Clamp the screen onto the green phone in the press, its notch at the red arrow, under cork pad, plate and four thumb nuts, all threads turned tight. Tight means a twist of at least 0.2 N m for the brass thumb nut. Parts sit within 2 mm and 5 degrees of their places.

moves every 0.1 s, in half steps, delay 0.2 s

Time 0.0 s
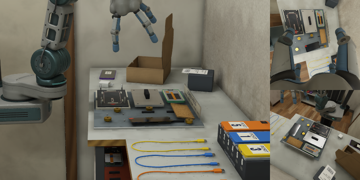C517 R502567632528590533568505427160t500407658i593500658m500593658r407500658e440533647

hold
Ri503500499r497500499
Ri511500495r489500495
Ri518500490r482500490
Ri523500486r477500486
Ri515500490r485500490
Ri514500490r486500490
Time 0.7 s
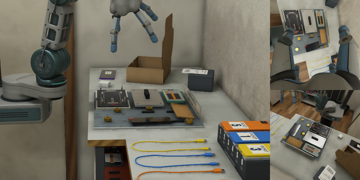C517 R502567632528590533568505427160t500407658i606500652m500593658r394500652e440533647

Ri509500492r491500492
hold
hold
hold
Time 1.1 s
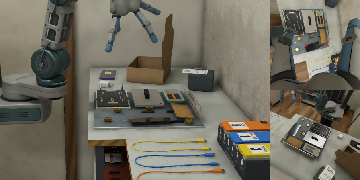C517 R502567632528590533568505427160t500407658i622500640m500593658r378500640e440533647

R500506500499502504500
R498514499496504509500
R498524499491508516500
R498532499487512521500
R500538500484514524500
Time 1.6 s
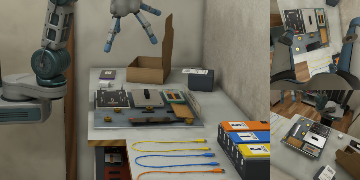C517 R502568632526591532567507426160t500407658i624500638m500593658r376500638e441533647

R503542497478516521500
R510544496475520520500
R522544500470522516500
R535544505468522511500e497498529
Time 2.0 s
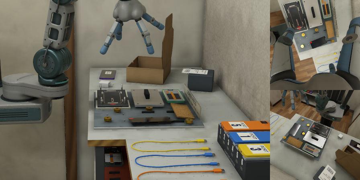C517 R502576631514597519558508419160t500407658i624500638m500593658r376500638e441533651

R546544514467522502500e495498528
R556542527470522490500e494498532
R568538545475520481500e493498534
R575538565482516475500e491498533
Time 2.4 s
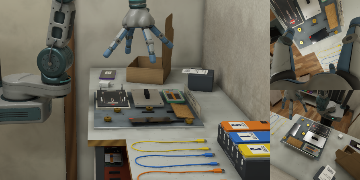C517 R508586632506600496544493410160t500407658i624500638m500593658r376500638e442532657

R575538582490514470500e488496530
R571538602501514466500e484496528
R563536616510512465500e483498526
R551536626520510467500e484498524
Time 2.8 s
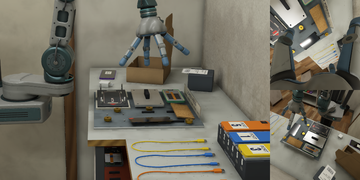C517 R525596646522595480527474407160t500407658i624500638m500593658r376500638e441532666

R539532628525508471500
R525528626529506477500
R513524617529506482500
R505520601528504485500
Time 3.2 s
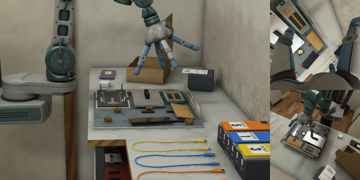C517 R536603672541591490515482403160t500407658i624500638m500593658r376500638e439532671

R498514581523504490500
R496510559519502495500
R497506535512500496500
R498502514
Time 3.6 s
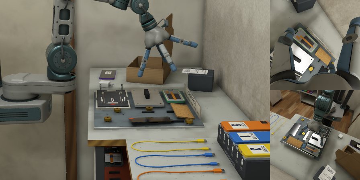C517 R537606691548588502510497401160t500407658i624500638m500593658r376500638e437532673

hold
R500500500
hold
hold
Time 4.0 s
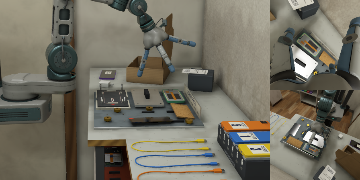C517 R536607696550586507510503401160t500407658i624500638m500593658r376500638e437532673

R501510498500500511500t500509500m500491500
R503524499498500521500t500512500m500488500
R506546500494500536500t500511500m500489500
R506566502493500549500t500511499m500490499
R506584502492500551500t500511500m500489500
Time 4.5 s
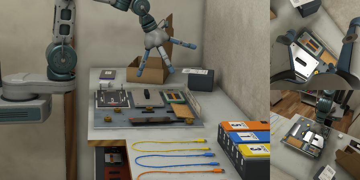C517 R536610696543590507510503400153t500415658i624500638m500586658r376500638e441532674

R504590500494500541500t500511500m500489500
R500572500495500522500t500512500m500489500
R498546499499500504500t500511500m500489500
R498520499t500511500m500489500
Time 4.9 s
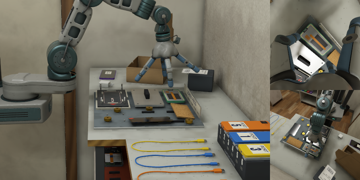C517 R537626696511599502509501400126t500428658i624500638m500573658r376500638e462539680

Rt500505500m500489500
Rt500505500m500491500
Rt500504500m500495500
Rt500503500m500496500
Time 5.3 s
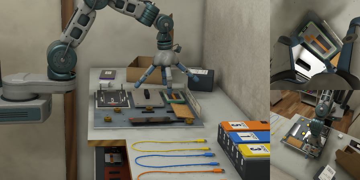C517 R536632696509600501509500400101t500441658i624500638m500561658r376500638e465541680

R500502500t500502500m500498500
R500512500t500508499i499500501m500488498r501500501
R500526500t500501500i499500500m500499500r501500500
R502530501i500500499r500500499
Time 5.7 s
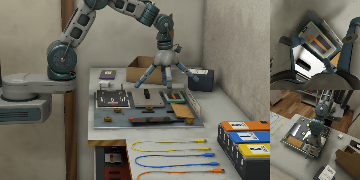C517 R536632696510600501509500400092t500444658i624500638m500555658r376500638e465540680

R500526500i501500499r499500499
R500516500m500503500
hold
R500504500
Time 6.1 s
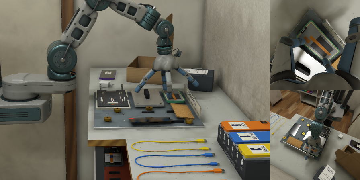C517 R536638696510600501509500400088t500446658i624500638m500553658r376500638e467542681

Rm500502500
hold
R496504500
R487502499t500499500
R481502499
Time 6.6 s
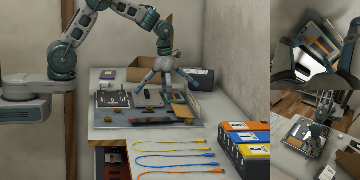C517 R536638696510600501509500400089t500446658i625500638m500553657r375500638e467542681

R477502497m500502501
R479500498
R488496497
R496490499
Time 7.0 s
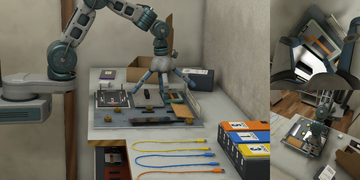C517 R532638695510600501509500400091t500445657i625500638m500556658r375500638e463540680

R500482500
R502480501m500499499
hold
hold
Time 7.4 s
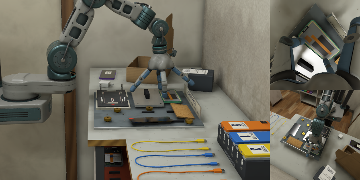C517 R532636695510600501509500400092t500445657i625500638m500556658r375500638e462539680

R500500500m500499500
hold
R500498500t500504500m500497500
R500486500500500504500t500512500m500488500
R500472500499498508500t500512500m500488500
R491458496498472510500t500512500m500488500
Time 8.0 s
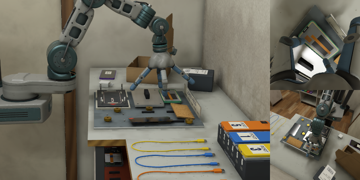C517 R532635695510600501509500400089t500446658i625500638m500554657r375500638e462539680

R480450492497438514500t500512500m500488500
R468460487496412509500t500512500m500488500
R463480485498398506500t500512500m500488500
R458496485499392502500t500505500m500488500
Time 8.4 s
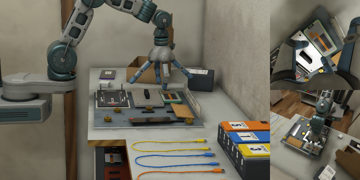C517 R530627695502600501530500405060t500461658i625500638m500540657r375500638e461539679

R461500484499390502500t500506500m500495500
R462504487500394500500m500495500
R464510488500400500500t500506498i498500502m500493497r502500502e476494469
R472518489500424500500t500502500i499500500m500498500r501500500
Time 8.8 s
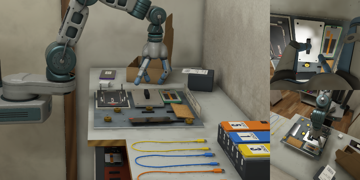C517 R522624691500600500588500452036t500472658i625500638m500527658r375500638e455536674

R481524493499454502500
R492520499499480502500t500499501i501500499r499500499
hold
R501502498500500500500i500500501r500500501
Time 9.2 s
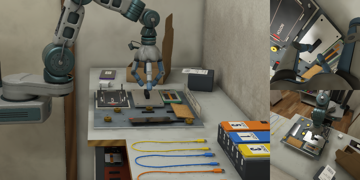C517 R516628689500600500600500506029t500476657i623500638m500524657r377500638e452535669

Ri500500501r500500501
hold
R500502500
R500510500
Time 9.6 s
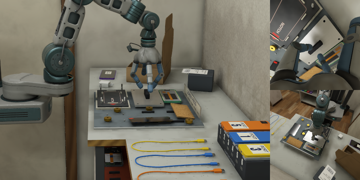C517 R515629689500600500600500509030t500476658i624500638m500525657r376500638e452535669

R500520500502500501500
R501530498
R501532498
R500524500
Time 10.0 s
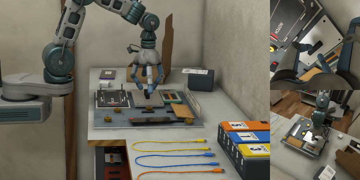C517 R515631689499600500600500509030t500476658i624500638m500525657r376500638e453536670

R499514502
hold
hold
hold
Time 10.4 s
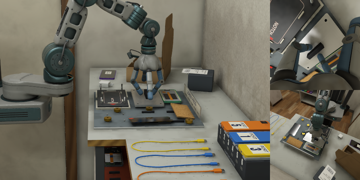C517 R515636689499600501600501509030t500476658i624500638m500525657r376500638e455537670

Rt500505500m500495500
hold
Rt500506500m500495500
Rt500506500m500495500
Rt500506500m500495500
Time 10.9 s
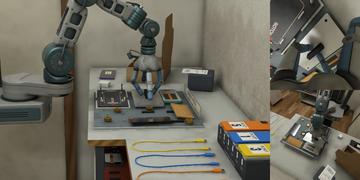C517 R515636689499600501600501509024t500479658i624500638m500522658r376500638e455537670

Rt500506500m500495500
Rt500501500m500495500
Rt500507496i499500501m500489495r501500501
Rt500516490i496500503m500477485r504500503
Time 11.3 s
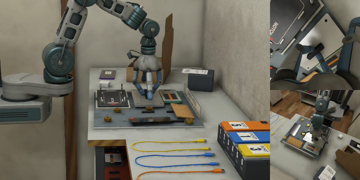C517 R515636689499600501600501509013t500485658i624500638m500517658r376500638e455537670

Rt500524484i493500506m500467475r507500506
R496500499i493500506m500467476r507500506
R490498498t500522486i493500505r507500505
R482498497i493500505r507500505
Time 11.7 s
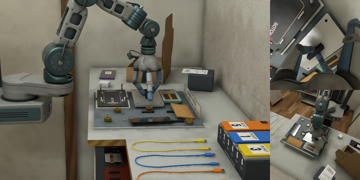C517 R515637689499600501600501509009t500487657i619500642m500515657r381500642e455537670

R479498498i493500505r507500505
R481498499i493500505r507500505
R489498500i493500505r507500505
Ri493500504r507500504
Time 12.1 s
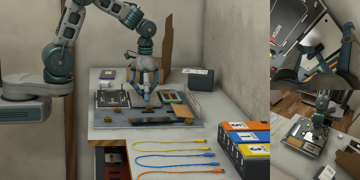C517 R512637689500600501600500509009t500487657i610500649m500515657r390500649e452536669

Ri494500503r506500503
hold
Ri495500502m500467476r505500502
Ri495500503r505500503
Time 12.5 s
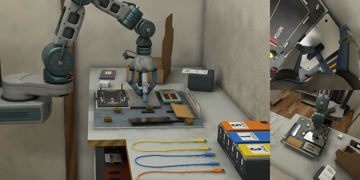C517 R511637689499600501600501509009t500487657i603500653m500515657r397500653e452535669

R500496500
hold
hold
R500496500t500513492m500478487
Rt500502499i501500500m500496498r499500500
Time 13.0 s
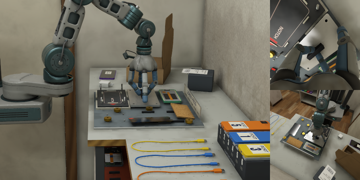C517 R511637689499600501600501509011t500486657i598500656m500516657r402500656e452535669

Rt500498500m500502500
R500496500t500497500m500504500
Rt500492500i504500497m500508500r496500497
Rt500480499i509500494m500520499r491500494
Rt500475500i517500489m500524500r483500489
Rm500518500
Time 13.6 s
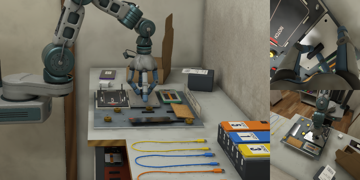C517 R511636689499600501600500509023t500480657i601500655m500522657r399500655e452535669

Ri514500490r486500490
Ri510500491r490500492
R500496500i508500493r492500493
R500486500
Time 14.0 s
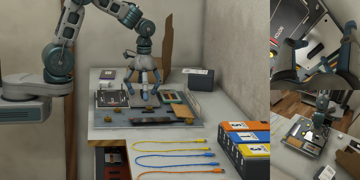C517 R511636689499600501600501509065t500458657i618500644m500542657r382500644e452535669

R504468501
R510448502
R527442507498500499500
R559458513
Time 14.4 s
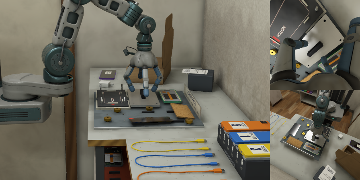C517 R512631689499600501600501509066t500457657i624500638m500543657r376500639e451535669

R584480521500500500500
R594496523
R589508519501500498500
R575524517
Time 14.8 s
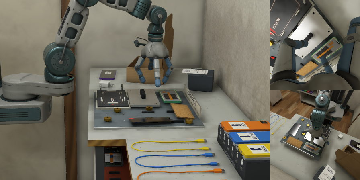C517 R525624692500600501600500509066t500457657i624500638m500543657r376500638e457537672

R555536514
R529536508
R510526502501500496500
R500512500
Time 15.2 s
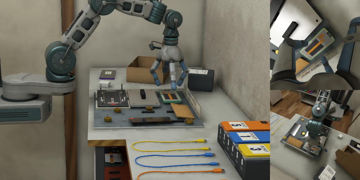C517 R539629695500600501600500509066t500457657i624500638m500543657r376500638e470545677

hold
R500500500
hold
hold
hold
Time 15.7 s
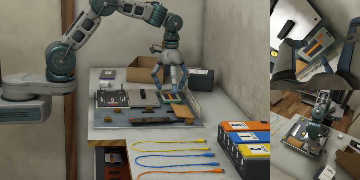C517 R539631695501600501600499509066t500457657i624500638m500543657r376500638e472546677

hold
R500502500
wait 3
R500508500
R500518500497500501500
R502528501
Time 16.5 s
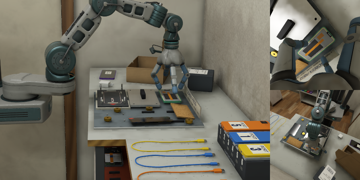C517 R539632695501600501600499509066t500457657i624500638m500543657r376500638e472546677

R501532503
R500528500
R498518499
R500508500
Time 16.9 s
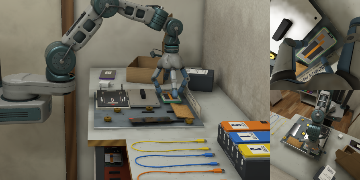C517 R540638696500600500600500509066t500457657i624500638m500543657r376500638e474548678

hold
Rt500500501
hold
hold
Rt500504499i499500501m500494499
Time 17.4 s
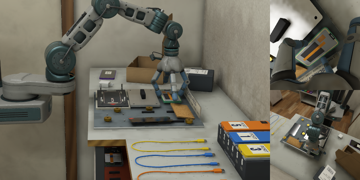C517 R540639696501600500600499509067t500457658i624500638m500543657r376500638e474548678

Rt500506498i495500504m500491498r503500502
Ri494500505r504500504
Rt500505499i493500506r505500505
Ri494500505r507500505
Rt500504499i494500505m500494499r504500503
Rt500505499i495500504m500494499r504500503
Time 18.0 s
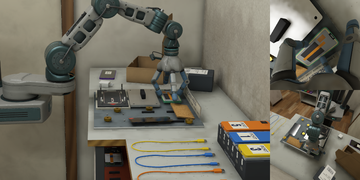C517 R540639696501600500600499509057t500460656i617500644m500537656r382500643e474548678

Rt500506499i496500503m500493499r507500505
Rt500505499m500492498
Rt500505499m500491498r507500505
Ri497500502m500489497r506500504
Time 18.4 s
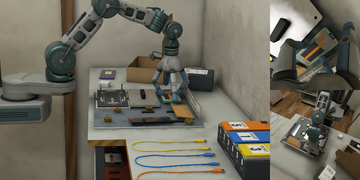C517 R540639696501600500600499509053t500464656i612500648m500536656r387500647e474548678

Rt500506499i496500502m500488497r506500503
Rt500507498i496500503m500487496r504500502
Ri495500503r505500502
Ri495500503r506500503
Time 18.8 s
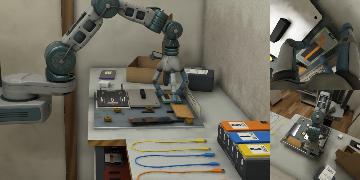C517 R540638696501600500600499509053t500464656i609500650m500535656r395500652e474548678

R500502500i498500501r506500503
R500498500i498500501
R500482500i498500501
R500456500
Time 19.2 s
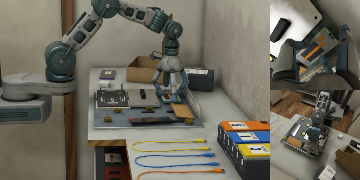C517 R540638696501600500600499509053t500464656i604500653m500535656r401500655e474548678

R490436498499486502500
R474432496499460502500i497500501
R460448492500438500500
R450472491500426500500
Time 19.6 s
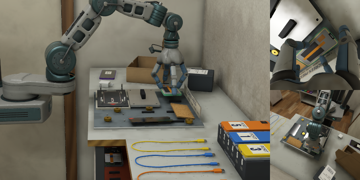C517 R537627695500600500598500521052t500464656i602500654m500535656r402500655e470545677

R446492489499420502500i497500502
R445498491499418502500
R445500491500418500500
R445500491500418500500e459486468
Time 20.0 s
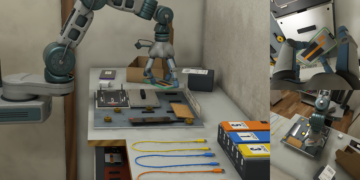C517 R528624694500600500576500565052t500464656i599500655m500535656r402500655e462540674

R445498491499418502500i501500499
R446498489499418502500
R447498492500418500500
R445500491500418500500i499500500
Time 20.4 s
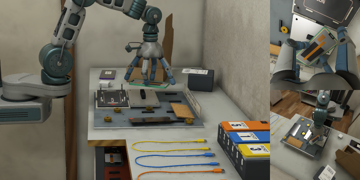C517 R517624691500600500526500597052t500464656i598500656m500535656r402500655e453537668

R446498489500418500500
R445498491497418501500
R447498492497418501500
R447500492499418502500
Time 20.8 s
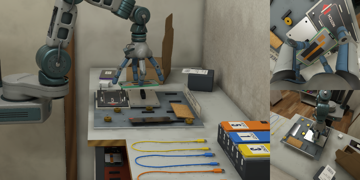C517 R505624689501600500467500594052t500464656i598500656m500535656r402500655e444534662

R445500491499418502500
R445498491500418500500
R445498491500418500500
R446500489499418502500
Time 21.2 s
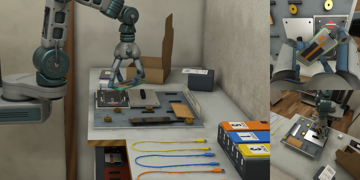C517 R494624688501600499419501559052t500464656i597500656m500535656r402500655e435532657

R450510491497424501500
R457528494498436499500
R470538494498456499500
R486538497500478500500
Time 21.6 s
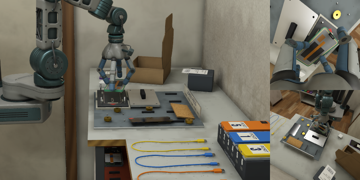C517 R483626686501600499400502506052t500464656i597500656m500535656r402500655e427532651

R498526499
R500512500
hold
hold
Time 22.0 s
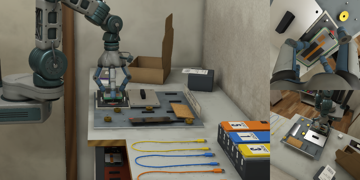C517 R480633685502600499400502490052t500464656i597500656m500535656r402500655e427532651

hold
R502504501
R502508501500502500500
R500510500
R500510500
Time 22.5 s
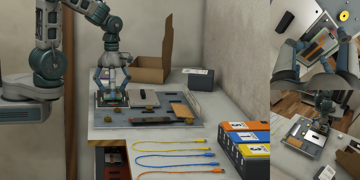C517 R480633685502600499400502491052t500464656i597500656m500535656r402500655e428532652

R500510500
R500508500
R497506501
hold
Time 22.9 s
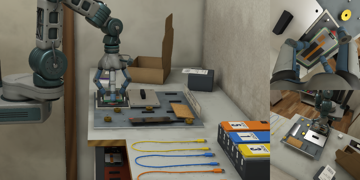C517 R480635685502600499400502492052t500464656i597500656m500535656r402500655e428532652

R495504502
R496502505
R497500503
R497500503501500503500
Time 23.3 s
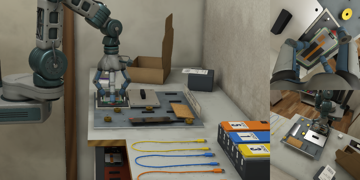C517 R480636686502600499400502492053t500464656i597500656m500535656r402500655e428532652

R499500504
R499500504501500503500
R502500501
R504500500
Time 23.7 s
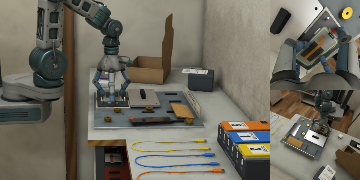C517 R480637686501600499400501492052t500462656i597500656m500534656r402500655e429532653

hold
hold
R500500500500500500500
hold
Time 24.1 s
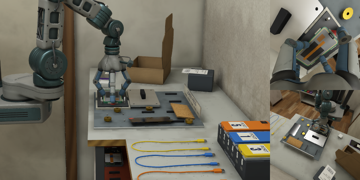C517 R480637686500600500400500491052t500463656i597500656m500534656r402500655e430532653

hold
R500502500
hold
hold
R500500500
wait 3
Rt500507498i501500500m500489496r499500500
Rt500503499i510500495m500496498r490500495
Rt500497501i518500489m500505501r485500491
Rt500494501i515500491m500509501r482500489
Rt500493502i514500490m500510502r484500489
Rt500493501i511500491m500509501r487500490
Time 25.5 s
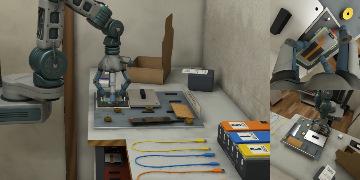C517 R480637686500600500400500491053t500463656i606500652m500535656r394500652e430532653

Rt500495501i510500492m500503501
Rt500498500
R500496500t500501500m500499500
R500484500
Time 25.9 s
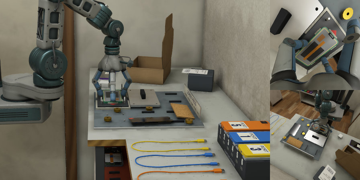C517 R480637686500600500400500492071t500455658i621500640m500545657r378500640e430532653

R504466495500502500500
R508442486500510500500
R520436467500524500500
R535458439498544499500
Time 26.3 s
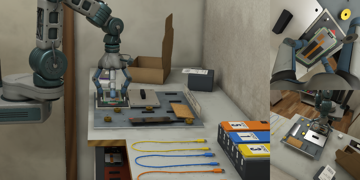C517 R480633685500600500400500492069t500456658i624500638m500544658r376500638e428532652

R548484418496560500500
R552498409496566500500
R553500407496568499500
R553500405495568496500
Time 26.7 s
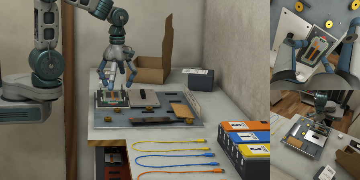C517 R487624674500600499402500521069t500456658i624500638m500544658r376500638e425532649

R554500408495566496500
R554500410495566496500
R554500408495566496500
R553500407496566494500
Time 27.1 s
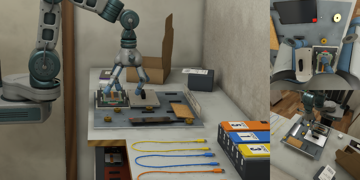C517 R498624654500600496424502565069t500456658i624500638m500544658r376500638e432532648

R550508412494564493500
R543526427490554494500
R534538449487540495500
R519538475487520495500
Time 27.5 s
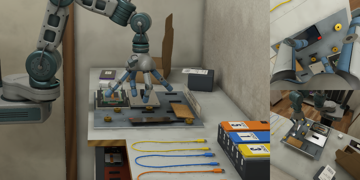C517 R509625635500600494463506593069t500456658i624500638m500544658r376500638e441535645

R505530493491506496500
R499516502
hold
hold
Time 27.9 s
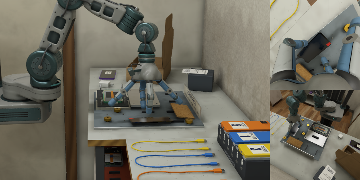C517 R513632627501599486481514597069t500456658i624500638m500544658r376500638e448537645

hold
hold
R499508502t500506500m500495500
R499518502
R502528501t500505500m500495500
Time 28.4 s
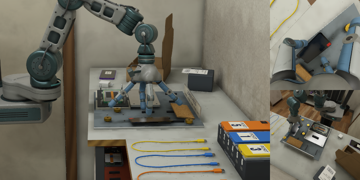C517 R513632627501599486481515597069t500456658i624500638m500544658r376500638e448537645

R500532500t500504499i499500501m500494499
R500528500t500510497i497500503m500486496r503500502
R500518500500498500500t500501500i499500500m500499500r500500499
Rt500497501m500503501r499500499
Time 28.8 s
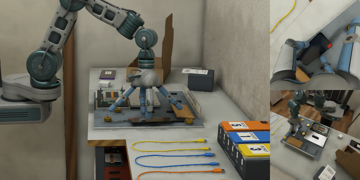C517 R513638628501599485481515597057t500462658i624500638m500538657r376500638e450538645

Rm500507502
Rt500495501i501500499m500507502
hold
hold
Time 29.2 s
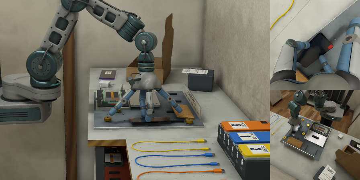C517 R513640628502599485480515597052t500464657i623500639m500535657r376500638e451539645

R500502500
R500504500
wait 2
Rt500504500m500496500
Rt500505500
Rm500496500
Rt500505500m500495500
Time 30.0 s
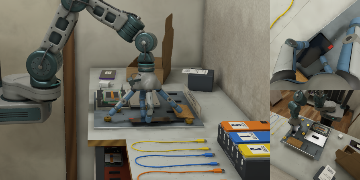C517 R513640628502599486480514597056t500462657i624500638m500537657r376500638e451539645

Rt500505500
Rt500502500m500494500
Rt500500499m500494500
Rt500503499m500496499r501500501
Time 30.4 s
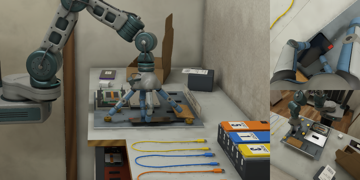C517 R514640628502599485480515597051t500466658i624500638m500536658r376500638e451539645

Rt500507498i496500503m500492497r506500505
Ri493500506r507500506
Rr507500506
Ri493500505r507500505
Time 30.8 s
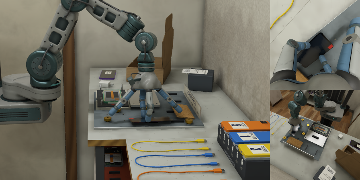C517 R514640628502599485480515597049t500466657i623500639m500534658r377500639e451539645

Ri493500505r507500505
Ri493500505r507500505
Ri493500505r507500505
Ri493500505r507500505
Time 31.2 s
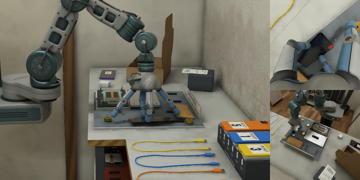C517 R514640628502599485480515597049t500467657i613500647m500534658r387500647e451539645

R498502499i493500504r506500504
R498498499
R500480500504500501500
R501456498510500502500i498500501
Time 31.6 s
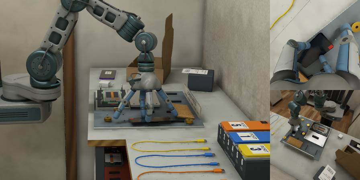C517 R513640628502599485480515597049t500467657i606500651m500534658r394500652e451539645

R494436509517510500500
R484426528522524500500
R470440553517542500500
R458470578509560499500
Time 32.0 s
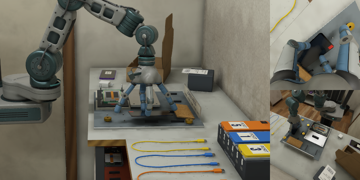C517 R513630629501600494485506599049t500467657i603500653m500535658r395500653e445536643

R451492595503572499500e450484527
R449500600502574501500
R448500598502574501500
R448502598502576501500
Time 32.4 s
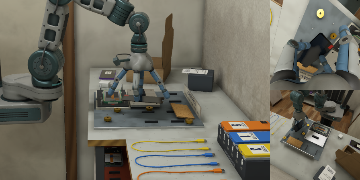C517 R504624646501600499529501596049t500467657i603500653m500535658r395500653e435533648

R447502599502576501500
R448500598502574501500
R448500598500574500500
R447500599500574500500
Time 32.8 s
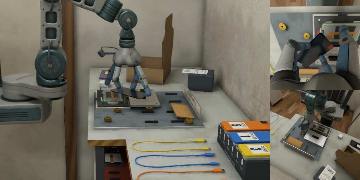C517 R494624663501600499570500572049t500467657i603500653m500535658r395500653e428531653

R453510591503568499500
R461528575503558499500
R473538552501540498500
R486538524500518500500
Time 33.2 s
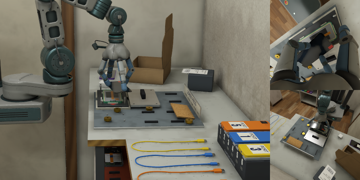C517 R484625683501600499596499527049t500467657i603500653m500535658r395500653e421532658

R496526505
R501512498502500501500
hold
hold
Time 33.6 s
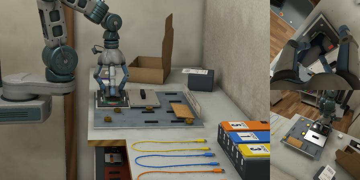C517 R480632690502600498600498509049t500467657i603500653m500535658r395500653e423532662

hold
R498504499
R498506499e505498493
R498510499498498499500e510498491
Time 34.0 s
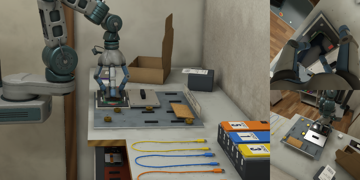C517 R480632690502600499600498509049t500467657i603500653m500535658r395500653e423532662

R501512498e511498494
R500510500500500500500e508498497
R499508502e508498497
R497506501e507498494
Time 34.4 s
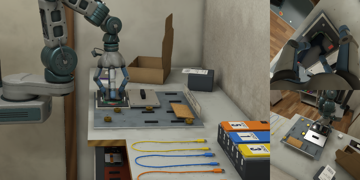C517 R480635690502600498599498510049t500467657i603500653m500535658r395500653e424532661

R497504501e505500493
R497500503e502500494
R497500503e502500494
R497500503e504500495
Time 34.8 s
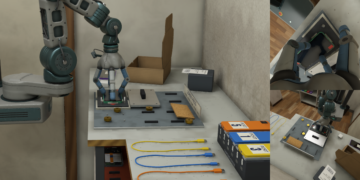C517 R479636690502600498600498510049t500467657i603500653m500535658r395500653e426532660

R497500503501500503500e507500494
R497502503e509500495
R499502502503500503500
R501502498
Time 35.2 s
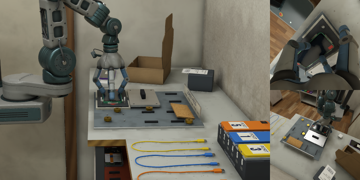C517 R479636691501600499600499509049t500468657i603500653m500536658r395500653e427532659

R503502497
R503502497
R503502497
hold
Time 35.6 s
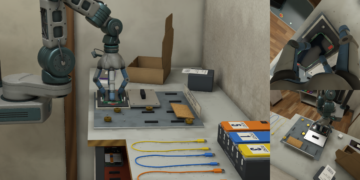C517 R479636690500600500600500510049t500468657i603500653m500536658r395500653e428532658

hold
R500500500
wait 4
Rt500500499i504500498m500495498r496500497
Rt500489500i513500492m500507499r489500493
Rt500480501i520500486m500517500r483500488
Rt500480500m500520500r484500488
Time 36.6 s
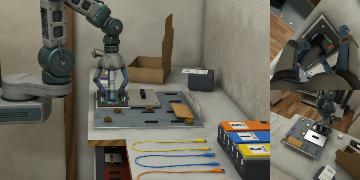C517 R479636690500600500600500510049t500468657i603500653m500535658r395500652e428532658

Rt500488500i511500491r491500493
Rr495500495
Rm500502500
Rt500499500
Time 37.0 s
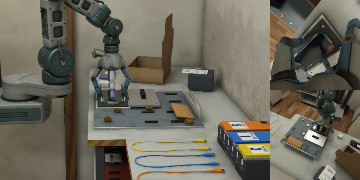C517 R479636690500600500600500509086t500447657i622500640m500552657r378500640e428532658

R501490498
R501476496500498500500
R512456492500492500500
R528440485500482500500
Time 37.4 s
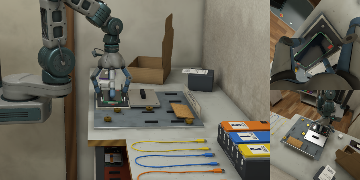C517 R479634690500600500600500510090t500446657i624500638m500554657r376500638e427532658

R555450470500466500500
R577476458500450500500
R594496449500442500500
R596502448500438500500
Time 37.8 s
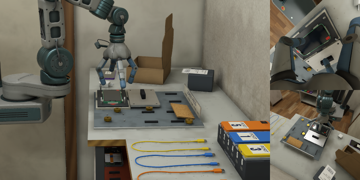C517 R487624686500600500596500528090t500445657i624500638m500554657r376500638e426532656

R594502448498438499500
R594500448499438497500
R596500448499438497500
R596502448499440497500
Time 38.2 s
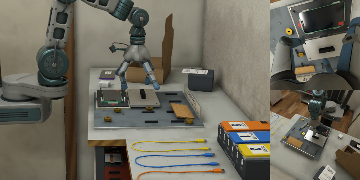C517 R507624675499600500575500566090t500445657i624500638m500554657r376500638e440533658

R596502448501440498500
R596502448501438498500
R594500448499438497500
R593502451499440497500
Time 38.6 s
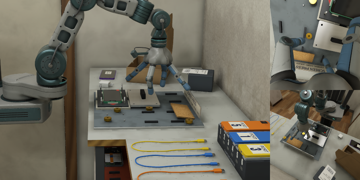C517 R527624664499600501539500592090t500445657i624500638m500554657r376500638e456539656

R584518458499448497500
R568540465499456497500
R543546479499474497500
R517538494501490498500
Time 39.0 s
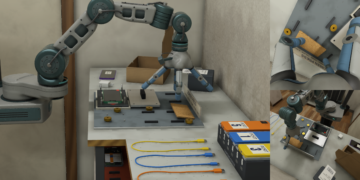C517 R545626654499600501499499600090t500445657i624500638m500554657r376500638e472550654

R504522501
R500510500
hold
hold
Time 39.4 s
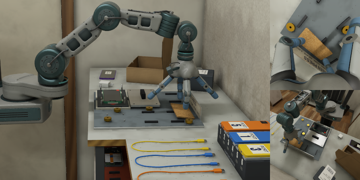C517 R549633652500600501491499600090t500445657i624500638m500554657r376500638e478555653

R499514502
R499528502498500499500
R500532500
R500524500
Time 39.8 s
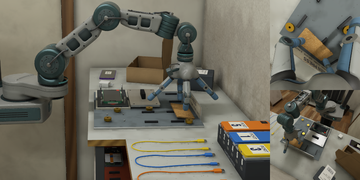C517 R549635652500600501491499600090t500445657i624500638m500554657r376500638e478555653

R498514499
hold
hold
R493504497502500501500
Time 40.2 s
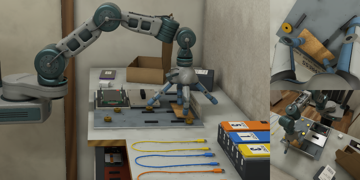C517 R549639652501600500491500600090t500445657i624500638m500554657r376500638e478556653

R486504492506500502500
R477504487507500503500
R473504482510500502500
R476504486510500502500
R481502488508500501500
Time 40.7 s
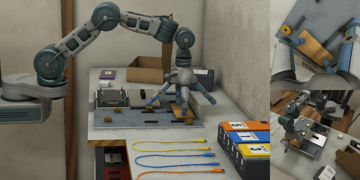C517 R546639651500600503491497600090t500446657i624500638m500555657r376500638e477555651

R490500494
R495494496
R498486499
R500480500
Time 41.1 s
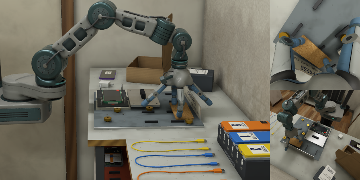C517 R543639649500600508491492599090t500445657i624500638m500555657r376500638e474553647

R500484500
hold
hold
hold
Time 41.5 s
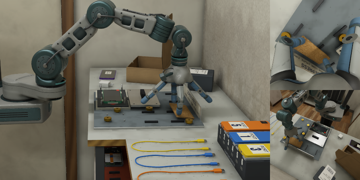C517 R542636649500600508491492599090t500445657i624500638m500554657r376500638e473552646

R511500504498500499500
R523498507496500499500
R538500513493500495500
R550500516491500494500
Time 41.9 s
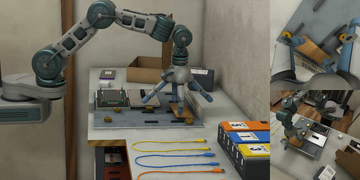C517 R544635649500600507491493599090t500445657i624500638m500554657r376500638e474553647

R556500516491500494500
R552506515491500494500
R535516510
R516524504
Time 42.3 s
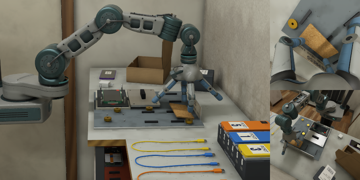C517 R554635652503600502491498600090t500445657i624500638m500554657r376500638e480558652

R506524500
R502518501
R499508502499500497500
hold
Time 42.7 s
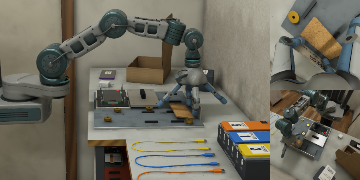C517 R558640653504600501491500600090t500445657i624500638m500554657r376500638e484562654

hold
hold
hold
R495500496
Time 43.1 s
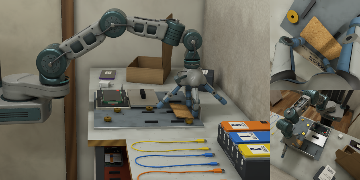C517 R558641653505600500491500600090t500445657i624500638m500554657r376500638e483562655

R490500494
R486500492
R484500491e488494487
R484500491
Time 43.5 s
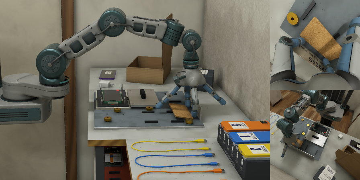C517 R556641652505600500491500600090t500445657i624500638m500554657r376500638e483561654

R487500490
R495498496
R502494501
R503482499
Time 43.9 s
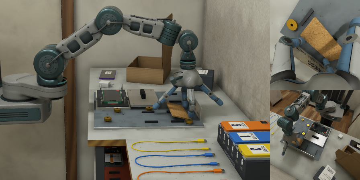C517 R553641650505600500491500600090t500445657i624500638m500554657r376500638e480559652

R500470500
R498468499
R496474500
R496486500
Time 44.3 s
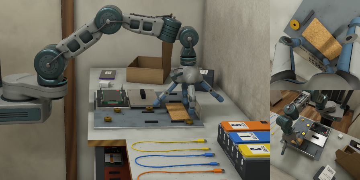C517 R554636650505600500491500600090t500445657i624500638m500554657r376500638e479558652

hold
R500500500
hold
hold
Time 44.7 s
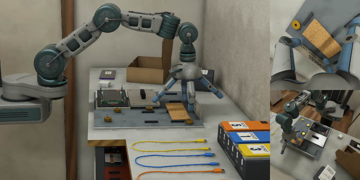C517 R553634650505600500491500600090t500445657i624500638m500554657r376500638e478557652

R500484500500502500500t500512500m500488500
R498468499499508502500
R491456496501540503500t500512500m500488500
R486458492505576504500t500501500m500498500
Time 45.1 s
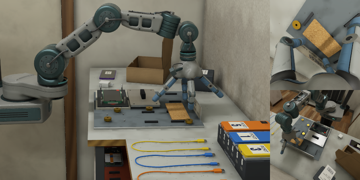C517 R553632650505600500492500600079t500451658i624500638m500549658r376500638e478557652

R480470490507598505500t500508498i498500501m500487497r501500501
R479486487507606505500t500505500i500500499m500495500r500500499
R478498489506608507500i500500499m500496500r500500499
R478504489506608507500t500503500i501500500m500494499r501500500
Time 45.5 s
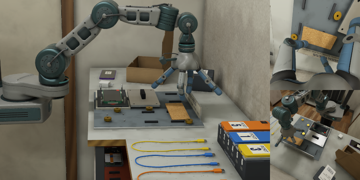C517 R549624648502600501554497584056t500462657i623500639m500537656r377500639e476552652

R478516489506604507500t500514495i498500502m500477492r503500503
R480528490508594507500t500505499i500500501m500493499r500500501
R488536493509562506500t500497501m500506502
R495536496507528505500t500492503i501500499r498500498
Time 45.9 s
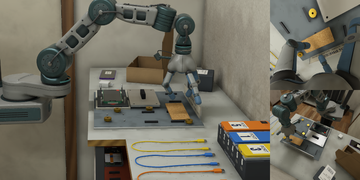C517 R545626647500600504595498532036t500470655i623500639m500525654r378500639e475550652

R498522499504508501500r499500499
Rm500504501
hold
R500500500
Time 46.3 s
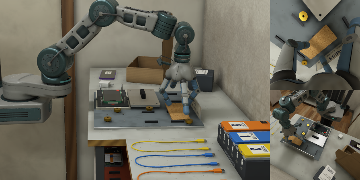C517 R544632646499600508599500512052t500464657i624500638m500535657r376500638e475551650

hold
R500504500
R500512500501500498500
R500522500
R500532500501500498500
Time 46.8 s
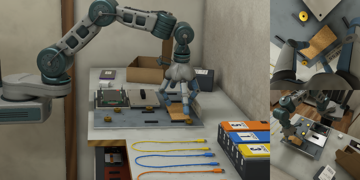C517 R544633646499600508599500512053t500464657i624500638m500536657r376500638e475551649

R500532500
R500524500
R498512499
hold
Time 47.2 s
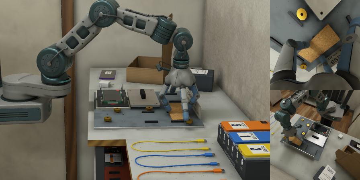C517 R544638646500600509599499512053t500464657i624500638m500536657r376500638e476552649

hold
Rt500504500m500495500
hold
Rt500504500
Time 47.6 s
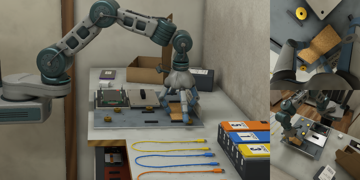C517 R544640646500600509599499512052t500465657i624500638m500536657r376500638e476552649

Rt500505500m500495500
Rm500500499
Rt500502499i499500501m500495498r501500501
Rt500504498i496500504m500491497r506500505
Ri493500506r507500506
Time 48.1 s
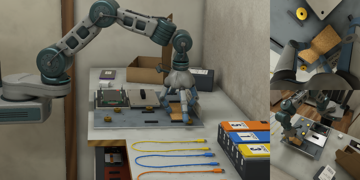C517 R544639646500600509599499512047t500469657i624500638m500534658r376500638e476552649

Ri493500506r507500506
Ri493500506r507500505
Ri493500505r507500505
Rr507500505
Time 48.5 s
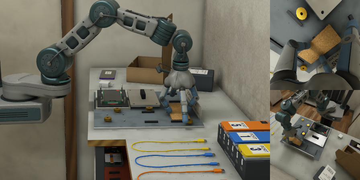C517 R544639646500600509599499512047t500468657i618500644m500533658r383500644e476552649

R500500500i496500503r507500505
R500496500i495500503r507500505
R502478501496500499500
R501454503492500499500
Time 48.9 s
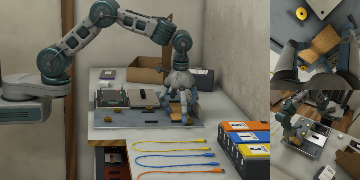C517 R544639646500600509599499512047t500468657i611500648m500533658r391500650e476552649

R487436510489500500500i497500502r500500499
R465430523488500502500i496500502r498500499e458462524
R438444535490500503500r500500499
R417472544r502500501
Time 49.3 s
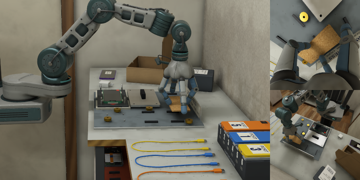C517 R542630647501600503599499512047t500468657i607500651m500533658r395500652e473549652

R408494551i498500501r500500499
R405500554500502500500r503500501
R402500555
R402500555501502503500
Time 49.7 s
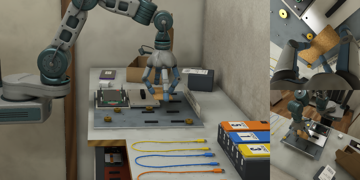C517 R525624656501600500599500512047t500468657i603500653m500533658r395500652e458539657

R402500555
R404498556
R402498555
R404500556501502503500
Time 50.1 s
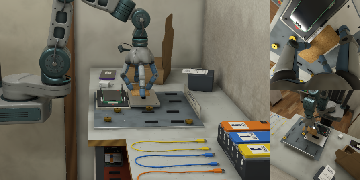C517 R505624668501600500599499510047t500468657i603500653m500533658r397500653e440532659

R410508552
R423522547
R446534532
R474536516
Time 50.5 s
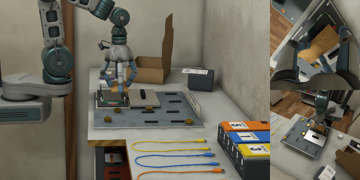C517 R485625679501600500600499509047t500468657i603500653m500533658r397500653e423532659

R494528504
hold
hold
hold
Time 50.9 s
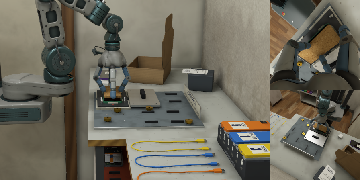C517 R480632682500600500600500510047t500468657i603500653m500533658r397500653e421532659

hold
R502508501e507498494
R500516500e512498492
R500518500e512498492
R500512500501500498500e509498495
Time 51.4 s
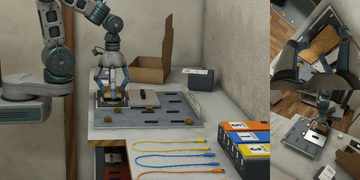C517 R480632682500600500600500509047t500468657i603500653m500533658r397500653e422532659

R500506500
hold
hold
hold
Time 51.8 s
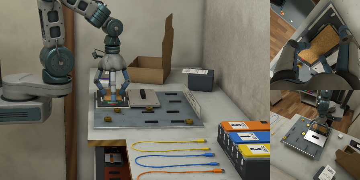C517 R481635682501600500600499510047t500468657i603500653m500533658r397500653e424532658

Rt500502499i505500497m500494498r495500498
Rt500498500i514500491m500500499r485500491
Rt500495501i518500488m500504500r485500490
Ri516500488m500505500r486500490
Rt500495501i510500491r490500492
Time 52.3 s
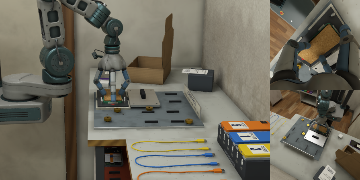C517 R481635682501600500600499509047t500467657i607500651m500533657r392500650e424532658

Rt500496500
hold
R500498500
R500484500t500501500
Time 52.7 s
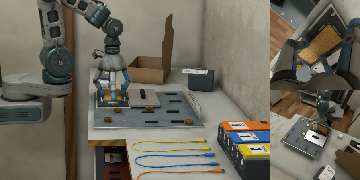C517 R481635682500600500600500509056t500462658i623500639m500537657r377500640e424532658

R504468501
R527452507
R556444512
R585462519499500502500
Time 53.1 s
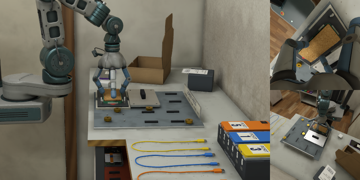C517 R481632682501600500600499509057t500462657i624500638m500538657r376500639e422532657

R602488524
R611506525
R601512523
R567520516
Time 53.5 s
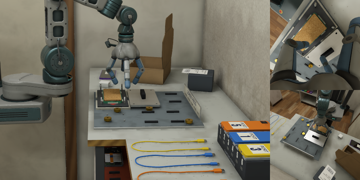C517 R496624685500600500600500509057t500462657i624500638m500538657r376500639e434532663

R534528507
R512520503
hold
hold
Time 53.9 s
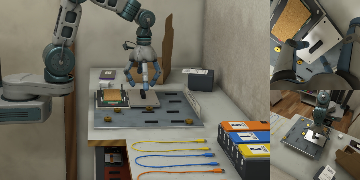C517 R511628689499600500600501509057t500462657i624500638m500538657r376500639e449534669

hold
hold
R500510500t500512500m500488500
R500518500
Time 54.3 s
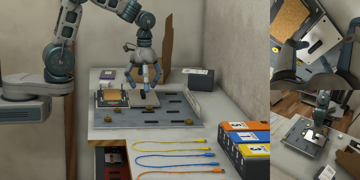C517 R512629689500600500600500509057t500462657i624500638m500538657r376500639e449534669

R500528500t500511500m500489500
R500532500t500507497i499500501m500489496r501500501
R500528500501502498500t500502500i500500499m500497500r499500499
R500518500t500508497i499500501m500488495r501500501
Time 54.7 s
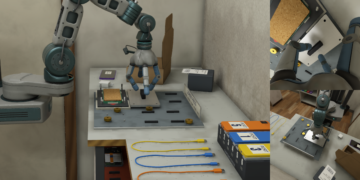C517 R512632689500600500600500509035t500474658i624500638m500527657r376500639e450535669

R498508499500500500500t500498501i501500499m500503501r499500499
Rt500505498i498500502m500492497r501500501
Rt500496502i501500499m500506503r499500499
hold
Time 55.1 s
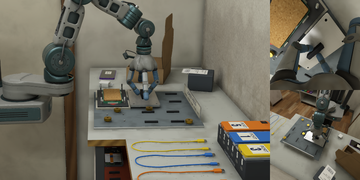C517 R512636689500600500600500509020t500480656i624500639m500519655r377500639e452535670

Ri501500499
Rt500504500m500498501
Rt500505500
Rt500505500m500495500
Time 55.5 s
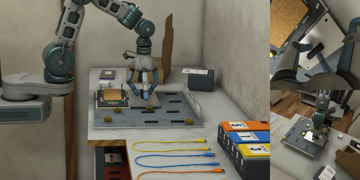C517 R511636689500600500600500509029t500476657i624500638m500524657r376500638e452535670

Rt500504500m500495500
Rt500505500m500495500
Rt500505500m500495500
Rt500503500m500495500
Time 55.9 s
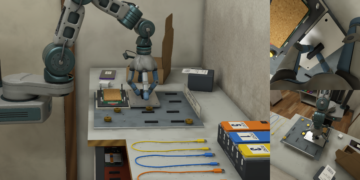C517 R511636689500600500600500509018t500482657i624500638m500519657r376500638e452535670

Rt500504498m500494497
Rt500513493i495500504m500481489r503500503
Rt500521487i493500506m500470479r506500505
R500494500t500522485m500467476r507500506
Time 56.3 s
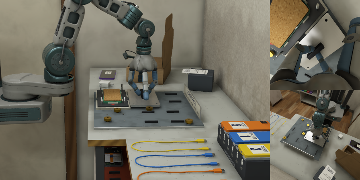C517 R511636689500600500600500509012t500485658i624500638m500516658r376500638e452535670

R500482500t500523486i493500505r507500506
R497458501t500522486i493500505r507500505
R491432501i493500505r507500505
R469428496i493500505m500467476r507500505
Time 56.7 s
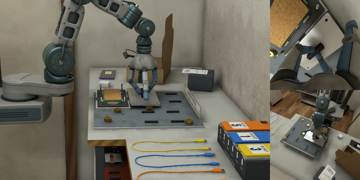C517 R511635689500600500600500509009t500486656i616500645m500515657r383500645e451535670

R436448494t500521487i493500505r507500505
R411474490i493500504r507500505
R400490490i493500504r505500503e415494459
R403498489i494500503r501500500
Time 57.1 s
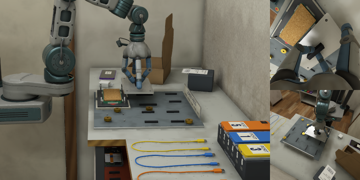C517 R500623688501600500600499509009t500486656i606500651m500515657r393500651e436532665

R408500489i494500503r498500499
R429504493i495500502r501500500
R465514497
R490516498i498500501r501500501
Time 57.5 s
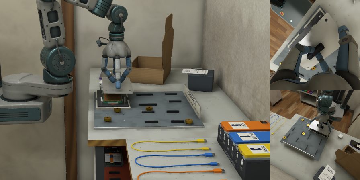C517 R483623686501600500600499509009t500486656i600500654m500515657r393500652e423532658

Rr503500502
hold
Rr499500499
R502498501
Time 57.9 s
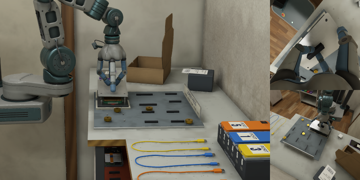C517 R480626685500600500600500509009t500486656i598500656m500515657r397500654e420532657

Rr499500499
R500500500r502500501
R500502500501500498500
R500506500r504500502
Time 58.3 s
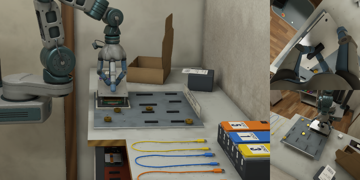C517 R480626686500600500600500509009t500486656i598500656m500515657r396500653e420532657

R498506499
R498506499
R500506500m500466476r503500501
R500508500
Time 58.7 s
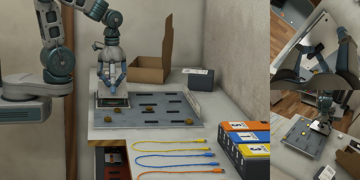C517 R480628686501600501600499509009t500486656i598500656m500515657r399500655e420532657

R500508500
R500506500
R500506500
R500506500
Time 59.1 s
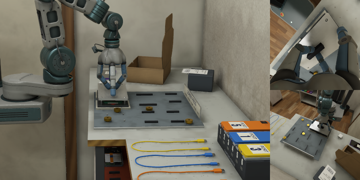C517 R480630686501600501600499509009t500486656i598500656m500515657r402500655e421532657

R498506499
R498502499
hold
hold
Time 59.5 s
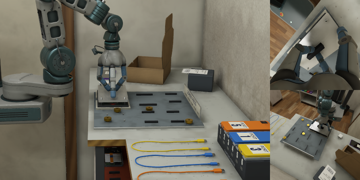C517 R480631686501600501600499509009t500486656i598500656m500515657r402500655e422532658

R500502500t500511494m500482489
Rt500501500m500501500
Rt500498500m500502500
Rt500496500m500504500
Rt500489500i508500496m500510500r493500496
Rt500488500i517500490m500511500r485500492
Rt500492500i518500489m500507500r485500491
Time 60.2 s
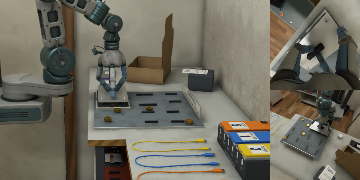C517 R480632686501600501600499509016t500483657i598500656m500518657r402500655e422532658

Rt500498500i516500489r486500490
R500492500i511500491r489500491
R501478498i508500493r490500492
R502464484500508500500t500500501r494500495
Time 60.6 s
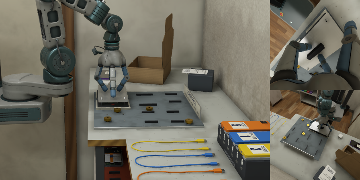C517 R480631686501600501600499509034t500473657i618500643m500527657r383500644e422532658

R507456455499522502500i503500498r496500497
R515462426499538502500r498500498
R518480406499550502500i501500499
R520496396499556502500
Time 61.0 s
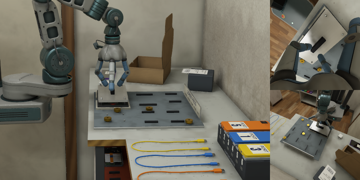C517 R481624679501600500600499498034t500473658i623500638m500527657r377500639e419533656

R522502392500558500500
R518520406498550499500
R512550432498536499500
R506564464498520499500
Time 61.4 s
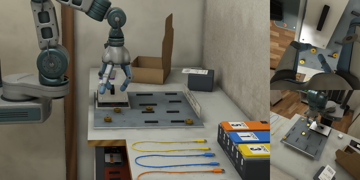C517 R486623658500600501591500459034t500473658i624500638m500527657r376500638e418532654

R503552486
R501530498
R499514502
R499504502
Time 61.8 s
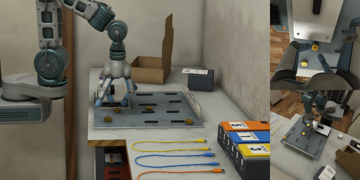C517 R487634651500600500585500448034t500473658i624500638m500527657r376500638e425531653

R500500500500500500500
hold
R500502500
R499512502
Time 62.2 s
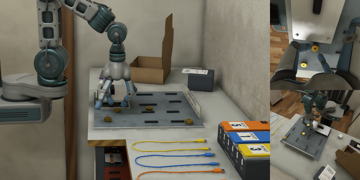C517 R487635651500600500585500448034t500473658i624500638m500527657r376500638e426531653

R499522502
R502526501
R500524500
R500514500
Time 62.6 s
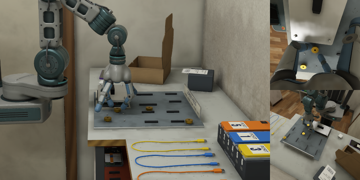C517 R487639651500600500585500448034t500473658i624500638m500527657r376500638e428531653

R500504500
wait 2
Rt500506500m500495500
hold
Rt500506499m500495500
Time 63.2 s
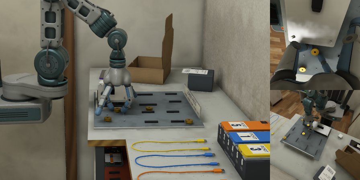C517 R487641651500600500585500448034t500473658i624500638m500527657r376500638e430531653

Rt500506499m500495500
Rt500502499m500498499
Rt500504498i498500501m500493497r501500501
Rt500506497i495500505m500488494r504500504
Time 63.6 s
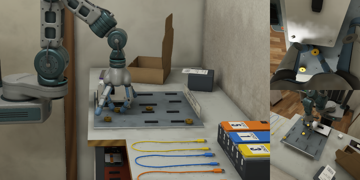C517 R487641651500600500585500448024t500480658i624500638m500523658r376500638e430531653

Rt500508497i493500506m500487494r507500506
R500494500i493500505
R500482500t500508497i493500505r507500505
R500460500i493500505r507500505
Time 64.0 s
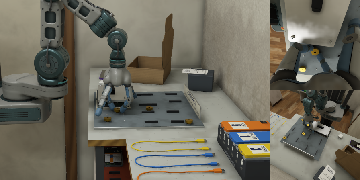C517 R487641651500600500585500448022t500480657i619500642m500521657r381500642e429531653

R500434500i493500505r507500505
R507426516i493500505r507500505
R518432540i493500505r507500505e487502506
R528460559499502502500i493500504r507500504
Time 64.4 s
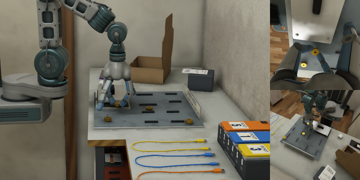C517 R487633651500600500585500448022t500481657i612500648m500521657r387500647e424531654

R533496563i493500504r507500504
R525522551r507500504
R511530526i495500502r507500504
R502522505
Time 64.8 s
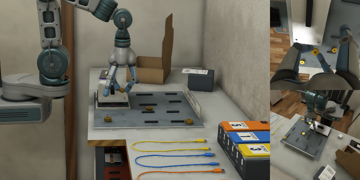C517 R492624661500600499585500447022t500481657i604500653m500521657r396500652e425532656

Ri496500502
R501502498
hold
hold
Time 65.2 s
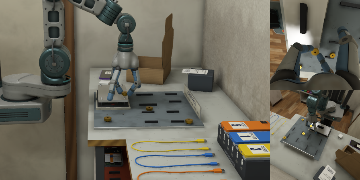C517 R494629664500600500585500447022t500481657i599500655m500521657r402500656e429532658

R499504502
R499510502
R499512502
R498512499
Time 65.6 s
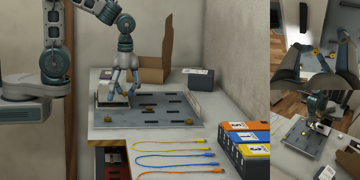C517 R493629664500600500585500447022t500481657i597500656m500521657r402500656e429532658

hold
R500502500
hold
hold
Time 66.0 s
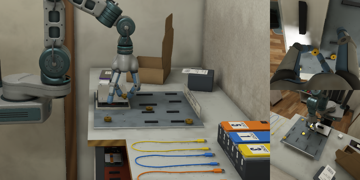C517 R493631664500600500585500447021t500481657i597500656m500521657r402500656e430532658

Rt500504498m500494497
Rt500499500m500499500
Rt500498500m500502500
Rt500496500m500504500
Rt500492500i508500496m500507500r492500496
Rt500492500i515500491m500507500r485500491
Rt500495500i515500491m500503500r482500488
Rt500499500i514500490r483500488
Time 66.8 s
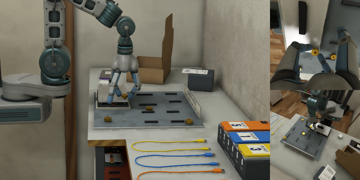C517 R493631664500600500585500447033t500474657i601500655m500527657r399500654e430532658

R500492500i512500491r488500491
R503478499i510500493r492500493
R517464494501490498500r495500496
R547458485502472501500i505500496
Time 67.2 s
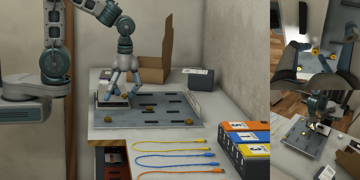C517 R493630664500600500585500447038t500472657i618500643m500529657r380500642e430532658

R575466474500456500500
R595486467500444500500
R591516468500446500500
R568550476500458500500
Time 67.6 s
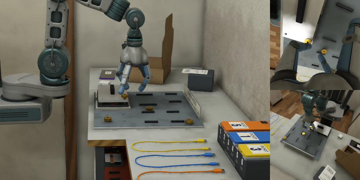C517 R505623661500600500595500468038t500472657i624500639m500528657r376500638e435532657

R542564487499476497500
R517554496499490497500
R503532499
R497514501
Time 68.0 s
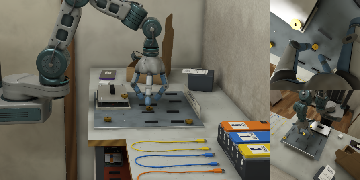C517 R517633656500600500600500494038t500472657i624500638m500528657r376500638e453536655

hold
hold
R500500500
R500502500
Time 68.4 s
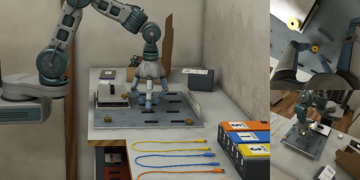C517 R517635656500600500600500494038t500472657i624500638m500528657r376500638e453537656

R500512500
R500524500
R500530500
R500526500
R500514500
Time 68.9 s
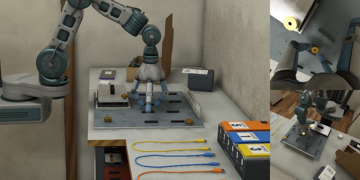C517 R517638656500600500600500494038t500472657i624500638m500528657r376500638e454537656

hold
hold
Rt500505500m500495500
hold
Rt500505500
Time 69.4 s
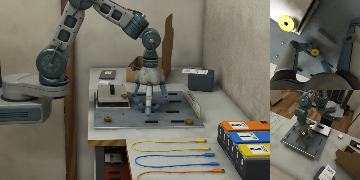C517 R517641656500600500600500494036t500473658i624500638m500528657r376500638e456538656

Rt500505500m500495500
Rt500505500m500495500
Rt500505500
Rt500502499m500498499
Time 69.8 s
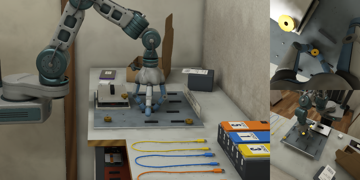C517 R517641656500600500600500494025t500478658i624500638m500523657r376500638e456538656

Rt500504497i499500501m500493496r501500501
Rt500507496i495500504m500488494r505500504
Ri493500506m500487494r507500506
R500498500t500507497i493500506r507500506
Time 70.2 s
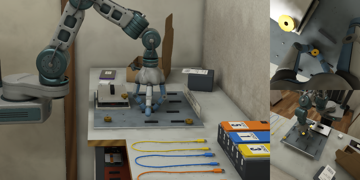C517 R517641656500600500600500494022t500480657i623500639m500521657r378500640e456538656

R500484500i493500505r507500505
R500464500i493500505m500489495r507500505
R498434499i493500505r507500505
R488414502i493500505r507500505
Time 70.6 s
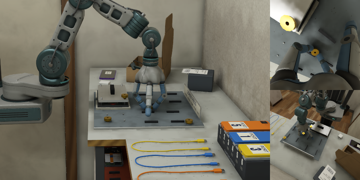C517 R517639656500600500600500494022t500480657i615500646m500521657r385500646e455538656

R452426507i493500505r507500505
R416454511500502500500i493500504r506500504
R392480512e397482489
R384494514499504502500i498500501r500500499e393490483
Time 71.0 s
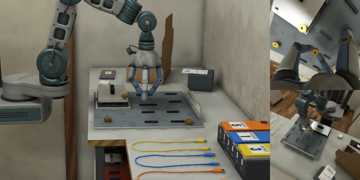C517 R511624657501600500600499494022t500480657i607500652m500521657r393500652e445534656

R384502516i497500501r499500499
R384504516501504503500i497500502r501500500
R391510514i497500502r505500502
R403518510501502503500i497500501
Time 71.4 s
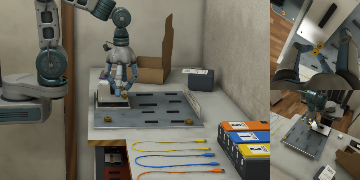C517 R487623660501600500600499491022t500480657i602500654m500521657r395500652e423532653

R441530508i499500500r505500503e459510473
R477534504e503496477
R498524499i498500501r503500501e515492489
R500508500
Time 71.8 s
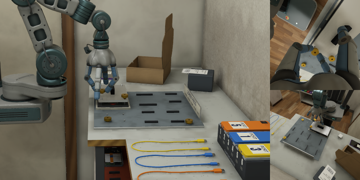C517 R471627662501600500600499490022t500480657i599500655m500521657r400500655e405535648

hold
R500500500
hold
R500502500
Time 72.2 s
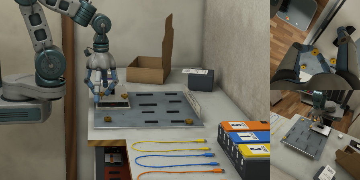C517 R471629662500600500600500490022t500480657i598500656m500521657r403500656e407534647

R500506500
R500510500e509496493
R499512502e510496491
R500510500e507496494
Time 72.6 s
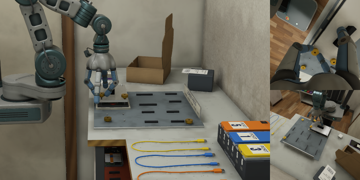C517 R471630662500600500600500490022t500480657i597500656m500521657r403500655e407534647

R500504500
hold
hold
Rt500505498m500492496
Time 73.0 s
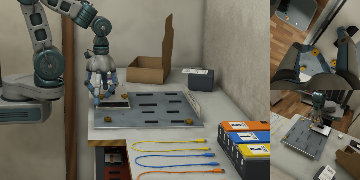C517 R471631662500600500600500490021t500480657i597500656m500521657r403500655e409533646

Rt500502499m500497499
Rt500499500m500501500
Rt500497500m500503500
Rt500495500m500505500
Rt500492500i513500493m500507500r488500494
Rt500494500i520500488m500505500r485500492
Ri519500487r481500489
R500498500i515500489r486500490
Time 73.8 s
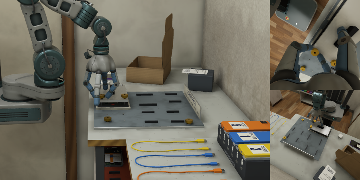C517 R471632662500600500600500490032t500475657i600500655m500526657r401500655e409533646

R500490500i509500492r488500490
R500478500i506500495e492500488
R500460500i503500497r495500496e487500478
R500448500e486500475
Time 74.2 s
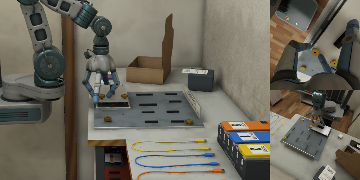C517 R471630662500600500600500490038t500471657i622500640m500529657r380500642e408534645

R500454500e488500482
R500470500r499500499
R500486500
hold
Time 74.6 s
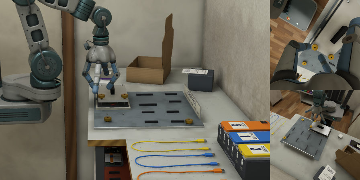C517 R471622662500600500600500490038t500471657i623500639m500529657r377500639e406534641

hold
R502500501
hold
Rt500497502i499500501m500503502r501500501
Rt500482506i492500507m500519506r508500507
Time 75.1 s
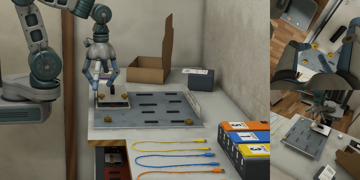C517 R471620662500600500600500490038t500471657i624500639m500529657r376500638e405534641

Rt500464506i481500514m500542506r519500514
Rt500449500i474500516m500551500r526500516
Rt500455495i477500513m500548495r523500513
Rt500471494
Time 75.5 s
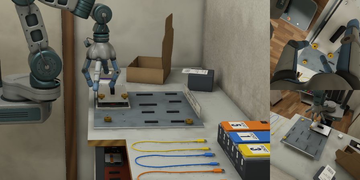C517 R471620662500600500600500490073t500453663i617500645m500546663r383500645e405534641

Rt500487496
hold
hold
R502500490500486500500t500512500i487500500m500489499r513500500
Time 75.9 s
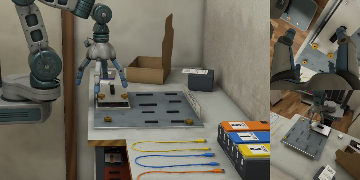C517 R471620662500600500600500490160t500408658i595500657m500592658r405500657e405534641

R505502478500466500500
R510502459500438500500t500511500m500489500r511500500
R514504443500414500500t500511499i490500499m500489499r510500499
R514506432500400500500t500511500i489500500m500488500r511500500
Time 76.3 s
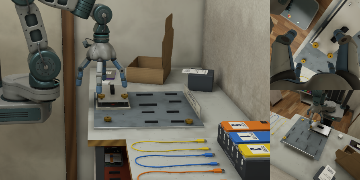C517 R471620660500600500600500501149t500417658i585500658m500585658r415500658e405533641

R515506431498392499500t500511500i488500500m500489500r511500500
R516506429499390497500t500512500i488500500m500488500r512500500
R516506429498390499500t500512500i489500500m500488500r511500500
R516506429498390499500t500512500i488500500m500488500r511500500
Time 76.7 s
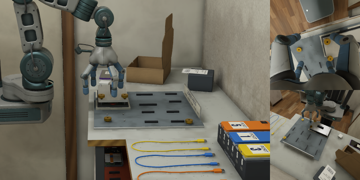C517 R474621647500600501576500565124t500429658i573500658m500572658r427500658e407532640

R516512433498394499500t500512500i488500500m500488500r511500500
R514536443498410499500t500512500i488500500m500488500r512500500
R511560457498432499500t500512500i488500500m500488500r512500500
R505562476498462499500t500512500i488500500m500488500r512500500
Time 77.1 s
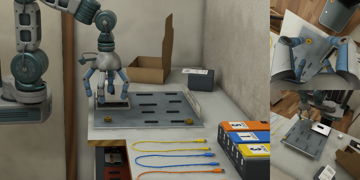C517 R478624631500600501500499600091t500446658i557500658m500557658r442500658e413532636

R501546492t500512500i488500500m500488500r512500500
R498524499t500512500i487500500m500488500r513500500
Rt500512500i487500500m500487500r513500500
Rt500506500i487500500m500488500r513500500
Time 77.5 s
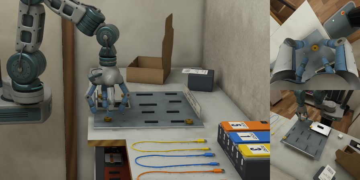C517 R479634626500600500476500597066t500460658i545500658m500545658r454500658e418532635

Rt500504500i494500500m500494500r506500500
Ri495500500m500495500r506500500
R502506501t500506498i494500497m500493497r507500497
R502518501t500501499i498500499m500498499r502500499
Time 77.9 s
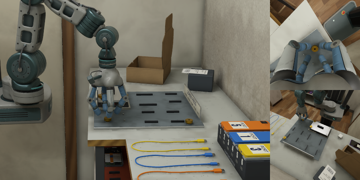C517 R479635626500600500476500597042t500470658i531500658m500531658r468500658e418532635

R502528501t500499500i499500500r501500500
R500528500t500498501m500502501
R500520500m500501501
hold
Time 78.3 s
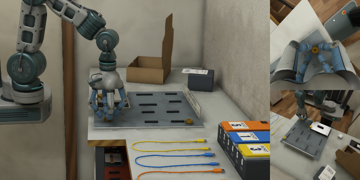C517 R479638626500600500476500597036t500472657i528500657m500528656r472500657e420533634

hold
hold
Rt500505500i495500500m500495500r505500500
hold
Rt500505500i495500500m500495500r505500500
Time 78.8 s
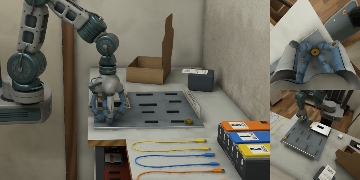C517 R479641626500600500476500597038t500472657i528500657m500529657r472500657e422533634

Rt500505500i495500500m500495500r505500500
Rt500505500i495500500m500495500r505500500
Rt500505500i495500500m500495500r505500500
Rt500501499i498500499m500498499r502500499
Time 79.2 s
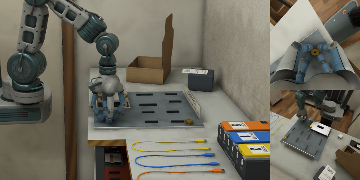C517 R479641626500600500476500597027t500478658i523500657m500523657r477500657e422533634

Rt500504498i493500497m500493497r506500497
Rt500508496i488500494m500488494r512500494
Rt500509495i486500493m500486493r514500493
R500492500
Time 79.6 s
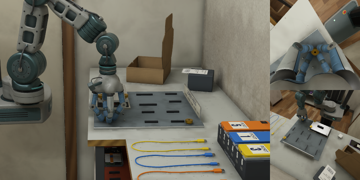C517 R479641626500600500476500597023t500479658i521500658m500522658r479500658e422533634

R500478500t500508496
R499452502
R499422504500498500500
R496418526502482501500
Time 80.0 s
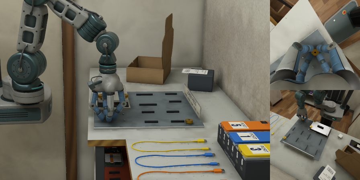C517 R480639626500600500476500597021t500481657i520500657m500521657r480500657e420533634

R489438565502456501500
R487466596500434500500
R484488610500426500500
R482498614499424502500
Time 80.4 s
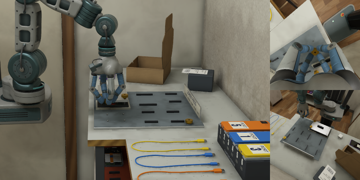C517 R478624632500600500463500593021t500480657i520500657m500521657r480500657e411532637

R482500614499422502500
R482500614502422501500
R484500614502422501500
R482500614502422501500
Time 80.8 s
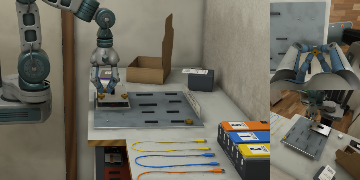C517 R475623656500600499419501559021t500480657i520500657m500521657r480500657e410532638

R484500614502422501500
R483500612502424501500
R483500612500424500500
R484504610500426500500
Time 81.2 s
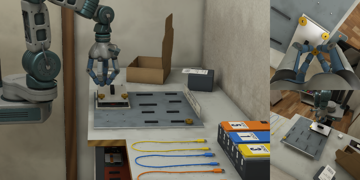C517 R471623680500600500400500506021t500480657i520500657m500521657r480500657e416532641

R485514602502432501500
R490524574502450501500
R495532535502476501500
R499526508
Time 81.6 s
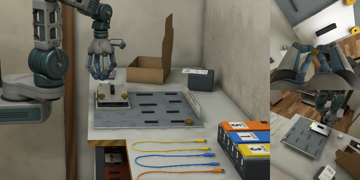C517 R468624703500600499411500454021t500480657i520500657m500521657r480500657e425532651

R499514497
hold
hold
hold
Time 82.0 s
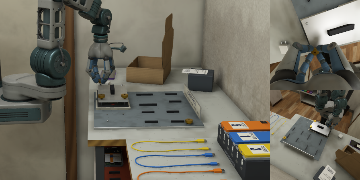C517 R467629707500600500417500445021t500480657i520500657m500521657r480500657e428532655

R500504500
R501508498
R501510498
R500510500
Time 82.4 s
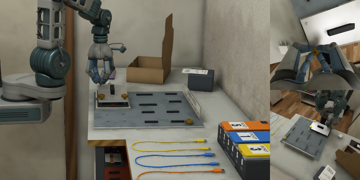C517 R467630707500600500416500445021t500480657i520500657m500521657r480500657e428532655

R500506500
hold
hold
R500502500500546500500t500508497i486500493m500486493
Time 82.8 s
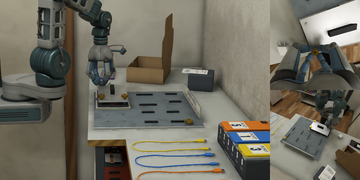C517 R467631707500600500416500445021t500480657i520500657m500520657r480500657e429532656

R500502500500592500500
R500500500500612500500m500485493r514500493
R500502500500614500500
R500502500500614500500
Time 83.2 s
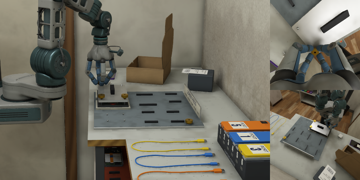C517 R467631707500600500401500483021t500480657i520500657m500520657r480500657e429532656

R500500500500614500500
R500502500500614500500
R500502500500614500500
R500502500500614500500
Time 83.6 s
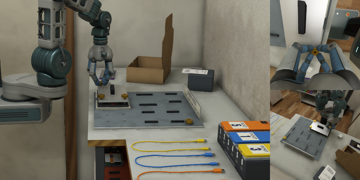C517 R467631707500600500421500561021t500480657i520500657m500520657r480500657e429532656

R500502500500614500500
R500502500502614501500
R500502500502614501500
R500502500501614503500e505504498
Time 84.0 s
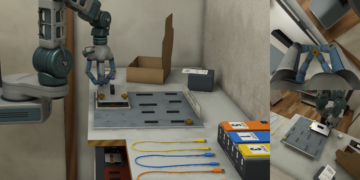C517 R467631707501600500491500600021t500480657i520500657m500520657r480500657e428532656

R500502500499614502500
R500502500500614500500
R502502501500614500500
R500502500502614501500
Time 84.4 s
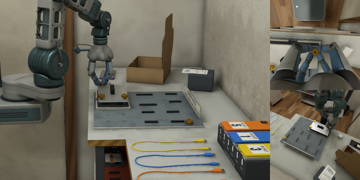C517 R467631707500600500567500574021t500480657i520500657m500520657r480500657e429532656

R500502500502614501500
R500502500500614500500
R500502500500614500500
R500502500500614500500
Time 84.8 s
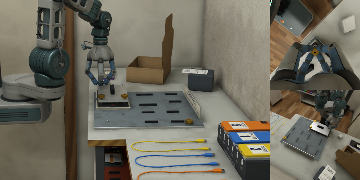C517 R467631707500600500600500501021t500480657i520500657m500520657r480500657e429532656

R500502500500614500500
R500502500500614500500
R500502500500614500500
R500502500500614500500
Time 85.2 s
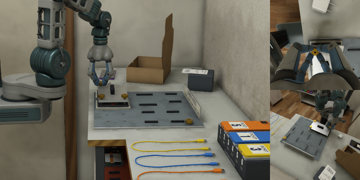C517 R467631707500600500568500427021t500480657i520500657m500520657r480500657e429532656

R500502500500614500500
R500502500500614500500
R501502498500606500500
R501502498500568500500
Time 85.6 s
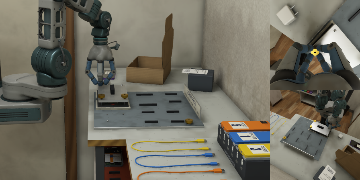C517 R467631707500600500493500400021t500480657i520500657m500520657r480500657e429532656

R500502500500528500500
hold
hold
R501500498500494500500t500506497i489499494m500489494r510499495
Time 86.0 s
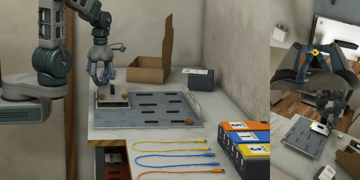C517 R467631707500600500453500412021t500480657i520500657m500520657r480500657e429532656

R501498498500490500500t500502499i496500498m500496498r504500498
R501498498500482500500t500499500i501500500m500501500r499500500
R500498500500466500500t500497500i503500500m500503500r497500500
R500498500500436500500t500496500i504500500m500504500r496500500
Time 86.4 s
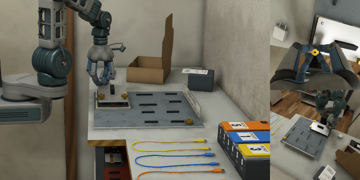C517 R467631707500600500457500410022t500479657i521500657m500521657r479500657e429532656

R500498500500406500500
R500500500500390500500t500498500
R500500500500388500500t500499500i502500500
R500500500500388500500t500499500m500501500r499500500
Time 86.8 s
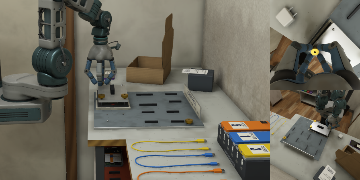C517 R467631707500600500508500400030t500475657i524500657m500524657r475500657e429532656

R500500500500388500500
R500500500500388500500
R500500500500388500500
R500500500500388500500
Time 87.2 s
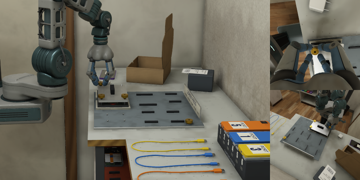C517 R467631707500600500578500437032t500474657i526500657m500525657r474500657e429532656

R500500500500388500500
R500500500500388500500
R500500500500388500500
R500500500500388500500
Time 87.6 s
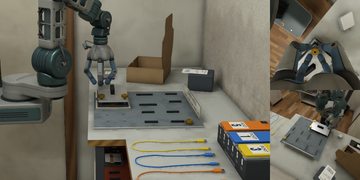C517 R467631707500600500599500513032t500474657i526500657m500526657r474500657e429532656

R500500500500388500500
R500500500498388499500
R500500500498388499500
R500500500500388500500
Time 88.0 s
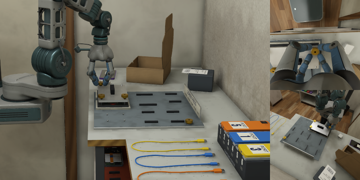C517 R467631707500600500559500581032t500474657i526500657m500526657r474500657e429532656

R500500500500390500500
R500500500500390500500
R500500500500388500500
R500500500500388500500
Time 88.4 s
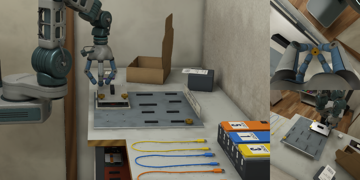C517 R467631707500600500482500598032t500474657i526500657m500526657r474500657e429532656

R500500500501388498500
R500500500501388498500
R500500500500396500500
R500500500500434500500
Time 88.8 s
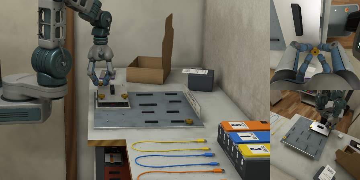C517 R467631707500600500411500546032t500474657i526500657m500526657r474500657e429532656

R500500500500474500500
hold
hold
hold
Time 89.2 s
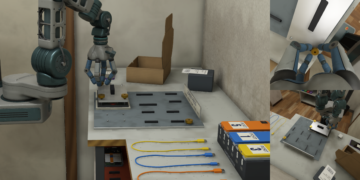C517 R467631707500600500401500517032t500474657i526500657m500526657r474500657e429532656

R500500500500504500500t500505500i496500500m500496500r504500500
R500500500500508500500
R500500500500518500500t500505500m500496500r504500500
R500500500500532500500t500505500i496500500m500496500r505500500
R500500500500564500500t500500499i496500500m500495500
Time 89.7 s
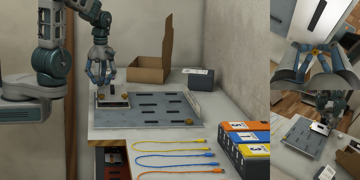C517 R467631707500600500402500522025t500478657i523500657m500523657r477500657e429532656

R500500500500594500500t500499500m500501500r499500500
R500500500500608500500t500505498i496500498m500495497r505500497
R500500500500610500500t500509496i491500495m500489494r511500494
R502500501500610500500t500512495i486500492m500484492r516500492
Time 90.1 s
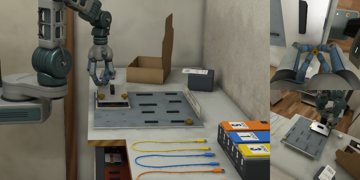C517 R467631707500600500420500559024t500478657i521500658m500522658r478500658e428532656

R500500500500610500500i486500493
R500500500500612500500t500510496
R502500501500612500500
R502498501502610501500
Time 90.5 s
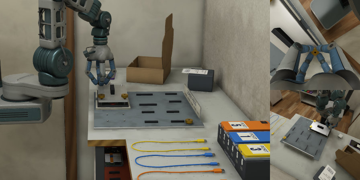C517 R467631707501600500496500600021t500481657i520500657m500521657r480500657e428532656

R502498501502610501500
R502500501500610500500e504502495
R502500501500612500500
R500498500503612499500
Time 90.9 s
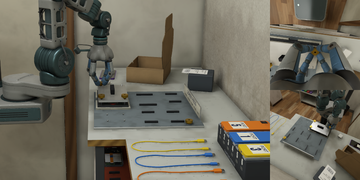C517 R467631707500600500562500579021t500481657i520500657m500521657r480500657e428532656

R502500501502612501500
R503500499500610500500
R503500499500610500500
R503500499500612500500
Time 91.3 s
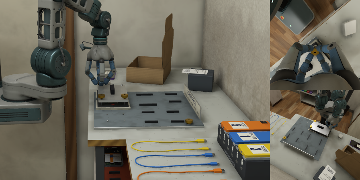C517 R467631707500600500600500500021t500481657i520500657m500520657r480500657e429532656

R503500499500612500500
R501500498500612500500
R501500498501610498500
R501500498501610498500
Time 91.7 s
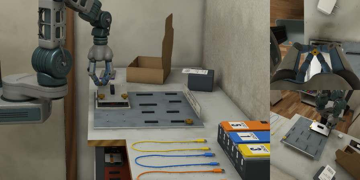C517 R467631707500600500577500436021t500481657i520500657m500520657r480500657e429532656

R501500498500612500500
R501500498500612500500t500511495i487501494m501486494r514501494
R501500498500604500500
R501500498500566500500
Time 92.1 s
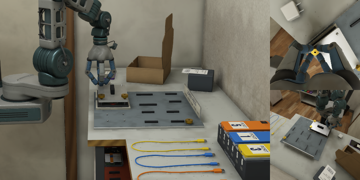C517 R467631707500600500507500400021t500481657i520500657m500520657r480500657e428532656

hold
R501500498500504500500i487501494m501485493r514501493
hold
hold
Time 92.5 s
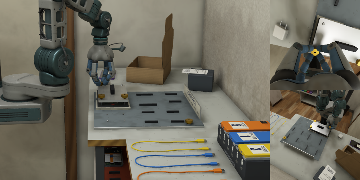C517 R467631707500600500459500409021t500481657i520500657m500521657r480500657e428532656

R498500499500496500500t500505498i493501497m501493497r507501497
R498500499498490499500t500501500i501500500m500501500r500500501
R500500500498480499500t500498500i502500500m500502500r498500500
R500500500500466500500t500496500i504500500m500504500r496500500
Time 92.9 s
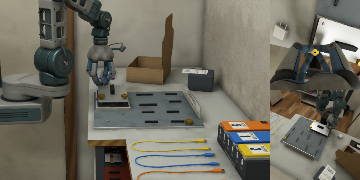C517 R467631707500600501459501409021t500481657i520500657m500521657r480500657e428532656

R501500498500436500500t500496499m500504499r496500499
R501500498500408500500m500503500
R500500500500392500500t500498500m500501500
R499500502500390500500t500498500i501500500
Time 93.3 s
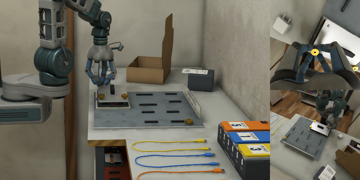C517 R467631707500600500484500401029t500477657i523500657m500524657r476500657e428532656

R500500500500390500500
R500500500500390500500t500499500i501500500
R500500500500390500500
R500500500498390499500
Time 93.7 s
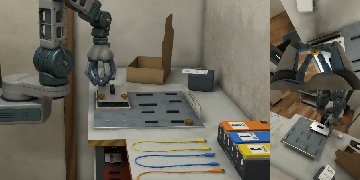C517 R467631707500600500559500419032t500474657i525500657m500526657r474500657e428532656

R500500500498390499500
R500500500500390500500
R500500500500390500500
R500500500500390500500
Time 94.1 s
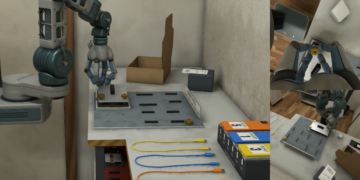C517 R467631707500600500599500485032t500474657i525500657m500525657r474500657e428532656

R500500500498390499500
R500500500498390499500
R500500500500390500500
R500500500500390500500
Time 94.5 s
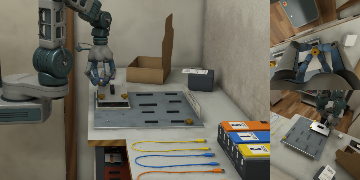C517 R467631707500600500579500561032t500474657i525500657m500525657r474500657e428532656

R500498500500390500500
R500498500498388499500
R500500500498390499500
R500500500500390500500
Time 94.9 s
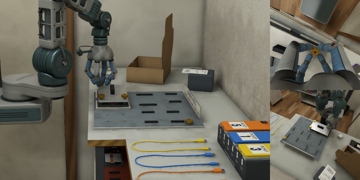C517 R467631707500600500512500599032t500474657i525500657m500525657r474500657e428532656

R500500500500390500500
R500500500500390500500
R500500500500390500500
R500500500500396500500
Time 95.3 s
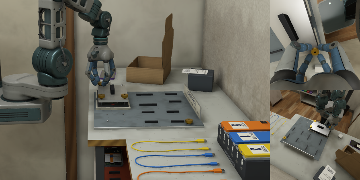C517 R467631707500600500437500578032t500474657i525500657m500525657r474500657e429532656

R500500500500434500500
hold
R500500500501496498500
hold
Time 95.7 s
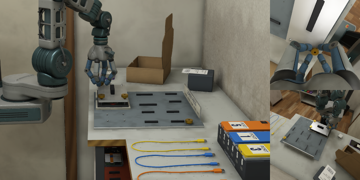C517 R467631707500600500402500521032t500474657i525500657m500525657r474500657e429532656

hold
R500500500500504500500t500504500i496500500m500496500r504500500
R500500500500508500500
R500500500500518500500t500504500m500496500
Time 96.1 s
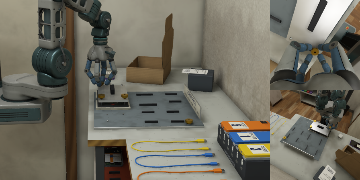C517 R467631707500600500402500519032t500474657i525500657m500525657r474500657e428532656

R500500500500534500500t500504500i496500500m500496500r504500500
R500500500500564500500t500504500i496500500m500498500
R500500500499592502500t500499500i501500500m500499500r499500500
R500500500499606502500t500503498i495500497m500494497r505500497
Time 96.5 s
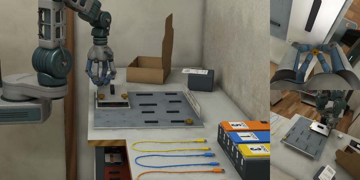C517 R467631707501600500407500538024t500479657i521500657m500522658r478500657e428532656

R500500500500610500500t500507496i489500494m500488494r511500494
R500500500500612500500t500510495i485500493m500484492r515500493
R500500500500612500500t500509496m500485493
R500498500500610500500r513500494
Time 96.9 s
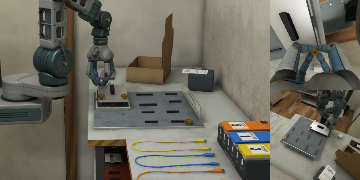C517 R467631707500600500450500586022t500480657i521500657m500521657r479500656e428532656

R500498500500610500500
R500500500500612500500e504500495
R500500500500612500500
R500498500503610499500
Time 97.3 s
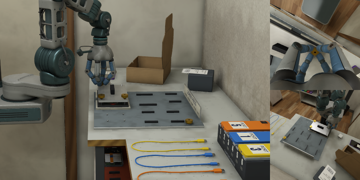C517 R467632707500600500527500596021t500480656i520500656m500520657r480500656e428532657

R502500501502610501500
R500498500502610501500
R500500500500612500500
R500500500500612500500
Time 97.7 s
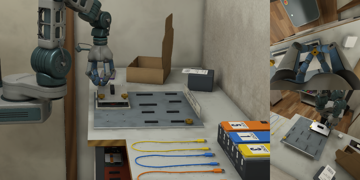C517 R467632707500600500592500538021t500480656i520500657m500520657r480500656e429532656

R501498498500610500500
R501500498500610500500
R500500500500610500500
R500500500500612500500
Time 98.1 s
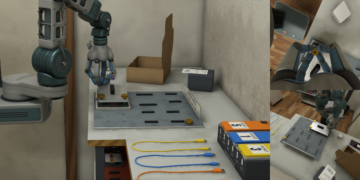C517 R467632707500600500595500469021t500480657i520500657m500520657r480500656e429532656

R500500500500612500500
R500500500500610500500
R501500498501610498500
R500500500501610498500
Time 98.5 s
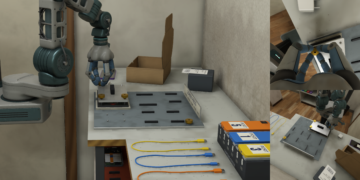C517 R467632707500600500544500410021t500480656i520500657m500520657r480500656e429532657

R500500500500604500500
R500500500502566501500
R500500500500526500500
hold
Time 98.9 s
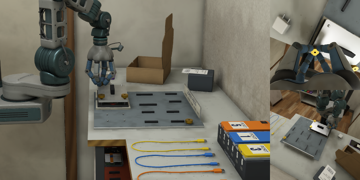C517 R467632707500600500468500405021t500480656i520500657m500520657r480500656e428532657

hold
R500498500500496500500t500506497i490500495m500489495r510500496
R500498500500492500500t500502499i497500498m500496498r503500498
R500500500500482500500t500499500i501500500m500501500r499500500
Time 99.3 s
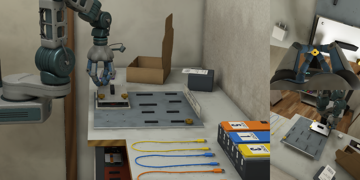C517 R467632707500600500457500410021t500480656i520500657m500520657r480500656e428532657

R500500500500466500500t500497500i503500500m500503500r497500500
R500500500500436500500t500497500i503500500m500503500r497500500
R500500500500408500500
R500500500500394500500i502500500m500502500r499500500
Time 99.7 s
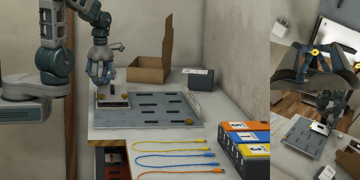C517 R467632707500600500470500405025t500478657i522500657m500522657r478500657e428532657

R500500500500390500500t500498500m500502500r499500500
R500500500500388500500i502500501r499500501
R499498497500388500500t500498501r498500501
R499498497500390500500
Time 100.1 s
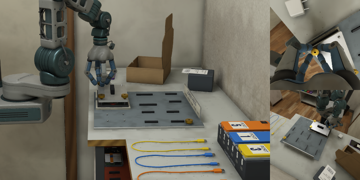C517 R467632707500600500540500408030t500476657i524500657m500525657r476500657e428532657

R500500500500390500500
R502502501498390499500
R500500500498390499500
R500500500500390500500
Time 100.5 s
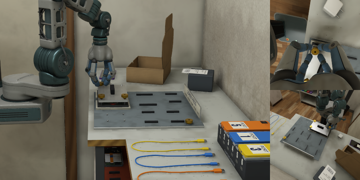C517 R467631707500600500594500465033t500474658i526500658m500525657r474500657e428532656

R500500500499390502500
R500500500500390500500
R500500500500390500500
R500500500498390499500
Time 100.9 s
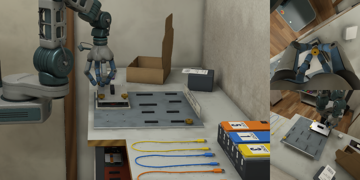C517 R467632707500600500590500543033t500474658i526500658m500525657r474500657e428532656

R500500500498390499500
R499500502500390500500
R500498500500388500500
R500500500500388500500
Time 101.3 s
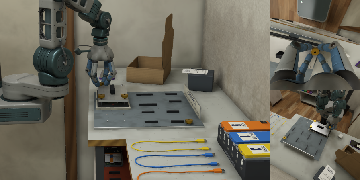C517 R467632707500600500532500595033t500474658i526500658m500525657r474500657e429532656

R500500500498390499500
R500500500498390499500
R500500500500390500500
R500500500500390500500
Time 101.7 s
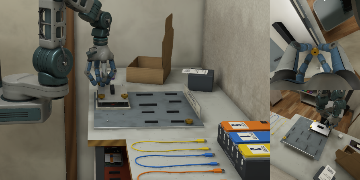C517 R467632707500600500454500589033t500474658i526500658m500525657r474500657e429532656

R500500500500398500500
R500500500500434500500
R500500500500474500500
hold
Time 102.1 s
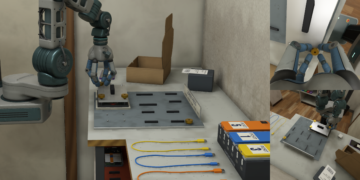C517 R467632707500600500405500531033t500474658i526500658m500525657r474500657e429532657

hold
R500500500500504500500t500506500i495500500m500496500r505500500
R500500500500510500500
R500500500500518500500t500506500i495500500m500496500r505500500
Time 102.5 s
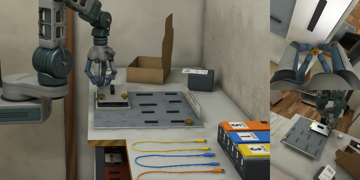C517 R467632707500600500402500520033t500474658i526500658m500525657r474500657e429532657

R500500500500532500500i494500500m500496500r505500500
R500500500500564500500t500500499i499500500m500495500r501500500
R500500500500594500500t500504498i495500498m500497499r504500498
R500500500500608500500t500508496i490500494m500491495r510500495
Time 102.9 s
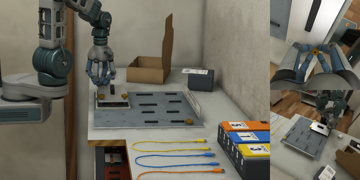C517 R467632707500600500406500533024t500479658i521500658m500522658r479500658e429532657

R500500500500610500500t500512495i484500492m500486492r515500492
R500500500500610500500i484500492m500485492r515500492
R500500500500610500500m500486493
R500498500500610500500
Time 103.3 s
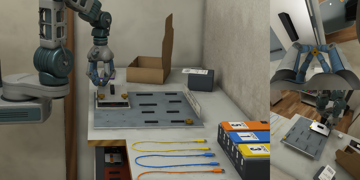C517 R467632707500600500451500587021t500480657i520500657m500520657r480500657e429532657

R500498500500610500500e502502494
R500500500500612500500
R500498500503612499500
R500500500500610500500
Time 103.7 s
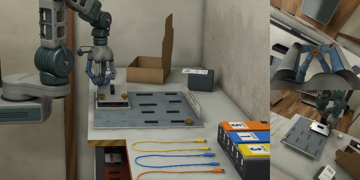C517 R467632707500600499528501596021t500480657i520500657m500520657r480500657e429532657

R500500500500610500500
R500500500500610500500
R500498500500612500500
R500500500501612498500
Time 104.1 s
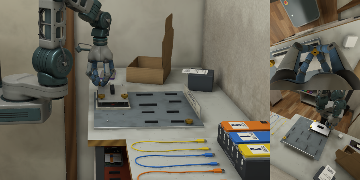C517 R467632707500600499588500547021t500481657i520500657m500520657r480500657e429532657

R500500500501610498500
R501498498502610501500
R501500498502610501500
R501500498500610500500
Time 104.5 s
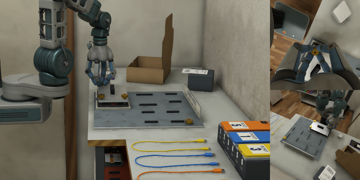C517 R467632707501600500595499469021t500481657i520500657m500520657r480500657e428532657

R500500500500612500500e505500498
R500500500500612500500
R501498498500610500500
R501500498500610500500
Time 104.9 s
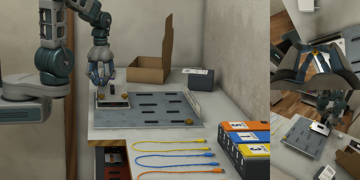C517 R467632707500600500544500410021t500481657i520500657m500520657r480500657e429532657

R501500498500604500500
R501500498500566500500
R500500500500526500500
hold
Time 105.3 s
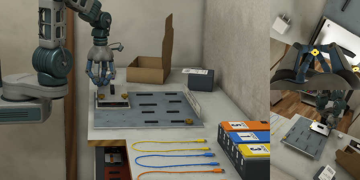C517 R467632707500600500467500405021t500481657i520500657m500520657r480500657e429532657

Rt500508496i487500493m500488494r512500494
hold
R498498499500498500500t500504498i493500497m500494497r506500497
R498498499500494500500t500501500i500500501m500499500r501500500
R500498500500486500500t500498500i502500500m500502500r498500500
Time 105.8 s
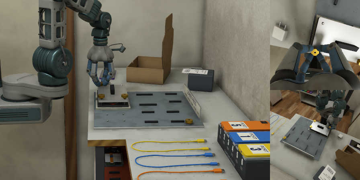C517 R467632707500600500457500410021t500480657i520500657m500520657r480500657e429532657

R500498500500478500500t500496500i504500500m500504500r496500500
R501500498500454500500m500504499r496500499
R500500500498420499500t500497500m500503500r497500500
R500500500498398499500t500498500i502500500m500501500
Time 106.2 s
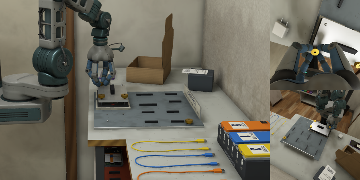C517 R467632707500600500469500405027t500477657i523500658m500523657r477500657e429532656

R500500500500390500500
R500500500500390500500t500499500m500501501
R500500500500390500500
R500500500500390500500
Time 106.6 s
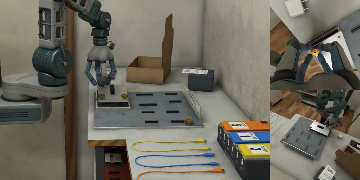C517 R467632707500600500540500408032t500475657i525500658m500525657r475500657e429532656

R500500500500390500500r499500500
R500500500498388499500
R500500500498388499500
R500500500500390500500
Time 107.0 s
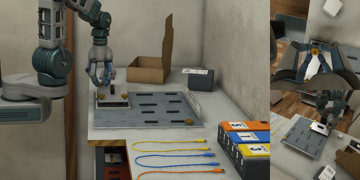C517 R467632707500600500594500465033t500474657i526500658m500526658r474500657e429532656

R500500500499390502500
R500500500498390499500
R500500500498390499500
R500500500500390500500
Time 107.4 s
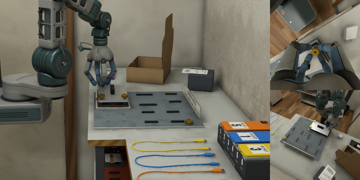C517 R467632707500600500586500552033t500474657i526500658m500526658r474500657e429532656

R500500500500390500500
R500500500500390500500
R500500500498388499500
R500500500498388499500
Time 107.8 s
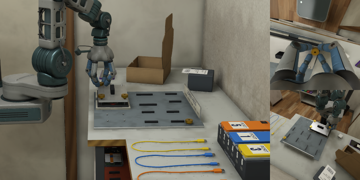C517 R467632707500600500532500595033t500474657i526500658m500526658r474500657e429532656

R499500502500390500500
R500498500500390500500
R500498500500390500500
R500500500498390499500
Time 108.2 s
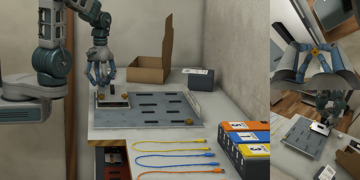C517 R467632707500600500446500584033t500474657i526500658m500526658r474500657e429532656

R500500500498390499500
R500500500500414500500
R500500500500456500500
hold
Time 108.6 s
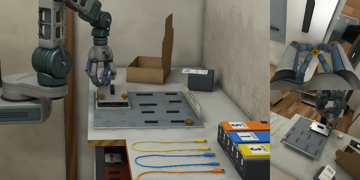C517 R467632707500600500405500531033t500474657i526500658m500526658r474500657e429532657

hold
R500500500500500500500
hold
hold
R500500500500504500500t500505500i494500500m500494500r504500500
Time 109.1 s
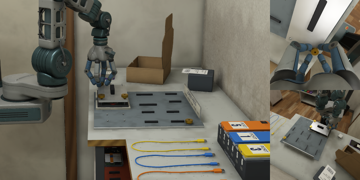C517 R467632707500600500402500519033t500474657i526500658m500526658r474500657e429532657

R500500500500508500500
R500500500500518500500t500505500i494500500m500494500r504500501
R500500500500534500500t500505500i499500500m500494500r504500501
R500500500500564500500t500500499m500499499r505500500
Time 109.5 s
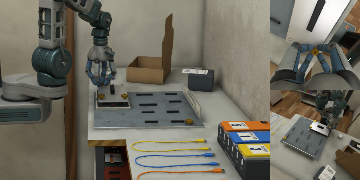C517 R467632707500600500403500524025t500478658i522500658m500522658r477500657e429532657

R500500500500592500500t500502499i496500498m500496498r502500499
R500500500500606500500t500506497i490500496m500490495r507500496
R500500500500610500500t500510496i485500493m500485493r512500493
R500500500501610498500t500511495i483500492m500483492r515500492
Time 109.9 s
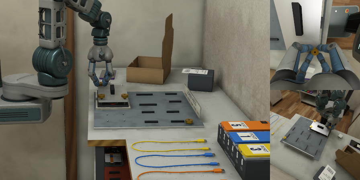C517 R467632707500600500427500568023t500479658i521500658m500521658r479500658e429532657

R500500500501610498500
R500500500502612501500
R500500500502612501500
R500500500500610500500
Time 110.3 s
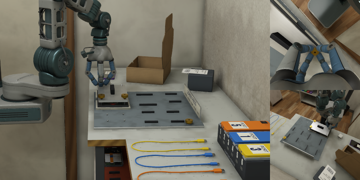C517 R467632707501600500498500600021t500480657i520500658m500520658r480500657e428532657

R500500500500610500500e504502495
R500500500500610500500
R501498498502610501500
R500500500502610501500
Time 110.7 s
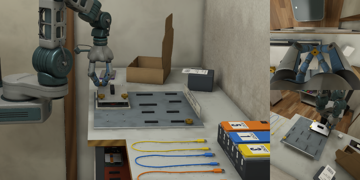C517 R467632707501600500571500571021t500480657i520500658m500520658r480500657e429532657

R500500500500610500500
R501500498500612500500
R500500500500612500500
R501500498500610500500
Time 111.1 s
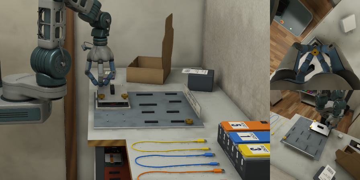C517 R467632707500600500600500499021t500480657i520500658m500520658r480500657e429532656

R501500498500610500500
R500500500500610500500
R500500500501610498500
R500500500500610500500
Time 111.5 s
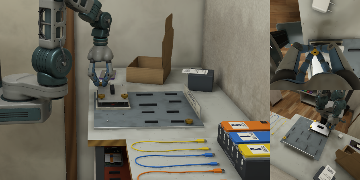C517 R467632707500600500569500427021t500480657i520500658m500520658r480500657e429532657

R498500499502612501500
R498500499502612501500
R500500500500602500500
R500500500500566500500
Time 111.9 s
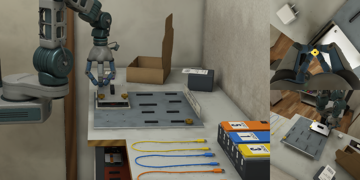C517 R467632707500600500496500400021t500480657i520500658m500520658r480500657e429532657

hold
R498500499500504500500
hold
hold
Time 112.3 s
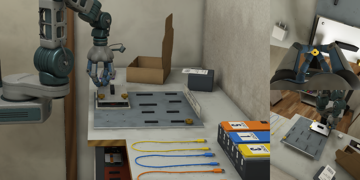C517 R467632707500600500458501409021t500480657i520500658m500520658r480500657e428532657

Rt500505498i492500496m501491496r507500497
Rt500501500i499500500m500501500r499500500
Rt500498500i502500500m500502500r498500500
R500500500t500496500i504500500m500504500r496500500
Rt500492500i508500500m500508500r493500500
Rt500492499i508500499
Rt500496500i505500499m500504499r496500500
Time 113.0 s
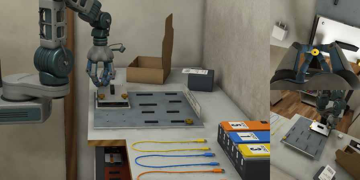C517 R467632707500600500458500409026t500478657i522500658m500522658r478500657e429532657

hold
R500492500
R501478498i499500500
R512464487500492500500
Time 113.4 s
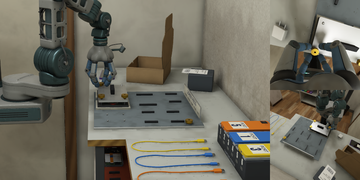C517 R467632707500600500458500409038t500471657i529500657m500528657r472500657e429532657

R532454470501476498500
R553462448499460497500
R571480431497450497500
R578494424497444497500
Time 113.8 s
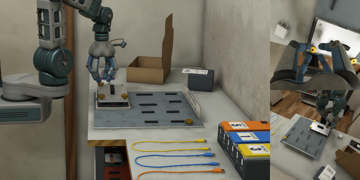C517 R471624703501600501469501405038t500471657i528500657m500528657r472500657e426532652

R579500422497440497500
R579500422497440497500
R581500423497442497500e533508492
R581500423497442497500
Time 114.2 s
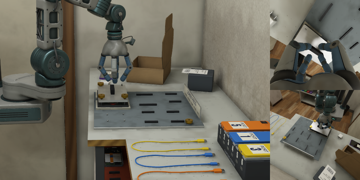C517 R485623689502600500503500400038t500471657i528500657m500528657r472500657e427532652

R580500420495440496500
R581500423495440496500
R580500424495440496500
R579500422495440496500
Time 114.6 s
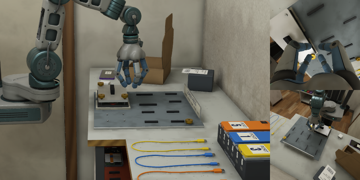C517 R502623672504600499544497410038t500471657i528500657m500528657r472500657e435534651

R578500424494440498500
R580500424493440497500
R581500423493442495500
R581500423495442496500
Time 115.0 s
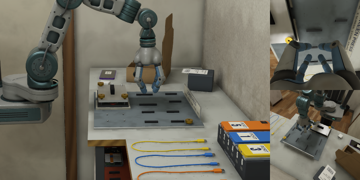C517 R521623654506600498581494441038t500471657i528500657m500528657r472500657e449539647

R580500424494440498500
R580502424493440497500
R580502424491442496500
R570518433495450502500
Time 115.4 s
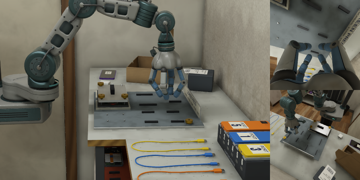C517 R538623637508600498598491481038t500471657i528500657m500528657r472500657e463547642

R553550454500462511500
R532564474501478513500
R515554491503490510500
R503530499502498505500
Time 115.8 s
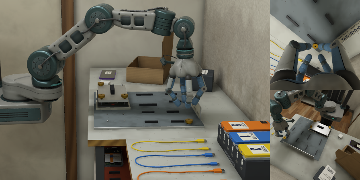C517 R550629625504600499599496513038t500471657i528500657m500528657r472500657e478562639

R500512500
hold
hold
hold
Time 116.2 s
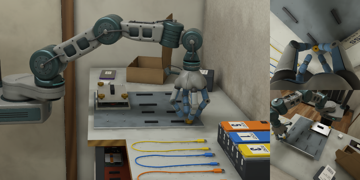C517 R551635624500600501599500515038t500471657i528500657m500528657r472500657e481565638

R501512503
R501524503499500502500
R501530503
R502526501
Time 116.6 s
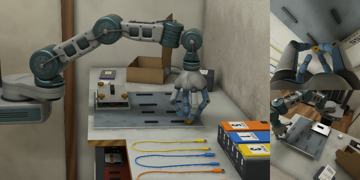C517 R551636624501600500599499515038t500471657i528500657m500528657r472500657e481565638

R500514500
hold
hold
Rt500505500i496500500m500496500r504500500
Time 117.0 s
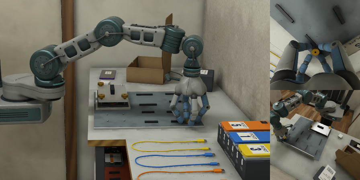C517 R552641625500600500599500515038t500471657i528500657m500528657r472500657e482567639

hold
Rt500505500i496500500r504500500
Rt500505500i496500500m500496500r504500500
Rt500505500i496500500m500496500r504500500
Rt500505500i496500500m500496500r504500500
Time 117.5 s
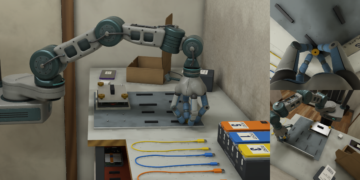C517 R552641625500600500599500515030t500476657i525500657m500525657r475500657e482567639

Rt500503500i496500500m500499500r504500500
Rt500500499i501500500m500501500r504500500
Rt500503498i496500498m500495498r503500498
Rt500507497i491500496m500490496r508500496
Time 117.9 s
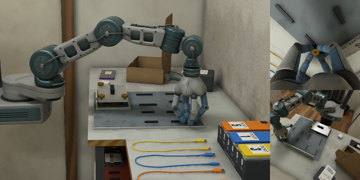C517 R552641625500600500599500515024t500480658i522500658m500523658r479500658e482566639

R500498500i489500495m500489495
R500484500499500497500i490500496m500490496r508500496e488494497
R499466502499500493500
R497436503496498488500i491500496
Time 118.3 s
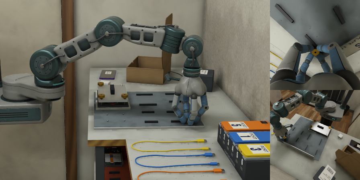C517 R552641625500600500599500515022t500481657i521500657m500522657r480500657e482566639

R492416510494490487500
R472424536493460491500
R450452564493426497500
R438478585492406503500t500508497i489500495m500489495r509500496
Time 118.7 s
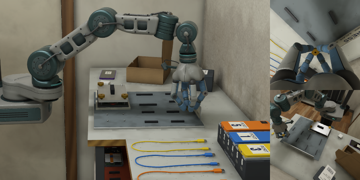C517 R551627626508600497597493521022t500481657i521500657m500522657r480500657e476559639

R433492592491398505500t500508496i488500494m500488494r511500495
R433498592493394508500t500509496i487500494m500486494r512500495e445468523
R433498592493394508500e449476520
R433500592494396509500r512500494
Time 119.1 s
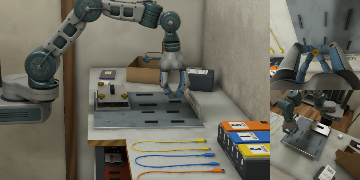C517 R538623644509600497562497578021t500481657i521500657m500521657r480500657e462547645

R432500593495396507500
R433500592495394507500
R433500592495394507500
R433500592495394507500
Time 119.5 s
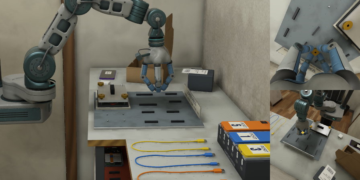C517 R523623663507600498491503600021t500482657i521500657m500521657r481500657e452542649

R433500592498394506500
R433498592498396506500
R433498592498396506500
R434500594498394506500
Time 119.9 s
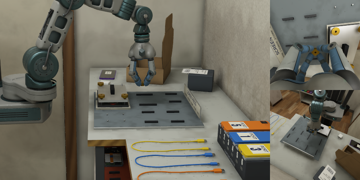C517 R507623685504600499418504557021t500482657i521500657m500521657r481500657e443537655

R435502592500396504500
R438510583500404504500
R446518571500416504500
R468528543501448503500e502510516
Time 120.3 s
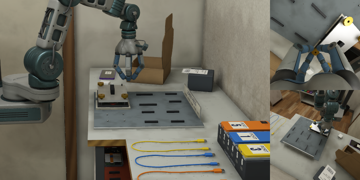C517 R495623702502600500400502495021t500482657i521500657m500521657r481500657e440536659

R489532517
R500520500
hold
hold
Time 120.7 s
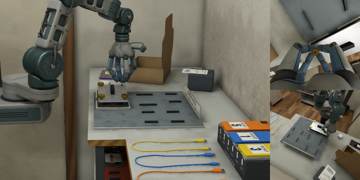C517 R489629709500600500407500464021t500482657i521500657m500521657r481500657e440537663

R501500498
hold
R500502500
R500506500
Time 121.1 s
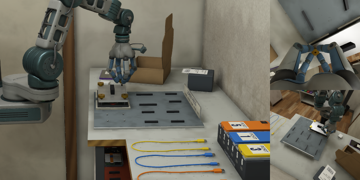C517 R489629709500600500407500464021t500482657i521500657m500521657r481500657e440537663

R500510500
R500512500m501486494
R500508500m501486494
R498504499m501486494
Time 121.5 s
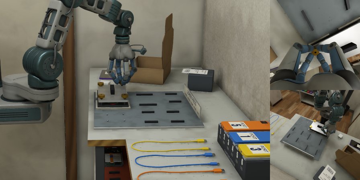C517 R489631709500600500407500464021t500481657i521500657m500521657r481500657e440538664

Rm501486494
Rm501487494
Rm501487494
R498502499499506502500i486500493m501486493
R498502499499544502500t500510495m501485493r512500494
R498502499500588500500m501485493
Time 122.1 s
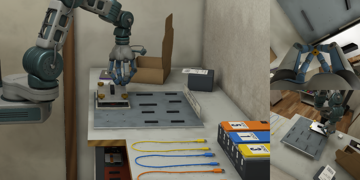C517 R490631709500600500407501464021t500481657i521500657m500521657r481500657e440538664

R498502499500610500500m501485493
R498502499500614500500m502485493r513500494
R498502499499614502500m502485493
R498502499499614502500m502485493
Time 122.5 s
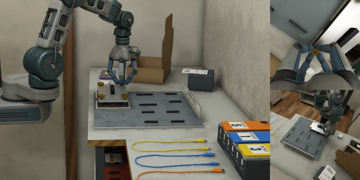C517 R490631709500600500403500525021t500481657i520500657m500521657r481500657e441537664

R497502501500614500500m502485493e500506500
R497502501500614500500m502485493
R497502501500614500500m502485493
R499502502500614500500m502485493
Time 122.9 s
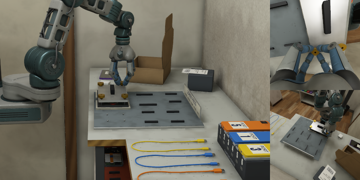C517 R490631709500600500443500582021t500481657i520500657m500521657r481500657e441538664

R499502502500614500500m502485493
R499502502502614501500m502485493
R499502502502614501500m502485493
R501502503500614500500m502485493
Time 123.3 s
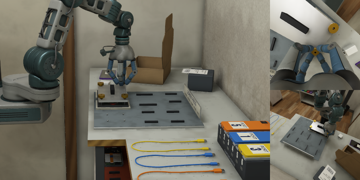C517 R489631709500600500521500598021t500481657i520500657m500521657r480500657e441537664

R501502503500614500500m502485493
R501502503500614500500m502485493e502506501
R501502503502614501500m502485493
R502502501502614501500m502485493
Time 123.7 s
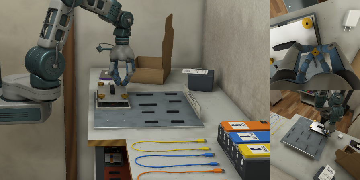C517 R489631709500600500586500551021t500481657i520500657m500521657r480500657e441537664

R502504501500612500500m502485493
R502502501500612500500m502485493
R502502501500614500500m502485493
R502502501500614500500m502485493
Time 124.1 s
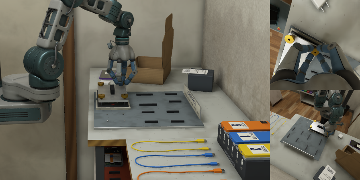C517 R489631709500600500593500462021t500481657i520500657m500521657r480500657e441537664

R502502501500614500500m502485493
R503502499500614500500m502485493e501506498
R503502499500614500500m502485493
R501502498501614498500m502485493
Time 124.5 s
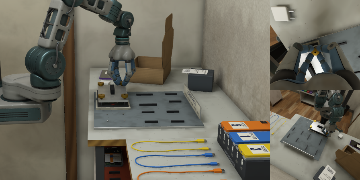C517 R489631709500600500545500411021t500481657i520500657m500521657r480500657e441537665

R501504498500614500500m502485493
R501502498500606500500m502485493
R501502498500568500500m502485493
R501502498500526500500m502485493
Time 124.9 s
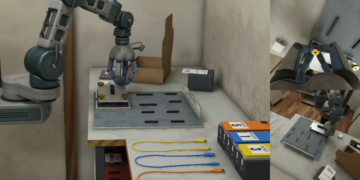C517 R489631709500600500465500406021t500481657i520500657m500521657r480500657e441537664

Rm502485492
Rm502485492
Rm502485492
Rt500505498i493500497m501492497r507500497
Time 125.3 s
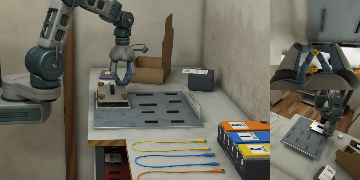C517 R489631709500600500439500421021t500481657i520500657m500521657r480500657e441537664

R499498497500494500500t500499500i499500500m500500501r499500500
R499498497500486500500t500498500i502500500m500502500r498500500
R499498497498476499500t500496500i504500500m500504500r496500500
R499498497498452499500
R500500500500420500500m500502500
R500500500500396500500i500500499
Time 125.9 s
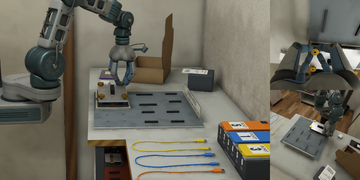C517 R489631709500600500446500416026t500478658i522500657m500523657r478500657e441537664

R500500500500388500500t500498500i499500500
R500500500500388500500i501500500r499500500
R500500500500388500500i501500501m500501500
R500500500500388500500t500499500i502500501r499500500e499504497
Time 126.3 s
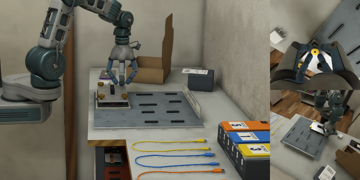C517 R489631709500600500511500401030t500476657i524500656m500525657r476500657e441537664

R500500500500388500500r499500500
R501500498500388500500
R500500500500388500500
R500500500500388500500
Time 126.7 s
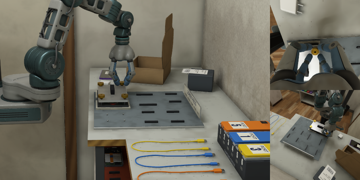C517 R489631709500600500580500439033t500474658i525500657m500526657r475500657e441537664

R500500500500388500500
R500500500500388500500
R500500500498388499500
R500500500498388499500e498506499
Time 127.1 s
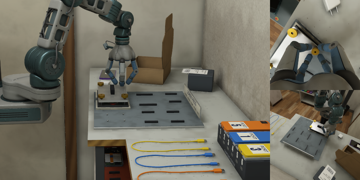C517 R489631709500600500597500526033t500474658i526500658m500526657r474500657e441537664

R500500500500388500500
R500500500500388500500
R502500501500388500500
R499500502500388500500
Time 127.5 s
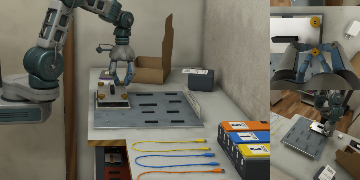C517 R489631709500600500556500583033t500474658i526500658m500526657r474500657e440538664

R500500500500388500500
R500500500500388500500
R500500500500390500500
R500500500500390500500
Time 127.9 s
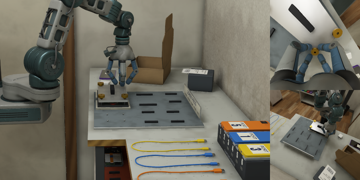C517 R489631709500600500479500598033t500474658i526500658m500526657r474500657e441537664

R500500500501388498500
R500500500501412498500
R498498499500454500500
hold
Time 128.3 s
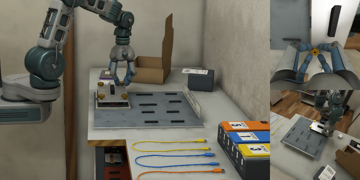C517 R489631709500600500415500552033t500474658i526500658m500526657r474500657e441537664

hold
hold
R500500500500504500500t500505500i495500500m500495500r504500500
R500500500500510500500
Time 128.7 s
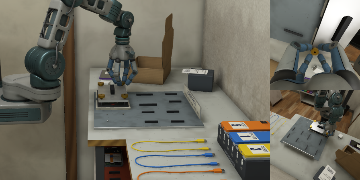C517 R489631709500600500406500534033t500474658i526500658m500526657r474500657e441537664

R500500500500518500500t500505500i495500500r504500500
R500500500500532500500i495500500m500495500r504500500
R500500500500564500500t500500499i497500500m500499500r499500500e499504497
R500500500500594500500t500504498i494500497m500494497r505500497
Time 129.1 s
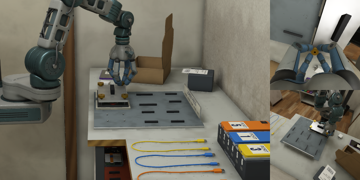C517 R489631709500600500408500540025t500478658i522500658m500522657r477500657e441537664

R500500500500608500500t500508496i489500494m500489494r511500495
R502502501500610500500t500511495i485500492m500485492r516500492
R502500501500610500500i486500493r515500493
R500500500500612500500t500509496
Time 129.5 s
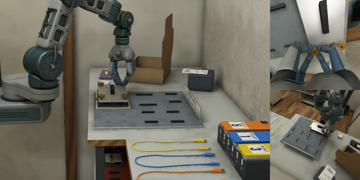C517 R489631709500600500447500585022t500480657i519500657m500521657r478500657e441537664

R500500500500612500500e502508501
R501500498500612500500
R501500498500612500500
R503500499500612500500
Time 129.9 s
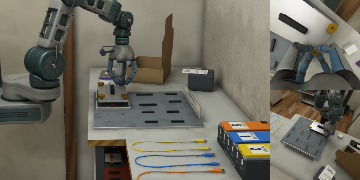C517 R489631709500600500524500597021t500480657i519500657m500520657r479500657e440537664

R501500498500610500500
R501500498500610500500
R501500498502612501500
R501500498500612500500
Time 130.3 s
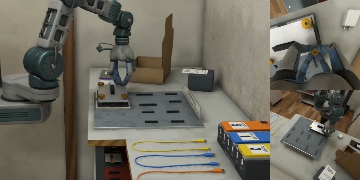C517 R489631709500600500586500550021t500480657i519500657m500520657r479500657e440537664

R501500498500612500500
R501500498500612500500
R499500497500610500500e499504497
R499500497500610500500
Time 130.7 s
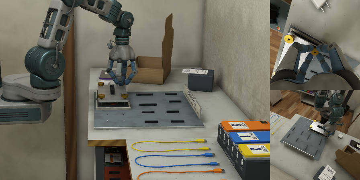C517 R489631709500600500593500463021t500480657i519500657m500520657r479500657e441537664

R499500497500612500500
R499500497500612500500
R499500497500610500500
R499500497500610500500
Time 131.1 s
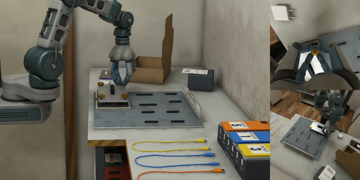C517 R489631709500600500547500412021t500480657i519500657m500520657r479500657e441537664

R498500499500612500500
R498500499500604500500
R498500499500566500500
R498500499500526500500
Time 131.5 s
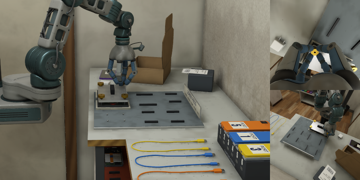C517 R490631709500600500469500405021t500480657i519500657m500520657r479500657e441537664

hold
hold
R498500499500496500500t500506497i489500494m500490495r510500495
R498500499500490500500t500502499i496500498m500496498r503500498
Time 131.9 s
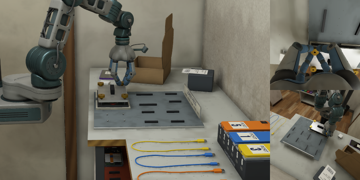C517 R489631709500600500442500418021t500480657i519500657m500520657r479500657e441537664

R498500499500480500500t500499500i501500500m500501500r499500500
R498500499500466500500t500497500i503500500m500503500r497500500
R498500499500436500500t500497500i503500500m500503500r497500500e501508498
R500500500500406500500m500503500
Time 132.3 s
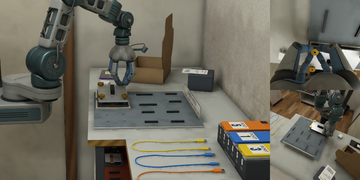C517 R489631709500600500448500415023t500479657i520500657m500521657r478500657e441537664

R500498500500392500500m500501500r499500500
R501500503500390500500
R500500500500390500500t500499500i502500500m500501500
R500500500500388500500
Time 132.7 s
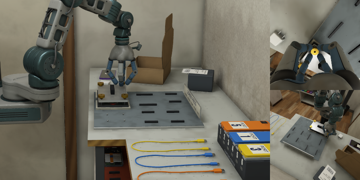C517 R489631709500600500515500401029t500476657i523500657m500524657r476500657e441537664

R500500500500388500500t500499500i502500500r499500500
R500500500498390499500m500501501r499500501
R500498500498390499500t500499501m500501501
R500498500500390500500
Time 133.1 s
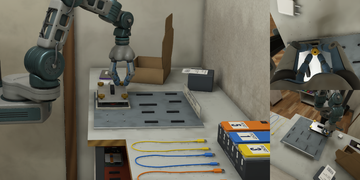C517 R489631709500600500575500434030t500475657i525500657m500525657r475500657e441537664

R500500500500390500500i501500500e499506497
R500500500500388500500
R500500500500388500500
R502500501500390500500
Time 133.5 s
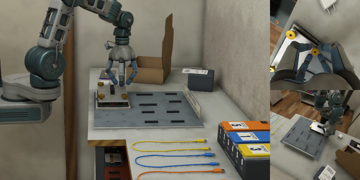C517 R489631709500600500598500518033t500474658i526500657m500526658r474500658e440538664

R500500500498390499500
R498500499498390499500
R500500500500390500500
R500500500500390500500
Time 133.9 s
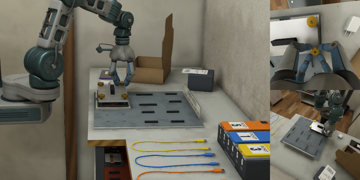C517 R489631709500600500563500577033t500474658i526500657m500526658r474500658e440537664

R500500500500388500500
R500500500498388499500
R500500500498390499500
R500500500500390500500e499504497
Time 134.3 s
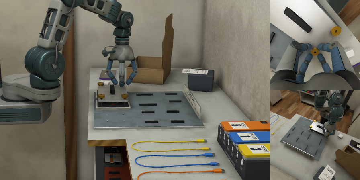C517 R489631709500600500488500599033t500474658i526500657m500526658r474500658e441537664

R500500500500390500500
R500500500500396500500
R499500502500432500500
hold
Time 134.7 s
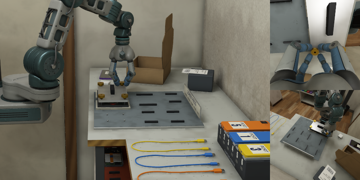C517 R489631709500600500421500561033t500474658i526500657m500526658r474500658e441538664

hold
hold
hold
R500500500500504500500t500506500i496500500m500494500r505500500
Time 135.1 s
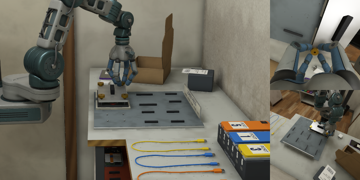C517 R489631709500600500406500535033t500474658i526500657m500526658r474500658e441537664

R500500500500508500500
R500500500500518500500t500506500i496500501m500494500r505500500
R500500500500532500500t500501499i495500500m500494499r505500499
R500500500500564500500t500501499i495500500m500499499r500500499
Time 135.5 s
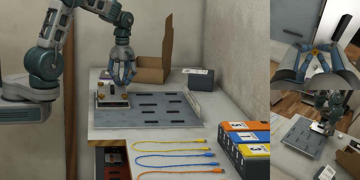C517 R489631709500600500408500539024t500478658i523500657m500522658r478500658e441537664

R501500498500594500500t500503499i499500499m500498499r501500499
R501500498500608500500t500507498i494500497m500492497r507500497
R500500500500610500500t500510496i489500494m500486494r514500494e499506497
R500500500500610500500t500511495i485500493m500481491r518500492
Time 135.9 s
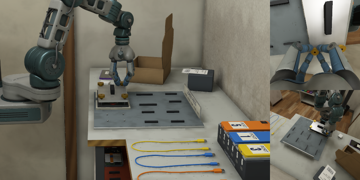C517 R489631709500600500439500579023t500479658i521500658m500521658r478500658e441537664

R500500500500610500500i485500493r516500493
R500500500500612500500
R500498500500612500500m500483492
R500500500500612500500
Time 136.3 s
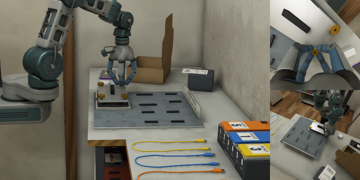C517 R489632709500600500514500599021t500480658i520500657m500520658r480500657e441538664

R500500500502610501500
R500500500502610501500
R500500500500610500500
R500500500500612500500
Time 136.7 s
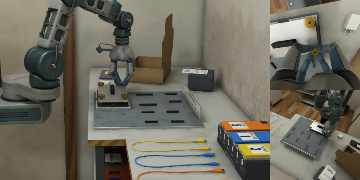C517 R489632709500600500581500559021t500480658i520500657m500520658r480500657e441537664

R501500498500612500500e501508498
R501500498500610500500
R501500498500610500500
R501500498502612501500
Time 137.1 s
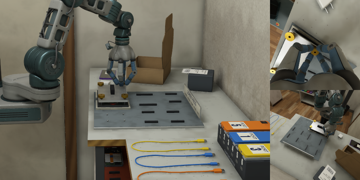C517 R489632709500600499598500482021t500480658i520500657m500520658r480500657e441537664

R501500498503612499500m499482491
R500500500500612500500
R500500500500610500500
R500500500500610500500
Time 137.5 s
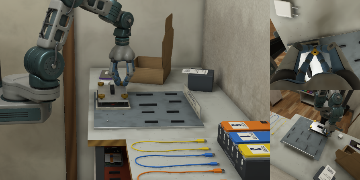C517 R489632709500600500556500417021t500480658i520500657m500520658r480500657e441537664

R498500499500612500500
R500500500500612500500
R500500500500604500500
R498500499500566500500e496506494
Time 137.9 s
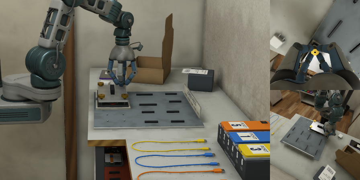C517 R489632709500600500479500402021t500480658i520500657m500520658r480500657e441537664

hold
R498500499500504500500
R500500500
hold
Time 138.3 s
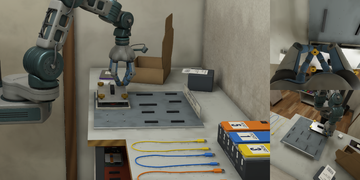C517 R489632709500600500443500418021t500480658i520500657m500520658r480500657e441538664

R500500500500498500500t500505498i493500497m500491496r508500497
R500500500500494500500t500501500i501500500m500500499r501500500
R500498500500486500500t500498500i502500500m500502500r498500500
R498500499500476500500t500496500i504500500m500504500r496500500
R498500499500454500500t500494499i505500499m500505499r494500499
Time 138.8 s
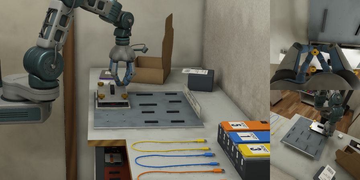C517 R489632709500600500444500417022t500480658i521500657m500521658r479500658e441538664

R500500500500420500500t500495499i505500500
R502500501500398500500t500498500i502500500r498500500
R500500500500390500500m500501500
R500500500500390500500
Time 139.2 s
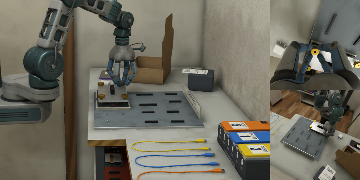C517 R489632709500600500475500403033t500474657i526500657m500525657r474500657e441538664

R500500500500390500500
R500500500500390500500
R501500498500388500500
R501498498500388500500m500499500
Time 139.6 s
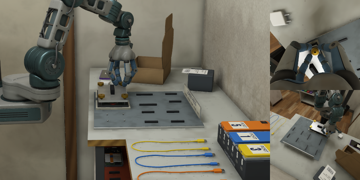C517 R489632709500600500552500415034t500474658i526500657m500527657r474500658e441537664

R500500500500390500500
R499500502500390500500
R499500502500388500500
R500500500500388500500e499506497
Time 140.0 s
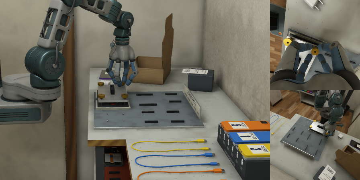C517 R489632709500600500598500478033t500474658i526500657m500526657r474500658e441537664

R500500500500390500500
R500498500500390500500
R500500500498390499500
R500500500498390499500
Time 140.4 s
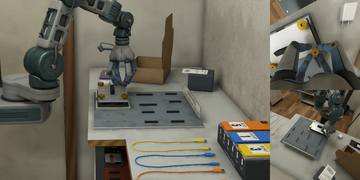C517 R489632709500600500583500555033t500474658i526500657m500526657r474500658e441538664

R500500500500390500500
R500500500500388500500
R500500500500388500500
R500500500498390499500
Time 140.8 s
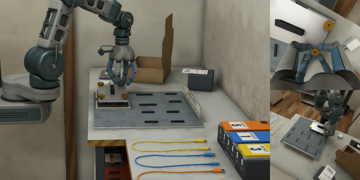C517 R489632709500600500508500600033t500474658i526500657m500526657r474500658e441537664

R500500500498390499500
R500500500500390500500
R500500500500388500500e499504497
R500500500500412500500
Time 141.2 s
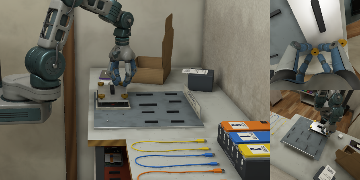C517 R489632709500600500442500581033t500474658i526500657m500526657r474500658e441537664

R498500499500456500500
R500500500
hold
hold
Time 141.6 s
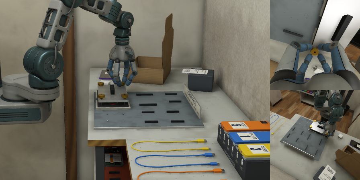C517 R489632709500600500406500535033t500474658i526500657m500526657r474500658e441538664

R500500500500504500500t500506500i496500500m500495500r506500500
R500500500500508500500
R500500500500518500500t500506500i496500500m500495500r506500500
R500500500500534500500t500501499i496500500m500495500r501500499
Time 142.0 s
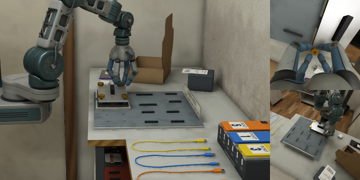C517 R489632709500600500406500535031t500475658i525500657m500525657r475500658e441538664

R500500500500564500500i496500500m500500499r500500499
R500500500500592500500i495500500m500500499
R500500500500606500500t500504499i497500499m500495498r506500498
R500500500500610500500t500508497i492500495m500488495r512500495
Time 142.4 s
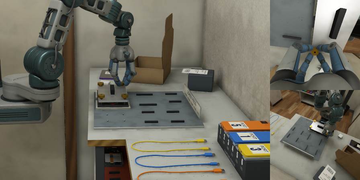C517 R489632709500600500419500559024t500478658i521500658m500521658r478500658e441537664

R500500500500612500500t500511495i486500492m500483492r517500492e499506497
R500500500500612500500m500483492
R500498500500612500500t500510496r515500493
R500500500500610500500t500509496
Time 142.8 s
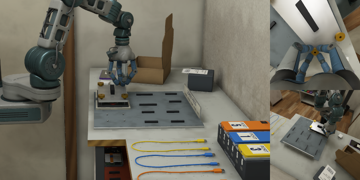C517 R489632709500600500484500599021t500480657i520500657m500521657r480500657e441537664

R500498500500610500500
R500498500502612501500
R500500500502612501500
R500500500500610500500
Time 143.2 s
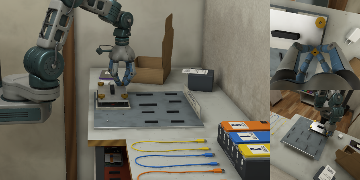C517 R489632709500600499560500580021t500480657i520500657m500520657r480500657e441538664

R500500500500610500500
R500498500500612500500e499504497
R501498498500612500500
R501500498500610500500
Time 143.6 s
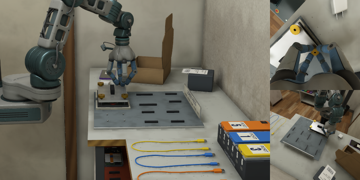C517 R489632709500600500599500513021t500480657i520500657m500520657r480500657e441537664

R501500498500610500500
R501498498501612498500
R501500498501612498500
R501500498500610500500
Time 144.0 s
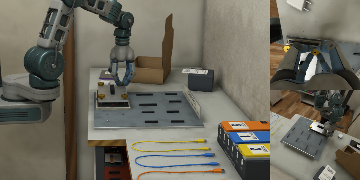C517 R489632709500600500578500437021t500480657i520500657m500520657r480500657e441537664

R500500500500610500500
R500500500500612500500e497502497
R498500499500612500500
R498500499500604500500
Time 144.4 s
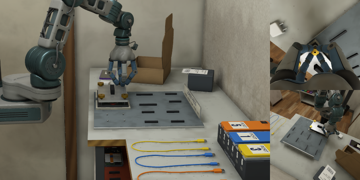C517 R489632709500600500499500400021t500480657i520500657m500520657r480500657e441537664

R500500500500566500500
hold
R498500499500504500500i486500493
hold
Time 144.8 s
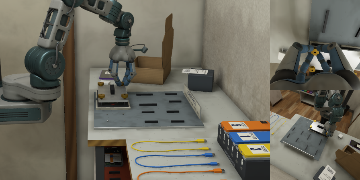C517 R489632709500600500443500418021t500480657i520500657m500520657r480500657e441537664

hold
R498498499500496500500t500505498i493500497m500492497r507500497
R498498499500490500500t500501500i500500499m500501500r499500500
R498498499500480500500t500498500i502500500m500502500r498500500
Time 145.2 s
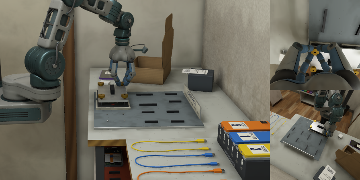C517 R489632709500600500443500418021t500480657i520500657m500520657r480500657e441537664

R500498500500466500500t500496500i504500500m500504500r496500500
R500500500500436500500
R500500500500408500500
R500500500500394500500t500498500m500502500
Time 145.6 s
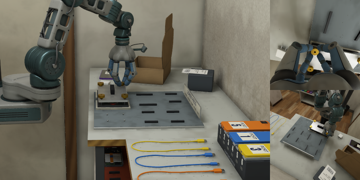C517 R489632709500600500467500406028t500476657i524500657m500524657r476500657e441537664

R500500500500390500500i501500500r499500500
R500500500500388500500r499500500
R500500500500390500500i501500500e499506497
R500500500500390500500
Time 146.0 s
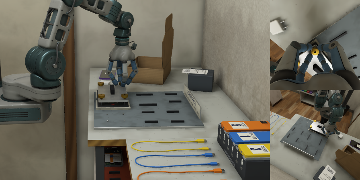C517 R489632709500600500534500406032t500475657i525500657m500525657r475500657e441537664

R500498500500390500500
R500500500500388500500
R500500500500390500500
R500500500500390500500
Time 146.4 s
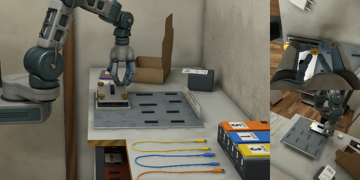C517 R489632709500600500595500469032t500474657i526500657m500526657r474500657e441537664

R500500500498390499500
R500500500498390499500
R500500500500390500500
R500500500500388500500
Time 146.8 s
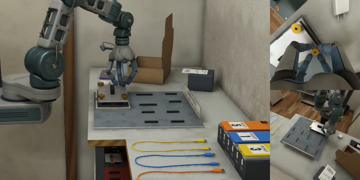C517 R489632709500600500593500537032t500474657i526500657m500526657r474500657e441537664

R500500500500388500500
R500500500500390500500e501508498
R500500500498390499500
R500500500498390499500
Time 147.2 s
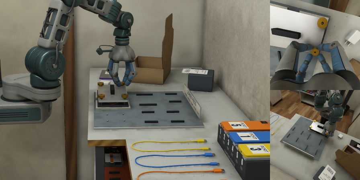C517 R489632709500600500528500596032t500474657i526500657m500526657r474500657e441537664

R499500502500390500500
R500500500500390500500
R501498498500390500500
R500500500498390499500
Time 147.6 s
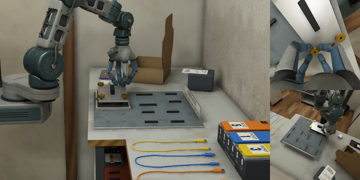C517 R489632709500600500460500592032t500474657i526500657m500526657r474500657e441538664

R500500500498396499500
R500500500500434500500
R500500500500474500500
hold
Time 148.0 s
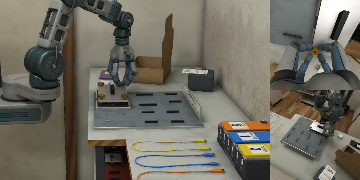C517 R489632709500600500407500537032t500474657i526500657m500526657r474500657e441537664

hold
R498500499500504500500t500505500i496500500m500495500r505500500
R500500500500510500500
R500500500500520500500t500505500i496500500m500495500
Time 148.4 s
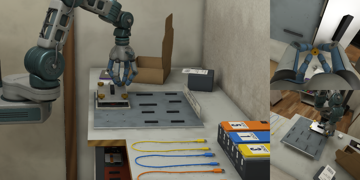C517 R489632709500600500406500535032t500475657i525500657m500526657r475500657e441537664

R500500500500532500500t500501500i496500500m500495500r505500500
R500500500500562500500t500499500i496500500m500499500r501500500
R500500500500592500500t500502499i498500499m500497499r503500499e499506497
R500500500500608500500t500507497i493500497m500492496r508500496
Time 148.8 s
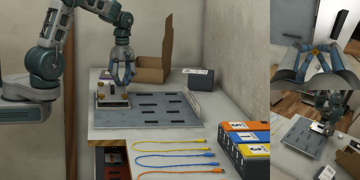C517 R489632709500600500415500552024t500478658i521500657m500521658r479500658e441537664

R501500498500610500500t500510496i487500493m500486493r514500493
R500500500500610500500t500510496i485500493m500484492r516500492
R500500500502612501500i486500493
R500500500502612501500t500509496
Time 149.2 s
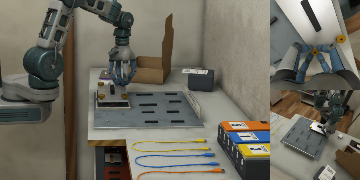C517 R489632709500600499475501597021t500480657i520500657m500520657r480500657e441538664

R500498500500610500500
R500498500500610500500
R500500500500612500500
R500500500500612500500e499504497
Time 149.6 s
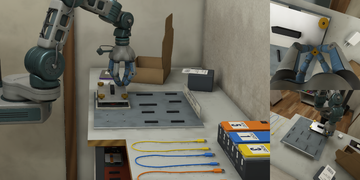C517 R489632709500600500552500585021t500480657i520500657m500520657r480500657e441537664

R500498500500610500500
R500498500500610500500
R500500500500610500500
R500500500501610498500
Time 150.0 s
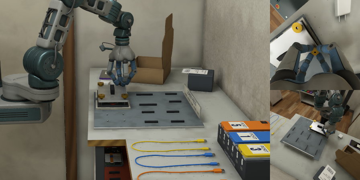C517 R489632709500600500598500522021t500480657i520500657m500520657r480500657e441538664

R500500500501610498500
R500500500500612500500
R500500500502612501500
R500500500500610500500e499504497
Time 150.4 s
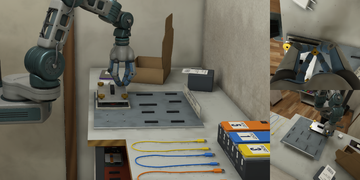C517 R489632709500600499584499445021t500480657i520500657m500520657r480500657e441537664

R500500500500610500500
R498500499500610500500
R500500500501610498500
R500500500500610500500
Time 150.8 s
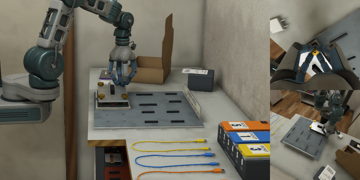C517 R489632709500600500519500402021t500480657i520500657m500520657r480500657e441538664

R500500500500604500500
R500500500500568500500
hold
hold
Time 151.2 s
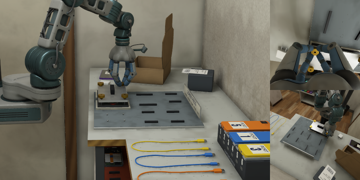C517 R489632709500600500444500417021t500480657i520500657m500520657r480500657e441537664

Ri487501494r515501493
Ri487501494r515501493
Rt500505498i493501497m500492497r507501497
Rt500500499i499500500m500499500r499500500
Rt500498500i502500500m500502500r498500500
Rt500496500i504500500m500504500r496500500
Rt500494500i506500499m500507499r494500499
Ri506500500r495500500
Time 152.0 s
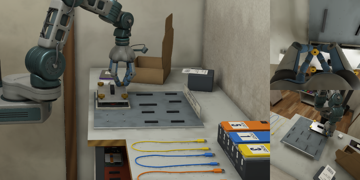C517 R489632709500600500443500418025t500478657i522500657m500522658r478500657e441537664

Ri504500500m500504500
Rm500501500
R500490500
R501476498500498500500
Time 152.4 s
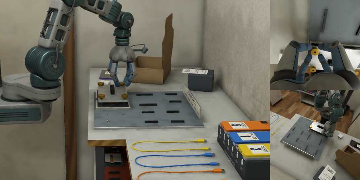C517 R489632709500600500443500418036t500473657i527500657m500528657r473500657e441537664

R501464492500476500500
R501460481500442500500
R502466473500412500500
R502480468500398500500
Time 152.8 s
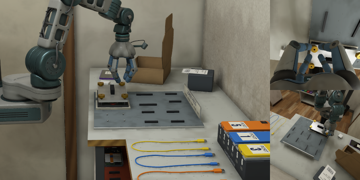C517 R489627708500600500454500411036t500473657i528500657m500528657r473500657e440536663

R502492468500394500500
R502498468500392500500
R504498469498392499500
R504500469498392499500e492506484
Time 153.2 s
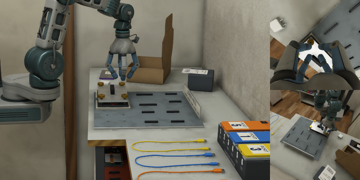C517 R490623702500600501524500403036t500473657i528500657m500528657r473500657e437535659

R502500468499392502500
R501500466499392502500
R504500469500392500500
R504500469500392500500
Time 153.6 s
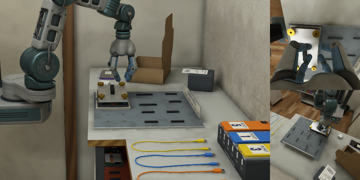C517 R490623695500600500586500449036t500473657i528500657m500528657r473500657e435535655

R503500467500392500500
R502500468500392500500
R502500468498392499500
R502500468498392499500
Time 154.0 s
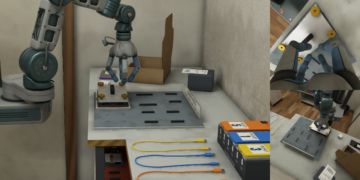C517 R491623688500600500597500524036t500473657i528500657m500528657r473500657e433535652

R504500469500392500500
R504500469500392500500
R505500467500392500500
R502500468498392499500
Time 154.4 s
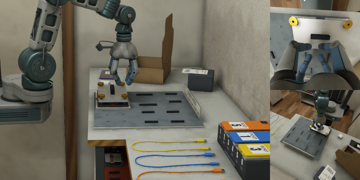C517 R492623681500600500543500590036t500473657i528500657m500528657r473500657e431534649

R502500468498392499500
R502500468500392500500
R502500468500392500500
R504500469500392500500
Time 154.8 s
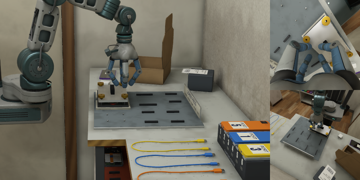C517 R492623675500600500477500597036t500473657i528500657m500528657r473500657e430534647

R504502469498392499500
R502504468498392499500
R500514472500406500500e496508488
R502526479500430500500
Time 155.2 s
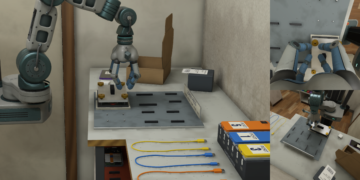C517 R493623668500600500415500552036t500473657i528500657m500528657r473500657e429534645

R501534487500458500500
R501534496500482500500
R500524500
hold
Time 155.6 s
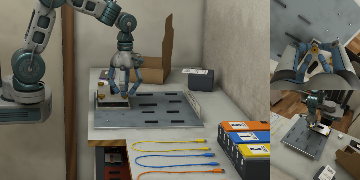C517 R493629664499600500401499511036t500473657i528500657m500528657r473500657e430536644

hold
R500500500
hold
Rt500504500i496500500m500495500r505500500
R500500500500504500500
R500500500500508500500t500504500
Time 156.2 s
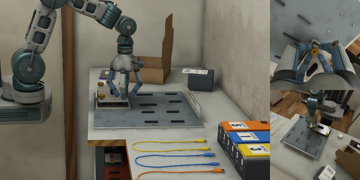C517 R493631664500600500401500510036t500473657i528500657m500528657r473500657e431536644

R500500500500518500500t500504500i496500500m500495500r505500500
R500500500500532500500t500504500i496500500m500495500r505500500
R500500500500562500500t500499500i496500500m500495500r505500500
R500500500500592500500t500501500i499500500m500499500r501500500
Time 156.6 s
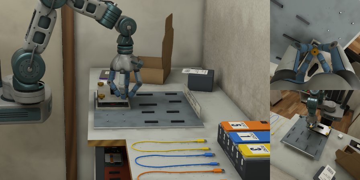C517 R493631664500600500401500517027t500477657i524500657m500522657r478500657e431536644

R500500500500606500500t500505498i494500498m500494497r507500497
R501500498500610500500t500510496i490500495m500489494r513500493
R500500500500610500500t500511495i486500493m500486492r517500491
R498500499500610500500r516500492
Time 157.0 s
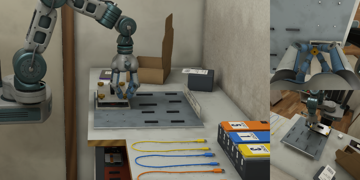C517 R493631664500600500427500568023t500478658i522500657m500520658r479500658e431535644

R498498499500610500500m500487493
R498498499500610500500t500509496e499506497
R498498499499610502500
R498498499500610500500
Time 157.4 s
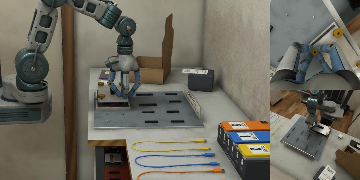C517 R493631664500600500498500600021t500479657i520500657m500519657r480500657e431535644

R498500499500610500500
R498498499502608501500
R498498499502608501500
R498498499500610500500
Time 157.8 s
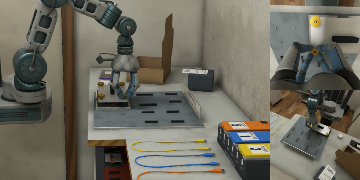C517 R494631664500600499570500571021t500479657i520500657m500519657r480500658e431535644

R497498501500610500500
R497500501500610500500
R497500501502608501500
R497498501502608501500
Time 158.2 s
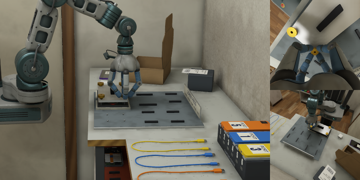C517 R494631664500600500600500500021t500479657i520500657m500519657r480500657e431535644

R497498501500610500500
R497500501500610500500e498502499
R497500501500608500500
R497498501500608500500
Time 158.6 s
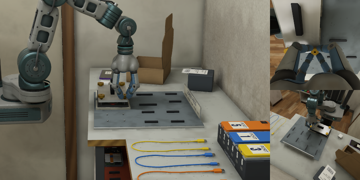C517 R493631664500600500571500429021t500479657i520500657m500519657r480500657e431534645

R499500504500610500500
R499498502500610500500
R499498502500608500500
R499500502500608500500
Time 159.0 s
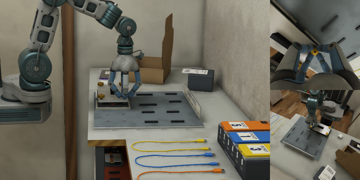C517 R493631664500600500489500401021t500479657i520500657m500519657r481500657e431534645

R499500502501610498500e499502497
R499498502501604498500i487499494m499487494r515499492
R499498502500566500500
hold
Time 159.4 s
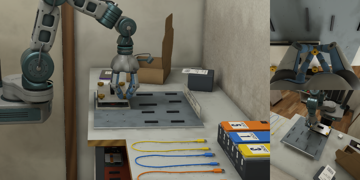C517 R493631664500600500422500438021t500479657i520500657m500519657r480500657e431534645

R500498500500504500500
hold
Rt500506498i492499496m499492497r511499495
Ri492499496m499492497r511499495
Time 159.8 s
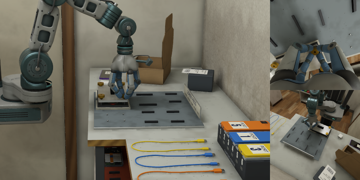C517 R493631664500600500411500454021t500479657i520500657m500519657r481500657e431534645

Ri492499496m499492496r511499494
R501498503t500506497i491499496m499492496r511499494
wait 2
R499498502500496500500t500503499i496499498m499496498r506499498
R502498501500492500500t500500501i501500500m500499500r500500501
R502498501500482500500t500498500i502500500m500502500r498500500
R500498500500466500500t500496500i504500500m500504500r496500500
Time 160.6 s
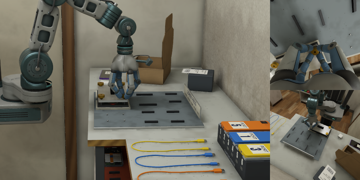C517 R493631664500600500411500453022t500479657i521500657m500520657r480500657e431534645

R500500500500436500500r497500499
R500500500500406500500t500498500i502500500
R500500500500390500500t500499500m500502500r498500500
R500500500500386500500r498500500
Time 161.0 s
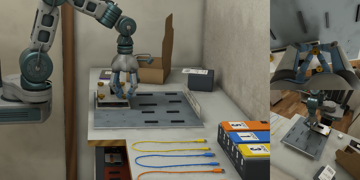C517 R493631664500600500433500425030t500475657i525500657m500524657r476500657e431534645

R500500500500386500500
R500500500500388500500m500501500
R500500500500388500500
R500500500500386500500
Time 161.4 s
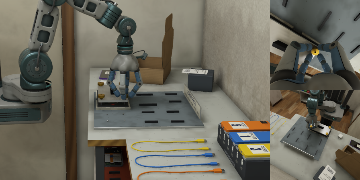C517 R493631664500600500499500400032t500474657i525500657m500525657r475500657e431534645

R500500500500386500500
R500500500500386500500
R500498500500386500500e498506495
R500498500500388500500
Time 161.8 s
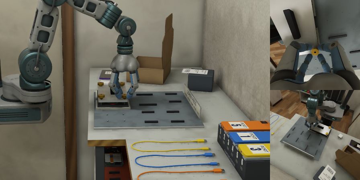C517 R493631664500600500579500439032t500474657i525500657m500526657r474500657e431534645

R498500499500388500500
R499502502500386500500
R500500500498386499500
R500500500498386499500
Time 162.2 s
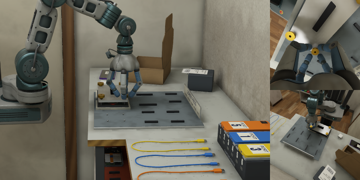C517 R493631664500600500600500506032t500474657i525500657m500526657r474500657e431535644

R500500500500388500500
R500500500500388500500
R500500500500386500500
R500500500498386499500
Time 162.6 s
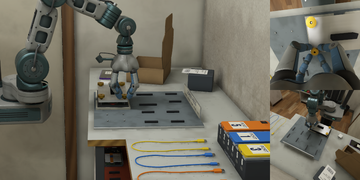C517 R493631664500600500564500577032t500474657i525500657m500526657r474500657e431535644

R500500500498388499500
R500500500500388500500
R500500500500386500500
R500500500500394500500e497504497
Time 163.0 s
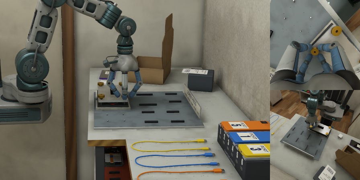C517 R493631664500600500487500599032t500474657i525500657m500526657r474500657e431535644

R500498500498432499500
R500498500498474499500
hold
hold
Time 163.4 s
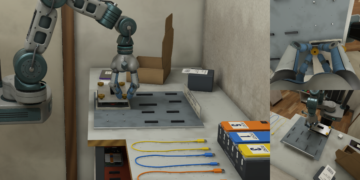C517 R493631664500600500427500568032t500474657i525500657m500526657r474500657e431536644

hold
R500500500500504500500t500505500i496500500m500495500r505500500
R500500500500508500500
R500500500500518500500t500505500
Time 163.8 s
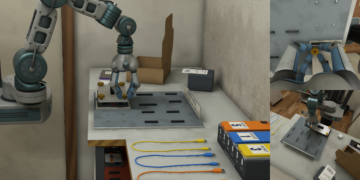C517 R493631664500600500425500566032t500474657i525500657m500526657r474500657e431536644

R500500500500532500500t500499500i496500500m500495500r505500500
R498502499500564500500t500501500i499500500m500499500r501500500
R498502499502594501500t500505497i494500497m500494497r506500497
R500500500502610501500t500510496i489500495m500489495r512500494
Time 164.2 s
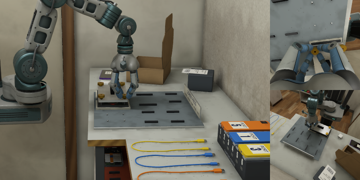C517 R493631664500600500435500576025t500478658i522500657m500521658r479500658e431535644

R500500500500612500500t500511495i486500493m500486493r516500492
R500498500500614500500r515500493e499504497
R500498500500614500500
R498498499500612500500i488500494
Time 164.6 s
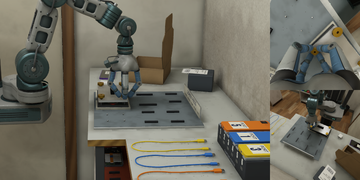C517 R493631664500600500502500600021t500479657i520500657m500519657r480500657e431535644

R500498500500612500500
R498498499500612500500
R498498499500614500500
R497498501502614501500
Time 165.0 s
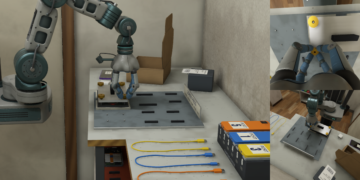C517 R493631664500600500581500559021t500479657i520500656m500519657r480500657e431535644

R497498501502612501500
R497498501500612500500
R497500501500612500500
R497500501500612500500e499504497
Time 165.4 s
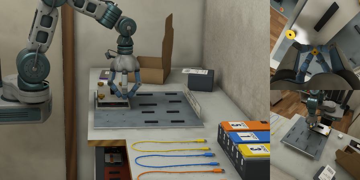C517 R493631664500600500600500491021t500480657i520500656m500520657r480500657e431535645

R499498502500612500500
R497498501500612500500
R499500502502612501500
R499498502503612499500
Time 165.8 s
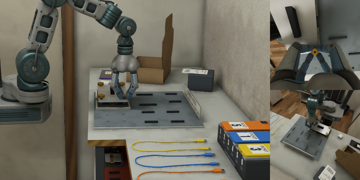C517 R493631664500600500562500422021t500480657i520500656m500520657r480500657e431535645

R499498502501614498500
R499500502500614500500
R499500502500612500500
R499498502500612500500
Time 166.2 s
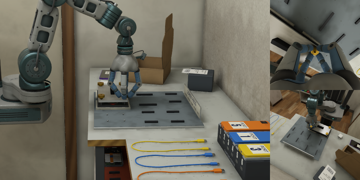C517 R493631664500600500485500401021t500480657i520500656m500520657r480500657e431534645

R499498502500606500500e501502498
R499500502500568500500
hold
hold
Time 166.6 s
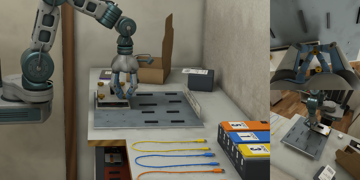C517 R493631664500600500419500442021t500480657i520500656m500520657r480500657e431534645

hold
R500498500500496500500t500505498i494500497m500493497r507499496
R500498500500492500500t500501500i500500501m500501500r501500500
R500500500500482500500t500498500i502500500m500502500r498500500
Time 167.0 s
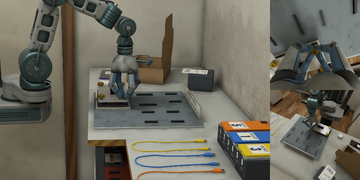C517 R493631664500600500413500451021t500480657i520500656m500519657r480500657e431534645

R499500502500466500500t500496500i504500500m500504500r496500500
R500500500500436500500
R500500500500406500500r498500500
R500500500500390500500i500500499m500502500r498500500
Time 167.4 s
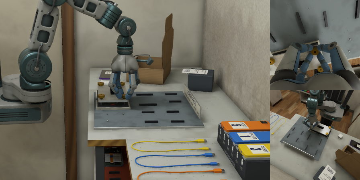C517 R493631664500600500424500435027t500476657i524500657m500523657r477500657e431534645

R500500500500388500500i501500500
R500498500500388500500t500499500
R500498500500388500500i501500501m500501500r499500500
R502500501500388500500i501500501
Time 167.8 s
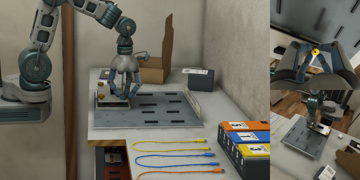C517 R493631664500600500481500402031t500475657i524500656m500525657r475500657e431534645

R500500500500388500500
R500500500500386500500
R500500500500386500500
R500500500500388500500e500508496
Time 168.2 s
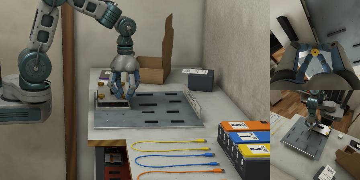C517 R493631664500600500558500419032t500474657i526500657m500525657r474500657e431534645

R500500500500388500500
R498500499500388500500
R500500500500388500500
R500500500500388500500
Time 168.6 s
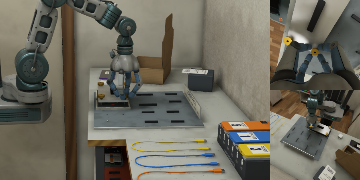C517 R493631664500600500600500497032t500474657i526500657m500525657r474500657e431535644

R500500500498388499500
R500500500498388499500
R500500500500386500500
R500500500500388500500
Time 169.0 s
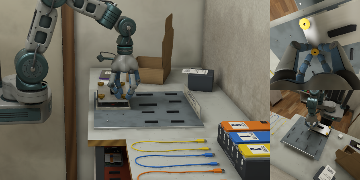C517 R493631664500600500578499563032t500474657i526500657m500525657r474500657e431535644

R500500500500388500500
R500500500498388499500
R500500500498388499500
R500500500500388500500
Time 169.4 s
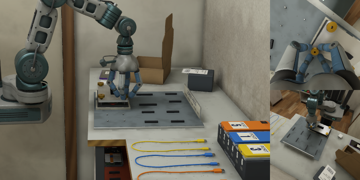C517 R493631664500600501507499600032t500474657i526500657m500525657r474500657e431535644

R500500500500394500500
R500500500500432500500
R500500500500474500500
hold
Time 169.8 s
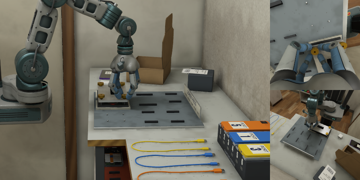C517 R493631664500600500429500570032t500474657i526500657m500525657r474500657e431535644

hold
hold
R500500500500504500500t500505500i495500500m500496500r504500500
R500500500500508500500
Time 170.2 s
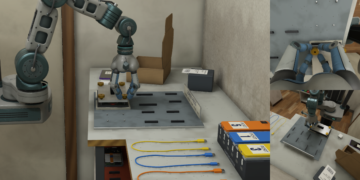C517 R493631664500600500425500566032t500474657i526500657m500525657r474500657e431535644

R500500500500518500500t500505500i495500500m500496500r504500500
R500500500500532500500t500500501i495500500m500496500r504500500e497504497
R499500502500564500500t500499500i499500500m500498500r505500500
R497500501500594500500t500502499i498500499m500499500r501500500
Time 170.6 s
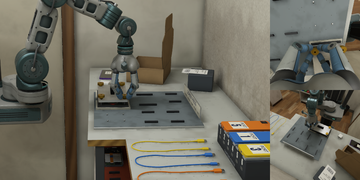C517 R493631664500600500435500576025t500478658i522500658m500522657r478500657e431535644

R500500500500610500500t500506497i493500496m500494497r506500496
R501500498500612500500t500510496i486500494m500489495r512500494
R500500500500612500500t500511495i484500492m500485493r515500492
R500498500500612500500
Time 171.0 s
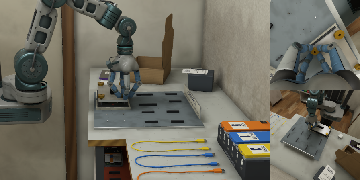C517 R493631664500600500492500600023t500479657i521500657m500520657r479500657e431535644

R500498500500614500500e499504497
R500498500500614500500
R498498499502612501500m500487493
R500500500502612501500
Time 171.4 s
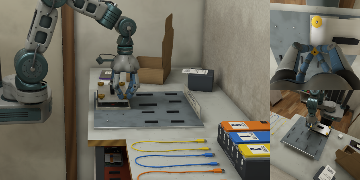C517 R493631664500600500567500574021t500480657i520500657m500519657r480500657e431535644

R498498499500612500500
R498498499500612500500
R498500499500612500500
R498498499502614501500
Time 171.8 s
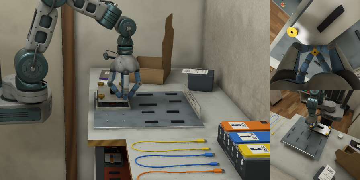C517 R493632664500600500600500502021t500480657i520500657m500520657r480500657e431535644

R497498501502614501500
R497498501500612500500
R497498501500612500500
R499500502500612500500e499504497
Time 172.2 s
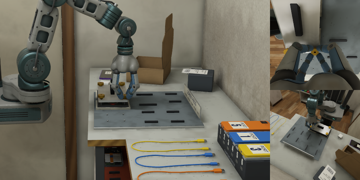C517 R493632664500600500562500422021t500480657i520500657m500520657r480500657e431534645

R499498502500612500500
R497498501500612500500
R499500502502612501500
R499498502502612501500
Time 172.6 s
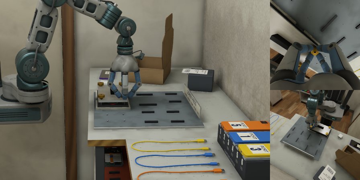C517 R493632664500600500496500400021t500480657i520500657m500520657r480500657e431535645

R499498502500612500500
R499500502500606500500
R499498502500568500500
R499498502500526500500
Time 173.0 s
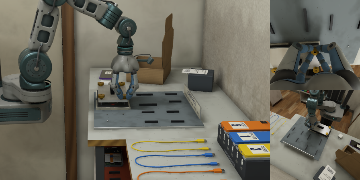C517 R493632664500600500425500434021t500480657i520500657m500520657r480500657e432534645

hold
hold
R499498502500496500500t500507497i488501495m500489495r510501496
R499498502500490500500t500502499i496500498m500496498r503500498
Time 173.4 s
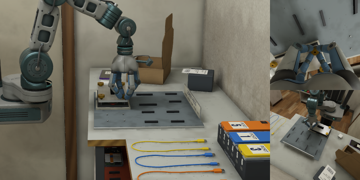C517 R493632664500600500413500451021t500480657i520500657m500520656r480500657e432534645

R499498502500480500500t500499500i501500500m500501500r499500500
R499498502500466500500t500497500i503500500m500503500r497500500
R500498500500436500500t500497500i503500500m500503500r497500500
R500500500500406500500
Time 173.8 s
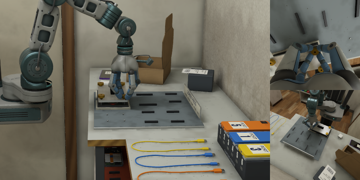C517 R493632664500600500418500443024t500478657i522500658m500521657r479500657e431534645

R500500500500390500500
R500500500500388500500t500499500i502500500m500501500r499500500
R500500500500388500500t500499500m500502500r499500500
R500500500500388500500r499500500e498506495
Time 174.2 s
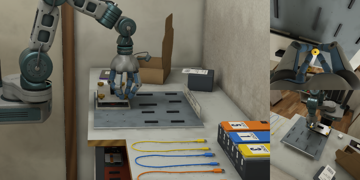C517 R493631664500600500482500402029t500475657i524500658m500524657r476500657e431534645

R500500500500388500500r499500500
R501500498500388500500m500501501
R502500501500388500500r499500501
R502500501500388500500
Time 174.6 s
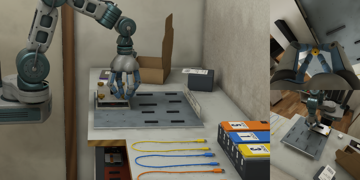C517 R493631664500600500550500413031t500475657i526500658m500525657r475500657e431535645

R500500500500388500500t500499500
R500500500500388500500
R500500500500388500500
R500498500500388500500
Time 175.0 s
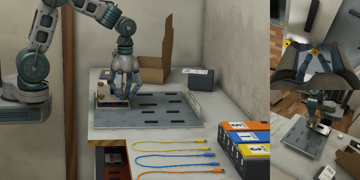C517 R493632664500600500597500477033t500474657i526500658m500526658r474500658e431535645

R500500500498388499500
R500500500498388499500
R500500500500386500500
R500500500500386500500
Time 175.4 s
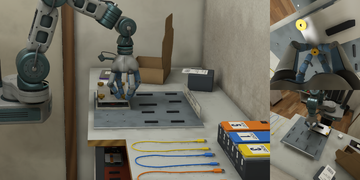C517 R493632664500600500584500555033t500474657i526500658m500526658r474500658e431535645

R500500500500388500500e497504497
R500500500500388500500
R498500499500388500500
R500500500498388499500
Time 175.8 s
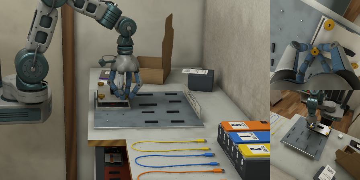C517 R493631664500600500517500599033t500474657i526500658m500526658r474500658e431535644

R499500502498388499500
R499500502500396500500
R500500500500432500500
hold
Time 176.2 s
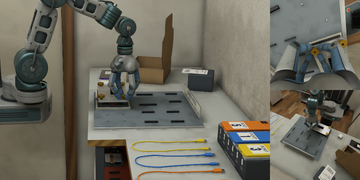C517 R493631664500600500441500580033t500474657i526500658m500526658r474500658e431535644

hold
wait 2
R500500500500500500500
hold
R500502500
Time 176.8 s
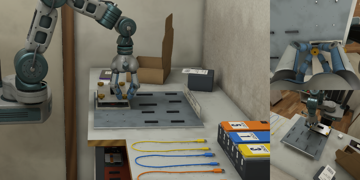C517 R493631664500600500426500567033t500474657i526500658m500526658r474500658e431535644

hold
R500500500
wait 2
R500500500500504500500t500504500i495500500m500494500r506500500
R500500500500508500500
R500500500500518500500t500504501i495500500m500494500r506500500
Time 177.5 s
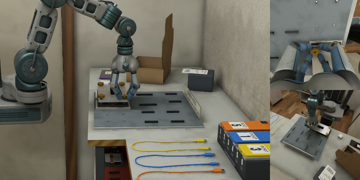C517 R493632664500600500426500567033t500474657i526500658m500526658r474500658e431535644

R500500500500532500500t500505501i494500500m500494500
R500500500500564500500t500503500i499500499m500499499r501500499
R500500500500594500500t500504498i493500497m500493497r508500497e499504497
R500502500500610500500t500506496i488500494m500488494r513500494
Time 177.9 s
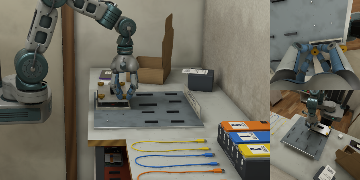C517 R493632664500600500435500576024t500478658i521500658m500521658r479500659e431535644

R500500500500612500500t500510494i483500491m500483491r517500491
R500500500502612501500t500509495i484500492
R500500500502612501500r516500492
R498498499500612500500
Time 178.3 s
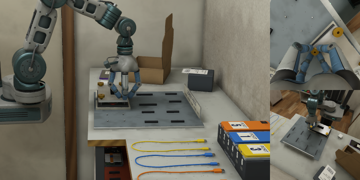C517 R493632664500600500503500600021t500479657i520500657m500520658r480500658e431536644

R500498500500614500500
R500500500500614500500
R500500500500612500500
R499498502500612500500e496502499
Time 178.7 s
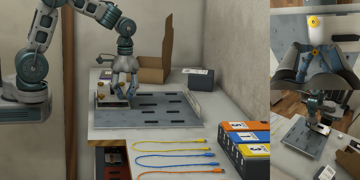C517 R493632664500600500575500567021t500480657i520500657m500519657r480500657e431535644

R500498500502612501500
R498498499502612501500
R499500502500612500500
R499500502500612500500
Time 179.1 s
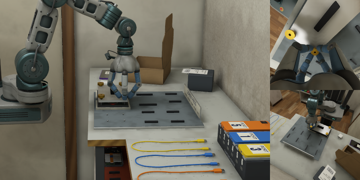C517 R493632664500600500600500491021t500480657i520500657m500519657r480500657e431535644

R499498502500614500500
R499500502500614500500
R499500502500612500500e497502497
R499498502501612498500
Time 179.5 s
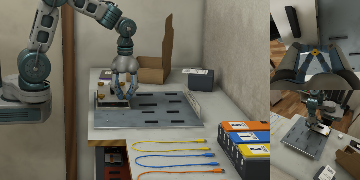C517 R493632664500600500553500415021t500480657i520500657m500520657r480500657e432534645

R500500500501612498500
R500500500500612500500
R500498500502612501500
R500500500502612501500
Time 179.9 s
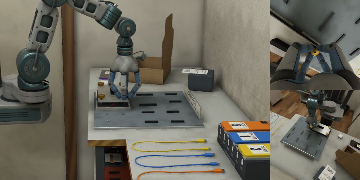C517 R493632664500600500485500401021t500480657i520500657m500520657r480500657e431535645

R499500502500606500500
R499500502500568500500
R500500500500526500500
hold
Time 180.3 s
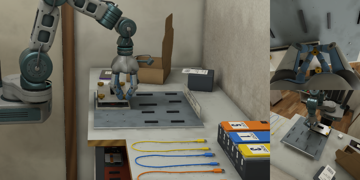C517 R493632664500600500419500441021t500480657i520500657m500520657r480500657e432534645

Rt500507497i487501494m500487494r513501494
Rt500505498i489501495m500489495r511501495
R500498500500498500500t500503499i494500498m500494498r506500498
R502498501500496500500t500501500i499500500m500499500r501500500
R502498501500488500500t500498500i502500500m500502500r498500500
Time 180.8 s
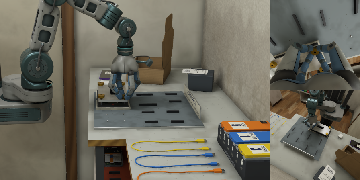C517 R493632664500600500413500451021t500479657i520500657m500520657r480500657e432534645

R500500500500476500500t500496499i504500499m500504499r496500499
R500500500500452500500i503500499r497500499
R500500500500420500500t500499500
R500500500500398500500t500500501i502500500m500502500r498500500
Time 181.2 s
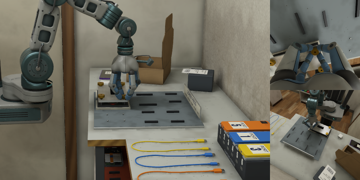C517 R493632664500600500418500443026t500477657i523500658m500522658r478500658e432534646

R500500500500388500500t500499501r498500500
R500500500501388498500
R500500500501388498500m500501500e496506494
R498500499500388500500
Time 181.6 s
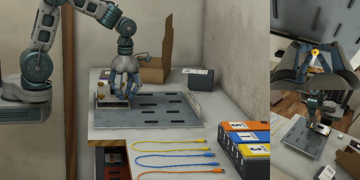C517 R493632664500600500471500404030t500475657i525500657m500525657r475500657e432534645

R498498499500388500500
R501500503500388500500
R502500501500388500500
R500500500498388499500
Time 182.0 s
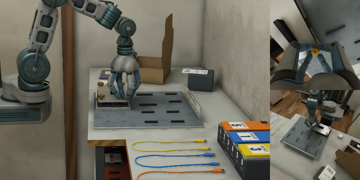C517 R493632664500600500558500419032t500474657i526500657m500526657r474500657e431535645

R500500500498388499500
R500500500500386500500
R500500500500388500500
R500500500500388500500
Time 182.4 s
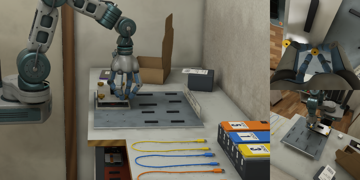C517 R493632664500600500599500487032t500474657i526500657m500526657r474500657e431535645

R500500500498388499500
R500500500498388499500
R500500500500388500500
R500500500500388500500e501506496
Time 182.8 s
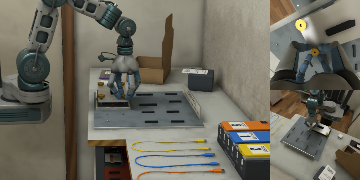C517 R493632664501600500578500563032t500474657i526500657m500526657r474500657e431535645

R500500500500388500500
R498500499498388499500
R500500500498388499500
R500500500500388500500
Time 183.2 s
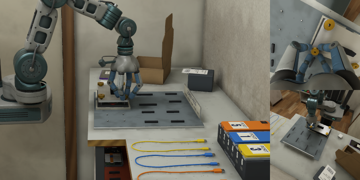C517 R493632664500600501518499598032t500474657i526500657m500526657r474500657e431536644

R500498500500388500500
R500500500500412500500
R499500502500454500500
R500500500
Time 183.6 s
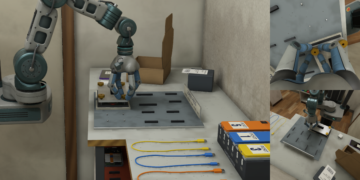C517 R493632664500600500434500575032t500474657i526500657m500526657r474500657e431535644

hold
hold
R500500500500504500500t500505500i495500500m500496500r505500500
R500500500500510500500
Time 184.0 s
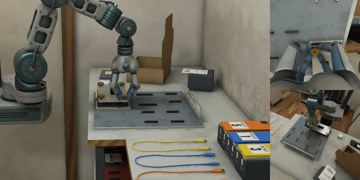C517 R493632664500600500426500567032t500474657i526500657m500526657r474500657e431535644

R500500500500518500500t500505500m500496500
R500500500500532500500t500501500m500495500r505500500
R499500502500564500500i501500500r501500500
R499500502500594500500t500504498i494500498m500495498r505500498e500502500
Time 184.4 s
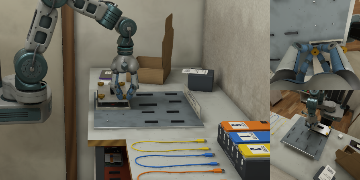C517 R493632664500600500431500572025t500478658i522500658m500523657r478500657e431535644

R500500500500610500500t500509496i488500495m500491495r510500495
R498500499500612500500t500512495i483500492m500487493r514500493
R500500500500612500500r514500493
R500500500500612500500i486500493
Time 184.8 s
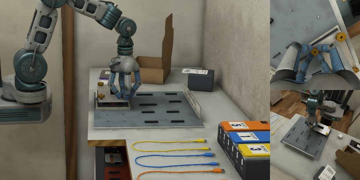C517 R493632664500600500493500600022t500479657i521500657m500520657r480500657e431535644

R500498500500614500500e499506497
R500498500502614501500
R500500500502612501500
R499500502502612501500
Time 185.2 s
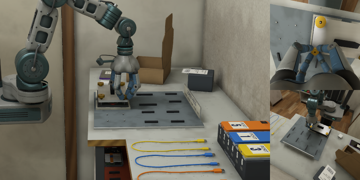C517 R493632664500600500568500573021t500480657i520500657m500520657r480500657e431536644

R499498502500612500500
R499500502500612500500
R499500502500612500500
R499498502500612500500
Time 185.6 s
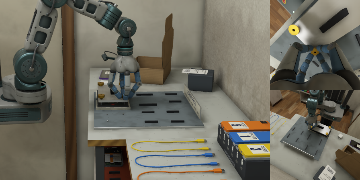C517 R493632664500600500599500511021t500480657i520500657m500520657r480500657e431535644

R499500502500612500500
R499500502500612500500
R500498500501614498500
R500500500501614498500
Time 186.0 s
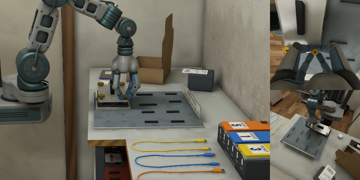C517 R493632664500600500576500435021t500480657i520500657m500520657r480500657e432535645

R500500500500612500500
R500500500502612501500e500504496
R500500500500612500500
R500498500500612500500
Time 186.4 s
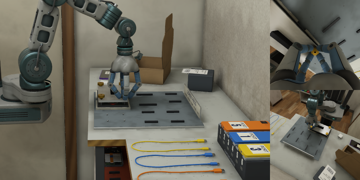C517 R493632664500600500505500400021t500480657i520500657m500520657r480500657e432534645

R502500501500614500500
R500500500500606500500
R500500500500568500500i486499493r513499493
R500500500500526500500i486499493r513499493
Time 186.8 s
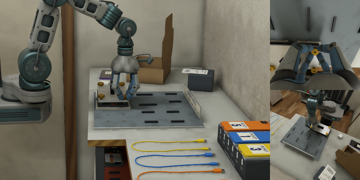C517 R493632664500600500431500428021t500480657i520500657m500520657r480500657e432534645

Ri486499493r513499493
Ri486499493r513499493
Ri486499493r513499494
Rt500505498i493499497m500494497r507499497
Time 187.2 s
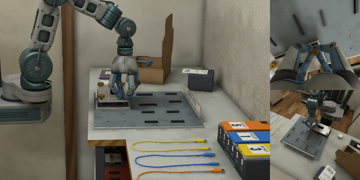C517 R493632664500600500413500452021t500480657i520500657m500520657r480500656e432534645

Rt500501500i501500500m500501500r500500501
Rt500498500i502500500m500502500r498500500
Rt500496500i504500500m500504500r496500500
R500500500t500494500i505500500m500506500r494500500
Rt500494500m500505500r494500500
Rt500497500r497500500
hold
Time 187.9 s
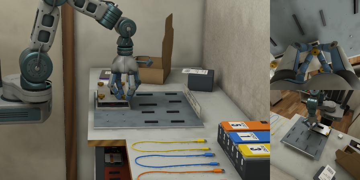C517 R493632664500600500413500451032t500475658i525500657m500525657r475500657e432534645

R500492500
R500478500500496500500r499500500
R497468501500476500500
R492468499500442500500
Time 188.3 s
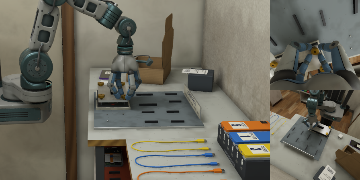C517 R493631664500600500413500451036t500473658i527500657m500527657r473500657e432534645

R489472500500414500500
R486480498500400500500
R486488498500396500500
R486494498498396499500
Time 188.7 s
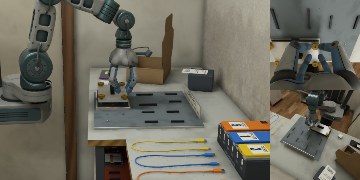C517 R492625664500600500443500418036t500473658i527500657m500527657r472500657e428533644

R487494499498396499500
R487496499500396500500
R486498498499396502500
R486500498499396502500
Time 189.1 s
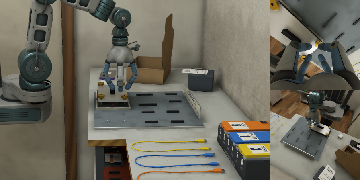C517 R489623664501600500515500401036t500473658i527500657m500527657r472500657e424532643

R487498499500396500500
R487500499500396500500
R486500498500396500500
R486500498500396500500
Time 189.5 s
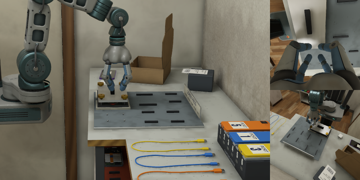C517 R486623664501600500579500439036t500473658i527500657m500527657r472500657e422532642

R486500498500396500500
R486500498497394501500
R487500499497394501500
R487500499500396500500
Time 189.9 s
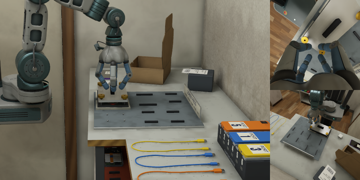C517 R483623663501600500600499510036t500473658i527500657m500527657r472500657e419532641

R486500498500396500500
R486500498500396500500
R487500499499396502500
R487500499500396500500
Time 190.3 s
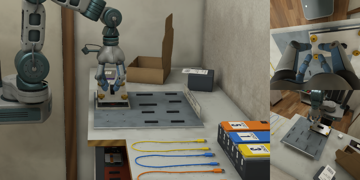C517 R480623663501600500565500576036t500473658i527500657m500527657r472500657e417532640

R486500498500396500500
R486500498498396499500
R486500498498396499500
R487500499500396500500
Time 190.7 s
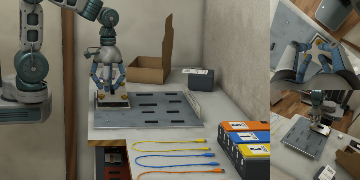C517 R477623663500600500486500599036t500473658i527500657m500527657r472500657e414532639

R486500498500396500500
R486502498500396500500
R486504498498396499500
R487506499498396499500
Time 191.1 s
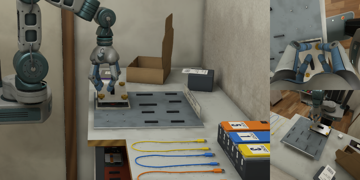C517 R474623662500600500428500570036t500473658i527500657m500527657r472500657e412531638

R487514499500410500500
R492526499500434500500
R496532499500462500500
R498532499500484500500
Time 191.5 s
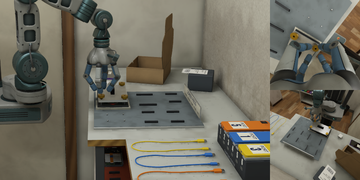C517 R471625662500600500400500509036t500473658i527500657m500527657r472500657e410531637

R498522499
R500510500
hold
hold
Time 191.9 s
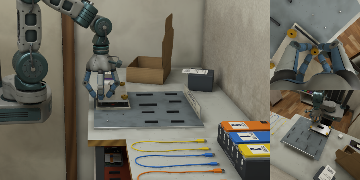C517 R471631662500600500400500497036t500473658i527500657m500527657r472500657e412532638

hold
R500500500500504500500t500505500i495500500m500496500r504500500
R500500500500508500500
R500500500500518500500t500505500i495500500r504500500
R500500500500532500500t500505500i495500500m500496500r505500500
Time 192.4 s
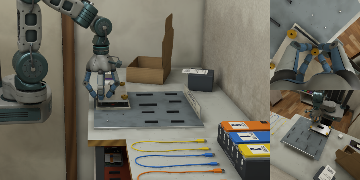C517 R471631662500600500400500499032t500475658i525500657m500526657r474500657e412532638

R500500500500564500500t500505500i495500500m500496500
R500500500500592500500t500503500i499500500m500496500r505500500
R500500500500608500500t500502499i498500499m500499500r501500500
R499500502500610500500t500505497i492500496m500493497r507500497
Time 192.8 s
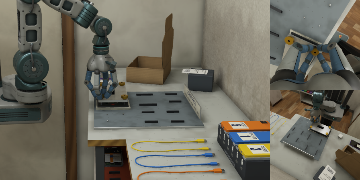C517 R471631662501600500405501533024t500480658i521500658m500523658r478500658e412531638

R499500502502610501500t500509495i485500493m500488494r512500494
R499500502502610501500t500511494i483500491m500485492r515500492
R499500502500612500500t500510495i484500492m500486493r514500493
R499500502500612500500
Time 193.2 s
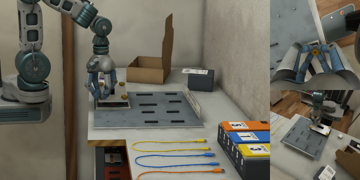C517 R471631662500600500457500590022t500481657i520500657m500521657r480500657e412531638

R500498500500610500500
R502498501502610501500
R502500501502612501500
R502500501500612500500
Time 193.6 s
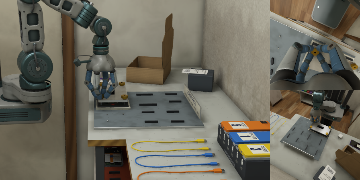C517 R471631662500600500535500594021t500481657i520500657m500521657r480500657e412532639

R502500501500610500500
R502500501500610500500e501500496
R502498501500610500500
R502498501501612498500
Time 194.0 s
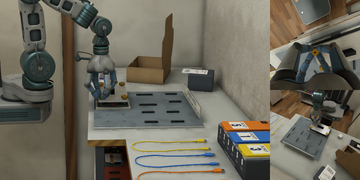C517 R471631662500600500592500540021t500481657i520500657m500521657r480500657e412532639

R502500501501612498500
R502500501501612498500
R503500499502610501500
R503500499502610501500
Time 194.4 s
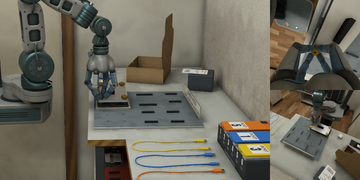C517 R471631662500600500592499461021t500481657i520500657m500521657r480500657e412532639

R501500498500612500500
R501500498500612500500e501498498
R501500498500610500500
R501500498500610500500
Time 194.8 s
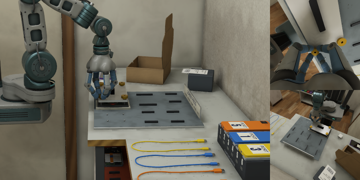C517 R471631662500600500536500407021t500481657i520500657m500521657r480500657e412532640

R500500500500612500500e500500496
R500500500500612500500
R501500498500610500500
R500500500500604500500
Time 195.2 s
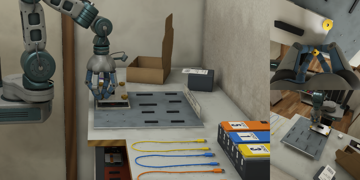C517 R471631662500600500450500414021t500481657i520500657m500521657r480500657e412532639

R498500499500566500500
R498500499500526500500
Rt500508497i487499494m501489495r512499494
Rt500507497i489499495m501490495r510499495
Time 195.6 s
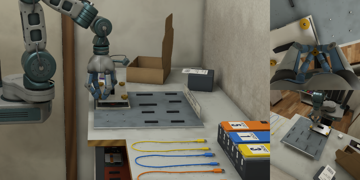C517 R471631662500600500414500448021t500481657i520500657m500521657r480500657e412532640

Ri489499495m501490495r510499495
R500500500500498500500t500504499i494500498m500495498r505500498
R500498500500494500500t500501500i499500500m500500501r501500500
R500498500500486500500t500498500i502500500m500502500r498500500
R500500500500478500500t500496500i504500500m500504500r496500500
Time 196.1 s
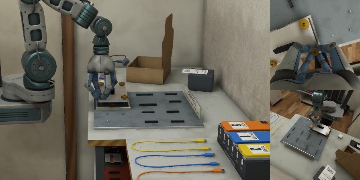C517 R471631662500600500415500448022t500480657i521500658m500521657r479500657e412532640

R500500500500454500500t500496499i503500499
R500500500500420500500m500501500
R500500500500396500500t500498500i502500500m500501500
R500500500500388500500r499500500
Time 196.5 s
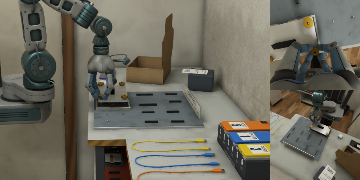C517 R471631662500600500426500433029t500477657i524500658m500525657r476500657e412532640

R500500500500386500500
R500500500500386500500t500499500i501500500r499500500
R500500500500388500500
R500500500500388500500
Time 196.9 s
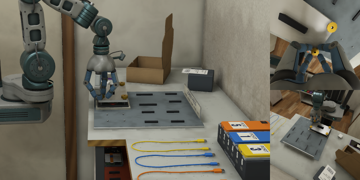C517 R471631662500600500505500400032t500475657i525500657m500525657r475500657e412532639

R500500500500388500500
R500500500500386500500
R500500500500386500500
R500500500500388500500
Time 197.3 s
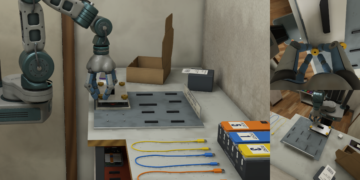C517 R471631662500600500569500428032t500474657i526500657m500525657r474500657e412532639

R500500500500388500500
R500500500500388500500
R500498500500386500500
R500498500500386500500
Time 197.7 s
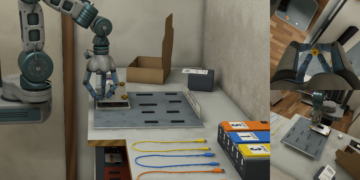C517 R471631662500600500600500501032t500474657i526500657m500525657r474500657e412531639

R500500500498388499500
R500500500498388499500
R500500500500388500500
R500500500500388500500
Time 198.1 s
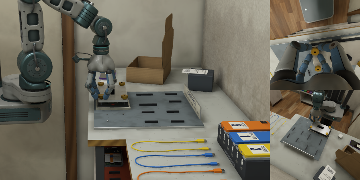C517 R471631662500600500560500580032t500474657i526500657m500525657r474500657e412531639

R500500500500388500500
R500500500500386500500
R500500500500386500500
R500500500498388499500
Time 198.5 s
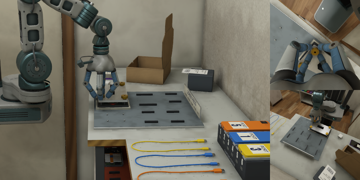C517 R471631662500600500493500600032t500474657i526500657m500525657r474500657e412531639

R500500500498412499500
R500500500500454500500
hold
hold
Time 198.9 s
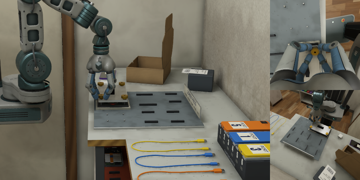C517 R471631662500600500426500567032t500474657i526500657m500525657r474500657e412531639

hold
R500500500500504500500t500504500i495500500m500496500r505500500
R500500500500510500500
R500500500500518500500t500504500i495500500m500496500
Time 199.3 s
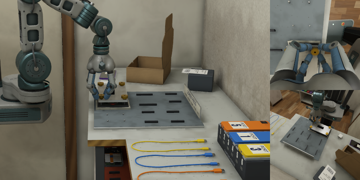C517 R471631662500600500422500563032t500474657i526500657m500525657r474500657e412531639

R500500500500532500500t500505500i495500500m500496500r505500500
R500500500500564500500i499500500m500500501r499500500
R500500500500594500500t500500499i498500499m500499499r502500499
R500500500500608500500t500503497i492500496m500492496r508500496
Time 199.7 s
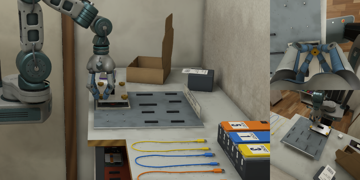C517 R471631662500600500431500573024t500479657i521500658m500522657r478500658e412531639

R499500502500612500500t500507496i486500493m500486493r514500493
R501500503500614500500t500509496i484500492m500484492r516500492e504500495
R502500501500612500500m500486493r515500493
R500498500500612500500
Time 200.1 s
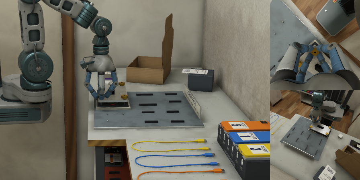C517 R471631662500600500497500600022t500480656i520500657m500521657r479500657e412532639

R502500501500612500500
R500498500501612498500
R500498500501612498500
R502500501502612501500
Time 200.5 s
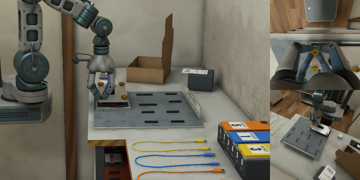C517 R471632662500600499571501571021t500480656i520500657m500520657r480500657e413531639

R500500500502614501500
R500498500500614500500
R500498500500612500500
R500500500500612500500
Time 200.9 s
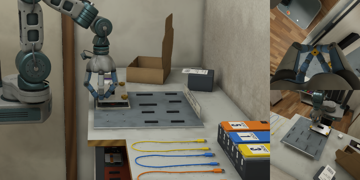C517 R471632662500600500600500497021t500480656i520500657m500520657r480500657e412531639

R500500500500612500500
R500500500500612500500
R500498500500612500500
R500498500500612500500
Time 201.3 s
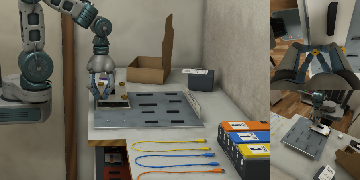C517 R471632662500600500566500425021t500480656i520500657m500520657r480500657e412531639

R500500500500612500500
R500500500500612500500e500500496
R500500500500612500500
R500500500500612500500
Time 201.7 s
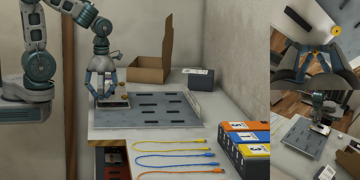C517 R471632662500600500491500400021t500480656i520500657m500520657r480500657e412532640

R500500500498606499500
R500498500498568499500
R500500500500526500500
hold
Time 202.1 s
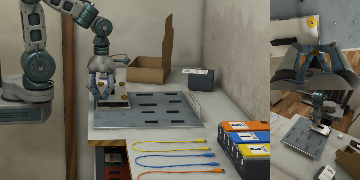C517 R471632662500600500423500436021t500480656i520500657m500520657r480500657e412532640

hold
R500498500500496500500t500506498i489500495m500489495r511500495
R500498500500492500500t500502499i496500498m500496498r504500498
R500498500500482500500t500499500i501500500m500501500r499500500
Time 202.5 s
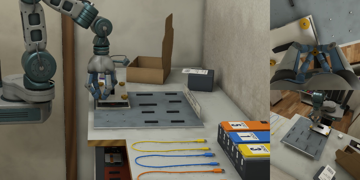C517 R471632662500600500416500446021t500480656i520500657m500520657r480500657e412532640

R500498500500468500500t500497500i503500500m500503500r497500500
R500500500500436500500t500497500i503500500m500503500r497500500
R500500500500406500500
R500500500500390500500i502500500
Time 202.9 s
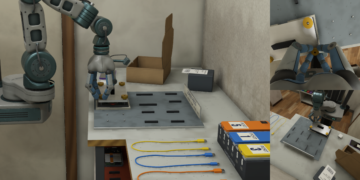C517 R471631662500600500424500435025t500478657i522500657m500522657r478500657e412532640

R500500500500388500500t500499500i502500500m500501500r498500500
R500500500500388500500t500498500i502500500m500501500
R500500500500388500500
R500500500500388500500t500499500m500501500
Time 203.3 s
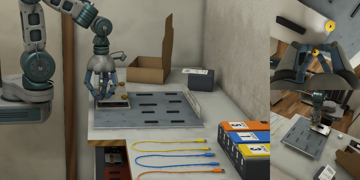C517 R471631662500600500487500401029t500476657i524500657m500524657r476500657e412532640

R500500500500388500500t500499500
R500500500500388500500t500499500
R500500500500388500500t500499501
R500500500500388500500t500500501
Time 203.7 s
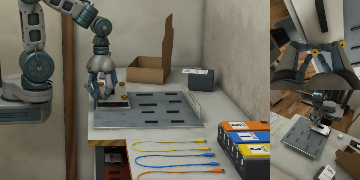C517 R471631662500600500571500429032t500474657i526500657m500525657r475500657e412532639

R500500500500388500500
R500500500500388500500
R500500500500388500500
R500500500498388499500
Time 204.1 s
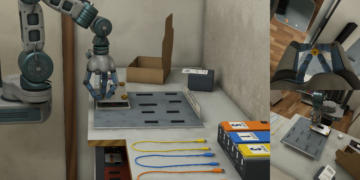C517 R471631662500600500600500492033t500474658i526500657m500525657r474500657e412532639

R500500500498388499500
R500498500499388502500
R500498500499388502500
R500500500500388500500
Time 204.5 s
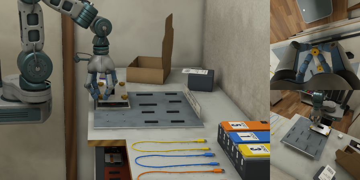C517 R471632662501600500574500567032t500474658i526500657m500525657r474500657e412532639

R500500500500388500500
R500500500500388500500
R500500500498388499500
R500500500501388498500
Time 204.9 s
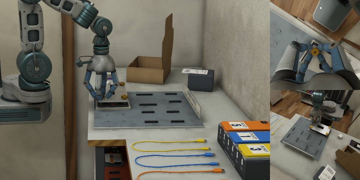C517 R471631662500600500502500600032t500474658i526500657m500525657r474500657e412532639

R500500500500396500500
R500500500500434500500
R499500502500474500500
hold
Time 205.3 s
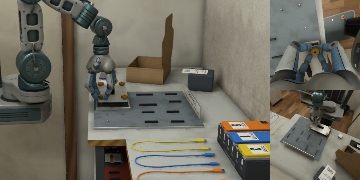C517 R471631662500600500430500572032t500474658i526500657m500525657r474500657e412532639

hold
hold
R500500500500504500500t500505500i495500500m500496500r504500500
R500500500500508500500
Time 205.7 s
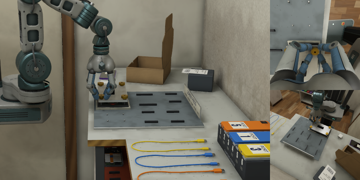C517 R471631662500600500422500563032t500474658i526500657m500525657r474500657e412532639

R500500500500518500500t500505499r504500500
R500500500500534500500t500503500i495500500m500496500r504500500
R500500500500564500500t500501500i501500500m500496500r504500500
R500500500500594500500i499500500m500499500r501500500
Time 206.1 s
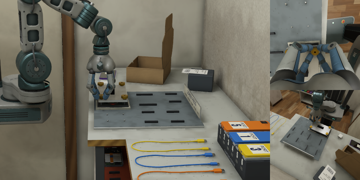C517 R471631662500600500429500570025t500478658i522500658m500522657r478500657e412532639

R500500500500608500500t500505497i493500496m500495497r506500497
R500500500500612500500t500509495i486500493m500489494r511500494
R500500500500612500500t500510495i483500492m500486493r515500493e504498495
R500500500500612500500i485500493r514500493
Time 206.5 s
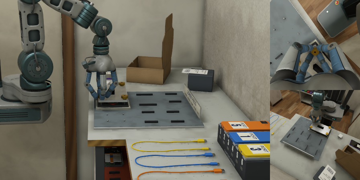C517 R471631662500600500488500599022t500479657i521500657m500521657r480500657e412532639

R500500500500612500500
R500500500500612500500
R500498500500612500500
R500500500502612501500
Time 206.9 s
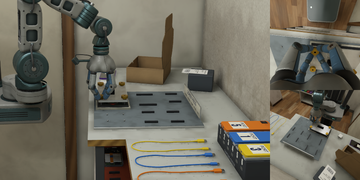C517 R471632662500600499564501577021t500480657i520500657m500520656r480500657e413531638

R500500500502612501500
R500498500501612498500
R500500500500614500500
R500500500500614500500
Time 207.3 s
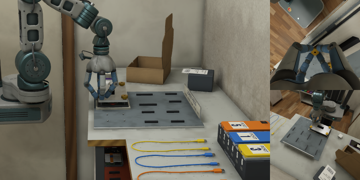C517 R471632662500600500600500507021t500480657i520500657m500520657r480500657e413531639

R500500500500612500500
R500500500500612500500
R500500500500612500500
R500500500500612500500
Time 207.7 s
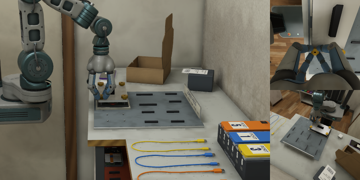C517 R471632662500600500573500432021t500480657i520500657m500520657r480500657e412531639

R500500500500612500500
R500500500501612498500
R500500500501612498500e500500496
R500500500500612500500
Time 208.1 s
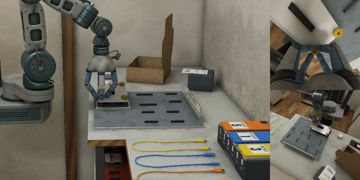C517 R471632662500600500501500400021t500480657i520500657m500520657r480500657e412531640

R500500500500612500500
R502500501500606500500
R500500500500568500500
R500500500500526500500
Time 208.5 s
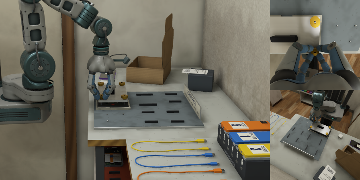C517 R471632662500600500429500430021t500480657i520500657m500520657r480500657e412531640

Rt500507497i488499495m501489495r511499495
Rt500506498i490499496m501491496r509499496
Ri490499496r509499496
R500500500500498500500t500503499i495500498m500496498r505500498
R500500500500494500500t500500499i500500499m500499500r501500500
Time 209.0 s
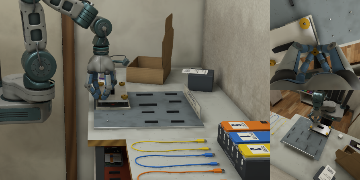C517 R471632662500600500416500446021t500480657i520500657m500520657r480500657e412531640

R500500500500486500500t500498500i502500500m500502500r498500500
R500500500500478500500t500497500i503500500m500504500r496500500
R502500501500454500500
R500500500500420500500m500502500
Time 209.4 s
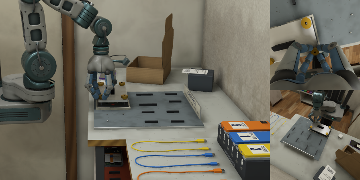C517 R471632662500600500420500440025t500478657i522500657m500522657r478500657e412531640

R500500500500396500500t500498500i502500500m500501500r498500500
R501498498500388500500m500501500
R500498500500388500500
R500500500500388500500t500499500i501500500r499500500
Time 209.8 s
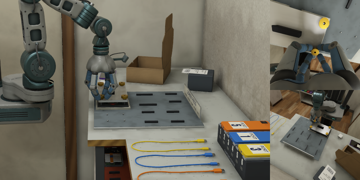C517 R471632662500600500467500406030t500476657i525500657m500524657r475500657e412531640

R500500500500388500500
R500500500500388500500
R500500500500388500500
R500500500500388500500
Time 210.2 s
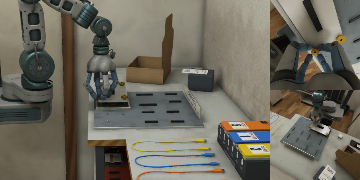C517 R471632662500600500546500411032t500474657i526500657m500525657r474500657e412531639

R500500500498388499500
R500500500498388499500
R500500500499388502500
R500500500499388502500
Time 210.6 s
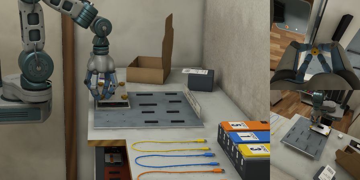C517 R471632662501600500596499473032t500474657i526500657m500525657r474500657e412531639

R500500500500388500500
R500500500500388500500
R500500500500388500500
R500500500500388500500
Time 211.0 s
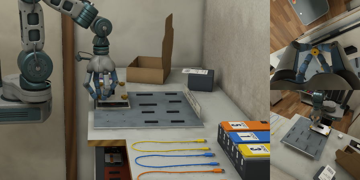C517 R471632662500600500580500559032t500474657i526500657m500525657r474500657e412531639

R500500500498388499500
R500500500498388499500
R500500500500388500500
R500500500500388500500
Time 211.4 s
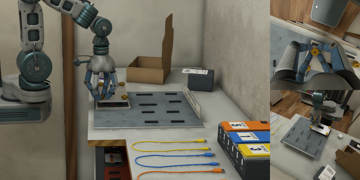C517 R471632662500600500522500598032t500474657i526500657m500525657r474500657e412531639

R500500500500388500500
R500500500498388499500
R500500500498412499500
R500500500500456500500
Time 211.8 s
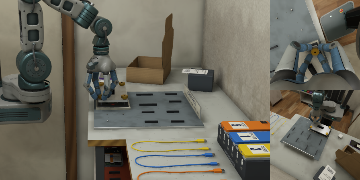C517 R471632662500600500444500583032t500474657i526500657m500525657r474500657e412531639

hold
hold
R500498500500504500500t500504500i495500500m500496500r504500500
R500500500500508500500
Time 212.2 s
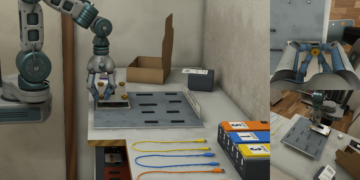C517 R471632662500600500422500563032t500474657i526500657m500525657r474500657e412531639

R500500500500518500500t500504500i495500500r504500500
R500500500500534500500t500504500i495500500m500496500r505500500
R500500500500564500500t500505500i500500499m500501500
R500500500500594500500t500502499i496500498m500497499r503500499
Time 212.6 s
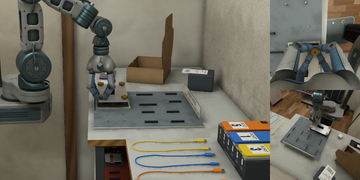C517 R471632662500600500429500570025t500478657i522500658m500522657r478500657e412531639

R500500500500608500500t500505497i490500495m500491496r508500496
R499500502500612500500t500508495i483500492m500485493r513500493
R499500502500612500500m500485493r514500493e502502494
R500500500500612500500r513500493
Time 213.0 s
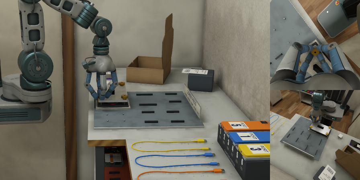C517 R471632662500600500498500600022t500480657i520500657m500521657r480500657e412531639

R500498500501612498500m500487494
R502500501502612501500
R500498500502612501500
R500500500500612500500
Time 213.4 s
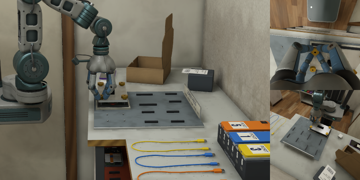C517 R471632662500600499564500577021t500480656i520500657m500520657r480500657e412532638

R502500501500612500500
R502498501500614500500
R502500501501614498500
R502500501501612498500
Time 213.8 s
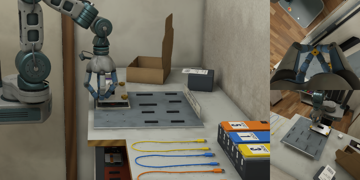C517 R471632662500600500600500497021t500480656i520500657m500520657r480500657e413532639

R500498500500612500500
R502500501500612500500
R502500501500612500500
R500498500501612498500
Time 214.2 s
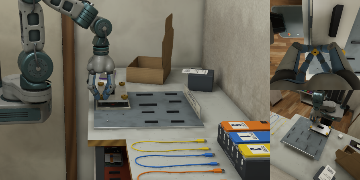C517 R471632662500600500574500432021t500480656i520500657m500520657r480500657e412532639

R500500500500612500500
R500500500500612500500e503498497
R500500500500612500500
R501500498501612498500
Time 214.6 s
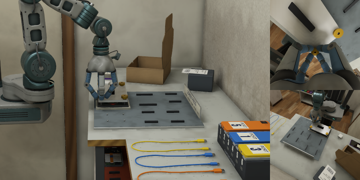C517 R471632662500600499491499400021t500480656i520500657m500520657r480500657e412532639

R500500500500612500500
R500500500500606500500
R500500500500568500500m501486493
R500498500500526500500
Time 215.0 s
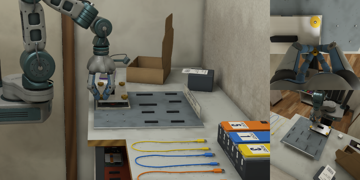C517 R471632662500600500429500430021t500480656i520500657m500520657r480500657e412531640

hold
hold
R500498500500496500500t500505498i489500495m501490495r510500496
R500498500500492500500t500502499i496500498m500496498r503500498
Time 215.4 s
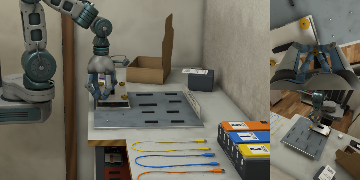C517 R471632662500600500416500446021t500480656i520500657m500520657r480500657e412532640

R500498500500482500500t500499500i501500500m500501500r499500500
R500498500500466500500t500497500i503500500m500503500r497500500
R500498500500436500500t500497500i503500500m500503500r497500500
R500500500500406500500
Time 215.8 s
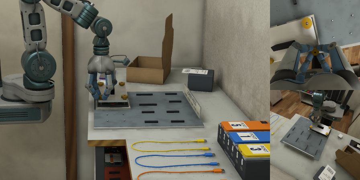C517 R471632662500600500422500438024t500479657i522500657m500522657r479500657e412532640

R500500500500392500500
R500500500500388500500t500499500i502500500m500501500r499500500
R500500500500388500500t500498500m500501500r498500500
R500500500500388500500
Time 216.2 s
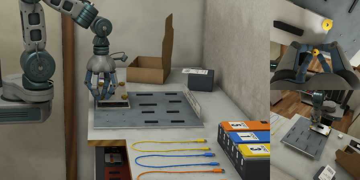C517 R471632662500600500477500403029t500476657i524500657m500524657r476500657e412531640

R500500500500388500500m500501500
R500500500500388500500t500499501
R500500500499388502500
R500500500499388502500
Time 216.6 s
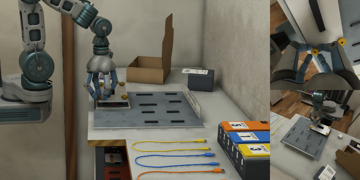C517 R471632662500600500555500416032t500475657i525500657m500525657r474500657e412531639

R500500500500388500500
R500500500500388500500
R500500500500388500500r500500501
R500500500500390500500
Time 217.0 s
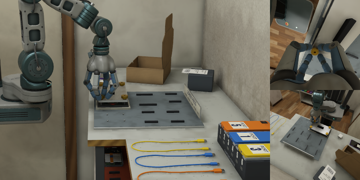C517 R471632662500600500600500492033t500474658i526500657m500526657r474500657e412531639

R500500500500390500500
R500500500500388500500
R500500500500388500500
R500500500498388499500
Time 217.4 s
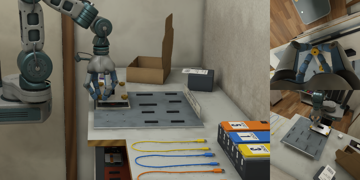C517 R471632662500600500581500559033t500474658i526500657m500526657r474500658e412531639

R500500500498388499500
R500500500500388500500
R500500500500388500500
R500500500500388500500
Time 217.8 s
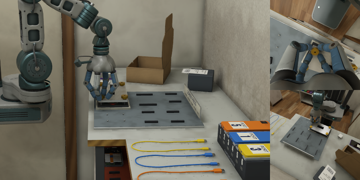C517 R471632662500600500513500599033t500474658i526500657m500526657r474500658e412531639

R500500500498388499500
R500500500500396500500
R500498500500434500500
R500498500500474500500
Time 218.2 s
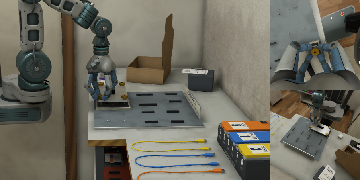C517 R471632662500600500437500578033t500474658i526500657m500526657r474500658e413531639

R500500500
hold
hold
R500500500500504500500t500505500i495500500m500496501r506500500
R500500500500510500500
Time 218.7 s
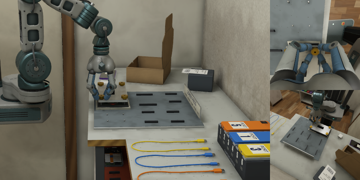C517 R471632662500600500423500564033t500474658i526500657m500526657r474500658e413531639

R500500500500518500500t500506500i495500500m500496500r506500500
R500500500500532500500t500506500i498500500m500494500
R500500500500564500500t500502499i497500499m500496499r504500498
R500500500500594500500t500505497i491500496m500491496r510500495
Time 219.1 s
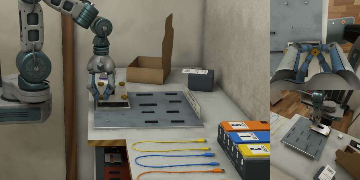C517 R471632662500600500427500569025t500478658i522500658m500523658r478500658e413531639

R500500500500608500500t500508495i485500493m500486492r515500492
R500500500500612500500t500510495i484500492m500484492r516500492
R500500500500612500500e502500494
R500498500500612500500
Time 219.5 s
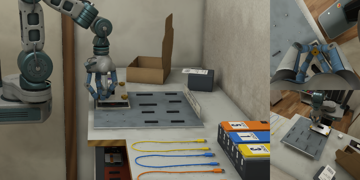C517 R471632662500600500478500598022t500480657i521500657m500521658r480500657e412531639

R500498500500612500500m500486493
R499500502500612500500
R500498500501612498500
R500498500501612498500
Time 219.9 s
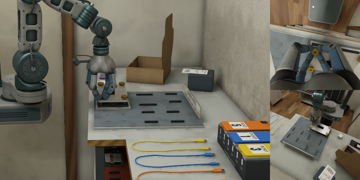C517 R471632662500600500556500583021t500480657i521500657m500520657r481500657e413531639

R502500501502612501500
R502500501502612501500
R502498501500612500500
R502498501500612500500
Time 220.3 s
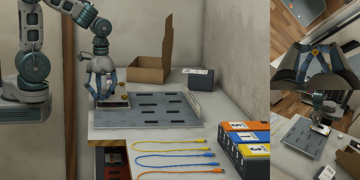C517 R471632662500600500599500517021t500480657i520500657m500520657r481500657e413531639

R502500501500612500500
R502500501501612498500
R502498501501612498500
R502498501500612500500
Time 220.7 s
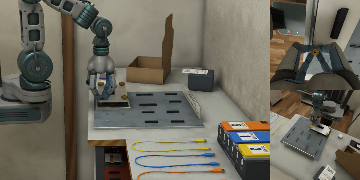C517 R471632662500600500580500440021t500480657i520500657m500520657r480500657e413531639

R502500501500612500500
R502500501500612500500e500500496
R501498498501612498500
R501498498501612498500
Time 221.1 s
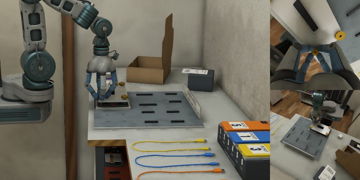C517 R471632662500600500512500401021t500480657i520500657m500520657r480500657e412531640

R500500500500612500500
R500500500500604500500
R501500498500568500500
hold
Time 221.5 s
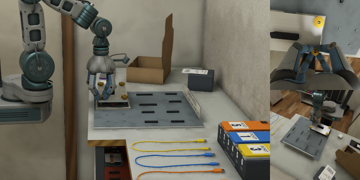C517 R471632662500600500436500423021t500480657i520500657m500520657r480500657e412532639

hold
R500498500500500500500
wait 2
R500500500500496500500t500504498i492500497m500493497r508500497
R501502498500492500500t500499500i499500500m500499500r499500500
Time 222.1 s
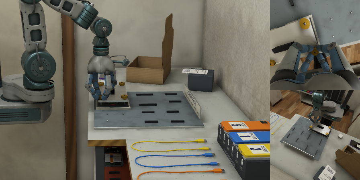C517 R471632662500600500416500446021t500480657i520500657m500520657r480500657e412532640

R501502498500482500500t500498500i502500500m500502500r498500500
R500502500500468500500t500496500i504500500m500504500r496500500
R500502500500438500500
R500500500500410500500i503500500
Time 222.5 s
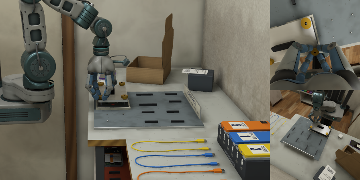C517 R471632662500600500420500440024t500478657i521500657m500522658r478500658e412532640

R500500500500396500500i501500500r498500500
R500500500500394500500m500501500r498500500
R500500500500394500500t500499500i501500500
R500500500500394500500
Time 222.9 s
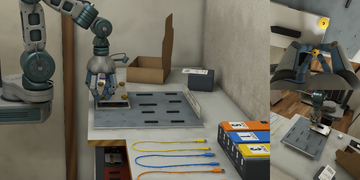C517 R471632662500600500465500406030t500476657i525500657m500525658r476500658e412532640

R500500500500394500500
R500500500500394500500
R500500500500394500500
R500500500500394500500
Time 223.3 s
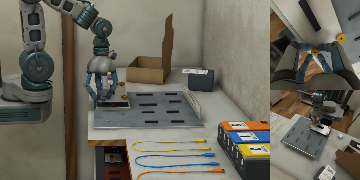C517 R471632662500600500549500413032t500475657i526500657m500525658r474500658e412532639

R500500500500394500500
R499500502500394500500
R501500503498394499500
R500500500500400500500
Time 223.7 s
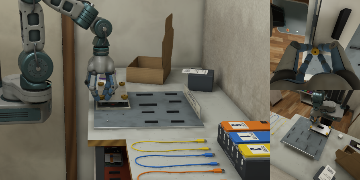C517 R471632662500600500593500462033t500475657i526500657m500526658r474500658e412532639

R500500500500436500500
R500500500500476500500
hold
hold
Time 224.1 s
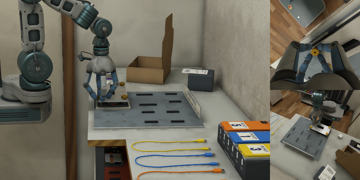C517 R471632662500600500597500526032t500475657i526500657m500526658r474500658e412532639

R500500500500504500500t500504500i495500500m500495500r505500500
R500500500500508500500
R500500500500518500500t500504500i495500500m500495500r505500500
R500500500500530500500i495500500m500495500
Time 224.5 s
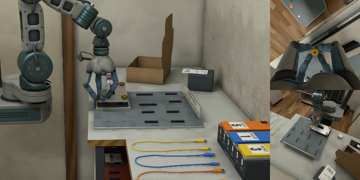C517 R471632662500600500596500527031t500475657i525500657m500525658r475500658e412532639

R500500500500552500500t500504498i493500497m500493497r508500496
R500500500500572500500t500515492i478500487m500477487r524500486
R500500500500580500500t500524486i465500476m500465476r537500475
R500500500500582500500t500525484i462500472m500462471r540500471
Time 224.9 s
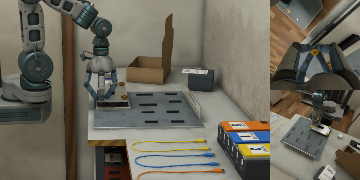C517 R471632662500600500600500505023t500478657i521500658m500521658r478500658e412532639

R500498500500582500500i463500473m500463472r539500472e504498495
R500498500500582500500m500463473
R500498500500582500500t500524486
R500498500500582500500
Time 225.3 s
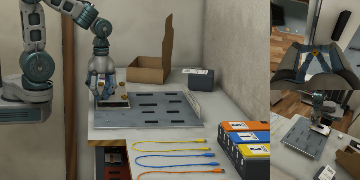C517 R471633662500600499586500448019t500480656i519500656m500519656r480500657e413531639

R500498500501580498500
R500498500503580499500
R500498500502582501500
R500498500500582500500
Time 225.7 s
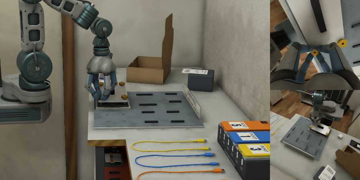C517 R471633662500600499542499409019t500481656i519500656m500519657r480500657e413531639

R500498500500582500500
R500498500500582500500
R500498500500582500500
R500498500500582500500
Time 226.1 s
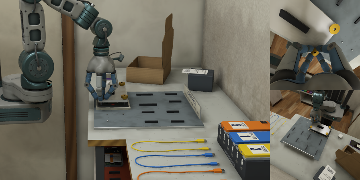C517 R471633662500600500485500401019t500481656i519500656m500519657r480500657e413531640

R500498500501582498500
R501498503501576498500
R502498501500550500500
hold
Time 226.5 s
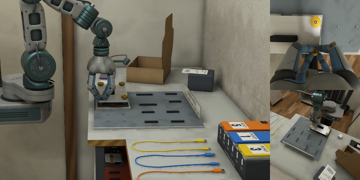C517 R471633662500600500427500432019t500481656i519500656m500519657r480500657e412532640

hold
hold
Rt500512494i480500489m500479489r521500489
Rt500501500i501500500m500501500r501500500
Rt500498500i502500500m500502500r498500500
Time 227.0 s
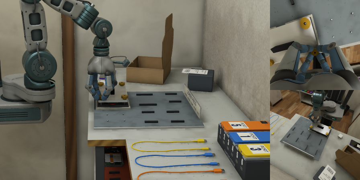C517 R471633662500600500418500443020t500480656i519500657m500519657r480500657e412532640

Rt500496500i504500500m500504500r496500500
R500500500
hold
Rt500500499
Rt500499500i503500500m500503500r497500500
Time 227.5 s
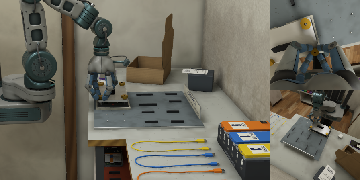C517 R471632662500600500418500443028t500476656i523500657m500524657r476500657e412532640

R500492500t500498501
R500478500t500497502i503500501m500503500
R501464507500482500500
R507454520500450500500t500498501r499500500
R511460530500422500500i501500500
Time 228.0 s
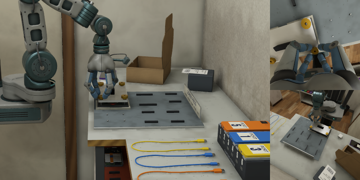C517 R471629662500600500418500442034t500474657i526500657m500526657r473500657e411532640

R515478538500408500500
R516492541500400500500
R518498542500396500500
R517500539500396500500
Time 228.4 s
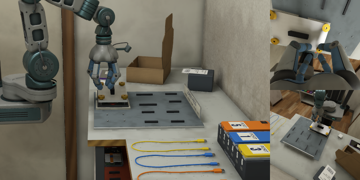C517 R474623669500600500463500407035t500473658i527500657m500527657r473500657e412532640

R517500539500398500500
R516500541500398500500
R516500541500396500500
R516500541500396500500
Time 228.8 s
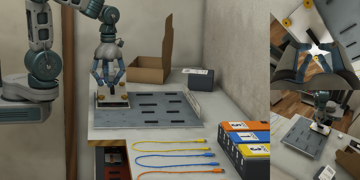C517 R477623677500600500536500407035t500473658i527500657m500527657r473500657e418531643

R515500538500396500500
R517500539500398500500
R516500541500398500500
R516502541500396500500
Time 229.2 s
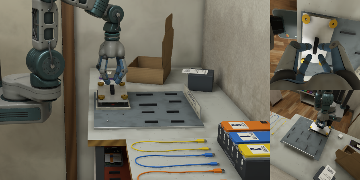C517 R480623686500600499590500457035t500473658i527500657m500527657r473500657e424531648

R516500541502396501500
R515500538502398501500
R515500538500398500500e525510519
R516500541501396498500
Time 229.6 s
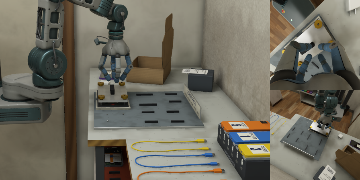C517 R484623694499600500596501530035t500473658i527500657m500527657r473500657e429532653

R515500538500396500500
R518502542500396500500
R516506541500398500500
R513518533501414498500
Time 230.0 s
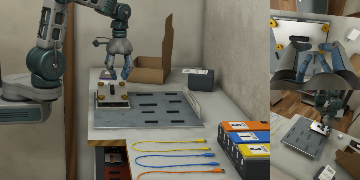C517 R487623702500600500550501587035t500473658i527500657m500527657r473500657e435534658

R508536523501442498500
R504544510500470500500
R501536503
R500522500
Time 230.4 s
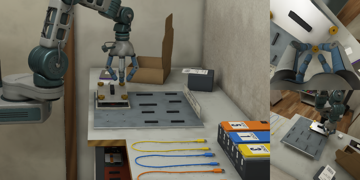C517 R489628709500600500498500600035t500473658i527500657m500527657r473500657e440535664

hold
R500502500
hold
hold
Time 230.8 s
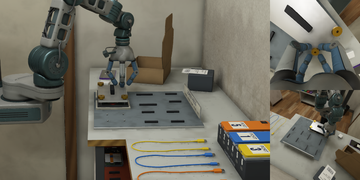C517 R489632709500600500496500600035t500473658i527500657m500527657r473500657e441536665

R500500500500502500500t500505500i495500500m500496500r505500500
R500500500500508500500
R500500500500518500500t500505500i495500500m500496500
R500500500500530500500t500505500i495500500m500496500r505500500
R500500500500550500500t500505500i495500500m500496500r505500500
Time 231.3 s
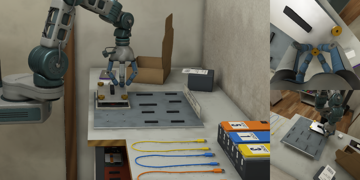C517 R489632709500600500500500600028t500477658i524500657m500524657r476500657e441536665

R500500500500568500500t500506500i499500500m500495500r505500500
R500500500500576500500t500505497i492500496m500493497r507500497
R500500500500578500500t500515491i476500486m500477487r522500487
R500500500500580500500t500525484i463500475m500464475r535500475
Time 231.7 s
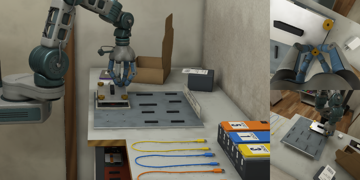C517 R489632709500600500538500592023t500480659i522500658m500522658r479500658e441536665

R502500501501580498500t500521488i468500480m500469480r531500480
R502498501501578498500t500519490i471500483m500472483r527500483
R502498501500578500500t500520489i469500481m500470482r529500482
R502498501500580500500t500522487i465500477m500467478r532500478
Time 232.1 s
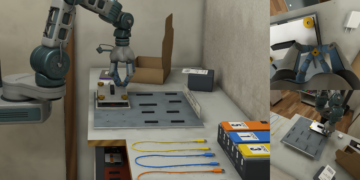C517 R489632709500600500582500557020t500482657i520500657m500520657r481500657e441535666

R502498501500580500500t500525484i462500473m500463474r536500474e500504496
R502498501501580498500t500526483i461500471m500462472r537500472
R502498501501580498500i461500472
R502498501500580500500r537500473
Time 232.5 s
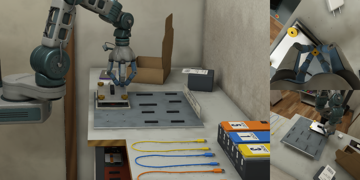C517 R489632709500600499600500504019t500482657i520500657m500520657r481500657e441535666

R503498499500578500500
R503498499500580500500
R503498499501580498500
R503498499501580498500
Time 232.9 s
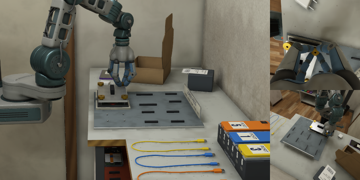C517 R489632709500600499586500450019t500482656i520500657m500520657r481500657e441535666

R503498499500580500500
R503498499500582500500
R503498499500578500500
R503498499500560500500
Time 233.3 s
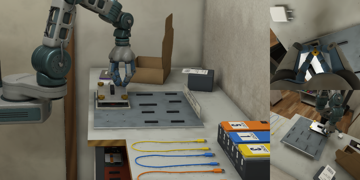C517 R489632709500600499546500411019t500482656i520500657m500520657r481500657e441535666

R501498498500542500500
R500500500500498500500
hold
Rt500525485m501462472
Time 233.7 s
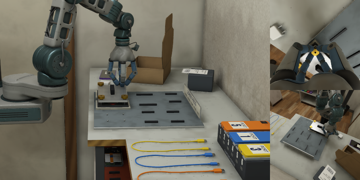C517 R489633709500600500512500401019t500482656i520500657m500520657r481500657e441535667

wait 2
Rt500523487i464500476m501465476r534500476
Rt500511495i482500491m500483491r517500491
Rt500499500i501500500m500501500r499500500
Rt500498500i503500500m500503500r497500500
Rt500496500i504500500m500504500r496500500
Rt500494500i506500500m500506500r494500500
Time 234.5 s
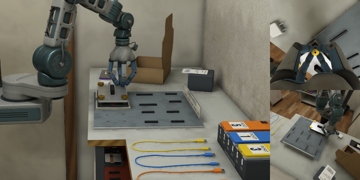C517 R489632709500600499519500402021t500481657i521500657m500521657r480500657e441535667

Rt500493500r494500500
Rt500496500i503500500m500503500r496500500
hold
R500490500
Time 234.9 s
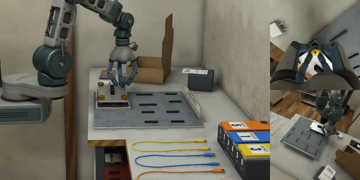C517 R489633709500600499519500402033t500474657i526500657m500526657r474500657e441535667

R500474500500498500500
R492462499501474498500
R482456497501440498500
R474464496500414500500
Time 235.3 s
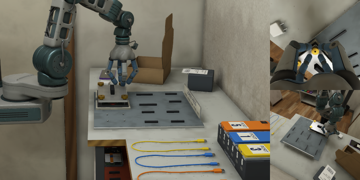C517 R489629709500600500521500402036t500473657i527500657m500528657r473500657e439534665

R471478497499402502500
R471492497499396502500
R471496497500394500500
R471498497500394500500
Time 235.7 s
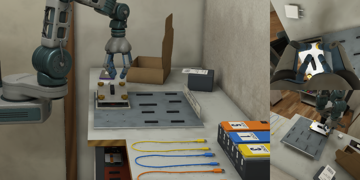C517 R485623708500600500568500426036t500473657i527500657m500528657r473500657e435533662

R470500499500394500500
R470502499499394502500
R471500497500396500500
R469500496500396500500
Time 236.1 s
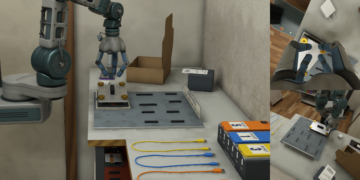C517 R478623708501600500600499494036t500473657i527500657m500528657r473500657e432532658

R469500496500394500500
R471504497498394499500
R473508498498396499500
R475522497499416502500
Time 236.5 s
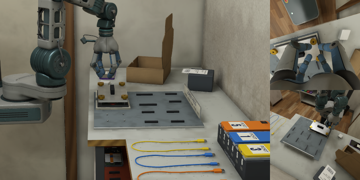C517 R472623707500600501576499565036t500473657i527500657m500528657r473500657e428532655

R484538498499444502500
R494542500500472500500
R497534501500490500500
R500520500
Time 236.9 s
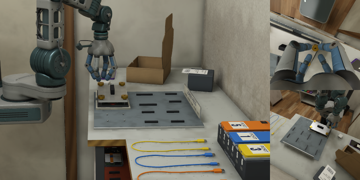C517 R467627707500600500526500597036t500473657i527500657m500528657r473500657e428532654

R500508500
hold
hold
R500500500500504500500t500504500i495500500m500496500r504500500
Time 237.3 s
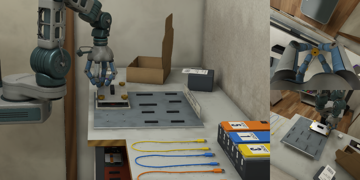C517 R467632707500600500521500598036t500473657i527500657m500528657r473500657e429532656

R500500500500508500500
R500500500500518500500m500496500
R500500500500530500500t500504500i495500500m500496500r504500500
R500500500500552500500i495500500m500496500r504500500
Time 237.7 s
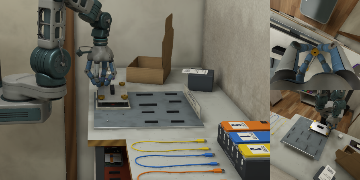C517 R467632707500600500525500597029t500476657i523500657m500525657r476500657e429532656

R500500500500572500500t500504500m500496500r504500500
R500500500500580500500t500499500i499500500m500499500r501500500
R501500498500582500500t500509496i484500492m500485493r515500493
R501500498500582500500t500519489i469500481m500470482r530500482
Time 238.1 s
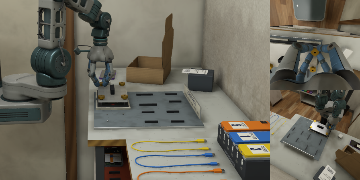C517 R467632707500600500568500574024t500479657i521500658m500522658r478500658e429532656

R500500500500582500500t500526484i460500470m500461472r539500472
R500498500500582500500
R501498498500582500500
R501498498500582500500t500523486r537500473
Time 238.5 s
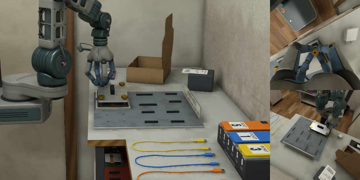C517 R467632707500600500595500530019t500481656i519500657m500520657r480500657e429532657

R501498498502582501500
R501498498502584501500
R499498497500584500500
R499498497500582500500
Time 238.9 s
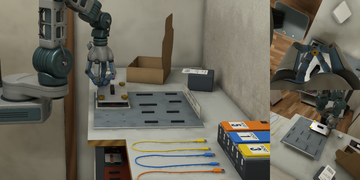C517 R467632707500600500596500472019t500481656i519500657m500519657r481500656e429532657

R499498497500582500500
R499498497500582500500
R499498497499582502500
R499498497499582502500e505504493
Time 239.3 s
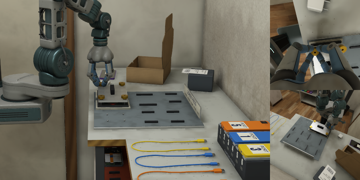C517 R467632707501600500557500418019t500481656i519500657m500519657r481500656e429532657

R499498497500582500500
R499498497503584499500
R500498500500578500500
R500496500500550500500
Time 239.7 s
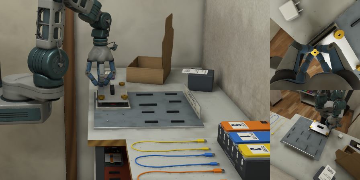C517 R467632707500600500509500400019t500481656i519500657m500519656r481500656e429532656

R500498500500520500500
hold
hold
hold
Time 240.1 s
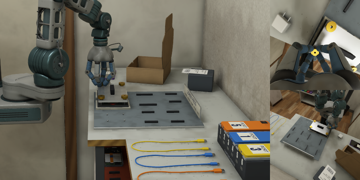C517 R467632707500600500480500402019t500481656i519500657m500519657r480500657e429532656

hold
R500496500
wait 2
Rt500512494i479500488m500479489r521500489
Rt500499500i501500500m500499500r501500500
Rt500498500i502500500m500502500r498500500
R500496500t500496500i504500500m500504500r496500500
Rm500504499r496500499
hold
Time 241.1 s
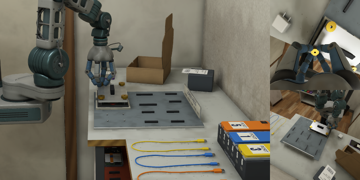C517 R467632707500600500480500402024t500479656i521500657m500522657r478500657e429532656

Rt500498500i504500500r498500500
Rt500497501m500502500r498500500
R498492499i503500500m500502501r498500501
R499478497t500498501i502500500
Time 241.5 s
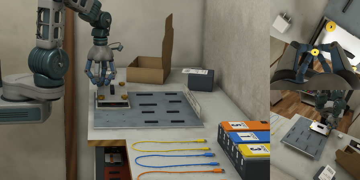C517 R467632707500600500479500402031t500476656i525500657m500525657r475500657e429532656

R506464491500480500500
R516454476500448500500
R524460462500420500500t500499500
R528478453500404500500
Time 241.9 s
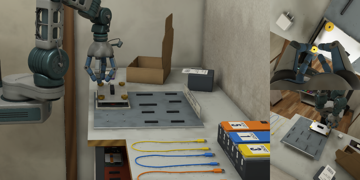C517 R468626706500600500490500401035t500473657i527500657m500527657r473500658e427532654

R531494450498396499500
R533498451498392499500
R531500450500392500500
R531500450500392500500
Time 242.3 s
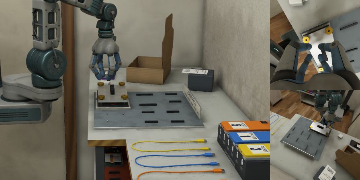C517 R474622696500600500556500417036t500473657i527500657m500527658r473500658e424532649

R531500450498392499500
R530500452498390499500
R530500452498390499500
R531500450498392499500
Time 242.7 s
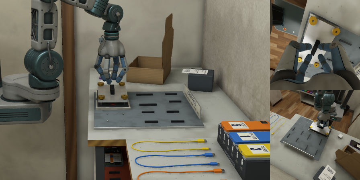C517 R480622685500600500598500481036t500473657i527500657m500527658r473500658e424532648

R531500450500392500500
R531500450500392500500
R531502450498392499500
R530504452499392497500
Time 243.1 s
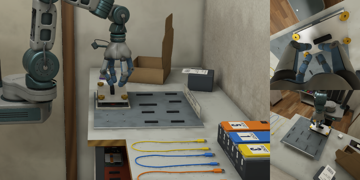C517 R487622675500600501583500556036t500473657i527500657m500527658r473500658e425532646

R525516458501408498500
R516536470500436500500
R510544485498464499500
R504538495
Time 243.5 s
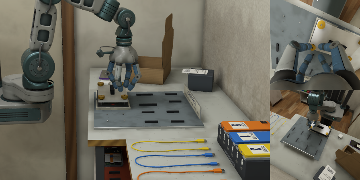C517 R492625665500600501528499596036t500473657i527500657m500527658r473500658e428533645

R500524500
R498510499
R500502500
hold
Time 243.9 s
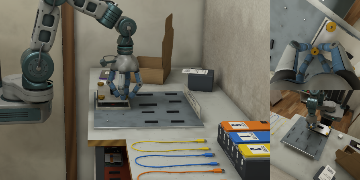C517 R493632664500600500518500598036t500473657i527500657m500527658r473500658e432534646

hold
hold
hold
R500502500
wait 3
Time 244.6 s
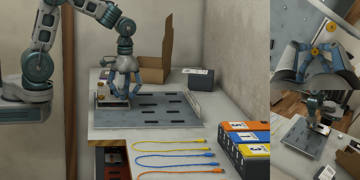C517 R493632664500600500518500598036t500473657i527500657m500527658r473500658e432534646

R500500500500502500500t500504500i496500500m500495500r505500500
R500500500500508500500
R500500500500518500500t500504500i496500500m500495500r505500500
R500500500500530500500t500504500i495500500m500495500r505500500
R500500500500550500500t500504500m500495500r505500500e500504496
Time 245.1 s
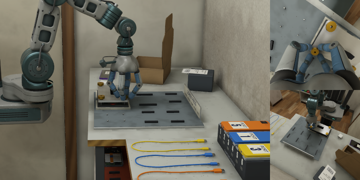C517 R493632664500600500520500598030t500475657i525500657m500524658r476500658e432534646

R500500500500568500500t500504500i495500500m500499500r501500500
R500500500500578500500t500505498i492500497m500491496r509500496
R500500500500580500500t500515492i477500487m500475486r525500486
R502500501500580500500t500523485i465500475m500462473r538500473
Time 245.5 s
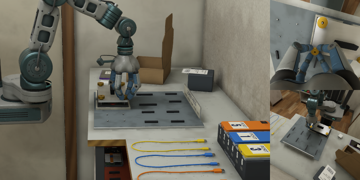C517 R493632664500600500552500585024t500478658i522500658m500521658r478500659e432534645

R500498500502578501500t500525484i462500472m500460470r540500470
R500498500502578501500i463500473m500461471r539500471
R500496500500580500500
R499496502500580500500
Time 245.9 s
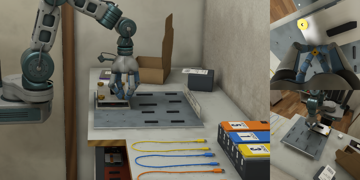C517 R493632664500600500590500543019t500481656i519500657m500519657r481500657e432534646

R500498500500578500500
R500496500500578500500
R500496500500580500500
R500496500500580500500
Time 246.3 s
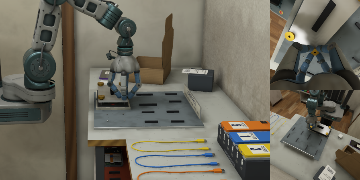C517 R493632664500600500599500487019t500481656i519500657m500519657r481500657e432533646

R500496500500580500500e500502496
R500496500500580500500
R500496500501578498500
R499496502500578500500
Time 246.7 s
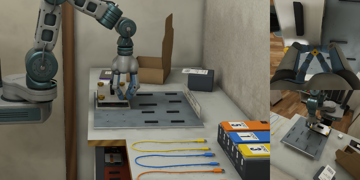C517 R493632664500600500576500435019t500481656i519500657m500519657r481500657e432533647

R500496500502580501500
R500496500502580501500
R500496500500580500500
R499496502500580500500
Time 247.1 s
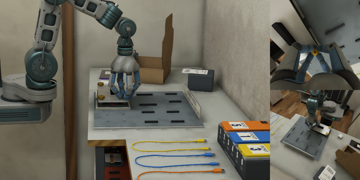C517 R493632664500600500522500402019t500481656i519500657m500519657r481500657e432533647

R499496502500580500500
R500496500500580500500t500523486i463501473
R500496500500576500500
R499496502501560498500
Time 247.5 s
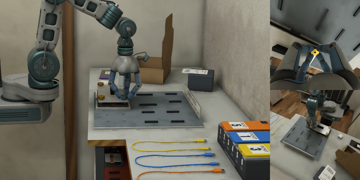C517 R493632664500600500472500404019t500481656i519500657m500519657r481500657e432533648

R499496502501540498500
R500500500500498500500
hold
hold
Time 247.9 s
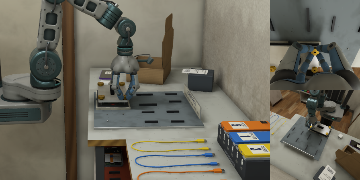C517 R493632664500600500436500424019t500481656i519500657m500519657r481500657e432532649

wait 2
Rt500521488i466501476m499464475r536501475
Rt500510495i483500491m500482491r518500491
Rt500499500i501500500m500501500r499500500
Rt500497500i503500500m500503500r497500500
Rt500496500i504500500m500504500r496500500
Rt500496500i504500500m500503500r497500500
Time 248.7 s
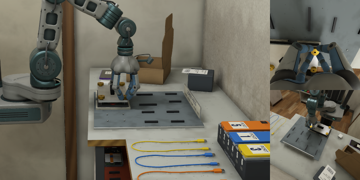C517 R493632664500600500441500419021t500480656i520500657m500520657r480500657e432532649

Rt500498500
Rt500498500i503500500m500503500r497500500
Rt500498501m500503500r497500500
R500490500i502500500
R499476502t500498501
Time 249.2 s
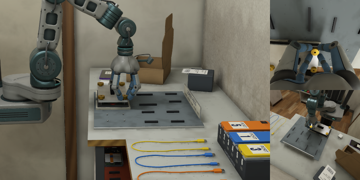C517 R493632664500600500441500420031t500475656i525500657m500525658r475500658e432532649

R497460512500478500500m500501500r499500500
R498452527500448500500
R496462542500422500500
R495480550500408500500
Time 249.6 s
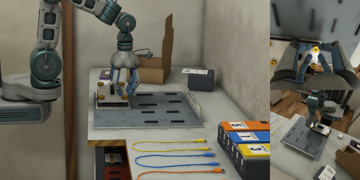C517 R493626666500600500450500414035t500473657i527500657m500527658r473500658e430532649

R496494552500402500500
R496500552500398500500
R495500554500398500500
R495500554500398500500
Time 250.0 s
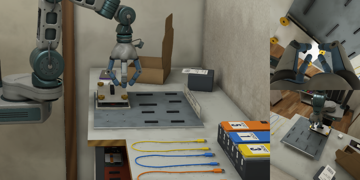C517 R492622676500600500514500401035t500473657i527500657m500527658r473500658e429532650

R495500554500398500500
R496500552500398500500
R495500554500398500500
R495500554500400500500
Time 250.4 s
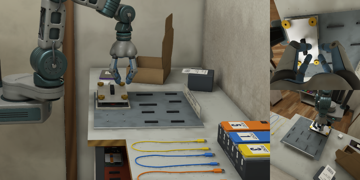C517 R491622687500600500577500437035t500473657i527500657m500527658r473500658e432532654

R495500554500400500500
R494500552500398500500
R494502552500398500500
R496506552500400500500
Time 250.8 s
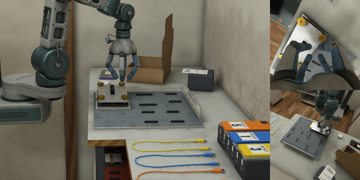C517 R490622700500600500599500514035t500473657i527500657m500527658r473500658e436533659

R496522542500422500500
R498542527500452500500
R498544510500478500500e517512511
R501534503
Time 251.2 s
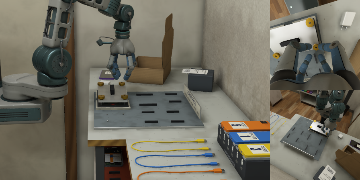C517 R489626708500600500578500563036t500473657i527500657m500527658r473500658e438533664

R501518498
R500508500
hold
hold
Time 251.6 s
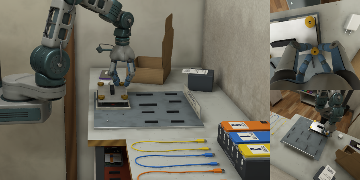C517 R489632709500600500574500567036t500473657i527500657m500527658r473500658e441535666

hold
R500500500500502500500t500504500i496500500m500495500r505500500
R500500500500504500500
R500500500500506500500t500505500i496500500m500495500r505500500
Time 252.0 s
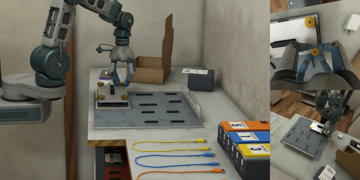C517 R489632709500600500574500567034t500473657i526500657m500527658r473500658e441535665

R500500500500508500500t500505500i496500500m500495500r505500500
R500500500500512500500t500505500i496500500m500495500r505500500
R500500500500518500500t500499500i496500500m500495500r505500500
R500500500500528500500t500505497i493500497m500492496r508500496
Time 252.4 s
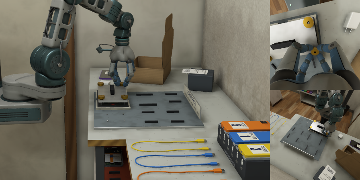C517 R489632709500600500578500563024t500478658i522500657m500522658r478500658e441535666

R500500500500534500500t500516492i478500488m500476487r524500487
R500500500500538500500t500526485i465500476m500464474r537500474
R500500500500538500500t500528483i462500472m500461471r540500470
R500498500500538500500r539500471
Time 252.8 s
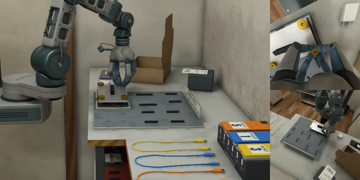C517 R489632709500600500589500546021t500479657i520500657m500519658r480500658e441535666

R500498500500540500500t500526484i463500473
R499498502502540501500i463500474
R499498502502538501500
R500498500500530500500
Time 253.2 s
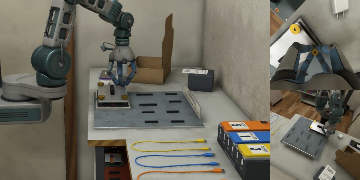C517 R489632709500600500598500520019t500481656i519500656m500519657r481500657e441535666

R500498500500520500500
R500498500500516500500
R500498500500516500500
R499498502500516500500
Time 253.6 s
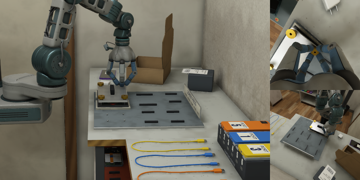C517 R489632709500600500600500502019t500481656i519500656m500519657r481500657e441535666

R499498502500516500500
R500500500500496500500
hold
hold
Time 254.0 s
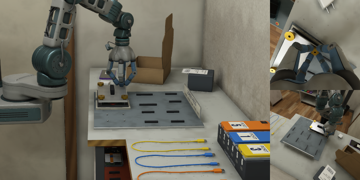C517 R489632709500600500600500494019t500481656i519500656m500519657r481500657e441535666

hold
hold
R500500500500518500500
R500500500500532500500
R500500500500540500500
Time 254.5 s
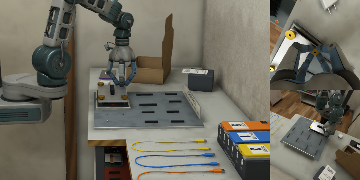C517 R489632709500600500600500498019t500481656i519500656m500519657r481500657e441535666

R500500500500500500500
hold
hold
hold
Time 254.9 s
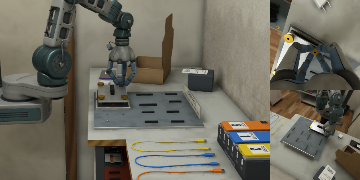C517 R489632709500600500599500488019t500481656i519500656m500519657r481500657e441534666

hold
Rt500524486i465499475m500463473r537499473
Rt500512494i482500490m500480489r520500489
Rt500499500i501500500m500501500r499500500
Rt500498500i502500500m500502500r498500500
Rt500496500i504500500m500504500r496500500
Rt500496500i504500500m500504500r496500500
hold
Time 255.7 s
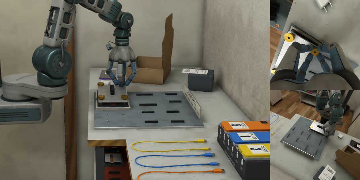C517 R489632709500600500599500489024t500478657i522500657m500521658r479500658e441534666

Rm500504500r496500500
Rt500499501i502500501
R500492500t500498501
R500480500
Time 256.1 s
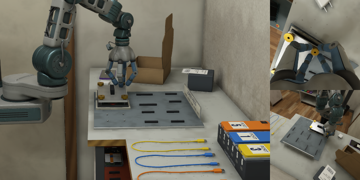C517 R489632709500600500599500489031t500475657i525500657m500525658r475500658e441534666

R494464487500498500500i501500500m500501500r499500500
R487450467500494500500
R476456441500490500500i501500500
R468478420500484500500
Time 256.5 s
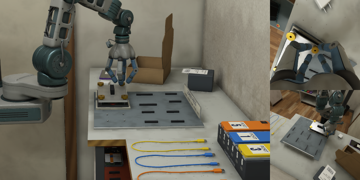C517 R489628708500600500599500489035t500473657i527500658m500527657r473500657e439534665

R464494408499482502500
R462500403499482502500
R462500403499482502500
R461500404500482500500
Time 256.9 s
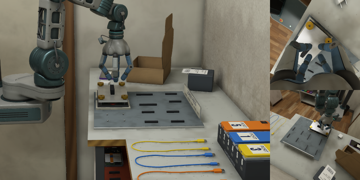C517 R483623693500600500600500499036t500473657i527500657m500527657r473500657e428532653

R463502405500482500500
R463506405499482502500
R472522426497486501500
R483540461
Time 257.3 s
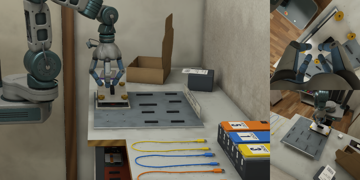C517 R475623672501600501599499513036t500473657i527500657m500527657r472500657e414532641

R494544487
R501536498
R500520500500500500500
R499508502
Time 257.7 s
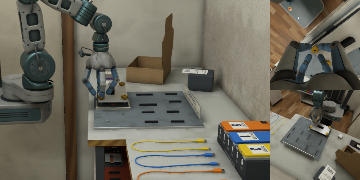C517 R471630662500600500598500519036t500473657i527500657m500527657r472500658e410532639

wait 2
Rt500501500i499500500m500499500r501500500
R500500500500502500500t500505500i495500500m500495500r505500500
R500500500500504500500
R500500500500506500500t500505500i495500500m500495500r505500500
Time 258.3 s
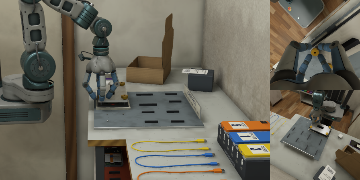C517 R471632662500600500598500519035t500473657i527500657m500527657r473500657e412532640

R500500500500508500500t500505500i495500500m500495500r505500500
R500500500500514500500t500505500i495500500m500495500r505500500
R500500500500518500500t500501500i495500500m500500499r500500499
R500500500500526500500t500506497i492500496m500491496r509500496
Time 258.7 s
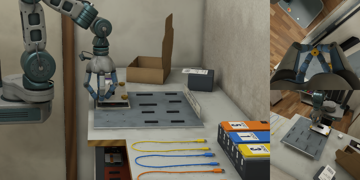C517 R471632662500600500599500515025t500479658i522500658m500523658r477500658e412532640

R500500500500534500500t500516491i477500486m500475486r525500486
R501500498500538500500t500520488i471500481m500468481r532500481
R500500500500540500500t500521488i470500480m500468480r532500480
R500498500500540500500t500523487i467500478m500465477r535500477
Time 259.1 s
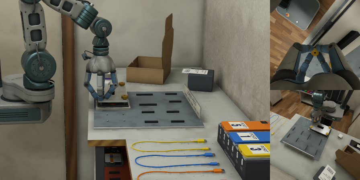C517 R471632662500600500600500497021t500481657i519500657m500521657r479500657e412532640

R501498498500538500500t500525485i464500474m500461473r539500473
R501498498500530500500t500526484i462500472m500460471r540500471
R501498498500522500500
R500500500500496500500t500525484
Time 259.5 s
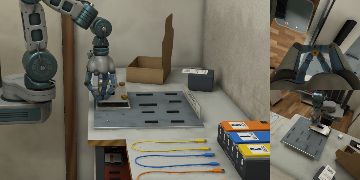C517 R471632662500600500596500471020t500482656i518500657m500521657r479500657e412532640

hold
hold
hold
hold
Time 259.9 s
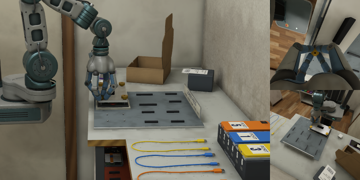C517 R471632662500600500595500468019t500482656i518500657m500521657r480500657e412532640

R500500500500516500500t500522487i467500477m499464475r536500476
R500500500500530500500t500517491i473501483m499470482r530501482
R500500500500538500500t500519490i471501481m499468480r532501480e503498493
R500500500502538501500i471501481m499468480r532501480
R498500499502538501500t500518490i472501482m499469481r531501481
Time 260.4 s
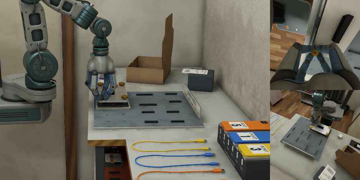C517 R471632662500600500591500458020t500482656i518500657m500521657r480500657e412532640

R500500500500540500500t500520488i469501479m499466477r534501478
R498500499500540500500t500523486i466501475m499463474r537501474
R498500499500540500500t500522487i467501477m499464475r536501476
R498500499500538500500i465501476m499462474r537501475
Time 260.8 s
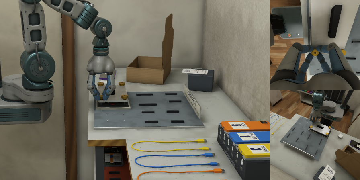C517 R471632662500600500576500435020t500482656i518500657m500521657r480500657e412532640

R498500499500538500500t500525485i462501472m499459470r540501471
R498500499500540500500i462501472m499459470r540501471
R498500499500540500500i462501472m499460471r540501471
R498500499502540501500i462501472m499460471r540501471
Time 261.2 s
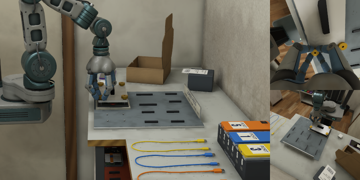C517 R471632662500600500555500417019t500482656i518500657m500521657r480500657e412532640

R496500499502538501500
R500500500500500500500t500523486i464501473m499458470r540501471
Ri464501473m499458470r540501471
Ri464501473m499458470r541501471
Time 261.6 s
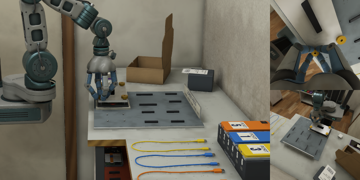C517 R471632663501600500531500405019t500484656i517500656m500522658r479500657e412532640

Ri465502474m499458470r541502471
Ri465502473m499458469r541502470
Rt500521487i466502475m498459471r539502472
Rt500510494i482501490m499479489r521501489
Rt500499500i501500500m500501500r499500500
Rt500498500i502500500m500502500r498500500
R499500497t500496500i504500500m500504500r496500500
Rt500496500i503500500m500503500r496500500
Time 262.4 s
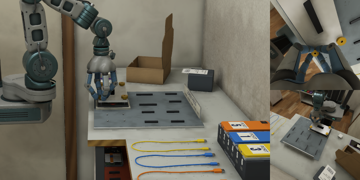C517 R471632663501600500538500407022t500482656i518500657m500524658r477500658e412532640

Rr497500500
Ri502500500m500500499r499500500
hold
R499498497500498500500t500498501i503500500m500499500
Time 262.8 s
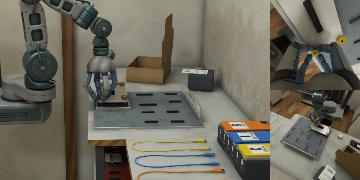C517 R471632663501600500537500407030t500478656i522500657m500527658r473500658e412532640

R498498495500494500500t500497501
R500498496500486500500i502500500
R501500498500476500500i502500501
R500500500500452500500
R500500500500424500500t500499501
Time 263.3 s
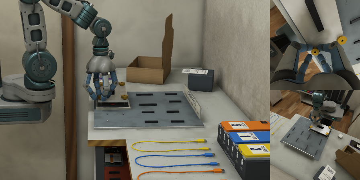C517 R471632662501600500542500409032t500475657i524500657m500526658r473500658e411532640

R500500500500406500500
R500500500500400500500t500499500
R500500500500398500500
R500500500500400500500
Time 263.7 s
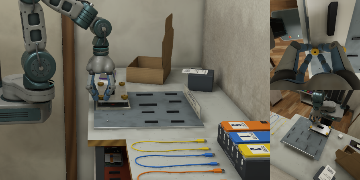C517 R471632662500600500585500447033t500474658i526500658m500526658r473500658e412532640

R500500500500424500500
R500500500500464500500
hold
hold
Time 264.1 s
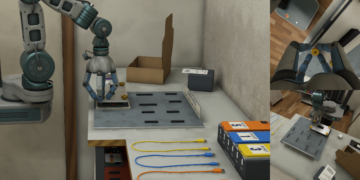C517 R471632662500600501600500502033t500474657i526500658m500526658r473500658e412532639

Rt500505500i494500500m500494500r506500500
R500498500500504500500
R500498500500508500500t500505500i494500499m500494499r506500499
R500500500500510500500t500505500i499500499m500494499r506500499
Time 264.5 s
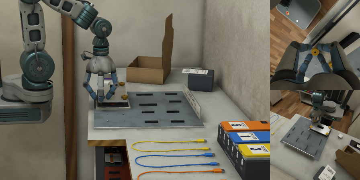C517 R471632662500600501600500505028t500476657i524500658m500524658r476500658e412532639

R500500500500512500500t500501500m500499499r506500500
R500500500500518500500t500509495i483500492m500483492r515500493
R500500500500528500500t500517490i470500484m500471483r526500484
R499500502500534500500t500519489i468500481m500469481r529500481
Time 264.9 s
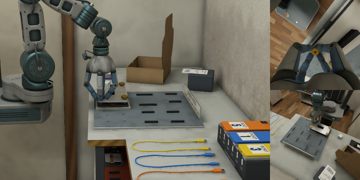C517 R471632662500600501600500497024t500479658i523500658m500522658r480500658e412532639

R499500502500538500500t500521488i465500478m500466478r532500478
R500500500500538500500t500523486i462500474m500463474r535500475e504498495
R500498500500540500500t500525485i459500471m500460471r538500472
R500498500500540500500
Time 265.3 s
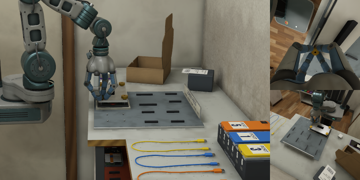C517 R471632662500600501596500473020t500481656i520500657m500520657r481500657e411532640

R500498500499540502500i460500471
R500500500500494500500
hold
hold
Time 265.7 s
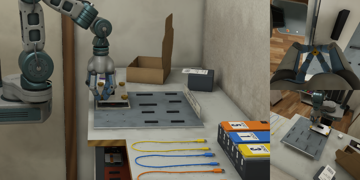C517 R471632662500600500588500452019t500481656i520500657m500520657r481500657e412531639

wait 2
Rt500519490i469500481m500468480r530500480
Rt500507497i489500495m500488495r511500495
Rt500499500i501500500m500501500r499500500
Rt500497500i503500500m500503500r497500500
Rt500495500i505500500m500505500r495500500
Rt500493500i506500499m500506499r493500499
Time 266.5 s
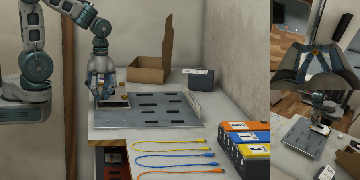C517 R471632662501600500592500460022t500480656i521500658m500521658r480500658e412531639

Ri505500500r494500500
Rt500497501i503500500m500503500
R500498500r499500500
R500484500
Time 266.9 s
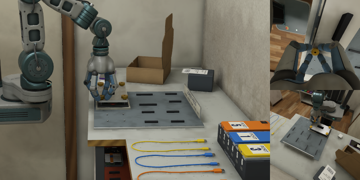C517 R471632662500600500592500460034t500473656i527500657m500527657r474500657e412531639

R506470500500496500500
R529456503500474500500
R560452507499448502500
R589470510497422501500
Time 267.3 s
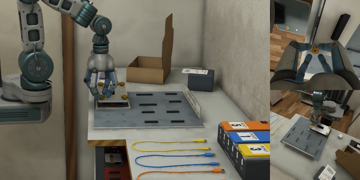C517 R471629662501600501592500461037t500472657i528500657m500528658r473500657e411532639

R600496510498410499500
R579526508500430500500
R548546504500458500500
R521546502499480497500
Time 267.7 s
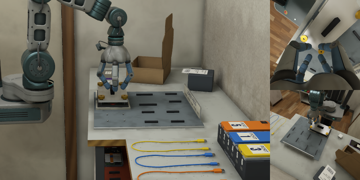C517 R487623663500600500600500509037t500472657i528500657m500528658r473500657e423532643

R506534500
R497518501
hold
R500500500
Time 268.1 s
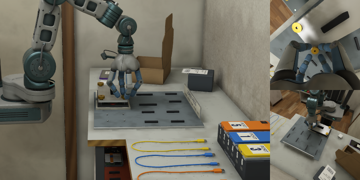C517 R494632664500600500596500529036t500472657i528500657m500528658r473500657e432533646

hold
hold
R500500500500502500500t500505500i496500500m500495500r504500500
R500500500500506500500
R500500500500508500500t500505500i495500500m500495500r504500500
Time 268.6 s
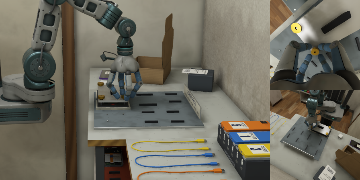C517 R493632664500600500596500529036t500472657i528500657m500528658r473500657e432533646

R500500500500508500500t500505500i495500500m500495500r504500500
R500500500500512500500t500505500i495500500m500495500r504500500
R500500500502518501500t500500499i495500500m500495500r504500500
R500500500502526501500t500502499i499500499m500498499r501500500
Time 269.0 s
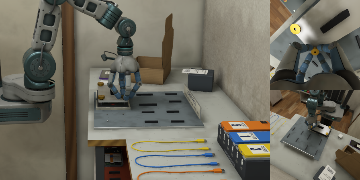C517 R493632664500600500597500523024t500478658i522500658m500522658r478500657e432533646

R500502500500534500500t500512494i484500492m500483491r515500492
R500502500500538500500t500523488i469500481m500469480r530500482
R500500500500538500500t500529482i460500471m500460470r539500471
R500498500500538500500t500527483i462500472r538500473
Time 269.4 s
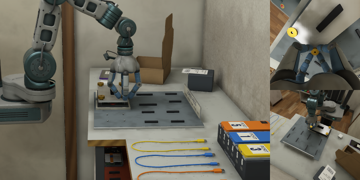C517 R493632664500600500600500503021t500480657i520500657m500520658r480500657e432533647

R500498500500540500500m500461472
R500498500500540500500t500526484
R500498500500538500500i463500473
R500498500500530500500
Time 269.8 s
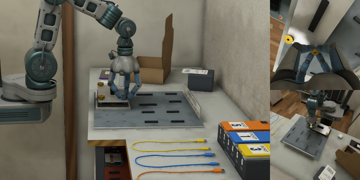C517 R493632664500600500598500479019t500481656i519500657m500519657r481500656e432533647

R500498500500522500500
R500500500500492500500
hold
hold
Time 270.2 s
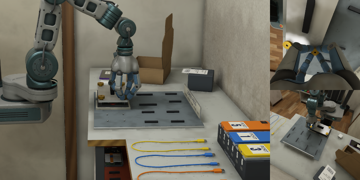C517 R493632664500600500591500460019t500481656i519500657m500519657r481500656e432533647

hold
hold
R500500500500516500500
R500500500500532500500
R500500500500540500500
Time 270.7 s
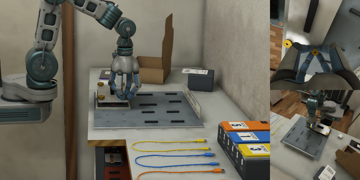C517 R493632664500600500594500465019t500481656i519500657m500519657r481500656e432533647

R500500500500500500500
hold
hold
hold
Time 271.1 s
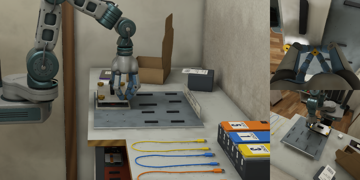C517 R493632664500600500590500457019t500481656i519500657m500519657r481500656e432533647

hold
Rt500524486i464500475m500462473r536500475
Rt500512494i481500490m500480489r519500490
Rt500499500i501500500m500501500r499500500
Rt500498500i502500500m500502500r498500500
Rt500496500i504500500m500504500r496500500
Rt500495500i505500500m500506500r495500500
Rt500494500i506500500m500506500r494500500
Ri504500500m500504500r496500500
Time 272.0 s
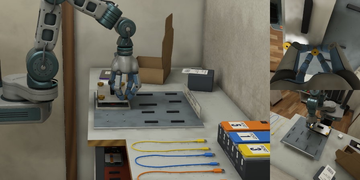C517 R493632664500600500590500457025t500478657i522500657m500522657r478500657e432533647

Rt500498501r498500501
R500492500
R500480500
R493462512500490500500
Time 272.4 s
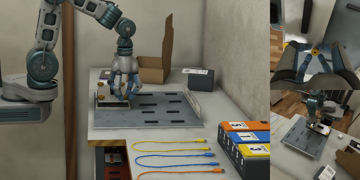C517 R493632664500600500590500457036t500472657i527500657m500528657r473500657e432533647

R482448529499474502500
R468456554499452502500
R455480575500432500500
R448496587500422500500
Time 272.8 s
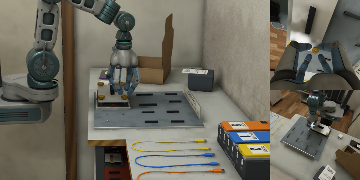C517 R492625667500600500594500465036t500472658i527500657m500528657r473500658e428532647

R446500590500418500500
R447500589499418502500
R447500589501420503500
R445502588501420503500
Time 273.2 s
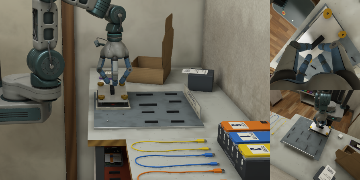C517 R480622686501600500597499525036t500472658i527500657m500528657r473500658e424531649

R446506586502422501500
R458522567500440500500
R479542537500466500500
R493546512
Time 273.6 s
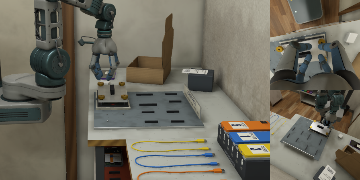C517 R470623702500600500572500569036t500472658i527500657m500528657r473500658e426531652

R497536501502498501500
R500518500
R501508498
hold
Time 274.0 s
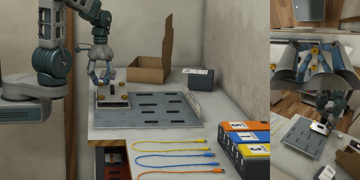C517 R467631707500600500561500579036t500472658i527500657m500528657r473500658e429532657

hold
hold
R502498501500502500500t500505500i496500501m500496500r506500500
R502498501500504500500m500495500
R500500500500508500500t500505500i496500500r506500500
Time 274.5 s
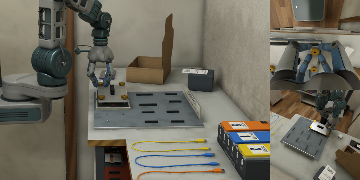C517 R467632707500600500561500579036t500472658i527500657m500528657r473500658e429532657

R500500500500510500500t500505500i494500500m500495500r506500500
R500500500500512500500t500501500i494500500m500495500r506500500
R500500500500518500500m500495500r501500500
R499500502500526500500t500499499i500500499m500495500
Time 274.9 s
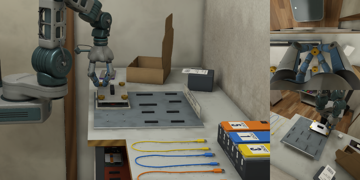C517 R467632707500600500565500576026t500478658i523500658m500523657r479500658e429532657

R500502500500534500500t500512495i483500492m500486493r518500491
R500502500500538500500t500523488i469500480m500472482r534500479
R500500500500538500500t500531482i459500470m500462471r543500468
R500500500500538500500i460500471m500463472r542500469
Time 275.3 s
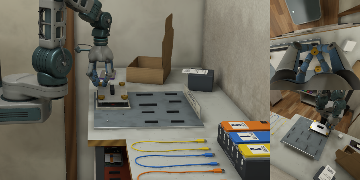C517 R467632707500600500579500561022t500478658i520500658m500519657r480500658e429532657

R498498499500538500500m500464473
R498498499500538500500t500529483m500465474
R497498501500538500500i461499472
R497498501500540500500
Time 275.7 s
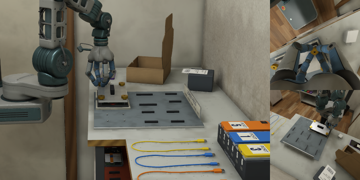C517 R467632707500600500592500540020t500478657i519500657m500517656r481500658e429532657

R497498501502540501500
R499498502502538501500
R499498502500538500500
R499498502500538500500
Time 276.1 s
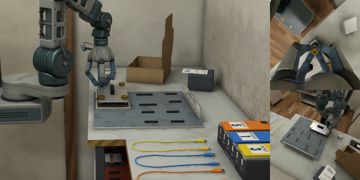C517 R467632707500600500600500509020t500479657i519500657m500517657r481500658e429531657

R499498502500538500500i461499472r541499469
R499498502501538498500i461499472r541499469
R499498504501538498500i461498472r541499469
R499498504502538501500i461498472r541498469
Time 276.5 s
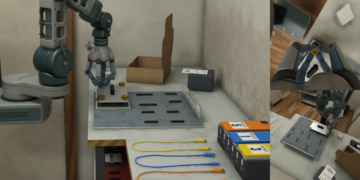C517 R467632707500600500599500485020t500479657i519500657m500517656r481500658e429531657

R499498502502538501500i461498472r542498469
R499498504500538500500i461498472m499464473r542498469
R499498504500538500500i461498472m499464474r541498469
R499498504500538500500t500529483i461498472m499464474r542498469
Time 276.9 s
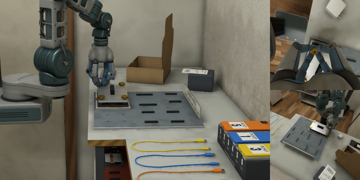C517 R467632707499600500591501458020t500479657i519500657m500517657r481500658e429531657

R499498504501538498500i461498472m499464473r542498469
R500498504501538498500i461498472m499464473r542498469
R500498504501538498500i461498472m499464473r542498469
R500498504502540501500t500528483i461498472m499464473r542498469
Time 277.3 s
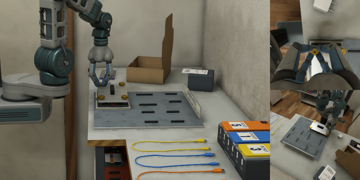C517 R467632707500600500576500435019t500479657i519500657m500518657r481500658e429531657

R500498504502540501500i461498472m499464473r542498469
R501498503500538500500i461497472m499463473r542498468
R501498503501538498500i461497472m499463472r542498468
R501498503501530498500i461497472m499463472r542498469e505502493
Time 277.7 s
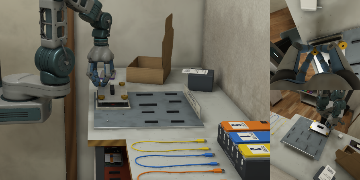C517 R467632707499600500555500416019t500480657i519500657m500518657r481500658e429531657

R500500500500488500500i461497472m499463472r542498469e502500501
Ri461498472m499462472r542498468
Ri461497472m499463472r542498468
Ri461498472m499462472r542498468
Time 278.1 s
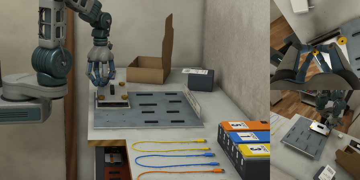C517 R467632707500600500546500411019t500480657i519500657m500518657r481500658e429531657

Ri461498472m499463472r541498468
R500500500500510500500i461498472m499463472r541498468
R500500500500524500500i461498472m499462472r542498468
R500500500500536500500t500526484i461498472m499462472r541498468
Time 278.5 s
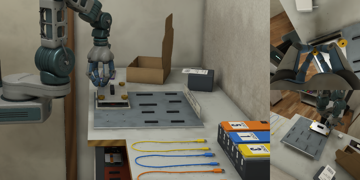C517 R467632707500600499549500413019t500481656i519500657m500519657r481500658e429531658

R500500500500540500500i461498472m499462472r542498469
R500500500500486500500i461498472m498462472r542498469
R500500500500472500500i460498472m498462472r541498469
Ri461498472m498462472r542498468
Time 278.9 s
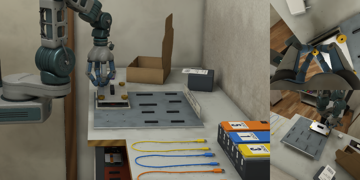C517 R467632707500600500532500405019t500480656i520500657m500519657r481500658e429531658

Ri461498472m498462472r542498468
Rt500526485i461498472m498462472r542498468
R500500500500504500500i461498472m498462472r542498468
R500500500500508500500i461498472m498462472r542498468
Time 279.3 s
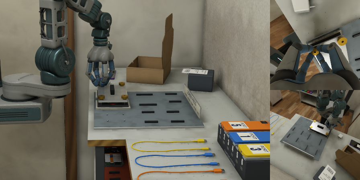C517 R467632707500600499543500410019t500480656i520500657m500518657r482500658e429531657

R500500500500512500500i461498472m498462472r542498468
R500500500500514500500i461498472m498462472r542498468
R500500500500514500500i461498472m498462472r542498468
R500500500500516500500i461498472m498462472r541498469
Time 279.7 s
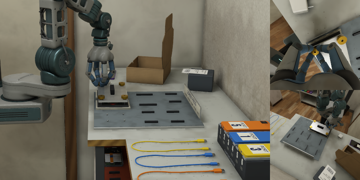C517 R467632707500600499539500408019t500480656i520500657m500519657r482500658e428531658

R500500500500500500500i461498471m498462471r541498468
Ri460498471m498462471r541498468
Ri461498471m498462471r541498468
Ri461498471m498462471r541498468
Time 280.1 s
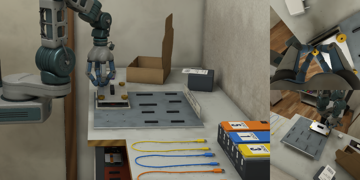C517 R467632707500600499534500406019t500480656i520500657m500519657r482500658e428531658

Ri461498471m498462471r541498468
Rt500524486i462498473m498464473r540498470
Rt500512494i480499489m499481489r521499488
Rt500499500i501500500m500501500r499500500
Rt500498500i502500500m500502500r498500500
Rt500496500i504500500m500504500r496500500
Rt500494500i506500500m500506500r492500500
Rt500493500i506500499m500507500r492500499
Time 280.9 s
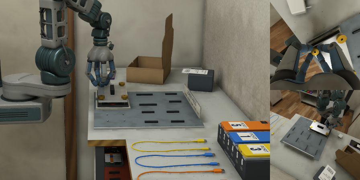C517 R467632707500600499535500406025t500477657i523500658m500522657r478500658e428531658

Rt500497500i503500499m500504500r495500499
Rt500500501i501500500r499500500
R500492500
R500478500
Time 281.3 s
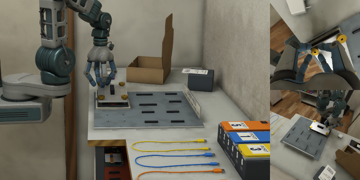C517 R467632707500600499535500406036t500472657i528500657m500527657r472500657e428531658

R513462501500484500500
R532450502502460501500
R552458504502434501500
R567480505500414500500
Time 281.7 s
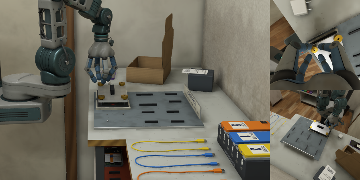C517 R468627707500600500542500409035t500473658i528500658m500527657r472500658e427531656

R574498508498404499500
R576506509501402498500
R561520505501422498500
R536540502501454498500
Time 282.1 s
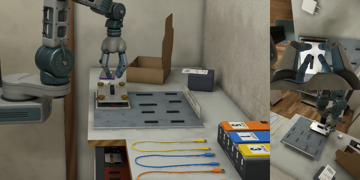C517 R482623708499600500587501450035t500473658i528500658m500527657r472500658e433532661

R514546502501480498500
R502536501
R498520499500498500500
hold
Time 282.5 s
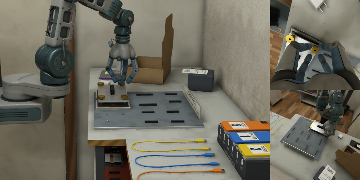C517 R489630709500600500598500479035t500473658i528500658m500527657r472500658e440533666

R500502500
hold
hold
R500500500500502500500t500506500i495500500m500496500r506500500
R500500500500506500500
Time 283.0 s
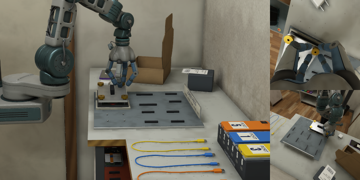C517 R489632709499600500598501479035t500473658i528500658m500527657r472500658e441533667

R500500500500506500500t500506500i495500500m500496501r506500500
R500498500500506500500t500506500i495500500m500496501r506500500
R500498500500506500500t500501500i495500500m500495500r506500500
R502500501500508500500i500500499m500494499r506500499
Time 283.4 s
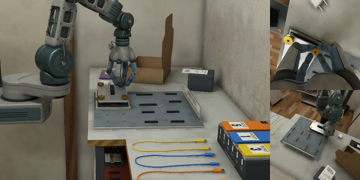C517 R489632709499600500597501476026t500479658i523500658m500523658r478500658e441533667

R502500501500510500500t500508496i490500495m500491495r509500495
R500500500500512500500t500519490i475500486m500476486r524500485
R500500500501514498500t500527484i463500476m500465476r536500475
R500498500501514498500t500523487i468500480m500469481r531500480
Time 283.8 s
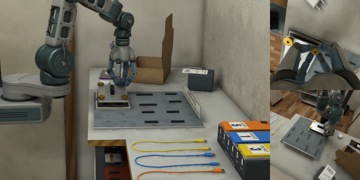C517 R489632709499600500595501470022t500480658i522500657m500521658r481500658e441533667

R502498501500514500500t500525486i464500477m500466478r534500477
R502498501500514500500t500527484i461500473m500463474r537500473
R502498501500512500500t500528483i459500471m500461472r538500471
R502498501500510500500
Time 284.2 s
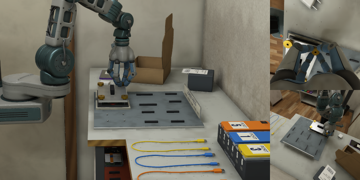C517 R489632708500600500592501461020t500482657i521500657m500520657r482500657e440533667

R504498501500508500500t500527483
R500500500500498500500r538500472
hold
R500500500500498500500
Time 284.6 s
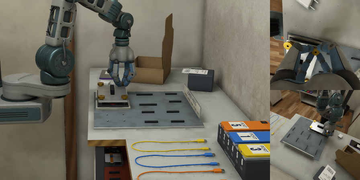C517 R489632709500600500590500457019t500482657i521500657m500520657r483500657e440533667

hold
hold
R502500501500508500500
R502500501500514500500
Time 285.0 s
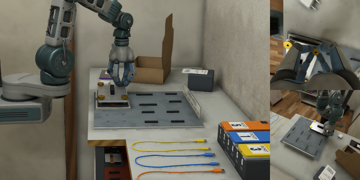C517 R489632708500600500592500460019t500482657i522500657m500520657r483500657e440533667

R502500501500516500500
R502500501500516500500t500526484m501460471
R502500501500516500500
R502500501499514502500m501460471
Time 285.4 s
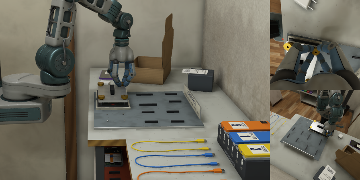C517 R489632708500600500587500451019t500482657i522500657m500520657r483500657e440533667

R502500501499514502500m501460471
R502500501500516500500m501460471r537500472
R500500500500516500500m502460471
R502500501500516500500i459500470m502460471
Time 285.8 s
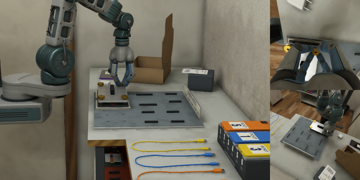C517 R489632709499600500583500444019t500482657i521500657m500520657r483500657e440533668

R503500499500514500500m502460471
R503500499500514500500m502460471
R503500499500514500500m502460471
R503500499500516500500m502460471
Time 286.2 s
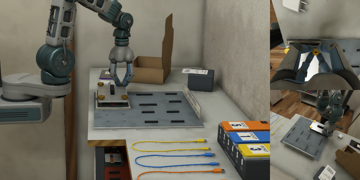C517 R489632709500600500577500436019t500482657i522500657m500520657r483500657e440533668

R503500499500516500500m502460471
R503500499500516500500t501526484m502460471
R503500499500516500500t501526484m502460471r537500473
R500500500500496500500t501526484m502460471
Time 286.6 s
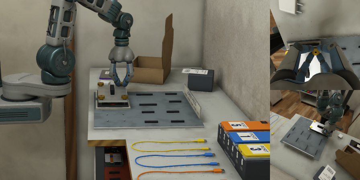C517 R489632709500600500570500428019t500482657i522500657m500520657r483500657e440533668

Rt501526484m502460471
Rt501526484m503460471
Rt501526485m503460471
Rt501526485m503460471
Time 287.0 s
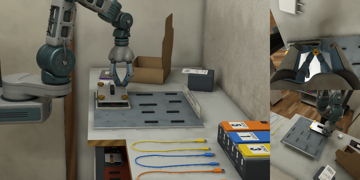C517 R489632709500600500572500430019t500482657i522500657m500520657r483500657e440533668

Rt501525485m503460471
R503500499500504500500t501525485m503460471
R503500499500510500500t501525485m503460471
R503500499500514500500m503460470
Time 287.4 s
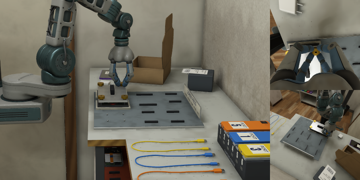C517 R489632709500600500571500430019t500483657i522500657m500521657r483500657e440533668

R503500499500514500500t501525485i458500469m503460470
R503500499500514500500t501525485m503460470
R503500499499514502500t501525485m503460470
R503500499499514502500t501525485m503460470
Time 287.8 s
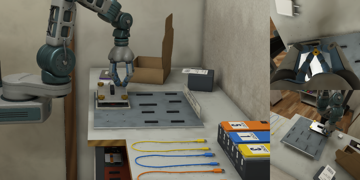C517 R489632709500600500565500424019t500483657i522500657m500521657r483500657e440533668

R503500499500516500500t501525485m503460470r536500474
R501500498500516500500t501525485m503459470
R500500500500500500500t501525485m503460470
Rt501525485m503459470
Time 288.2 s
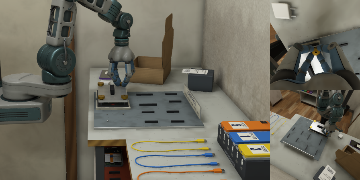C517 R489632709500600500556500417019t500483657i522500657m500521657r483500657e440533668

Rt501525485m504459470
Rt501525485m504459470
Rt501525485m504459470
Rt501525486m504459470
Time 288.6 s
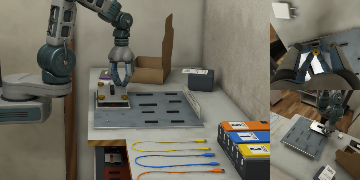C517 R489632709500600500559500419019t500483657i522500657m500521657r483500657e440533668

Rt501525486m504459470
R500500500500506500500t501525486m504459470r535500475
R500500500500512500500t501525485m504459470
R500500500500516500500t501525485m504459470
R501500498499516502500t501525485m504459470
R501500498499512502500t501525485m504459470r535501475
R500500500500498500500t501525484m504459469r535501475
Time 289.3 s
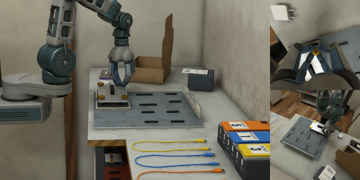C517 R489632709500600500554500416019t500483657i522500657m500521657r483500657e440533668

R500500500501494498500t501525484m504459469r535501475
Rt501525485m504459469r535501475
R500500500t501525485i458501468m504459469r535501475
Rt501525485i458501468m504459469
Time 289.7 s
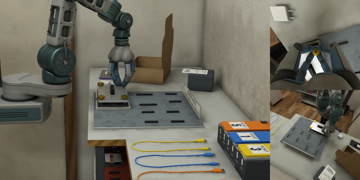C517 R489632709500600500553500415019t500482657i522500657m500521657r483500657e440533668

Rt501517491i470501482m503471483r524501486
Rt500504498i492500497m501493497r506500497
Rt500498500i502500500m500502500r498500500
Rt500497500i503500500m500503500r496500500
Rt500493500i506500500m500506500r493500500
Rt500492500i506500499m500507499r491500500
Ri504500499r494500500
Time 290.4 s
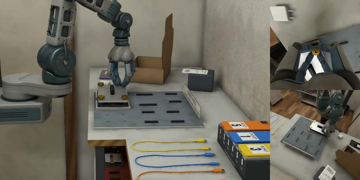C517 R489632709501600500553500415026t500479657i525500658m500524658r480500657e440533668

Rt500497500i500500499m500503500
R500496500i498500500m500499500
R500484500
R498470495
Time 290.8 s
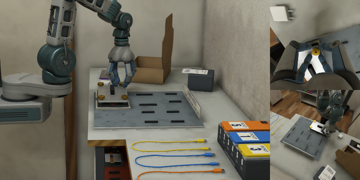C517 R489632709500600500553500415039t500472657i529500657m500530657r473500657e440533668

R492454477499498502500
R482450454499494502500
R472468426499492502500
R465490410499492502500
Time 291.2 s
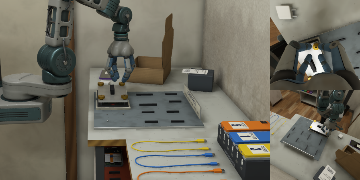C517 R488625706500600500554500416037t500472657i527500657m500528657r473500657e437532665

R464500403500492500500
R464500403500490500500
R462500403499490502500
R464500403499490502500
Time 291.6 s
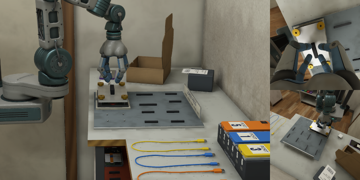C517 R480623687500600500559500419037t500472657i527500657m500528657r473500657e425531653

R463504405497490501500
R467514416498492499500
R479532446e483498478
R492544477e513492490
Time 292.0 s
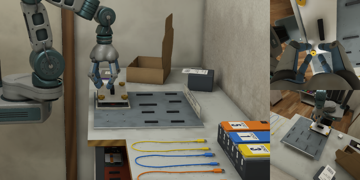C517 R472624665500600500565500424037t500472657i527500657m500528657r473500657e409533642

R498540495499500502500e522494498
R500528500e517498500
hold
hold
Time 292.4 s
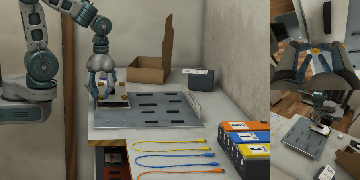C517 R471631662499600500566500425037t500472657i527500657m500528657r473500657e411532640

hold
hold
R500500500500502500500t500502500i498500500m500499500r501500500
R500500500500504500500t500504500i496500500m500496500r504500500
R500500500500506500500t500504500i496500500
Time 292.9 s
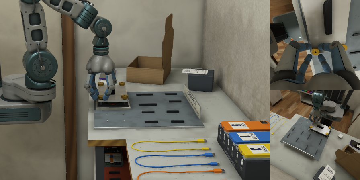C517 R471632662500600500565500424037t500472657i527500657m500528657r473500657e412532640

R500500500500506500500t500505500i496500500m500496500r504500500
R500500500500506500500t500505500i496500500m500496500r504500500e505498493
R500500500500508500500t500505500i496500500m500496500r504500500
R500500500500510500500t500505500i496500500m500496500r504500500
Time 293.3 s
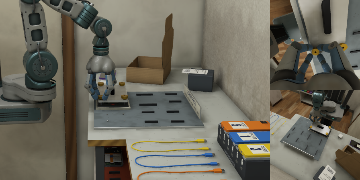C517 R471632662500600500562500422028t500477657i523500657m500524657r477500657e412532640

R500500500500512500500t500499500i500500499m500501500r504500500
R500500500500514500500t500509495i485500493m500485493r515500493
R500502500500514500500t500519489i471500483m500470483r528500483
R500502500500514500500t500520489i469500482m500470482r528500482
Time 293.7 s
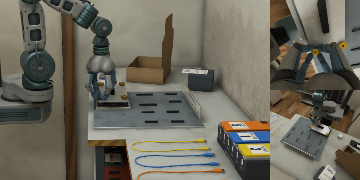C517 R471632662500600500556500417025t500480658i522500658m500523658r479500658e412531640

R500500500500514500500t500521488i467500479m500467479r531500479
R502500501500514500500t500522486i463500475m500463475r533500476
R503500499500514500500t500524484i460500471m500460471r536500473
R503498499500510500500t500524485r536500474
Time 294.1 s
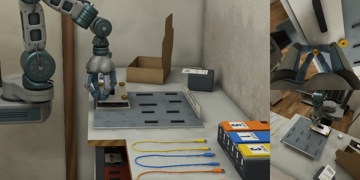C517 R470632662500600500548500412020t500483656i521500657m500522657r482500656e412532640

R503498499500508500500
R503498499500508500500t500523486
R500500500500498500500
hold
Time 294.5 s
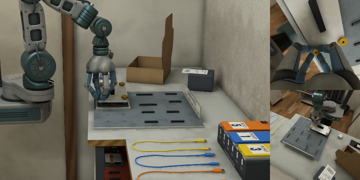C517 R470632662500600500543500410020t500483655i520500657m500522657r482500656e412532640

hold
hold
hold
R501500498500508500500
R501500498500514500500
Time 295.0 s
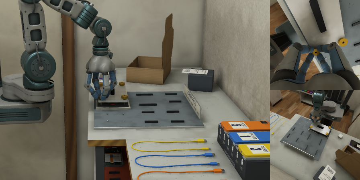C517 R470632662500600500545500411020t500483655i521500657m500522657r482500656e412532640

R501500498500516500500i460501471m501460471r535501474
R501500498501514503500i460501471m501460470r535501474
R500500500501512503500i460501471m501459470r535501474
R500500500500496500500i460501470m501459470r535501474
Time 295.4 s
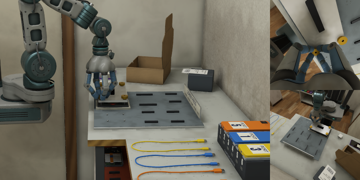C517 R470632663500600500538500408020t500483656i520500657m500522657r482500656e412532640

Rt500522487i460501471m501460471r536502474
Ri461502471m501460471r536502474
R500500500500502500500i461502471m501460471r535502474
Ri461502471m502460471r535502474
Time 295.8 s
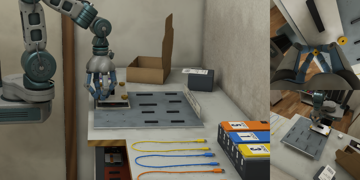C517 R470632663500600500540500408020t500483656i520500657m500522657r482500656e412532640

R500500500500506500500i461502471m502460471r535502474
R500500500500510500500i460502471m502460471r535502474
R500500500500514500500i461502471m502460470r535502474
R500500500500516500500i461502471m502460470r535502474
R500500500500516500500i460502471m502459470r536502474
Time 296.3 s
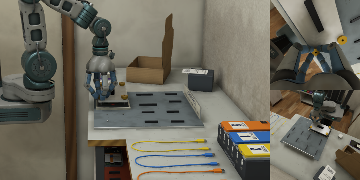C517 R470632663501600499536499407019t500483656i520500657m500522657r482500656e412532640

R500500500500500500500i460502471m502460470r536502474
Ri460502471m502460470r536502474
Ri460502470m502460470r536502474
Ri460502470m502459470r536502474
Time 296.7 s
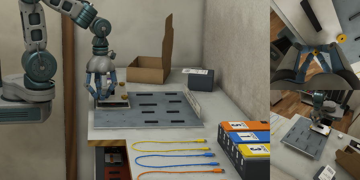C517 R471632662501600499533499406019t500483656i520500657m500521657r482500656e412532640

Ri460502470m502459469r535502474
Ri460502470m502459469r535502474
R500500500500506500500i460502470m502459469r535502474
R500500500500510500500i460502470m502460470r535502474
R500500500500514500500i460502470m502459469r535503474
R500500500500516500500i460502470m502459469r535503474
R500500500500500500500i460502470m502459469r535503474
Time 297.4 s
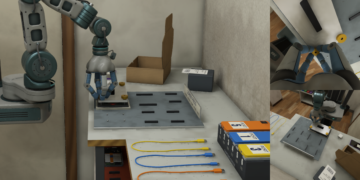C517 R471632662501600499530499405019t500483656i520500657m500521657r482500656e412532640

Rt501521488i460502470m502459469r535503474
Rt501521488i460502470m502459469r535503474
Ri460503470m502459469r535503474
Ri460503470m502459469r535503474
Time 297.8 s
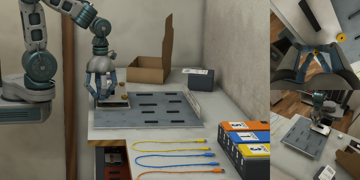C517 R471632662501600499529499404019t500483656i520500657m500521657r482500656e412532640

Ri460503470m502459469r535503475
R500500500500506500500t501521488i460503470m502459469r535503475
R500500500500512500500t501521488i460503470m502459469r535503475
R500500500500518500500t501521488i460503470m502459469r535503475
R500500500500518500500t501521488i460503470m502459469r535503475
R500500500500516500500t501521488i460503470m502459469r535503475
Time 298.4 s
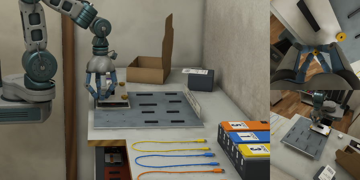C517 R471632662501600499525499403019t500483656i520500657m500521657r482500656e412532640

R500500500500498500500t501521488i460503470m502459469r535503475
Rt501521488i460503470m502459469r535503475
Rt501521488i460503470m502459469r535503475
Rt501521488i460503470m502459469r535503475
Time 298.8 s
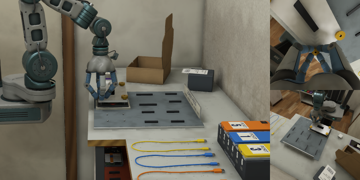C517 R471632662501600499523499403019t500483656i520500657m500521657r482500656e412532640

Rt501521488i460503470m502459469r535503475
Rt500515492i469502481m502469480r526502484
Rt500505498i490501496m501490496r508501496
Rt500499500i501500500m500501500r499500500
Rt500497500i503500500m500503500r497500500
Rt500494500i505500500m500505500r495500500
Rt500480500i519500499m500519499r480500500
Rt500471501i528500500m500528500r471500501
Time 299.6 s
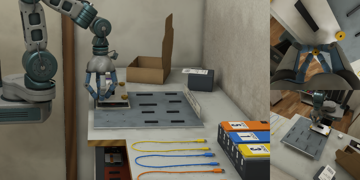C517 R471632662501600499522499402025t500480656i523500657m500524657r479500657e412532640

Rt500477501i522500500m500522500r476500501
Rm500512500r487500500
Rm500503500
hold
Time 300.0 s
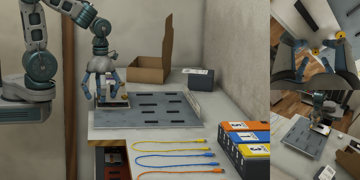C517 R471632662501600499521499402077t500452657i547500657m500548657r453500658e412532640

hold
R500496500
R500484500
R500464500500498500500
R506436500499494497500
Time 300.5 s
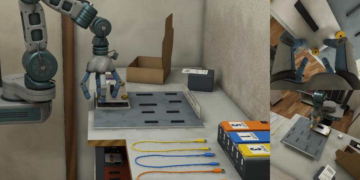C517 R471632662501600499521499402080t500451658i549500657m500549657r451500657e411532640

R518414499499486493500e475502481
R542412493493466484500
R565422489491444475500
R584432489485430468500
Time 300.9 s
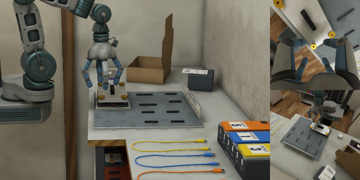C517 R475615662507600498533496406080t500451658i549500657m500549657r451500657e406532637

R591438487477424465500
R592442485471424465500
R592444485467426465500
R590446485462432465500
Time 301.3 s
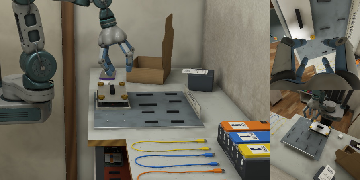C517 R491603659529596496568476431080t500451658i549500657m500549657r451500657e406532636

R583450486463440470500
R562462491470456477500
R539476494478472485500
R519488497489486491500
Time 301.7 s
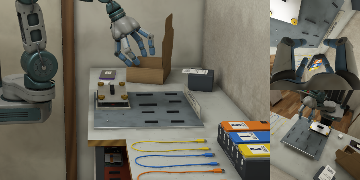C517 R509592656551586492582448476080t500451658i549500657m500549657r451500657e409532638

hold
hold
hold
hold
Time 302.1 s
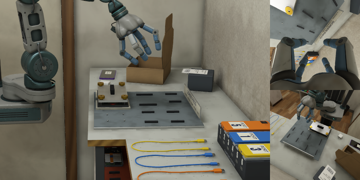C517 R513590656556582491581443488080t500451658i549500657m500549657r451500657e410532638

hold
hold
hold
hold
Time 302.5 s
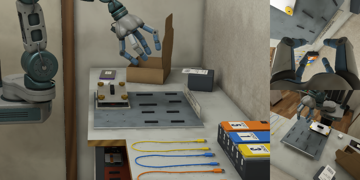C517 R513590656556582491581443488080t500451658i549500657m500549657r451500657e410532638

hold
hold
hold
hold
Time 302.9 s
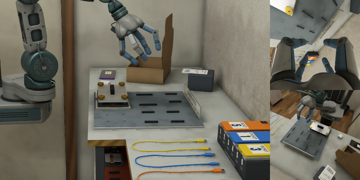C517 R513590656556582491581443488080t500451658i549500657m500549657r451500657e410532638

done
